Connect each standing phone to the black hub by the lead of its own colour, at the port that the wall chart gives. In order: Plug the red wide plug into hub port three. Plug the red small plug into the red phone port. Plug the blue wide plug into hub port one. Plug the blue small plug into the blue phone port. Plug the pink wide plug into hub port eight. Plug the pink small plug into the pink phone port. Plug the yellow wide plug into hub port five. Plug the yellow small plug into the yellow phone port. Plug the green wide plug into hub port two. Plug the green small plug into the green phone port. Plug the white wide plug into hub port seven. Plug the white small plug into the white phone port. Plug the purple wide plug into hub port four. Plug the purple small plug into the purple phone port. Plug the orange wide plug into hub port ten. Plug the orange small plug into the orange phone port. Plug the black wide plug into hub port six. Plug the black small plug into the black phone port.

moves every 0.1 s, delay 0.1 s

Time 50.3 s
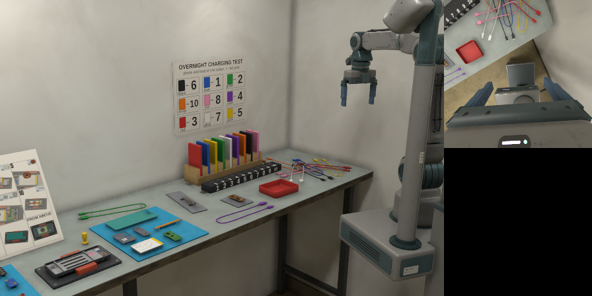C516 R627587694500600500595500530110e658530611

hold
B504500505
B513500517
B525501534
B536502549
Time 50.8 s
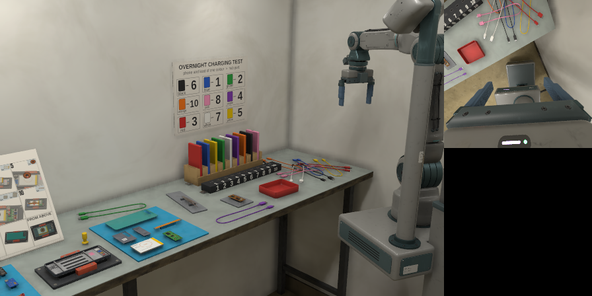C516 R623587696500600500594500533110e657530613

R498500501 B545502560
B550503565
B552503569
B551503568
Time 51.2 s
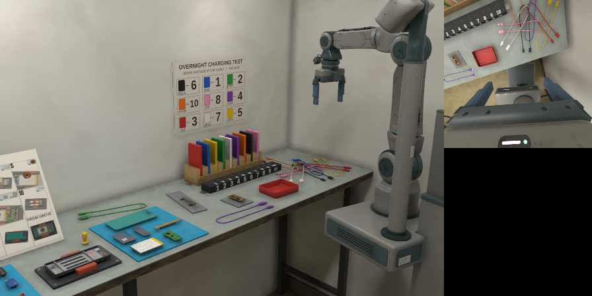C516 R594587706500600500585500552110e643530633

R500500499 B547503561
B539502552
B529501537
B517501521
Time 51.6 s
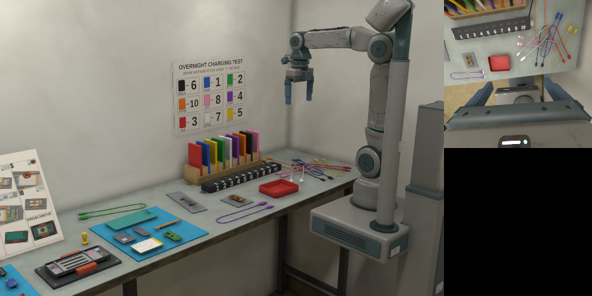C516 R570587710501600500576499565110e631530645

R502500500
hold
hold
hold
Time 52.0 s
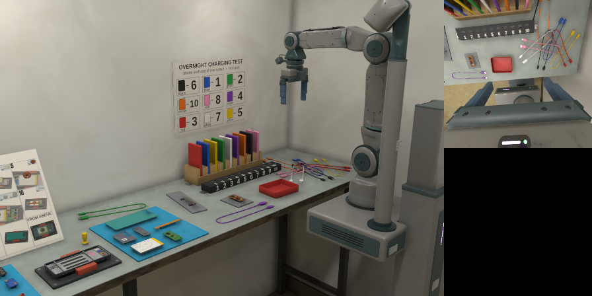C516 R569587710500600500575500566110e630530646

hold
hold
hold
R511512509497497497500
R524524518494494494500
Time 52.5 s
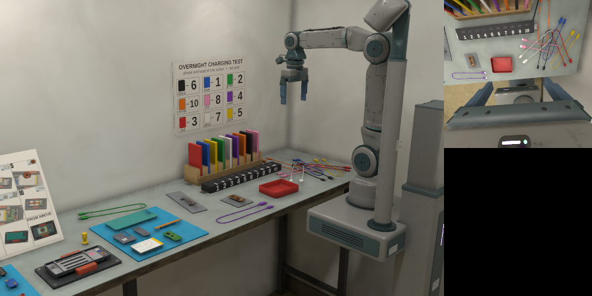C516 R569588710501600500574499567110e630530647

R532535525492492492500
R536540527491491491460
R537542529491491490460
R538542530492491489460
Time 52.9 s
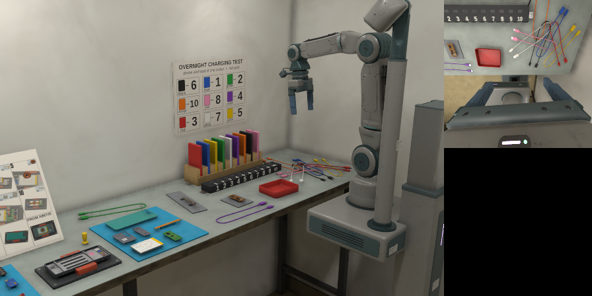C516 R582601720512599490567500574095e626531654

R538542530492490489474
R538542530492490489500
R538542530493490489500
R538541530494490488500
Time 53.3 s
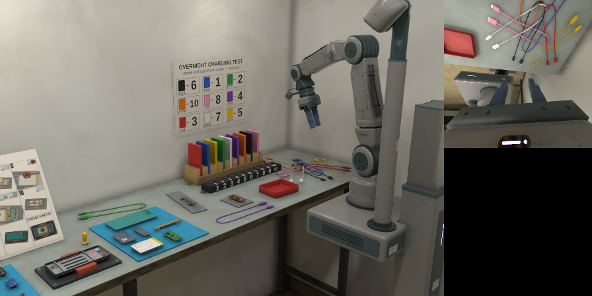C516 R598620733530593480555500583044e619534670

R538541531495490488500
R538541532495490488500
R538541532495490487500
R537540531496491487500
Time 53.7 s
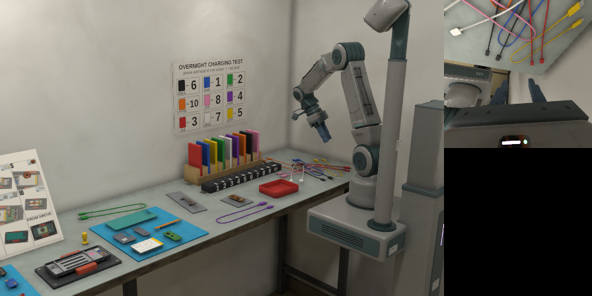C516 R617640748551583477541501591044e611545693

R535539529497491488500
R531535525498492490500
R522529515499495493500
R514522507500497497500
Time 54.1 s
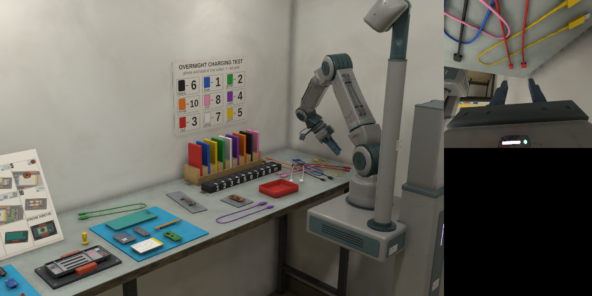C516 R632657759566572479530501595044e607556707

R507513502
R503506501
R501502500500500499500
hold
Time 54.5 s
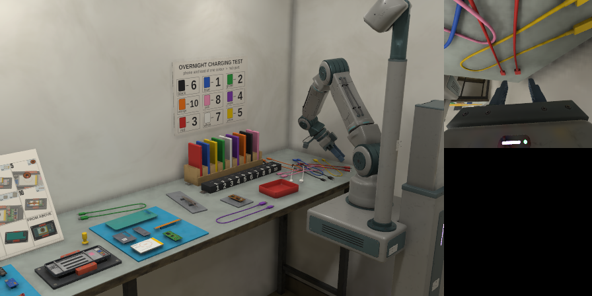C516 R635662760568571480528500596044e607558709

hold
hold
hold
R509510497500499501483
R517519495501498501500
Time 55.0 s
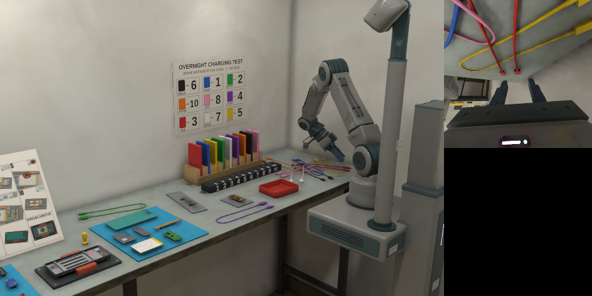C516 R635662760568570480528500596044e607558709

R514518496
R504511499
R500506500
hold
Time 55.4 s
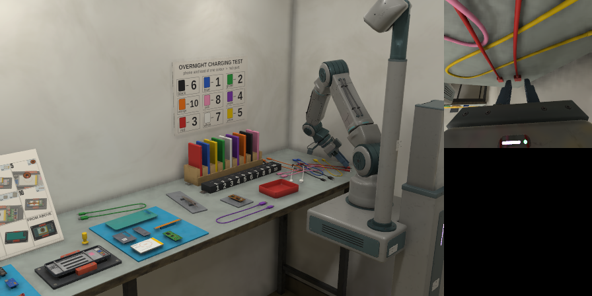C516 R640669758568571482526500596027e608560712

hold
R500500500500500500487
hold
hold
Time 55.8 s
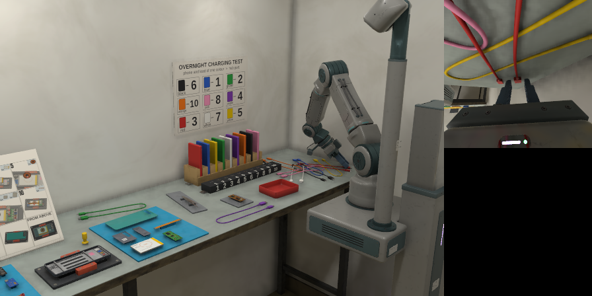C516 R640669758568571482526500596016e608560712

hold
hold
R500502500
R500504500
R500504500
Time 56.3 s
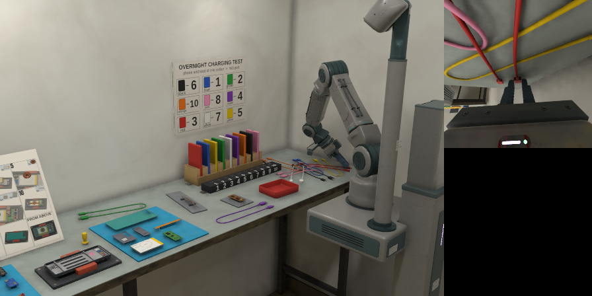C516 R640670758568571482526500596016e607560712

hold
hold
R500502500500500500492
R500502500500500500492
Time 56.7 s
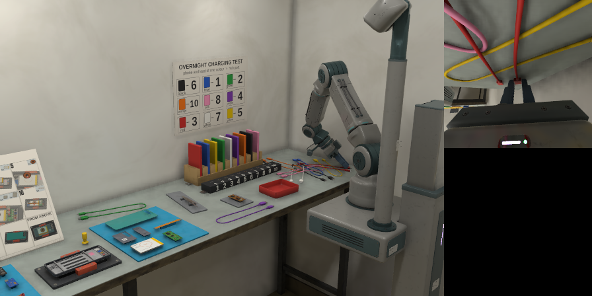C516 R640670758568571482526500596016e607560712

R500502500500500500492
hold
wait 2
R498485502500500501500
R494468505
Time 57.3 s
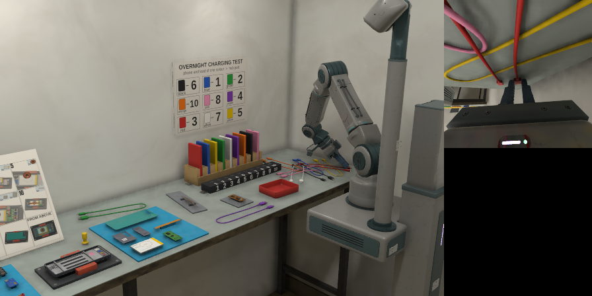C516 R639668759568571482526500596015e608559711

R483462513501502503500
R472466522501504504500
R465472528501504505500
R462476530501504505500
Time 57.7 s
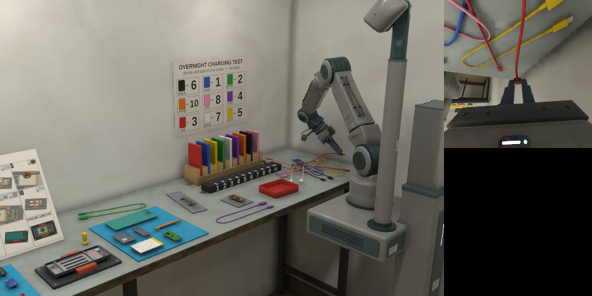C516 R629653767563575480531500595015e608557708

R460477531502505506500
R460477530502505507500
R462473527503506507500
R463468524504507508500
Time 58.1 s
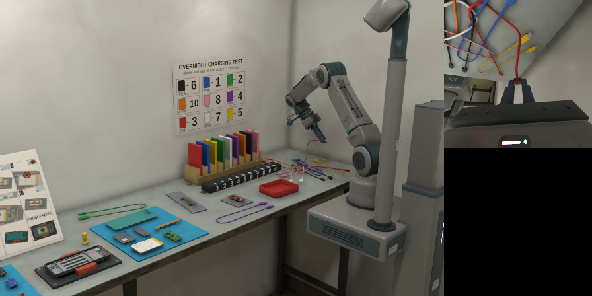C516 R614644778555580478537500593015e606561712

R465464520505508510500
R468460515506510512500
R472455509507512513500
R475452505508512514500
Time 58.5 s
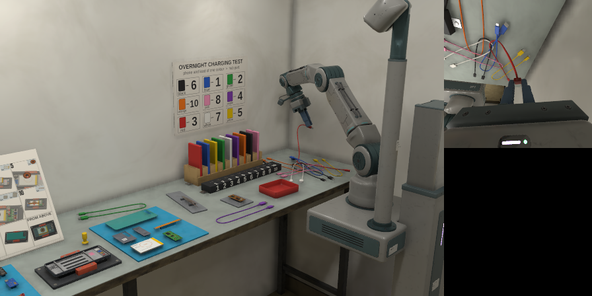C516 R598625787536591479552499585015e605565715

R479450500509513514500
R483450497510513514500
R484449497511514514500
R485448497512514514500
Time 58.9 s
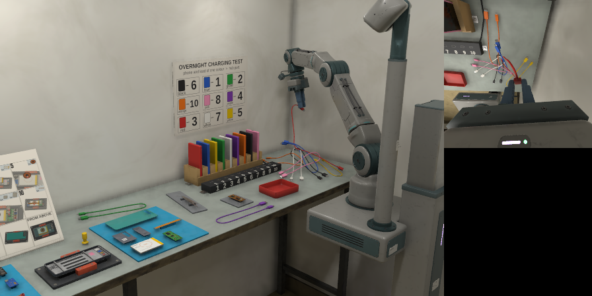C516 R589602786513599489568500573015e609557710

R486447499514515513500
R486446500515515513500
R486446502516516513500
R487447504517516512500
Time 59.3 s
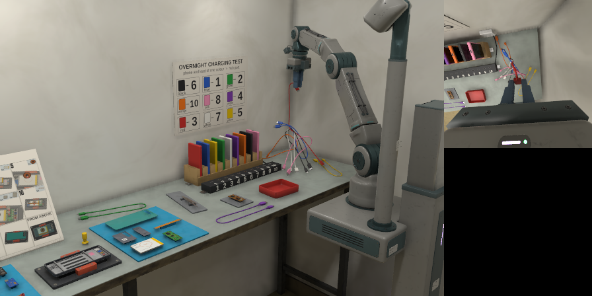C516 R583579786493599510583500556015e613549701

R488446506519517511500
R488445507521518510500
R490447508521517509500
R492451508519515507500
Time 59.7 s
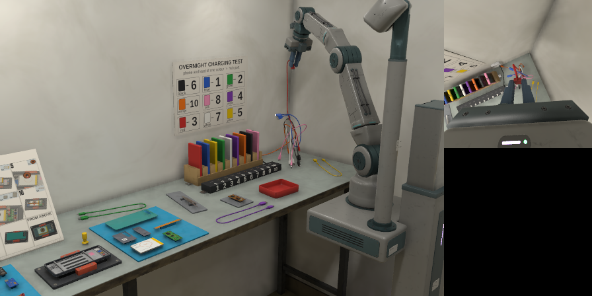C516 R578556789486590541595500532015e613543691

R494461507514511504500
R495473505509507502500
R497485503505503501500
R499493501
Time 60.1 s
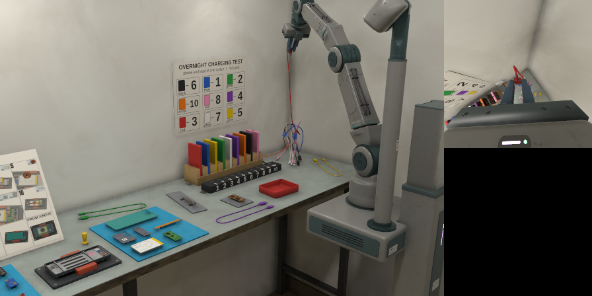C516 R576543791488582556598500521015e611543690

hold
R500500501
hold
hold
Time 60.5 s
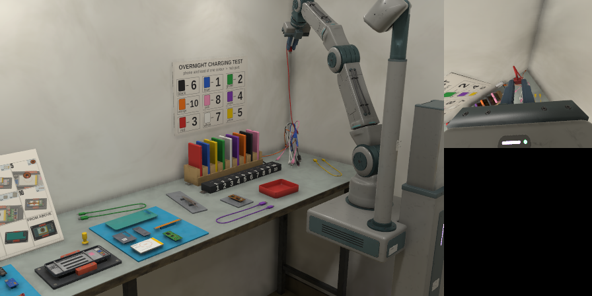C516 R576543792488582556598500521015e611543690

hold
hold
hold
hold
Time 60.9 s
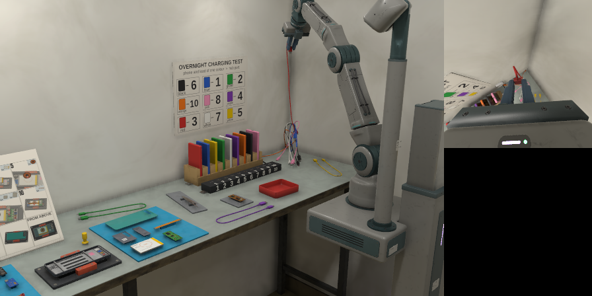C516 R576543792488582556598500521015e611543690

R507492491501500502500
R513484483502500503500
R518479477502500503500
R517481479502500503500
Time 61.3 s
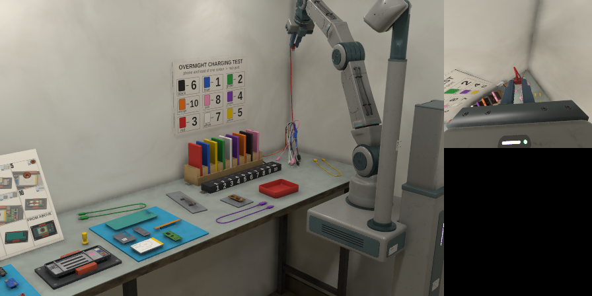C516 R581537786485580558598503521015e615539683

R516483480502500503500
R516482477502500503500
R515483475502501503500
R514485475502501502500
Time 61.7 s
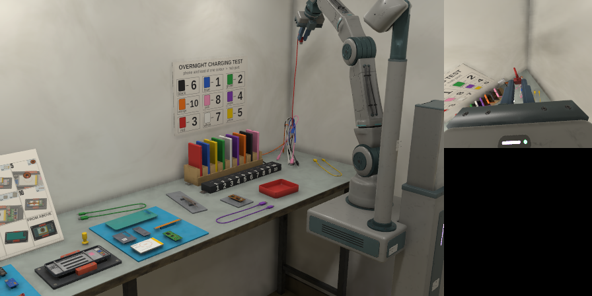C516 R586530777482578560598506521015e620535674

R513487473502500501500
R512489472502500501500
R511491471502500500500
R509493470502500499500
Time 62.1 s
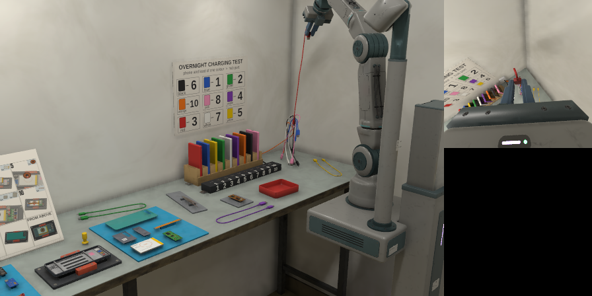C516 R592525764481575563598507521015e627531658

R509495470503500499500
R508496469503500499500
R508496468502501498500
R507496469502501498500
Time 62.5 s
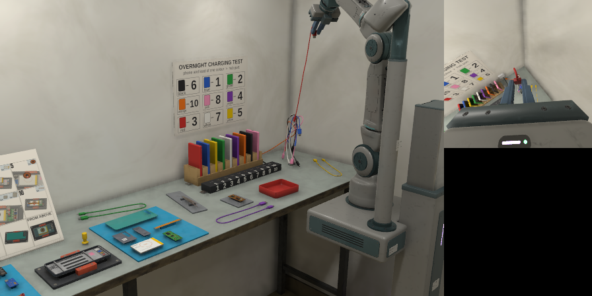C516 R596523751483573566598504520015e634530644

R507496469502500498500
R508497469502500498500
R507497473502500499500
R505497478
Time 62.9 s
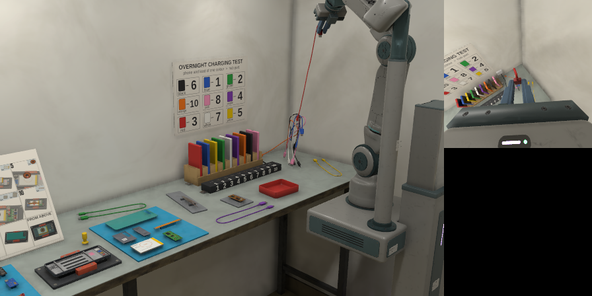C516 R598521739485571569598501520015e638531635

R503498486
R502500494500500499500
hold
R500500500
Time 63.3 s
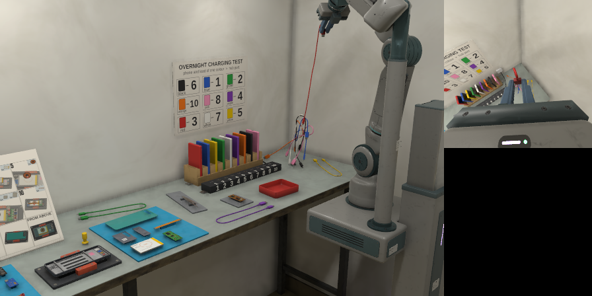C516 R600521734486571569598500520015e641532630

hold
hold
hold
hold
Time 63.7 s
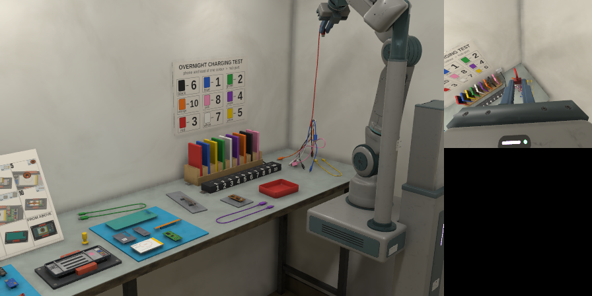C516 R600521734486571569598500520015e641532630

hold
hold
hold
hold
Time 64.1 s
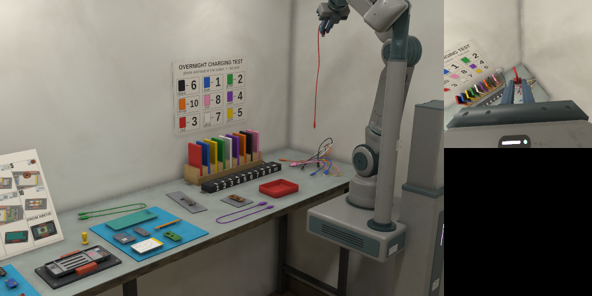C516 R600521734486571569598500520015e641532630

hold
hold
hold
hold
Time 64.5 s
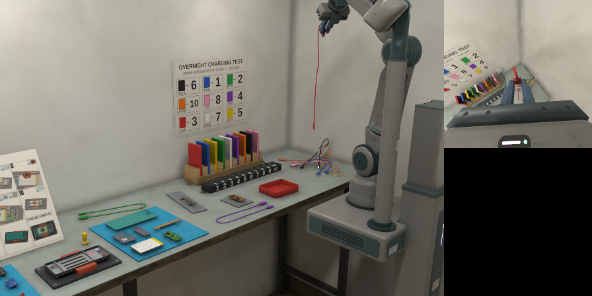C516 R600521734486571569598500520015e641532630

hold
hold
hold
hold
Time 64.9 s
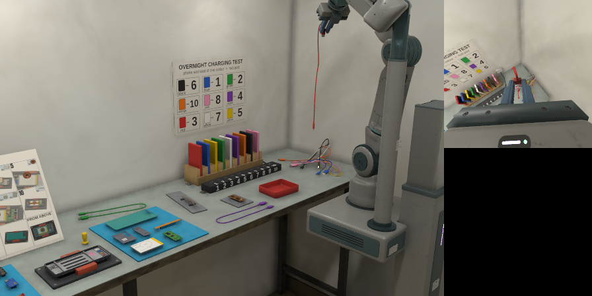C516 R600521734486571569598500520015e641532630

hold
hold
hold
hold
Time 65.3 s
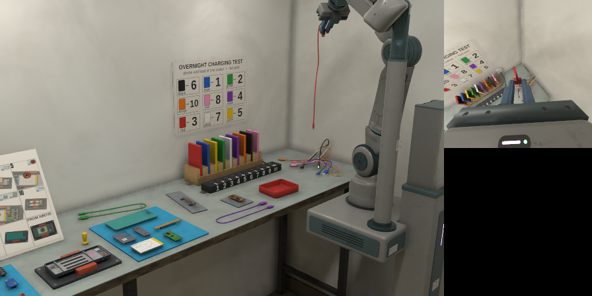C516 R600521734486571569598500520015e641532630

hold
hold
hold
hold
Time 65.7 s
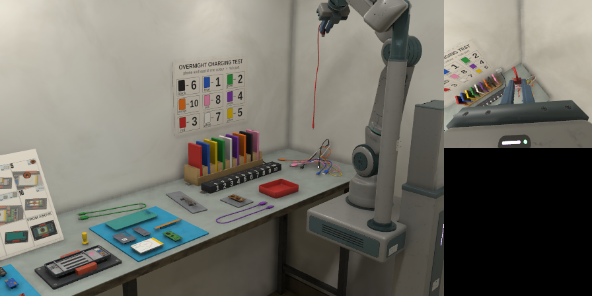C516 R600521734486571569598500520015e641532630

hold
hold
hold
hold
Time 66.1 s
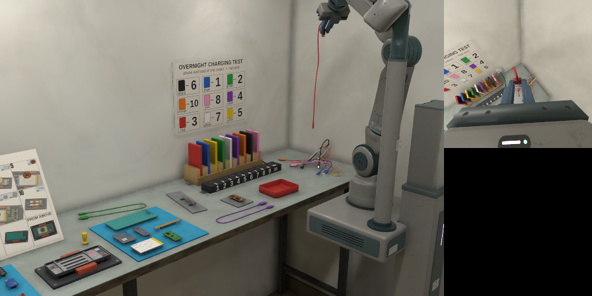C516 R600521734486571569598500520015e641532630

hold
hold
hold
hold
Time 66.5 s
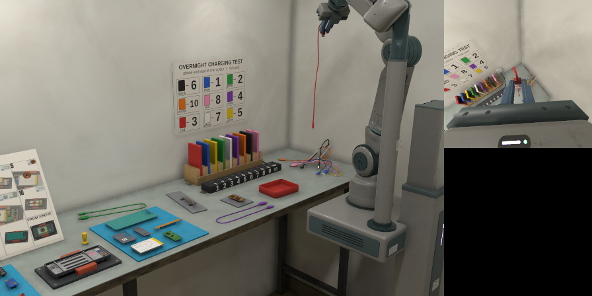C516 R600521734486571569598500520015e641532630

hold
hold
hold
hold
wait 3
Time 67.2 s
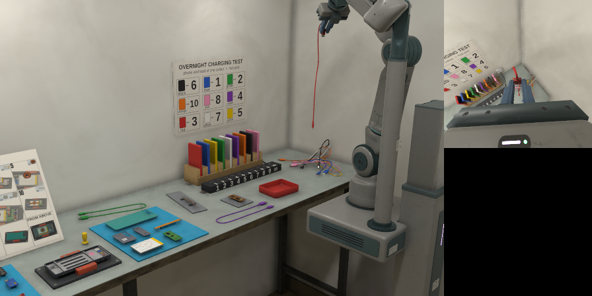C516 R600521734486571569598500520015e641532630

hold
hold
R488515497502493503500e505503487
R475532494503484505500
R467544490503479506500
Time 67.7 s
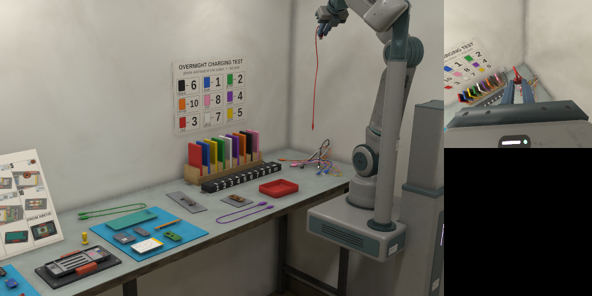C516 R596525733479569569596502528015e641533628

R463550490502476507500
R461553490502476508500
R461553488501477508500
R462553488501479507500
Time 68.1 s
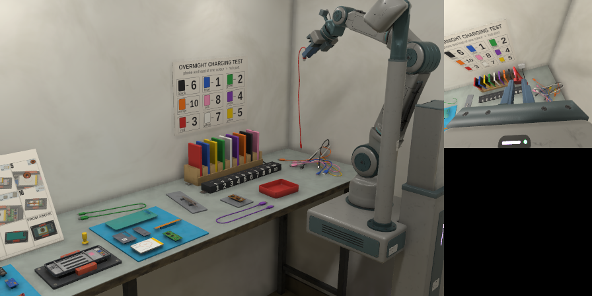C516 R578550728447563557578510562015e655537622

R463553489500482507500
R463553488500486507500
R464553488500488507500
R465554489500491506500
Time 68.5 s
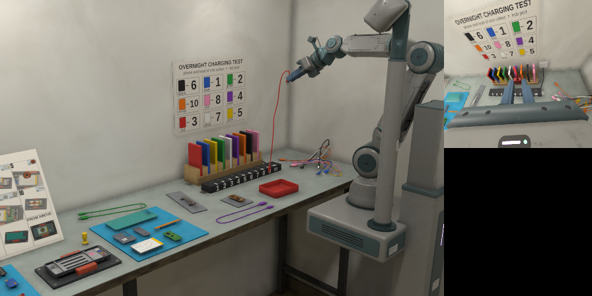C516 R562572723429556543561517578015e662537631

R466553491500495505500
R470546491500497503500
R474539491500498502500
R477536492
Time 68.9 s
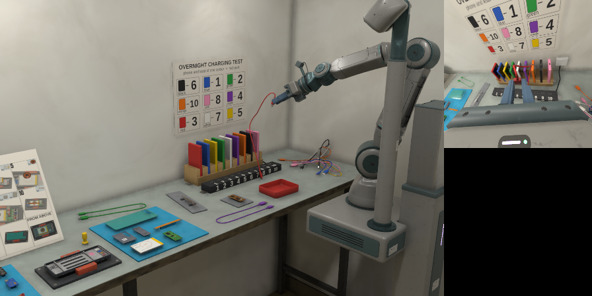C516 R550590720424552539555520581015e661535642

R475536492501501500500
R473537491501502498500
R471539490502502497500
R467542488502504495500
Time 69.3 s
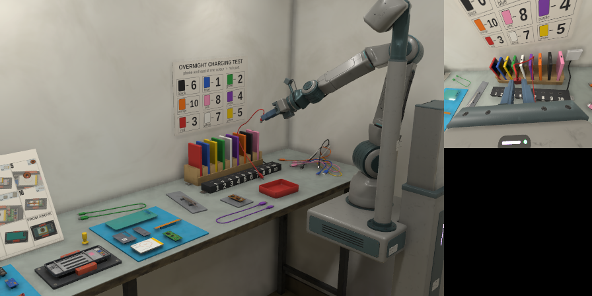C516 R537608716426553541557518580015e651533660

R464543486502505493500e421490483
R464541485503506491500
R467541485502507491500
R467544486500508491500e416517452
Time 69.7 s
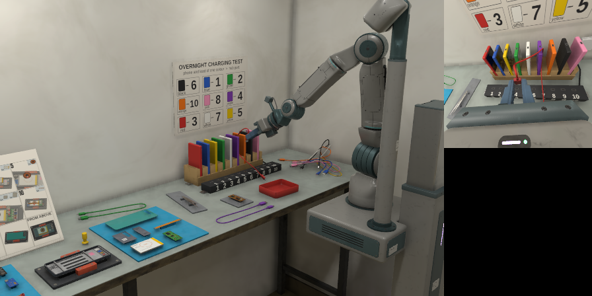C516 R521627709436559549565508575015e614532646

R467548486498508490500e421527458
R468548491497508490500e430531467
R471544496497506492500e441532481
R478535505498503496500e458525498
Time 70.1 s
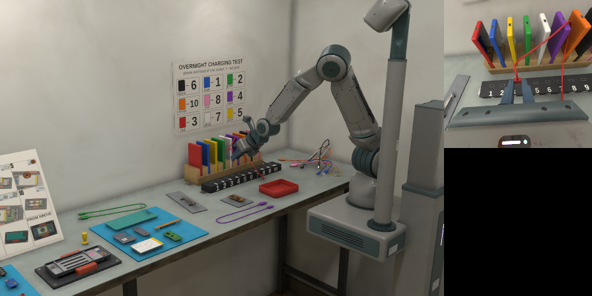C516 R509646705450568554574501568015e589541633

R485523510499501499500
R492512509
R496505504
R499501501500500500500
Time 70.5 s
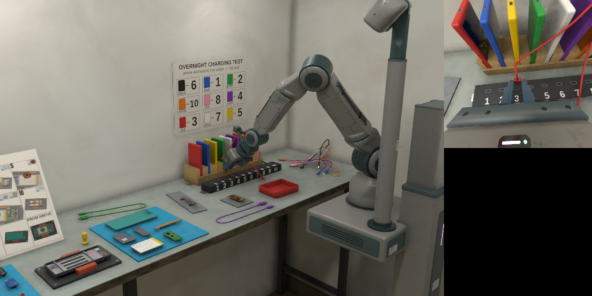C516 R503655709453570553575500566015e575550635

hold
hold
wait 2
R499505495500499500500
R499510491
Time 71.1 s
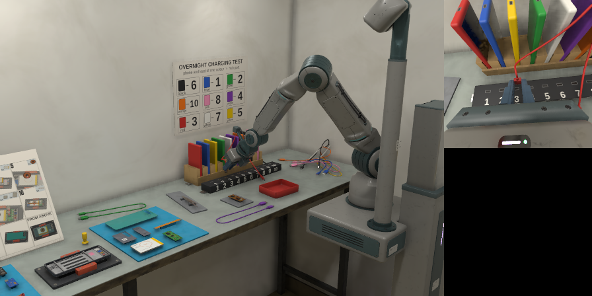C516 R503655708453570553575500566015e575550635

R499509493500499500500
R500506497
R501505500
R500505500
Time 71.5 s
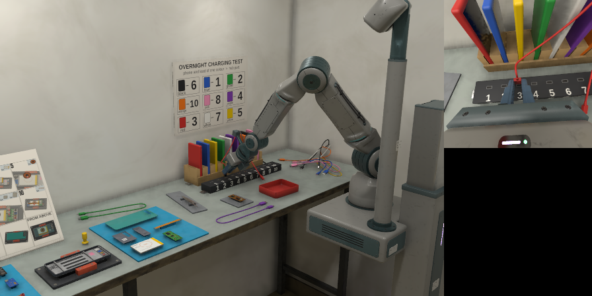C516 R503659706452570553574500567015e573551635

R500505500
R500506501
hold
R499504500
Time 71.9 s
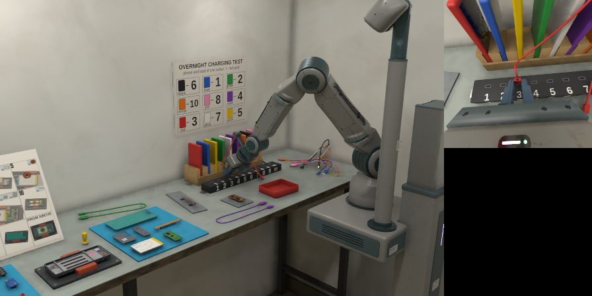C516 R503661706452570553574501567015e572551636

hold
hold
R499507500
R499509500
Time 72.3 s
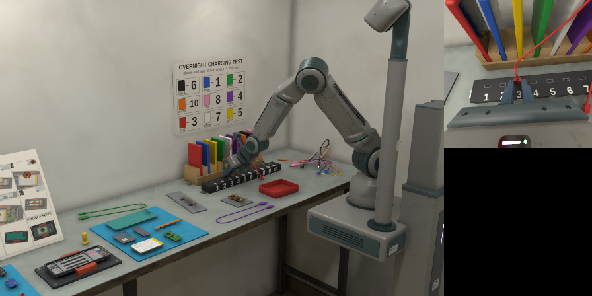C516 R503661706452570553574500567015e572552636

R499509500
hold
R499503500
R499501500
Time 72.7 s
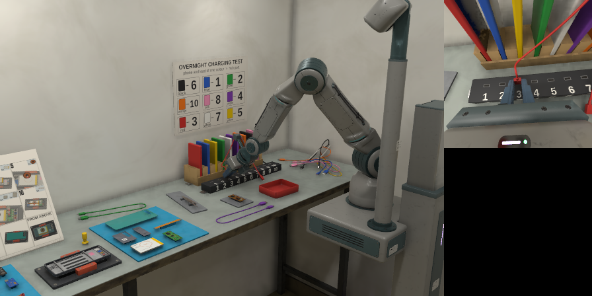C516 R503662706452570553574500567015e572552636

hold
R499500500
hold
hold
R499500500500500500514
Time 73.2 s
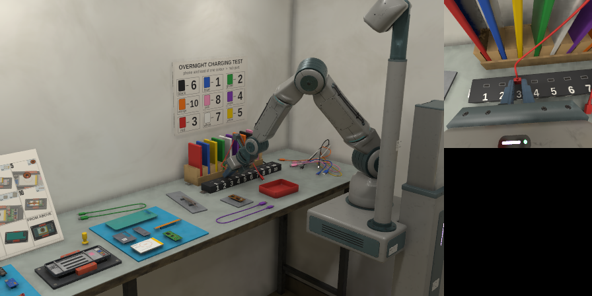C516 R503662706452570553574500567015e572552636

hold
hold
hold
R506495496
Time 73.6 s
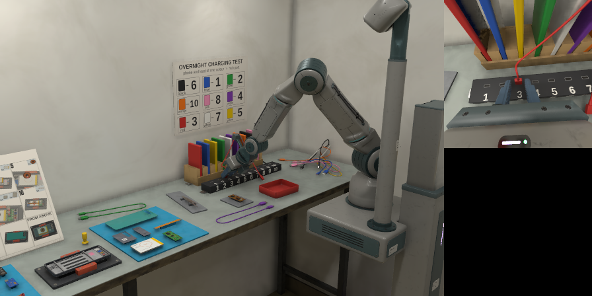C516 R502662706452570553574500567029e572552636

R515485487
R524479492497500498500
R532480510493500494500
R534487531488501489500
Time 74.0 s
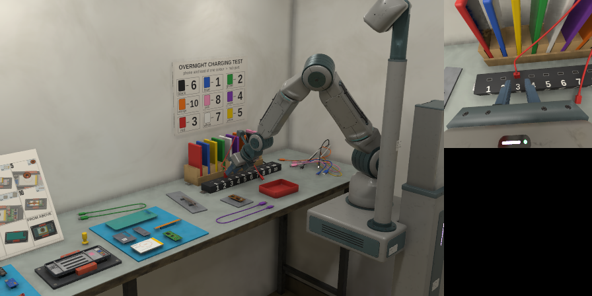C516 R510655703454573551574500567029e582545636

R531494542482501484500
R526499542477501480500
R523500537474501477500e481512540
R521500529474500477500e471521535
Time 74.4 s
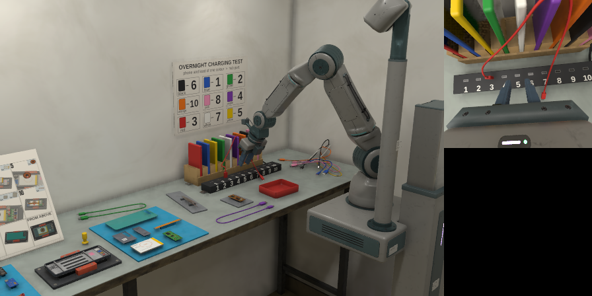C516 R523653720476593527576500565029e582544655

R517501522476500479500
R513505516481501484500
R508512509489501491500
R504514504495500496500
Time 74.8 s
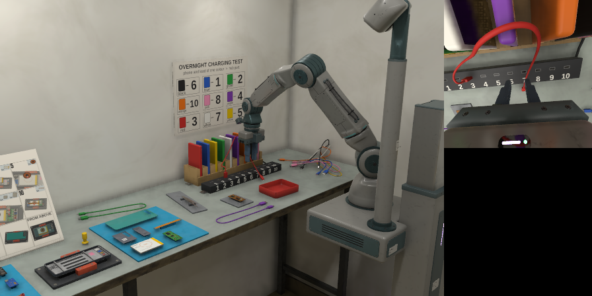C516 R530654729501600498576500565029e573552666

R502508501498500498500
R501503501
hold
hold
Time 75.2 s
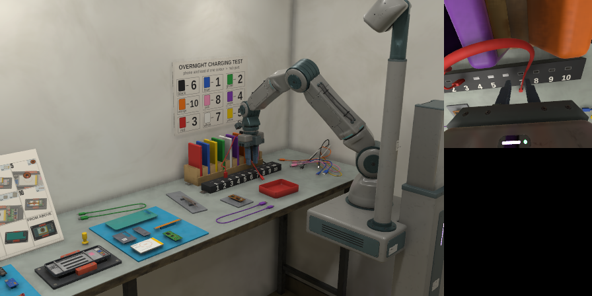C516 R531658730506600493576500565029e570556669

hold
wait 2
R511508488498499498492
R521517478495499496500
R521520477494500495500
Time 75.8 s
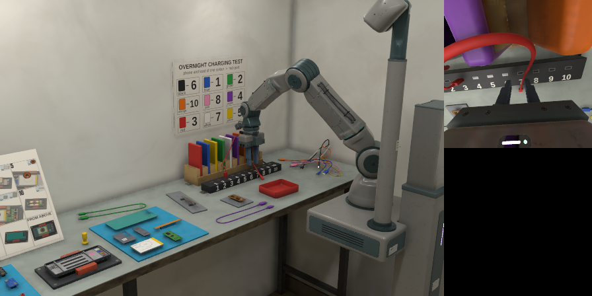C516 R534660727508599491576500565021e571555668

R516519483495500496500
R510519491497500497500
R505517497
R501514499
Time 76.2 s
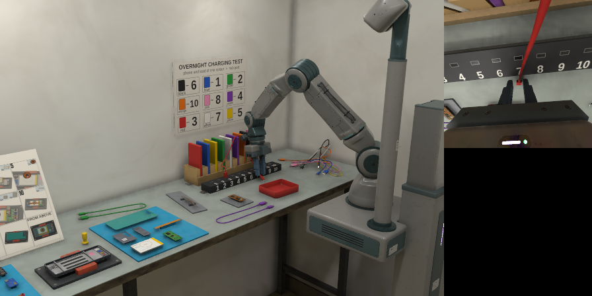C516 R540669721512598486576500565021e569557669

R500510499
R500505500
hold
hold
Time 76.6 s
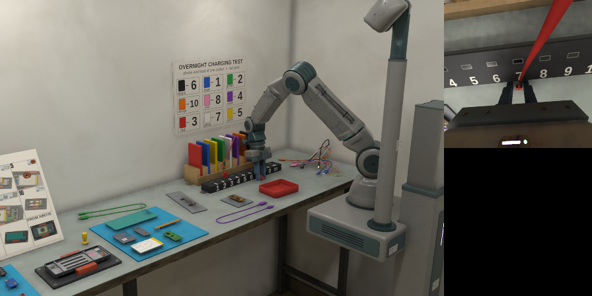C516 R540672720513598486576500565021e568558670

R500503500
R500504500
hold
hold
R500503500
R500502500500499500479
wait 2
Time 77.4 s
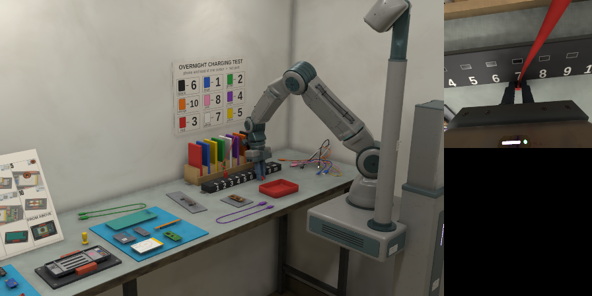C516 R540672720513598486575500566011e568558670

hold
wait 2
R499483500
R499463499e514484489
R501446499e520479487
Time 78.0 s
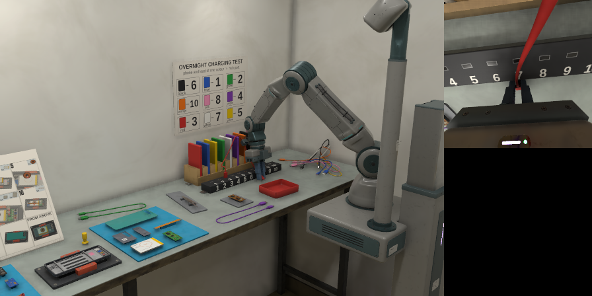C516 R540667721513598486575500566011e571555668

R501441500499500500500e523479488
R500438501e524481490
R499439500500499500500e523483491
R491444500503493503500e521485490
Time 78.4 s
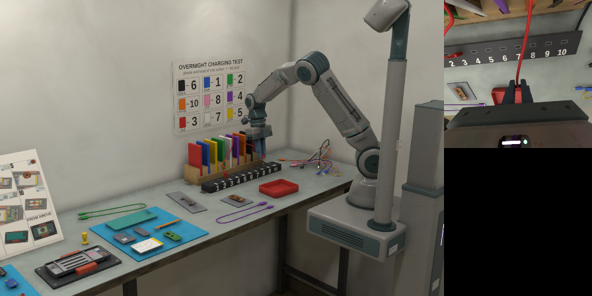C516 R540641720512598486575500566011e582546663

R479452500506485507500
R466470498509476512500
R457488498511470516500
R452496497510468519500
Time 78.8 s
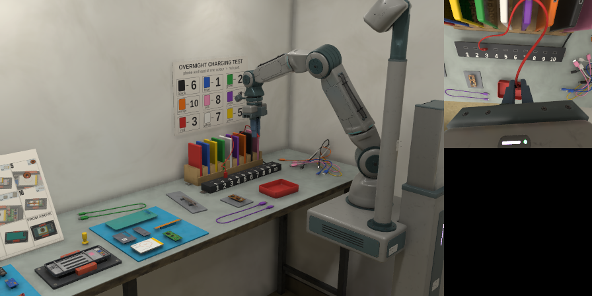C516 R529624720501600498554501584011e588542659

R451495495508468521500
R451494493506467522500
R451494492503467522500
R451494492500467522500
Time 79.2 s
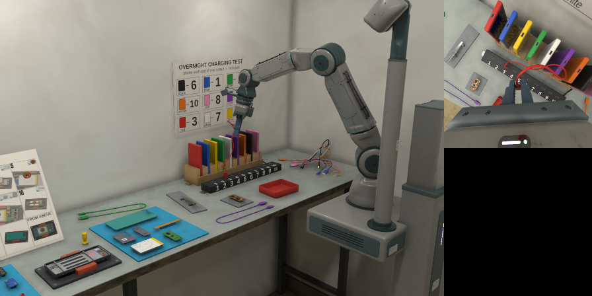C516 R507622717471596501507501600011e590541662

R452494491497467522500
R453494489494467522500
R454494489492468520500
R455498491491471518500e470534538
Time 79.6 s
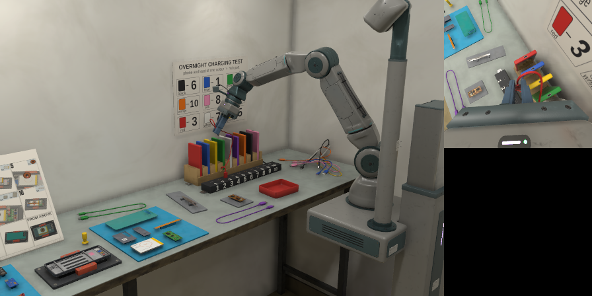C516 R487619713448582475459501591011e583549676

R458503493490475514500
R468509498493485509500
R479513503497494504500
R489509502
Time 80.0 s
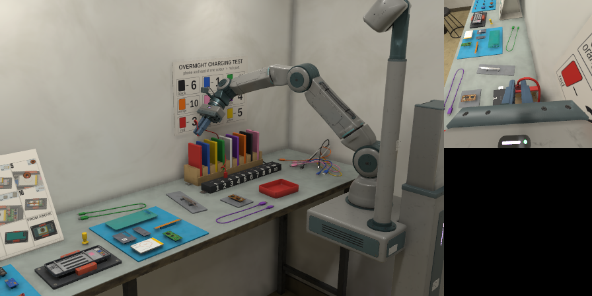C516 R471621711446569451433501575011e572563688

R494505501
hold
hold
hold
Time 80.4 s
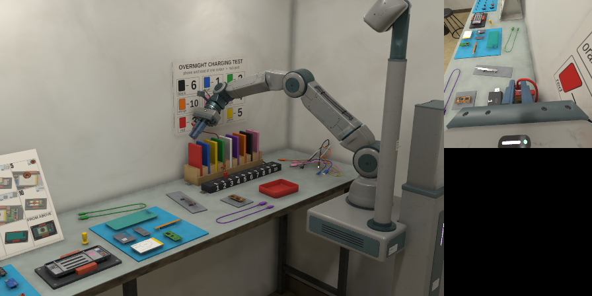C516 R469623712446568451433501574011e571565689

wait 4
R501500501
hold
hold
hold
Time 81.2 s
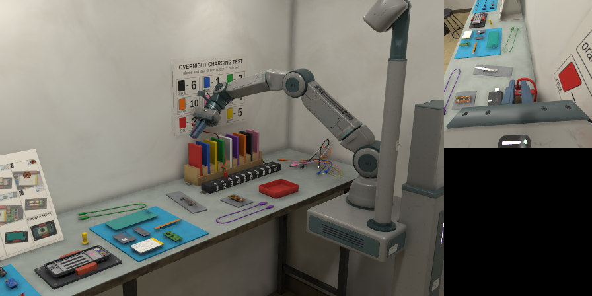C516 R469623712446568451433501574011e571565689

R501505502501501500500
R501510504502501499500
R501509503
R500506501
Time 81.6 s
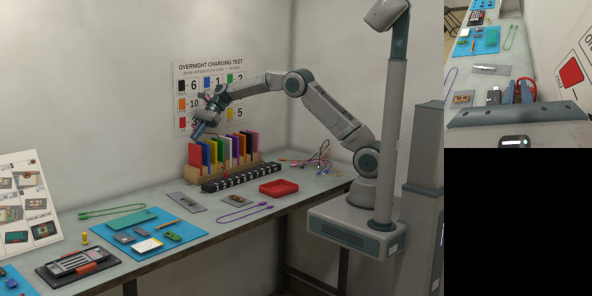C516 R470626713446569452434500575011e571565689

R501504500
R500504500
R500506500
R500509500
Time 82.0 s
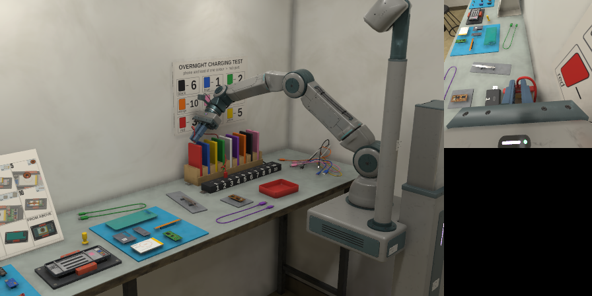C516 R470627713446569452434500575011e570566689

hold
hold
R500507500
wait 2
R500510500
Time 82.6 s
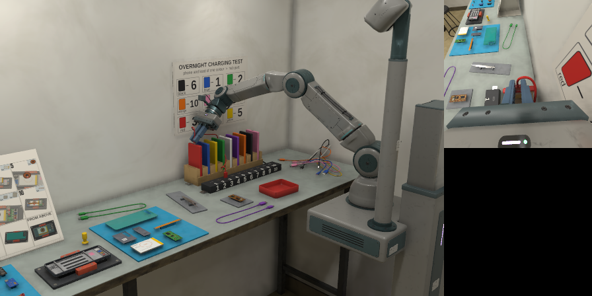C516 R470628713446569452434500575011e570566689

R500512500
hold
hold
R500506500
R500503500
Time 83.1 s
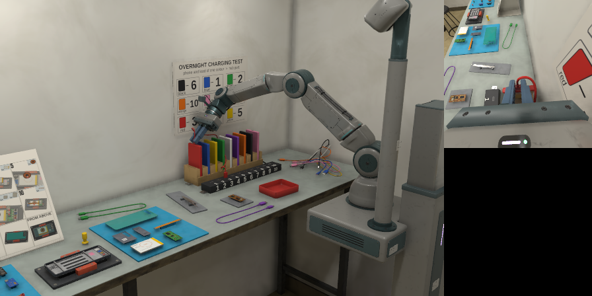C516 R470629713446569452434500575011e570566690

hold
R500502500
R500502500
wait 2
R500502500500500500514
hold
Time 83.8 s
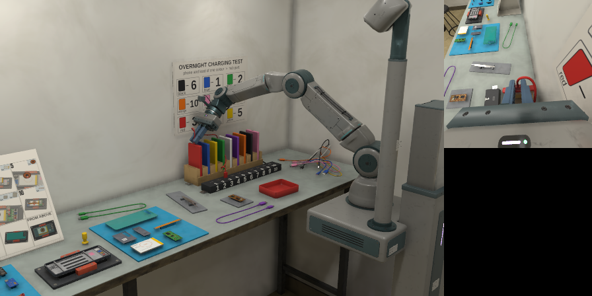C516 R470629713446569452434500575011e570566689

hold
hold
R507496506
R518490518
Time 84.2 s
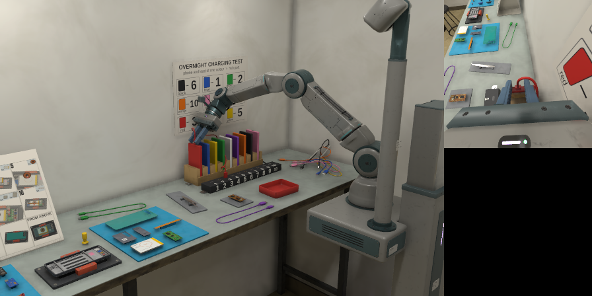C516 R470629713446569452434500575025e571566690

R531484530501502499500
R540482537501504499500
R547489534503511496519e526475494
R551503526506523490500
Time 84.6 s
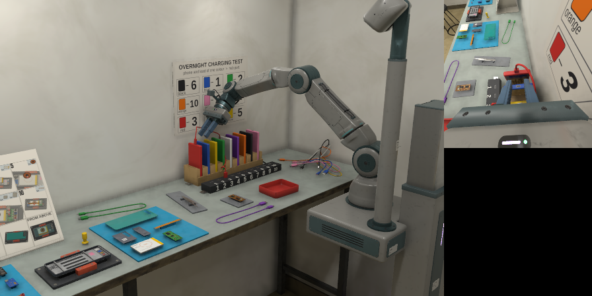C516 R484623726445571456438500578025e580558691

R552511515507531486500
R554516510506534484500
R555519510504535483500
R555519509502535482500
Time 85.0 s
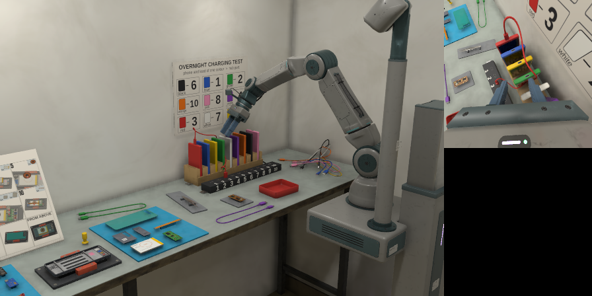C516 R507628733448585488479501598044e592544675

R555518507500535482500
R557521507497536481500e501494477
R556518506495536482500e495498482
R556517504493536483500
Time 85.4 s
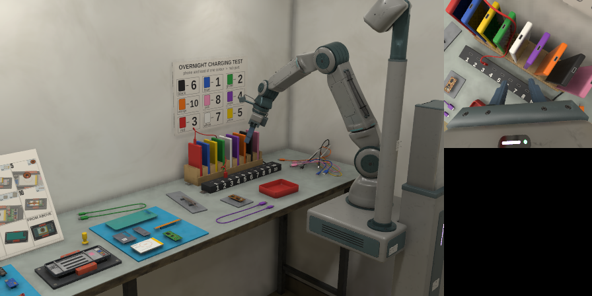C516 R531636736471596508531502595044e594540666

R556517503491536484500
R555517502488535485500
R554517501487535487500
R553517499485535488500
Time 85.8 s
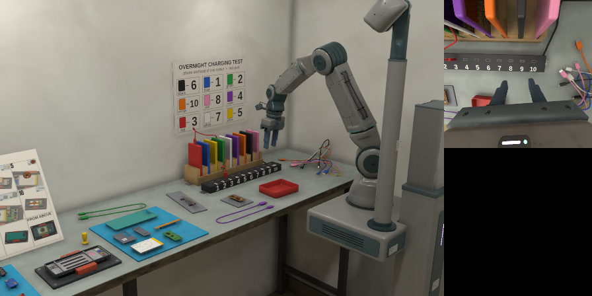C516 R552642737494600504571502571044e591541665

R552515499484535491500e486512519
R550515500483535493500
R549515499483535495500
R548514500483535498500
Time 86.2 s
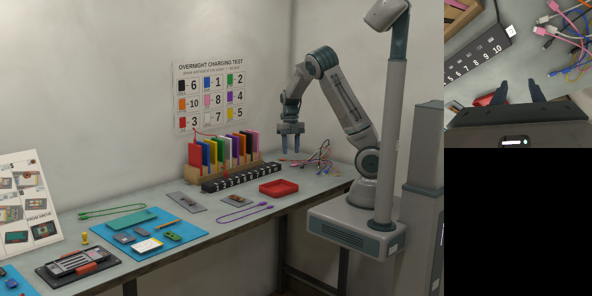C516 R575649737504598480597501524044e587546673

R547513500482535501500
R547513500482535503500
R544514502484533504500
R541514504486531506500
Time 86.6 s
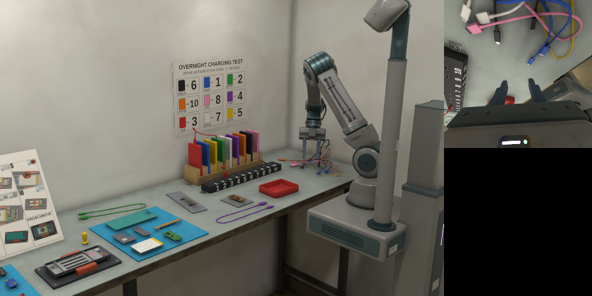C516 R596655736486589457596501471044e589552690

R534514506490524506500e516520538
R524515507495513503500e510518528
R512512506498505501500
R506507504
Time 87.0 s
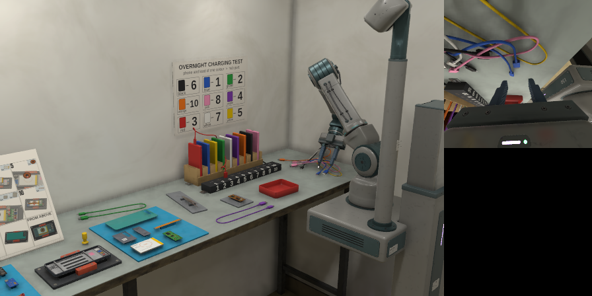C516 R612662739463580452579500439044e597561708

hold
R501501500500500500500
R500500500
hold
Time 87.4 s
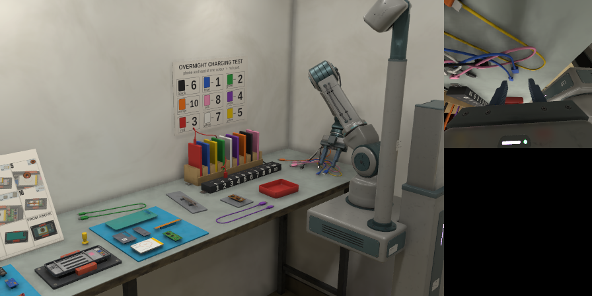C516 R613663739462579452579500438044e597561709

hold
hold
hold
R500500500500500500483
hold
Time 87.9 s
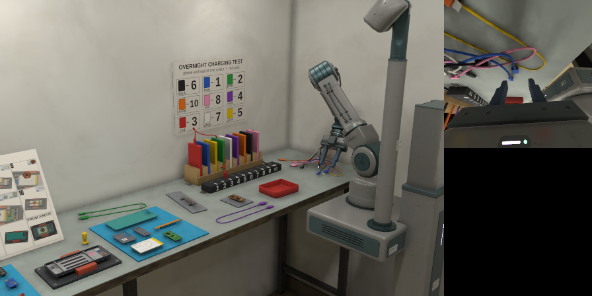C516 R613663740462579452579500438039e597561709

hold
hold
R500501500
R499507502500499500500
R499513504501498499500
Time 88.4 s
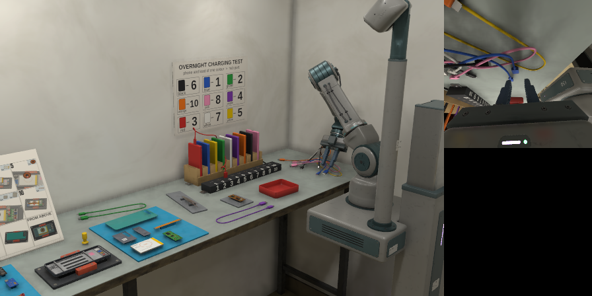C516 R612664740463579452579500439027e597562709

R499514504
R499510502
R500506501
R500503500
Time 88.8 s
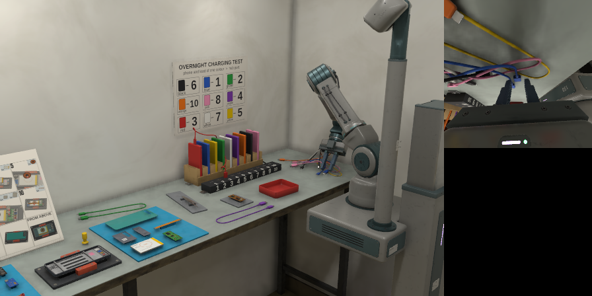C516 R612669741464580452580500440027e596565711

hold
hold
R500500500500500500487
hold
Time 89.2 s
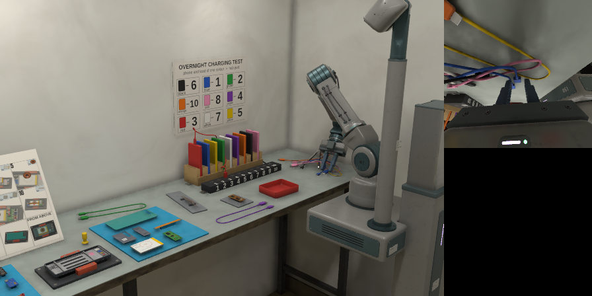C516 R612669741464580452580500440027e596565712

hold
hold
R500499500
R500494500
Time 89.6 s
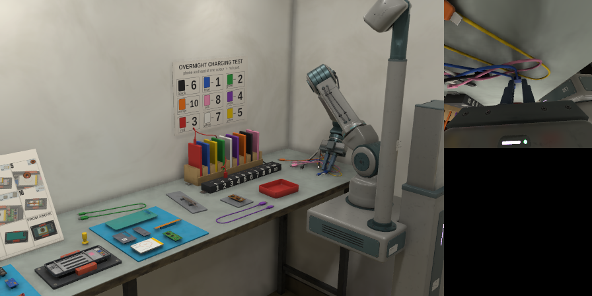C516 R612669741464580452580500440016e596565712

R498491501
R484496506
R472504511
R478509509e489510503
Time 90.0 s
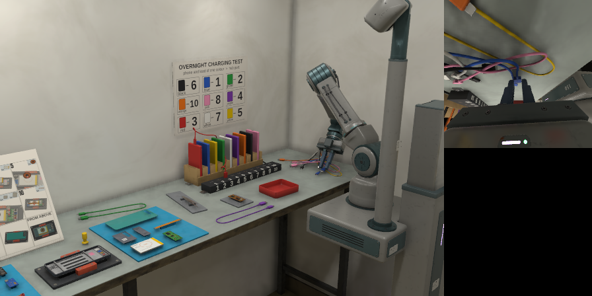C516 R608667743464580452580500440016e596564710

R493510503e493509504
R500508500
R500507499
hold
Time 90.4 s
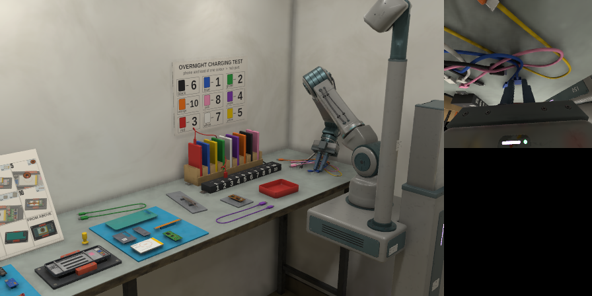C516 R604670744464580452580500439016e593567712

hold
hold
R499503499500500500492
R500503499500500500492
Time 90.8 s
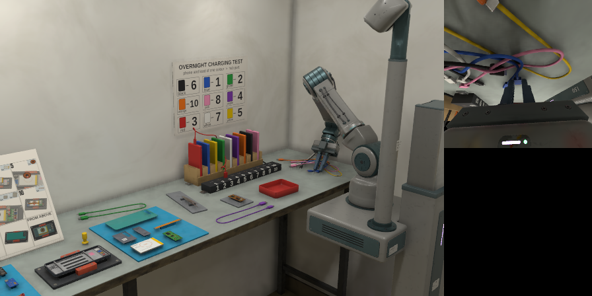C516 R604670744463580452580501439016e593567712

R500503499499500499492
hold
hold
hold
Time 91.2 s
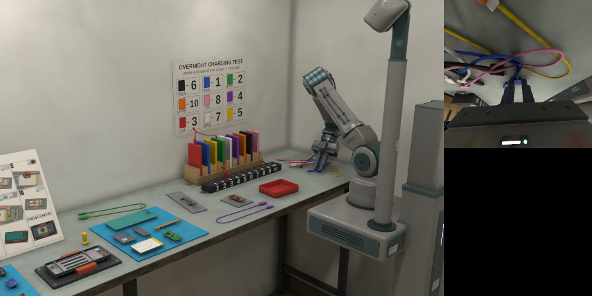C516 R604670744463580452580500439015e593568712

R499485500501499500500
R497467501502498502500
R492454503506496506500
R488450508510494510500e513470474
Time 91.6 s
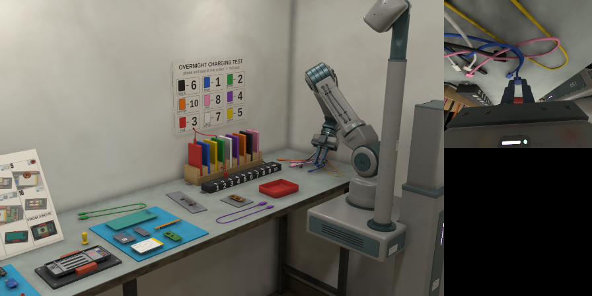C516 R602658745462581455581506442015e595560706

R486448511515492511500e514469470
R486449512518490511500
R488449512520489511500
R490448512521489510500
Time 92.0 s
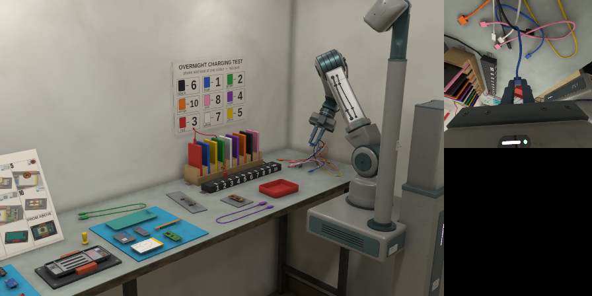C516 R596636751454583470585533459015e603547692

R491447511520490509500
R492447510519491508500
R495447509517491505500
R497447506516491501500
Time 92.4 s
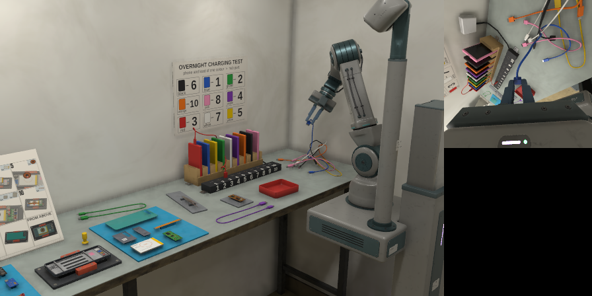C516 R593612755448584487585550484015e612538678

R498447504515492498500
R500447503515492495500
R503447502516491493500
R504447501517490492500
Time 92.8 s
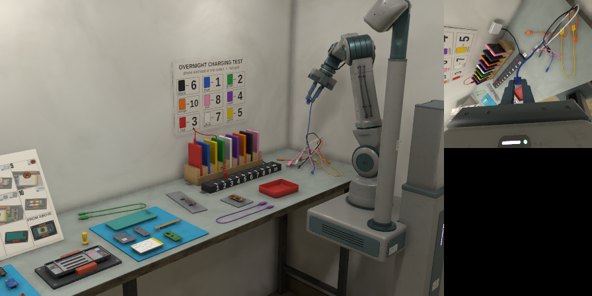C516 R593589757455589501589545507015e620533667

R504447501518489492500
R504448501519489491500
R504447501520489492500
R503446501521488494500
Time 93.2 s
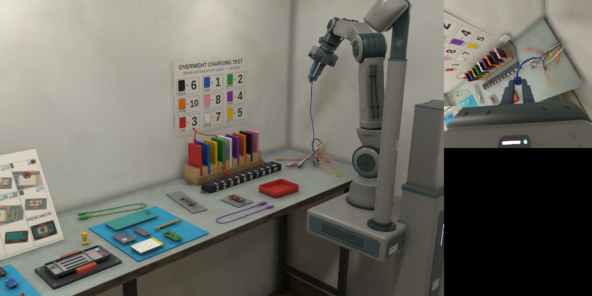C516 R594569757464592518591530530015e625531661

R503445502521486496500
R502445502521486497500
R501447501521486499500
R501450500519486500500
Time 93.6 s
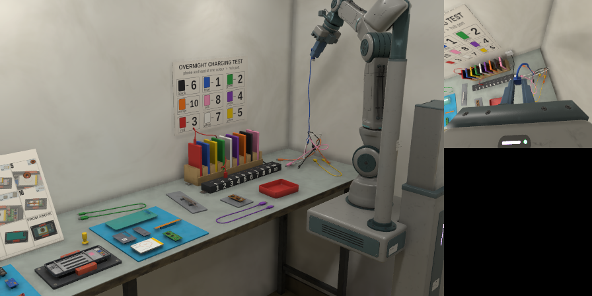C516 R595542757463583540582509557015e632531655

R501461500514490500500
R500473501508494501500
R500484500504497501500
R500493500
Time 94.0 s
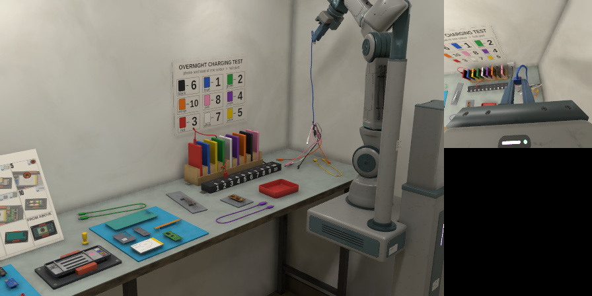C516 R596529757457577547575500567015e631531655

R500498500501500500500
hold
R500500500
hold
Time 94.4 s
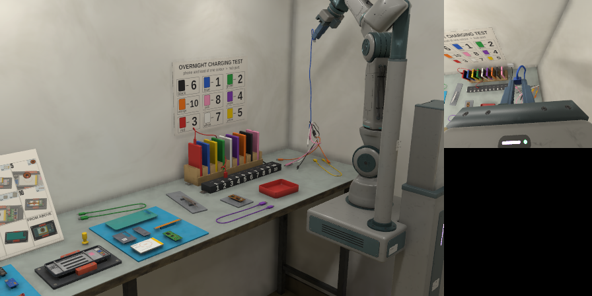C516 R596528757457577548575500567015e631531655

hold
hold
hold
hold
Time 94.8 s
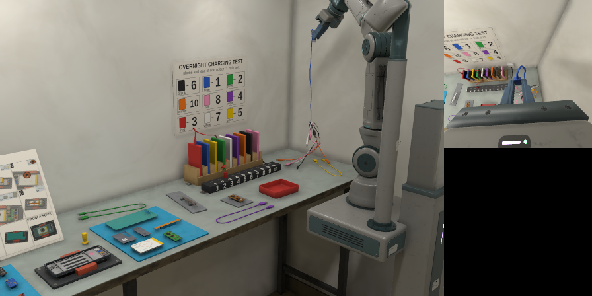C516 R596528757457577548575500567015e631531655

R500500499
hold
hold
hold
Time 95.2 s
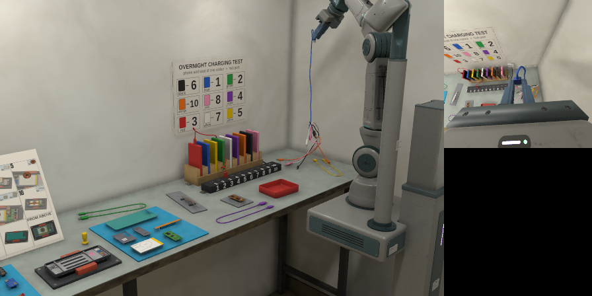C516 R595528757457577548575500567015e632531655

hold
hold
hold
hold
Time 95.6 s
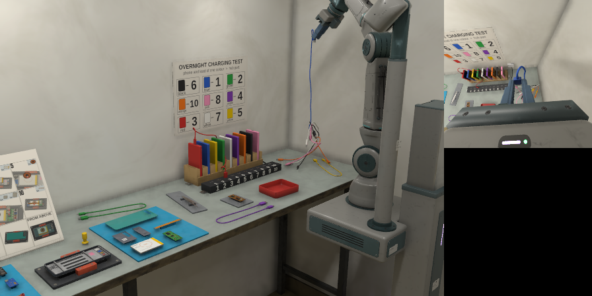C516 R595528757457577548575500567015e632531655

hold
R499516502500499499500
R498534504501499497500
R497543504502499496500e520501487
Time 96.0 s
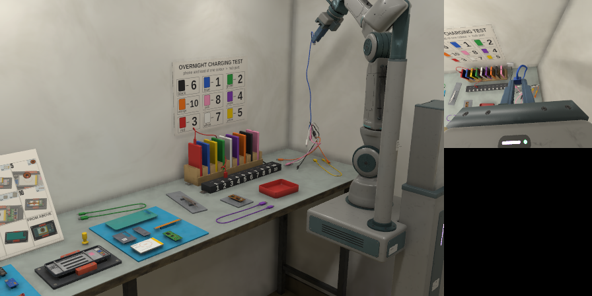C516 R595536758459577548574498567015e634530652

R497545503502499495500e519501490
R497547504501499495500
R497547505501499495500
R496546506502499495500
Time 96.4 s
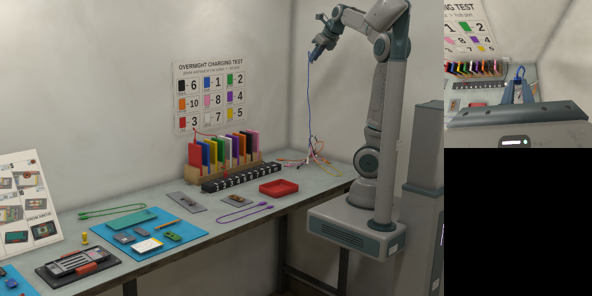C516 R594553760463579549573492568015e640531649

R494545508502500495500
R491543513502500494500
R486538518502499494500
R480525525502499495500
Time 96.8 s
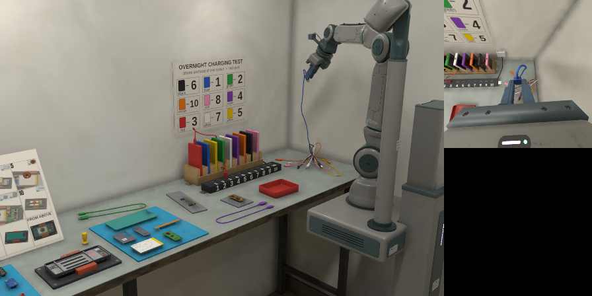C516 R591572764469580551571484569015e638531650

R474511531502499497500
R472498535501500497500
R472489535501500498500
R474480532502499499500
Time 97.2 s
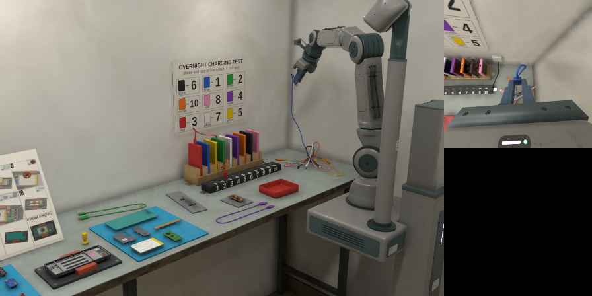C516 R578575780473581552569479569015e617533664

R477472528501499501500
R482463518500500504500
R487456509499501507500
R493452500498502509500
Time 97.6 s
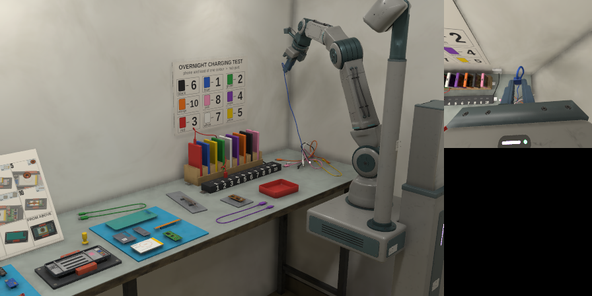C516 R570563788470580551570481569015e609537673

R497452496497502509500
R498453495497501510500
R499456494497501509500
R499465495498501507500
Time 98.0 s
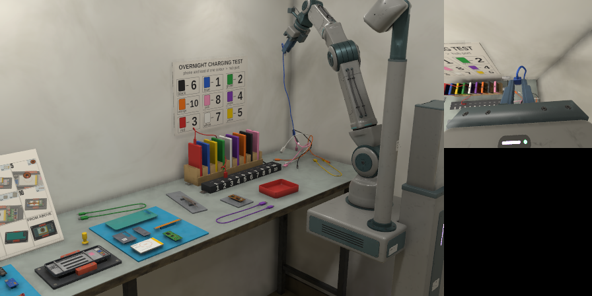C516 R569543787461578549573494568015e609540681

R498474497499501505500
R499485498
R500494499
hold
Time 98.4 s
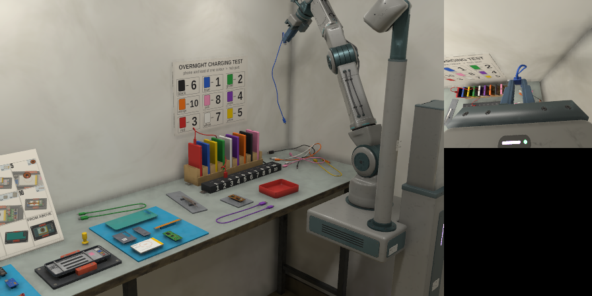C516 R569533785457576548574500567015e610543689

hold
hold
hold
hold
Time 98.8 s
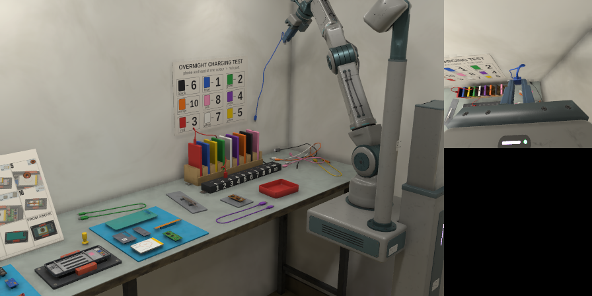C516 R569533785457576548574500567015e610543690

hold
hold
hold
hold
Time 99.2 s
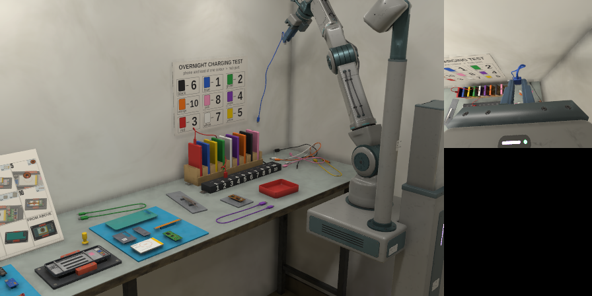C516 R569533785457576548574500567015e610543690

hold
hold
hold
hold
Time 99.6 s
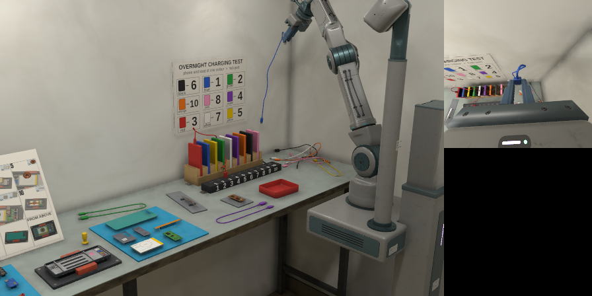C516 R569533785457576548574500567015e610543690

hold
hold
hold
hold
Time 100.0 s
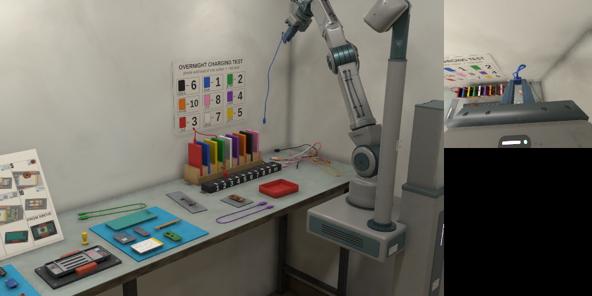C516 R569533785457576548574500567015e610543690

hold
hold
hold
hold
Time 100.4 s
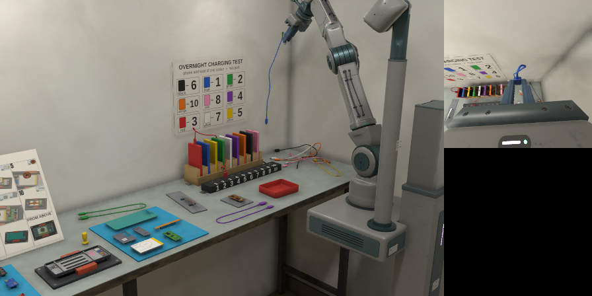C516 R569533785457576548574500567015e610543690

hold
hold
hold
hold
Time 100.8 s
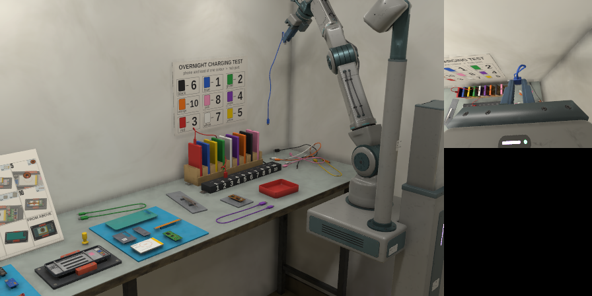C516 R569533785457576548574500567015e610543690

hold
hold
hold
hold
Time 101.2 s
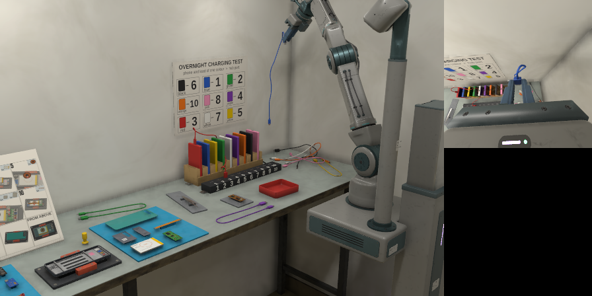C516 R569533785457576548574500567015e610543690

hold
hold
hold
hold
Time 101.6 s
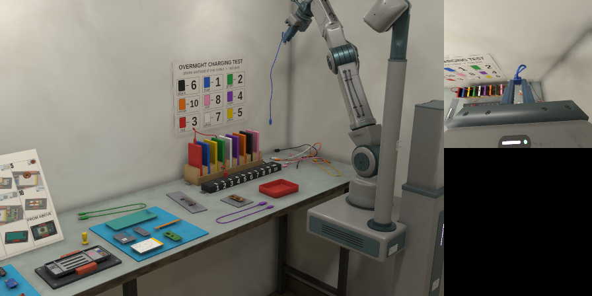C516 R569533785457576548574500567015e610543690

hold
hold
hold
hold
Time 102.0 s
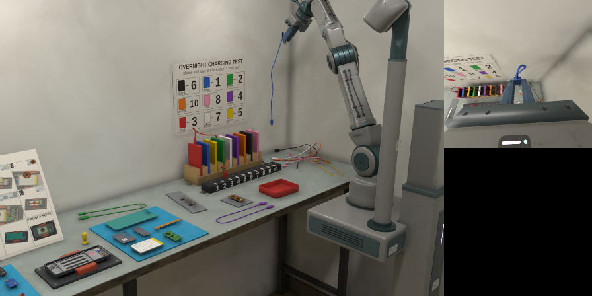C516 R569533785457576548574500567015e610543690

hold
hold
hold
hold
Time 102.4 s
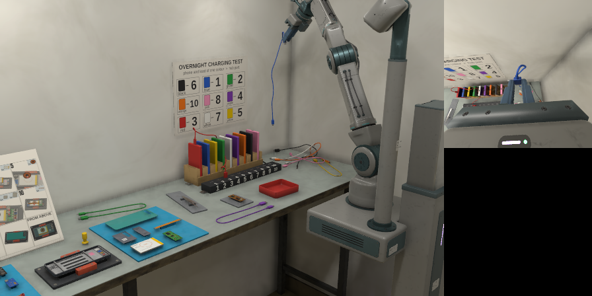C516 R569533785457576548574500567015e610543690

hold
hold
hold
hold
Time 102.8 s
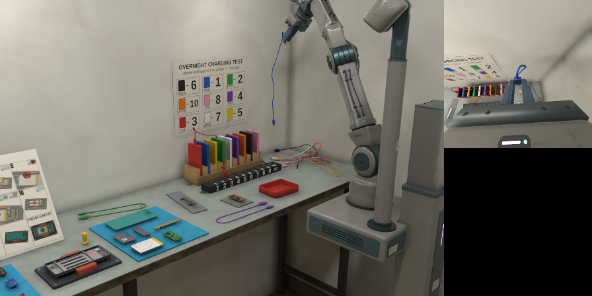C516 R569533785457576548574500567015e610543690

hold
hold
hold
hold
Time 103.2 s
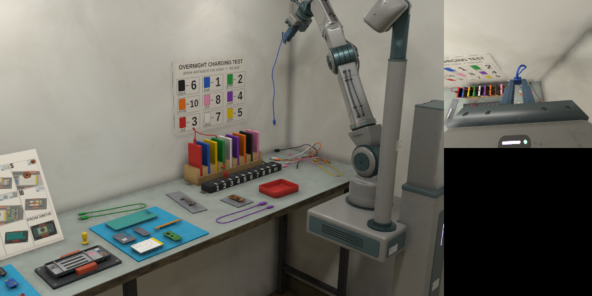C516 R569533785457576548574500567015e610543690

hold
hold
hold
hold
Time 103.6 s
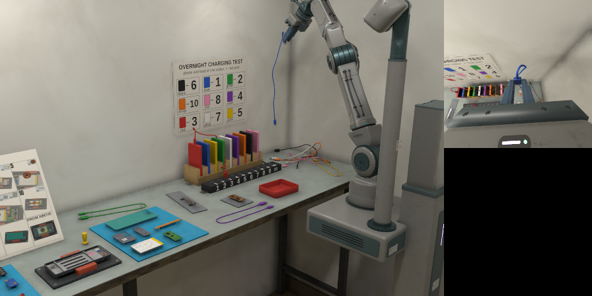C516 R569533785457576548574500567015e610543690

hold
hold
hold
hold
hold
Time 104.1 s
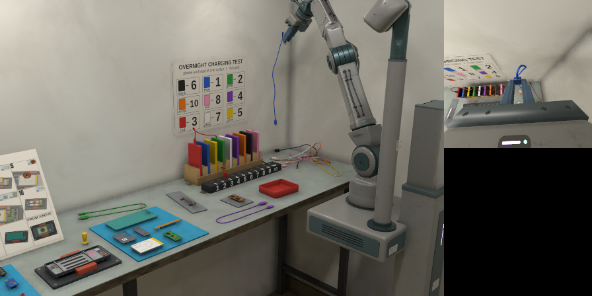C516 R569533785457576548574500567015e610543690

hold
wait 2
R500500500499500500500
Re506500504
hold
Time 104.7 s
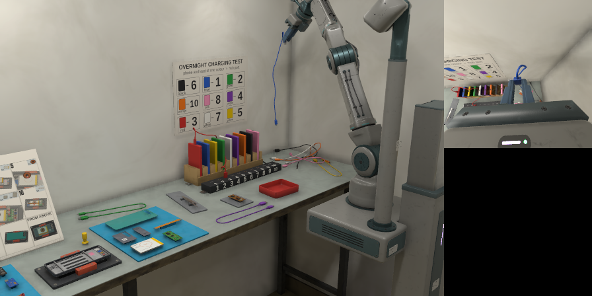C516 R569533786457577547574500567015e611544691

R500499500e508498500
Re508499501
R500500500
Re507500501
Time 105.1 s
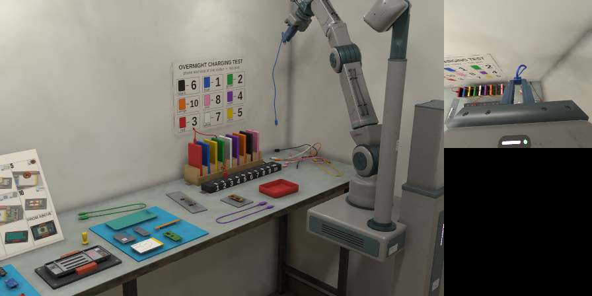C516 R569533786457577548574501567015e613543691

R501500494500499500500
R507501480500498502500
R510502465500498505500
R514503451500497507500
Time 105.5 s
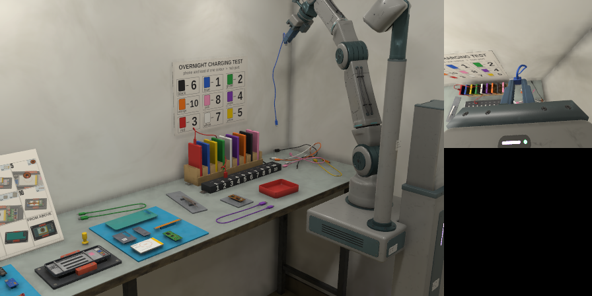C516 R570534780454576547573502568015e617539685

R517507444499496507500
R517512439498496507500
R514516438498496508500
R508523441497496507500
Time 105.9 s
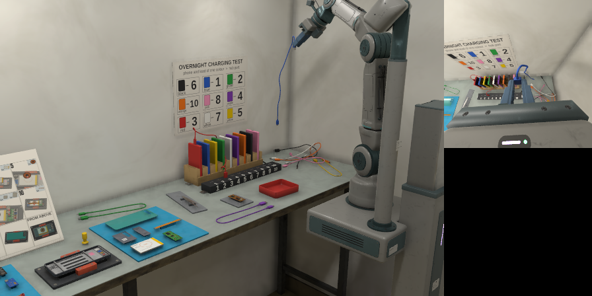C516 R577537755443570544569511572015e630531654

R502531445497497506500e520505443
R495539450497498506500
R490545455497499505500
R485548460497499504500
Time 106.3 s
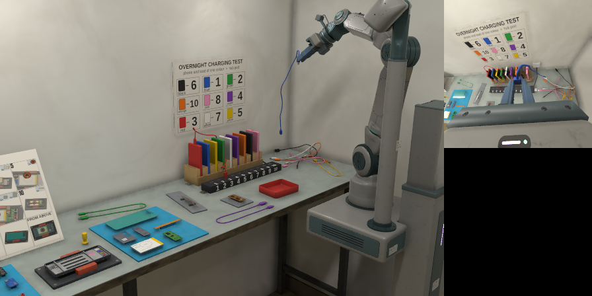C516 R576551732435565540564520574015e639533629

R481549464498500503500
R477549466499501502500
R476550468499501501500
R474550470499501501500
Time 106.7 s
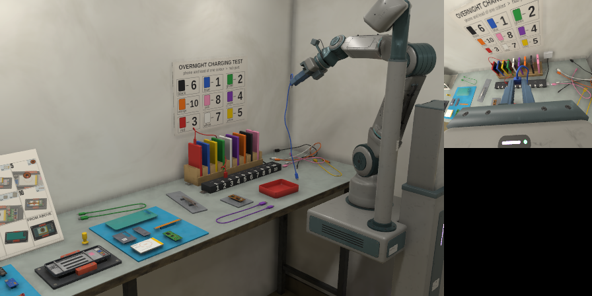C516 R567573716432563539564524573015e646537615

R472549471500502501500e503504492
R470548473501502500500e499501498
R469548475501502499500
R466548478501502499500
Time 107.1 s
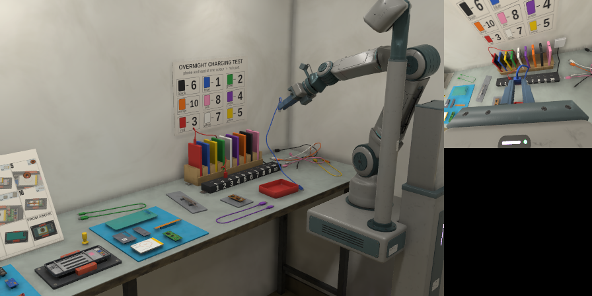C516 R553597703433562541566524571015e647538613

R463546480502503499500
R460545483504503498500
R458543485505502498500
R458539489505501498500e457488552
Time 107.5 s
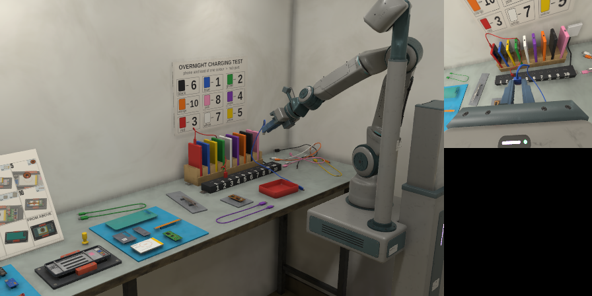C516 R535617695436561547569518570015e635533626

R459534491505502498500e458491571
R461531493505502498500e456499585
R460529494505501498500e449510580
R459530495505501497500e441519563
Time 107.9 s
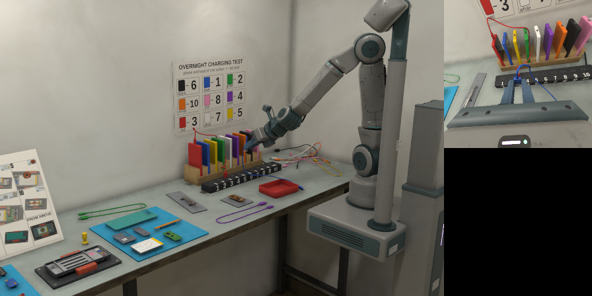C516 R520629692439560552571512569015e621531651

R455533494507502497500e432529551
R452535495508502497500
R454536499506502497500
R460534504504501498500
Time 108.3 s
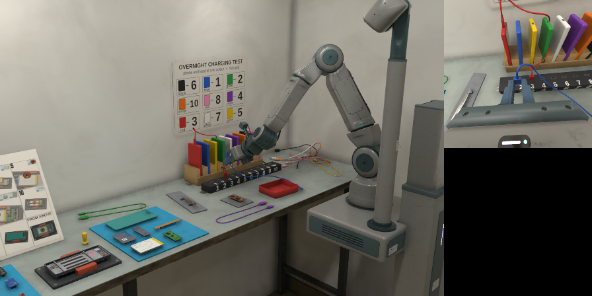C516 R498647690445558560574501567015e586547677

R472528509503500500500
R483520512
R491510510
R496504505
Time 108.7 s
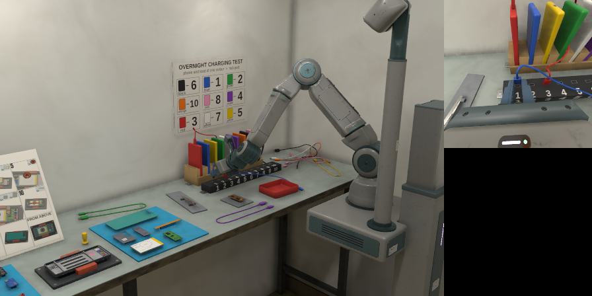C516 R490656693445556562574499567015e575557682

R499501502
hold
hold
hold
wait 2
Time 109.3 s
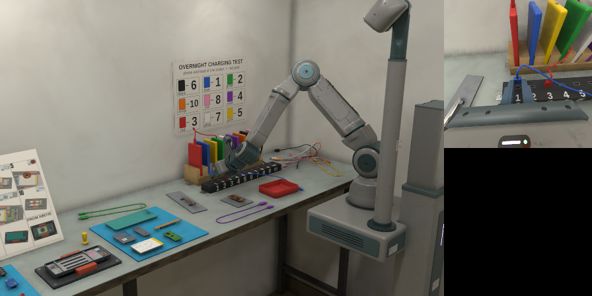C516 R489657694445556562574499567015e575557682

hold
R500500501
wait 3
R499503498
R498507497500501500500
R499507498
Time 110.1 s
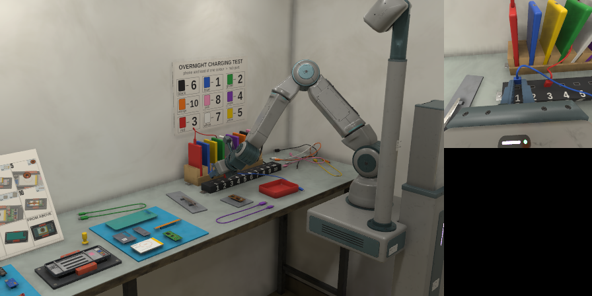C516 R489658694445556562574499567015e574558682

R500505500
R500504501
R500504500
R500505500
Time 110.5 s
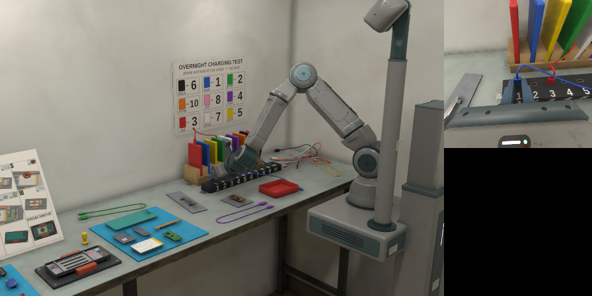C516 R489660693446556562575499566015e572560683

R500507500
R500506500
hold
hold
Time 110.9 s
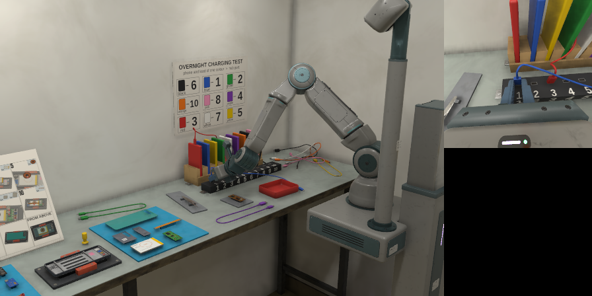C516 R489661693445555563575499566015e571561683

hold
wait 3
R500507500
R500510500
hold
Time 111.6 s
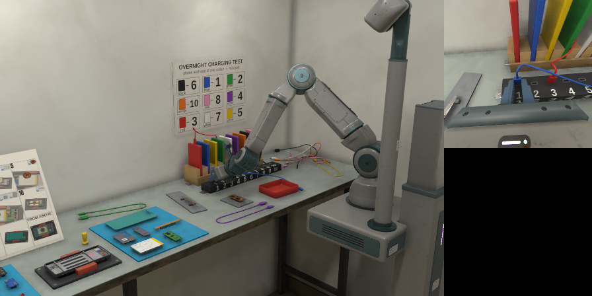C516 R489662693445555563575499566015e571561683

hold
R500504500
R500502500
R500501500
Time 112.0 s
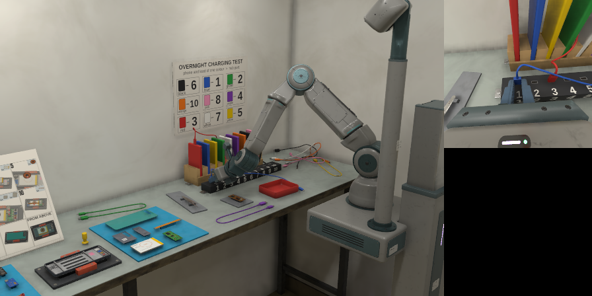C516 R489662693445555563575499566015e571562683

Re501501504
hold
hold
R500501500499500499514
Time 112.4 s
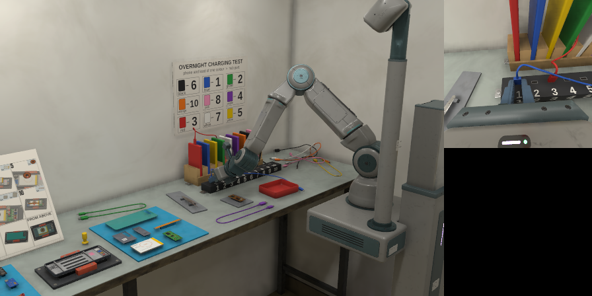C516 R489662693445556563575499566015e571562684

hold
hold
hold
R501500499
R511492489500499500500
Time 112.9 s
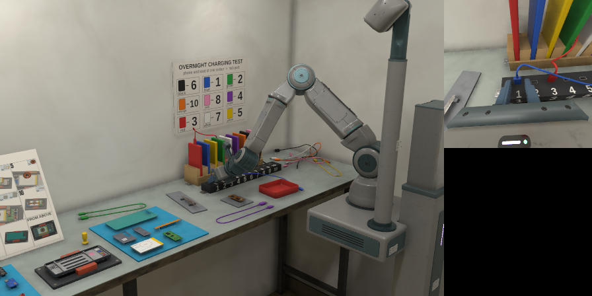C516 R489662693446557562575499566028e571562684

R524484481498496500500
R536483492493488500500
R543489509487479499500
R551496517484476495500
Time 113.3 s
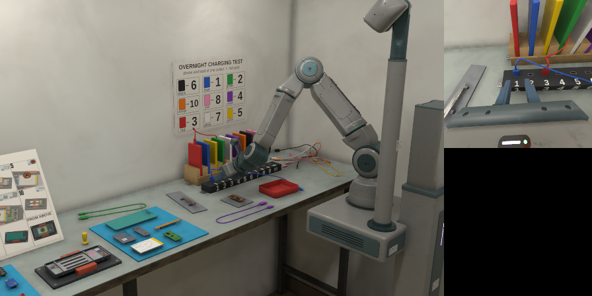C516 R500656689438560551566504575029e589549684

R556500515484475489500e569470498
R562503509485478482500e558474484
R569504504487481476500
R570503499490485473500
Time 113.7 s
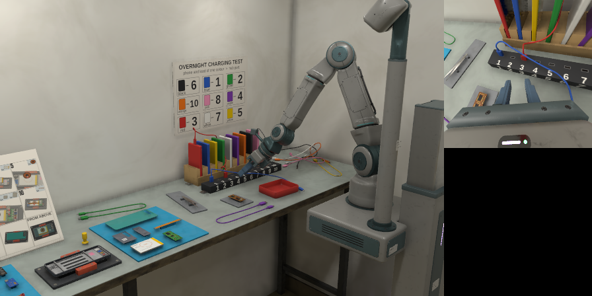C516 R525656694441579514539513591029e614537679

R570502496492489471500
R570500491494493470500
R572499489496496470500
R568500488497499471500
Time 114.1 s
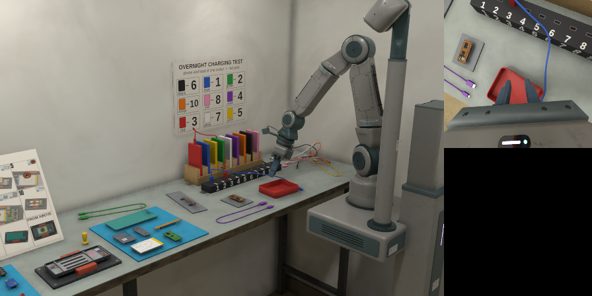C516 R551657692472596499530510595029e618533665

R561501487499501473500
R544507490499501480500
R526513494499500488500
R512512499500500494500
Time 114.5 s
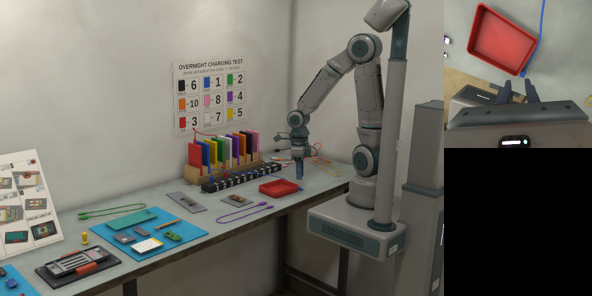C516 R576658687508600496531501595029e620532659

R505506500
R502502499500500499500
hold
hold
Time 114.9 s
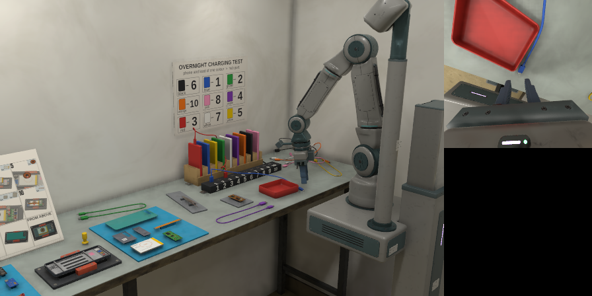C516 R579662686513599496531500595029e618533662

hold
hold
R500508505500502499500
R500516508499503499500
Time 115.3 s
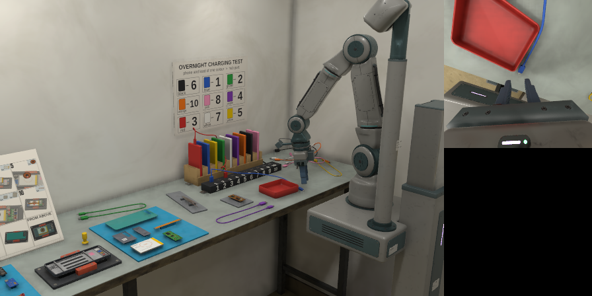C516 R579663687514599496532500595029e617533664

R500519507499502499500
R501516503
R501513500
R500510499
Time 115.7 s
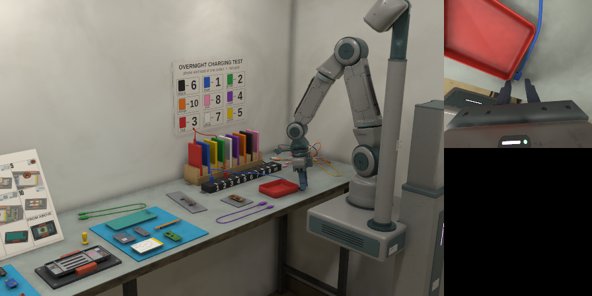C516 R579669689515599494534500594029e612535671

hold
R500501501500500500471
R501500502
R502500503
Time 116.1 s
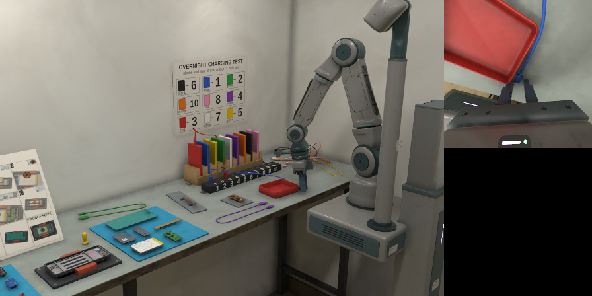C516 R579671689515599494534500594013e611536673

R502500502
hold
hold
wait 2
R504493511500498498500
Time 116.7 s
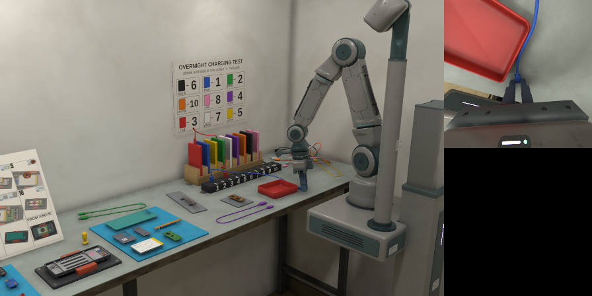C516 R580671690515599494534500594011e611536673

R507486523499496495500
R505489531497492491500e500505517
R500497533497489489500
R498506528498491490500
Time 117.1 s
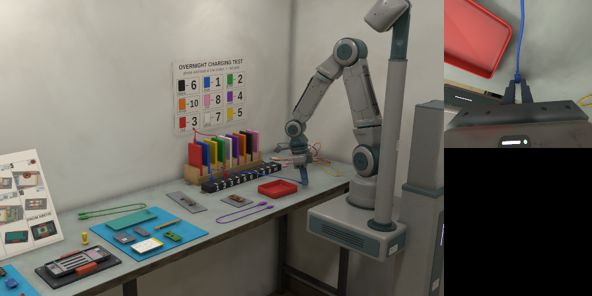C516 R582667698522597493528500596011e612537676

R499511519499494492500
R500508510500496496500
R500503503500498499517
hold
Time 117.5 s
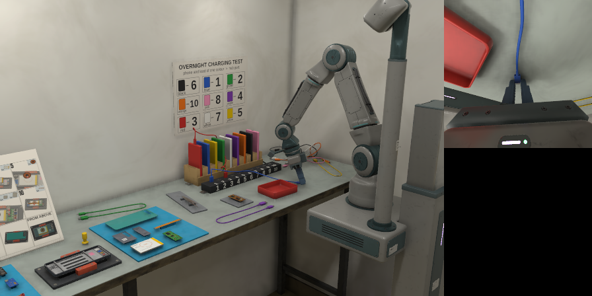C516 R581671707534594494518500598011e606542686

R500500500
hold
R500500500
hold
hold
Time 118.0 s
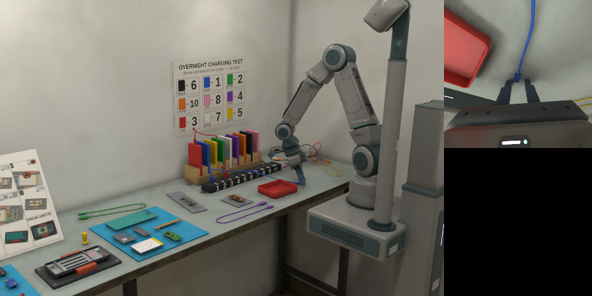C516 R581671707534594494517500599028e606542686

R490484501499501493500
R479470504498501486500
R466468506496500479500
R461474507495500474518
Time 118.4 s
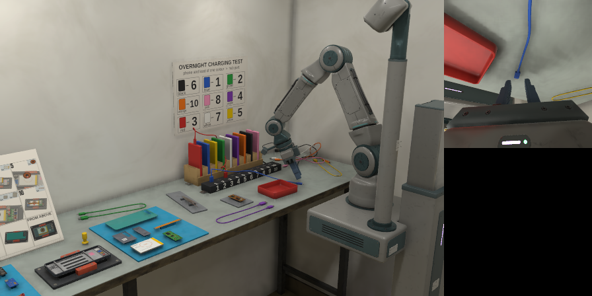C516 R573661709550586491518500598028e599546688

R472488505496500478500
R488500502498500486500
R499503500499500493500
R499503500499500497500
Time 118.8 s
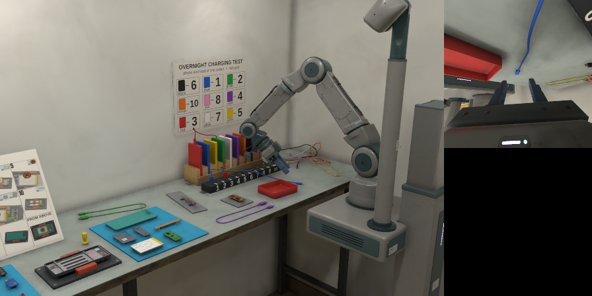C516 R566659710569572487518500598046e586556694

hold
R500500500500500499500
hold
hold
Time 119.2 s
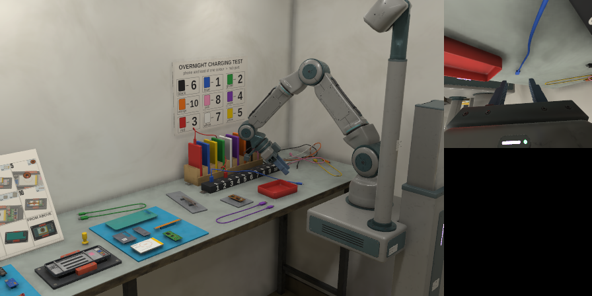C516 R566659710570570487518500598046e585557694

hold
R515508497500508500477
R529516495500515501500
R529519495500518501500
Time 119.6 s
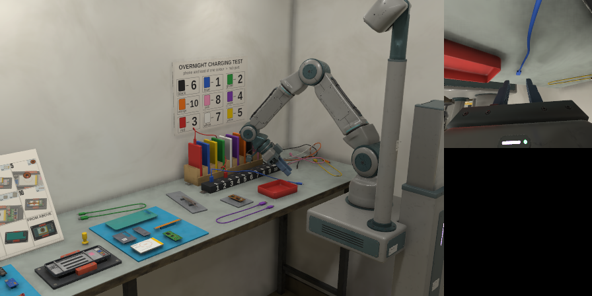C516 R572663709568571480529500596023e588556696

R521518495500517500500
R511516497500511500500
R505511499
R501506500
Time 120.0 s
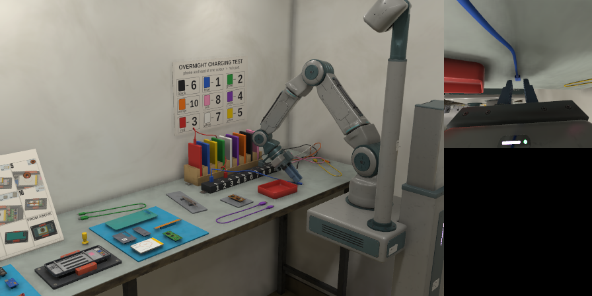C516 R578669707563571469544500590023e590558700

hold
hold
R500500500500500500488
hold
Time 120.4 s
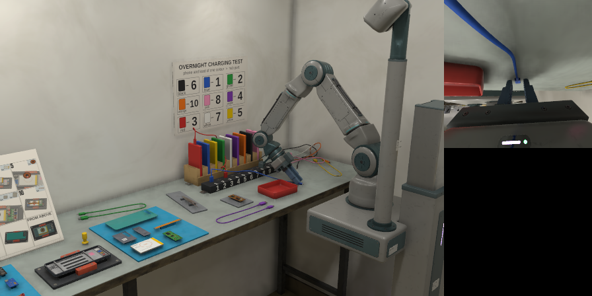C516 R578670707563571469544500590015e590558700

hold
R500500500500499500497
hold
R500500500500500500500
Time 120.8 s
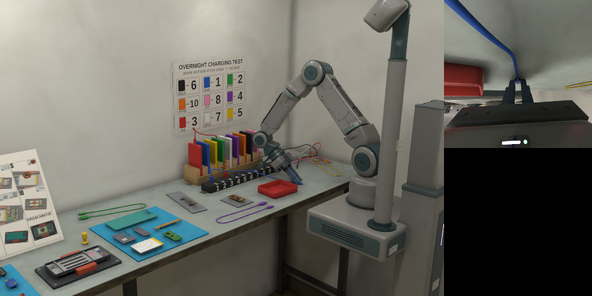C516 R578670707564571469544500590012e590558700

hold
R500502500
R500504500
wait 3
R500502500500500501494
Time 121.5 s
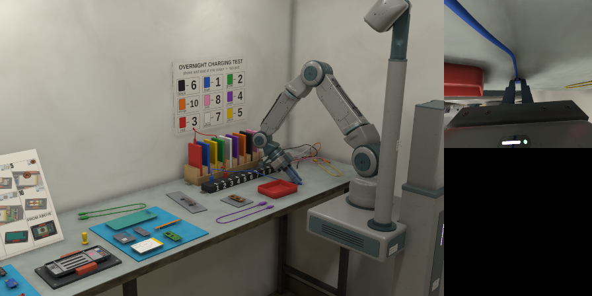C516 R578670707564570469544500590012e589559700

R500502500500500501494
R500502500500500500494
hold
hold
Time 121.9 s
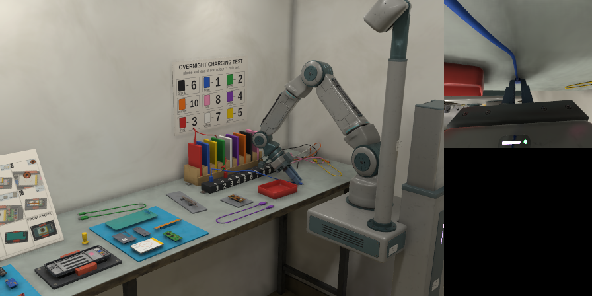C516 R578670707564570469544500590011e589559700

hold
R497484499
R494464498
R492449497
R490443498500500500500
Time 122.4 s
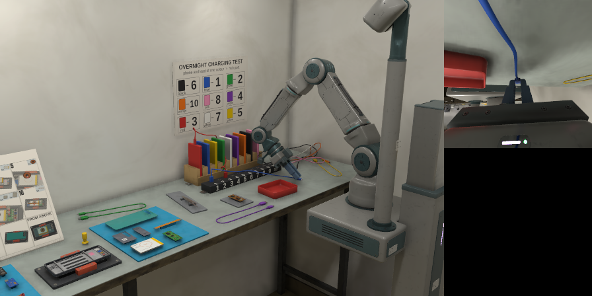C516 R577662707563571469544500590011e592555697

R489441498
R489441498500500500500
R484443499502498504500
R478448502504494509500
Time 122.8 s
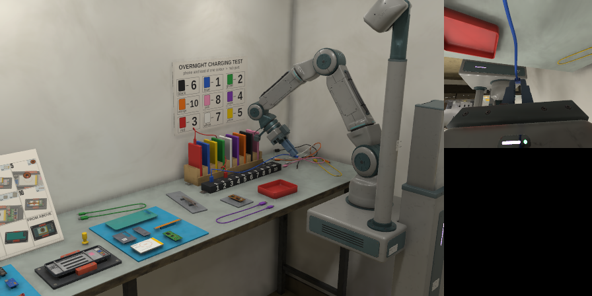C516 R572637706563572469544500590011e598545686

R467463506507488518500
R457478511509484527500
R452485513508482531500
R450487512507481533500
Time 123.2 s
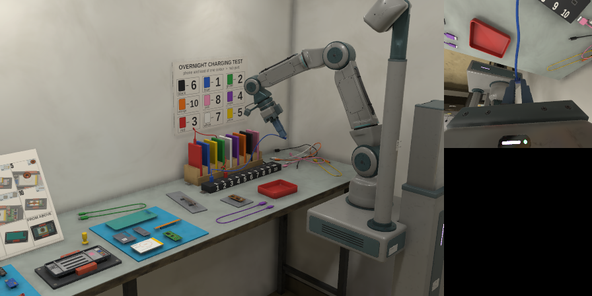C516 R555620710541591489526501597011e606538674

R448489511505481534500
R446489510502480534500
R443491511499479533500e510500507
R440494510497478532500e504505519
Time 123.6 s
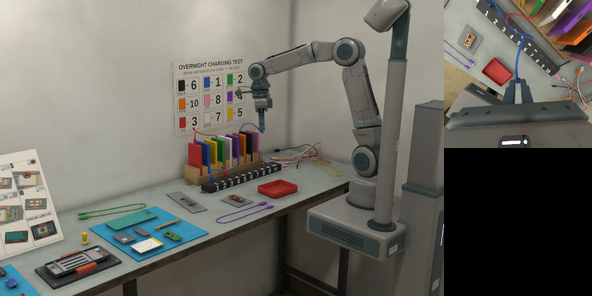C516 R533615714495600499496501600011e611536673

R438498509494476531500e497512533
R437502507492475528500e489521548
R437507508490474525500
R438510508489475523500
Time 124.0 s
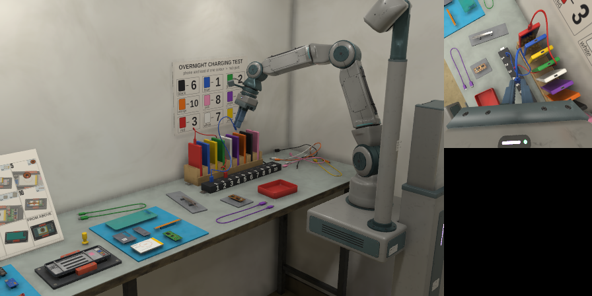C516 R510614717460590484464501593011e609541685

R444513507489479518500
R452515505491483513500
R465516505495490508500
R479515505
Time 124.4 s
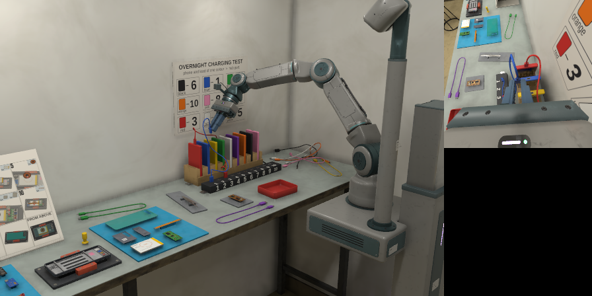C516 R484619721448573455435500576011e593566711

R490509503499500501500
R495505502
hold
hold
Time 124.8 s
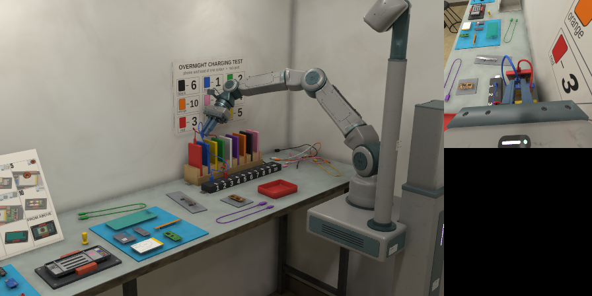C516 R480623722447571453434500575011e590569712

hold
hold
hold
R501504502499499501500
R502508504499499502500
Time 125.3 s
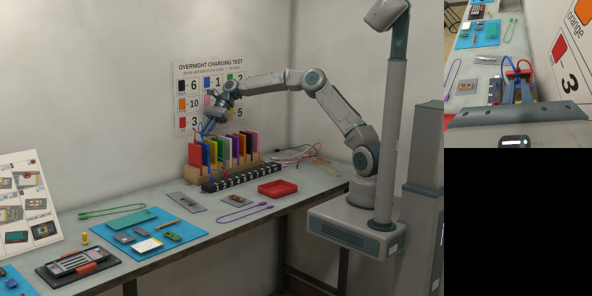C516 R480623722447571453434500575011e590569712

R502508504499499502500
R501504502
R500504501
R500505500
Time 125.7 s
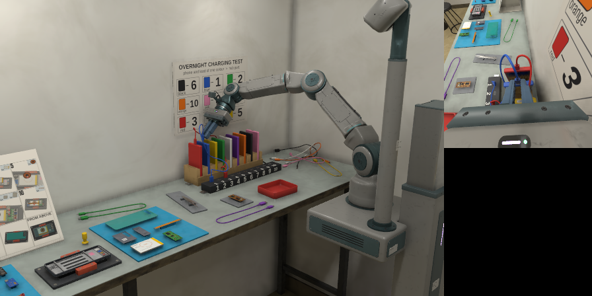C516 R480626723446569452433500574011e591571714

R500506499
R500508500
R500508500
hold
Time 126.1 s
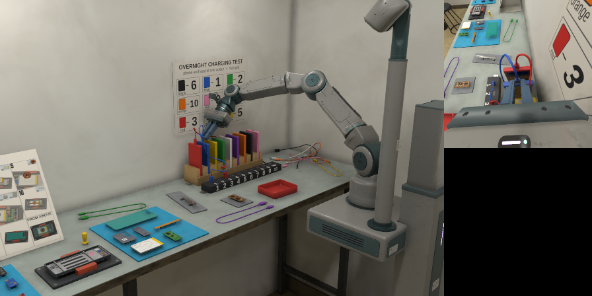C516 R480627723445569452433499574011e591572715

hold
R500509500
R500511500
R500511500
hold
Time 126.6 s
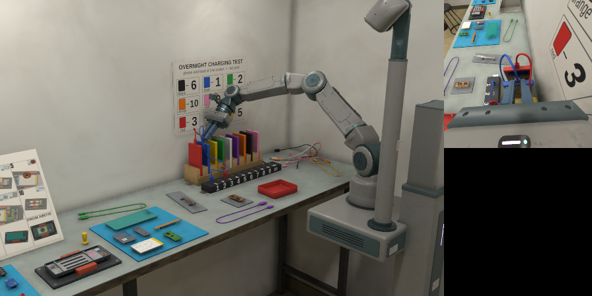C516 R480628723445568451433499574011e591572715

R500505500
R500503500
R500502500
R500501500
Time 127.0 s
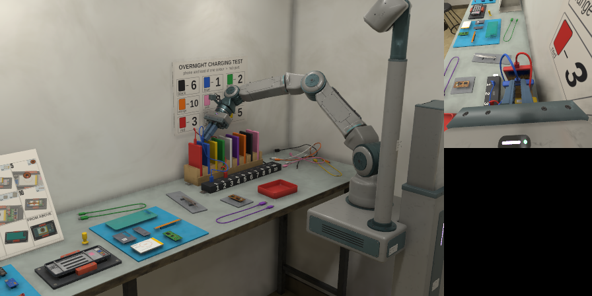C516 R480628723446569452433500574011e591572715

hold
hold
R500501500500500499514
hold
R500501500500500500500
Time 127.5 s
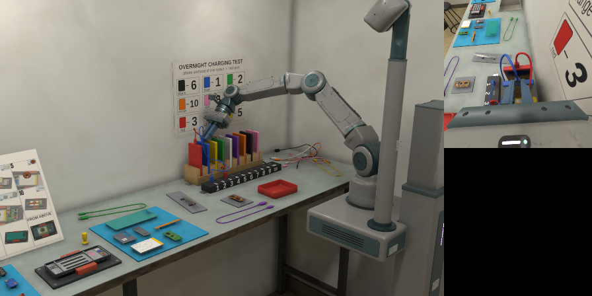C516 R480628723447569452433500574025e591572715

R500500500
R508494503
R522485508500501500500
R535479515502507497500
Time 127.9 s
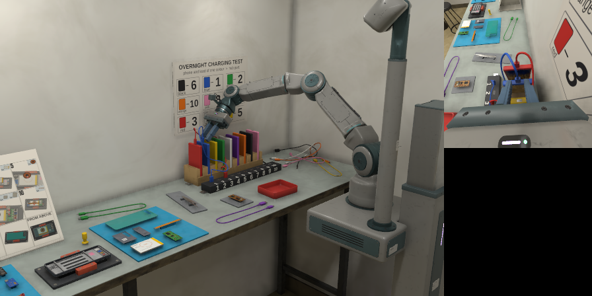C516 R483627724446569452433500574025e595569715

R543480522505517493500
R542486523507525489519
R538492523508531486500
R535497522506534483500
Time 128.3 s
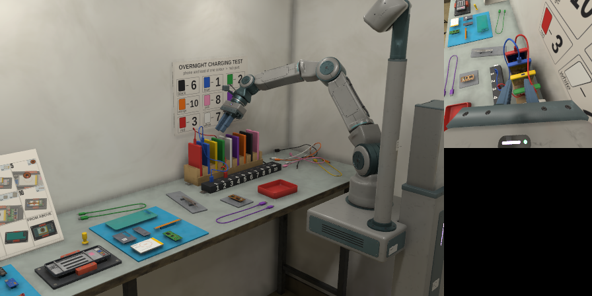C516 R500620733445579473457501590025e607551701

R535498521504535482500
R536498521502535482500
R536498520500535482500
R537500519497535482500
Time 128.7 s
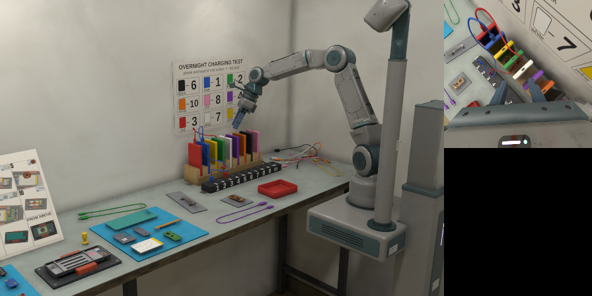C516 R516619742461592502508501600044e606543687

R537503518495535482500
R537507517493535483500
R536509516490535484500
R536512514488535485500
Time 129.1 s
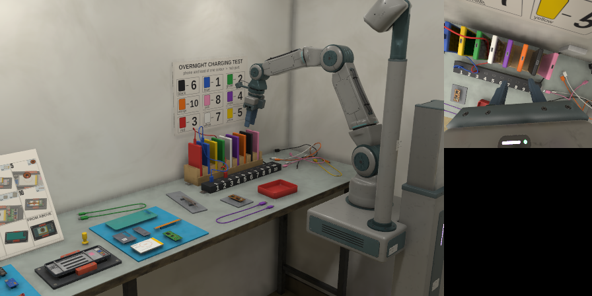C516 R530620748486599508552501585044e603543686

R535515513486535487500
R533518511485534489500
R532521511484534491500
R531523511483535494500
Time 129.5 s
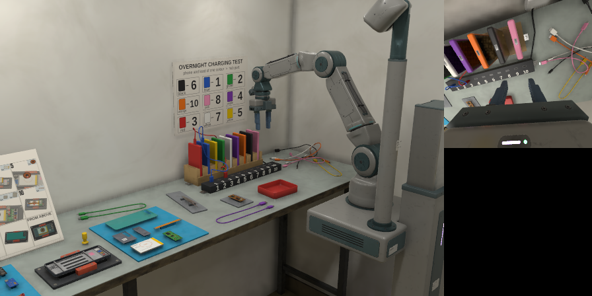C516 R547627755506599486591501541044e598551697

R531526512482535497500
R530528513482534499500
R528530513482534501500
R527530513482534503500
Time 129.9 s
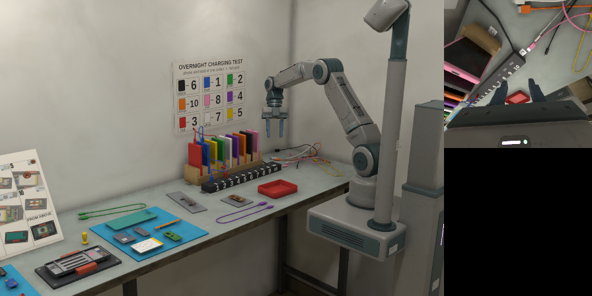C516 R561639760495591459599501489044e603560710

R527530514483535506500
R525529514485534508500
R523528514487531509500
R517527511491523507500
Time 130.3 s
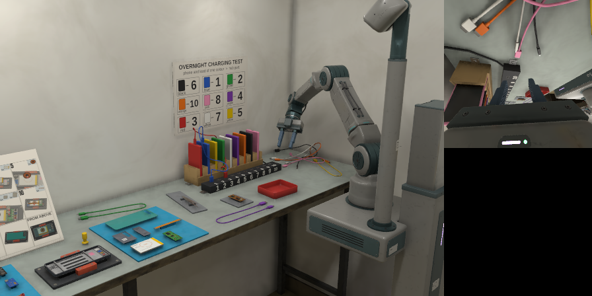C516 R571651765467579448584500446044e611565718

R510525507495513504500
R503518503498506502500
R501510501
R501504501
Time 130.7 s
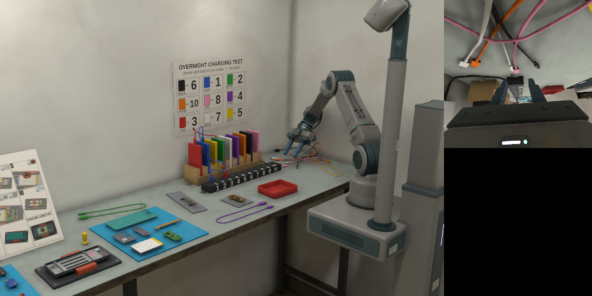C516 R576661768449571451569500428044e618571724

hold
R500500500
hold
hold
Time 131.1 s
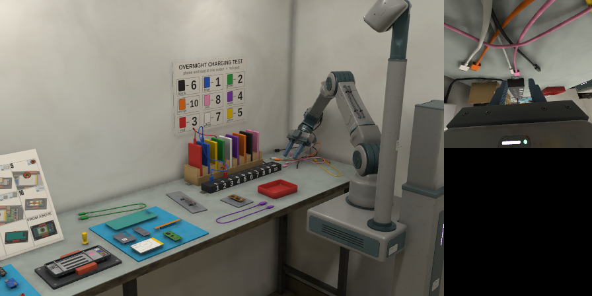C516 R576662768449571451569500428044e618571724

hold
R490510492500499500483
R482520486
R485519488
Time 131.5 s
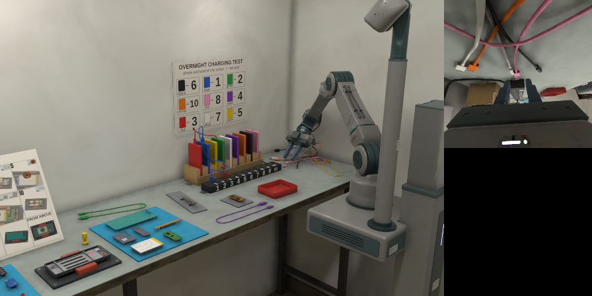C516 R573665766449571451570500428027e617571724

R495512495
R500506499
R500502501
R500500501
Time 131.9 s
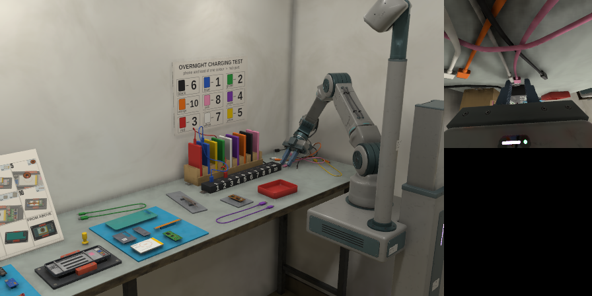C516 R570670764449571451570500428027e615573725

R500500500
R500500500500500500487
hold
hold
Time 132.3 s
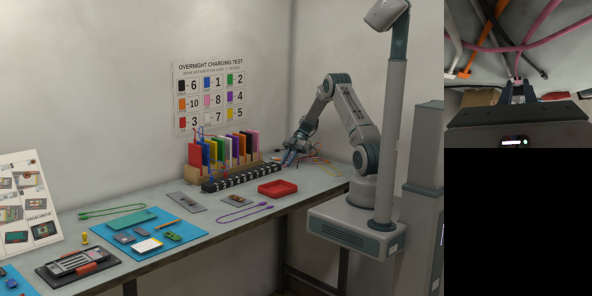C516 R570670764449571451570500428016e615573725

hold
hold
R500502499
R500504499
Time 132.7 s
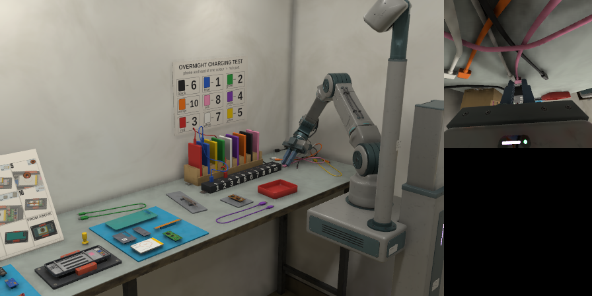C516 R570670764449571451570500428016e615573725

R500504500
hold
hold
hold
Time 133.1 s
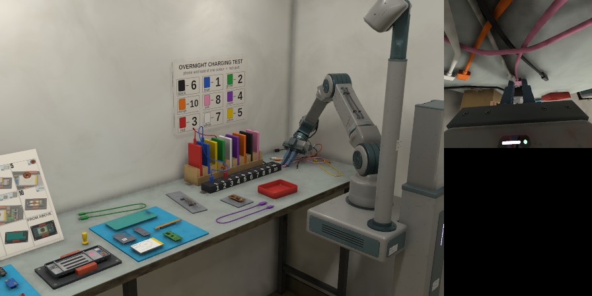C516 R570670764449571451570500428016e615573725

hold
R500502500500500500492
R500502500500500500492
R500502500500500500492
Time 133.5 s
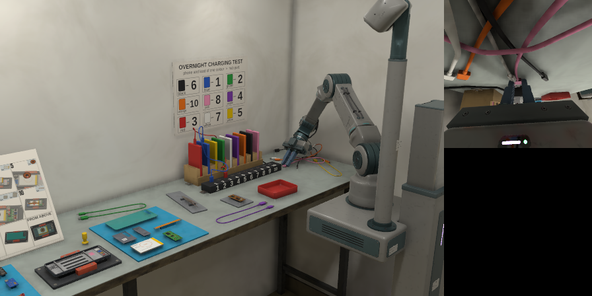C516 R570670764449571451570500428015e615573725

hold
hold
R497487495506495499500
R495472491513489497500
R498459490517486497500
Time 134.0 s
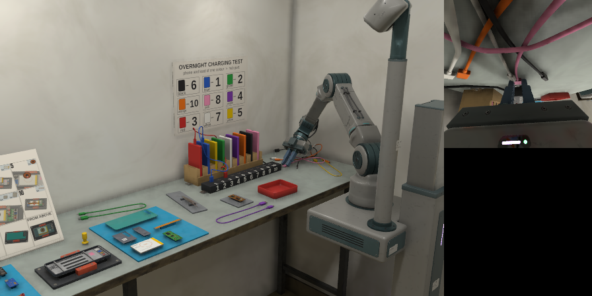C516 R570667763452574453573504432015e614567720

R504455493517486498500
R508454495517486499500
R508454494518487500500
R509454492516489501500
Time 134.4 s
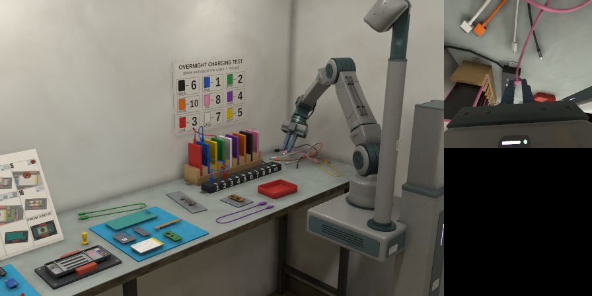C516 R571650760462585463585516449015e614555708

R511454490514490501500
R513456487513491502500
R515457484512492502500
R516458483510493503500
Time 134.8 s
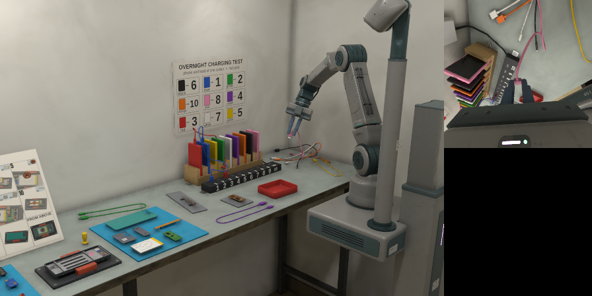C516 R576628755465591480591528470015e621539685

R516459482509494503500
R517460480508494503500
R518460479507495503500
R519461478506496503500
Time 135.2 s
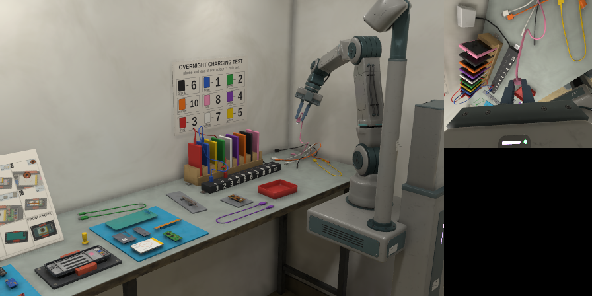C516 R584610747462592489592536483015e627533667

R519462478506496503500
R519462477506496503500
R519461477506496503500
R519462477506496503500
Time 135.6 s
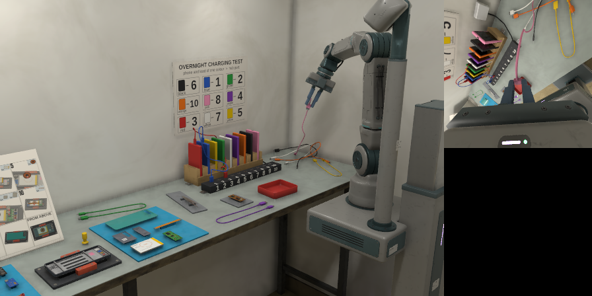C516 R592593737459591496591541492015e631530650

R519462477505496503500
R519463478505496503500
R518465480504497503500
R514472483503498502500
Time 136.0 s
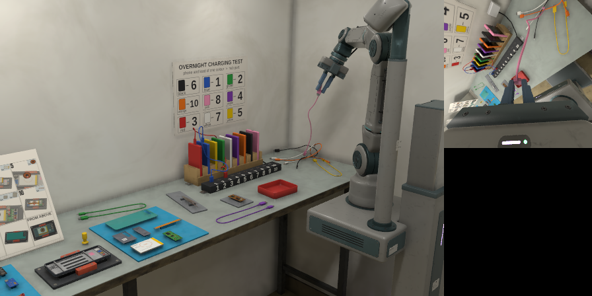C516 R599578728455589501589545500015e633531639

R509480488502498501500
R505489493501499501500
R502496497
R501499500
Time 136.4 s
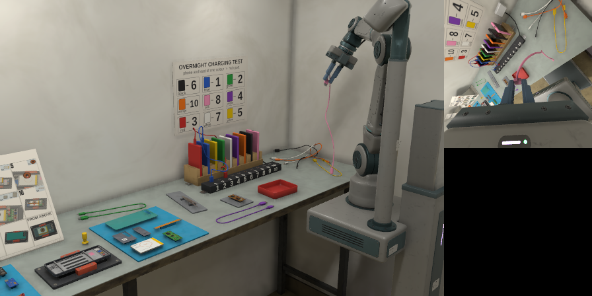C516 R604569723453588503588547503015e635531633

hold
hold
hold
hold
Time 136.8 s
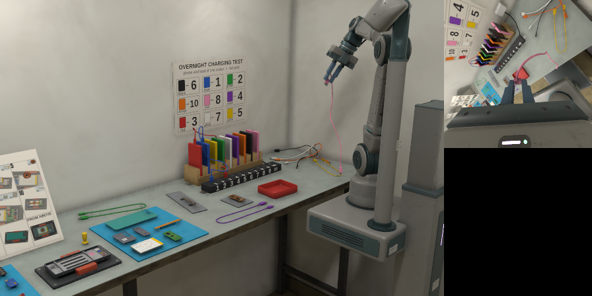C516 R604568723453588503588547503015e635531633

hold
hold
hold
hold
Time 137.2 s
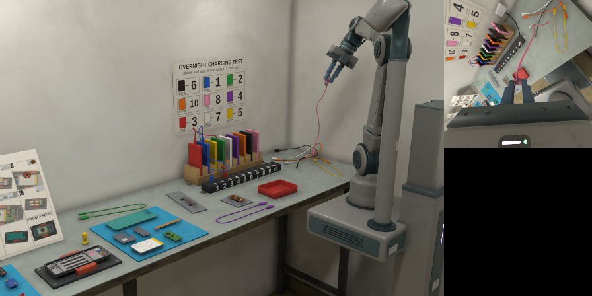C516 R604568723453588503588547503015e635531633

hold
hold
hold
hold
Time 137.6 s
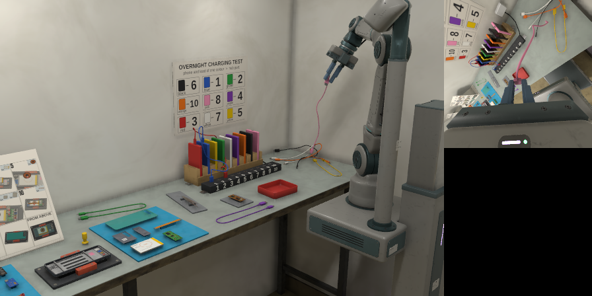C516 R604568723453588503588547503015e635531633

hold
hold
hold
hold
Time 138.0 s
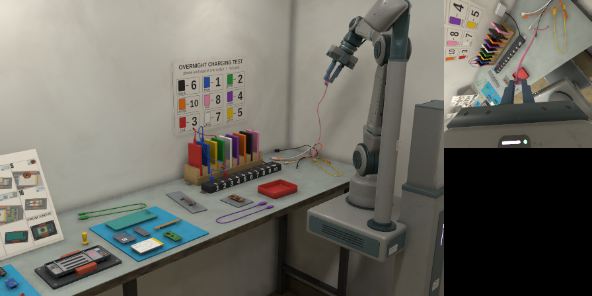C516 R604568723453588503588547503015e635531633

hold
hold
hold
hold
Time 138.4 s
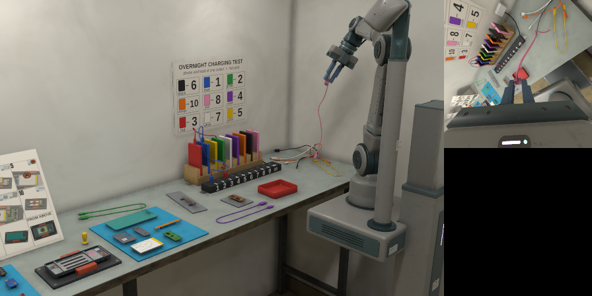C516 R604568723453588503588547503015e635531633

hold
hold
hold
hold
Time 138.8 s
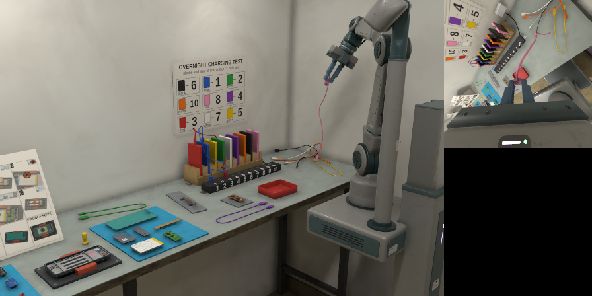C516 R604568723453588503588547503015e635531633

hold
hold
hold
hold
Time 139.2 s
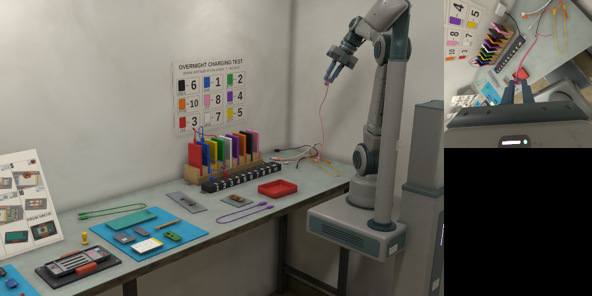C516 R604568723453588503588547503015e635531633

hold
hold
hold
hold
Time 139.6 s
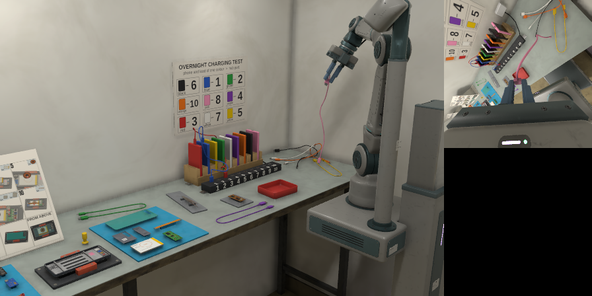C516 R604568723453588503588547503015e635531633

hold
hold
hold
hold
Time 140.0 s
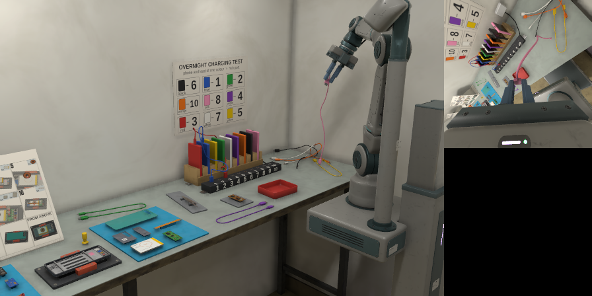C516 R604568723453588503588547503015e635531633

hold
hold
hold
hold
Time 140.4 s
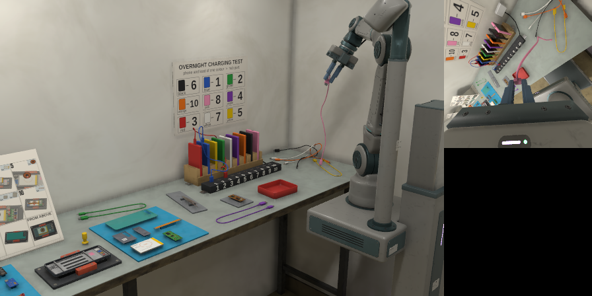C516 R604568723453588503588547503015e635531633

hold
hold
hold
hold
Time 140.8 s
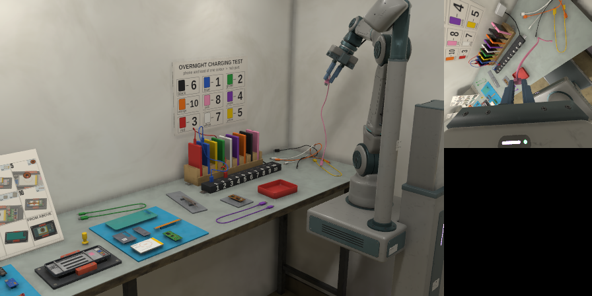C516 R604568723453588503588547503015e635531633

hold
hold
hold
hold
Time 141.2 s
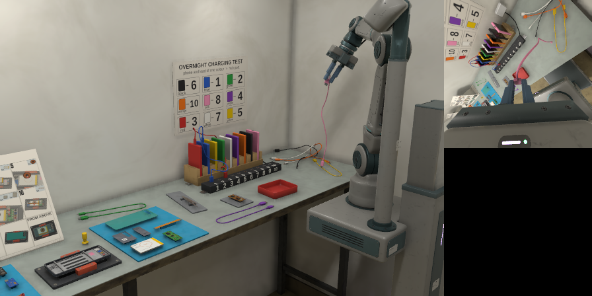C516 R604568723453588503588547503015e635531633

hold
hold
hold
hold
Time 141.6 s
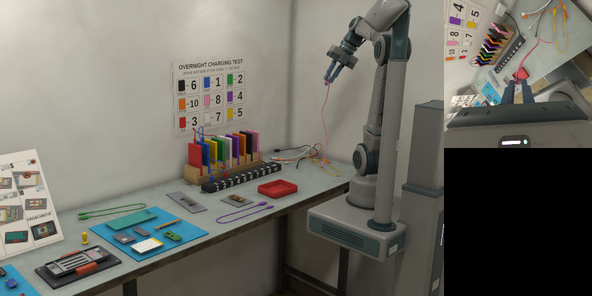C516 R604568723453588503588547503015e635531633

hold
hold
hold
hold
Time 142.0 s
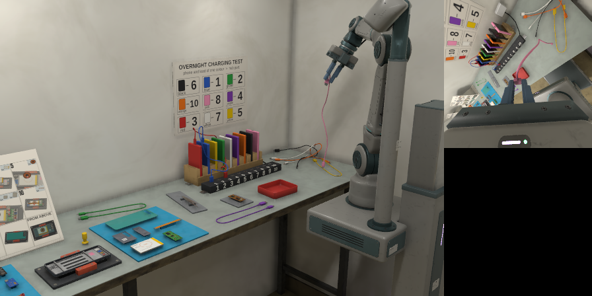C516 R604568723453588503588547503015e635531633

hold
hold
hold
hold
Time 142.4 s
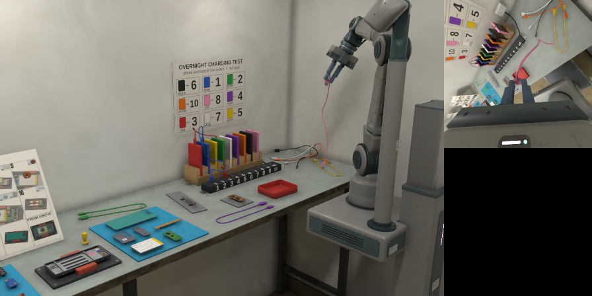C516 R604568723453588503588547503015e635531633

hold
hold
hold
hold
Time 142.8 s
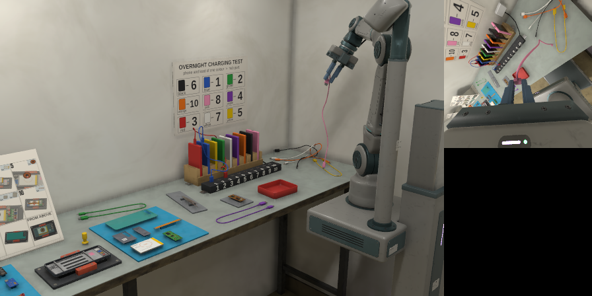C516 R604568723453588503588547503015e635531633

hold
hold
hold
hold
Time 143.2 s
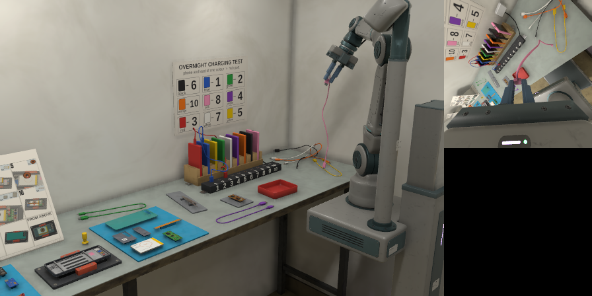C516 R604568723453588503588547503015e635531633

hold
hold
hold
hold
R493514495501497499500
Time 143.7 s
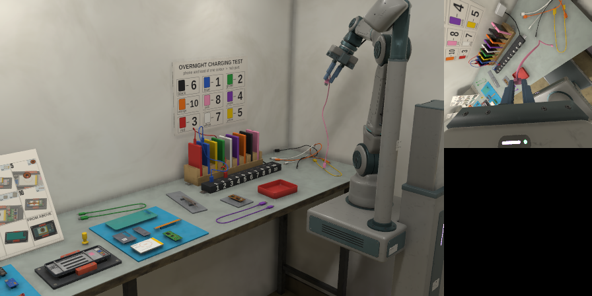C516 R604568723453588503588547503015e635531633

R485530490502494499500
R479542487503492498500e499502488
R477549487504492498500
R474551491506492497500
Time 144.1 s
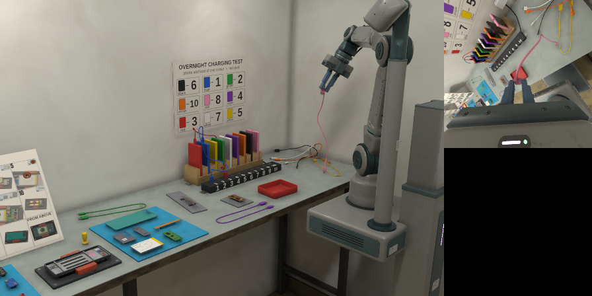C516 R597582718454589501588545513015e635532629

R471549494508492496500
R468548499510492496500
R465546503511492496500
R464545506513493497500
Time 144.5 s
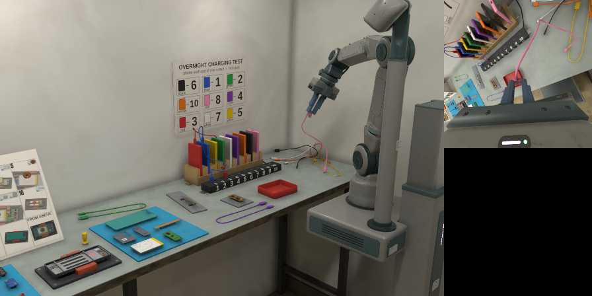C516 R586602716458591506588539527015e635532629

R463544509515493497500
R463542511516493498500
R462542514517493498500
R462542516519493499500
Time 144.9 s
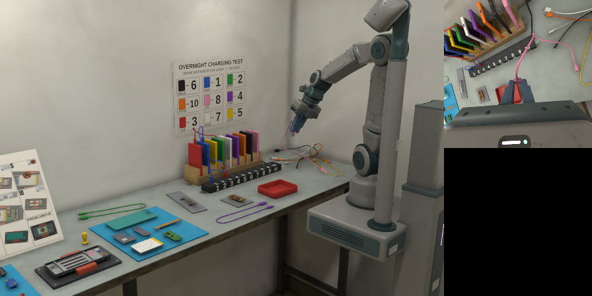C516 R567623720461589522585526546015e631530642

R464538518519493499500
R475526514514495500500
R485514509509497501500
R490507506507498501500
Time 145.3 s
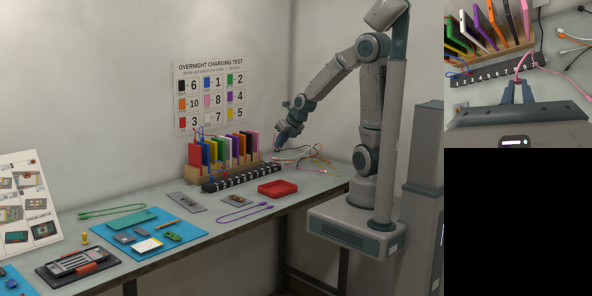C516 R555637726460584537581514557015e625531654

R491508506505498501500
R491509506505498501500
R491509505505498501500
R491508505505498500500
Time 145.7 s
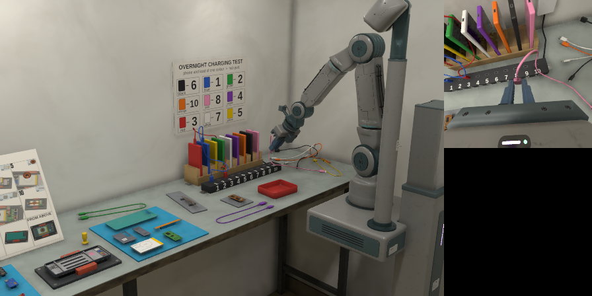C516 R551641729456579543578509562015e619532660

R492508506505498500500e481503500
R491510508506498500500e477505503
R484518513508497501500
R479525519509497501500
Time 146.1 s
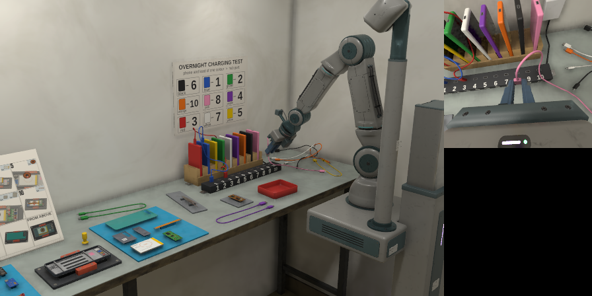C516 R547645731455576547576505565015e613533661

R481524518
R487517512
R494509507501500501500
hold
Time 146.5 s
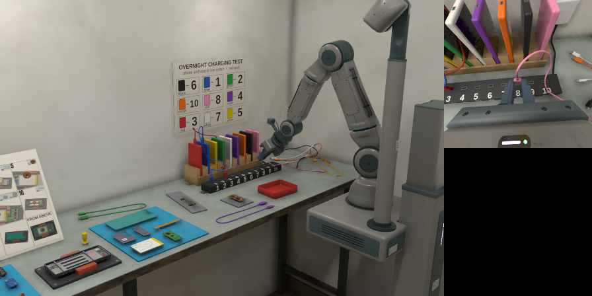C516 R539655738453572552574500567015e598539669

R500500501
hold
hold
hold
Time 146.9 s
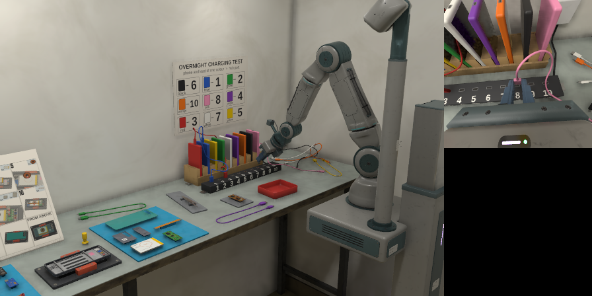C516 R539655739453571553574500567015e597540670

hold
R498506499500499500500
R496511498501498500500
R497510498
R499506499
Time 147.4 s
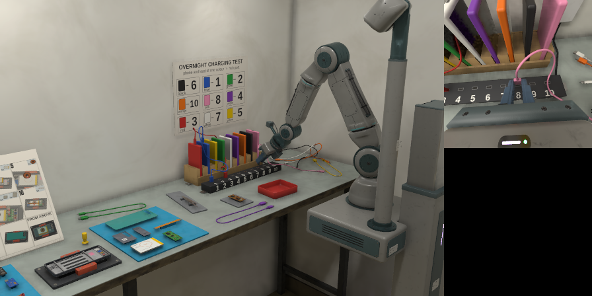C516 R538659738452570552573500568015e594541671

R500504500
R500505501
R500506500
R500507500
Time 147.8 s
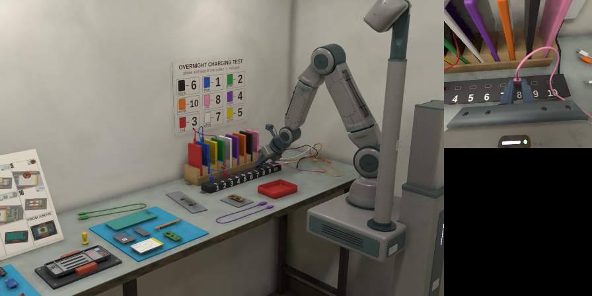C516 R538660738451570553573500568015e592542672

R500506500
hold
hold
R500508500
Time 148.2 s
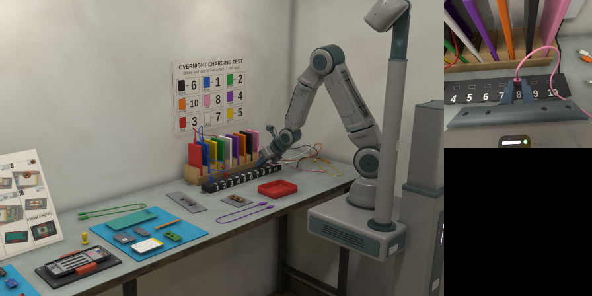C516 R538661738451569553573500568015e592543672

R500510500
R500510500
hold
R500504500
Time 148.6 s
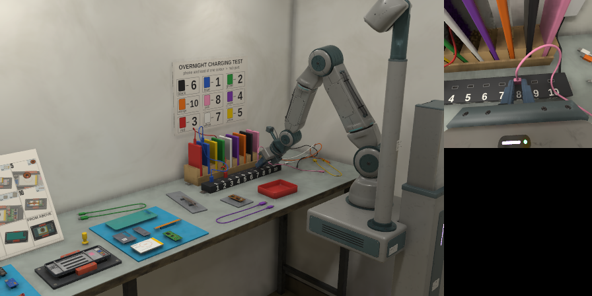C516 R538662739451569553573500568015e591543673

R500503500
R500502500
hold
hold
R500502500500500499514
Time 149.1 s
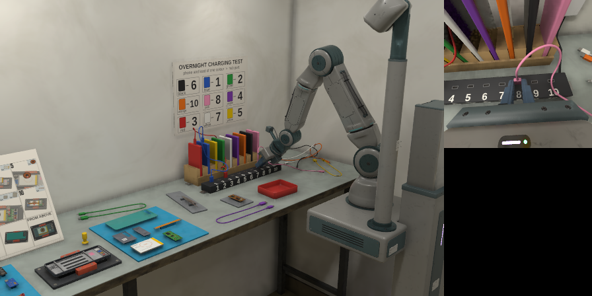C516 R538662739451570553573500568015e591543673

hold
hold
R500499500
R506493494
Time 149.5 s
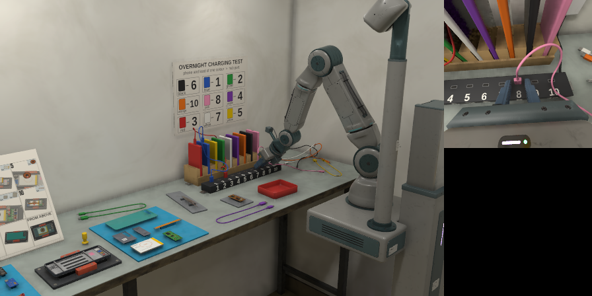C516 R538663739452570553573499568029e591543673

R515483485499500499500
R526481485496498491500
R532487496493494479500
R535496510490491471517
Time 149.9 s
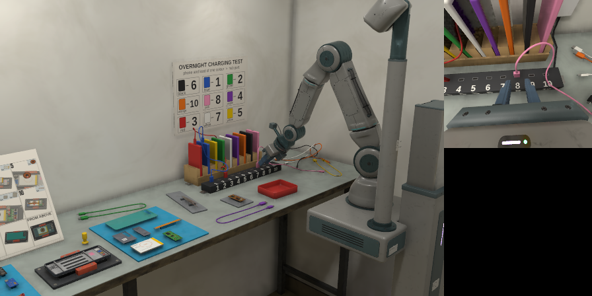C516 R544657734455574550572497569029e599538667

R536503518488491467500
R538507521486492466500
R538509519485492468500
R541508516483492469500
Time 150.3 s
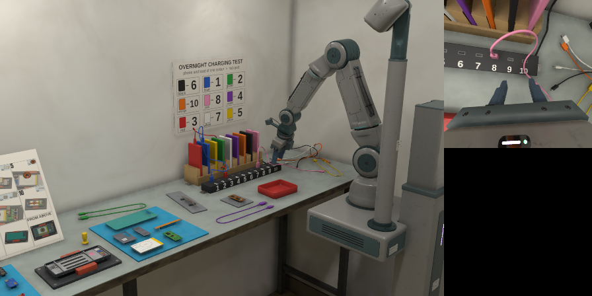C516 R559657740489594532557479580046e604538672

R543505512481492470500
R542501510479492470500
R541497508478493470500
R537494507479495471500
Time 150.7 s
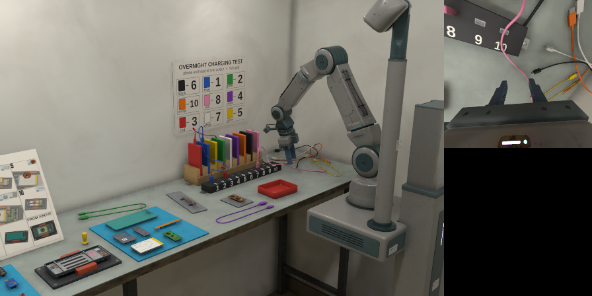C516 R580659746535594503535484592046e595548688

R532492505480496473500
R527496503484497478500
R522505501491498486500
R515508499496498493500
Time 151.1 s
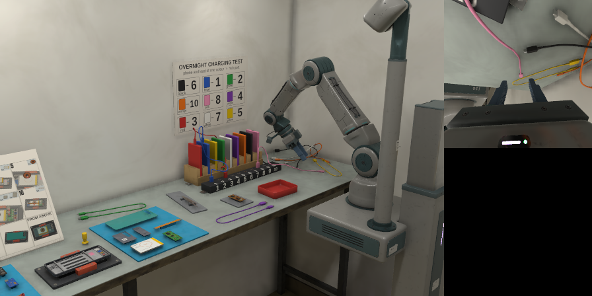C516 R593657748565574483527499596046e588558698

R508506499498499497500
R503503500
hold
hold
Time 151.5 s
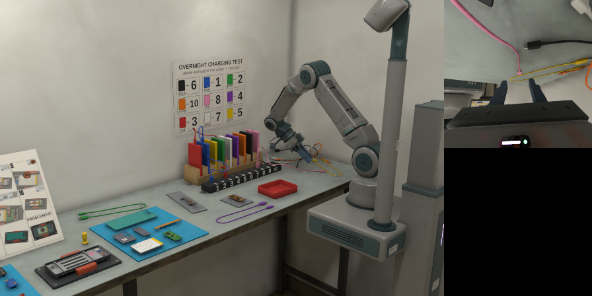C516 R596659747568571482526500597046e587559699

hold
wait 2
R515508498500500500477
R529515495
R531518495500501500500
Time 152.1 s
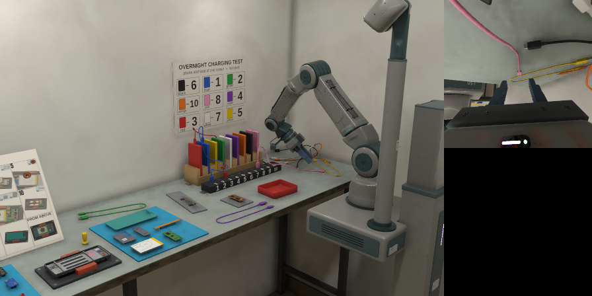C516 R600662747568571482525500597046e589558699

R522518497
R512515498
R505511499
R501506500
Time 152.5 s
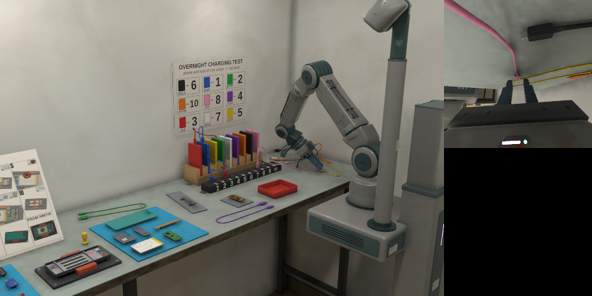C516 R609668745568571481526500597023e589560702

R500503500
hold
hold
R500499500500500499488
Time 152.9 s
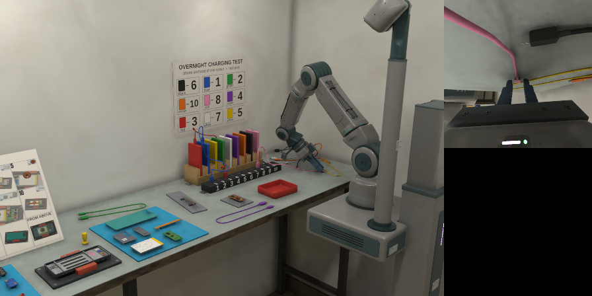C516 R609670745568571482526500597023e589560702

hold
R500500500500500500500
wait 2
R500503500
R500505500
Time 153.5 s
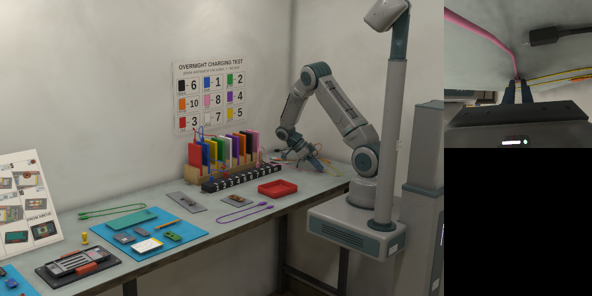C516 R609670745569570482526500597012e589561702

hold
hold
hold
R500502500500500500494
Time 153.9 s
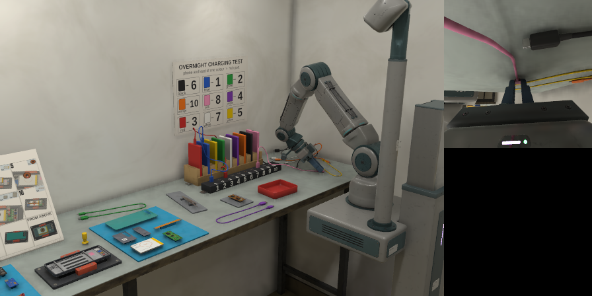C516 R609670745569570482526500597012e588561702

R500502500500500500494
R500502500500500500494
hold
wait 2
R500483500
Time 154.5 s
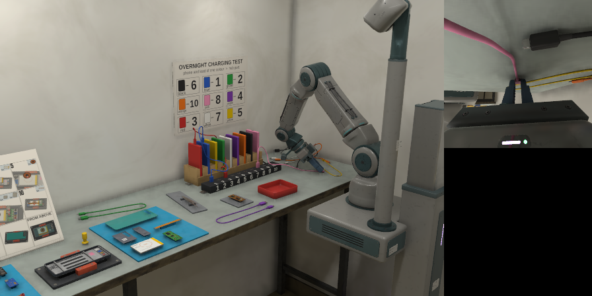C516 R609670745569570482526500596011e588561702

R500463500500500501500
R499447499500501502500
R495443499500504503500
R482450499503514509500
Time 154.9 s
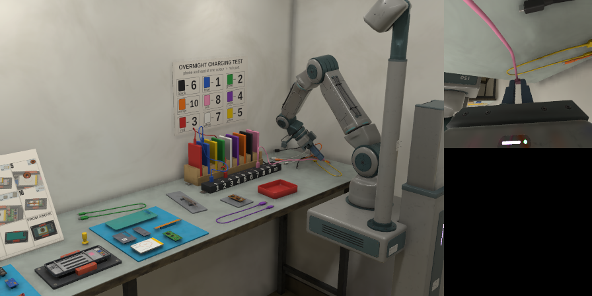C516 R607650745566572480528500596011e596551694

R469461499506523515500
R460472500510529518500
R456480501513532519500
R455482502515532519500
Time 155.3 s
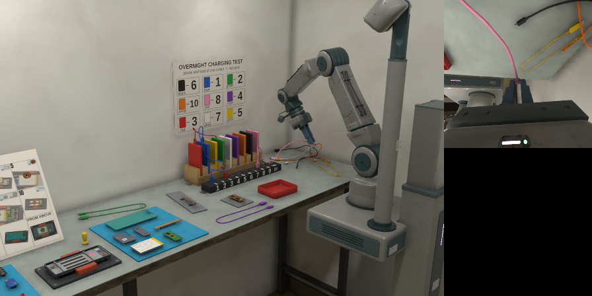C516 R594638745541587472559498581011e601546690

R456482504517532517500
R456482505519533515500
R457482506521533512500
R459481508523532509500
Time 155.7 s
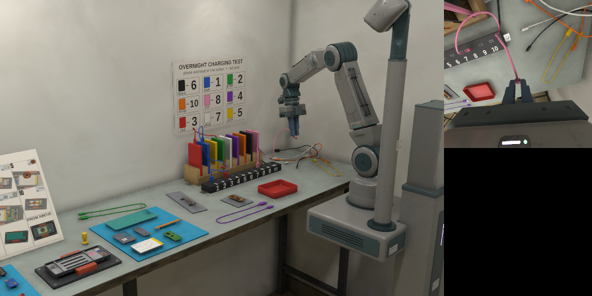C516 R573629747506599490593499538011e606539679

R460482509523532507500
R462484511523532504500
R464486514524532500500
R464488516524532497500e468508487
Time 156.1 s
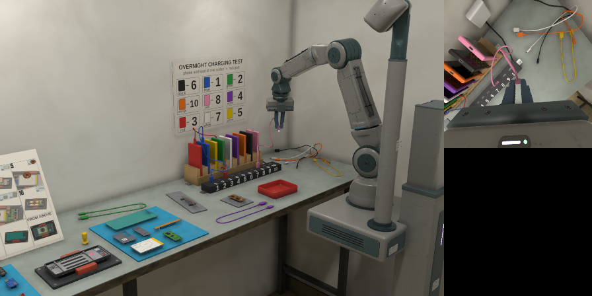C516 R556621752504597524600499490011e604537669

R464490517523532495500
R465494519522532492500
R467496521521532489500
R469500522519530488500
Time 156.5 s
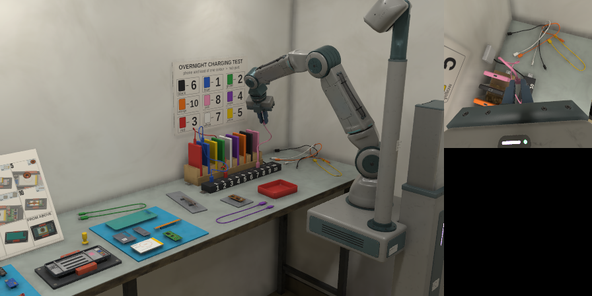C516 R541618760531583546583499445011e580548669

R472505522515525488500
R482511521509515492500
R492515518503506497500
R499510511501502499500
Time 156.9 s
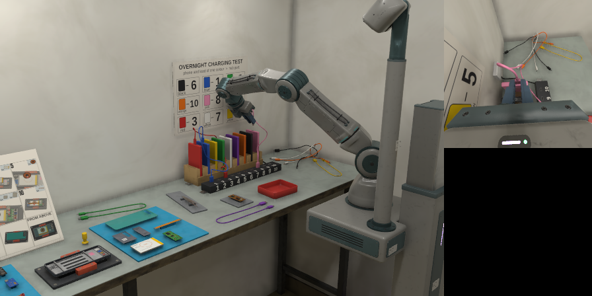C516 R533621768552571547568500426011e563565675

R500505505
R499502502
hold
hold
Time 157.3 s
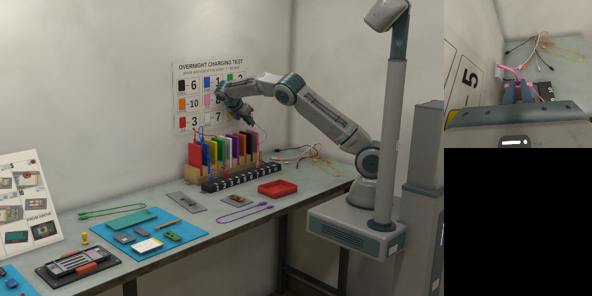C516 R532624770552571547567500426011e561569678

hold
hold
R501505501
R500509501500500501500
R500509501
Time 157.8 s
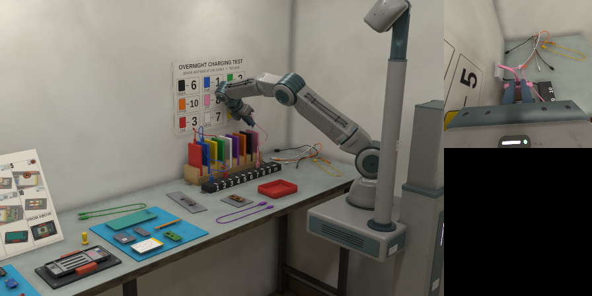C516 R532626770552571547567500426011e561569678

R500505500
R500504500
R500504500
R500507500
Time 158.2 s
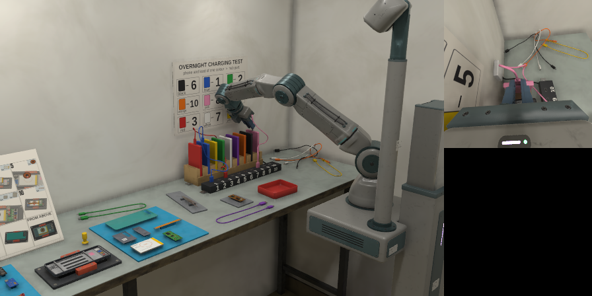C516 R532627770552571547567501426011e560570678

R500509500500500500500
hold
R500508500
R500507500
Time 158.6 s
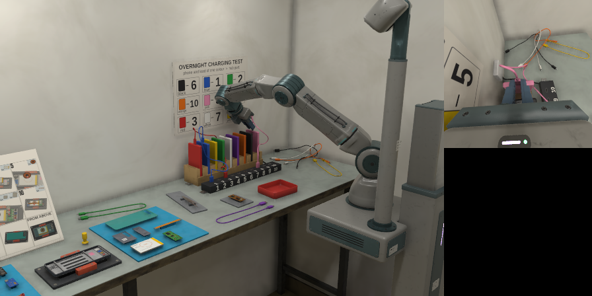C516 R532628770552570548567501426011e560570677

hold
hold
R500509500
R500512500
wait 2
R501506500
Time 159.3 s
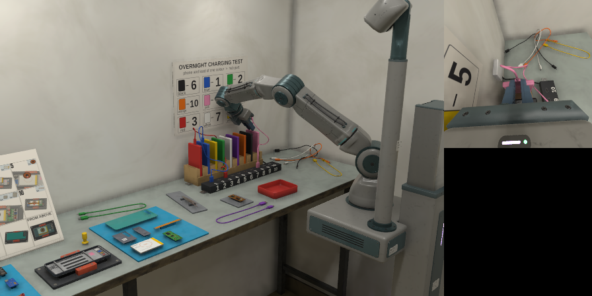C516 R532629770552570549567501426011e560571677

R500503500
R500502500
hold
hold
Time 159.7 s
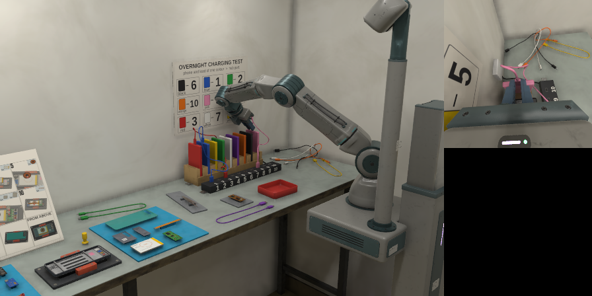C516 R532629770552571548567501426011e560570678

R501502500500500500514
hold
hold
R500500500
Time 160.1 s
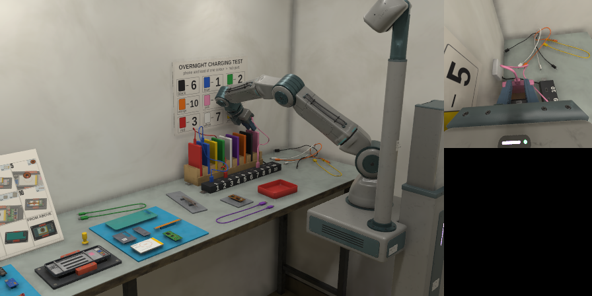C516 R533630770552571548567501426025e560570677

R498498498
R491491487
R484481478499501502500
R491470482499506509500
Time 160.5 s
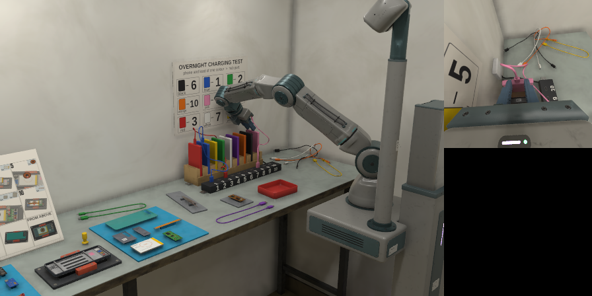C516 R530627767552571548567501426025e560569675

R504464495500512517519
R521465513501517523500
R532472526501519527500
R536483529502520527500
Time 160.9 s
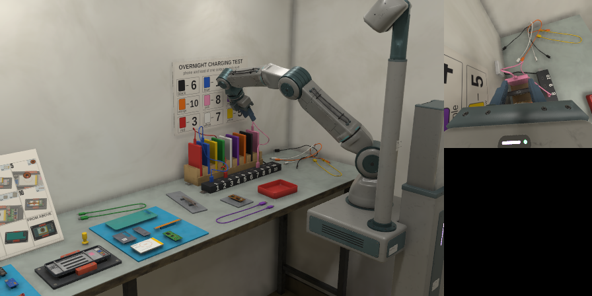C516 R533612767539583539549518415044e571559678

R536491525503521526500
R533500519504521525500
R532506516505521524500
R533510513505522522500
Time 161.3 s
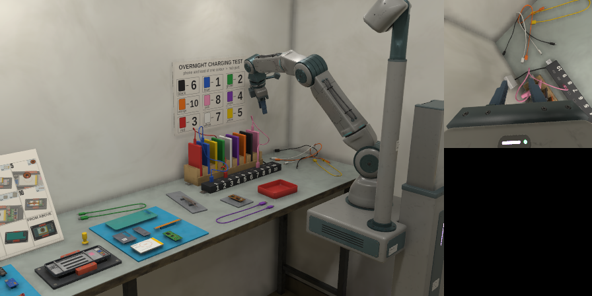C516 R549610778516592535510534407044e584549679

R533512510505522521500
R534514508505522521500
R536515506506523520500
R536517504506524519500
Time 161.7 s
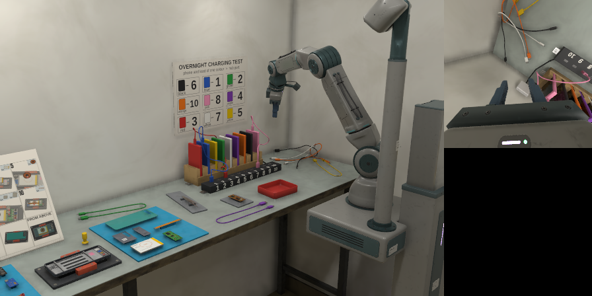C516 R564615782499591541467538414044e595543676

R536521501506524519500
R540527499507525519500
R542533497507526518500
R541539495506526518500
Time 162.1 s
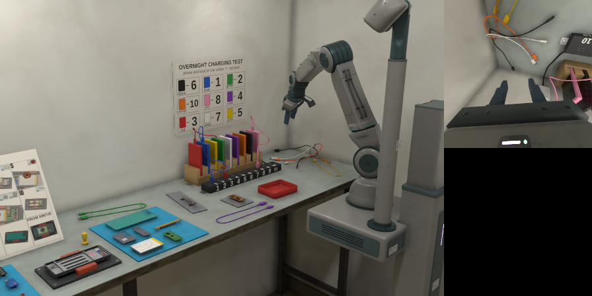C516 R580626782490585552428530437044e602539673

R538541494505523516500
R529532494504517512500
R519521496503511507500
R514516497502508505500
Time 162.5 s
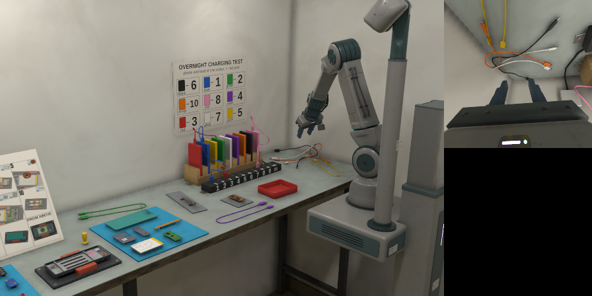C516 R595641780490579561408516464044e610538677

R513517497502508505500
R514517496502508505500
R514518496503508505500
R516522497504510506500
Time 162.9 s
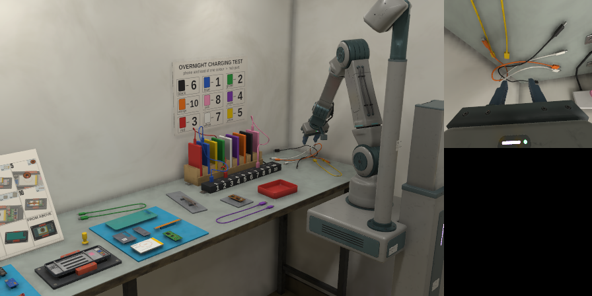C516 R601648778492576564403509476044e621538683

R518525498504511507500
R515524499504509506500e522511525
R509522502503506504500
R505518504501503502500
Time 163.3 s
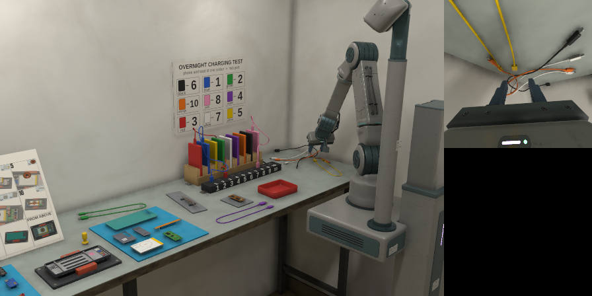C516 R607659778495571570400501491044e630543693

R502511503
R501504501
hold
hold
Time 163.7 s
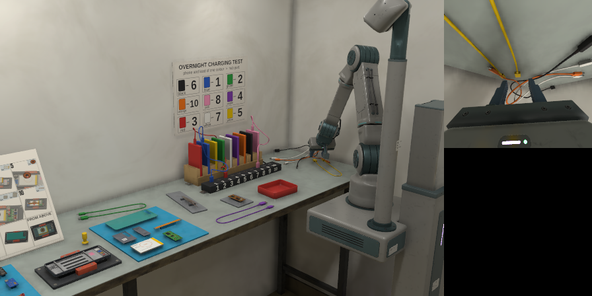C516 R608663779495571570400500493044e631544697

hold
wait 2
R499510509500501500483
R499518517501501500500
R499518519
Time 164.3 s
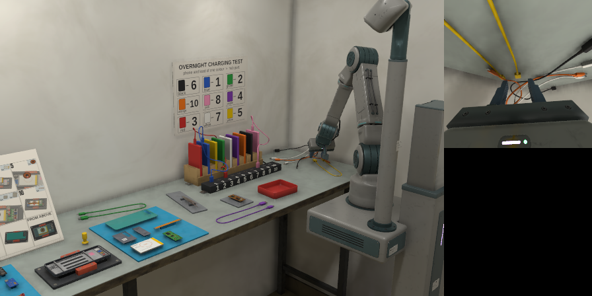C516 R608667782496571570400500494027e631548702

R499511514
R499505507
hold
R500500500
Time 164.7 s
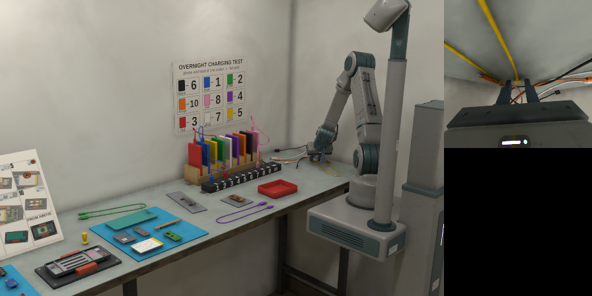C516 R608670786496570571400500494027e631551706

R500500500500500500487
hold
hold
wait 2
R500502499
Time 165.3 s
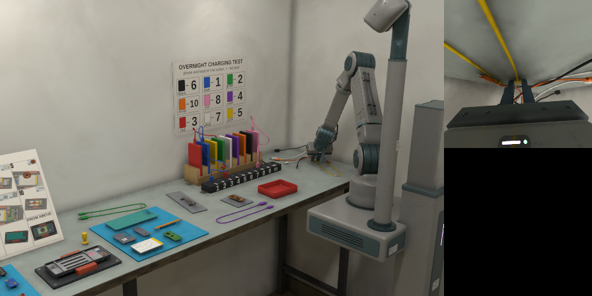C516 R608670786496570571400500494016e631551706

R500504499
R500505499
hold
hold
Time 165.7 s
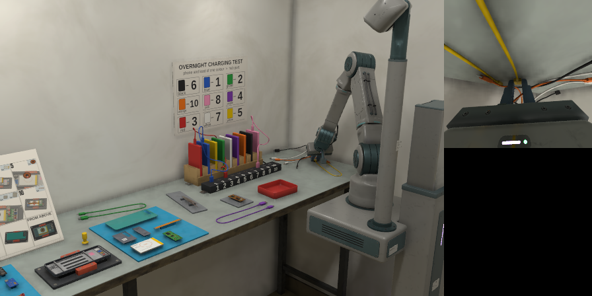C516 R608670786495570571400500494016e631551707

R500503500499500500492
R500503500499500500492
R500503500499500500492
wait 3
R501494484490491499500
R501483467480482497500
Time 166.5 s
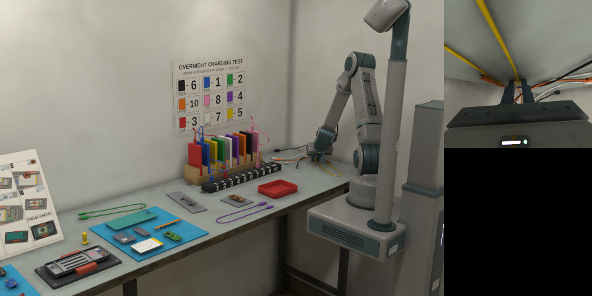C516 R608670786494571570400500492015e632549704

R504468459476476494500
R506461460474473492500
R509458462474473490500e492481461
R512456463476473487500
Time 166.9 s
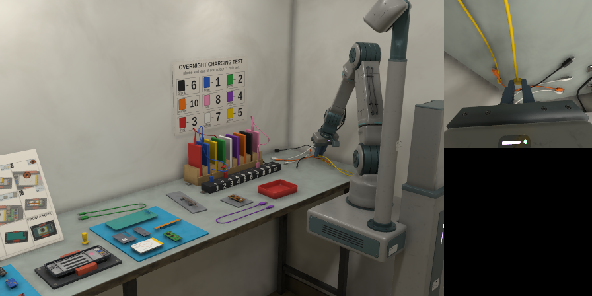C516 R609659771483590541408501461015e630540688

R516455464478473484500
R516453465479472482500
R516452467482472480500
R515452469485473480500
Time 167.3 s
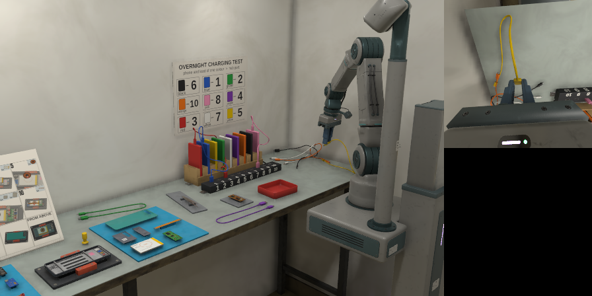C516 R616637753499600501435501424015e628535674

R512451471488473481500
R509449474491472482500
R506448477494472483500
R503447479497472486500
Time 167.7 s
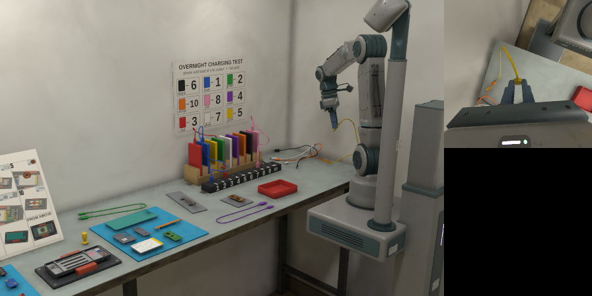C516 R621615742528596492472501404015e627532663

R499447481498472489500
R496447483499472491500
R493448485501472492500
R492449486501473493500
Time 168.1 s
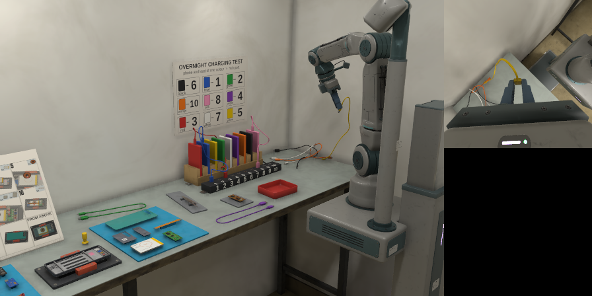C516 R620595735543590504508500400015e629531651

R491450486501474495500
R491453488502476496500
R493462490502483497500
R495473492501490498500
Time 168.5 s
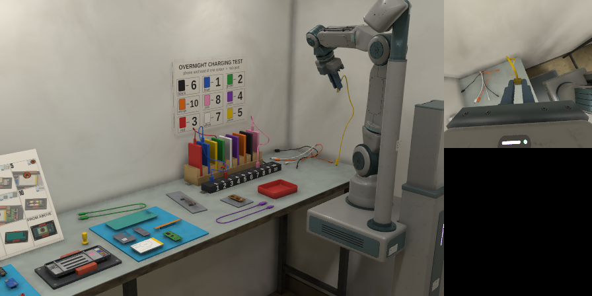C516 R616571728544586526549501413015e634531635

R497485497500495499500
R499493498500498499500
hold
hold
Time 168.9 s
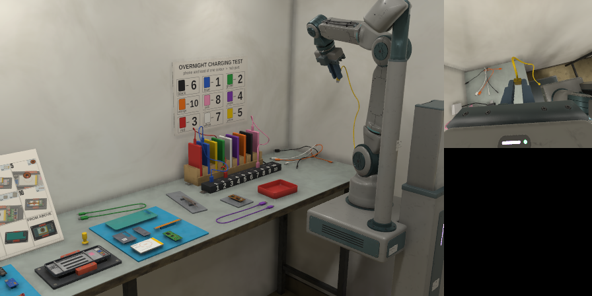C516 R615565726544585529555500417015e634531634

R500500501
hold
hold
hold
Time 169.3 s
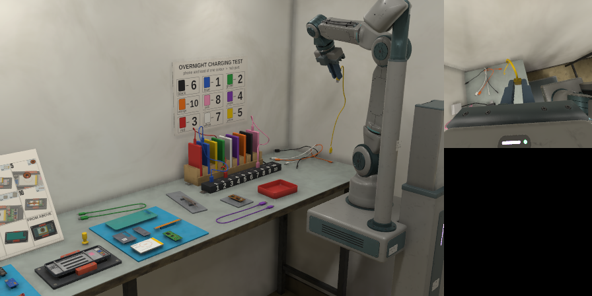C516 R615565726544585529555500416015e634531634

hold
hold
hold
hold
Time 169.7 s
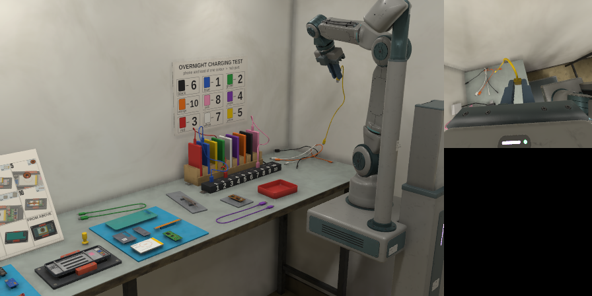C516 R615565726544585529555500416015e634531634

hold
hold
hold
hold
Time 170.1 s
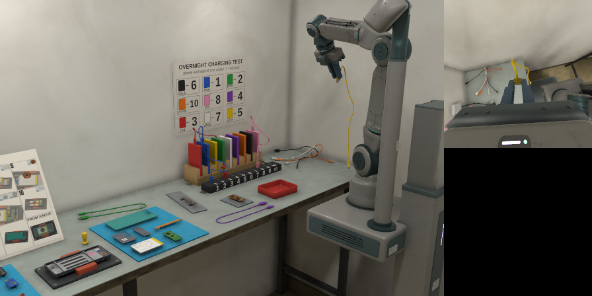C516 R615565726544585529555500416015e634531634

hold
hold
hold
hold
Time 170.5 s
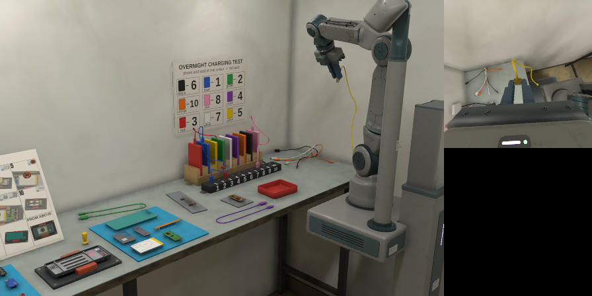C516 R615565726544585529555500416015e634531634

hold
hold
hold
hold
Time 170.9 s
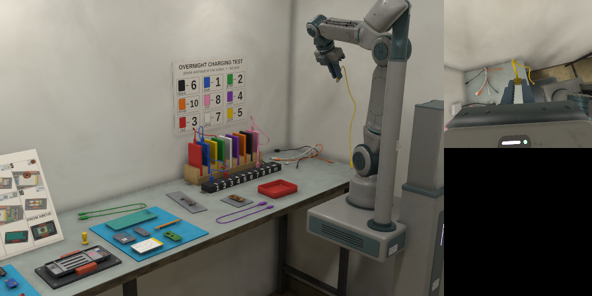C516 R615565726544585529555500416015e634531634

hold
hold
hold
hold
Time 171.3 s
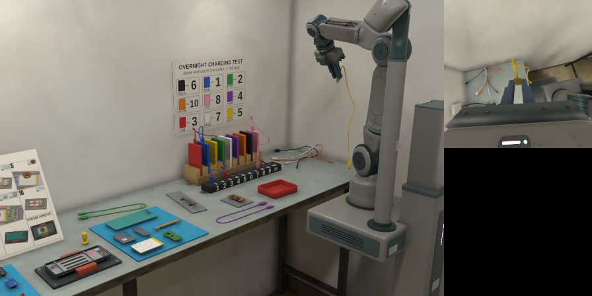C516 R615565726544585529555500416015e634531634

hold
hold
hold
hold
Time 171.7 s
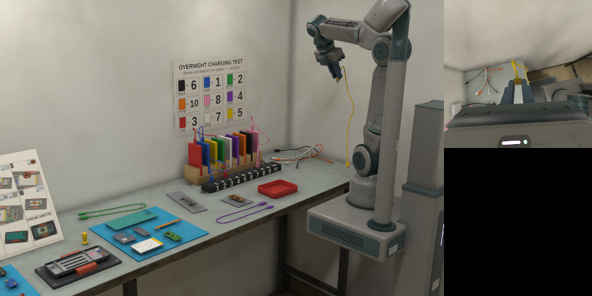C516 R615565726544585529555500416015e634531634

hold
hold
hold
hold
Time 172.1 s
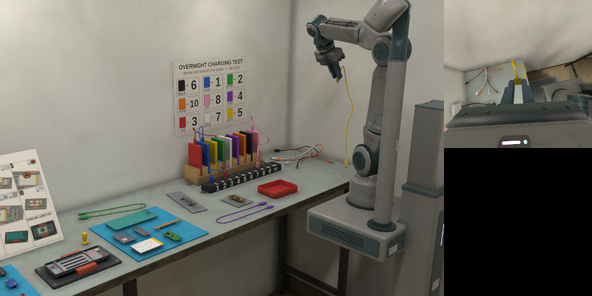C516 R615565726544585529555500416015e634531634

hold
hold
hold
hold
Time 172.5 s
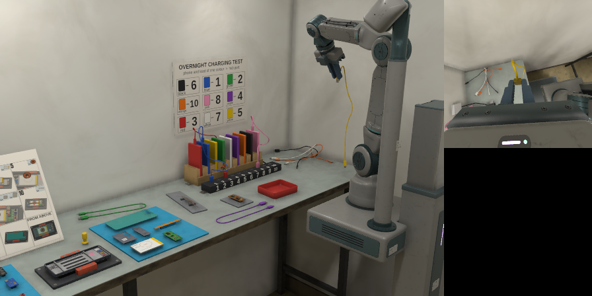C516 R615565726544585529555500416015e634531634

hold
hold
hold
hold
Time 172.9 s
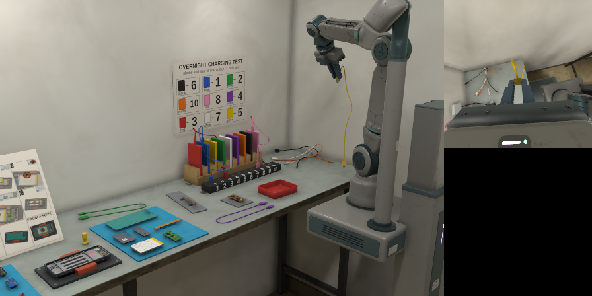C516 R615565726544585529555500416015e634531634

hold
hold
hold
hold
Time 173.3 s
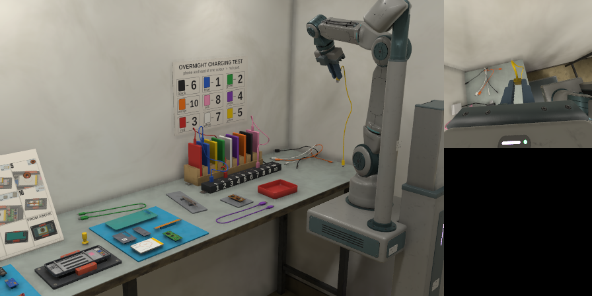C516 R615565726544585529555500416015e634531634

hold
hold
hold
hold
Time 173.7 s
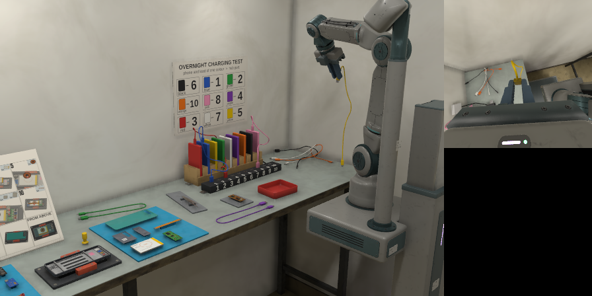C516 R615565726544585529555500416015e634531634

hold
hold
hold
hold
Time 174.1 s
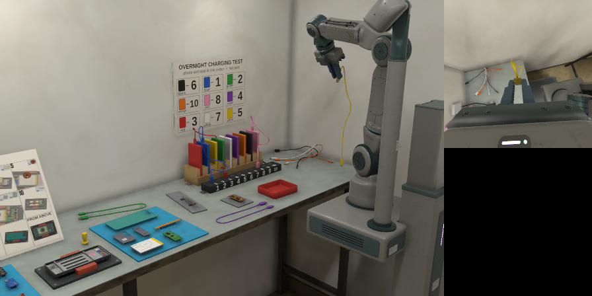C516 R615565726544585529555500416015e634531634

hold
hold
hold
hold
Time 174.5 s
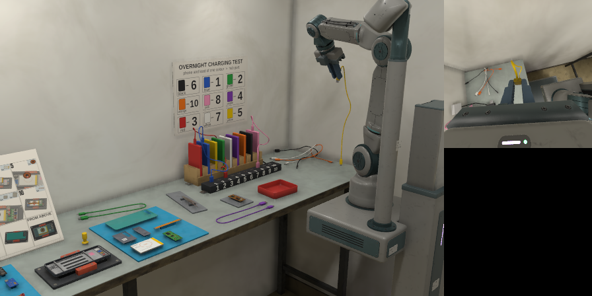C516 R615565726544585529555500416015e634531634

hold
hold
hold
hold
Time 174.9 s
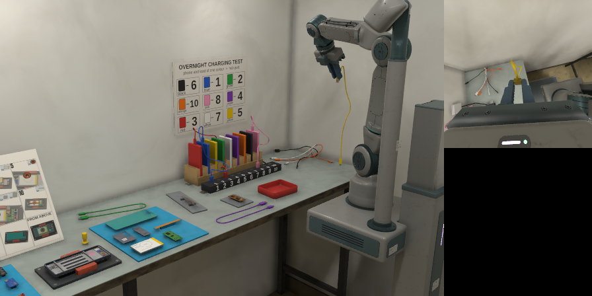C516 R615565726544585529555500416015e634531634

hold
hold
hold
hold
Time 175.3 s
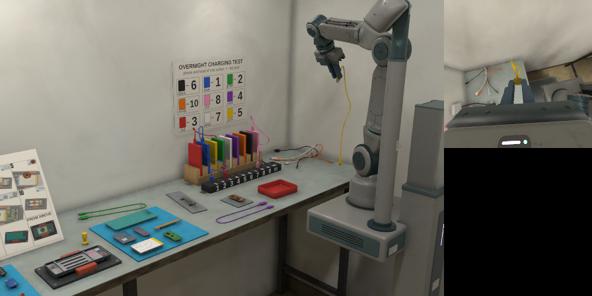C516 R615565726544585529555500416015e634531634

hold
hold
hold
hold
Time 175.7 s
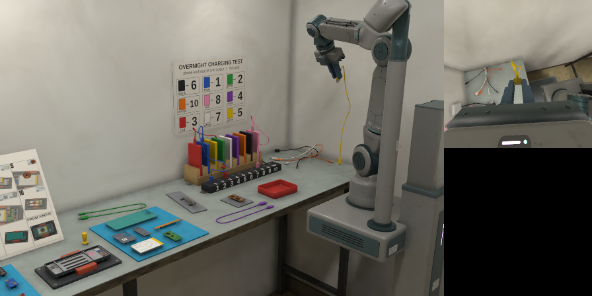C516 R615565726544585529555500416015e634531634

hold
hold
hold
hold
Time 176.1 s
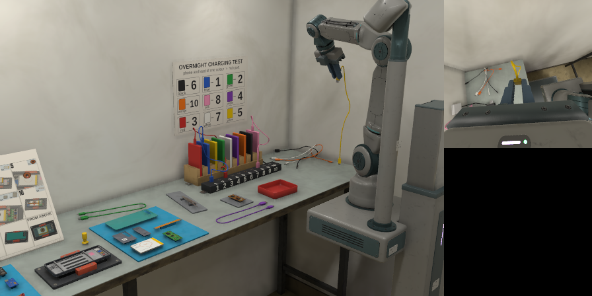C516 R615565726544585529555500416015e634531634

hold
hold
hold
Re496500496
Re491500494
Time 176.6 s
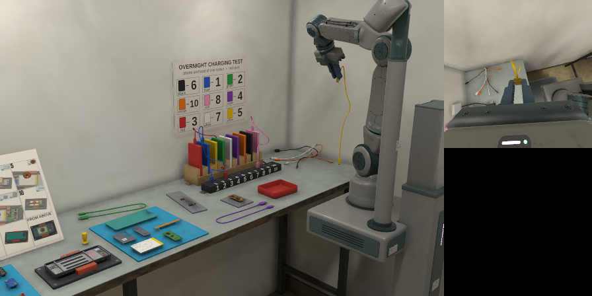C516 R615565726544585529555500416015e634531634

Re490501493
Re489501493
Re488501493
R499500499e488502493
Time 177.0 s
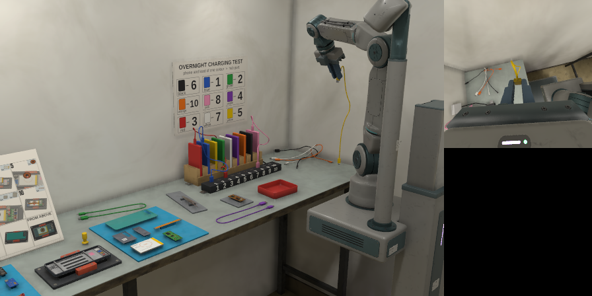C516 R615565726544585529555500416015e628532631

Re487502493
Re486502493
Re485502493
Re483503493
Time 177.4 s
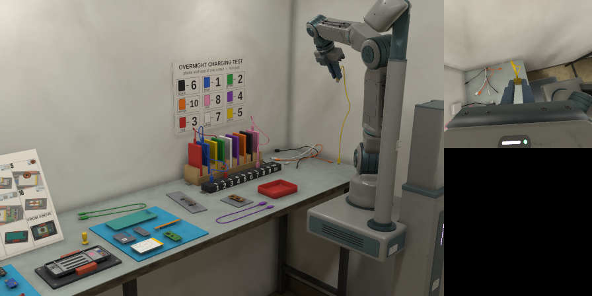C516 R615565726544585529555500416015e624532629

R499499500e482504494
Re481504494
R500500501e480505494
Re479506494
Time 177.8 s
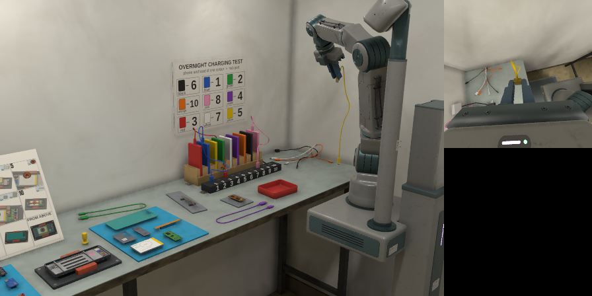C516 R615565726543585529555500417015e614534626

R500500500e477507494
Re475507495
R499500500e474508496
Re473509497
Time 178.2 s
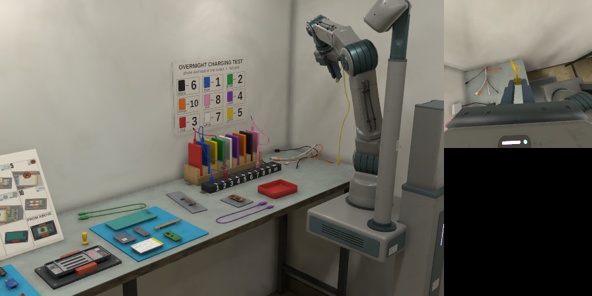C516 R615565726543585529555500416015e603537625

Re472510498
Re471512500
R500500501501500500500e471513501
Re471514503
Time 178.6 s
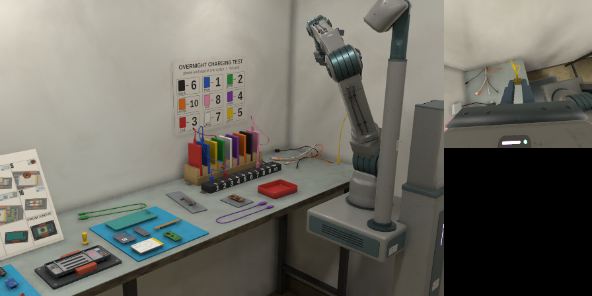C516 R615565726543585529555500417015e591542625

Re470514505
Re471515507
R500500500e471516509
Re472517511
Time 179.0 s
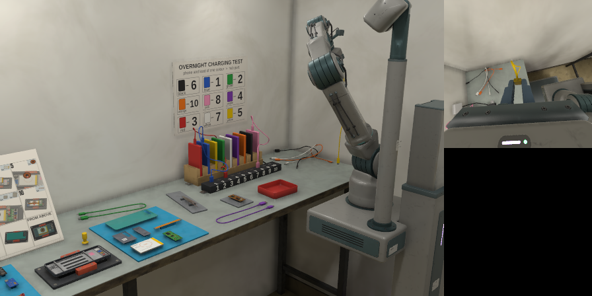C516 R615565726543585529555501417015e578549628

Re473517512
Re474518514
R493501506499494502500e486509511
R480503516496484505500e508492505
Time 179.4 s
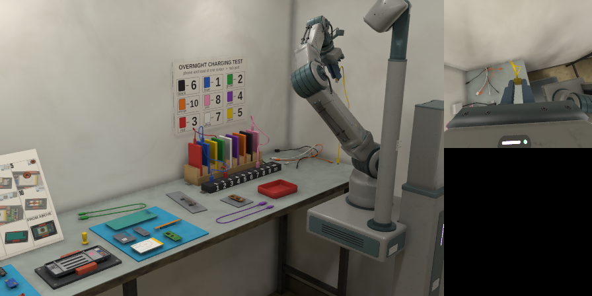C516 R613565727541586530558501419015e569555633

R469507522494474508500e526479500
R462512524493467510500e536474499
R458521517494464512500e539475495
R459533506496462513500e539479487
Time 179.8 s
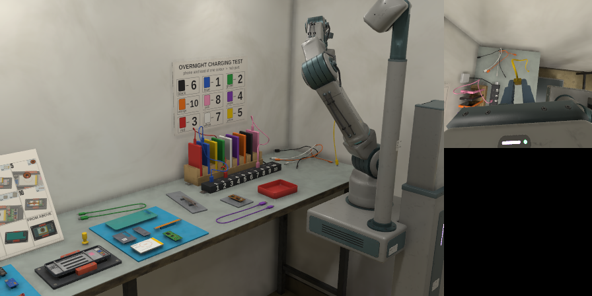C516 R598571736514593534588504452015e582545633

R462543495498463514500e538484481
R465550486499465514500e536487481
R466552481500468513500e533489484
R467551479501472511500e530491489
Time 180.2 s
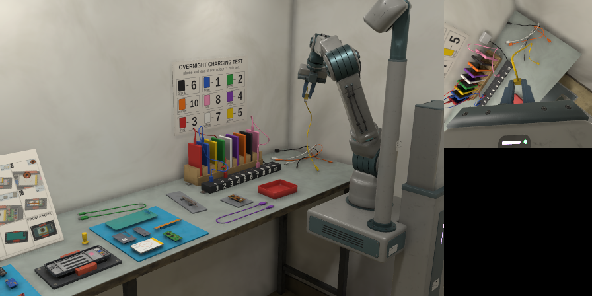C516 R582592732478593530597523502015e597539625

R466549478503476509500e525493493
R465547478505479508500e522494496
R463545478507481508500e520494499
R462544479509484507500
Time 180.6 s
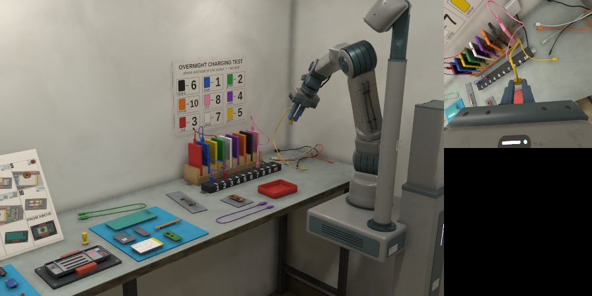C516 R566612722457586526587533535015e607537624

R460543482511487506500
R458542483512489505500
R463536487511491503500
R472526492509494500500
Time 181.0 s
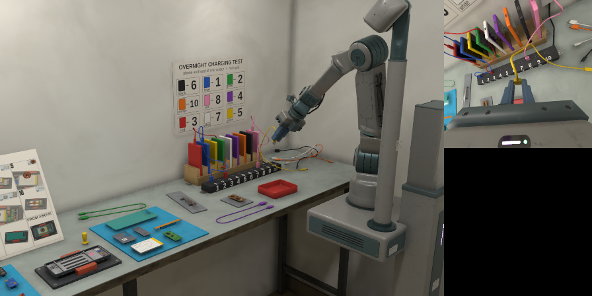C516 R549630715446578531577532555015e618532636

R477520495507496498500
R479518496507497498500e523499567
R477516498508497499500e525507582
R473515500510497498500e513518590
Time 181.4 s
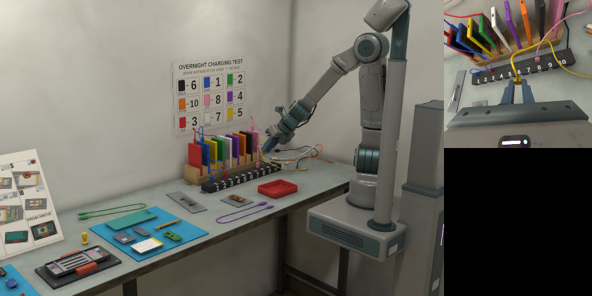C516 R540637713446576536575524561015e625531655

R468518500511497495500e492527586
R467520502512498494500e475532573
R467523507512499494500
R467526511511499495500
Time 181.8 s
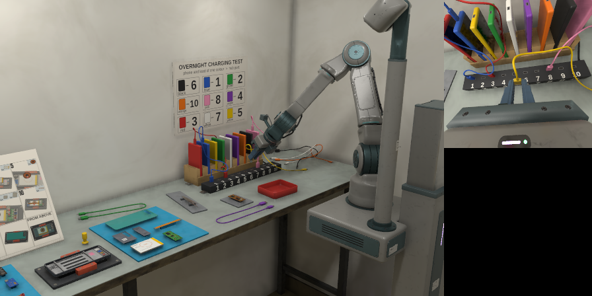C516 R527646714450573546574509566015e623542691

R473524512507499497500
R483518512
R492510509
R497504505
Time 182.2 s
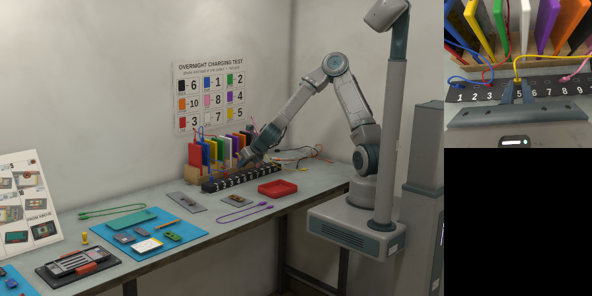C516 R517656719453571552574500567015e607554705

hold
hold
R500500500
hold
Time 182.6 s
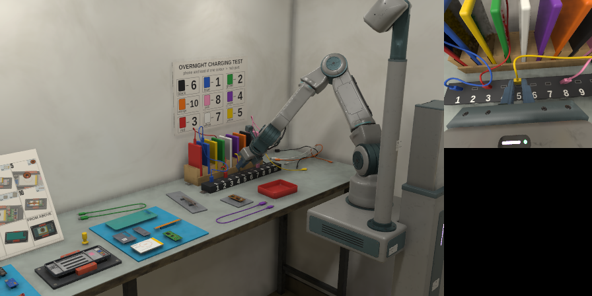C516 R516656720453571552574500567015e607555706

hold
hold
hold
R500503500501500500500
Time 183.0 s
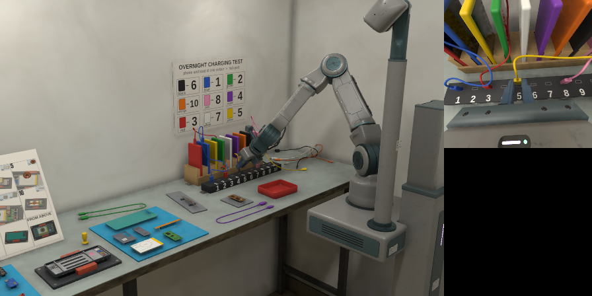C516 R516656720453571552574500567015e607555706

R500505499502500501500
R500505499
R501504500501501500500
R501504500
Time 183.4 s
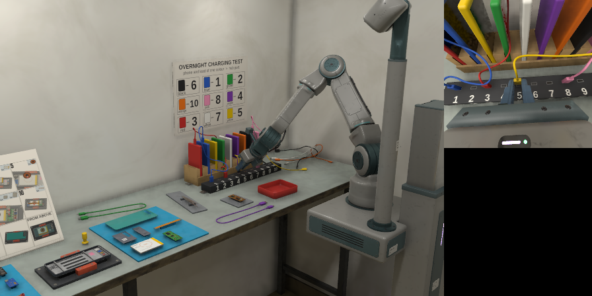C516 R516658719452570553574500567015e606556707

R500505500
R500506501
R500507500
hold
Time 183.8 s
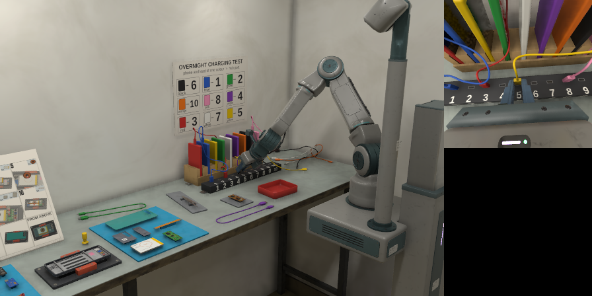C516 R516660719452569554575499567015e604558708

R500505500
hold
hold
R500507500
R500510500e499508508
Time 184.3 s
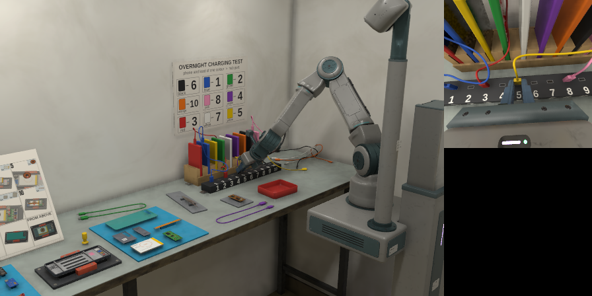C516 R516660719452569555575499567015e604558708

Re499508508
hold
R500504500
R500502500
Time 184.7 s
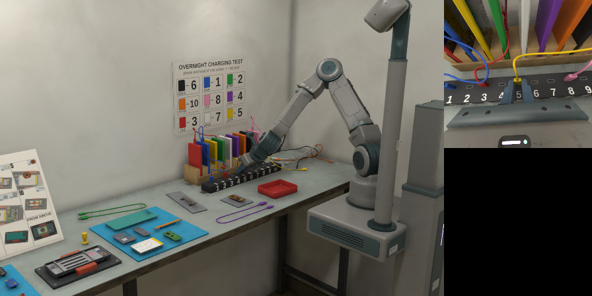C516 R516661719452569555575499567015e604559710

hold
R500501500
hold
hold
R500501500499500500514
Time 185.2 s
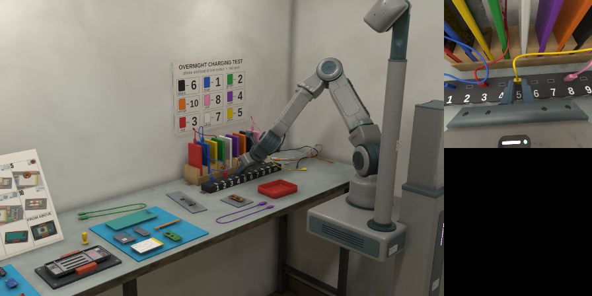C516 R516661720452569554575499567015e604559709

hold
hold
hold
R505494494
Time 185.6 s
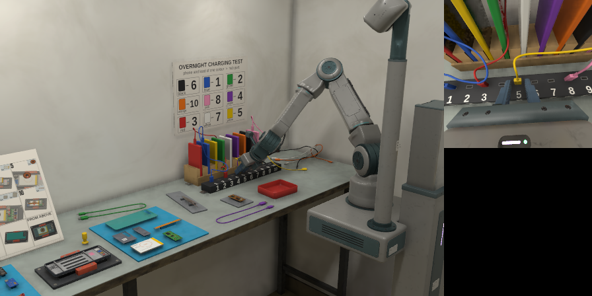C516 R516662720452570553575500567029e604559710

R515484485500499500500
R528479479498493500500e532472479
R539481479495483502500e553466473
R544489485493475501517e560467466
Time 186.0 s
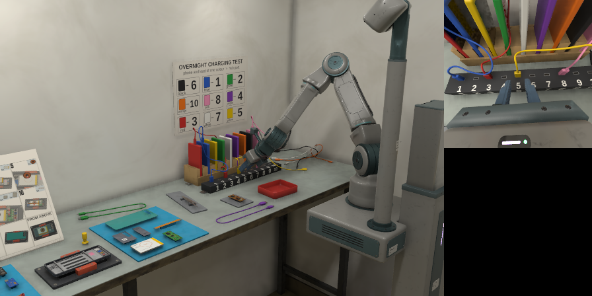C516 R524655713448570548569502572029e618548700

R543498491491470498500e557479472
R541504496490469494500e551492487
R541505504491467488500
R539503510493466483500
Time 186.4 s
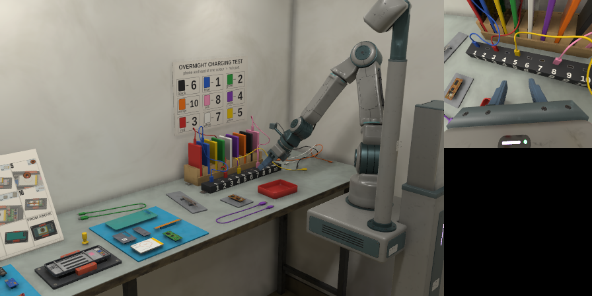C516 R541653709437576518538509592046e635542693

R537503515496468476500
R535502520499472471500
R533501524502476468500
R532501528505480465500
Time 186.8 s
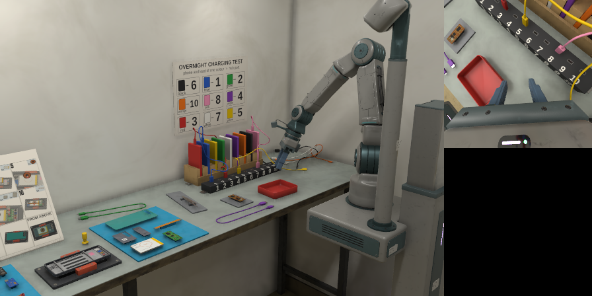C516 R559655716470595488491510599046e627539686

R528500532509485464500
R523499535512488463500
R518497538514491463500
R514497539515494464500
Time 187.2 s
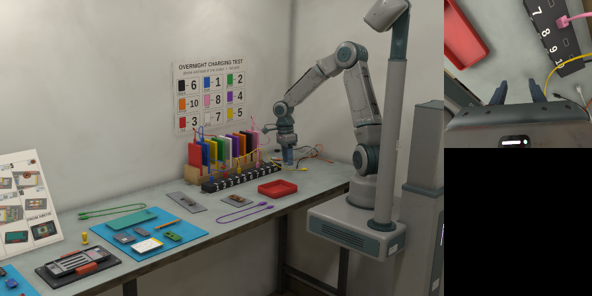C516 R570655730524597499474507596046e611544692

R512497537515497467500
R511499532513498472500
R511505523509498481500e476522515
R511510514506499489500
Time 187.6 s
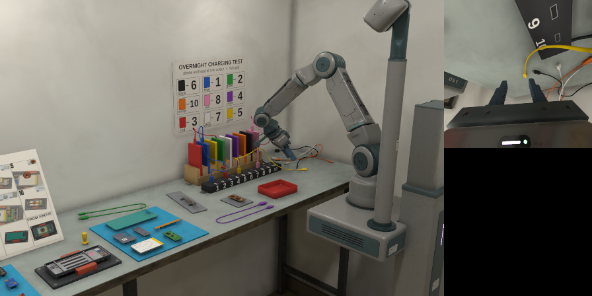C516 R575655744563576517472501596046e596554699

R508508507
R503504503501499498500
hold
hold
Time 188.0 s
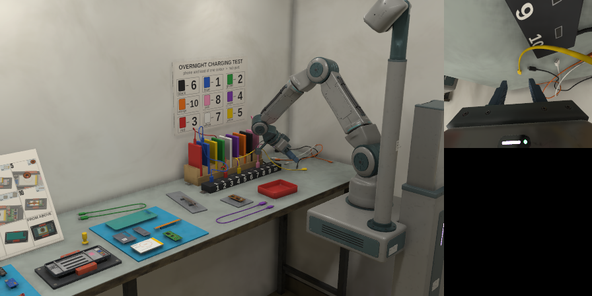C516 R578658746568571520471500596046e595556701

hold
R500500500
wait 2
R514508506500501500483
R528516511
R529519512
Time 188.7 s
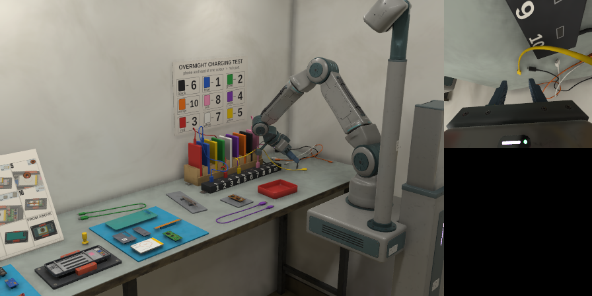C516 R582660748568571520472500596032e596557702

R521517509
R511514505
R505511502
R501506500
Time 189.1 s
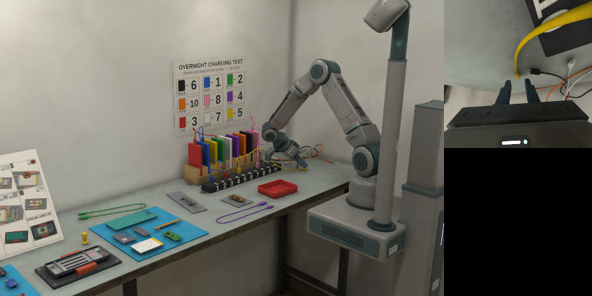C516 R590667751568571520472500596029e597558705

hold
hold
R500500500500501500482
hold
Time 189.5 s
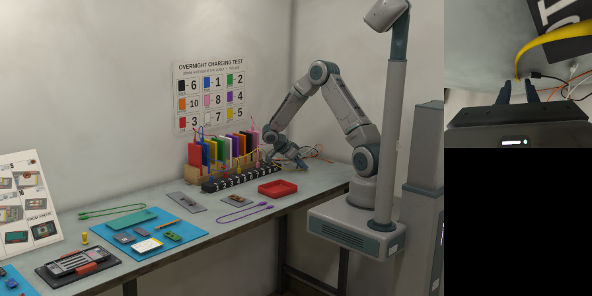C516 R590668751568571520472500596029e597559706

hold
hold
R500501500
R500505500
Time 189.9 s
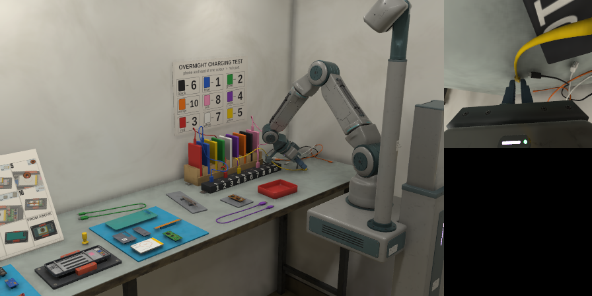C516 R590669751568571519472500596011e597559706

R500508500
R500508500
hold
hold
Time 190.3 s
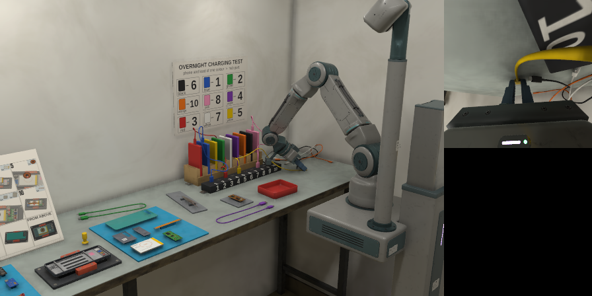C516 R590671751568571520472500596012e596560707

R501502500500500500494
R501502500500500500494
R501502500500500500494
hold
hold
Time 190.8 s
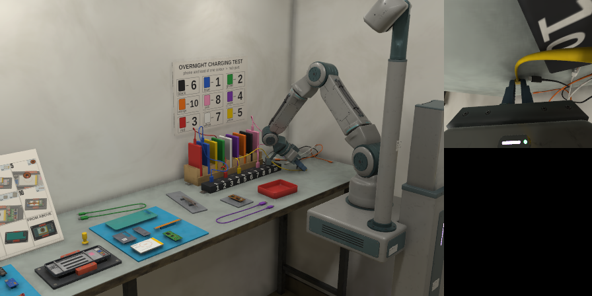C516 R590671751568570520472499596011e596560707

hold
R501482500
R501462500
R500446499
R500441499e520473475
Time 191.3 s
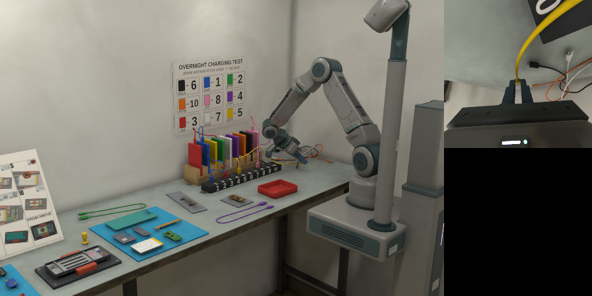C516 R590656751568571520472499596011e600553700

R500438499e520475475
R499438499499500501500
R491440496495499504500
R481445491491499508500
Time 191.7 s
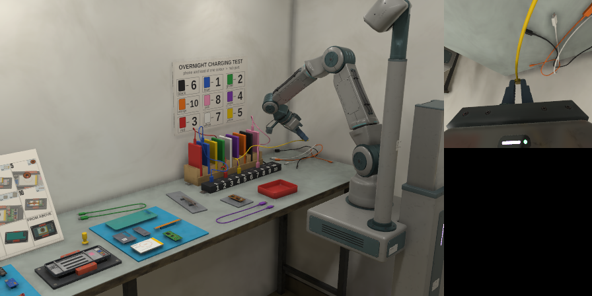C516 R589629751566573518472502596011e608543689

R467456483484500515500
R453467477478499521500
R443477475476498525500
R437483476476498527500
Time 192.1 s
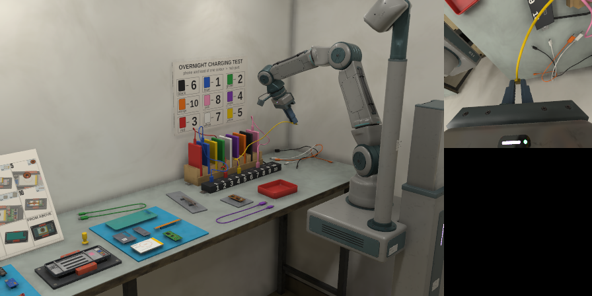C516 R573615743546589500468517593011e611541686

R434489479478498529500
R432492481481498530500
R430493484484498531500e498514523
R430494487486497532500
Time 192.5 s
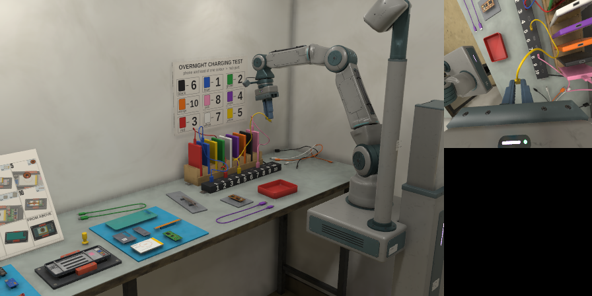C516 R541609733501595470452527583011e609546695

R431499489488497531500
R431505489491497529500
R433513489495497527500
R437520490497497524500
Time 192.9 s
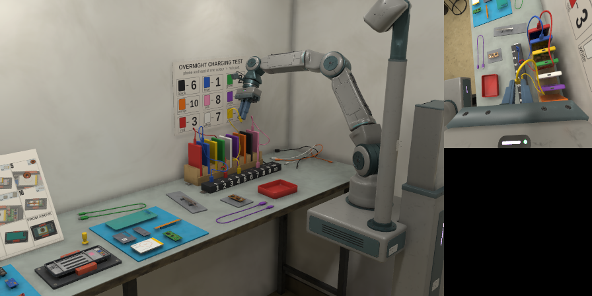C516 R515609729468585457439516578011e607552702

R444524492498498520500
R451526496499498515500
R465523500500499509500
R477519503500500504500
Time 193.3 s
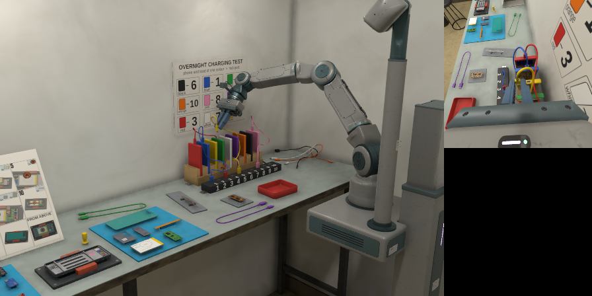C516 R493618727449573454433501575011e600562710

R488512503
R495507502
hold
R499501500
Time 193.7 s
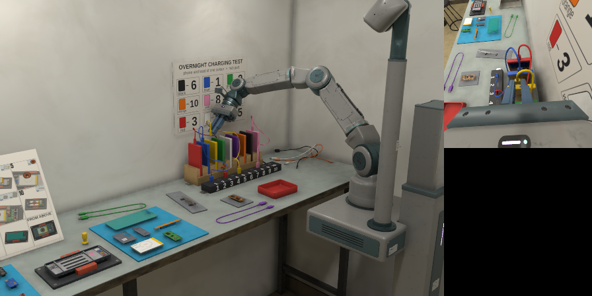C516 R488623728448572454434500575011e596567713

hold
hold
hold
R502505501499500501500
R503509502498500502500
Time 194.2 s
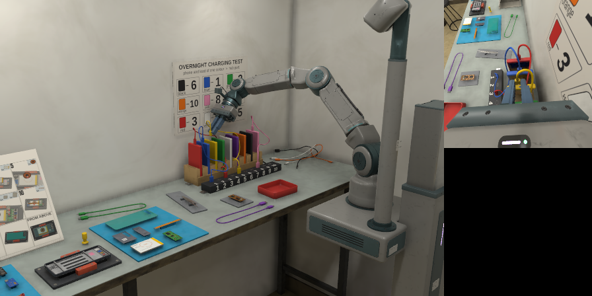C516 R488623728448572454434500575011e596567714

R503509502
R501506501
R498503502
R496501505
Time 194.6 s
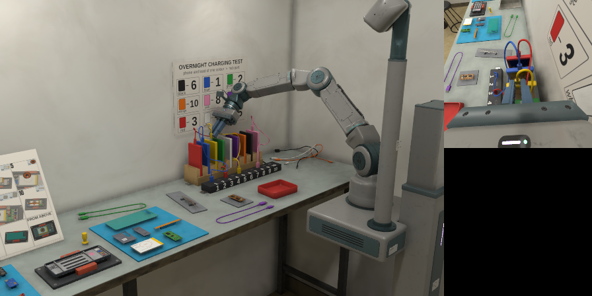C516 R489626729446570453434500575011e597568715

hold
R499501501
hold
R500503500
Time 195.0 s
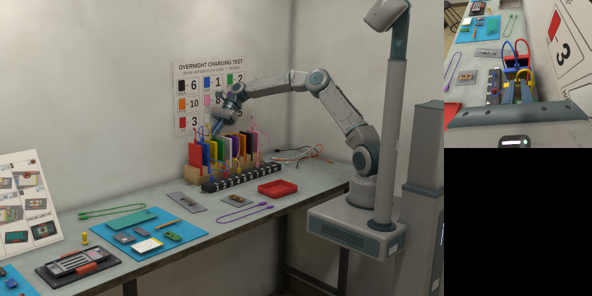C516 R488626730447570453434500575011e596570715

R500506500
R500508500
R500508500
hold
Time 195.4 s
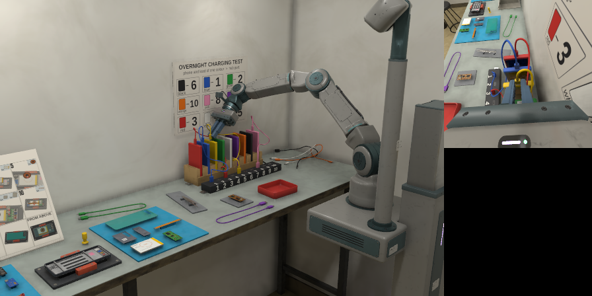C516 R488627730446569453434500575011e596570716

hold
R500509500
R500511500
R500511500
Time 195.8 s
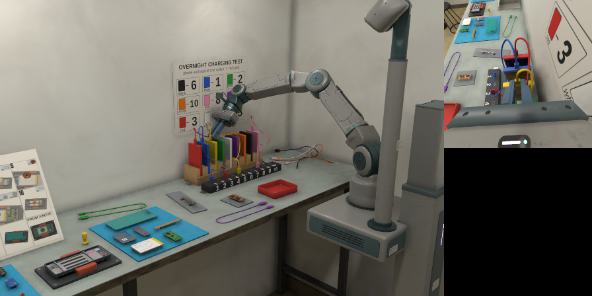C516 R488628730445569452434500575011e596570716

hold
R500505500
R500503500
R500502499
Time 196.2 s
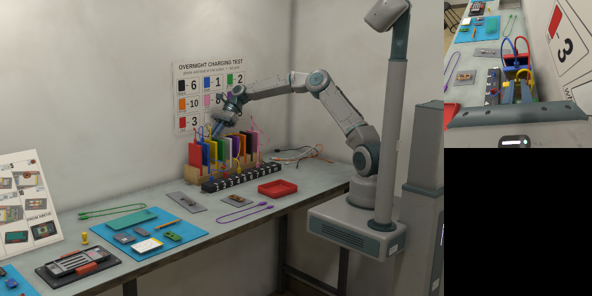C516 R488628730446569452434500575011e596571716

hold
R500501500
hold
hold
R500501500500500500514
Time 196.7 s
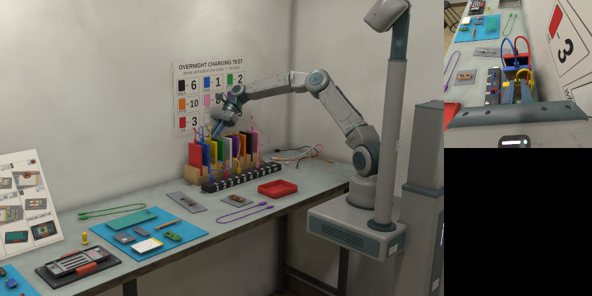C516 R488628730446570453434500575011e596570716

hold
hold
hold
R507495503
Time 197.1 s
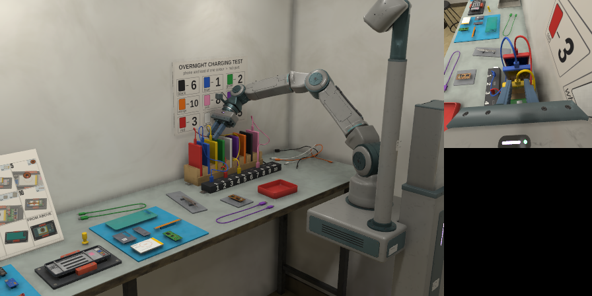C516 R488629730446570453434500575025e596570716

R520487509
R534478513502503498500
R543473513504508496500
R547470505506515492500
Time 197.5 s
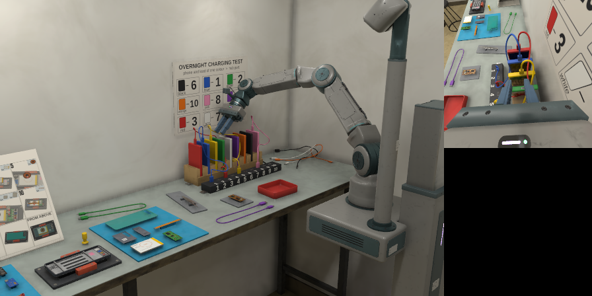C516 R501620735446573458438500579025e606561712

R548470494508523487500
R549471487508528483500
R550473485507530481500
R552478485505531480500
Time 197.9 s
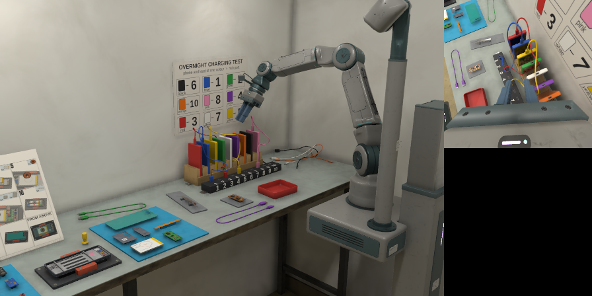C516 R522608730454588487473500596025e617539684

R553485483502532480500
R555495481500533482500
R556505481498533483500
R556515480496533485500
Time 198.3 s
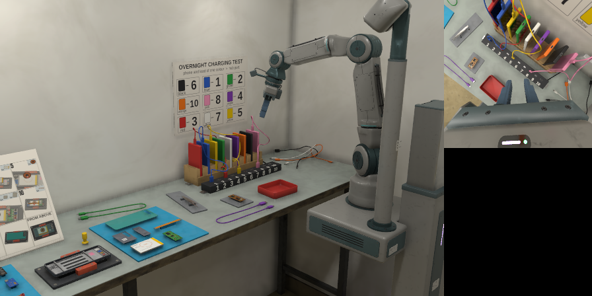C516 R546605722477597505522501598025e623532660

R553524480495532487500
R549527481495530489500
R543526482495526491500
R535523485495522493500
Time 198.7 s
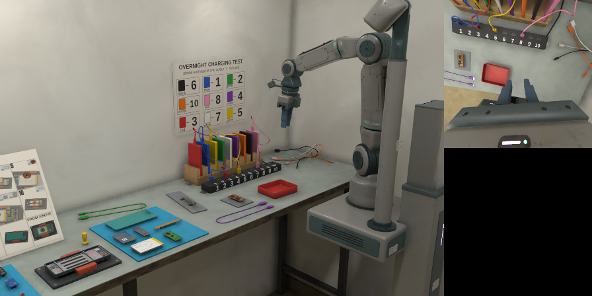C516 R565614715493600505558500581025e626531650

R527517488495517495500
R517511492497511497500
R507505496
hold
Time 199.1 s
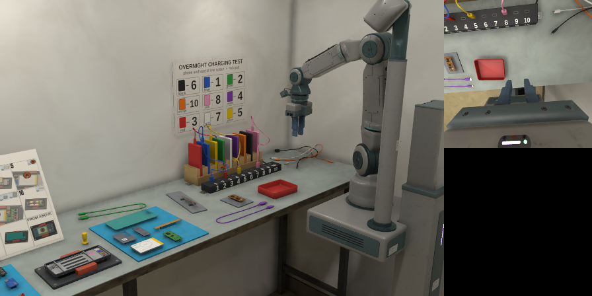C516 R575621710500600500575500566025e627530645

hold
B499500502
B498500509
B497500520
B495500532
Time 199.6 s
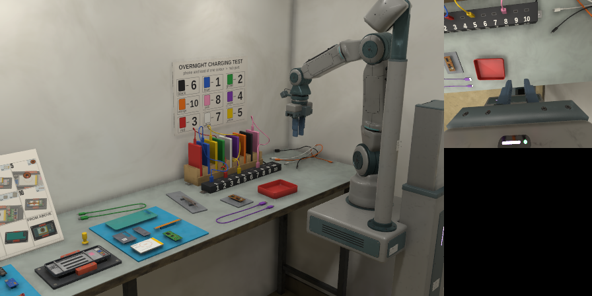C516 R574621709500600500574500567025e627530645

B492500541
B490500551
R500499499 B489499560
B488499568
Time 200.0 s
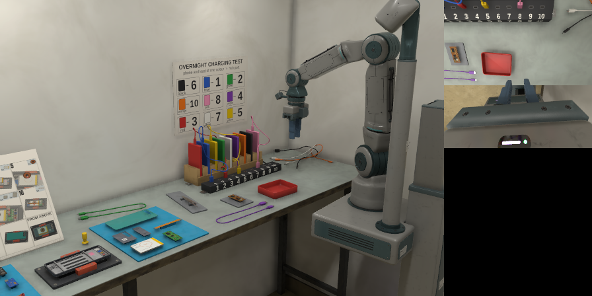C516 R568621698500600500565500576025e629530640

B487499573
B486499579
B485499583
B484498586
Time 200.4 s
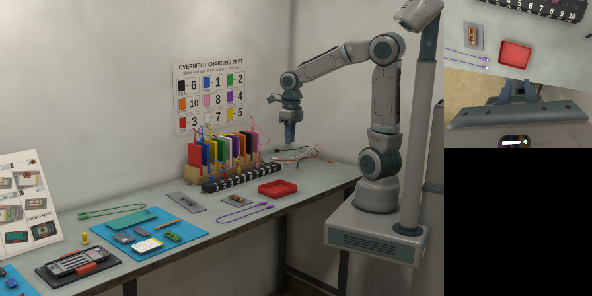C516 R561621677500600500548500588025e633530633

B484498587
B484498587
B484498584
R500500500 B484498581
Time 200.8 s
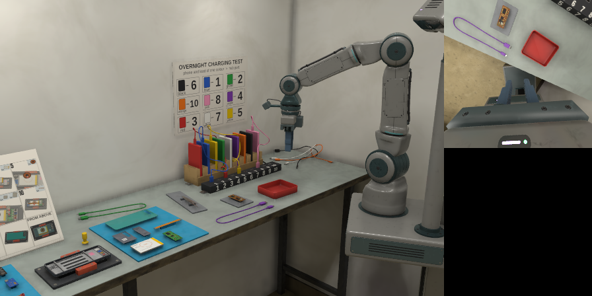C516 R558621655500600500528500596025e637530628

B485499576
B487499570
B488499563
B490499555
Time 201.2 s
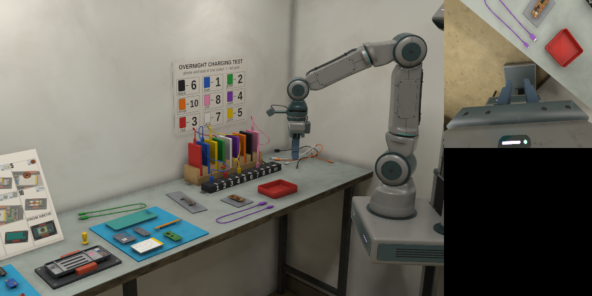C516 R561621632500600500506500600025e643530623

B491499546
B493499536
R500500501 B495499526
B497499515
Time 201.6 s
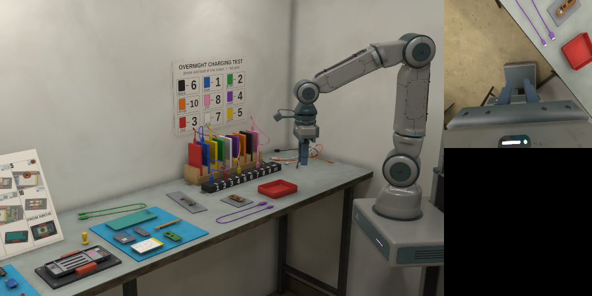C516 R565621617500600500491500600025e648530621

B500499505
R500500501 B509499501
B523499501
B539499504
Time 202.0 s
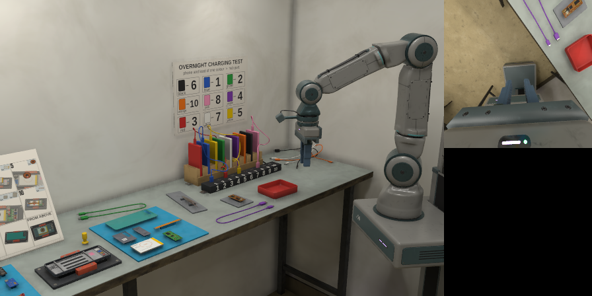C516 R564620615499600500488500599025e645530620

B550500506
B555500508
B555500507
B550500506
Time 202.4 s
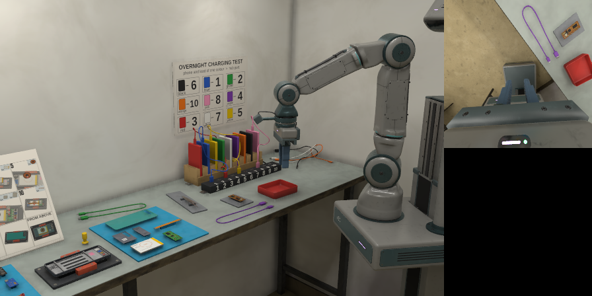C516 R542621610500600500487500599025e622530617

B541500506
B527500504
hold
B501500500
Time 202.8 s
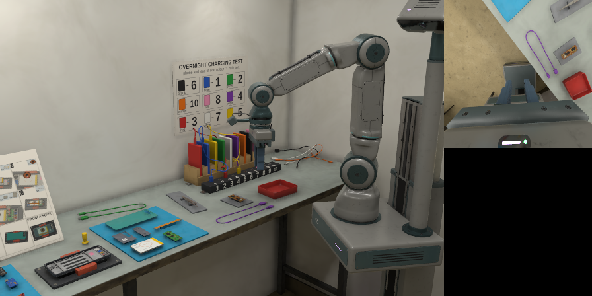C516 R526621607500600500485500599025e609530615

B500500499
B502500499
B503500499
B504500500
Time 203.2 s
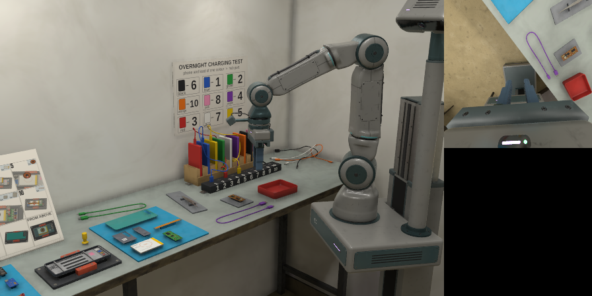C516 R526621607500600500485500599025e609530615

B505500500
B506500501
B507500501
B508500501
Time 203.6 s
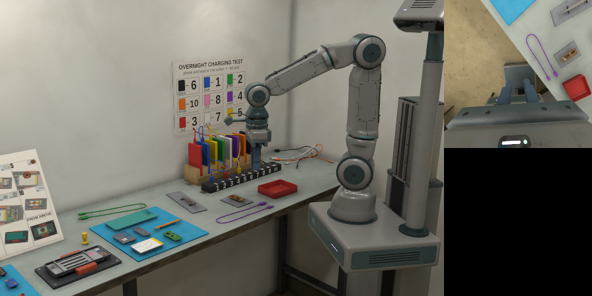C516 R524621606500600500485500599025e607530615

B508500501
B508500501
B509500502
B510500502
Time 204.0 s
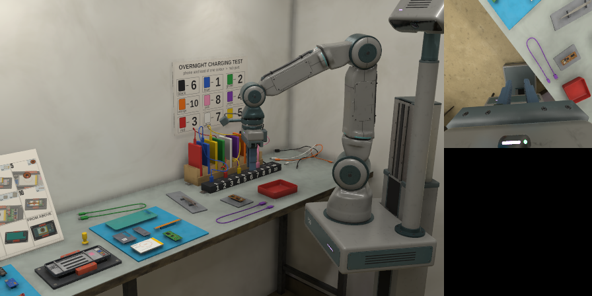C516 R521621606500600500485500599025e603530614

B510500502
B510500501
B511500501
B511500501
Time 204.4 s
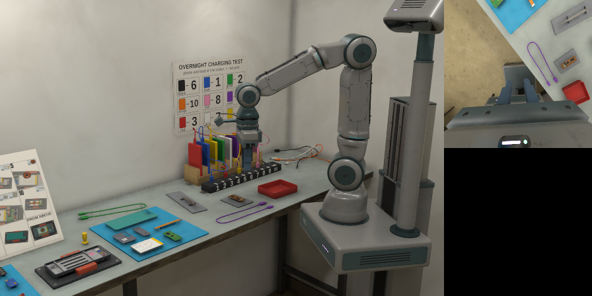C516 R516621604500600500485500599025e599530613

B511500502
B511500502
B511500502
B510500501
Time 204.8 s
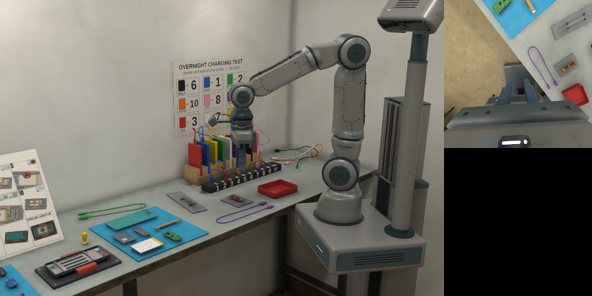C516 R512621603500600500484500599025e594530612

B510500501
B510500501
B509500501
B509500501
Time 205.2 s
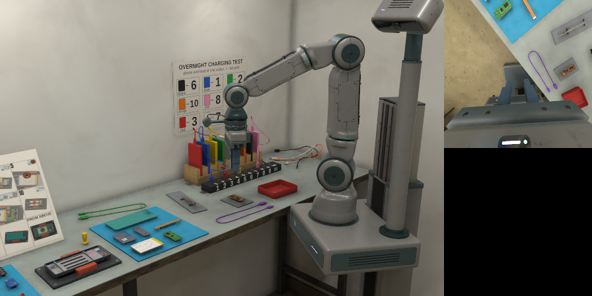C516 R507621602500600500484500599025e590530612

B509500501
B508500501
B507500501
B506500501
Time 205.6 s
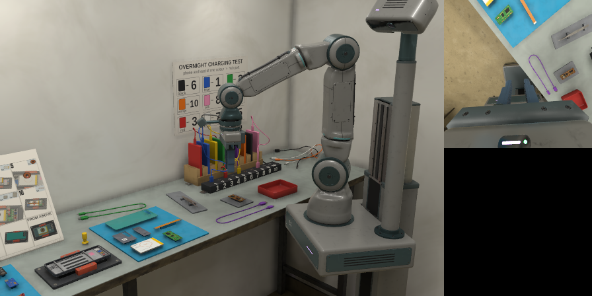C516 R504621601500600500484500599025e586530611

B505500501
B505500500
B504500500
B503500500
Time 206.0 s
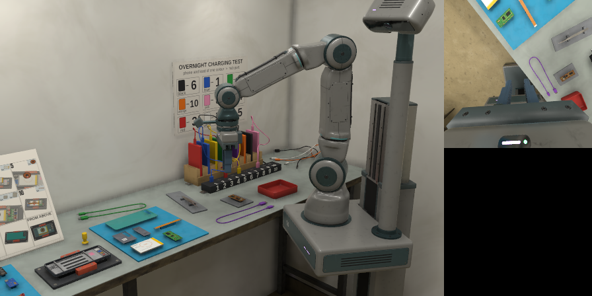C516 R502621601500600500483500599025e584530611

hold
B501500500
hold
hold
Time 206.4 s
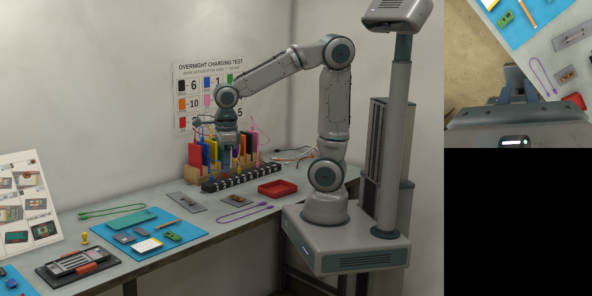C516 R501621600500600500483500599025e584530611

hold
hold
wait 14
R486504504500511497500
R470508509500524493500
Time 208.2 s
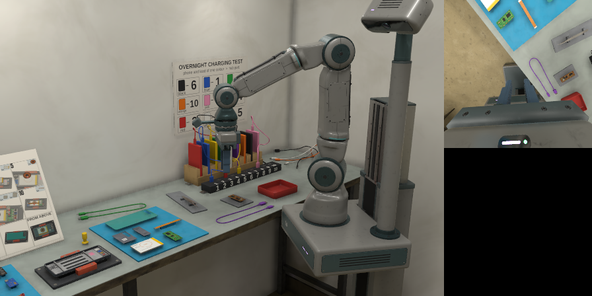C516 R501621601500600500485500599025e584530611

R458514512499532491500
R454517513499536490519
R452518512497538490500
R449518511495539491500
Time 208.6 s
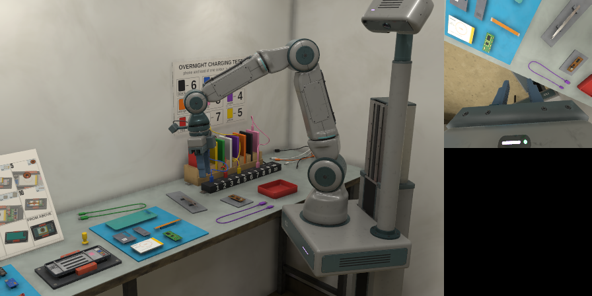C516 R480628606515599493541500591044e552536622

R449517511494539492500
R449517511493539492500
R448518511492539494500
R447518510491539495500
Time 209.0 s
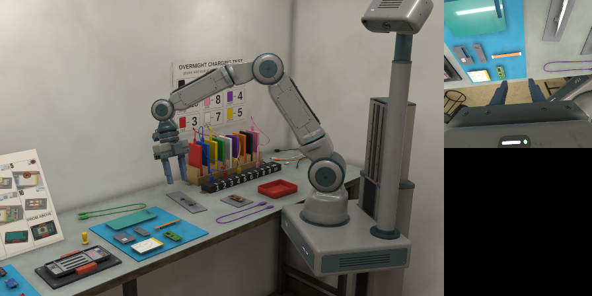C516 R457636612517595473585499553044e530548629

R447517510490539497500
R445516511489539499500
R444516512489539501500
R443516513489539502500
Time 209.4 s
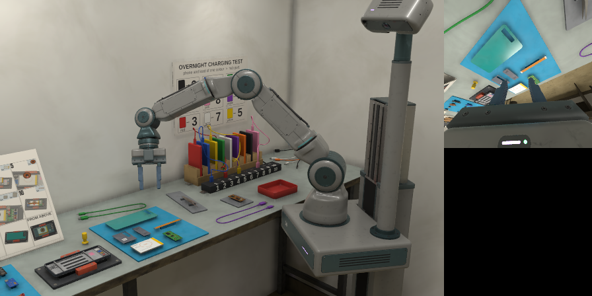C516 R434644617499589454600499497044e517561635

R442516513489540503500
R442515515490540505500
R442515515491539507500
R442515516492539508500e489516504
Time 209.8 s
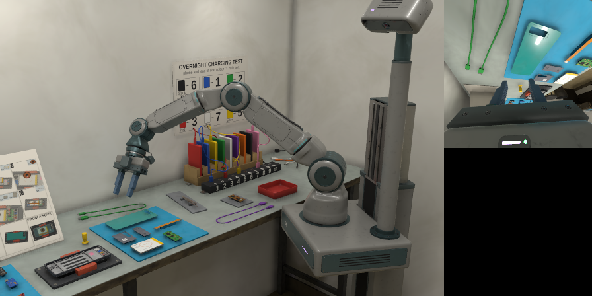C516 R409651623466580451582499442044e510571638

R445515517493538509500
R451515516495534509500
R465516509497522507500
R478516502499511504500
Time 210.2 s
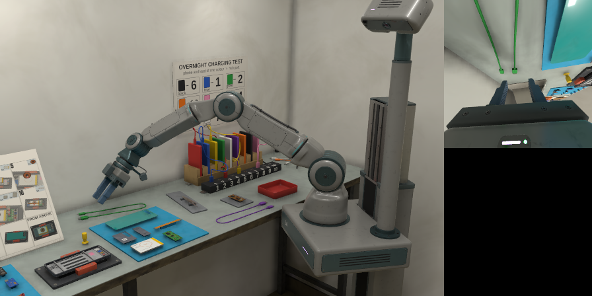C516 R389659628439572467547499412044e504579637

R489510501500505502500
R495503500
R499501500
hold
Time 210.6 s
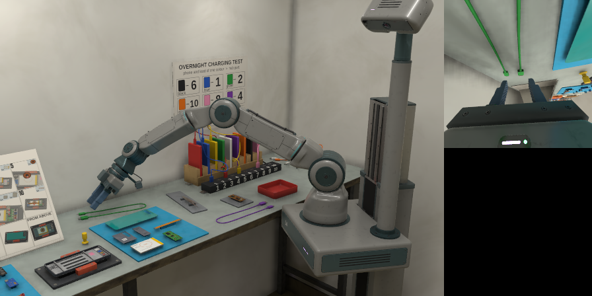C516 R386662629437571469543500410044e502582637

hold
hold
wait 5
R501500499
hold
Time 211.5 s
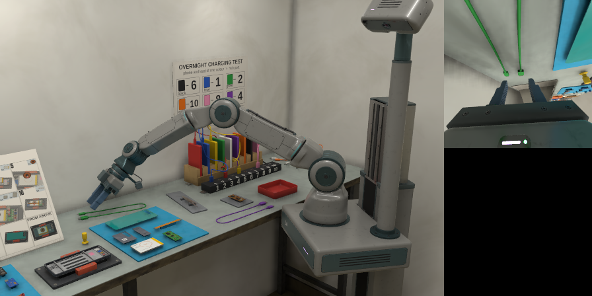C516 R386662629437571469543500410044e503582637

hold
hold
R490509491500500500483
R482518483
R486519486
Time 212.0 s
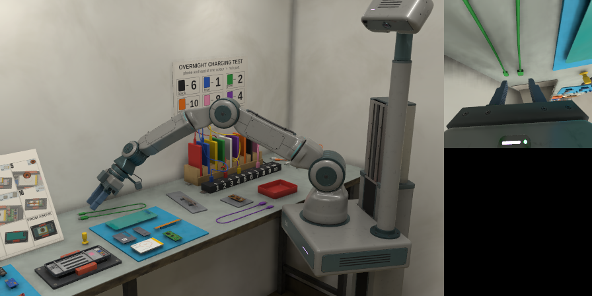C516 R383665626437571469544500410028e499587634

R495511495
R500504501
hold
R500501500
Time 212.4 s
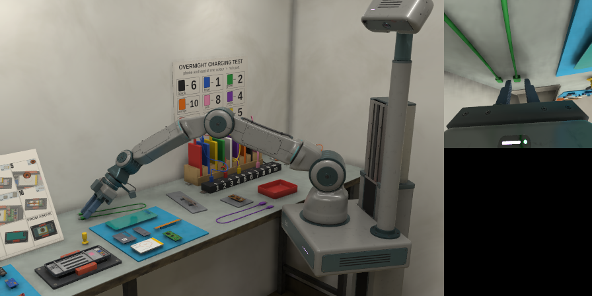C516 R381669624437571469544500410027e498590633

hold
R500500500500500501487
hold
hold
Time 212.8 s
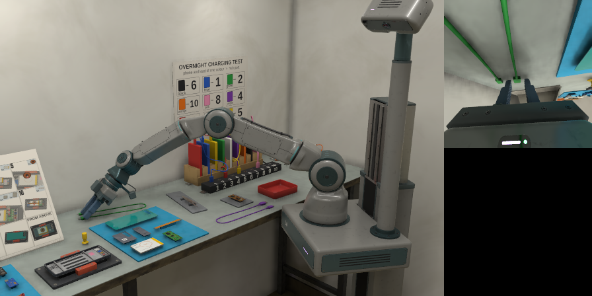C516 R381669624436570469543500410016e498589634

hold
R500501500
R500504500
R500505500
hold
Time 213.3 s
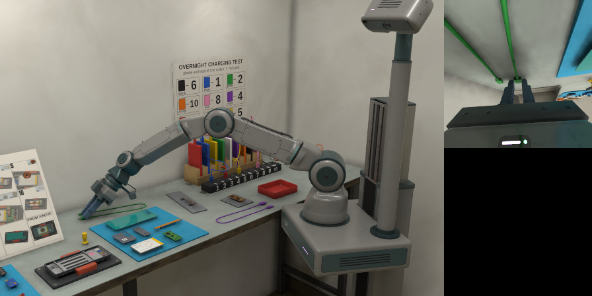C516 R381670624436570469543500410016e498590634

hold
hold
hold
R500502500500500499492
R500502500500500499492
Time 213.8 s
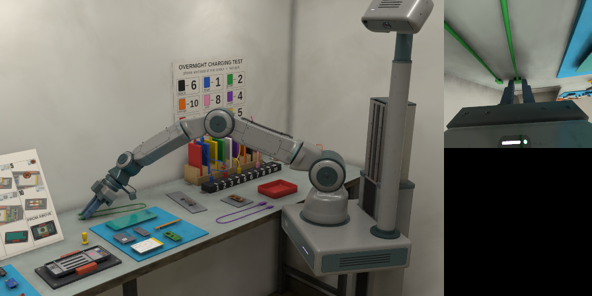C516 R381670624436570469543500410015e498590634

R500502500500500499492
hold
hold
R502483502503499500500
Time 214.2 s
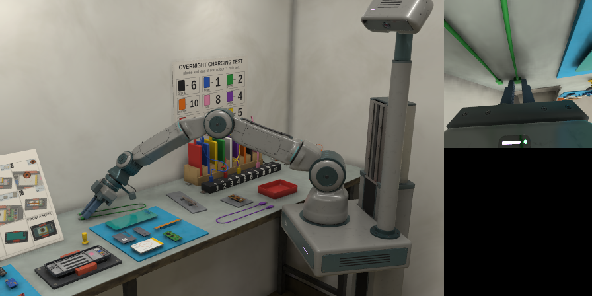C516 R381670624436570469544500410015e498590634

R505463504506497500500
R510446508512494500500
R513442512518491500500
R516440515521490501500
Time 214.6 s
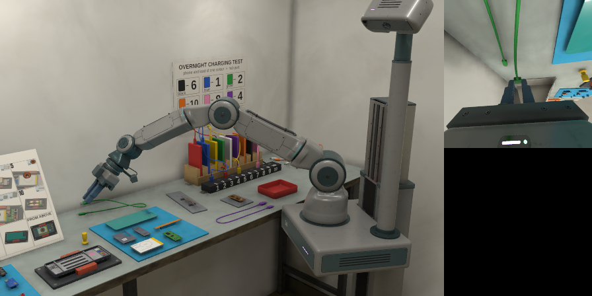C516 R384650627438575476551515415015e504577628

R519441518523490501500
R526446523524488500500
R533455528525487498500
R542468535524486496500
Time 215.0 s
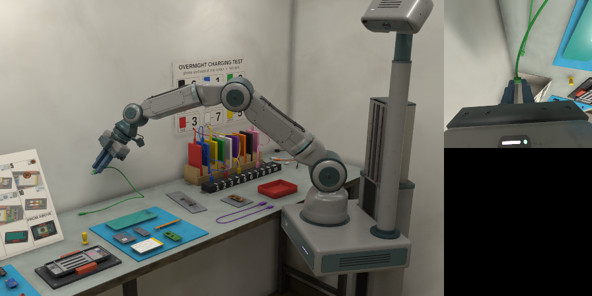C516 R395627637441580493564542436015e515560623

R548481539523485495500
R551494541523485494500
R553502542522486493500
R553507541521487494500
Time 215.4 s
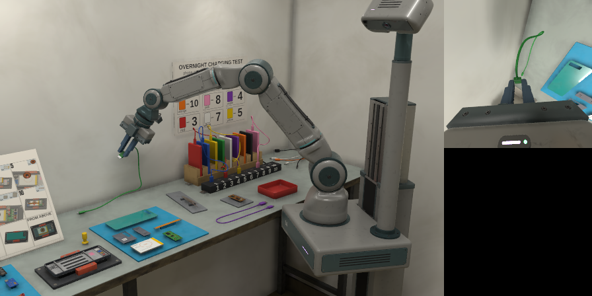C516 R417623654447584509579553469015e530548623

R552508541521488496500
R553509539521488497500
R555510536520487497500
R556511531519487496500
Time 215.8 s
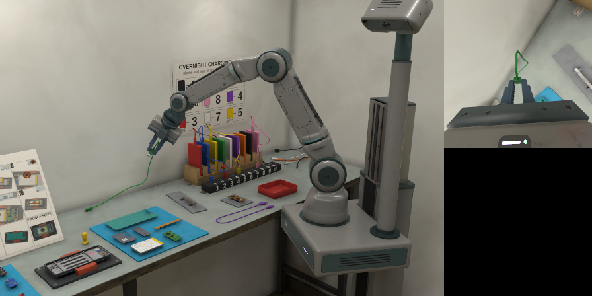C516 R440626670447581525584554502015e544539624

R558512527519488495500
R559515521518488494500
R558516515517488493500
R549515511515489493500
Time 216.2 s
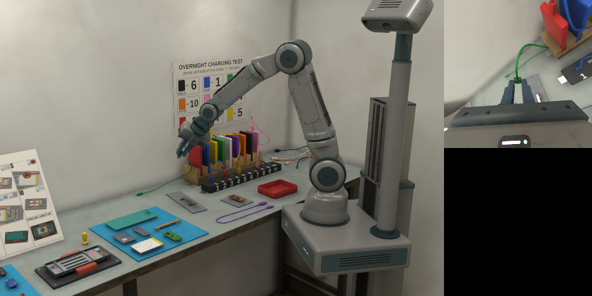C516 R465632680448577536585542531015e558534622

R538513508512491493500
R533513509511493494500
R535516513512492493500
R542521519514490491500
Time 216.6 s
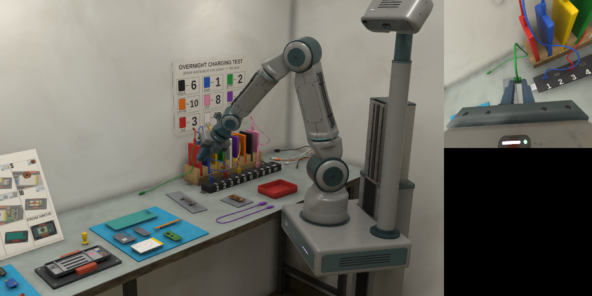C516 R482638684450575544583526550015e561533617

R544526526516489490500e473509483
R538529529515490491500e456516486
R527529526512492493500e447522493
R514526519507496496500
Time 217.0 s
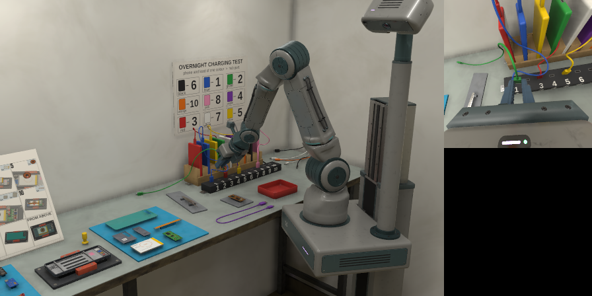C516 R497648694452572551577505564015e550537613

R504520510503499498500
R500512504
R500505502
hold
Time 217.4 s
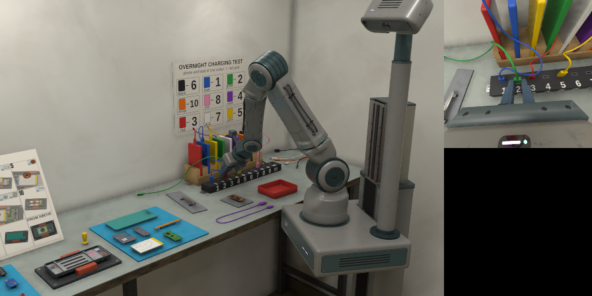C516 R499656698453571553575500566015e535544613

hold
hold
hold
hold
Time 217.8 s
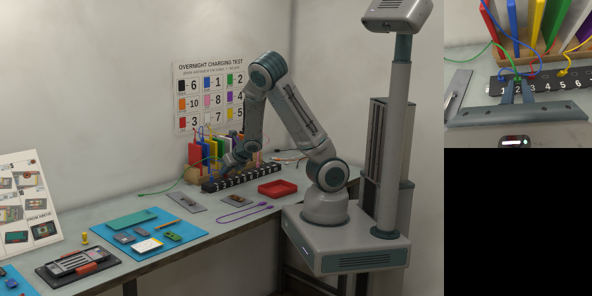C516 R499656698453571553575501566015e534545613

hold
R500504498500498499500
R499508497501497499500
R499508498
R499506500
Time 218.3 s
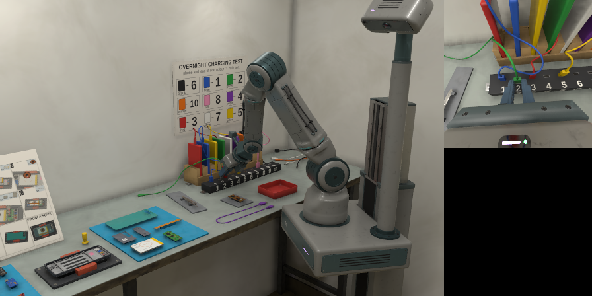C516 R499658697453571552574500568015e532546613

R498503503
R496501506
R494500507
R494499506
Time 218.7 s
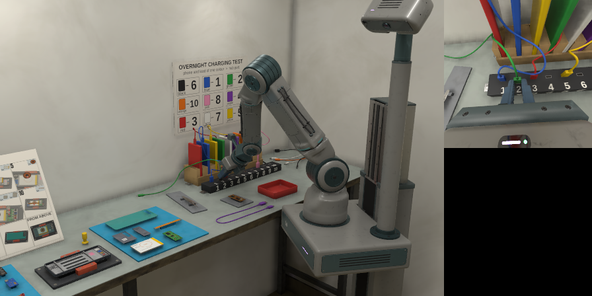C516 R498660698452571552573499568015e530548614

hold
R499500501
R500501500
R500503501
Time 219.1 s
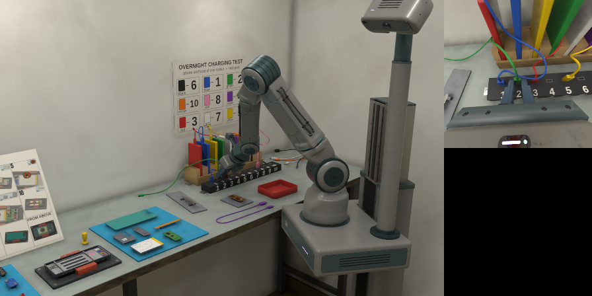C516 R496660700452571552573500568015e529548615

R500505500
R500506500
hold
hold
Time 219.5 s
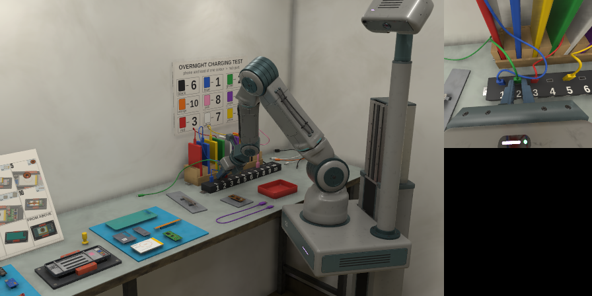C516 R496661700452570552573500568015e527550615

R499504500
hold
hold
R500507500
R500509500
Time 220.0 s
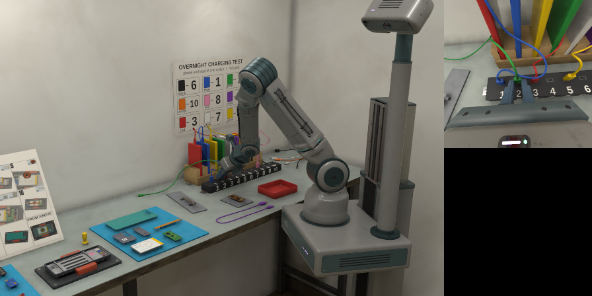C516 R496661700452570552573500568015e527550615

R500509500
hold
R500503500
R500502500
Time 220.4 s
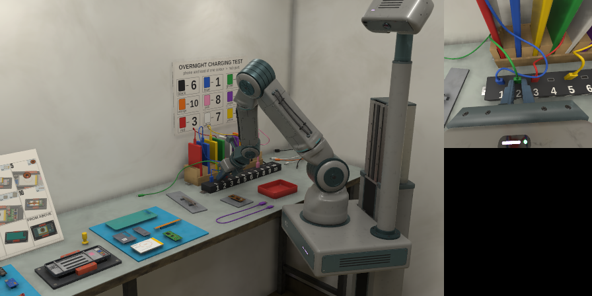C516 R496662700452570552573500568015e525551615

R500501499
hold
hold
R500500499500500500514
hold
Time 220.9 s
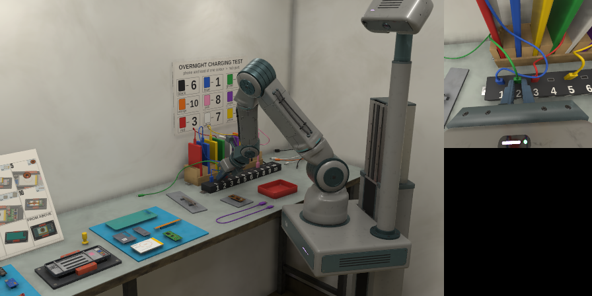C516 R496662700452571552573500568015e526551615

hold
R500500500
R504494494499501500500e508493494
R511482483499502500500e528480485
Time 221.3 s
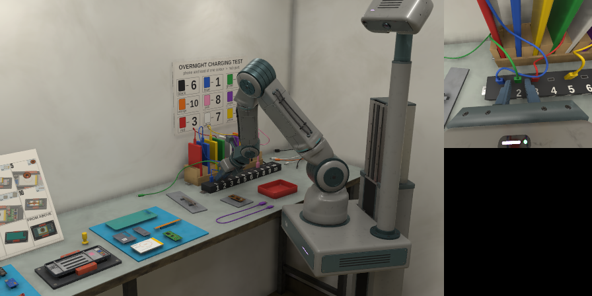C516 R496662700452571552574500568029e527549614

R506478471497509503500e536478472
R489485462493521508500e524490456
R469494462489529511517
R457500469486531512500
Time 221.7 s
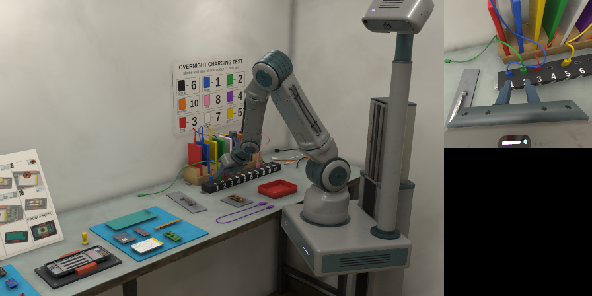C516 R496655689457571556583507555029e537544603

R451504478483530512500
R448505485481527512500
R449504489479524511500
R451504493477521510500
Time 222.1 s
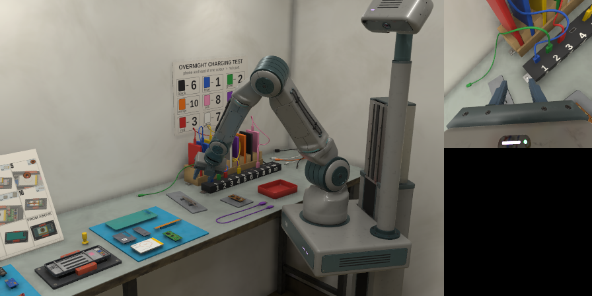C516 R473656677469579553594534504046e532548600

R454503496476518508500
R458503497475516506500
R462502498473515505500
R465501500472514505500
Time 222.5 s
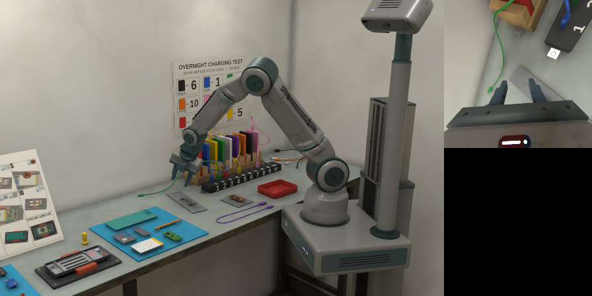C516 R454658675472591530585538464046e526550618

R467501501471513506500
R469501501470513508500
R469500502470515511500
R468499504470517513500
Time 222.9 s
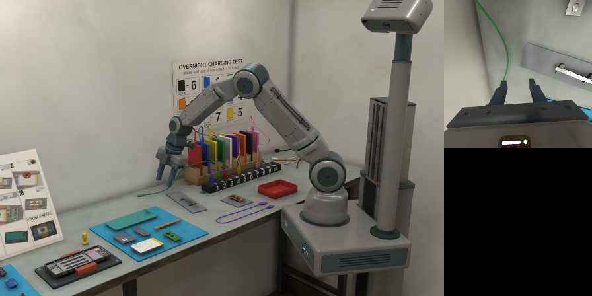C516 R440659675466594495571522433046e522557637

R469499505472517515500
R471500505476517516500
R477504504482514513500
R485513503489509509500
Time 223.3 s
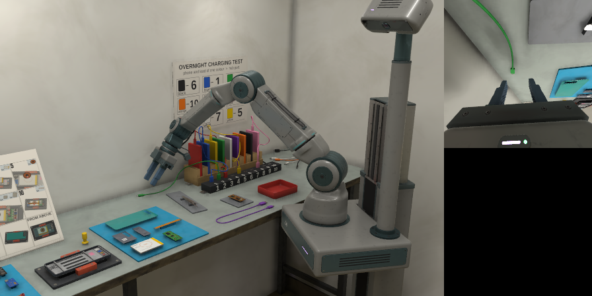C516 R428658676445579473550506414046e521563649

R492515502495504505500
R497509501499502502500
R499503500500501501500
hold
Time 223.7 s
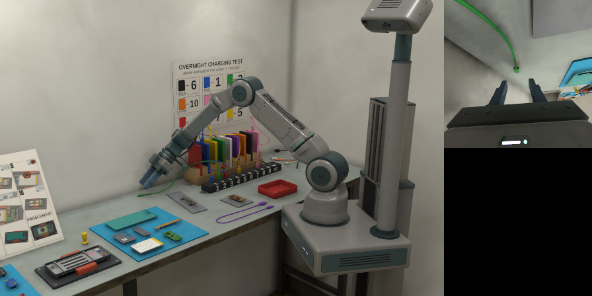C516 R423662676436571470542500409046e521567655

hold
hold
hold
hold
R500501500500500500478
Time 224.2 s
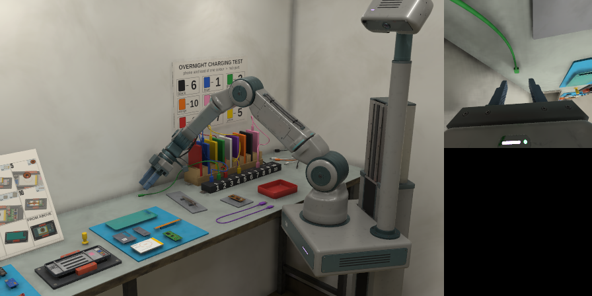C516 R423663676436571470542500409046e521567655

hold
R500500500
hold
R498504500
R494513499
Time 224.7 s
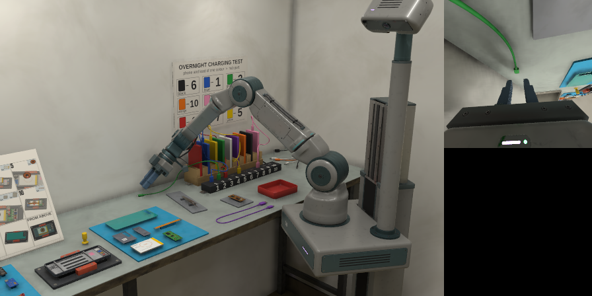C516 R423663676436571470542500409024e520568656

R493518498
R497515498
R500508499
R500504500
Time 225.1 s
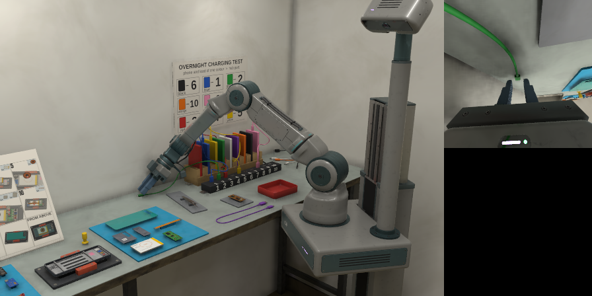C516 R421669676436571470542500409024e518572657

hold
hold
R500499500500500500487
hold
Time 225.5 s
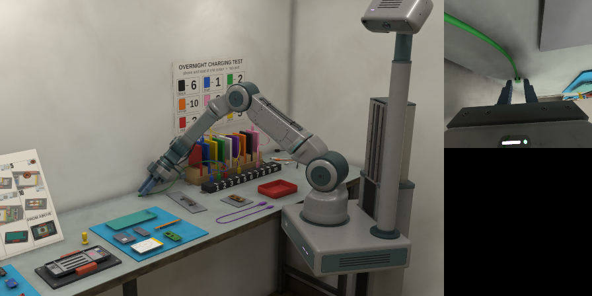C516 R421670676436571470542500409024e518572657

R500500500
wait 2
R500503500
R500505500
hold
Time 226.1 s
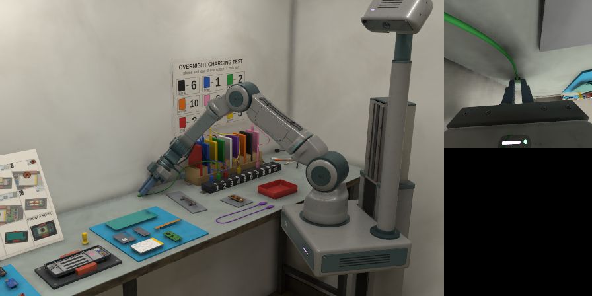C516 R421670676436571470542500409012e518573658

R500504500
hold
hold
R500503500500500499494
R500503500500500499494
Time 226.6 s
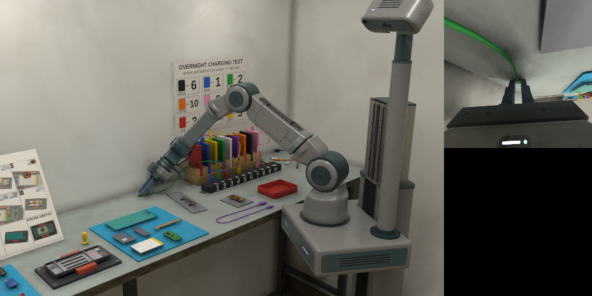C516 R421670676436571470542500409012e518573658

R500503500500500500494
hold
hold
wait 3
R500483496
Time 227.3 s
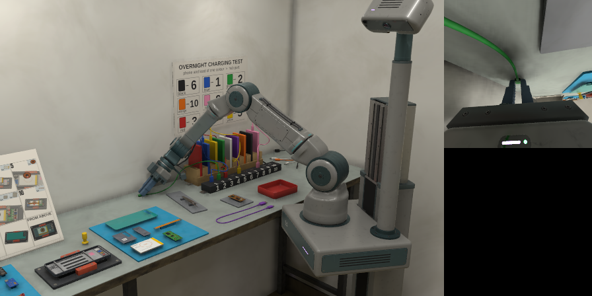C516 R421670676435570470542500409011e518573658

R499462493
R498444490
R498440488
R498437488
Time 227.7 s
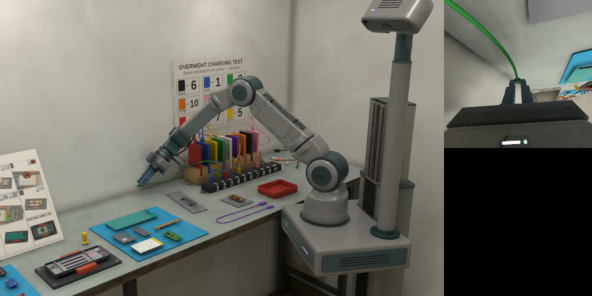C516 R420656673436571470542500409011e521565652

R500437489500498500500
R511444492501490498500
R524455497502480496500
R537473503504470494500
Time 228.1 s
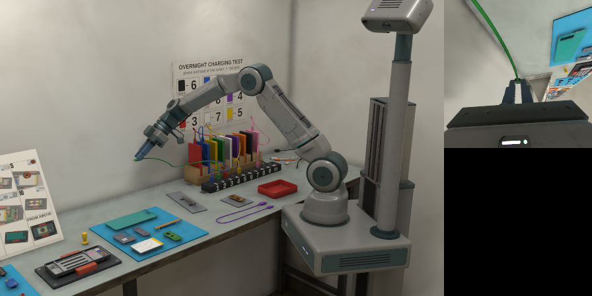C516 R423627668441572465551500414011e529554645

R546489508506463493500
R551498511507460494500
R552499513508459495500
R552498513508459495500
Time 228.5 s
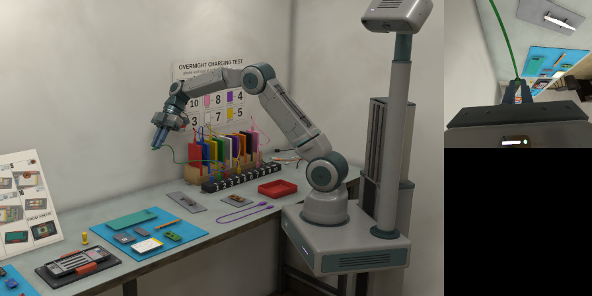C516 R440622671467580450584501446011e530556650

R552498514509459496500
R551498515509459498500
R551498516509459500500
R549498518509459502500
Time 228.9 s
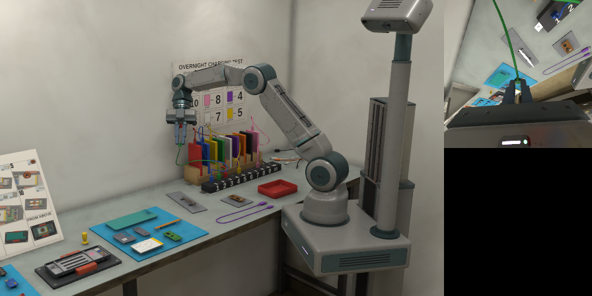C516 R465620678505588453599500510011e533554652

R547498520510460503500
R542499523511460506500
R537499525511461508500
R531499529512462511500
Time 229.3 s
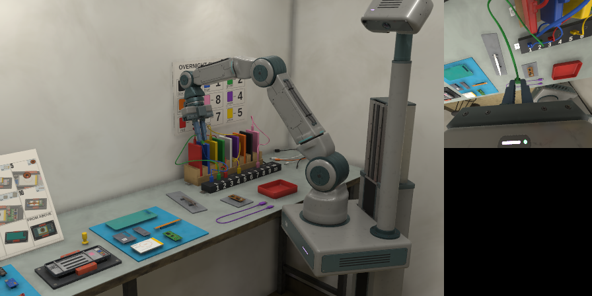C516 R484620687520595476576501564011e543546647

R525500532512463515500
R519500533510465518500
R514499535508466521500
R509499536506467523500
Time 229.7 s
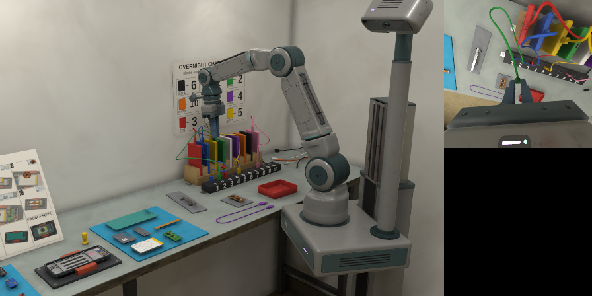C516 R494619701503600498532501595011e557539643

R506499535504468524500
R506499535500468525500
R506499534497468525500
R506498533494468525500e516518548
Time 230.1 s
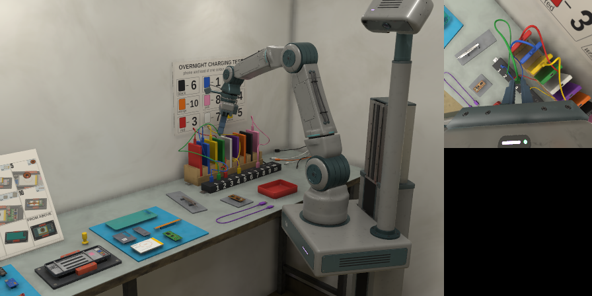C516 R498619717468595494483501599011e566540652

R506497530491468524500e515529559
R505500529489469521500
R501504526489473518500
R493510518492483511500
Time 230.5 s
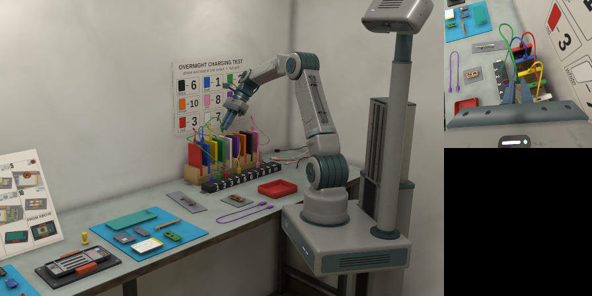C516 R500618728450580467445500584011e570550671

R488514510496493505500
R489510503499498501500
R494505501500499500500
hold
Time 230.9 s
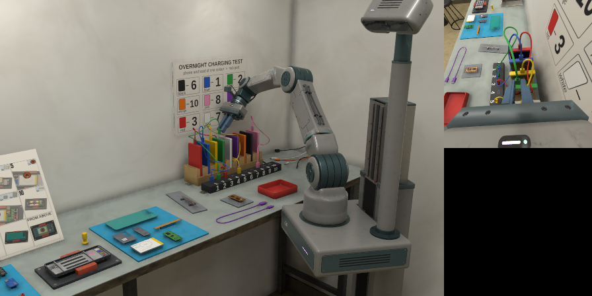C516 R497623734448571453433499574011e567563684

hold
R500500500
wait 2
R502505502499501500500
R504509503
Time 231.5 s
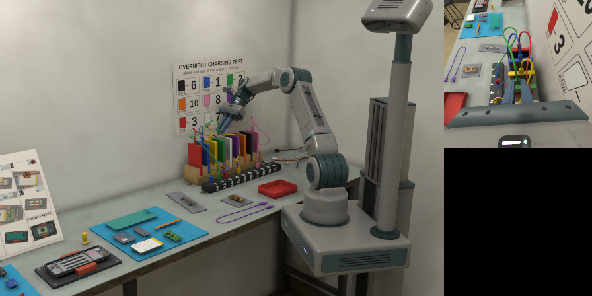C516 R497623734448571453432499574011e567563685

R503509503
R500506502
R497503503
R494501506
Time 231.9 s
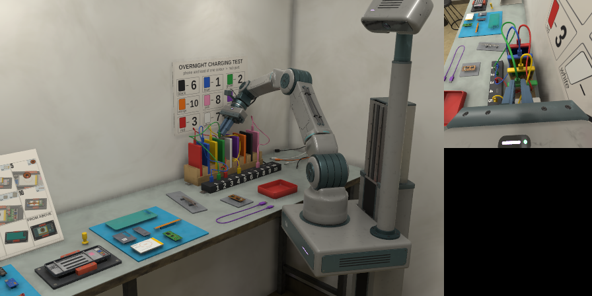C516 R497626735448571453433500574011e567565686

hold
hold
R500502500
R500504501
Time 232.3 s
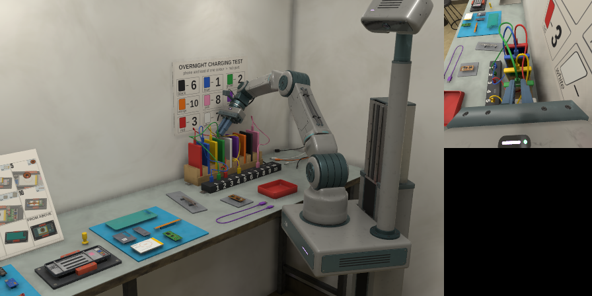C516 R496627737448571453433500574011e566567687

R500507501
R500509500500500500500
hold
hold
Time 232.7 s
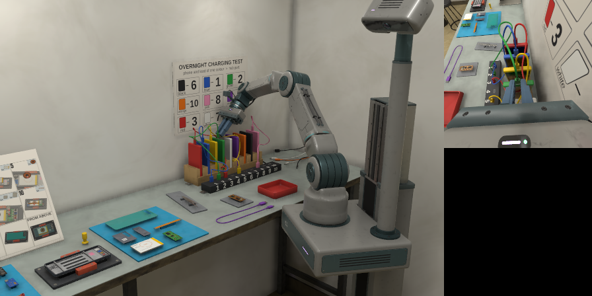C516 R496628737447570453433499574011e567567688

R500507500
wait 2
R500509500
R500512500
hold
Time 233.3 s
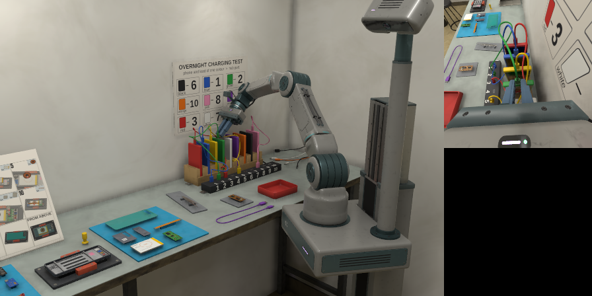C516 R496629737446570452433499574011e567567688

hold
R500506500
R500504500
R500503499
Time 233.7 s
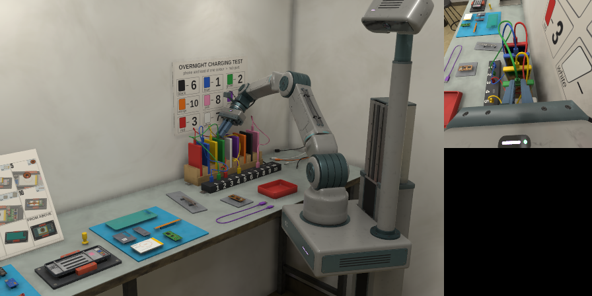C516 R496629737447570452433499574011e567567688

R500502499
R500502500
hold
hold
R500502500500500500514
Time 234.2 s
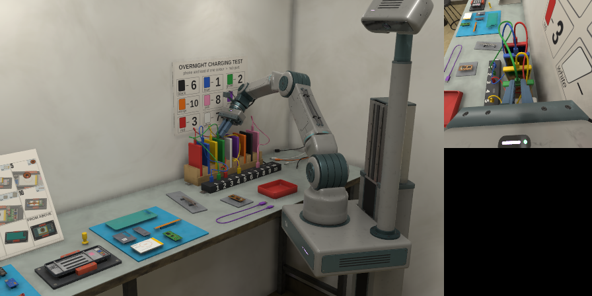C516 R496629737447570453433500574011e566567688

hold
hold
hold
R507495503
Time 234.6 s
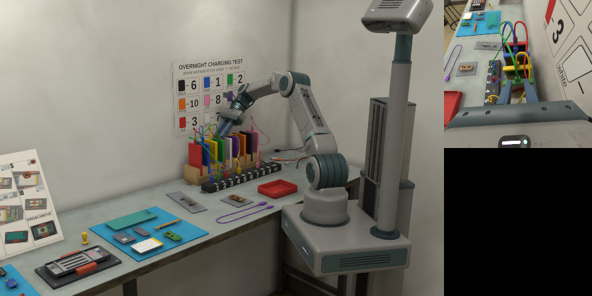C516 R496629737447570453433499574025e567567688

R522485510
R535474511502506497500
R540466503505515493500
R537463490508523488500
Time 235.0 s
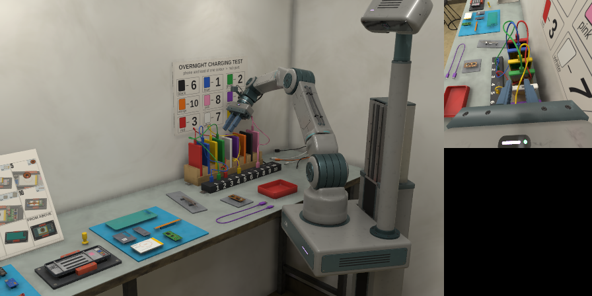C516 R507621741446573458438500579025e570564686

R532467479508530484500
R528477472507534481500
R528488469505535480500
R529498471503533480500
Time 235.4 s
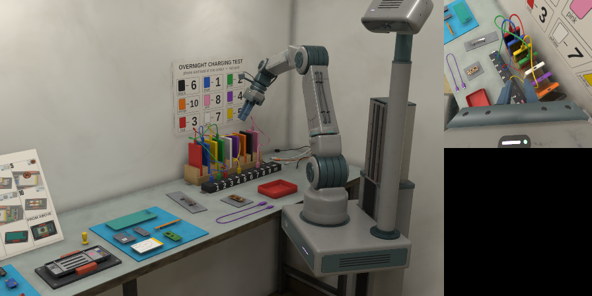C516 R520609731455589490480501598025e576542658

R527507472500531481500
R523510475498527484500
R519509479497520487500
R513506487498512492500
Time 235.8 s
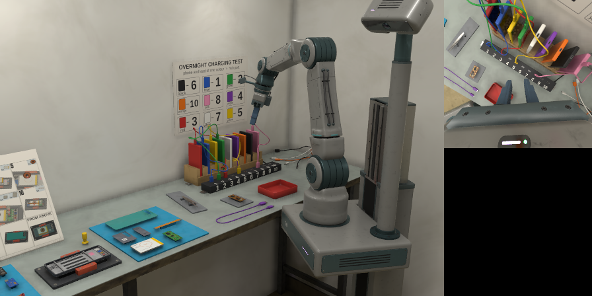C516 R531611719478597505523500597025e577533637

R505503494499505496500
hold
hold
hold
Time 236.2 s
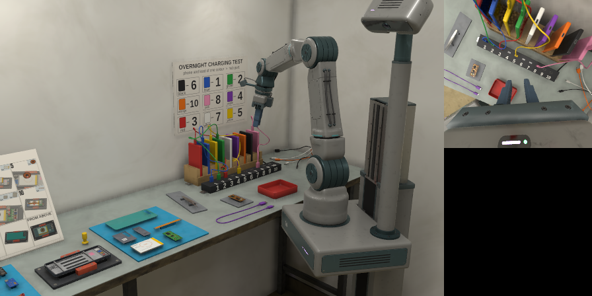C516 R533612717484599505531500595025e577533634

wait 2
R499500500 B499500500
R497500500 B497500500
R495500499 B495500500
R494500499 B494500500
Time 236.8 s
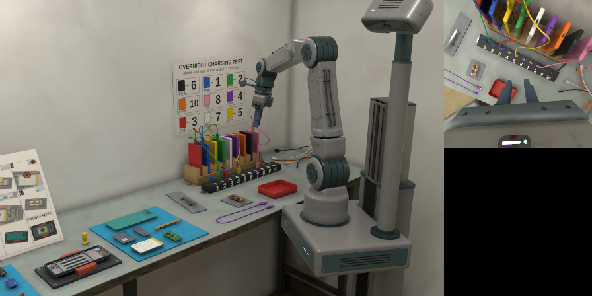C516 R533612717484599505530500595025e578533635

R492500499 B492500500
R490500498 B490500500
R490500498 B489500500
R488500498 B488500500
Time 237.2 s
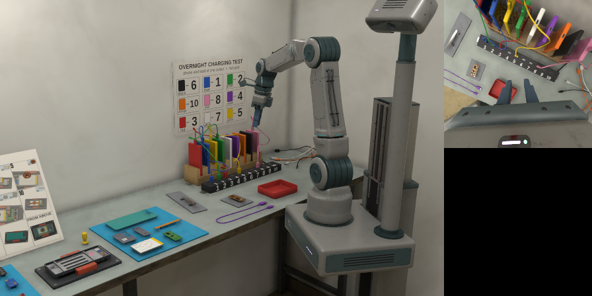C516 R533612717484599505530500595025e581533636

R486500498 B487500500
R486500498 B485500500
R486500497 B484500500
R485500497 B484500500
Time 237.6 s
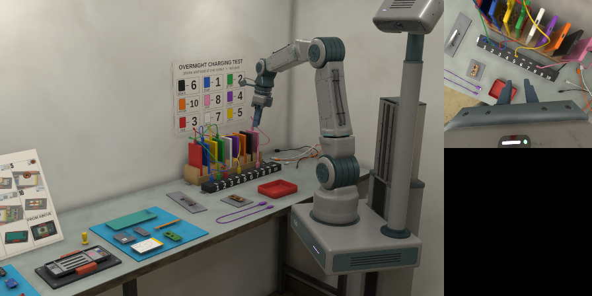C516 R533612717484599505530500595025e584533638

R484500497 B484500500
R484500497 B484500500
R485500497 B484500500
R485500497 B485500500
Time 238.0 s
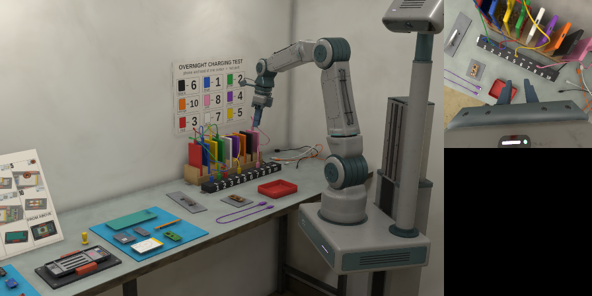C516 R533612717484599505530500595025e589534640

R485500498 B485500500
R485500498 B486500500
R487500498 B486500500
R488500497 B488500500
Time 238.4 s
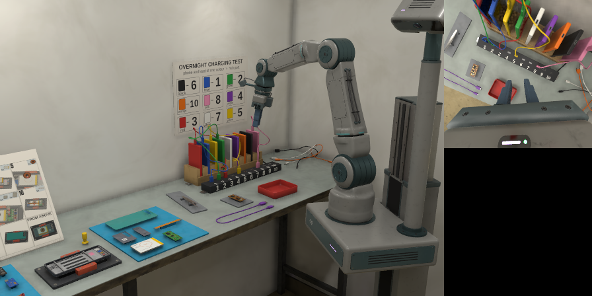C516 R533612717484599505530500595025e594535644

R490500498 B489500500
R491500499 B491500500
R493500499 B492500500
R494499498 B494500500
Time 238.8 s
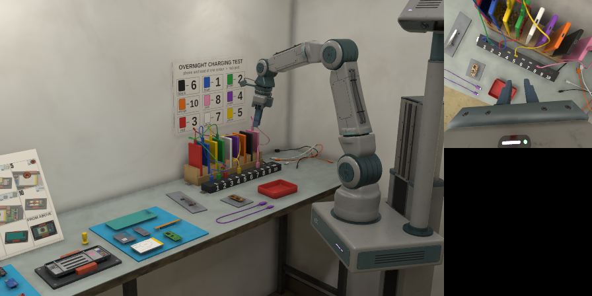C516 R533612717484599505530500595025e596535645

R496500499 B496500500
R498500500
R498500500
R499500499
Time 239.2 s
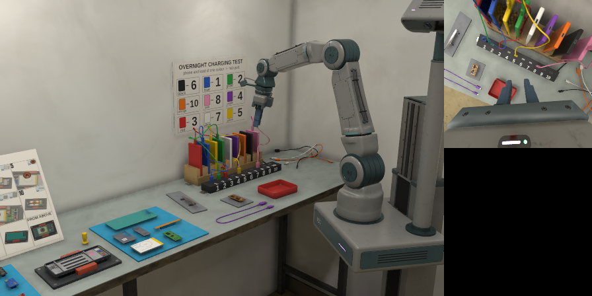C516 R533612717484599505530500595025e597536646

R499500499 B500500498
B499500497
R499500499 B499500495
R499500498 B500500495
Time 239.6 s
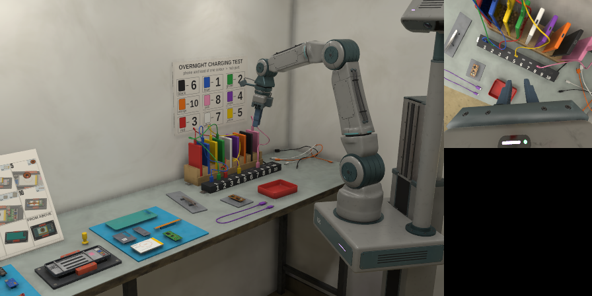C516 R533612717484599505531500595025e597536646

R498500498500499500500 B501500494
R497500497 B500500493
R497500497500499500500 B500500492
R497500496500499500500 B500500491
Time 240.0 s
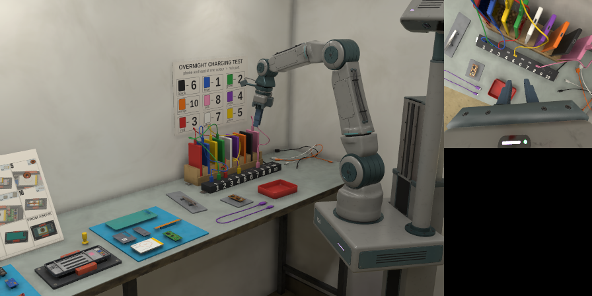C516 R534612717484599505531500595025e597536646

R495500495500498500500 B500500490
R494500494500498500500 B500500489
R494500493500498500500 B500500489
R492500492500498500500 B500500488
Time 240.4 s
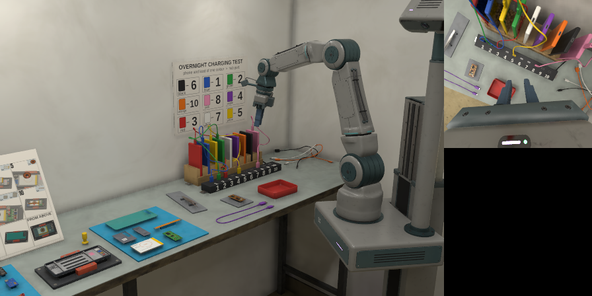C516 R535612718484599505532500595025e598535646

R492500492500498500500 B500500487
R493500492500497500500 B500500486
R492500492500497500500 B500500485
R491499491500497500500 B500500485
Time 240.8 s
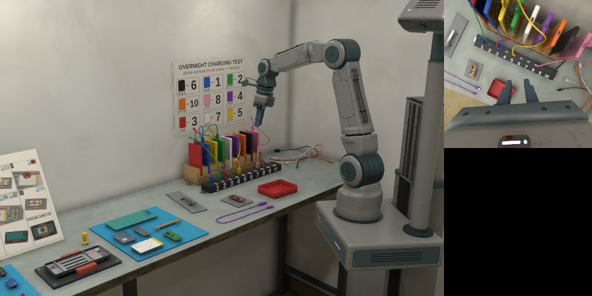C516 R535612719484599506532500595025e598535647

R490500490500497500500 B500500484
R490500490500497500500 B500500483
R490500490500497500500 B500500482
R489500489499497500500 B500500482
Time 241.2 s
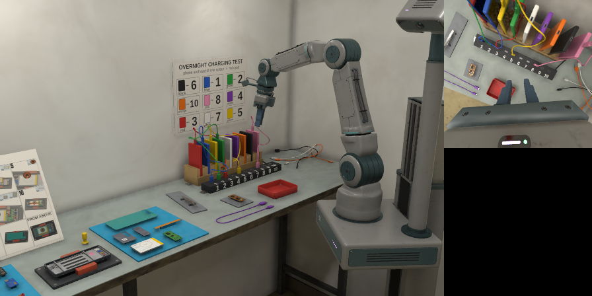C516 R536612719484599506533500595025e598535647

R488500488500497500500 B500500481
R488500488500496500500 B500500481
R488499487500496500500 B500500480
R487500487500496500500 B500500479
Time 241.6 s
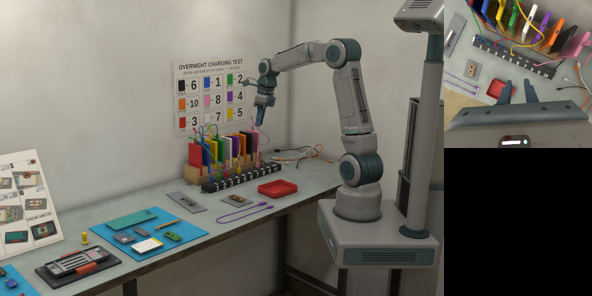C516 R536612719484599505533500594025e599535648

R487500487500496500500 B500500478
R487500487500496500500 B500500478
R486500486500496500500 B500500478
R485500485500496500500 B500500478
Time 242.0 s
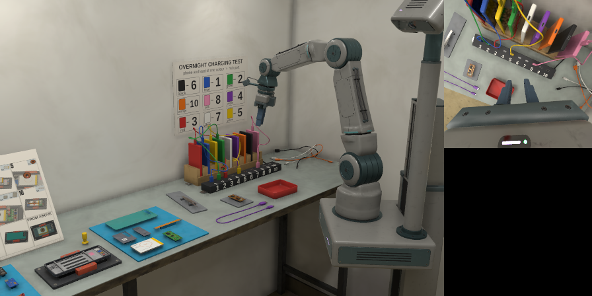C516 R536612720484599506534500594025e600535648

R485500485500495500500 B500500477
R485500485500495500500 B500500476
R485500485499496500500 B500500476
R485500485499495500500 B500500476
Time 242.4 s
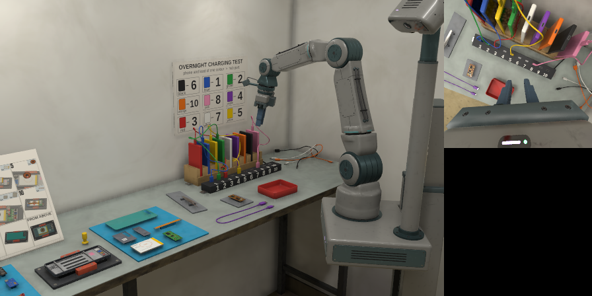C516 R536612720484599506534500594025e600535649

R484500484500495500500 B500500476
R484500484500495500500 B500500475
R484500484500495501500 B500500475
R484500484500495501500 B500500475
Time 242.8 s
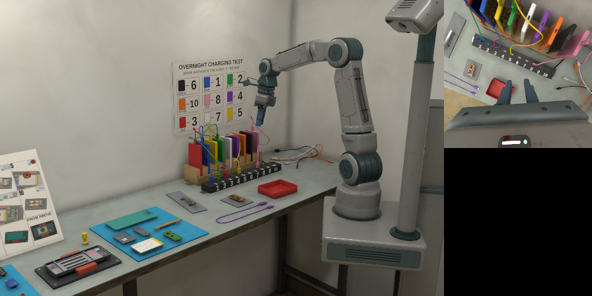C516 R536612720484599505534500594025e601534650

R484500483500495500500 B500500475
R483500483500495500500 B500500475
R484500484500495500500 B500500474
R484500484500495500500 B500500474
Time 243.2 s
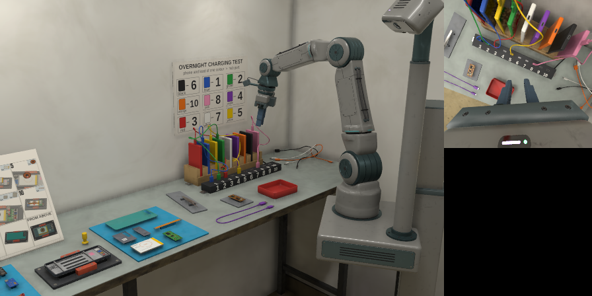C516 R537612720484599505534500594025e602534651

R483500483500495500500 B500500475
R482500483500495500500 B500500475
R483500483500495500500 B500500475
R484500483500495500500 B500500475
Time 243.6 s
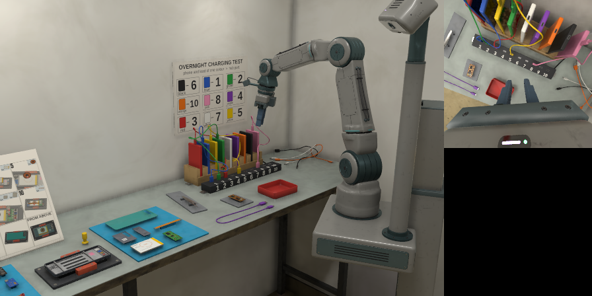C516 R536612720484599506534500594025e603534651

R484500484500495500500 B500500475
R483500484500495500500 B500500476
R483500484500495500500 B500500476
R484500484500495500500 B500500476
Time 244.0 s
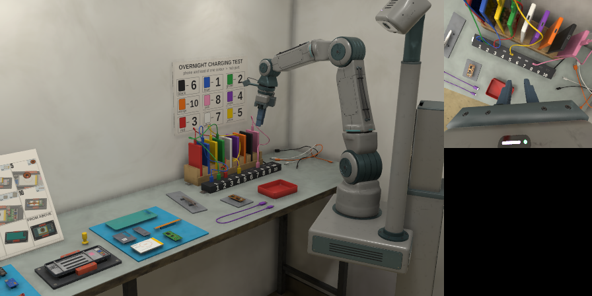C516 R536612720484599506534500594025e604534652

R485500484500495500500 B500500476
R485500484500495500500 B500500477
R484500484500495500500 B500500477
R484500485500495500500e500500501 B500500477
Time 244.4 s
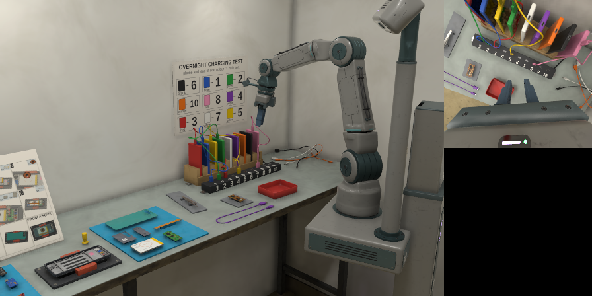C516 R536612720484599506533500594025e604534653

R485500485499496500500 B500500478
R486500485499496501500 B500500479
R485500485500495501500 B500500479
R486499486500495500500 B500500479
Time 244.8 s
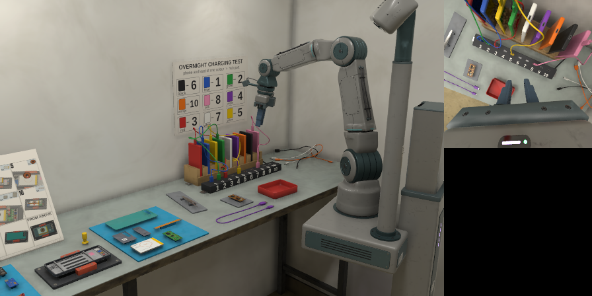C516 R536612719483598505533501594025e606534654

R486500486500496500500 B500500480
R486500486500496500500 B500500481
R487500486500496500500 B500500482
R488500488500496500500 B500500482
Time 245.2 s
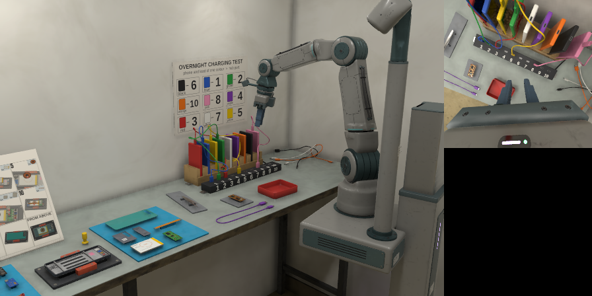C516 R535612719484598505533500594025e606534655

R488500488500496500500 B500500483
R488500488500497500500 B500500484
R489500488500497500500 B500500484
R489500489500496500500 B500500485
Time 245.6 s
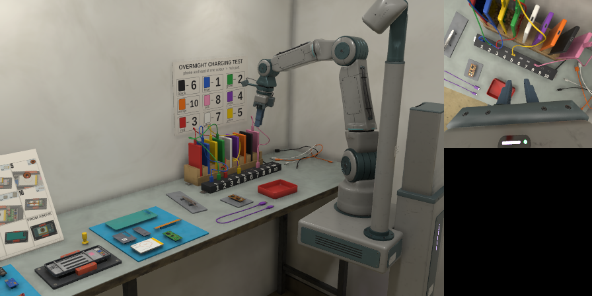C516 R535612718484599505533500595025e607534655

R490500490500497500500 B500500486
R490500490500497500500 B500500487
R491500490500497500500 B500500487
R492500491500497500500 B500500488
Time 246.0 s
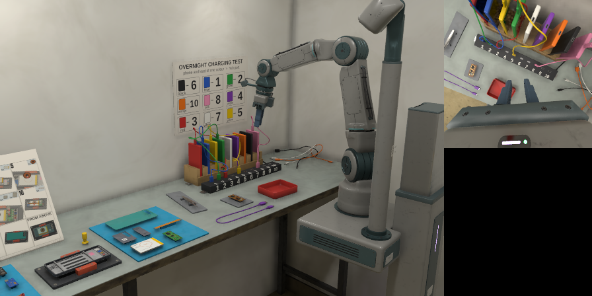C516 R534612718484599505532500595025e607534656

R492500492 B500500490
R492500492500498500500 B500500491
R492500493500497500500 B500500491
R494500494 B500500492
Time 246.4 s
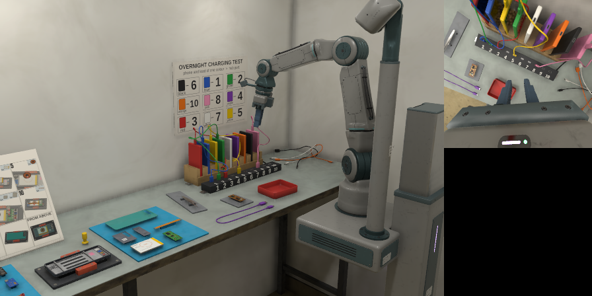C516 R534612717484599505531500595025e608534656

R495500494500498500500 B500500493
R495499494 B500500494
R495500495500499500500 B500500495
R496500496500499500500 B500500496
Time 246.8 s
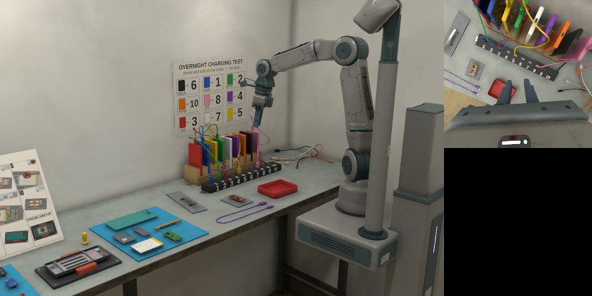C516 R533612717484599505531500595025e608534656

R497500497 B500500497
R498500497500499500500 B500500497
R498500498
R498500498
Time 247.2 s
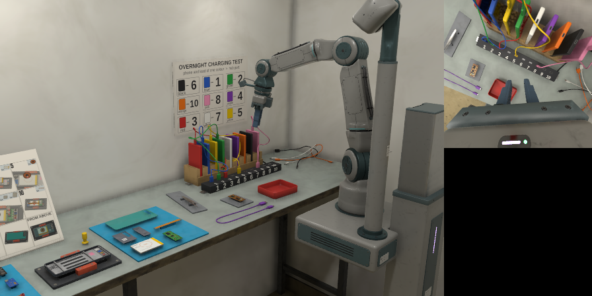C516 R533612716484599505530500595025e608534657

R498500498500499500500
hold
hold
R500500500
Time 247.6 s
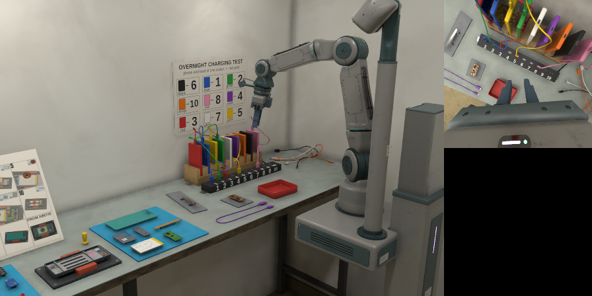C516 R532612716484599505530500596025e608534657

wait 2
R512501504499511497500
R524503508497522494500
R533506510495530492500
R537509510493534491519
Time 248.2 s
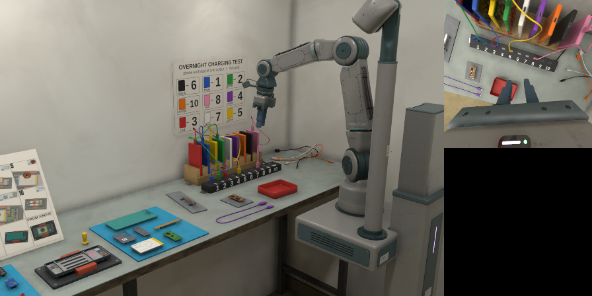C516 R541614718493600504555500583025e608534656

R539511511492536491500
R539510511491537492500
R537510512489537493500
R534512514489536495500
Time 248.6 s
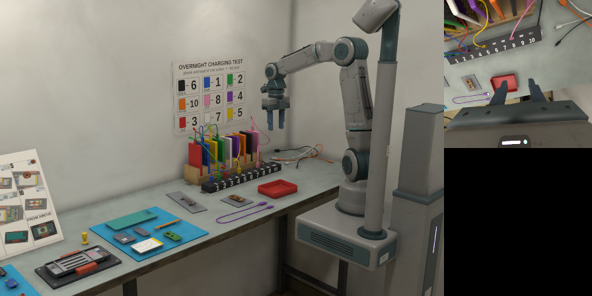C516 R556618722503600493588501548044e608535659

R529514518488536496500
R525514521488537498500
R520516525488537500500
R516518529488536502500
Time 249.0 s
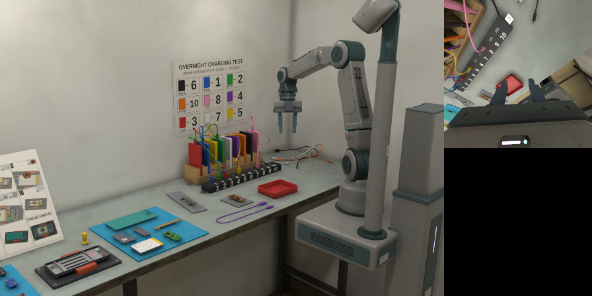C516 R569625732496596472599500487044e609540673

R511520534489536503500
R507522539489536505500
R503523544490536507500e512525539
R500525548492536508500e514527537
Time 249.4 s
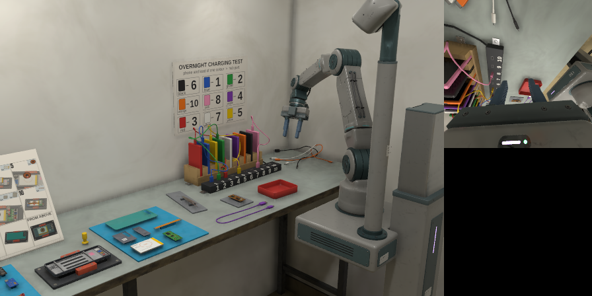C516 R573634749472589465578500437044e613549690

R497526552493536509500
R494526555494537510500
R494527558496537511500
R494527558497536511500
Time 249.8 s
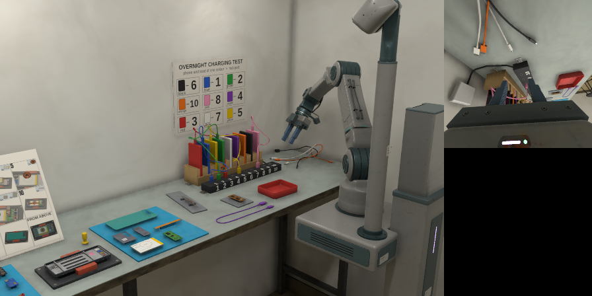C516 R572645769447581476540499408044e617559701

R494526554499533511500
R495525546501528509500
R494522530501518506500
R493519515501509503500
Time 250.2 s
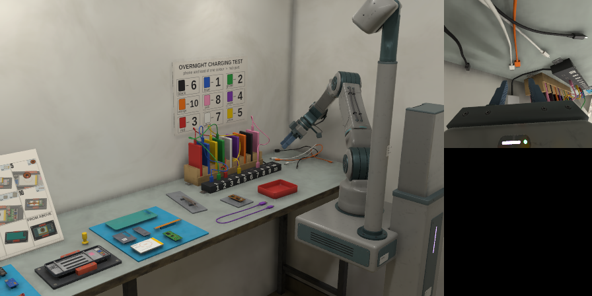C516 R570657791430572503494499400044e621572712

R494513506
R497505502501501501500
R498501500
R499500499501500500500
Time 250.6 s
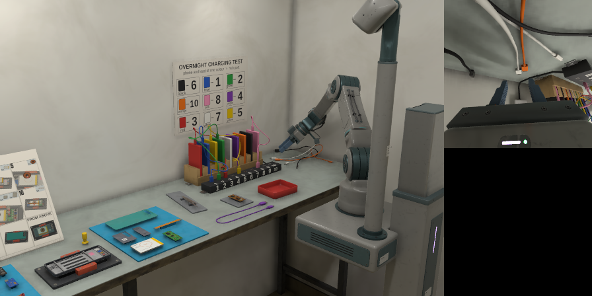C516 R568661793429570506490499400044e621574713

hold
R500500500
hold
hold
R501500500
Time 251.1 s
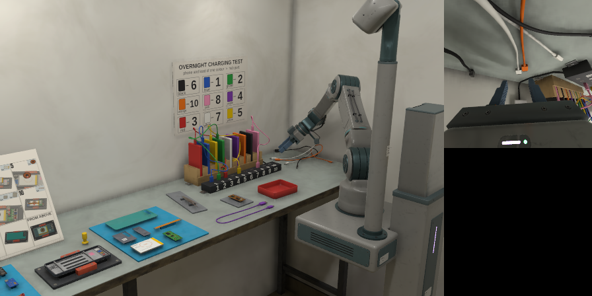C516 R568661793429571507491500400044e621574713

hold
hold
hold
R492505499500500500460
R483511499500500500460
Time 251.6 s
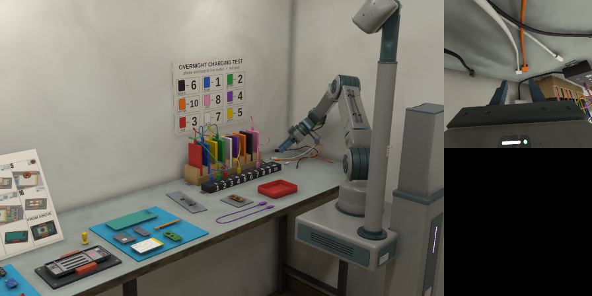C516 R568661793430571507491500400044e621574713

R479514499500500500460
R482513499500501500486
R490510500
R496507500
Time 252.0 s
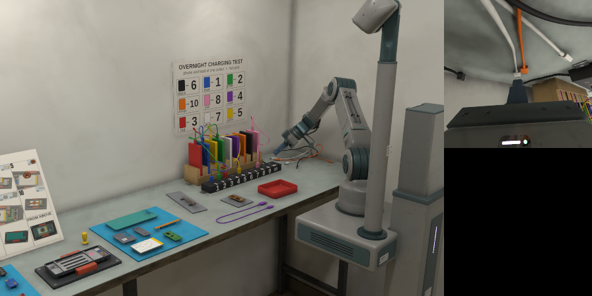C516 R560667792430571507490500401000e617577715

R501505500
R501503500
R500502500
hold
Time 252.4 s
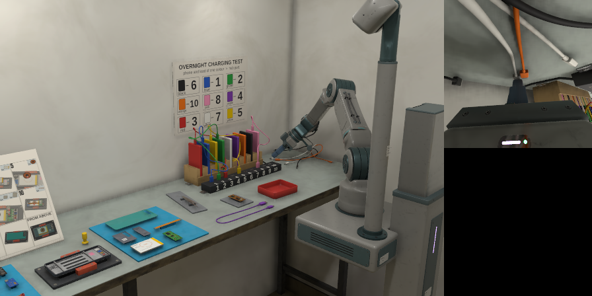C516 R560668793429571507490500401000e617578716

hold
hold
hold
R500501505
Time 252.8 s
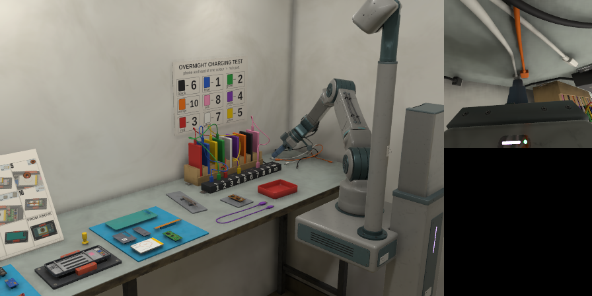C516 R560669793429571507490500401000e617578716

R500501510
R501501513
R501501512
R501501508
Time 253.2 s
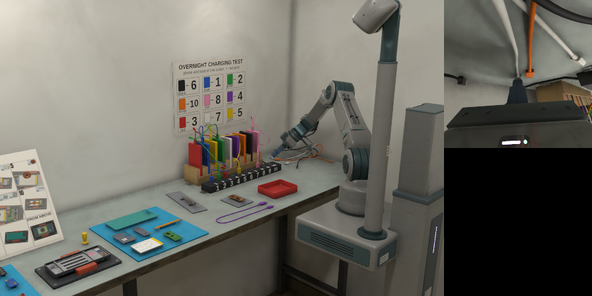C516 R560669797429571507490500400000e616582718

R500501503
R501496501
R502491501500500500540
R507487500500500500540
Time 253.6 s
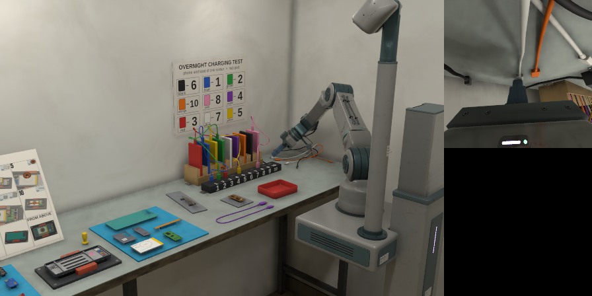C516 R560668798430571507490500401000e616582718

R514487500500500500535
R518490500
R517492499
R510496499
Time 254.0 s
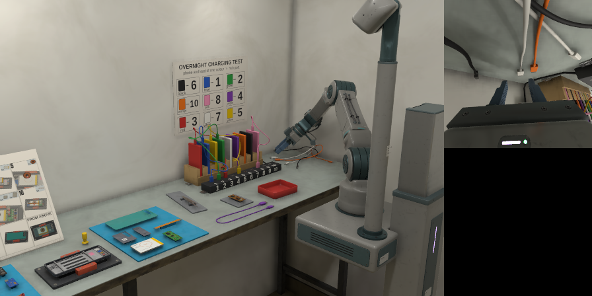C516 R566663798430571507490500401044e619579716

hold
hold
hold
hold
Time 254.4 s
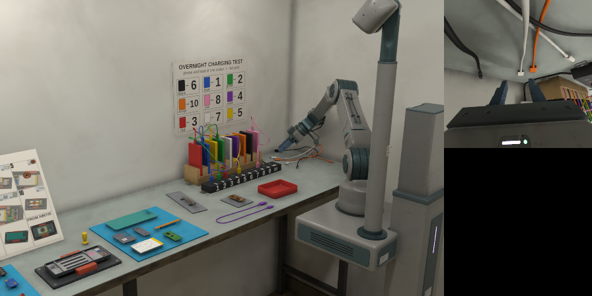C516 R568662798430571507490500401044e620578716

hold
hold
R487510497500503500482
R476520495500507499500
R480519496
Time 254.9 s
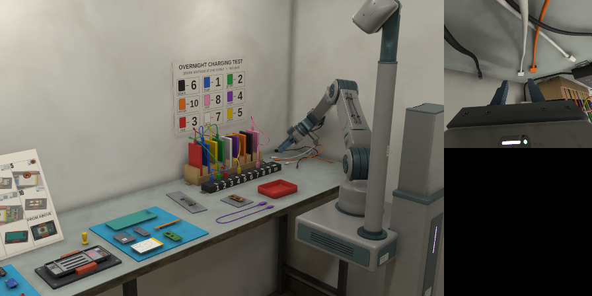C516 R565665797430571509487500401026e617578716

R492511499501502500500
R500505500
R501502500
hold
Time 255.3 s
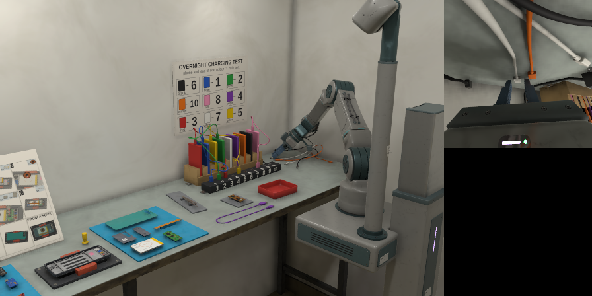C516 R561669796430571512483500401026e617579717

R501501500500500500488
hold
hold
hold
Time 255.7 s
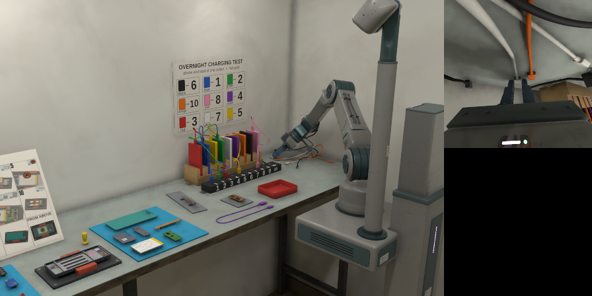C516 R561669796430571512483500401016e617579717

R500499501
R500495500
R500491502
R500494511
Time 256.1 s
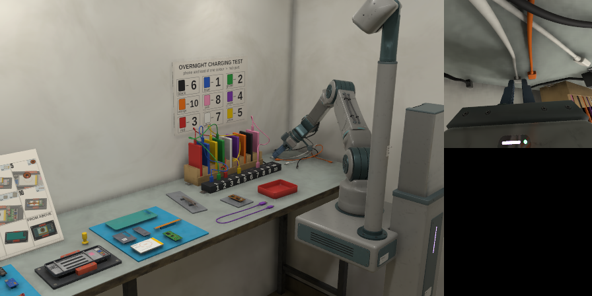C516 R561668797430571512483500401016e617578716

R500502519
R499507514
R500507505
R500505500500500500500
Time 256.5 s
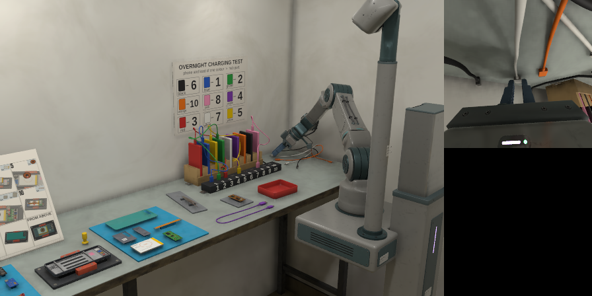C516 R561669802430571512483500401016e616584719

R500506500
hold
hold
hold
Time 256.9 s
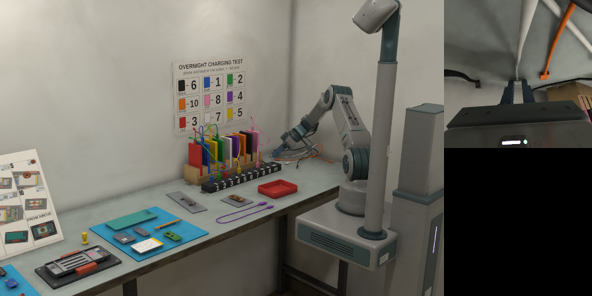C516 R561670802430571512483500401016e616585719

hold
R500503500500500500492
R500503500500500500492
R500503500500500499492
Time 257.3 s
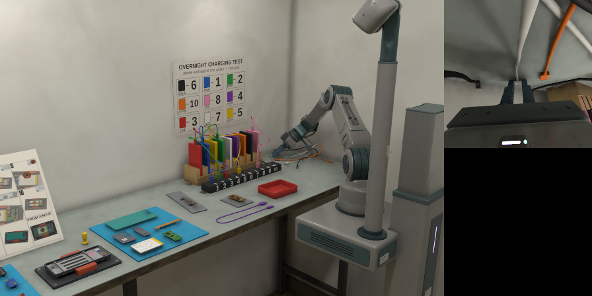C516 R561670802430570512483500401015e616585719

hold
hold
R501485496500500500500
R501466492500499501500
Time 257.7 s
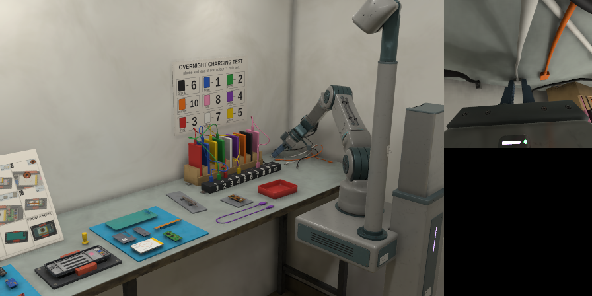C516 R561670802430571512483500401015e616585719

R499449487500498502500
R498445485500498503500
R498442484500497504500
R498441484500497504500
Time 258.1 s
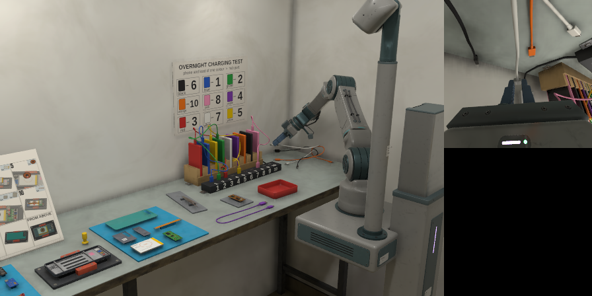C516 R561648797428568511486500401015e617569710

R498442485500498504500
R499442485501499505500
R502442486501501505500
R504442488500503505500
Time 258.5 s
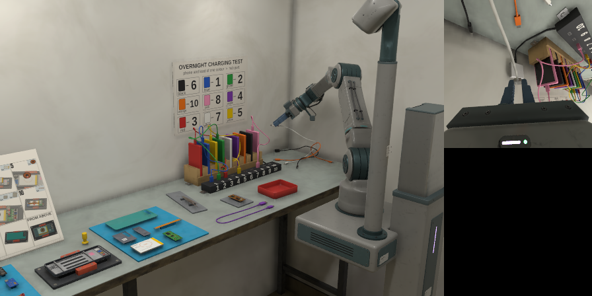C516 R560623790423563510488501401015e619557699

R505442489500504505500
R506441490501505505500
R508441491501506506500e508480475
R509442492501507506500
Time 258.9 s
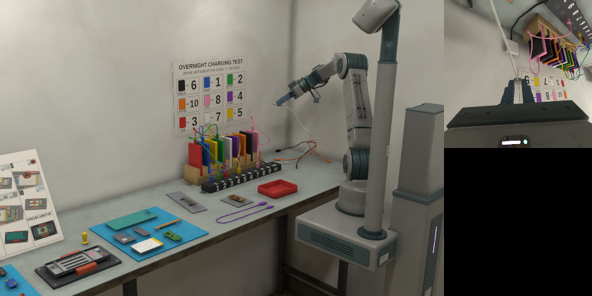C516 R563600786420559515482500402015e620550691

R510442492501507506500
R509441492502508505500
R510441493502509505500
R511442494502509506500
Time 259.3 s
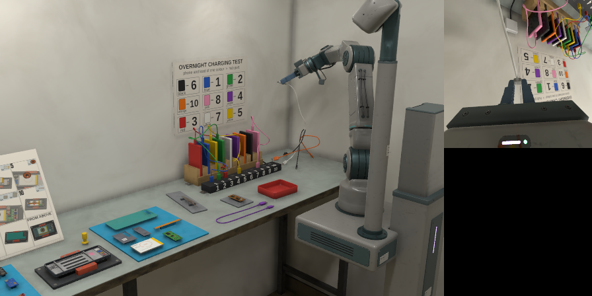C516 R567571782418551527469501405015e622541676

R512442494502509506500
R512441494502509505500
R512441493503509505500
R512442493503509505500
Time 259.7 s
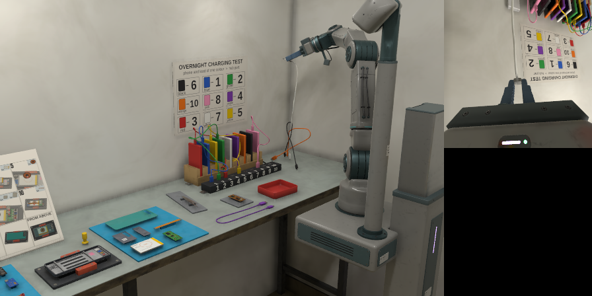C516 R572546779419543539456500410015e622537668

R512441494503509505500
R511442494503509505500
R511445494503509505500
R510449494503508505500
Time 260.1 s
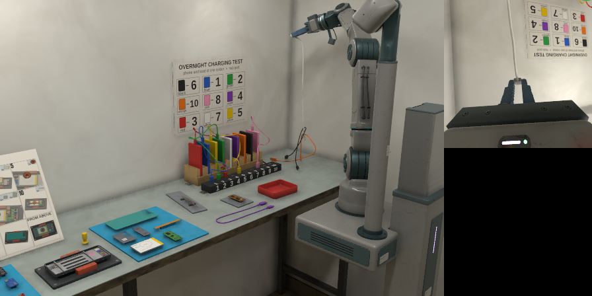C516 R578521777422536552444500417015e622536665

R509459495503507504500
R507470497502505503500
R504481498
R502491500501501500500
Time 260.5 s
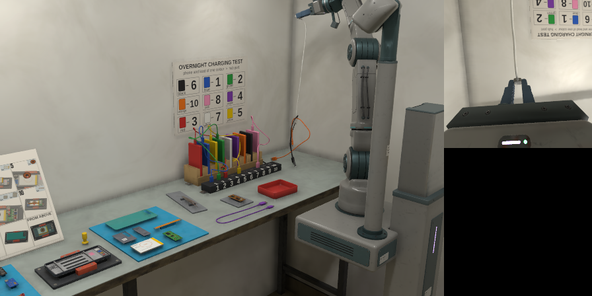C516 R581504775426530560437500422015e622536666

R500497501501501500500
hold
hold
hold
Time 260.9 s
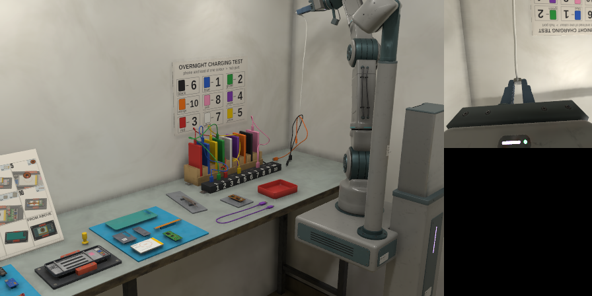C516 R581503775426529561436501423015e622536666

hold
hold
hold
hold
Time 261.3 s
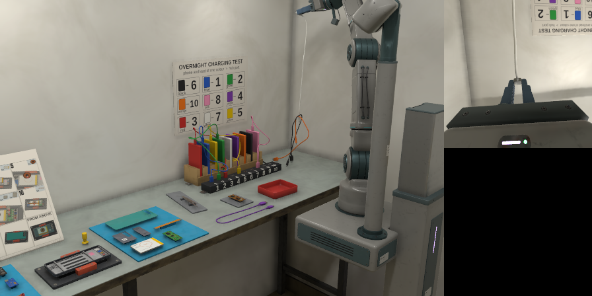C516 R581503775426529561436501423015e622536666

hold
hold
R505511515499508499500
R510522531498517499500
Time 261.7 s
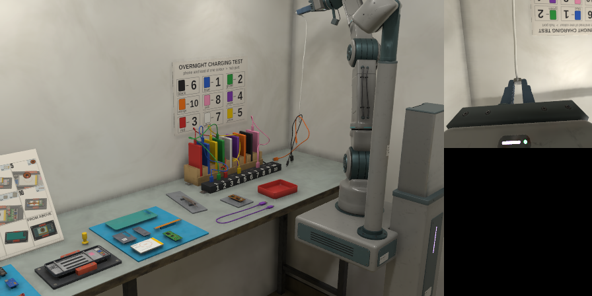C516 R582503776427529562435501424015e621536666

R512527539498521499500
R513527539498522498500
R511524533498520499500
R508518526499515499500
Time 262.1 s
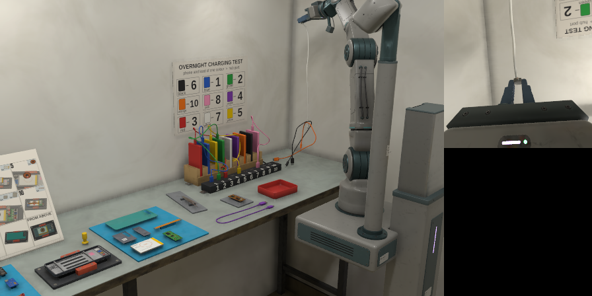C516 R587515792449533579416500446015e618536666

R506510515499509499500
R503505507500505500500
R501502502500502500500
hold
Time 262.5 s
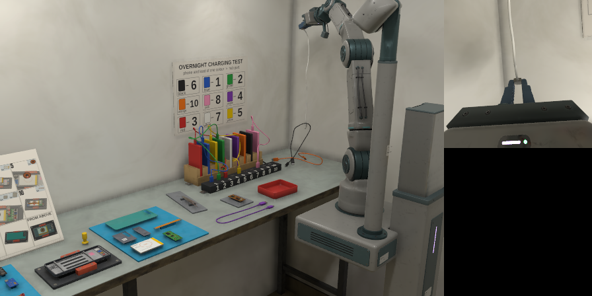C516 R589519797460534585410500457015e616536667

R500500500
hold
hold
hold
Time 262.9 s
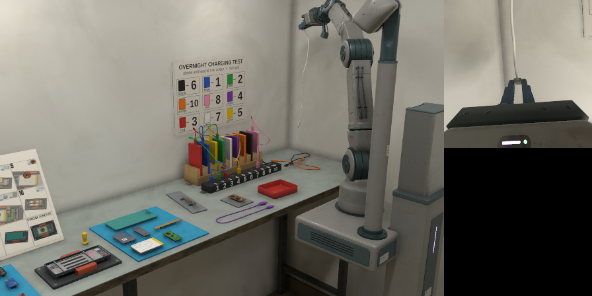C516 R589519797460534585410500457015e616537667

hold
R501500500
hold
hold
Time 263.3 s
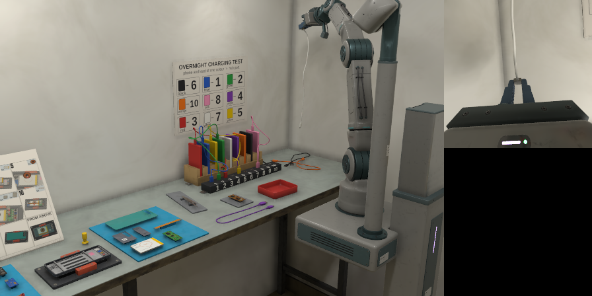C516 R589519797460534585410500457015e616537667

hold
hold
hold
hold
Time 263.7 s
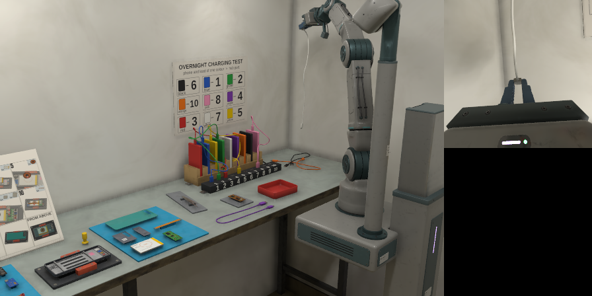C516 R589519797460534585410500457015e616536667

hold
hold
hold
hold
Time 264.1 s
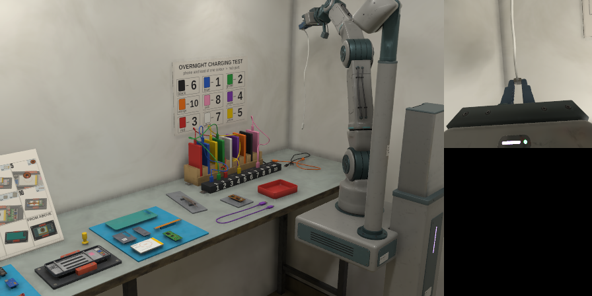C516 R589519797460534585410500457015e616536667

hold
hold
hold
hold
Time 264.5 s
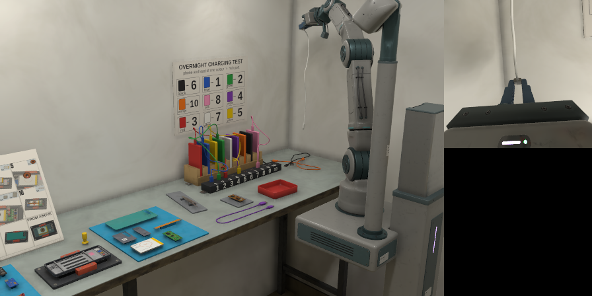C516 R589519797460534585410500457015e616537667

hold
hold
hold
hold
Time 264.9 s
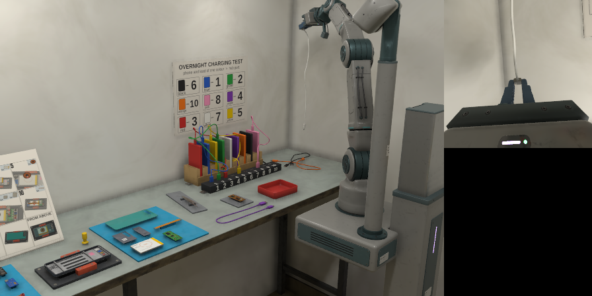C516 R589519797460534585410500457015e616536667

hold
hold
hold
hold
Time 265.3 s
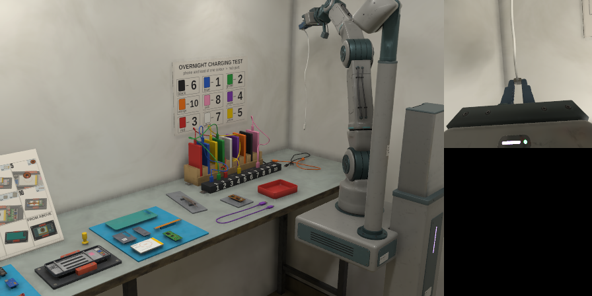C516 R589519797460534585410500457015e616536667

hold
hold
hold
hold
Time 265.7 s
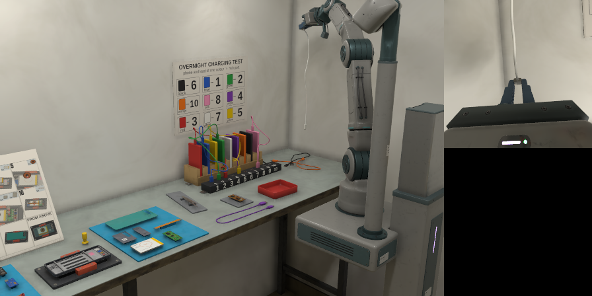C516 R589519797460534585410500457015e616537667

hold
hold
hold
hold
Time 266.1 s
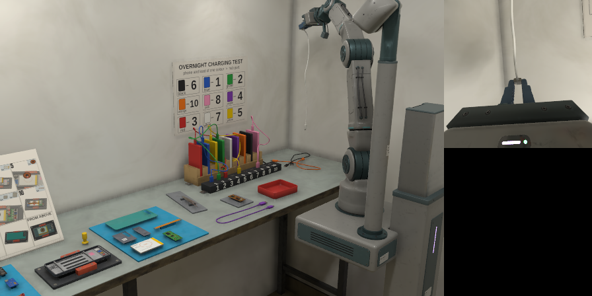C516 R589519797460534585410500457015e616537667

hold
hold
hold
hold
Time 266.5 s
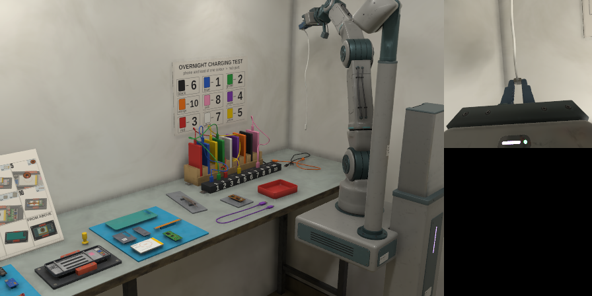C516 R589519797460534585410500457015e616536667

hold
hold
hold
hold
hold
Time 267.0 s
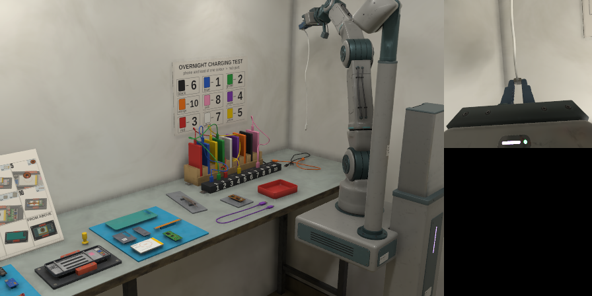C516 R589519797460534585410500457015e616536667

R501500500e494501500
Re491501500
R499500498
R498504484500495494500
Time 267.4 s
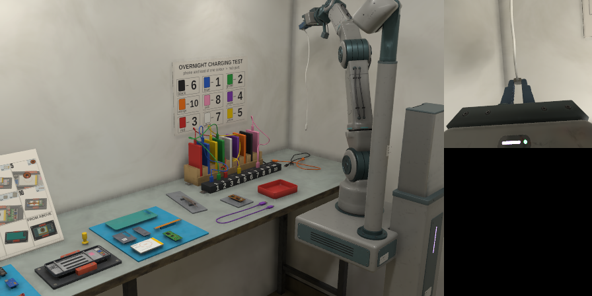C516 R588519797459535585410500457015e614537667

R497509466499489487500
R496512453500485483500
R495515449500484480500
R495516449502484480500
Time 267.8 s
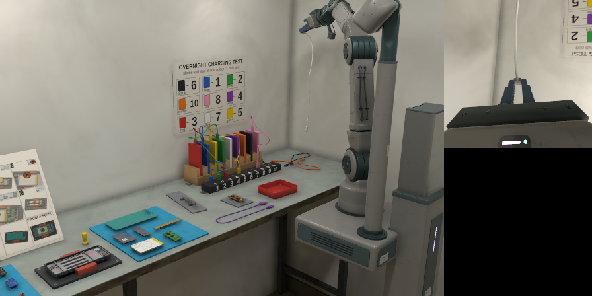C516 R587523782454543578420517442015e616533657

R494516448503485480500
R495516448505486481500
R495515449506486481500
R495514450507487482500
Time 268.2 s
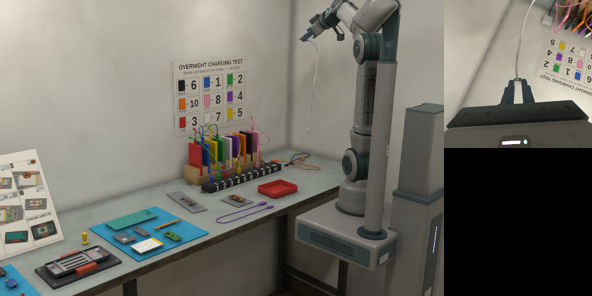C516 R585530760451552570443543430015e619530638

R496515450508488483500e517504454
R496516450510488484500
R496518452510487484500
R495523455509486484500
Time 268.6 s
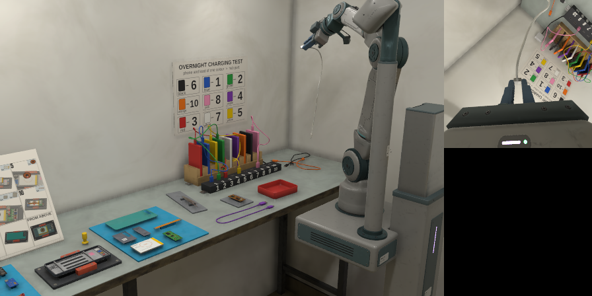C516 R583537738452554569471564429015e626532617

R495529458508486484500
R496534466507486484500
R496537473505485484500
R496540482503485485500
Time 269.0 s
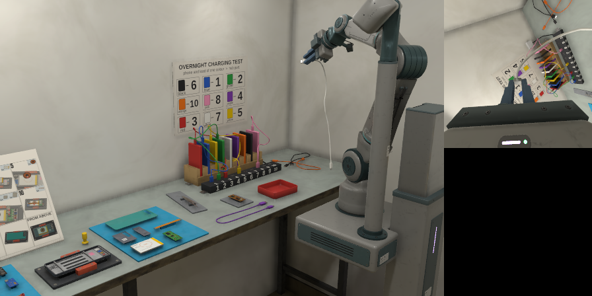C516 R580552720451559564507576436015e635538599

R498543489502486484500
R498544494502487484500
R498543496503487484500
R499542497506487484500
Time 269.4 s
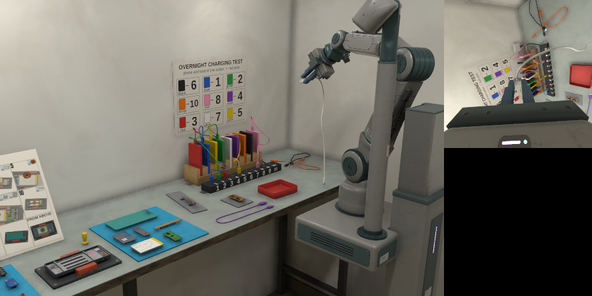C516 R579571716454568557538573443015e639539600

R499542497508486484500e499500500
R497543497510486485500e499500500
R496544498511485486500
R494545499511483485500
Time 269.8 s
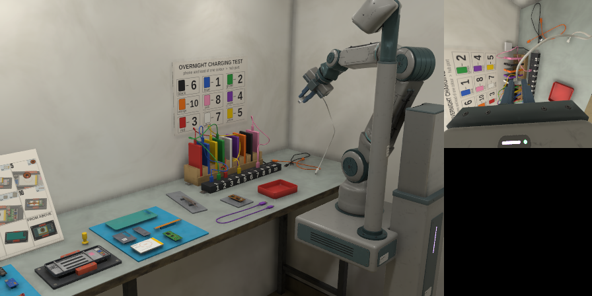C516 R578590715457570557564568465015e640539601

R490547501511482485500
R484548502510481484500
R481547503510480483500
R479546505509480483500
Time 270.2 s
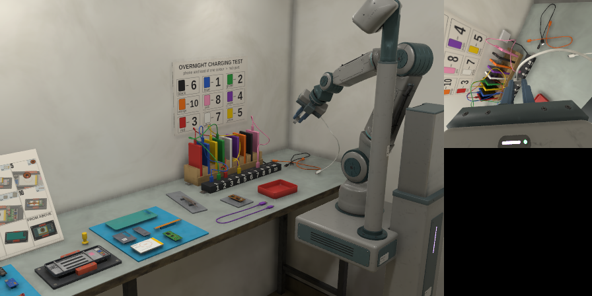C516 R573608716458571556583555493015e641536609

R477545506508480482500
R474544508509480482500
R472542509510480483500
R470539510511480484500
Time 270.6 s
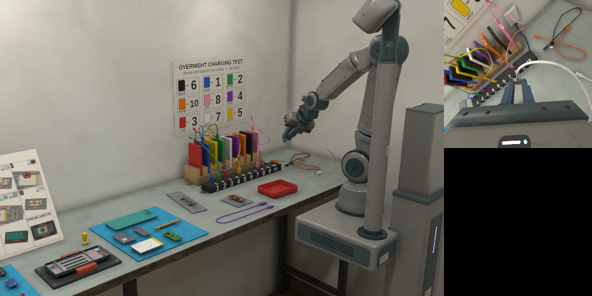C516 R562628719461575553592530526015e629531627

R467536511512480486500
R463532513511481490500
R460528515510482493500
R461526517509485496500
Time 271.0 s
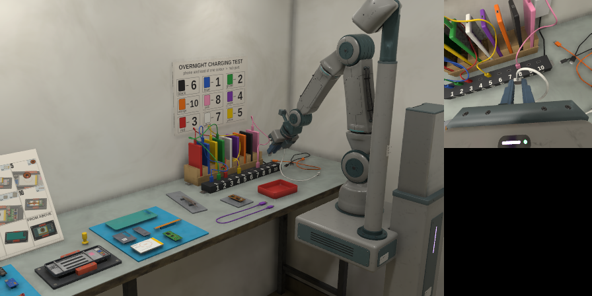C516 R545645725458573553581505558015e604533649

R464525519506488498500
R473522518503493500500
R483518515
R492510509
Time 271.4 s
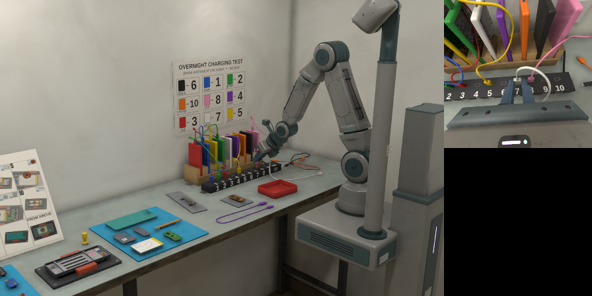C516 R533654731453571552574500568015e593538660

R497504504
R499500501501500500500
hold
hold
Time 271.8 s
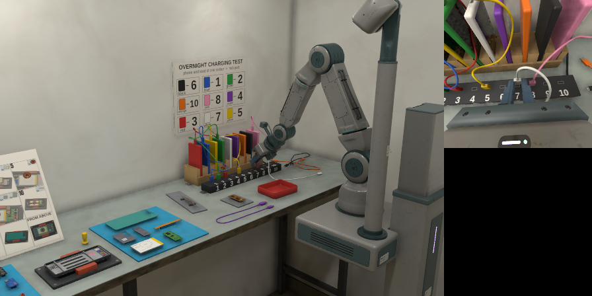C516 R531656733452571552574500568015e589540664

hold
hold
hold
hold
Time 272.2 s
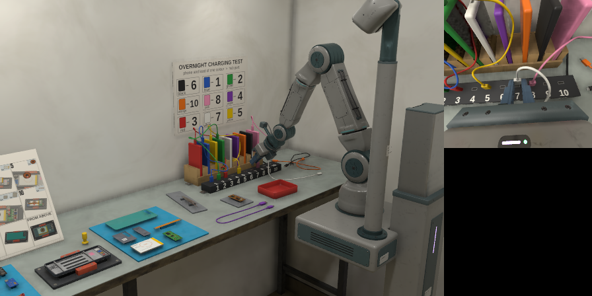C516 R531656733452571552574500568015e589540664

hold
hold
R499505499
R498509497501500500500
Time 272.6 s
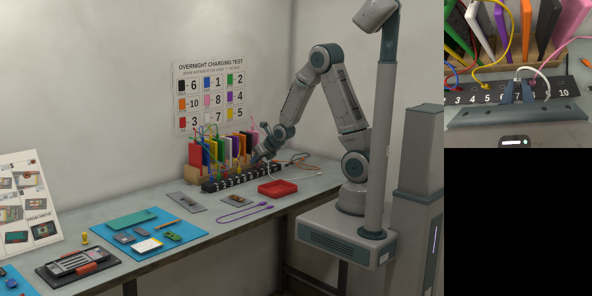C516 R531656733452570553574500568015e589540664

R498509498
R499505499
R500504500
R500505500
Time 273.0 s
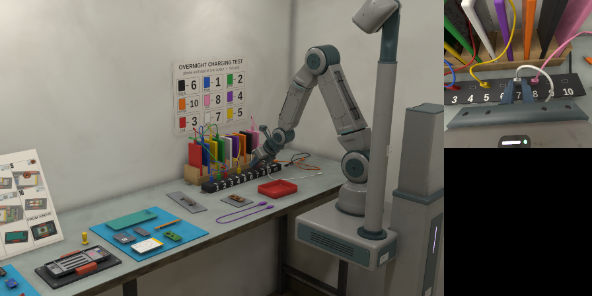C516 R531660732452570553574499568015e586542665

R500506500
R500507500
hold
R500505500
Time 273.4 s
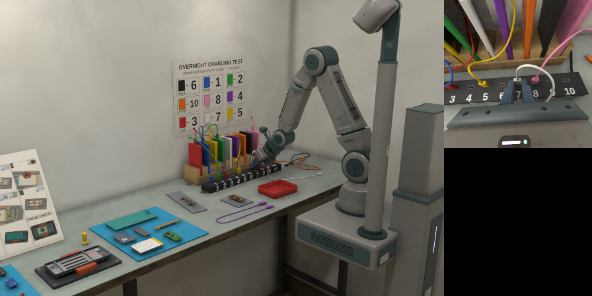C516 R531661732452569554574499568015e585543666

hold
hold
R500508500
R500510500
R500510500
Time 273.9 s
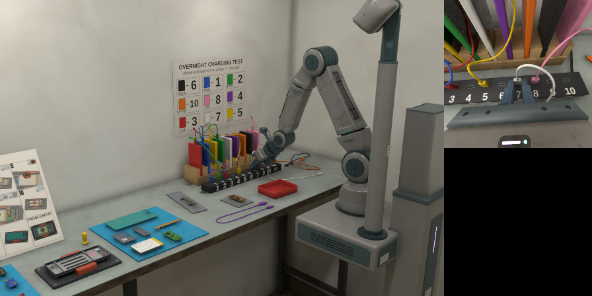C516 R531662732451569554574499568015e585543666

hold
R500504500
R500502500
hold
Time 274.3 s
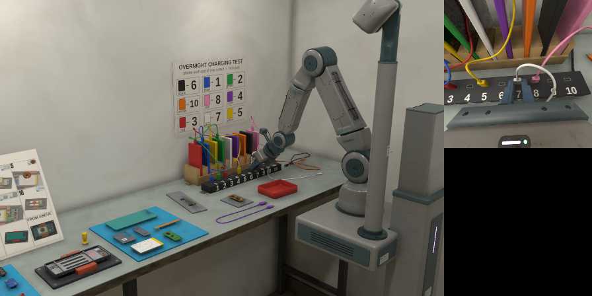C516 R531662732452569553574499568015e584543667

hold
R500501500
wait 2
R500501500500500500514
hold
R500501500
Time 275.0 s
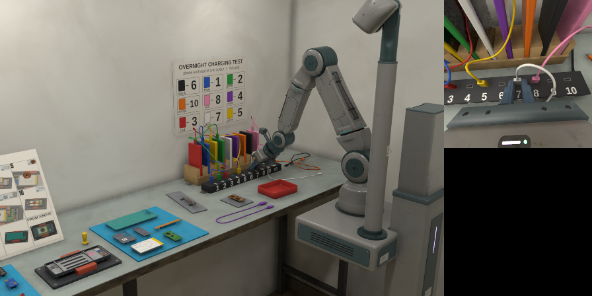C516 R531663732452570553574499568029e584543667

hold
R505493494
R513481485
R519474479498496495500
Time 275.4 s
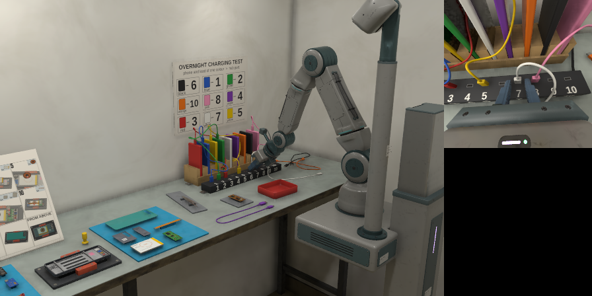C516 R532661730452570553574499568029e588540663

R520477478495489487500
R516488485493484478517
R511501496493482472500
R510509503494481470500
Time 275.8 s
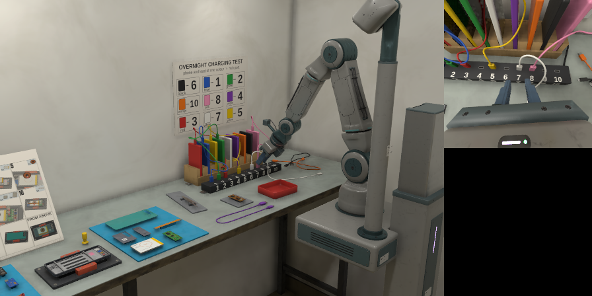C516 R540653723462583540560489580046e601536659

R515511504494480470500
R521510502494481470500e491508518
R527509502495482471500e487508513
R531506502496482471500
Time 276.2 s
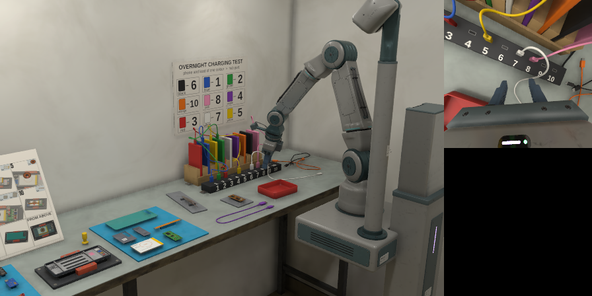C516 R547657724493596525526477594046e598539667

R536503504497483470500
R538499506497484469500
R539497508498484469500
R543495508498484468500
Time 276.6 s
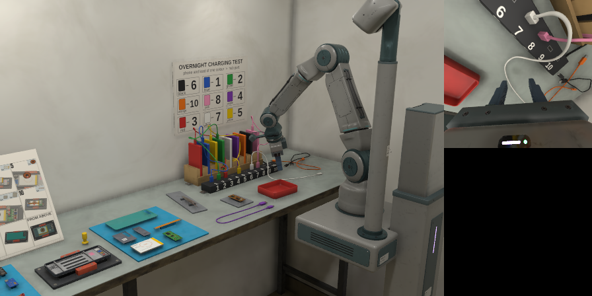C516 R563658726530592523490479597046e593542671

R546494506499485467500
R546494504500486468500
R545496503500487469500
R538501504500489475500
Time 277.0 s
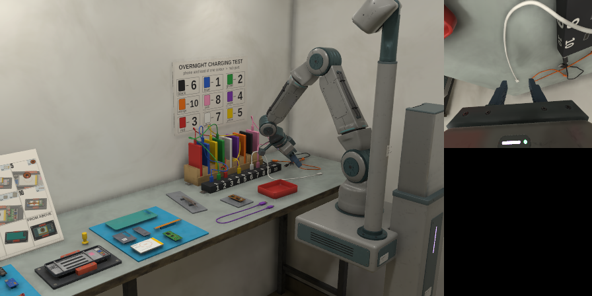C516 R582656728563570533461492592046e587546674

R527508505501493486500
R517510504501497494500
R508506502501499497500
R502503501
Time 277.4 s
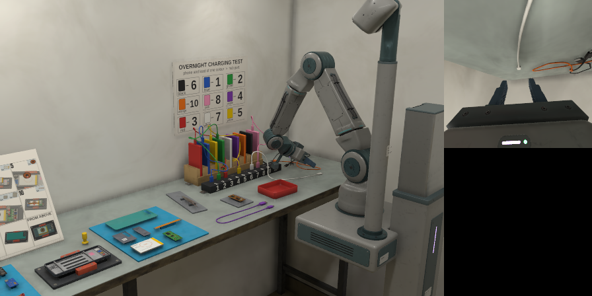C516 R593658730572557539453500588046e585548677

R500501500
hold
hold
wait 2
R513508508500500500477
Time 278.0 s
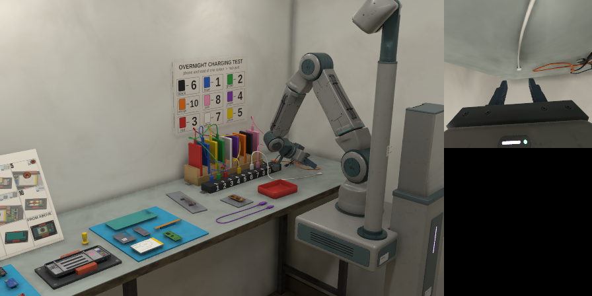C516 R593659730573556539452500588046e584549678

R525516516
R527519517
R519518512
R510514507
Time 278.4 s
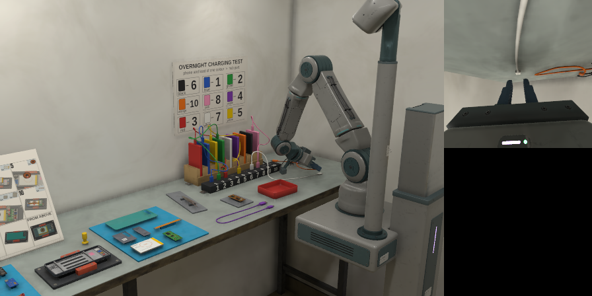C516 R603666736573556539453500588023e584553684

R504511503
R501506500
R500502500
hold
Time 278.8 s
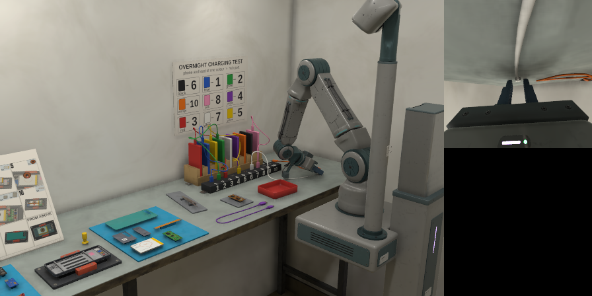C516 R604669737573556539452500588023e583555686

R500500500500500500488
hold
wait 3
R500502500
R500504500
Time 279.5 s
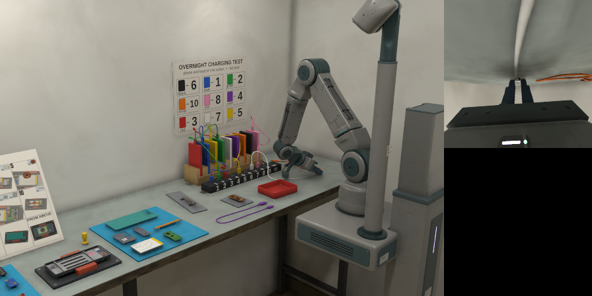C516 R604669737573556539452500588012e583555686

R500505500
hold
hold
R501502500499500500494
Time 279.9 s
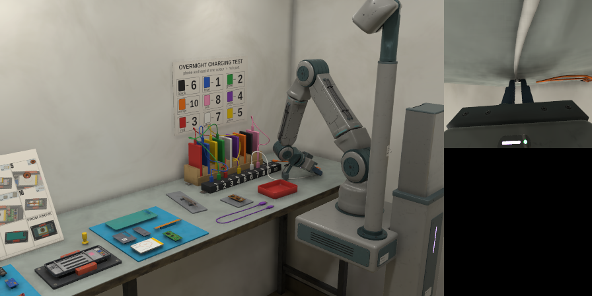C516 R604670737573556540452500588012e582556687

R501502500499500500494
R501502500500501501494
hold
R501502500499500500500
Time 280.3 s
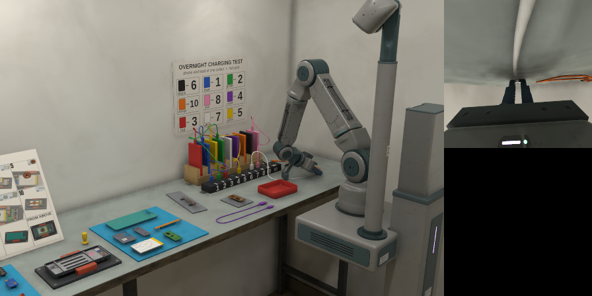C516 R604670737573556539453499588011e583556687

hold
hold
R501484500
R501464500
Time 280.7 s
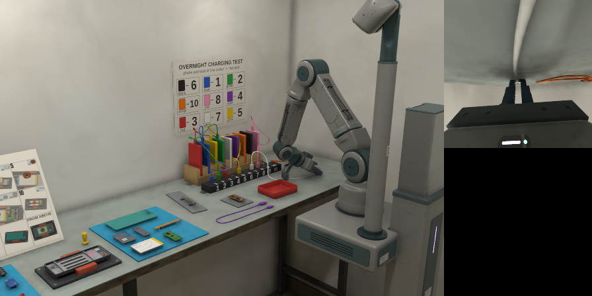C516 R604668737573556539453501588011e584554685

R501449499
R499443499
R499440500
R499440500500500501500
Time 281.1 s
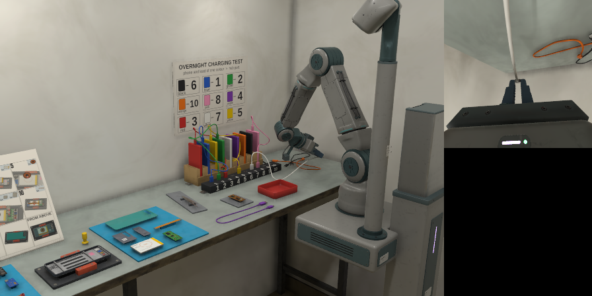C516 R604644737573556539453500588011e595541670

R493444501498500505500
R483449501494500510500
R466464502489500519500
R449479503484499528500
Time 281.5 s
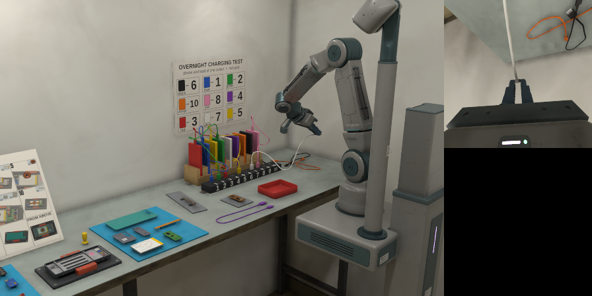C516 R596622737562571533452500588011e604534656

R440486503482498533500
R437486503481498534500
R435487502481498534500
R433490503482497533500e499508528
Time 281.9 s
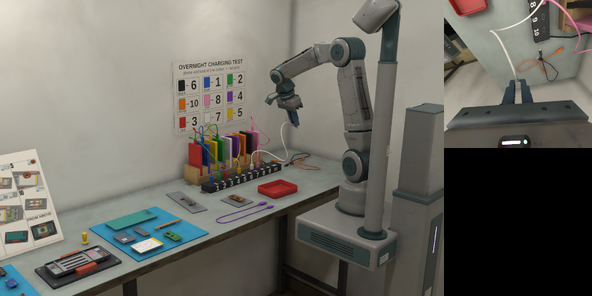C516 R569616738520597511450501587011e605535660

R432493503483496530500
R433496503483495527500
R433501503484494523500
R435505503486493520500
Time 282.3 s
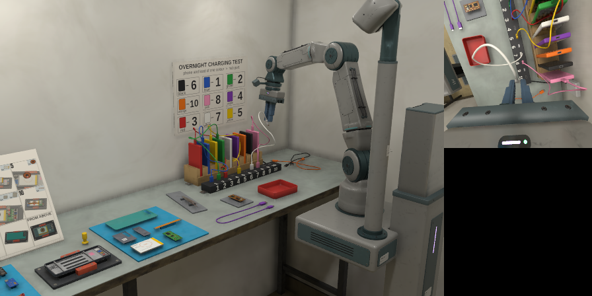C516 R544613739484598489444500583011e604539671

R436508503487493517500
R437510503488493515500
R443514504490494512500
R452516504492495509500
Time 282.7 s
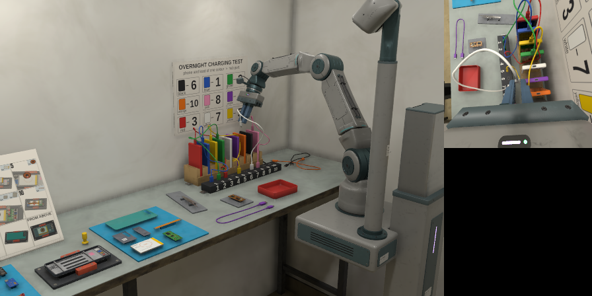C516 R514616741462587468435500576011e593555692

R465517504495497506500
R478517505
R489511503
R495505501
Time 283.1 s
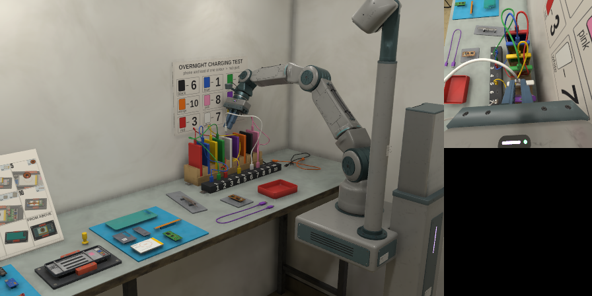C516 R504622743458583463433499574011e587564699

hold
R500501500
hold
hold
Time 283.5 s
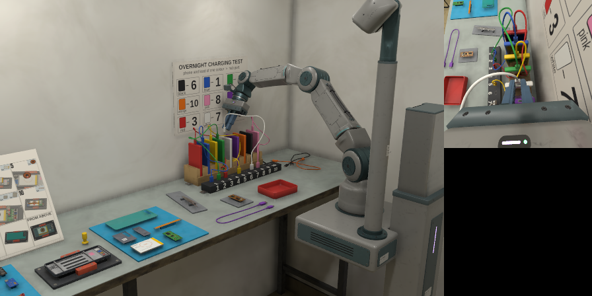C516 R503623743458583463433499574011e586565699

hold
hold
hold
hold
R501505502
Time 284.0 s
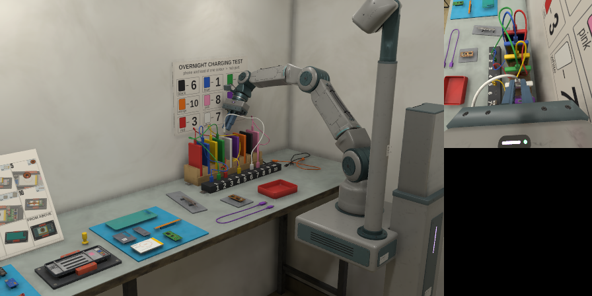C516 R503623743458583463433499574011e586565699

R502509503499501500500
R502508502
R501505501
R500504500
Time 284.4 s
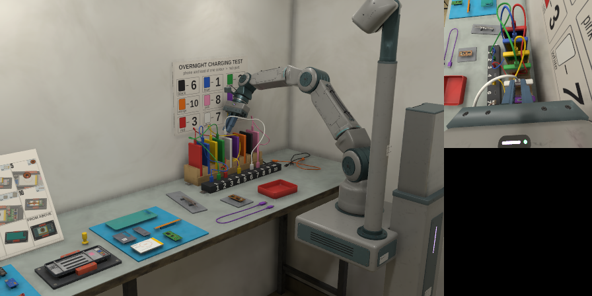C516 R504626744458583462433500575011e587566700

R500505500
R500506500
R500508500
R500508500
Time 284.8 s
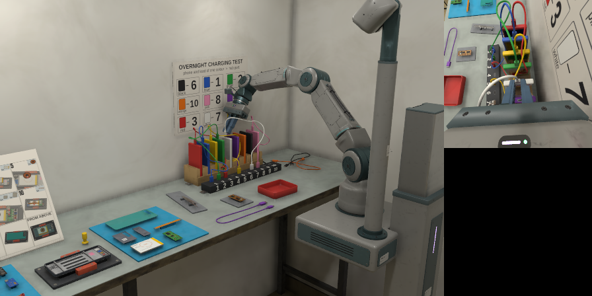C516 R504627744457582462433500575011e587566701

R500508500
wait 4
R500507500
R500509500
R500512500
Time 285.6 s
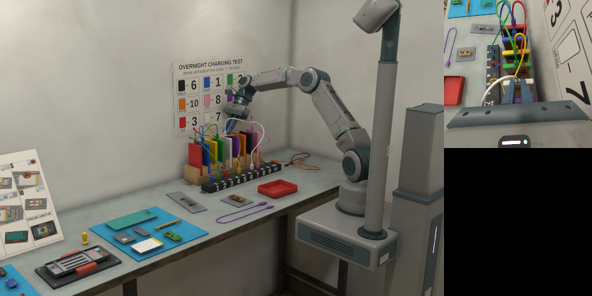C516 R504627744457582462433499575011e587566701

hold
R500508500501500498500
R500506500
R500503500
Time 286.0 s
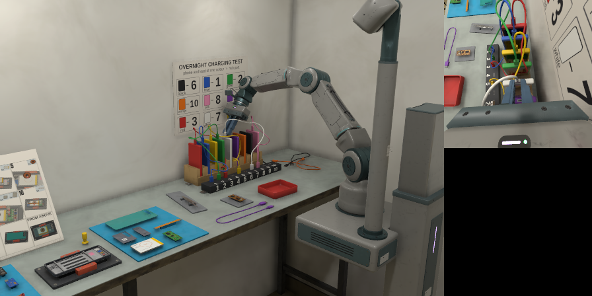C516 R504628744457582463433499575011e587566701

R500502500
hold
hold
R501502500500500499514
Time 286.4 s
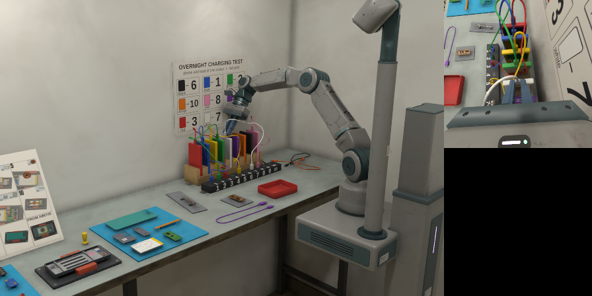C516 R504628744458583463433500575011e587566700

hold
R500501500500500500500
hold
R504492504
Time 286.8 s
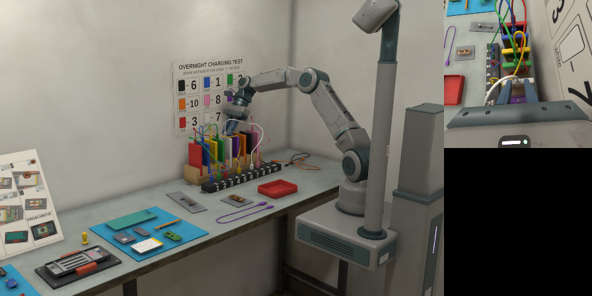C516 R504629744458583463433500575025e587566701

R510477510
R517463514500500499500
R522454515500500498500
R522456500500500492519
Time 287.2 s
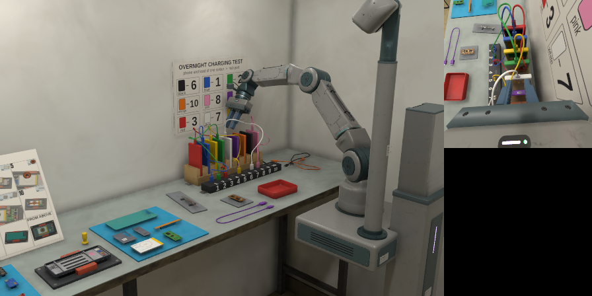C516 R509617748459583463434501575025e588565701

R519465474500500483500
R514476451500499476500
R512486442501499474500
R511496441503499474500
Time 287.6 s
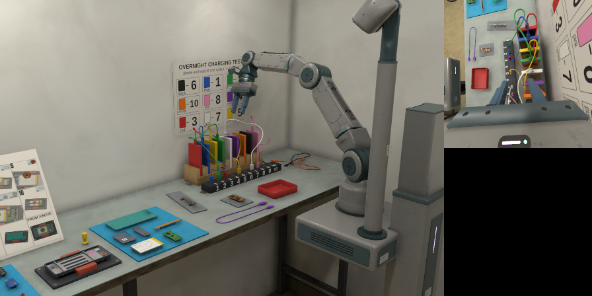C516 R516604739478590463435515575044e586559693

R512504441505498475500
R511512442508497476500
R511517444510497478500
R510521447512497480500
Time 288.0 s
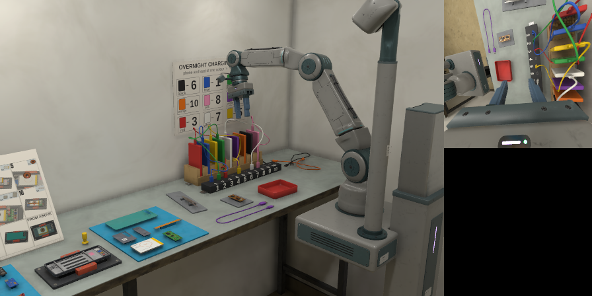C516 R521606711517594472443533575044e582547673

R510524449513497483500
R509526450514497485500
R508528452515496486500
R507531454516496488500
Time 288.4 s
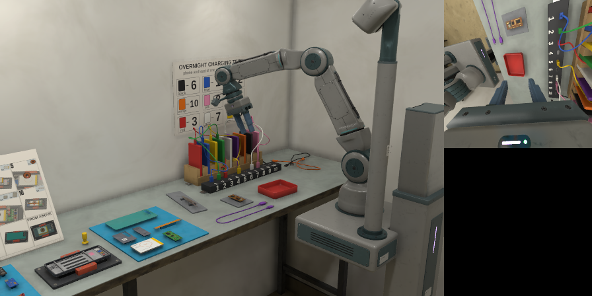C516 R525617689541591492448530580044e580542659

R506534457516496490500
R506537459515495492500
R505540461514495494500
R504542463514495496500
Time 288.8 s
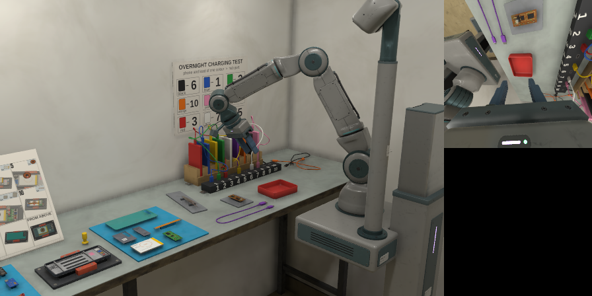C516 R527630672553584514446520582044e576543653

R503542464514495497500
R503542467513495497500
R504540472511496497500
R505534480508498498500
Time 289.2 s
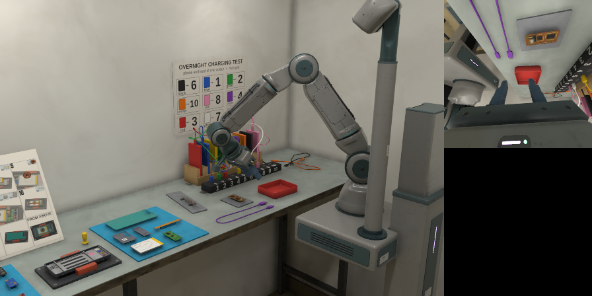C516 R528649656556575535441506580044e564548645

R505526491505499500500
R505518499
R503509501
R501503501500500500500
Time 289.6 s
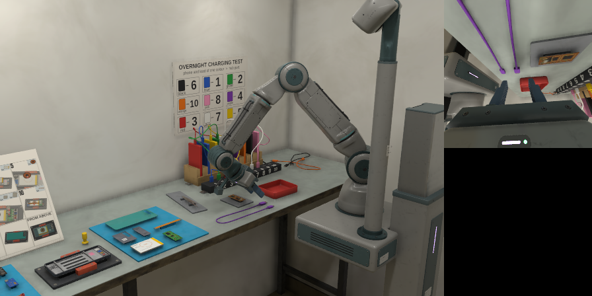C516 R531661651556571543439500579044e556554642

hold
R500500499
hold
hold
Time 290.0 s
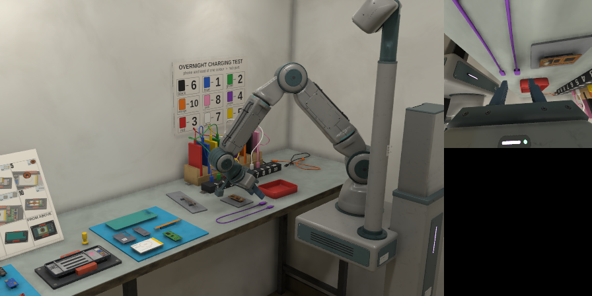C516 R531662651556571543439500579044e556554642

hold
R510511507500500500483
R517521512500499500500
R513519510
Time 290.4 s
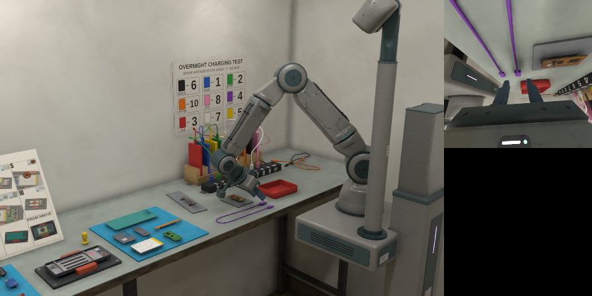C516 R535666653556571543439500579027e555555643

R505512503
R501506500
R500503500
hold
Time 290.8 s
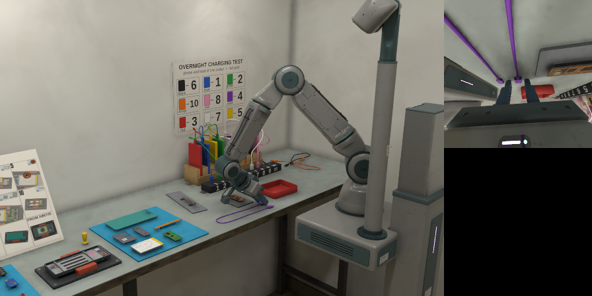C516 R536670654556571543438500579027e554556643

hold
R500499500500500500487
hold
R500500500
hold
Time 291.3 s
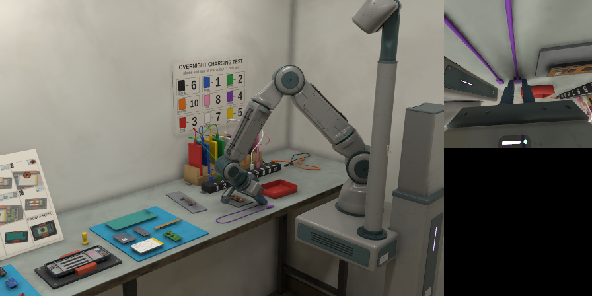C516 R536670654556571543438500579016e554556643

hold
R500502500
R500504500
R500504500
hold
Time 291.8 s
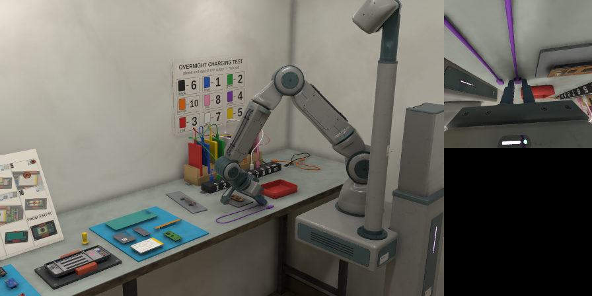C516 R536670654556571543438500579016e553557643

hold
R500502500500500500492
R500502500500500500492
R500502500500500500492
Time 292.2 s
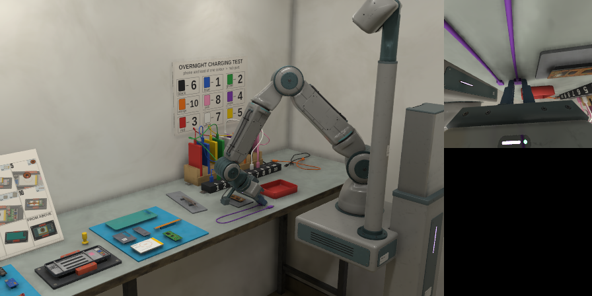C516 R536670654556570544438500579015e553557643

hold
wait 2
R501483501498501502500
R501463502497502504500
R503448505495504507500
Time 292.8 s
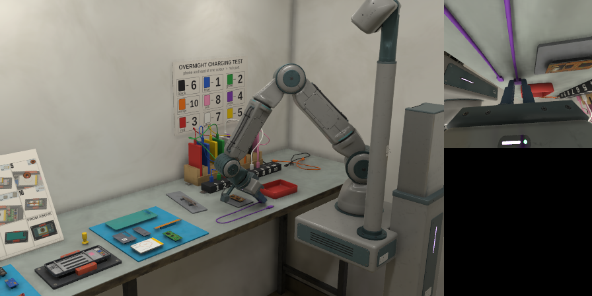C516 R536663654554573541439500580015e560551644

R504443506493506509500
R505440508491508511500
R505439508491508512500
R503440508492507513500
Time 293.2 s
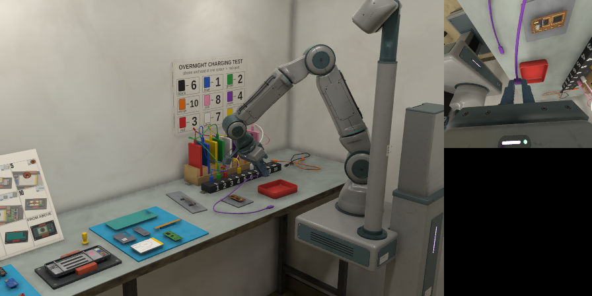C516 R538637658545585527448501585015e585537643

R502440507493507513500
R502439508493507513500
R502439508493507513500
R502439508493508514500
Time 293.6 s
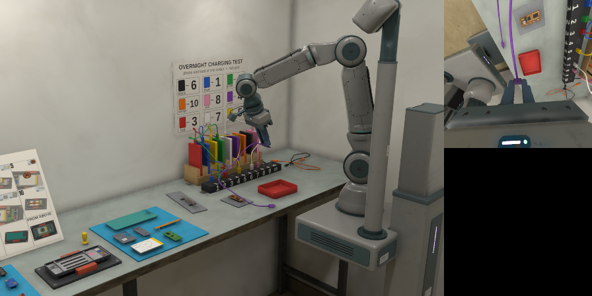C516 R538613661530594515456500590015e602532638

R502439509494508514500
R502439509494507514500
R502439510494507514500
R503438510495508514500
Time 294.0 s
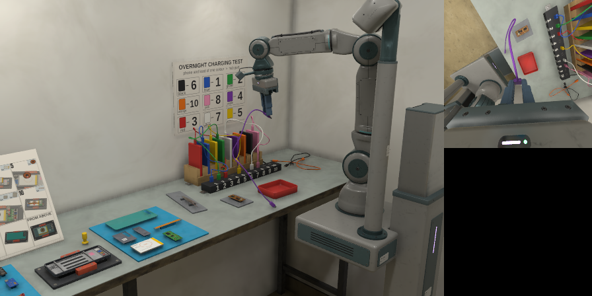C516 R539583665508600502467500595015e618530632

R504438512496508514500
R509441517496508514500
R516446522496509513500
R526453529497509511500
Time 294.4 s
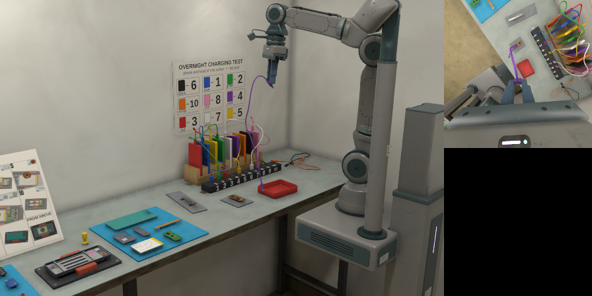C516 R543560671489599497478500597015e621530630

R533462534499510509500
R539473538499510507500
R544482540499509505500
R547491542500508502500
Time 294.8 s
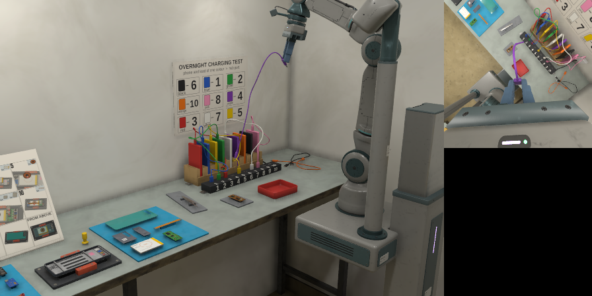C516 R558544685475597497492501600015e624531629

R548497542501508500500
R549501541500508500500
R549503542500508500500
R549505542500508499500
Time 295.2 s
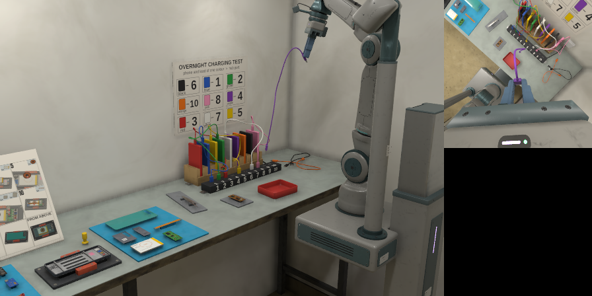C516 R582543706473596501505501600015e624531632

R547510542500508499500
R544519541501509499500
R539529539501510499500
R528542533500511500500
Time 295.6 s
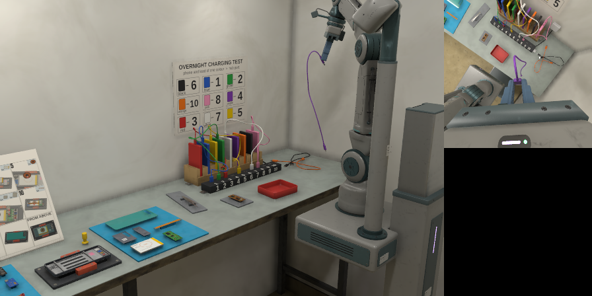C516 R600549721474597504516501599015e621531638

R516553527500511500500
R503560517501510499500
R492562508501509499500
R483562502501508500500
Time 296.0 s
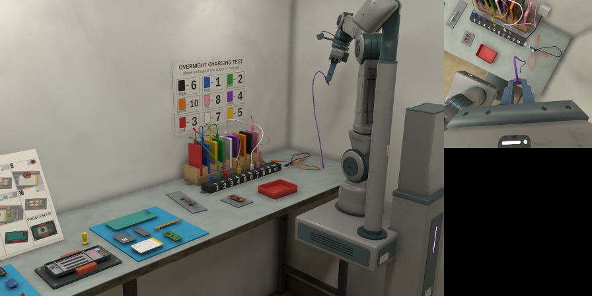C516 R606572731475597508531501595015e621531640

R478561499500508501500
R472558496501508502500
R466555494502508503500
R460551491503508505500
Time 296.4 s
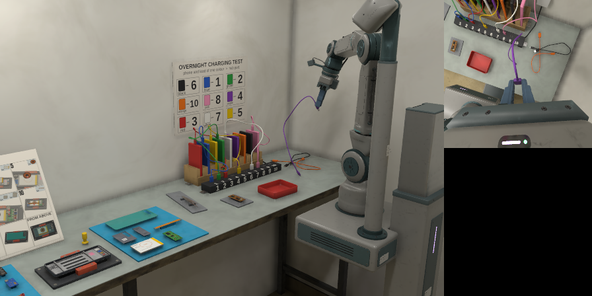C516 R594601730474596513544500590015e622530636

R456546489503508506500
R452541487504508507500
R449537486504508507500
R447533485505508508500
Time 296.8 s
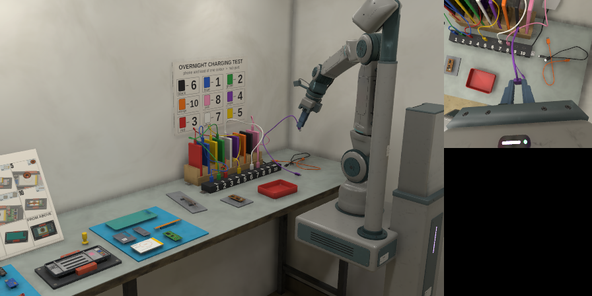C516 R573619725467592521554500584015e621530636

R444530484506507508500
R444528483506507508500
R443527483506507509500
R443526483507507509500
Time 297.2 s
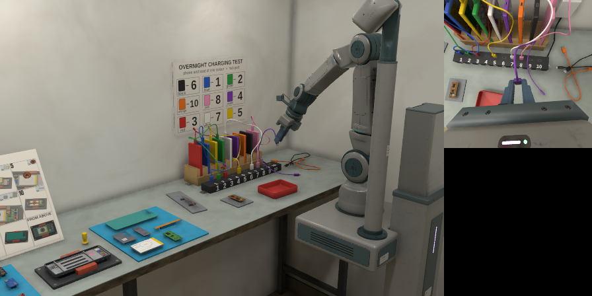C516 R549632719459585533563500578015e615531640

R445526483507507508500
R449523484506506507500
R454520486506506506500
R457520488505505506500e458510506
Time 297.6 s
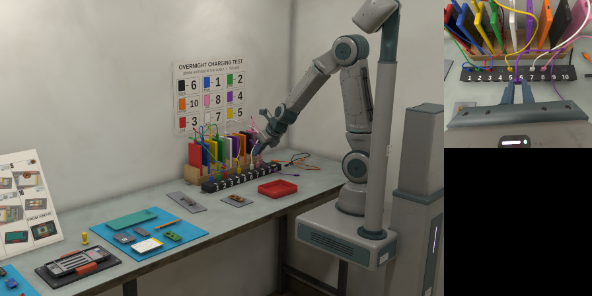C516 R528643712455577545571500571015e600533646

R457524494505504505500e454514511
R461526501504504504500
R473523507
R485516508501500501500
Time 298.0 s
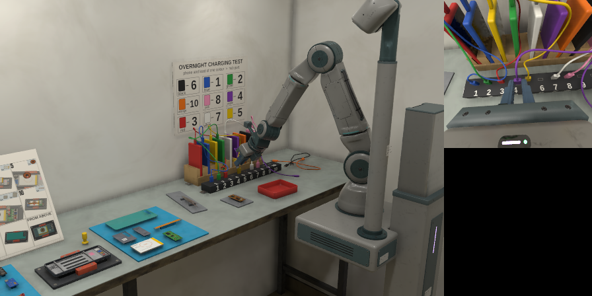C516 R512654712453572552574500567015e582539651

R494508507
R497503503
hold
hold
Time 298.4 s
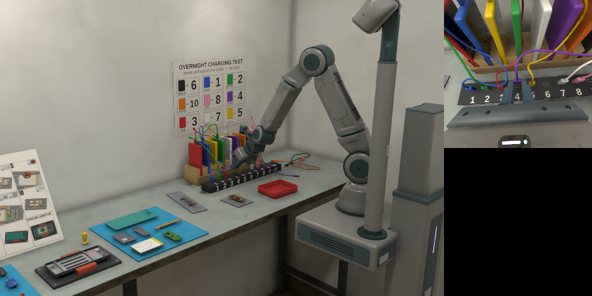C516 R510656714453571552574500567015e580541654

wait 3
R498505497
R497509495501499501500
R498509497
R500506499500500500500
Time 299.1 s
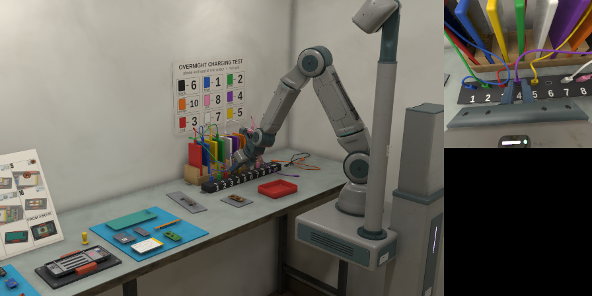C516 R509659713452571552574500568015e578542655

R500504500
R500504500
R500506500
R500507500
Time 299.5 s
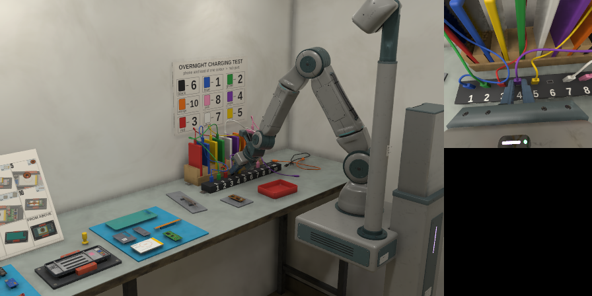C516 R509660713452571552574500567015e577543656

R500506500
hold
hold
R500508500
R500510500
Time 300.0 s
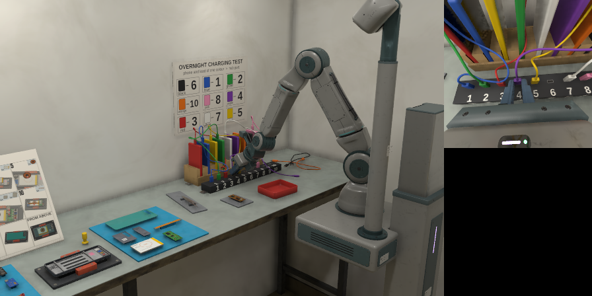C516 R510661713452570553574500567015e576544657

R500510500
hold
R500504500
R500502500
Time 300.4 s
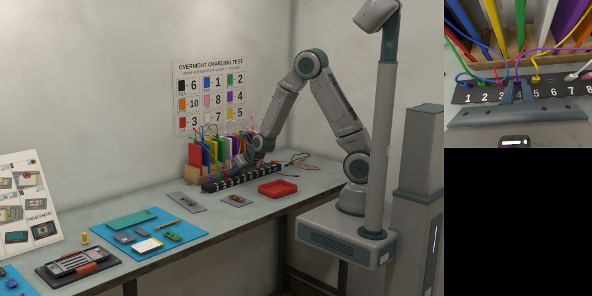C516 R510662713451570553574501567015e575544657

hold
R500501500
hold
hold
R500501500500500499514
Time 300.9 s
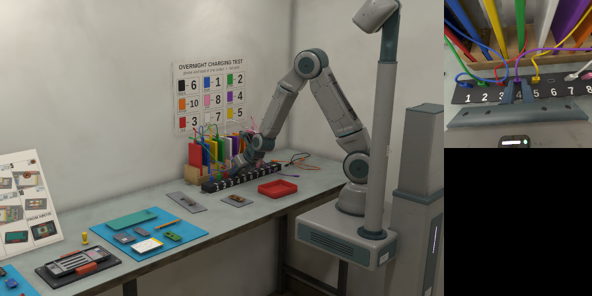C516 R509662713452571552574500567015e575544657

hold
hold
R500500500
R506494494
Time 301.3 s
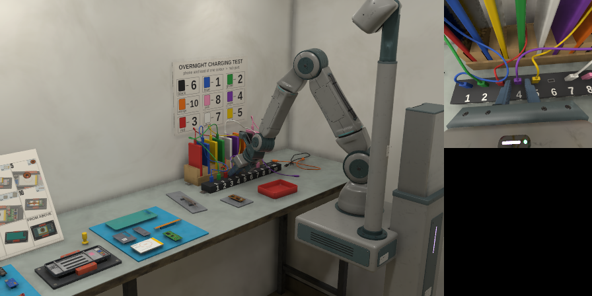C516 R509662713453571552574500567029e575544657

R517484484499499500500
R532479477496495496500
R548485477491489489500
R557495482487483482517
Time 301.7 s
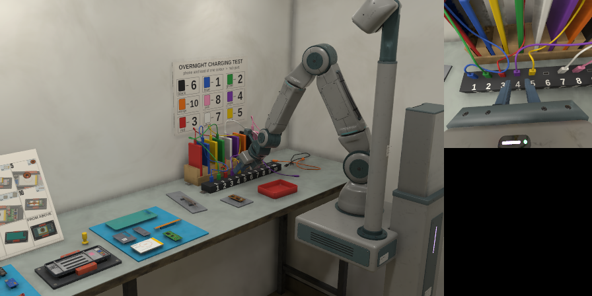C516 R519656705453575546570499571029e590536650

R562502490485479476500
R560506499484478471500
R555507508485479468500
R550506514486481466500
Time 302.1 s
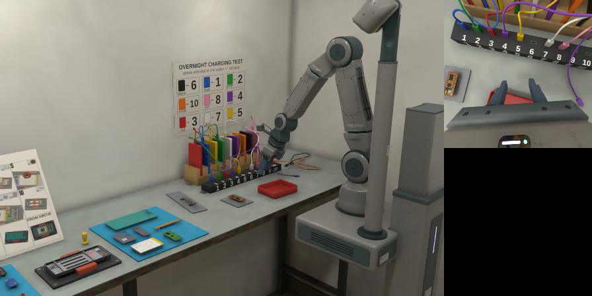C516 R545656702475596517544496590046e601534652

R549504520487484464500
R545503528489487463500
R539501535490489462500
R531500540491492462500
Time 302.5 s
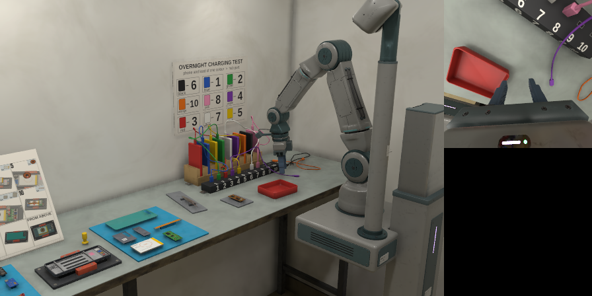C516 R565658712525597498521496598046e588541665

R524500543492495464500
R517505537494497471500
R511512523497498482500
R507514511499499491500
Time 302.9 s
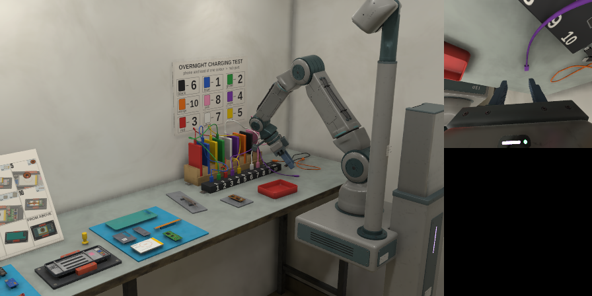C516 R574660728566575491513500599046e572556679

R504509505500499496500
R502504502500499498500
hold
R500500500
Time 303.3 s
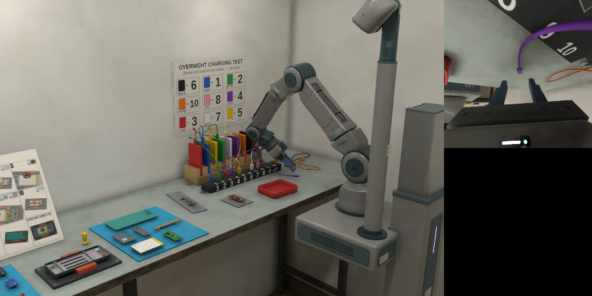C516 R576663730570571492512500599046e570559681

hold
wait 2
R505509502500500500477
R509518504
R508518504500501500500
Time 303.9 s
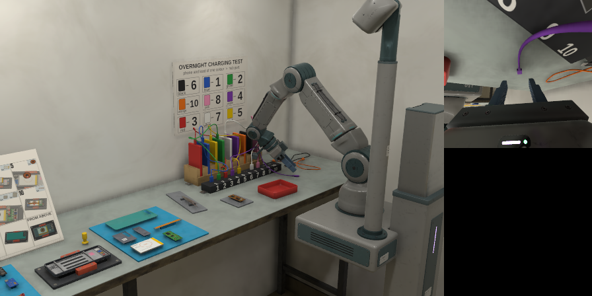C516 R577665730570571492511500599046e569561683

R503512502
hold
R499502500
R500501500500500500488
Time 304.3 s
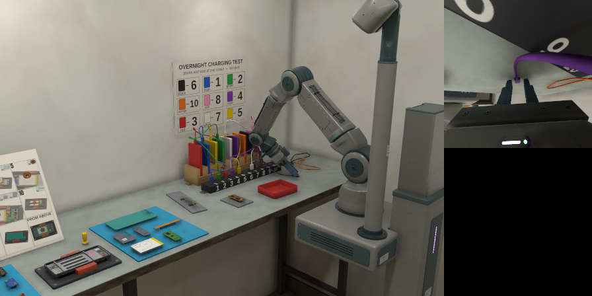C516 R579670731570571491512500599023e568563684

hold
hold
R500502500
R500504500
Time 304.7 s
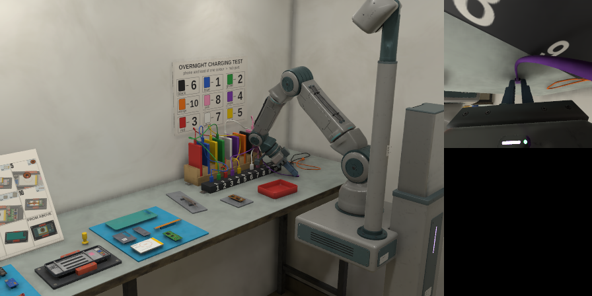C516 R579670731570571491512500599012e568563685

R500504500
hold
hold
R500503500500500500494
R500503500500500500494
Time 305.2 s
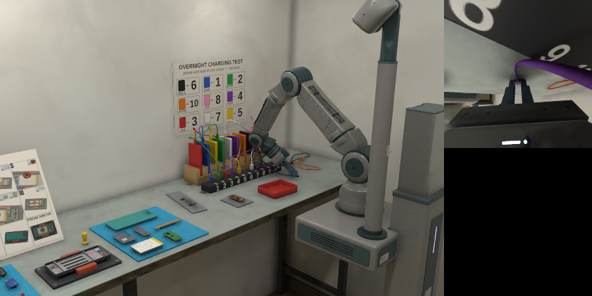C516 R579671731570570491512500599012e568563685

R500503500500500501494
hold
R500503499
hold
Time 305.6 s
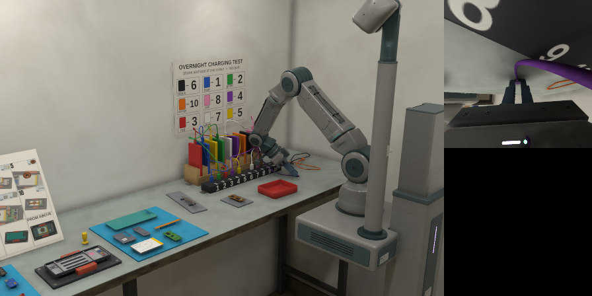C516 R579671731570571492512499599011e568563685

hold
R503485498
R506466497
R508450497500500502500
R505444497500499504500
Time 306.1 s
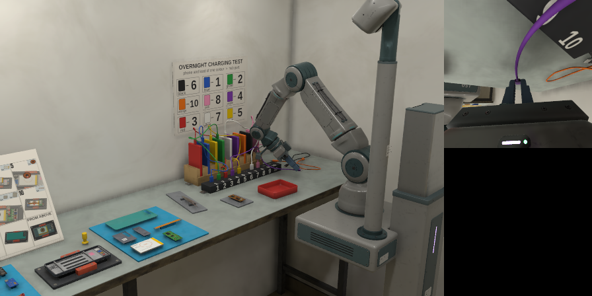C516 R580658730569572492512500599011e574555679

R494444495501498513500
R482447492502497523500
R472449491502497531500
R465451491502496536500
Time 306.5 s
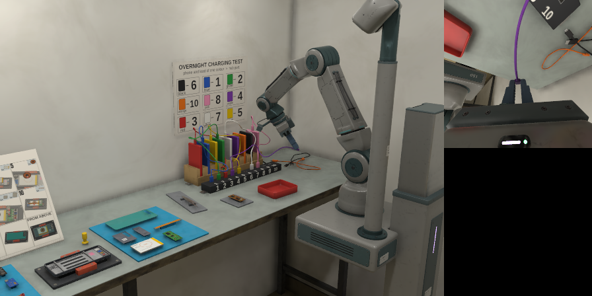C516 R574634727544590496508500600011e592540664

R459452495501494537500
R455453499501492537500
R449457507499489536500
R445462513498485533500
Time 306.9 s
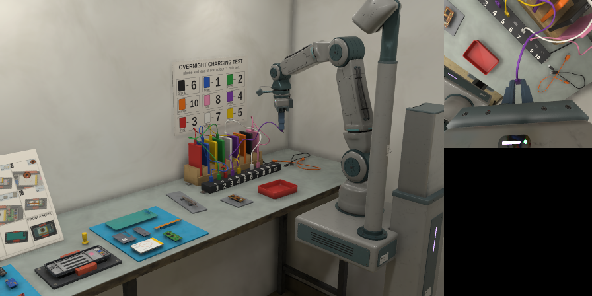C516 R557616726498600500498500600011e604534655

R443472522496482529500
R443480527495481525500
R444488532494479522500
R446495532493478520500
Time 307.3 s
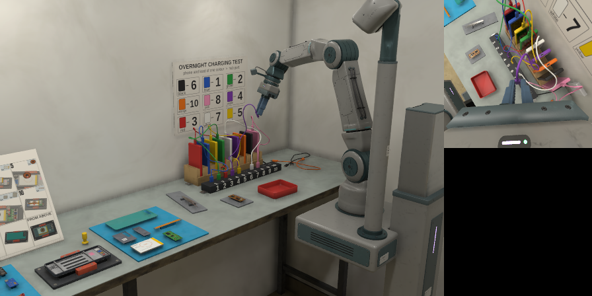C516 R531603737458589485467501594011e599540670

R451508532491477518500
R458519531491477517500
R469532524492481513500
R481541514494486508500
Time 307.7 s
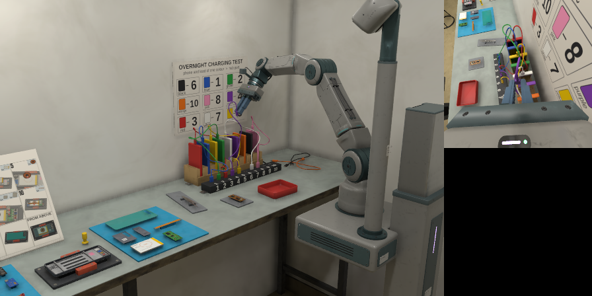C516 R513610750447574459439500579011e589561697

R489538504496493504500
R495529499498498502500
R499516497
R500508499
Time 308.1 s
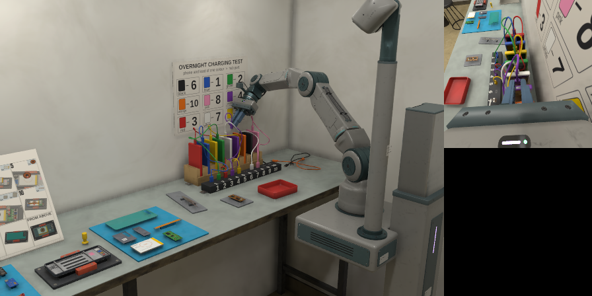C516 R510622750447570453434500575011e587569703

hold
hold
hold
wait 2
R501505501500499500500
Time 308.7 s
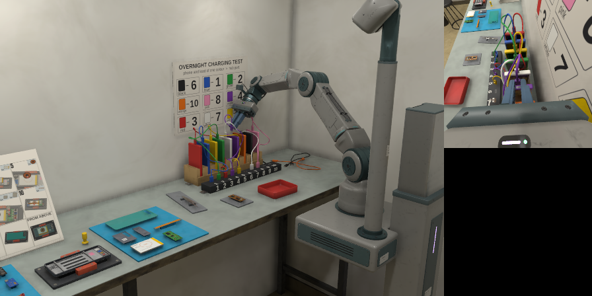C516 R510623750447571453434500575011e587569703

R503509502499499501500
R503509502
R501505500
R499504499e496500498
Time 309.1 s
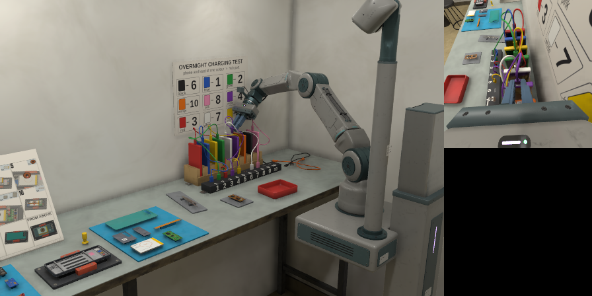C516 R511626751447570452433500574011e587570704

R500504499
R500506500
R501508501
R501508500
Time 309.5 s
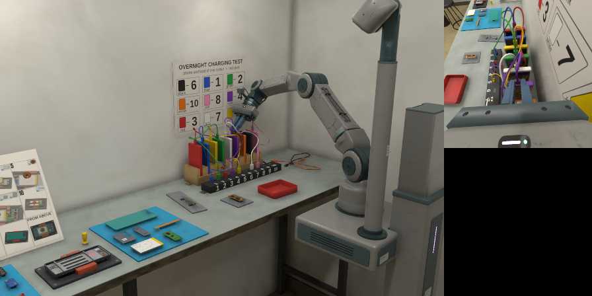C516 R511627751447569452433500574011e586570704

R500507500
hold
hold
R500509500
R500511500
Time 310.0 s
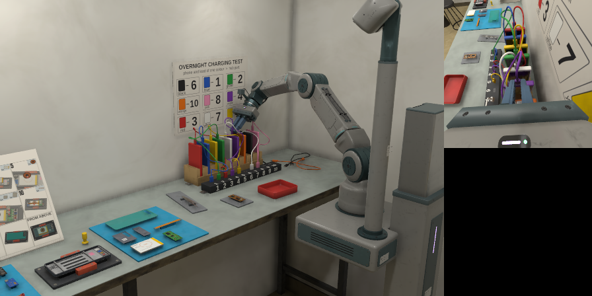C516 R511628751446569452433500574011e586570704

R500511500
hold
R500505500
R500503500
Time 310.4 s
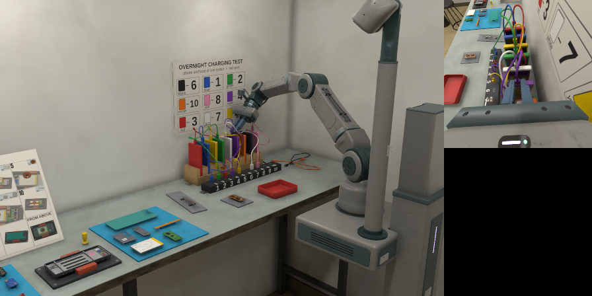C516 R511629751446569451433500574011e586570704

R499502500
hold
hold
hold
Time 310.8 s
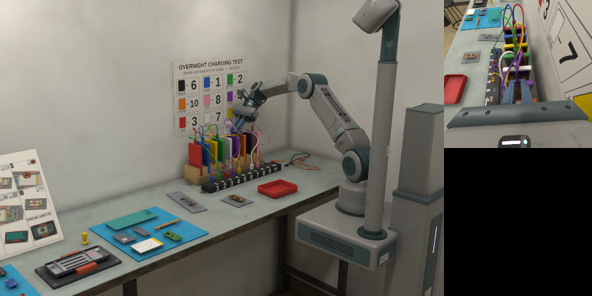C516 R511629751447569451433500574011e586571704

R500502501500500500514
hold
R501500501
hold
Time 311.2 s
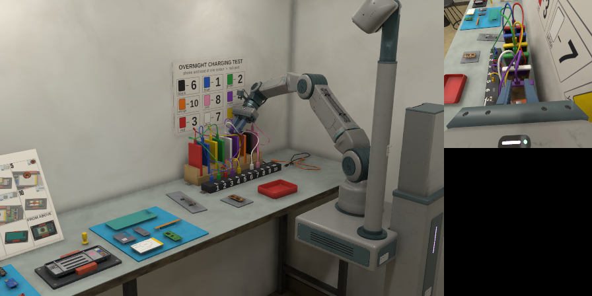C516 R511629751447569451433500574025e586571704

R503496502503500496500
R507490506509500491500
R510486509513500488500
R513487511513500486500
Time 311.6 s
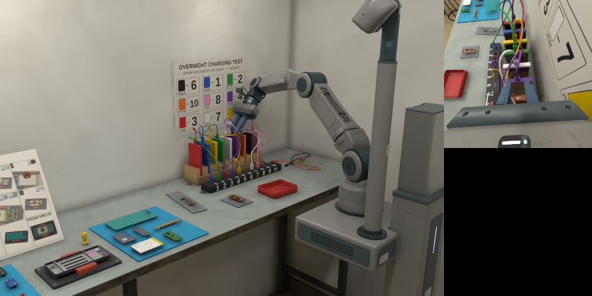C516 R514625753455580460433500574025e584568701

R514492513513500485500
R514496513513500486500
R512500512513500486500
R510505510513500486500
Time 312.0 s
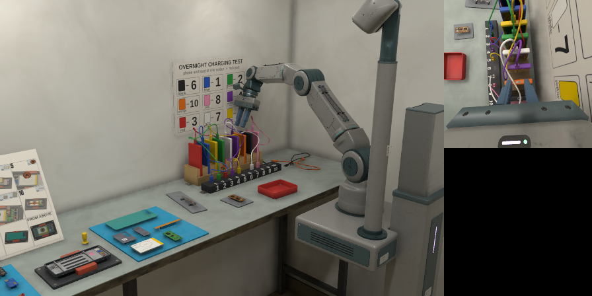C516 R519623758472592474433500574025e581566698

R507509507514500485500
R505512504514500485500
R503514502510500489500
R501515501505500495500
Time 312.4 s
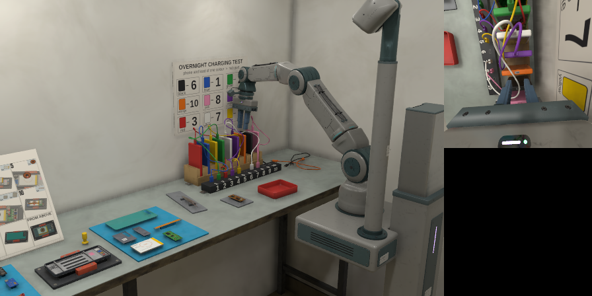C516 R522628761494600494433500574025e575563691

R501513501
R500510501
R500506500
R500503500
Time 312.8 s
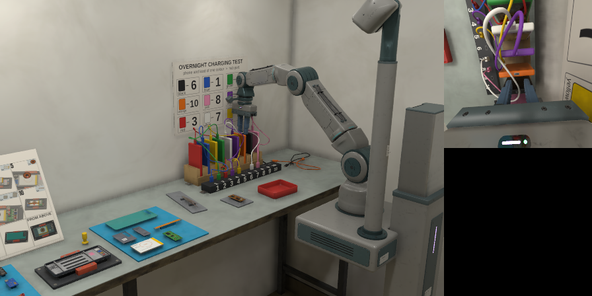C516 R522633761495600496433500574025e574564690

hold
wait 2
R500500499500500500475
hold
hold
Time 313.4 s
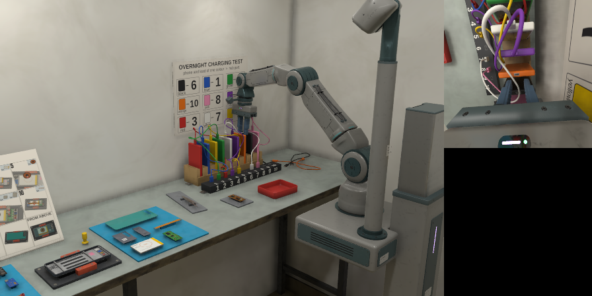C516 R522633761495600496433499574003e574563690

hold
R501499499
R504499495
R509499490
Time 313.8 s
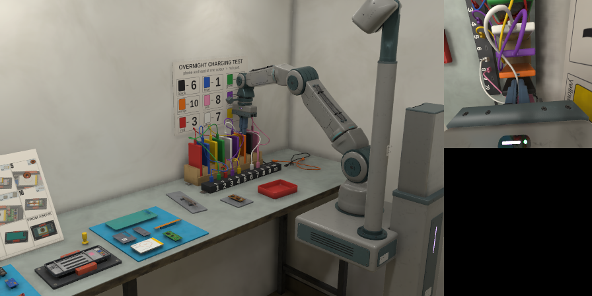C516 R522633761495600496433500574003e574563690

R514500485
R518502482
R518505481500500499500
R515508484501500498500
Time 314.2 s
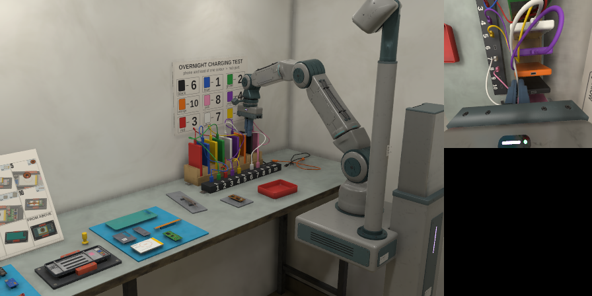C516 R528633754494600496433499574003e578556685

R511512489501500498500e500492488
R507512493501501498540e498497492
R503507497501500499540
R501503500500500499540
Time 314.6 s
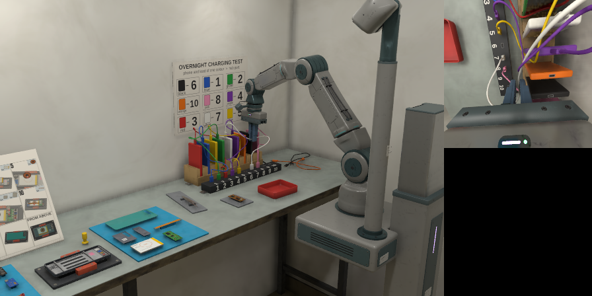C516 R532638749497600498433500574039e580552679

R501500501500500500519
R500500500500500500500
hold
hold
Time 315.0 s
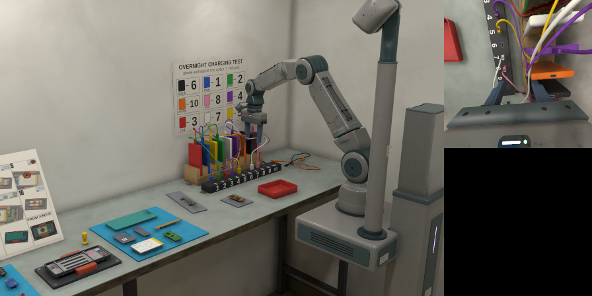C516 R533638749497600498433500574058e580552680

hold
R500481500
R502463500501499499500
R513462500508496496500
R526472501516492492486
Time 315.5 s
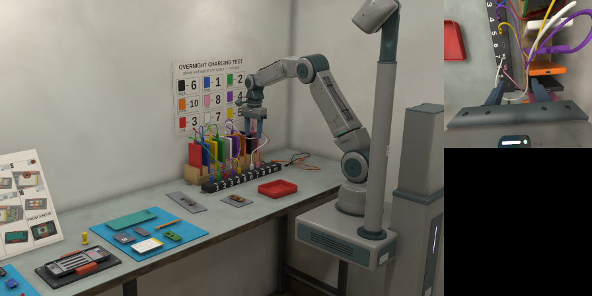C516 R533630750498600498432500574058e581550678

R536476502524488489500
R541477504528485488500
R540482507528482488500
R536489511526479488500
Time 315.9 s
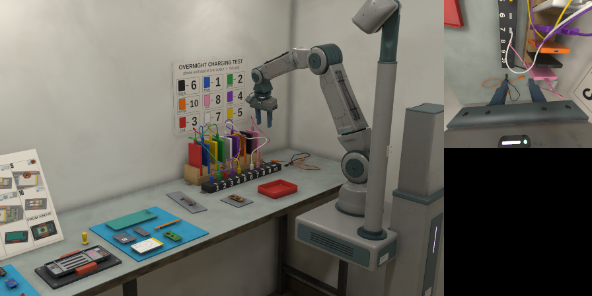C516 R547619751510595531420489559044e590540662

R530498515523476488500
R526505517520473489500
R522512518516470491500
R518515517513469492500
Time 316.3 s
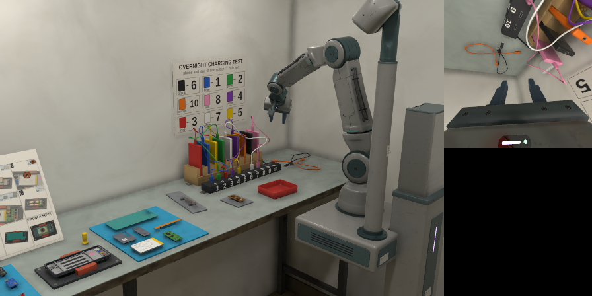C516 R561617758504574567402490517044e602534651

R511514512508476495500
R505510507504484497500
R503508506503489498500
R503509506502490498500e488502502
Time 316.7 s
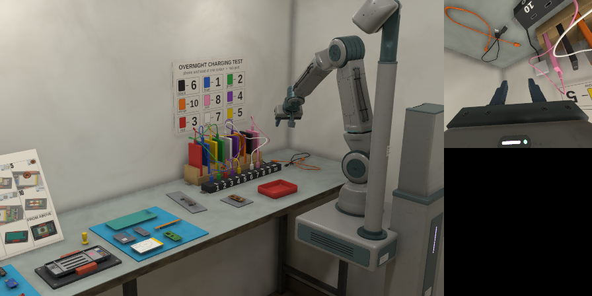C516 R566623762487567573401497484044e602534652

R504511505500489498500e480504501
R504509505501489498500e479505502
R503510510503486498500e480507509
R503523519503477498500e475515530
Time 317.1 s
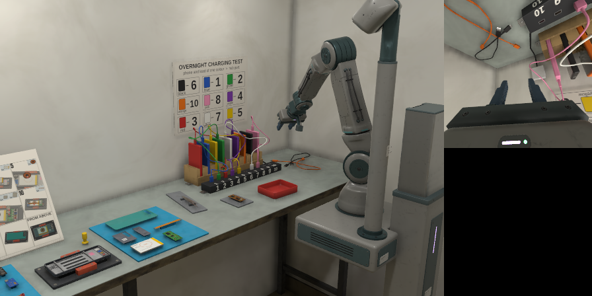C516 R567627765476566571405501468044e593536654

R503538525501468498500e470526553
R502547527498466498500
R501549524497468498500
R500546521496472498500
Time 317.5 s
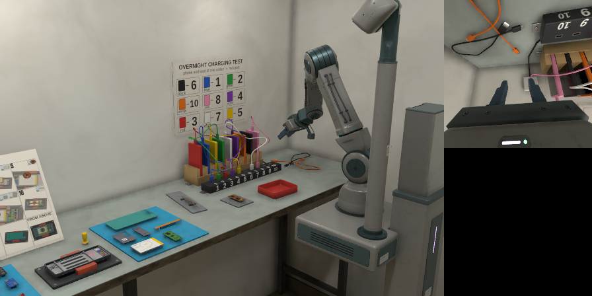C516 R568641774453567557425503434044e584546672

R498540517496478499500
R496532512498487500500
R495522507499495500500
R496511502500498500500
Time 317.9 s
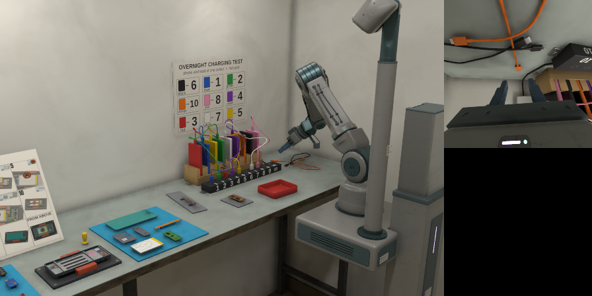C516 R567660781438570535451500413044e582564696

R498504501
hold
hold
hold
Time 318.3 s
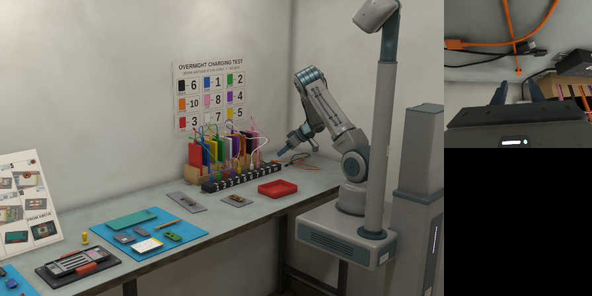C516 R566662782438570534452500412044e581564696

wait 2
R489510504500499499483
R480520508500498499500
R484520506
R495512502
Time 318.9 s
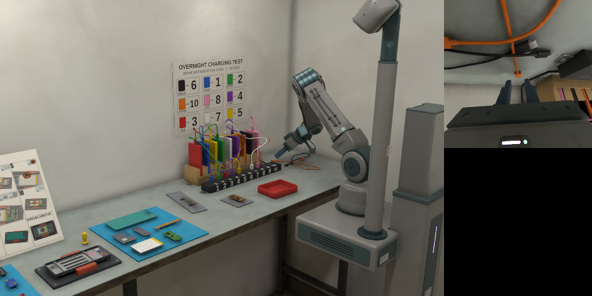C516 R562667783438571533453500412027e579568698

R500504500
R500502501
hold
R501500500500500500488
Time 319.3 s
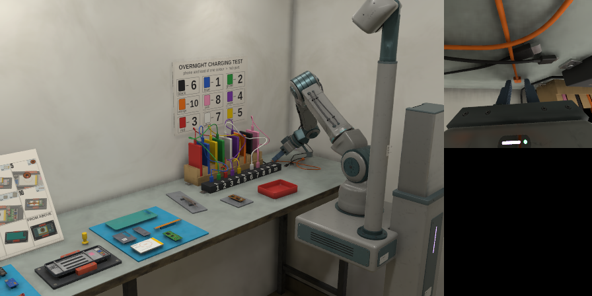C516 R561670784438571533453501412027e578570700

hold
hold
R499500499500500500497
hold
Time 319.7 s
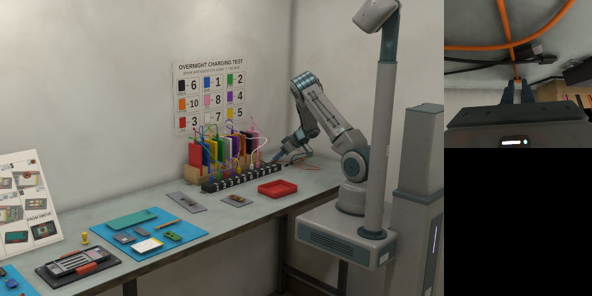C516 R561670784438571533453501412016e579570700

R499500500500500500496
R500501500500500500509
R500504500
R500505500
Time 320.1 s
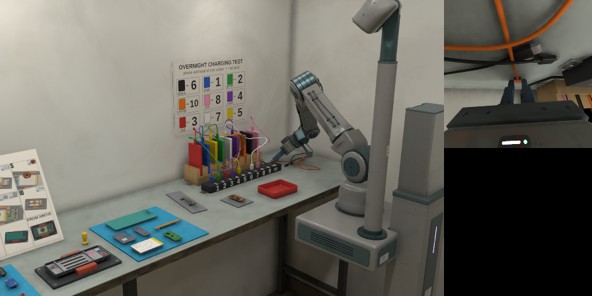C516 R561670784438571533453501412016e578570700

hold
hold
hold
hold
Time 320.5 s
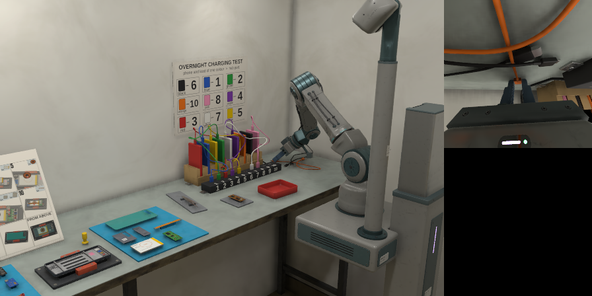C516 R561671784438571533453501412016e578571700

hold
R500502500499500500490
hold
hold
hold
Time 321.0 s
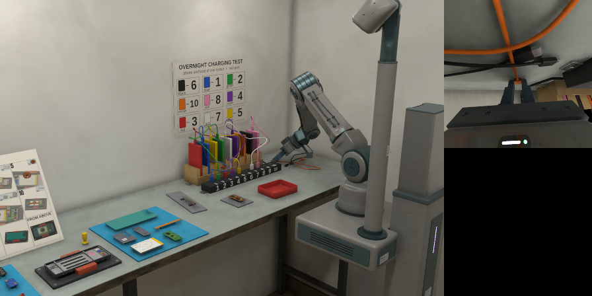C516 R561671784437571533453500412015e579571700

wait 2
R507485501495504501500e501493495
R515467502489508502500e506485490
R521452502486510503500e512479488
R523448502485511504500e515479489
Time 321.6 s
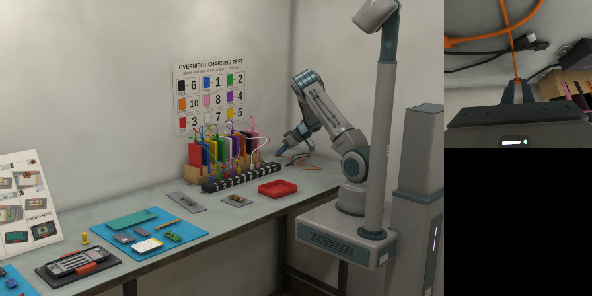C516 R566659785439573530445487418015e581565697

R524446501485511504500e515481490
R526447498485511505500
R529450491485512505500
R532454485486513505500
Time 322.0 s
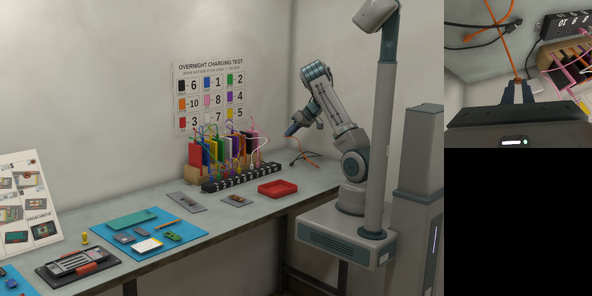C516 R576638784439575525434469431015e586559693

R534458478487513504500
R536463473488513504500
R537469468489513503500
R537474464490514502500e514477469
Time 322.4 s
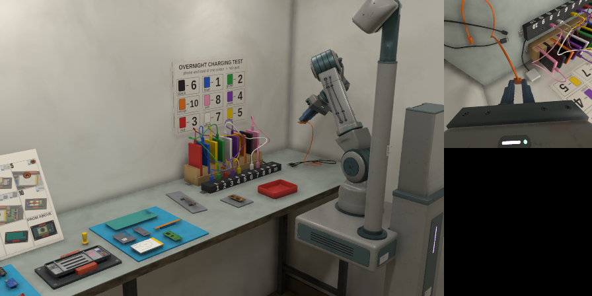C516 R593619772439576523424453456015e596546681

R535478460490516502500e514477463
R533483457489519501500e517477456
R524492456487523500500e519477449
R513502457485526499500e523479445
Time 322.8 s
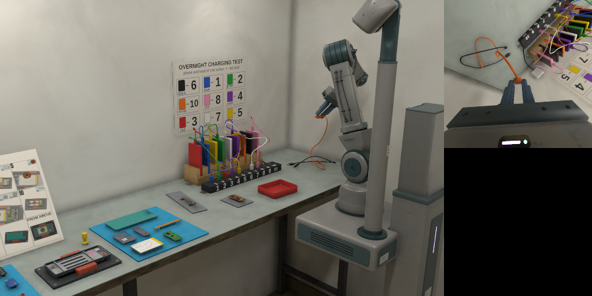C516 R607611754445579528416447488015e603536662

R500513462484527498500e535483446
R491520467484527497500
R483523471484527498500
R478525473484528500500
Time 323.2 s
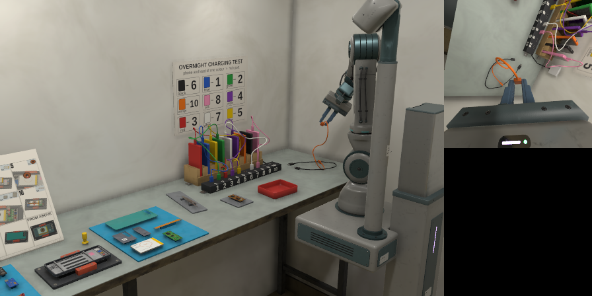C516 R605617741458586530418450528015e616531645

R476525475484529502500
R476524477484530504500
R475523481484530507500
R474522486484530509500
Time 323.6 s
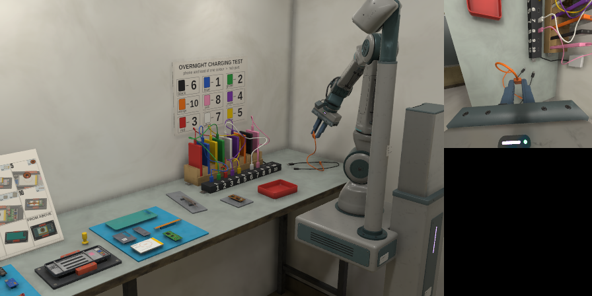C516 R595627730466591526442458570015e627531639

R472521493485530510500
R471519500487530511500
R469518507488530513500
R469517513489531515500
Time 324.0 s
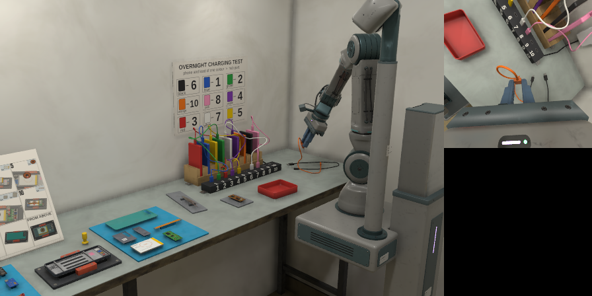C516 R581638729461589523493472596015e612531646

R469515520491532517500
R469514524493532518500
R469514526495533519500
R469514527498533519500
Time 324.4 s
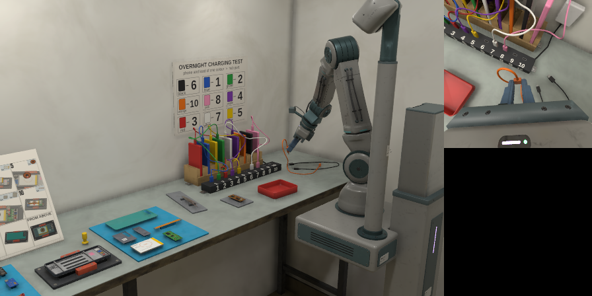C516 R568644737453583532539487591015e599534652

R470517528500529517500e464516518
R472520528502523513500e457521518
R477520524502514507500e462521517
R485516516
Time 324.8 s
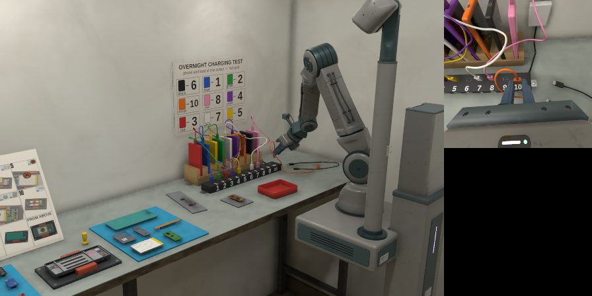C516 R555654750453572551573500568015e580544662

R493509510501501501500
R497504505
hold
R499500500
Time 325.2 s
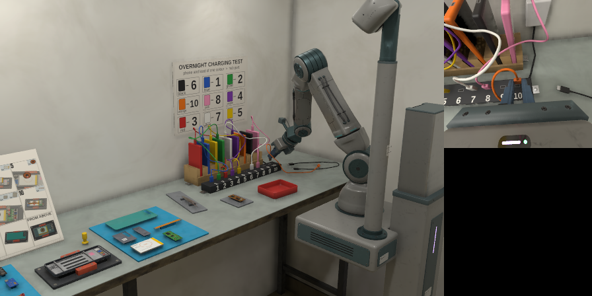C516 R553656752453571552574500567015e576546665

hold
hold
hold
R500503498
R499507497500500501500
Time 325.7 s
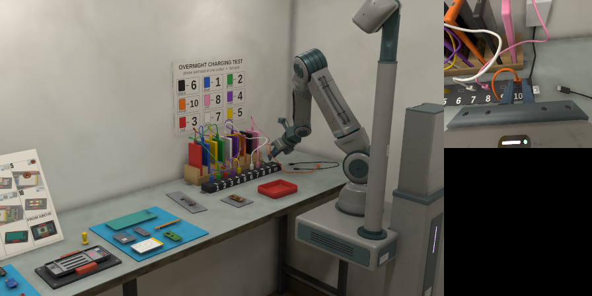C516 R552657752453571552574500567015e576547665

R498507497
R499506499
R500504500
R500504500
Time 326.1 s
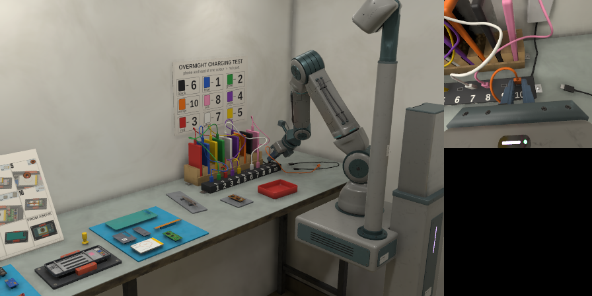C516 R552660751452571552574501567015e574548666

R500505500
R500507500
hold
hold
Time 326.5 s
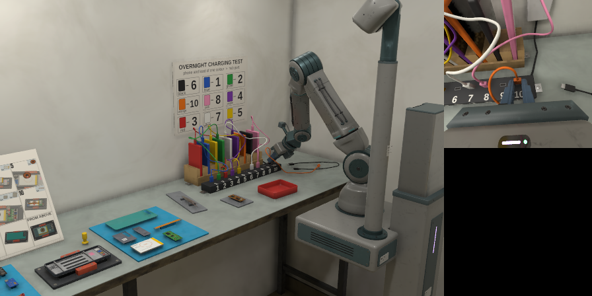C516 R552661751452570553574501567015e573549667

hold
R500507500
R500509500
R500509500
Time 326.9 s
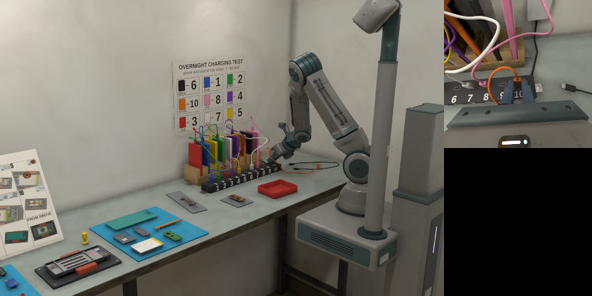C516 R552662751451569553574501567015e572550668

hold
R500503500
R500501500
hold
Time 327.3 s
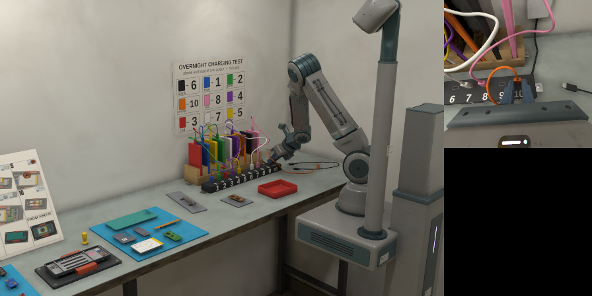C516 R552662751451570552574501567015e571550668

hold
R500500500
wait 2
R500500500500500500514
hold
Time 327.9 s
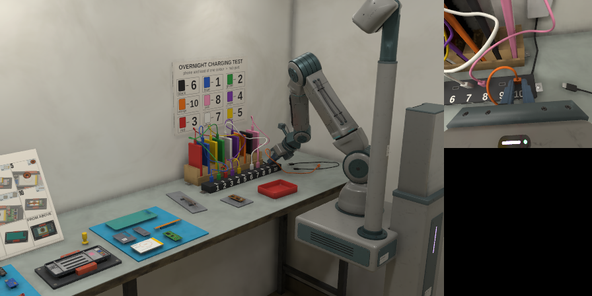C516 R552662751452571552574501567015e572550668

hold
hold
R507494494500500499500
R517483484
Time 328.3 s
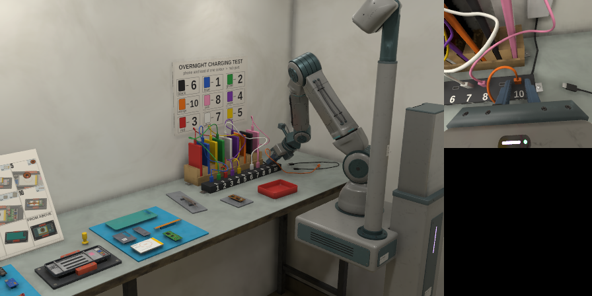C516 R553662751452571552574501567029e573549667

R526477480503499491500e526476471
R530480485507498478500e520478463
R529487493509498468517e508486464
R529492499509498464500e490498469
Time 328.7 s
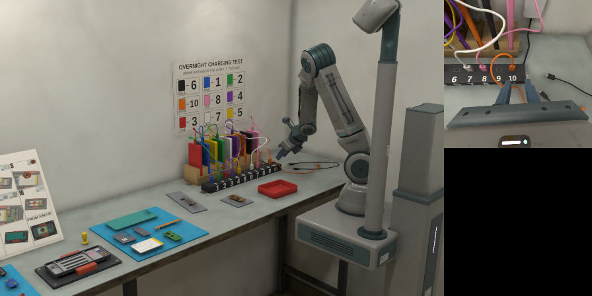C516 R564653745467576556571480568029e581541657

R527495502505497466500
R525497503500496470500
R527496505496494474500e535490518
R526496503493492476500
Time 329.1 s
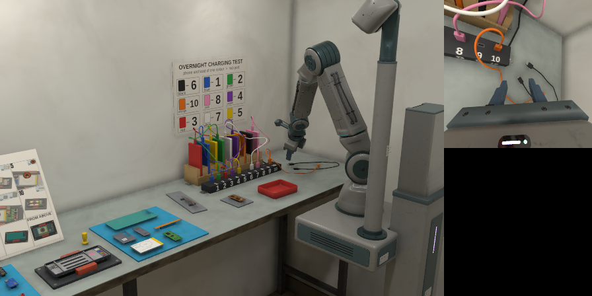C516 R577651746504581559545446571046e587538653

R523497499489491478500
R523497499488490478500
R523498500488488477500
R522499500489487476500
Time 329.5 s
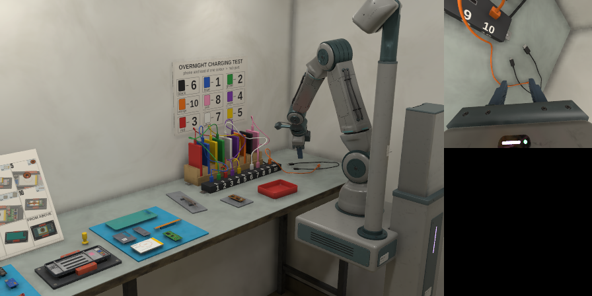C516 R587650745524585547515449585046e595537659

R523499501490486476500
R523499502492483476500
R521499503493481476500
R518500504495478477500
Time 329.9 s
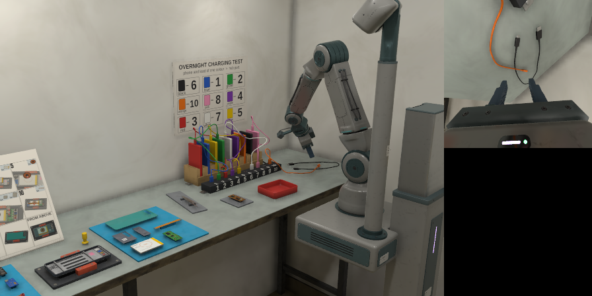C516 R597649746543579544476462590046e592539662

R515502505496475478500
R510505505494471481500
R506508505492468483500
R502511505491468486500
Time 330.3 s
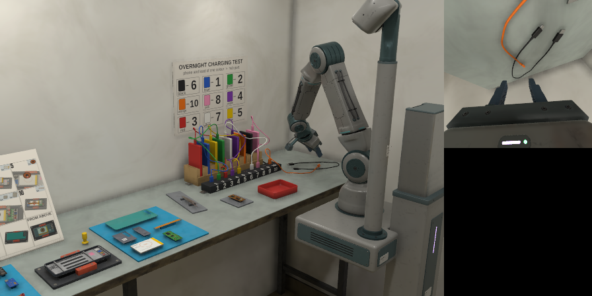C516 R602651748543570557432484572046e590540663

R500513505492472489500
R502515508495482492500
R504516509497490495500
R502511507499495498500
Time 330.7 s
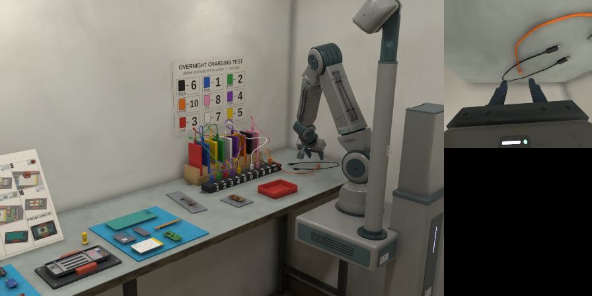C516 R602657751535570562414499550046e588541665

R502504502
R501501500
hold
hold
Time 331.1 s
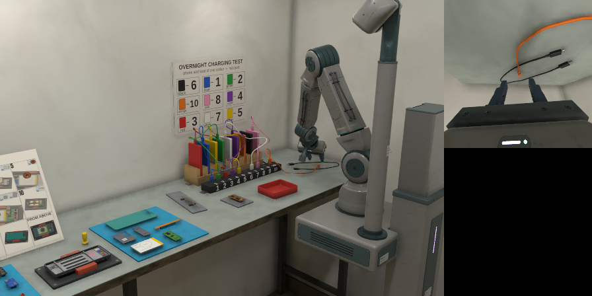C516 R603659752534570562412500548046e587543668

hold
hold
R507507515500499500478
R513515528
R514519530499498500500
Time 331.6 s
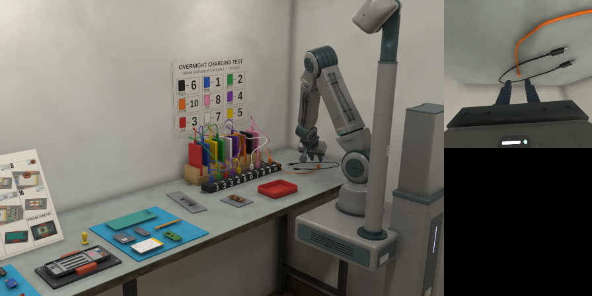C516 R606662758533571562412500547024e585546674

R510516521
R505513511
R501510506
R500505502
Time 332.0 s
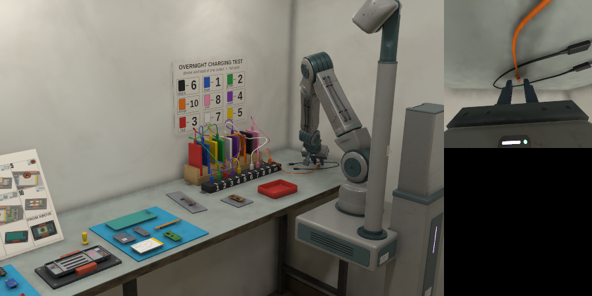C516 R609668764532571562411500546024e585550681

R500502500
hold
R500500500
hold
R500500500500500500484
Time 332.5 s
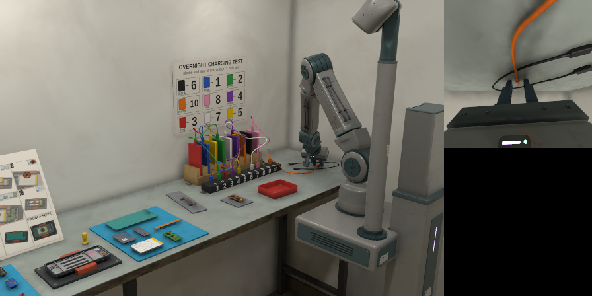C516 R608669765532571562411500546024e585551682

R500500500
hold
hold
R500502500
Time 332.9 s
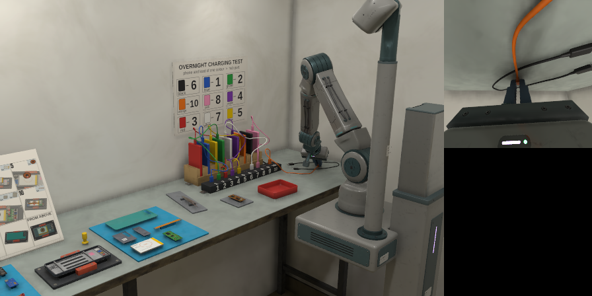C516 R608669765532571562411500546007e585551682

R500505500
R500506500
hold
hold
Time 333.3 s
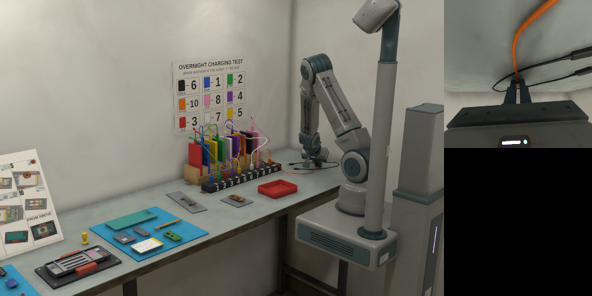C516 R608671764532571563411500546007e585552684

R500502500500500500497
hold
hold
R501502500
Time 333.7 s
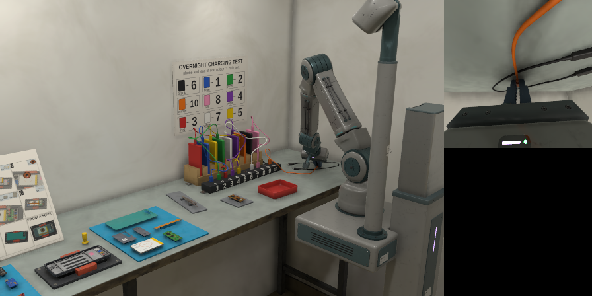C516 R608671764532571563411500546006e585552684

R501502500499500500505
hold
hold
R501484500500500500490
R501466500
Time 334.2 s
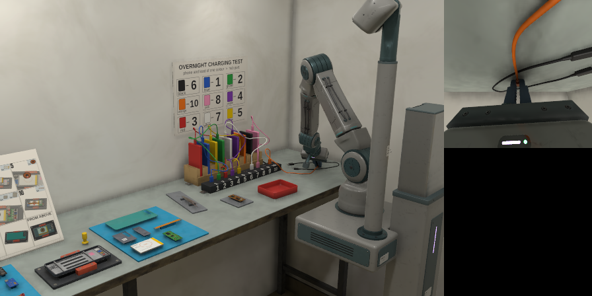C516 R609670764532571563411500546006e585552684

R499453499500500501500
R497450499500501501500
R492454497499506505500e527477470
R486460493499512511500e538479477
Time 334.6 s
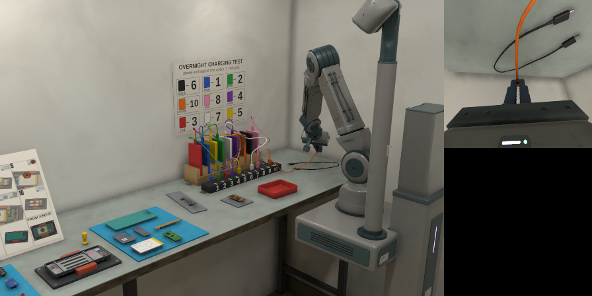C516 R607647764532572562413497549006e592541667

R481464489499516515500
R472467485499520520500
R466469483501523523500
R463471484502524524500
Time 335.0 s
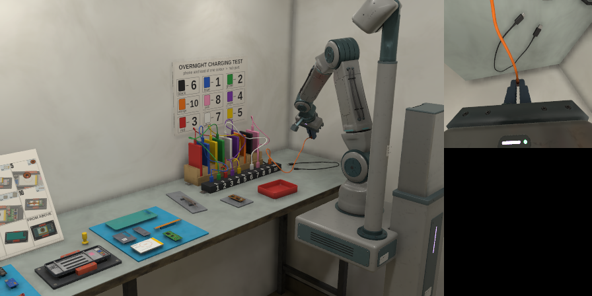C516 R596632758527580554435474571006e603535657

R461474486502524524500
R460477487500523522500
R460480489499521521500
R458483491498519522500
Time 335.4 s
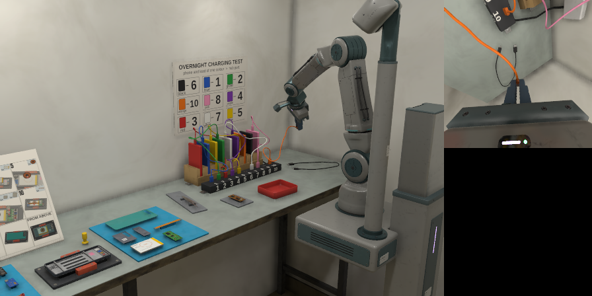C516 R578622752516587547474457587006e605533652

R458485493497519522500
R458488495496518522500
R457490496497517523500
R458491497499517524500
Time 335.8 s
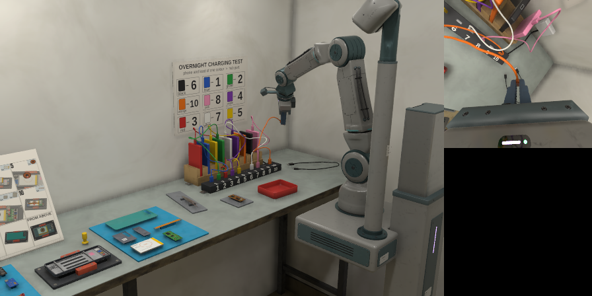C516 R562617750501591542509459591006e604534652

R457492498500517525500
R456493499501517525500
R455496501502518526500
R453502503501518528500
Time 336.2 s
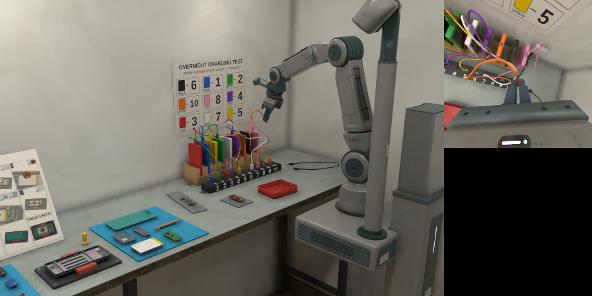C516 R543613749478587545546468583006e602534652

R453508507500516528500
R457515511500513526500
R465520512500509521500
R477520513500505512500
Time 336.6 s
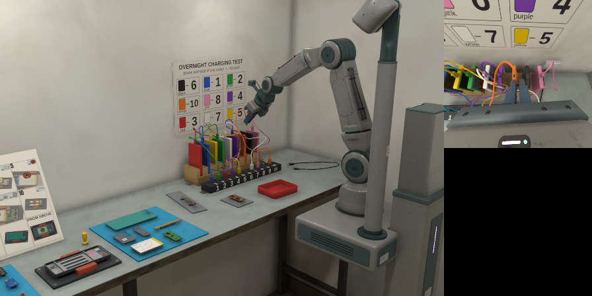C516 R522619753456573553573495568006e596537659

R487516511
R494509507
R498504502500500500500
hold
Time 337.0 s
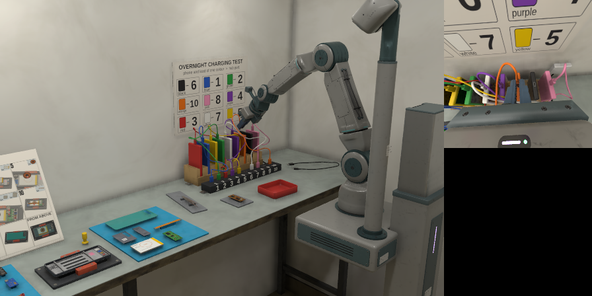C516 R518624757454571553574498567006e593539663

hold
R500500500
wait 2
R499504501499500500500
R498508501497501501500
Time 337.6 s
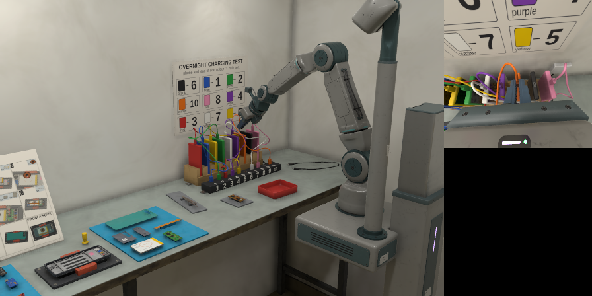C516 R518624756454571553574498567006e592539664

R499508502
R500505501499500500500
R500504500
R500504500
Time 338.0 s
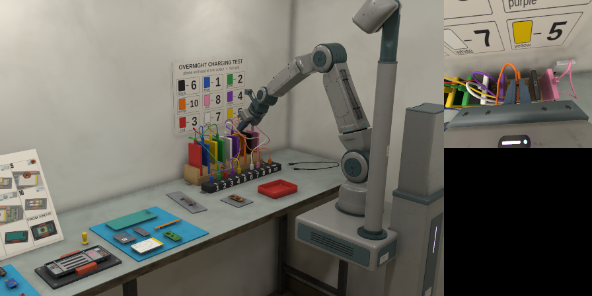C516 R517627757454572551574500567006e592540666

R500506500
R500509500
hold
hold
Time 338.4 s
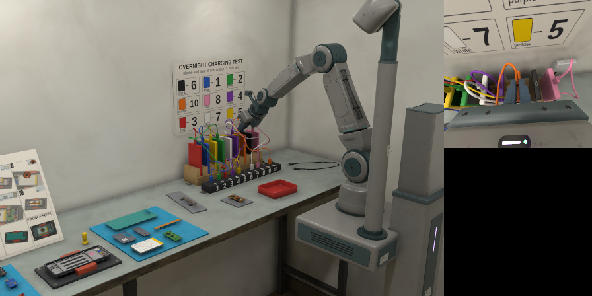C516 R517628757453571552575500567006e592540666

hold
R500509500
R500512500
hold
hold
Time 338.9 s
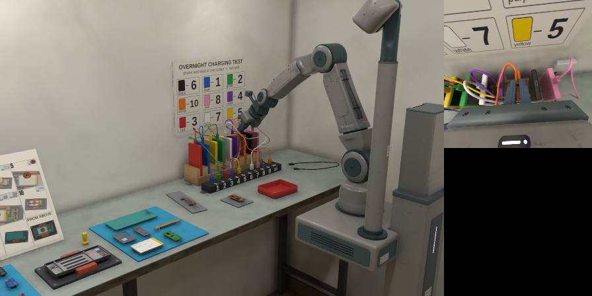C516 R517629757453571552574500567006e592541667

R500505501
R500503501
R499502500
R499501500
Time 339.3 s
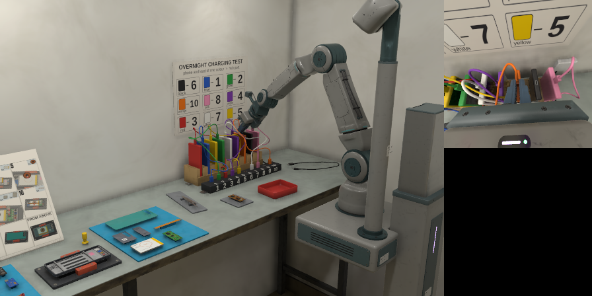C516 R518629757453572552574500567006e592541667

hold
hold
R500501500500500500514
hold
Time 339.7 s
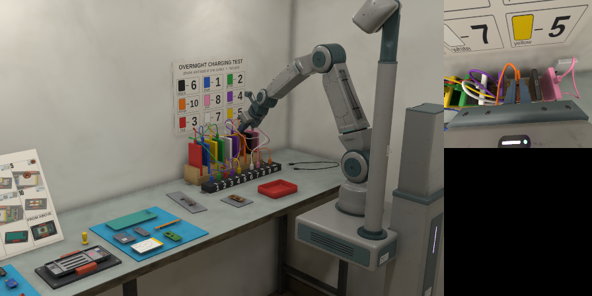C516 R517629757454572552574500567008e592541667

hold
hold
R506495494
R517487483
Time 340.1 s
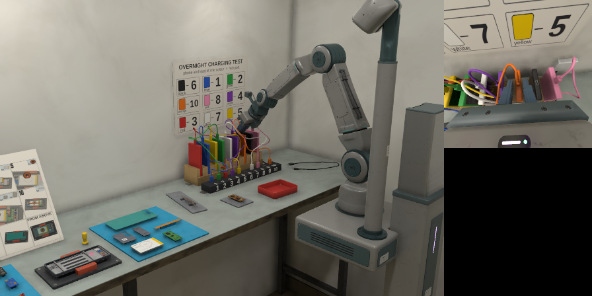C516 R517629757454572551574500567020e592541667

R529476475497503500500
R537469473493507501500
R539466479486513502524
R541465489478519503500
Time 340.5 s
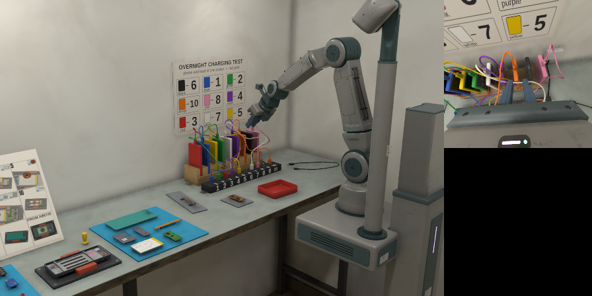C516 R533616746458577548581508558025e603533651

R538470497474523504500
R535479501474525505500
R531491503475525505500
R528502505476524504500
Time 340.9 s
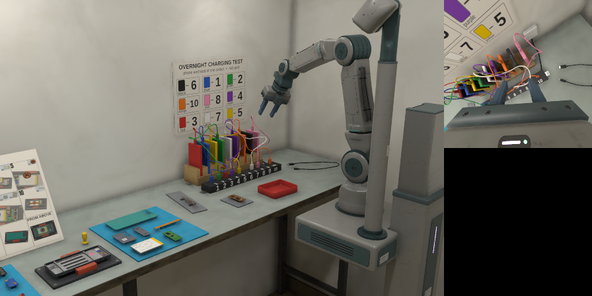C516 R548607745466589531594529519044e607533650

R524512507477523504500
R522519508478523504500
R521524508478523504500
R521528508478523503500
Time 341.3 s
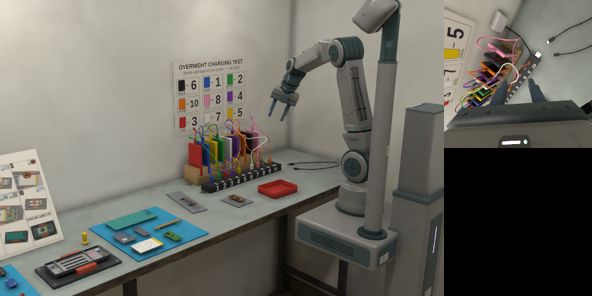C516 R558614748468594511591534475044e603535660

R520532509477523503500
R519536512477523504500
R518540515477524506500
R517544519477524507500
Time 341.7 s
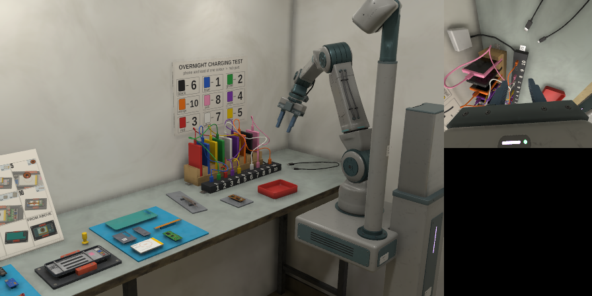C516 R567630753462592491572523435044e598543676

R516547523478523509500
R514548526479523512500
R513545526481522513500
R513541525484519512500
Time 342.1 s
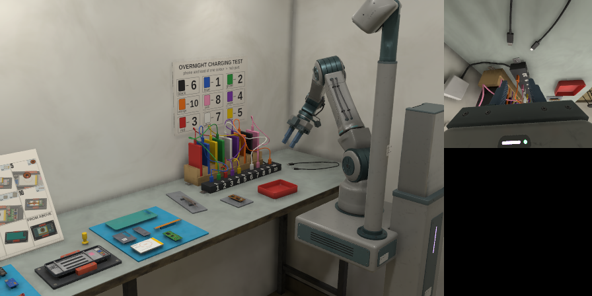C516 R573651763442579479542507410044e601559699

R511534521490514509500
R509525515495507505500
R507515509498503502500
R504508505
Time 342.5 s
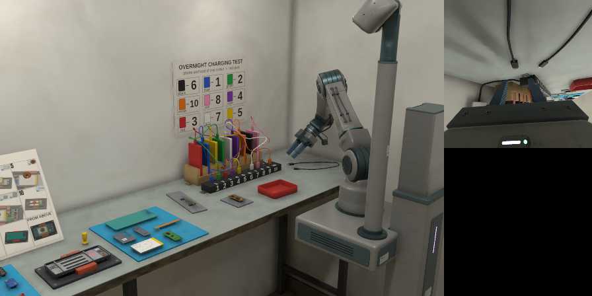C516 R577662770433571479530500405044e605569709

R501503502
R500501500
hold
hold
hold
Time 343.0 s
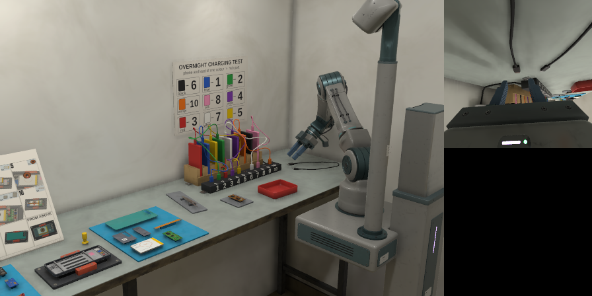C516 R578663771433571480529500404044e606571710

hold
R500500500500500501483
hold
hold
hold
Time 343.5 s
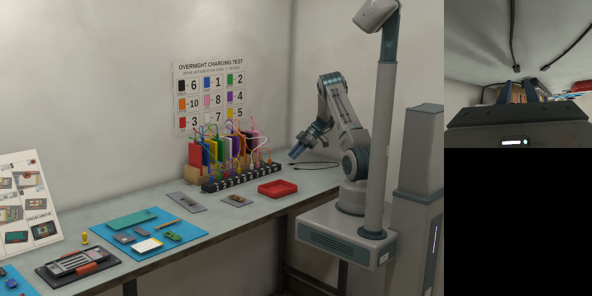C516 R578663771432570480529500404027e606571710

R501504500501499498500
R502513501502495494500
R501517502502494494500
R500514501501497497500
R501508500
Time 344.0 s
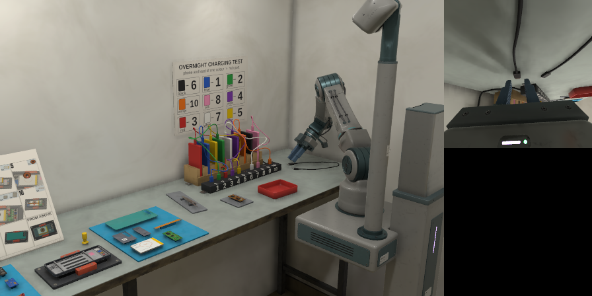C516 R578668771437575478534500406027e604573712

R501504499
hold
R500500500
R499500500500500499488
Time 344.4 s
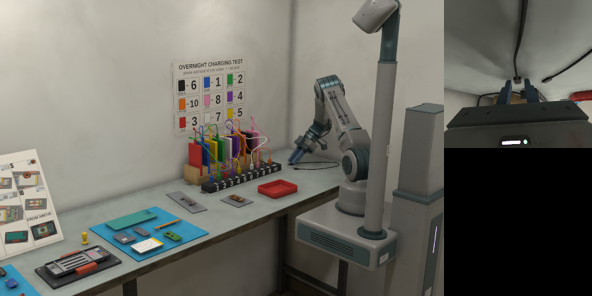C516 R578670771438575477535500406027e604574712

hold
R500499500500500500500
R500499500500500500497
R500500500
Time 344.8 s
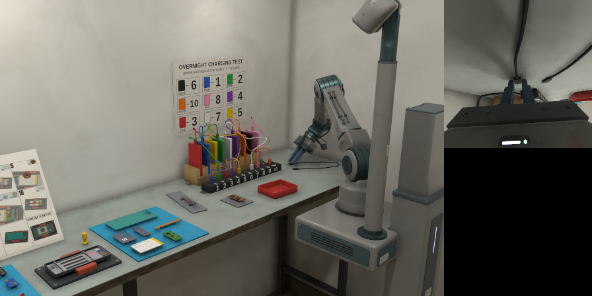C516 R578670771438575477535500406015e604574712

hold
R500501500500500500496
R500503500500500500509
R500506500
R500506500
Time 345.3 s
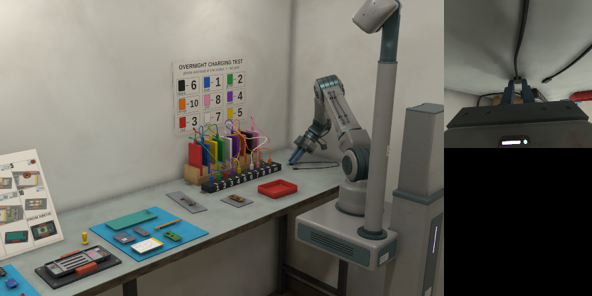C516 R578670771438575477535500406016e604575713

R500504500500500500500
hold
hold
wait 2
R500503500500500500490
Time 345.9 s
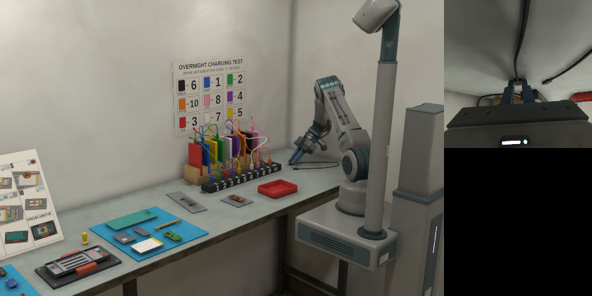C516 R578671771438575477535500406016e604575713

hold
hold
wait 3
R498487494502495497500
R496472488503488494500
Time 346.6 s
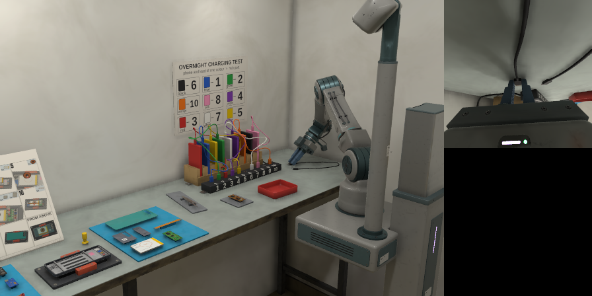C516 R578671771439575477535500407015e603574712

R497466483506477491500e481481482
R501472482508469488500
R501478481510466486500
R500482480513465487500
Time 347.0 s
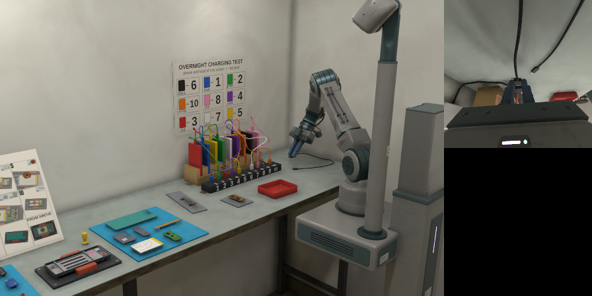C516 R578658764461586467567501425015e595565703

R495488479515465489500
R490493478517466490500
R486497476518466492500
R483499475519466495500
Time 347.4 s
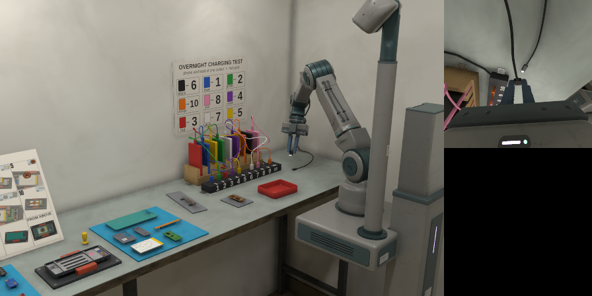C516 R575653755491597477595501469015e588554688

R479501475521467497500
R476502475522468500500
R472502473523469503500
R468501472523471506500
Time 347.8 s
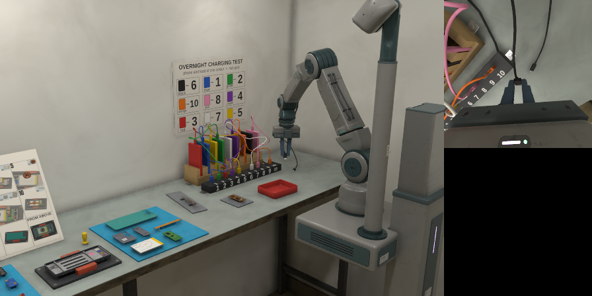C516 R565654744498600507598501519015e589542669

R462499469525473510500
R457497467526476513500
R454495466527482515500
R452495468525486517500
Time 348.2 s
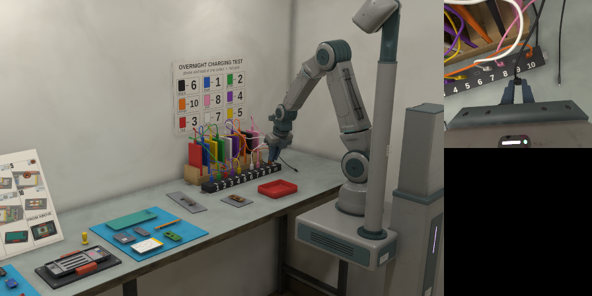C516 R548653730475589539584500555015e596536655

R451499478521489516500
R455503493516493514500
R466508505509496508500
R479509512
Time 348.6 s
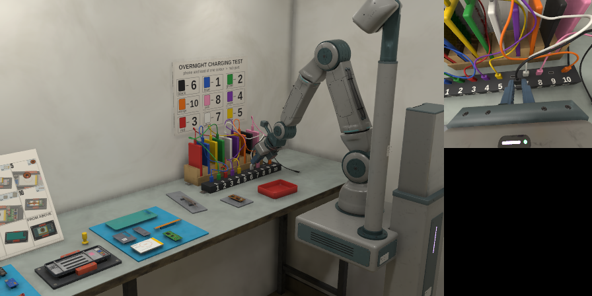C516 R527654722451567555575500566015e588539658

R490507511500500501500
R496503506
hold
hold
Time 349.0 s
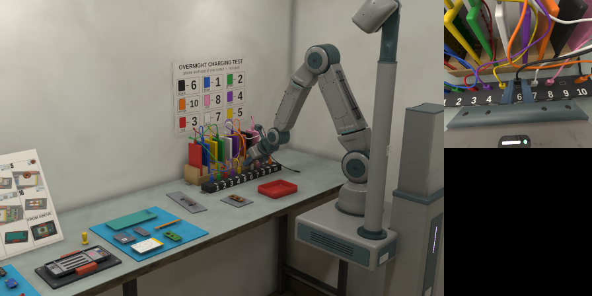C516 R523656726450566556574500567015e586541661

hold
hold
hold
hold
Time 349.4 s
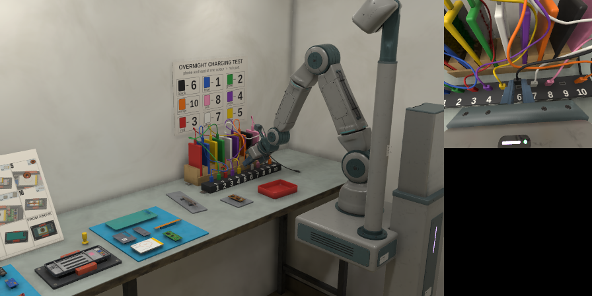C516 R523656726450566556574500567015e586541661

hold
hold
hold
hold
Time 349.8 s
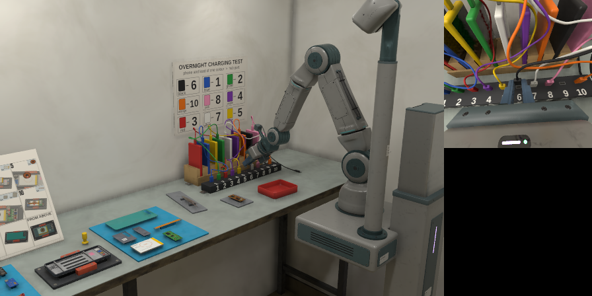C516 R523656726450566556575500567015e586541661

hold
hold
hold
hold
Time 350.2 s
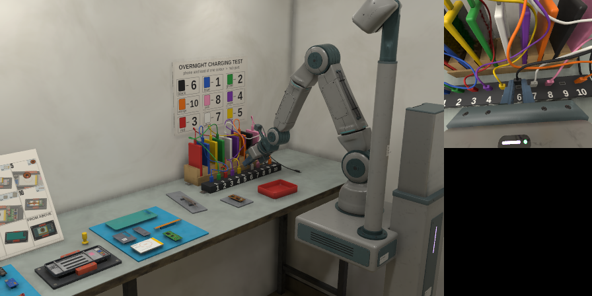C516 R523656726450566556575500567015e586541661

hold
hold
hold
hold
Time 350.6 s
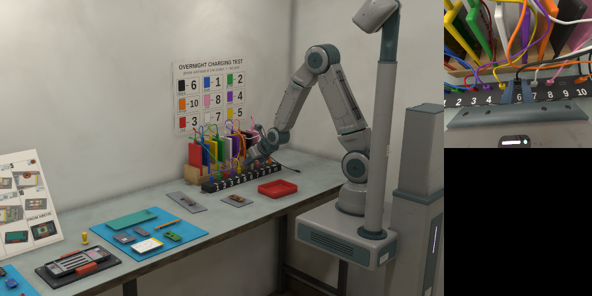C516 R523656726450566556575500567015e586541661

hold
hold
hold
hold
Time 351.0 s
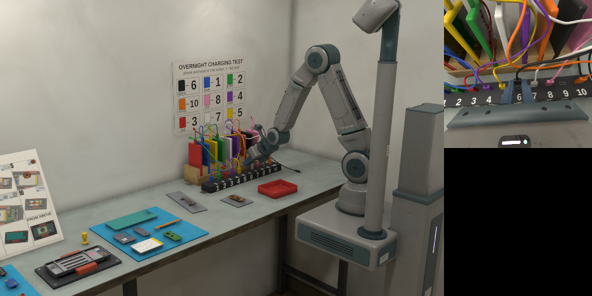C516 R523656726450566556575500567015e586541661

R500505500
R499509500501499501500
R499509500
R500506500
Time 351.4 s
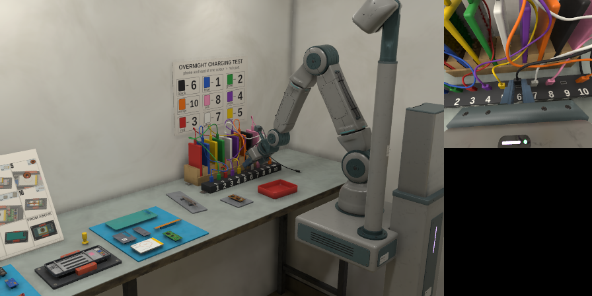C516 R523658726449565556574500567015e584542664

R500504499
R500504500
R500506500
R500507501
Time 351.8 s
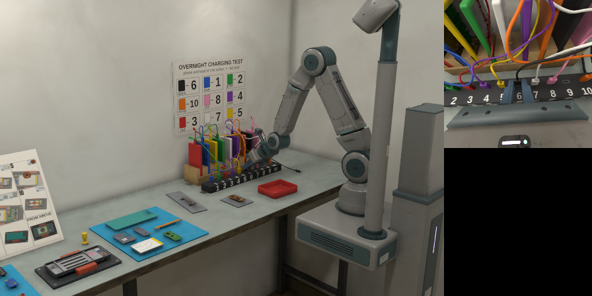C516 R523660726449565556574500567015e583543664

R500506500
hold
hold
R499507501
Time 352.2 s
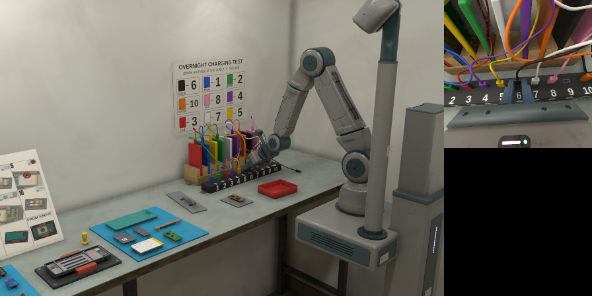C516 R523661726448564557574500567015e582544665

R500510501
R500510501
hold
R500504500
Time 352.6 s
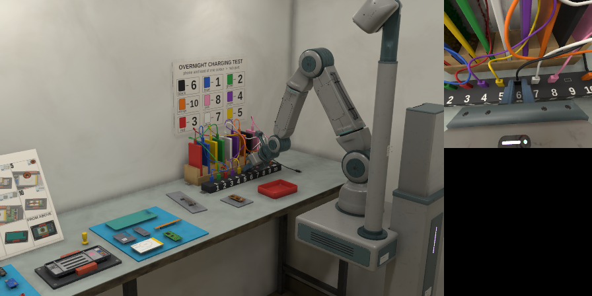C516 R523662726448564557574500567015e581544666

R500502500
hold
R500501500
hold
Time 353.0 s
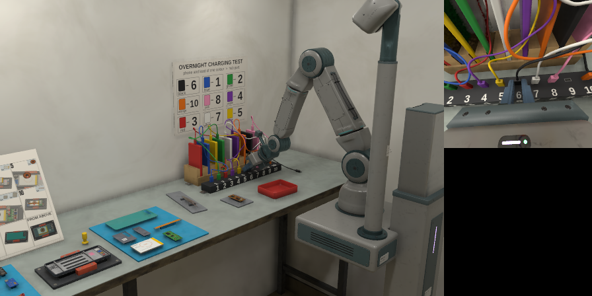C516 R523662726449565556574500567015e581544666

hold
R500501500500500499514
hold
hold
hold
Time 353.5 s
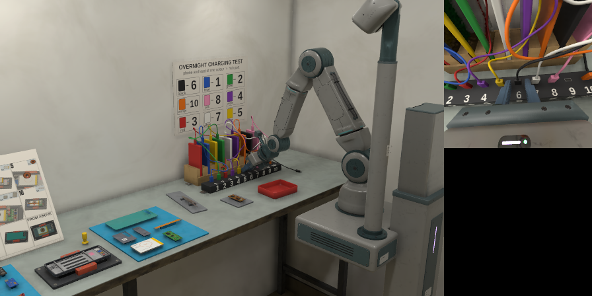C516 R523663726449565556574500567029e581544666

R505495495
R514486486499500500500
R528482480496500495500
R544486481490500488500
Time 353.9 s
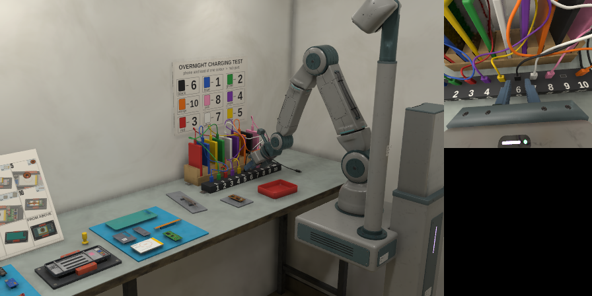C516 R528659722450567555574500567029e585542663

R553494487484500481517
R557501496479500476500
R554505505476499474500
R549506513474499474500
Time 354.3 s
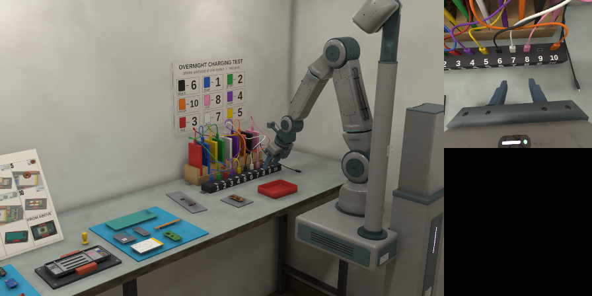C516 R550656718473589536573495568046e599534653

R544504520472499475500
R539502524470498477500
R533501531470498477500
R527500538472498476500
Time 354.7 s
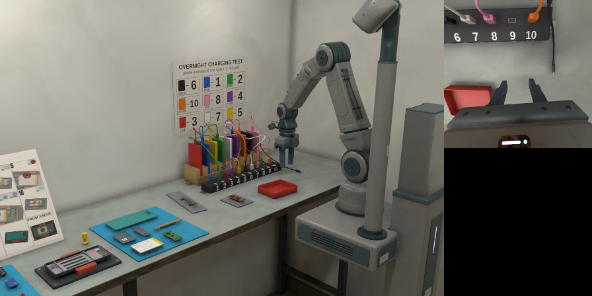C516 R570658728511599489569500572046e592543672

R520500542475498476500
R514501542479498477500
R510505533485499481500
R507512518492499488500
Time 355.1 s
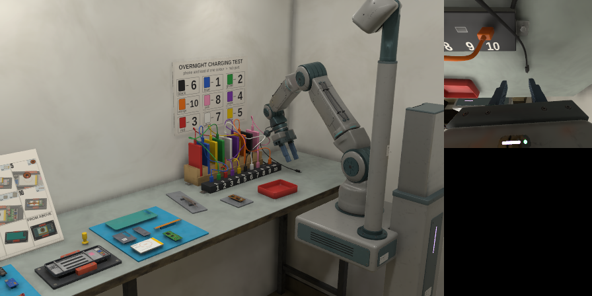C516 R576658744538584463568501573046e582560692

R506513506497499494500
R503508502
R501504501
R500501501500500500500
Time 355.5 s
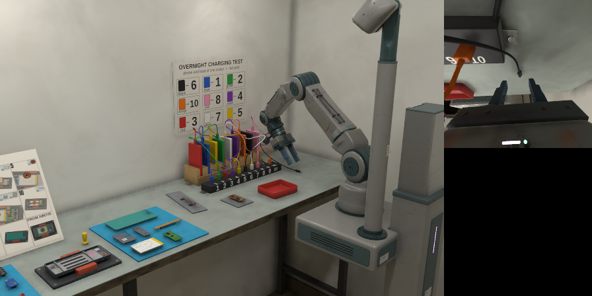C516 R578662747545579459568500574046e578570699

R500500500
hold
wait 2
R500500500500500500478
hold
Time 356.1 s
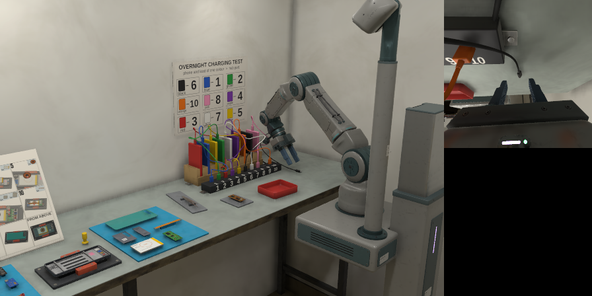C516 R578662747545579459568500574046e578570699

hold
hold
R505505498
R512514494499501500500
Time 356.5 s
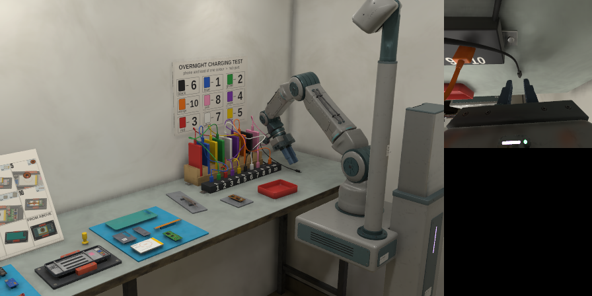C516 R578662747545579459568500574024e578570699

R513518493
R507515496
R502508499
R500504500
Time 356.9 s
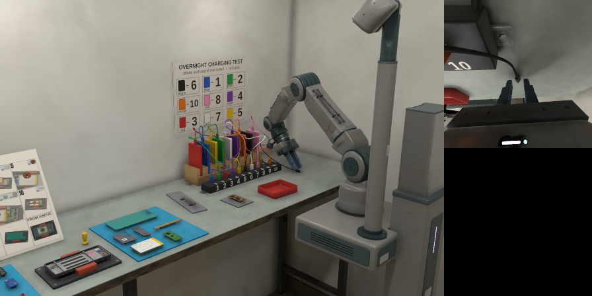C516 R582669744545579458568501573024e579571701

hold
hold
R500500499500500500484
hold
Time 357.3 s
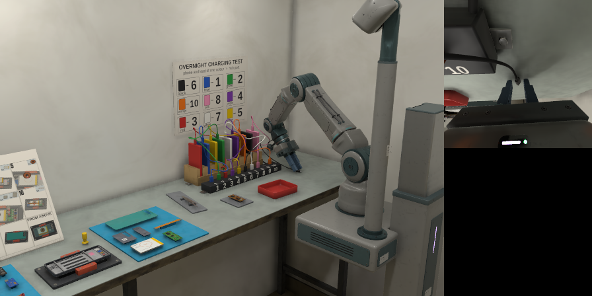C516 R582669744545579458568500573021e579571701

hold
hold
hold
R500504500
R500507500
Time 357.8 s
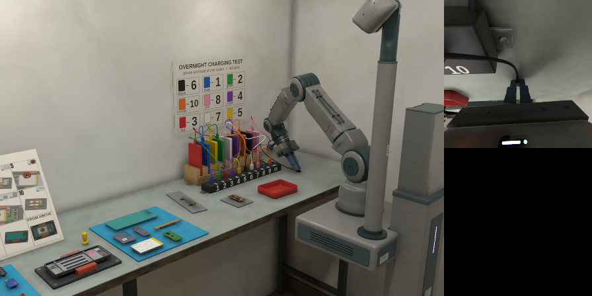C516 R582670744545579458568500573007e579571701

R500506500
hold
hold
R500502500500500500497
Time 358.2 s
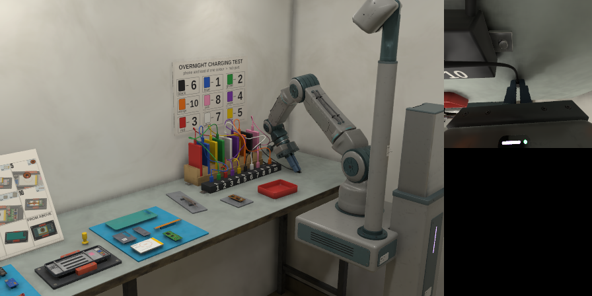C516 R582671744545579458568500573007e578572701

hold
hold
hold
hold
R499483500
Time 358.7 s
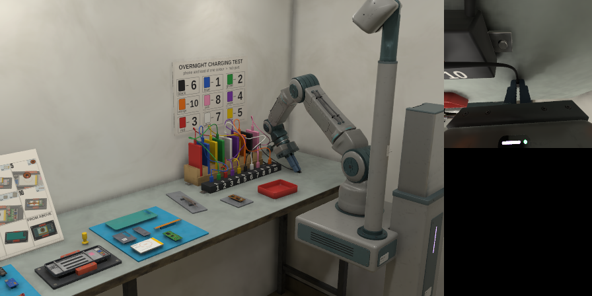C516 R582671744545579458568500573006e578572701

R499463500
R501448499501500501500
R502443498503500503500
R502442496508501508500
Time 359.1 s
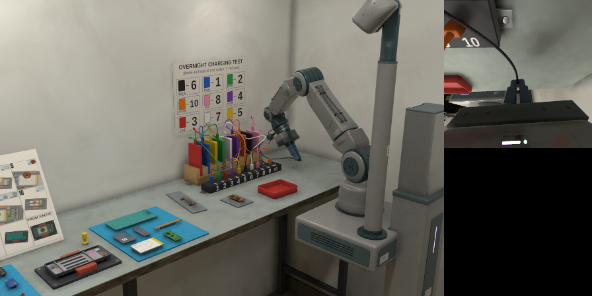C516 R582651744543581460568500573006e583561694

R501444493514502515500
R488450496520502522500
R470457501525502526500
R453463506527502527500
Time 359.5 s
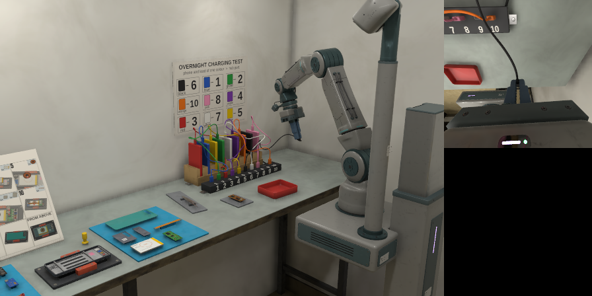C516 R577629743516598485570500571006e596542673

R445465510527502528500
R441469514527502528500
R440474517528502528500
R439485521529502528500
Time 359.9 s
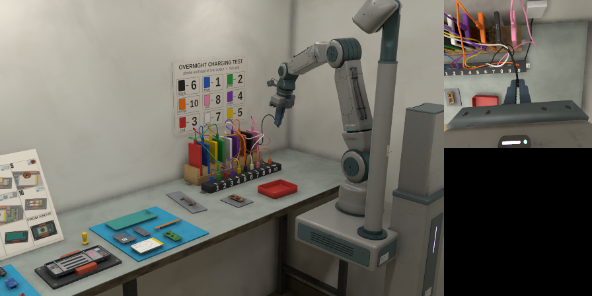C516 R552615749475594526572500569006e604535657

R443496524528502526500
R457506523521502519500
R471513520514501513500
R477515517511501510500
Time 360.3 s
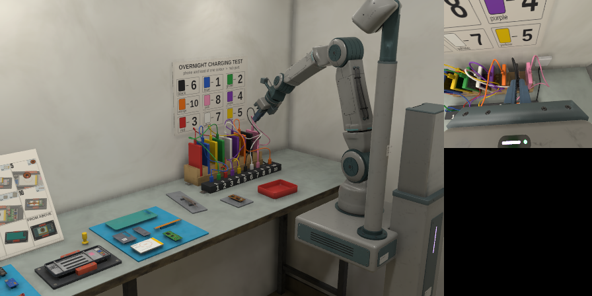C516 R533616757453572551574500568006e604535657

R482516516508501507500
R486517514
R491513510501500501500
R494508504
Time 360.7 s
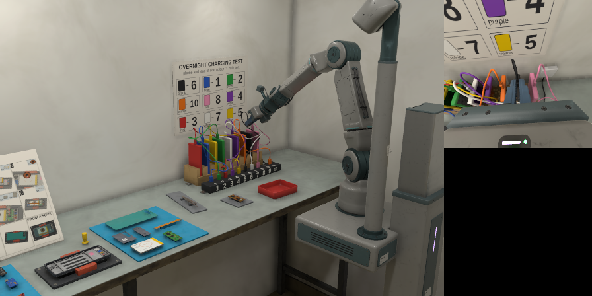C516 R526622763448563558574500567006e605538669

R498503501
R499501500
hold
hold
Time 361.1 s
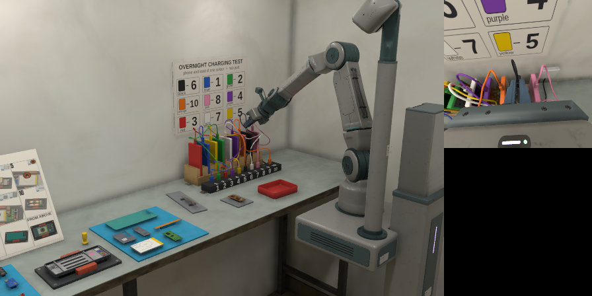C516 R525623764448562558574500567006e604539672

hold
R501504502501498500500
R503507504502497500500
R503507504
R500505501
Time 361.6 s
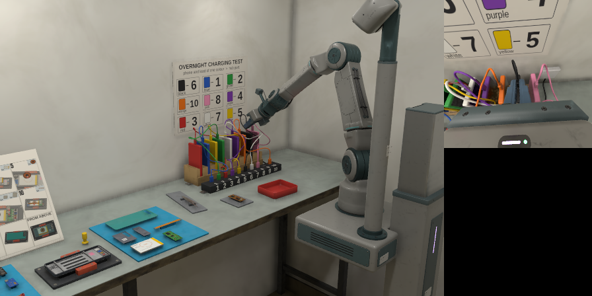C516 R526625765446561558573499569006e608541676

R497503498
R498501498
R498500498
R499501498500500499500
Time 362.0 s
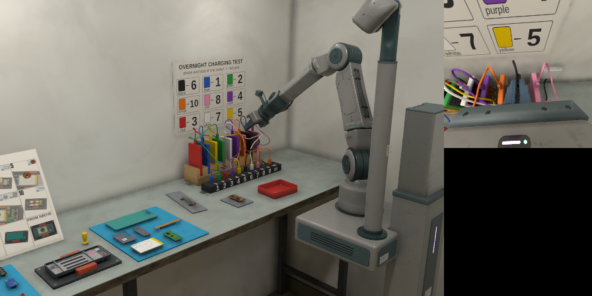C516 R525626764446561558573499569006e608541676

R500502500
R500504500
R500507500
R500509500
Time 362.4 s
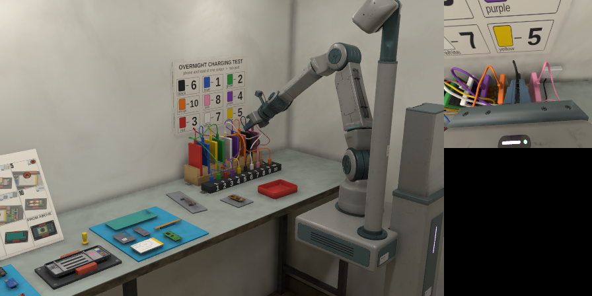C516 R525626764446561558573498569006e607541676

hold
R500508500
hold
hold
R500510500
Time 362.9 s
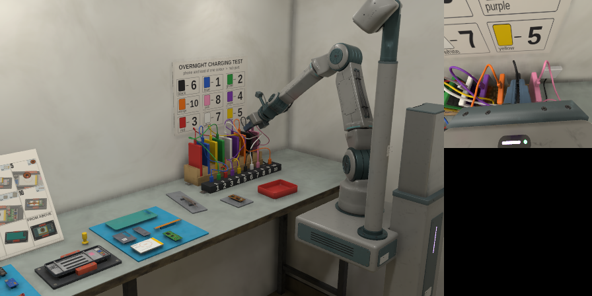C516 R525627764446560559573498569006e609542678

R500512500
R500512501
R500509501
R499507500
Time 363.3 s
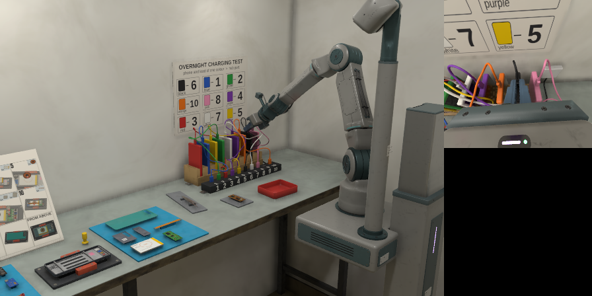C516 R525628764446560559573498569006e609542679

R499504500
R500503500
hold
R500503501
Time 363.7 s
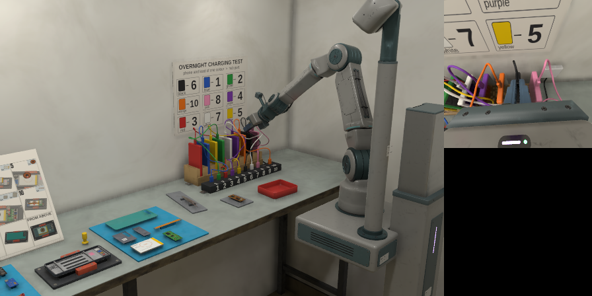C516 R525628764446561558573498569006e608542678

hold
hold
R500503501496500497500
R499503502494500495500
R498504500495500496500
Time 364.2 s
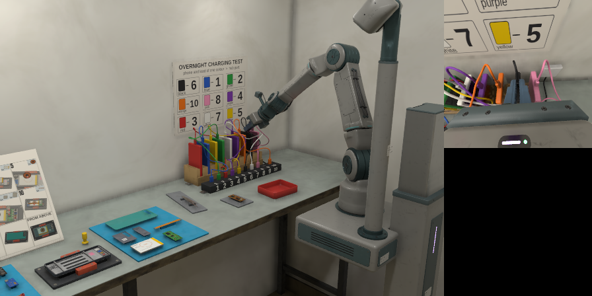C516 R525628764448565555572499569006e602541674

R501508500
R501509501
R500509501
R499507500498500498500
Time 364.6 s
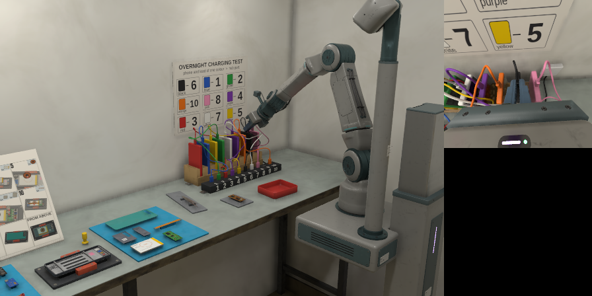C516 R525628764449566555573499569006e601541674

R499504500
R499502500
R500502501
hold
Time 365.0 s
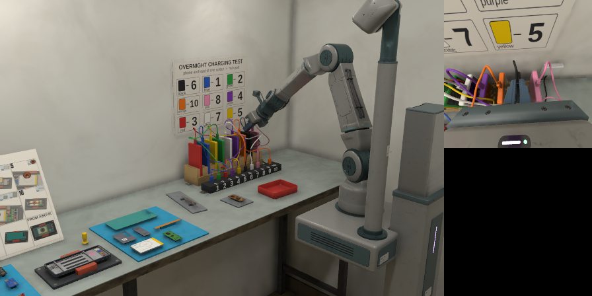C516 R525628764450567554573499569006e599541672

hold
R500502500500500500514
hold
hold
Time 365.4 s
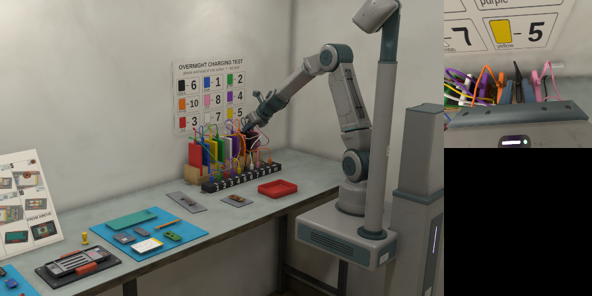C516 R525629764450567554573499569020e599541673

hold
R502498498
R512491488
R521483476
R524474465
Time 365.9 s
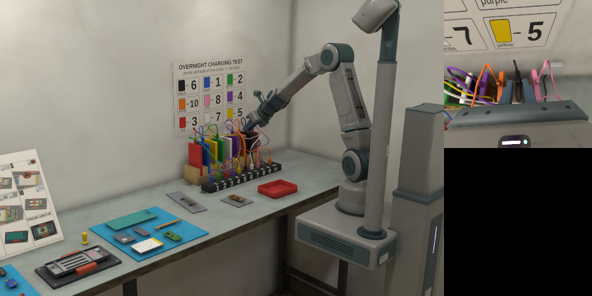C516 R528626761450567554573499569020e604538667

R520470458501500501500
R510468453502500503500
R501470452502501503540
R495479452502501503540
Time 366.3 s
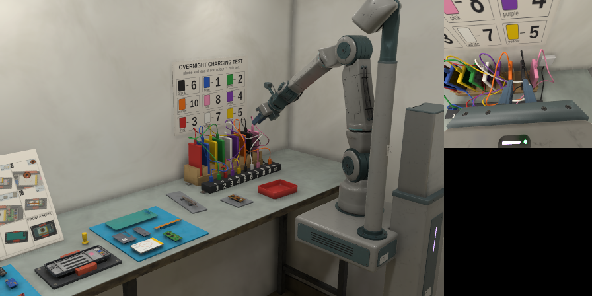C516 R535613742448565556573499569020e612531644

R493488453503501503540
R493498455503501503540
R493507456503501503540
R494512464502500502513
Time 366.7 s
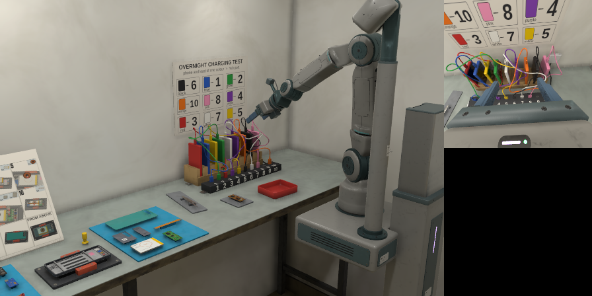C516 R532609722446560560574500567108e615531628

R496511474501500501500e496502482
R497508485501500501500e495502487
R498503493
hold
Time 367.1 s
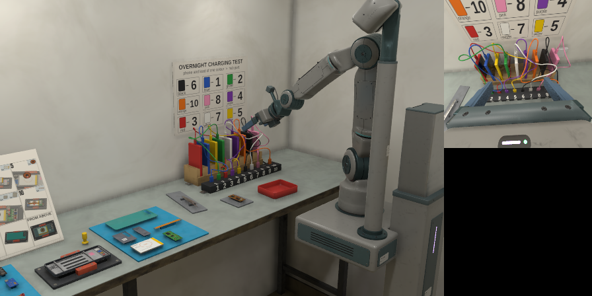C516 R530613712445557561574500567110e614531622

R500500500
hold
hold
hold
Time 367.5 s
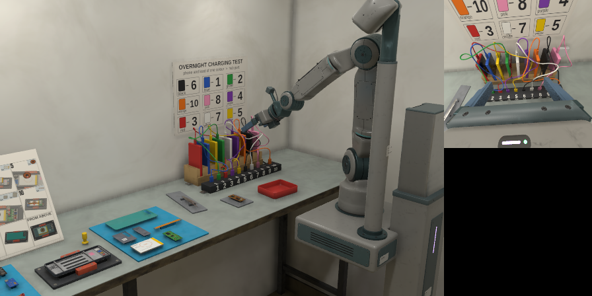C516 R530613712445557561574500567110e614531622

hold
hold
hold
hold
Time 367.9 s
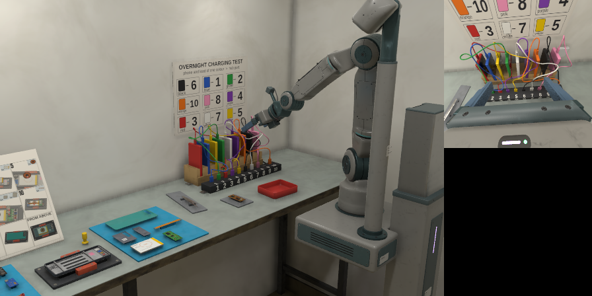C516 R530613712445557561574500567110e614531622

hold
hold
hold
hold
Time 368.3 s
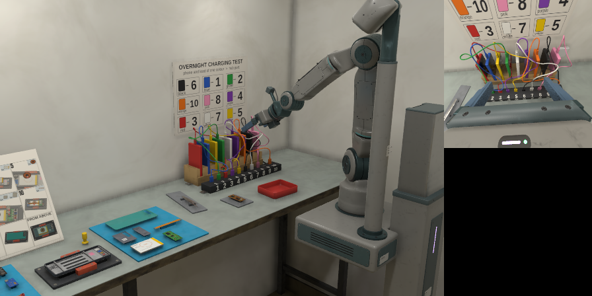C516 R530613712445557561574500567110e614531622

done
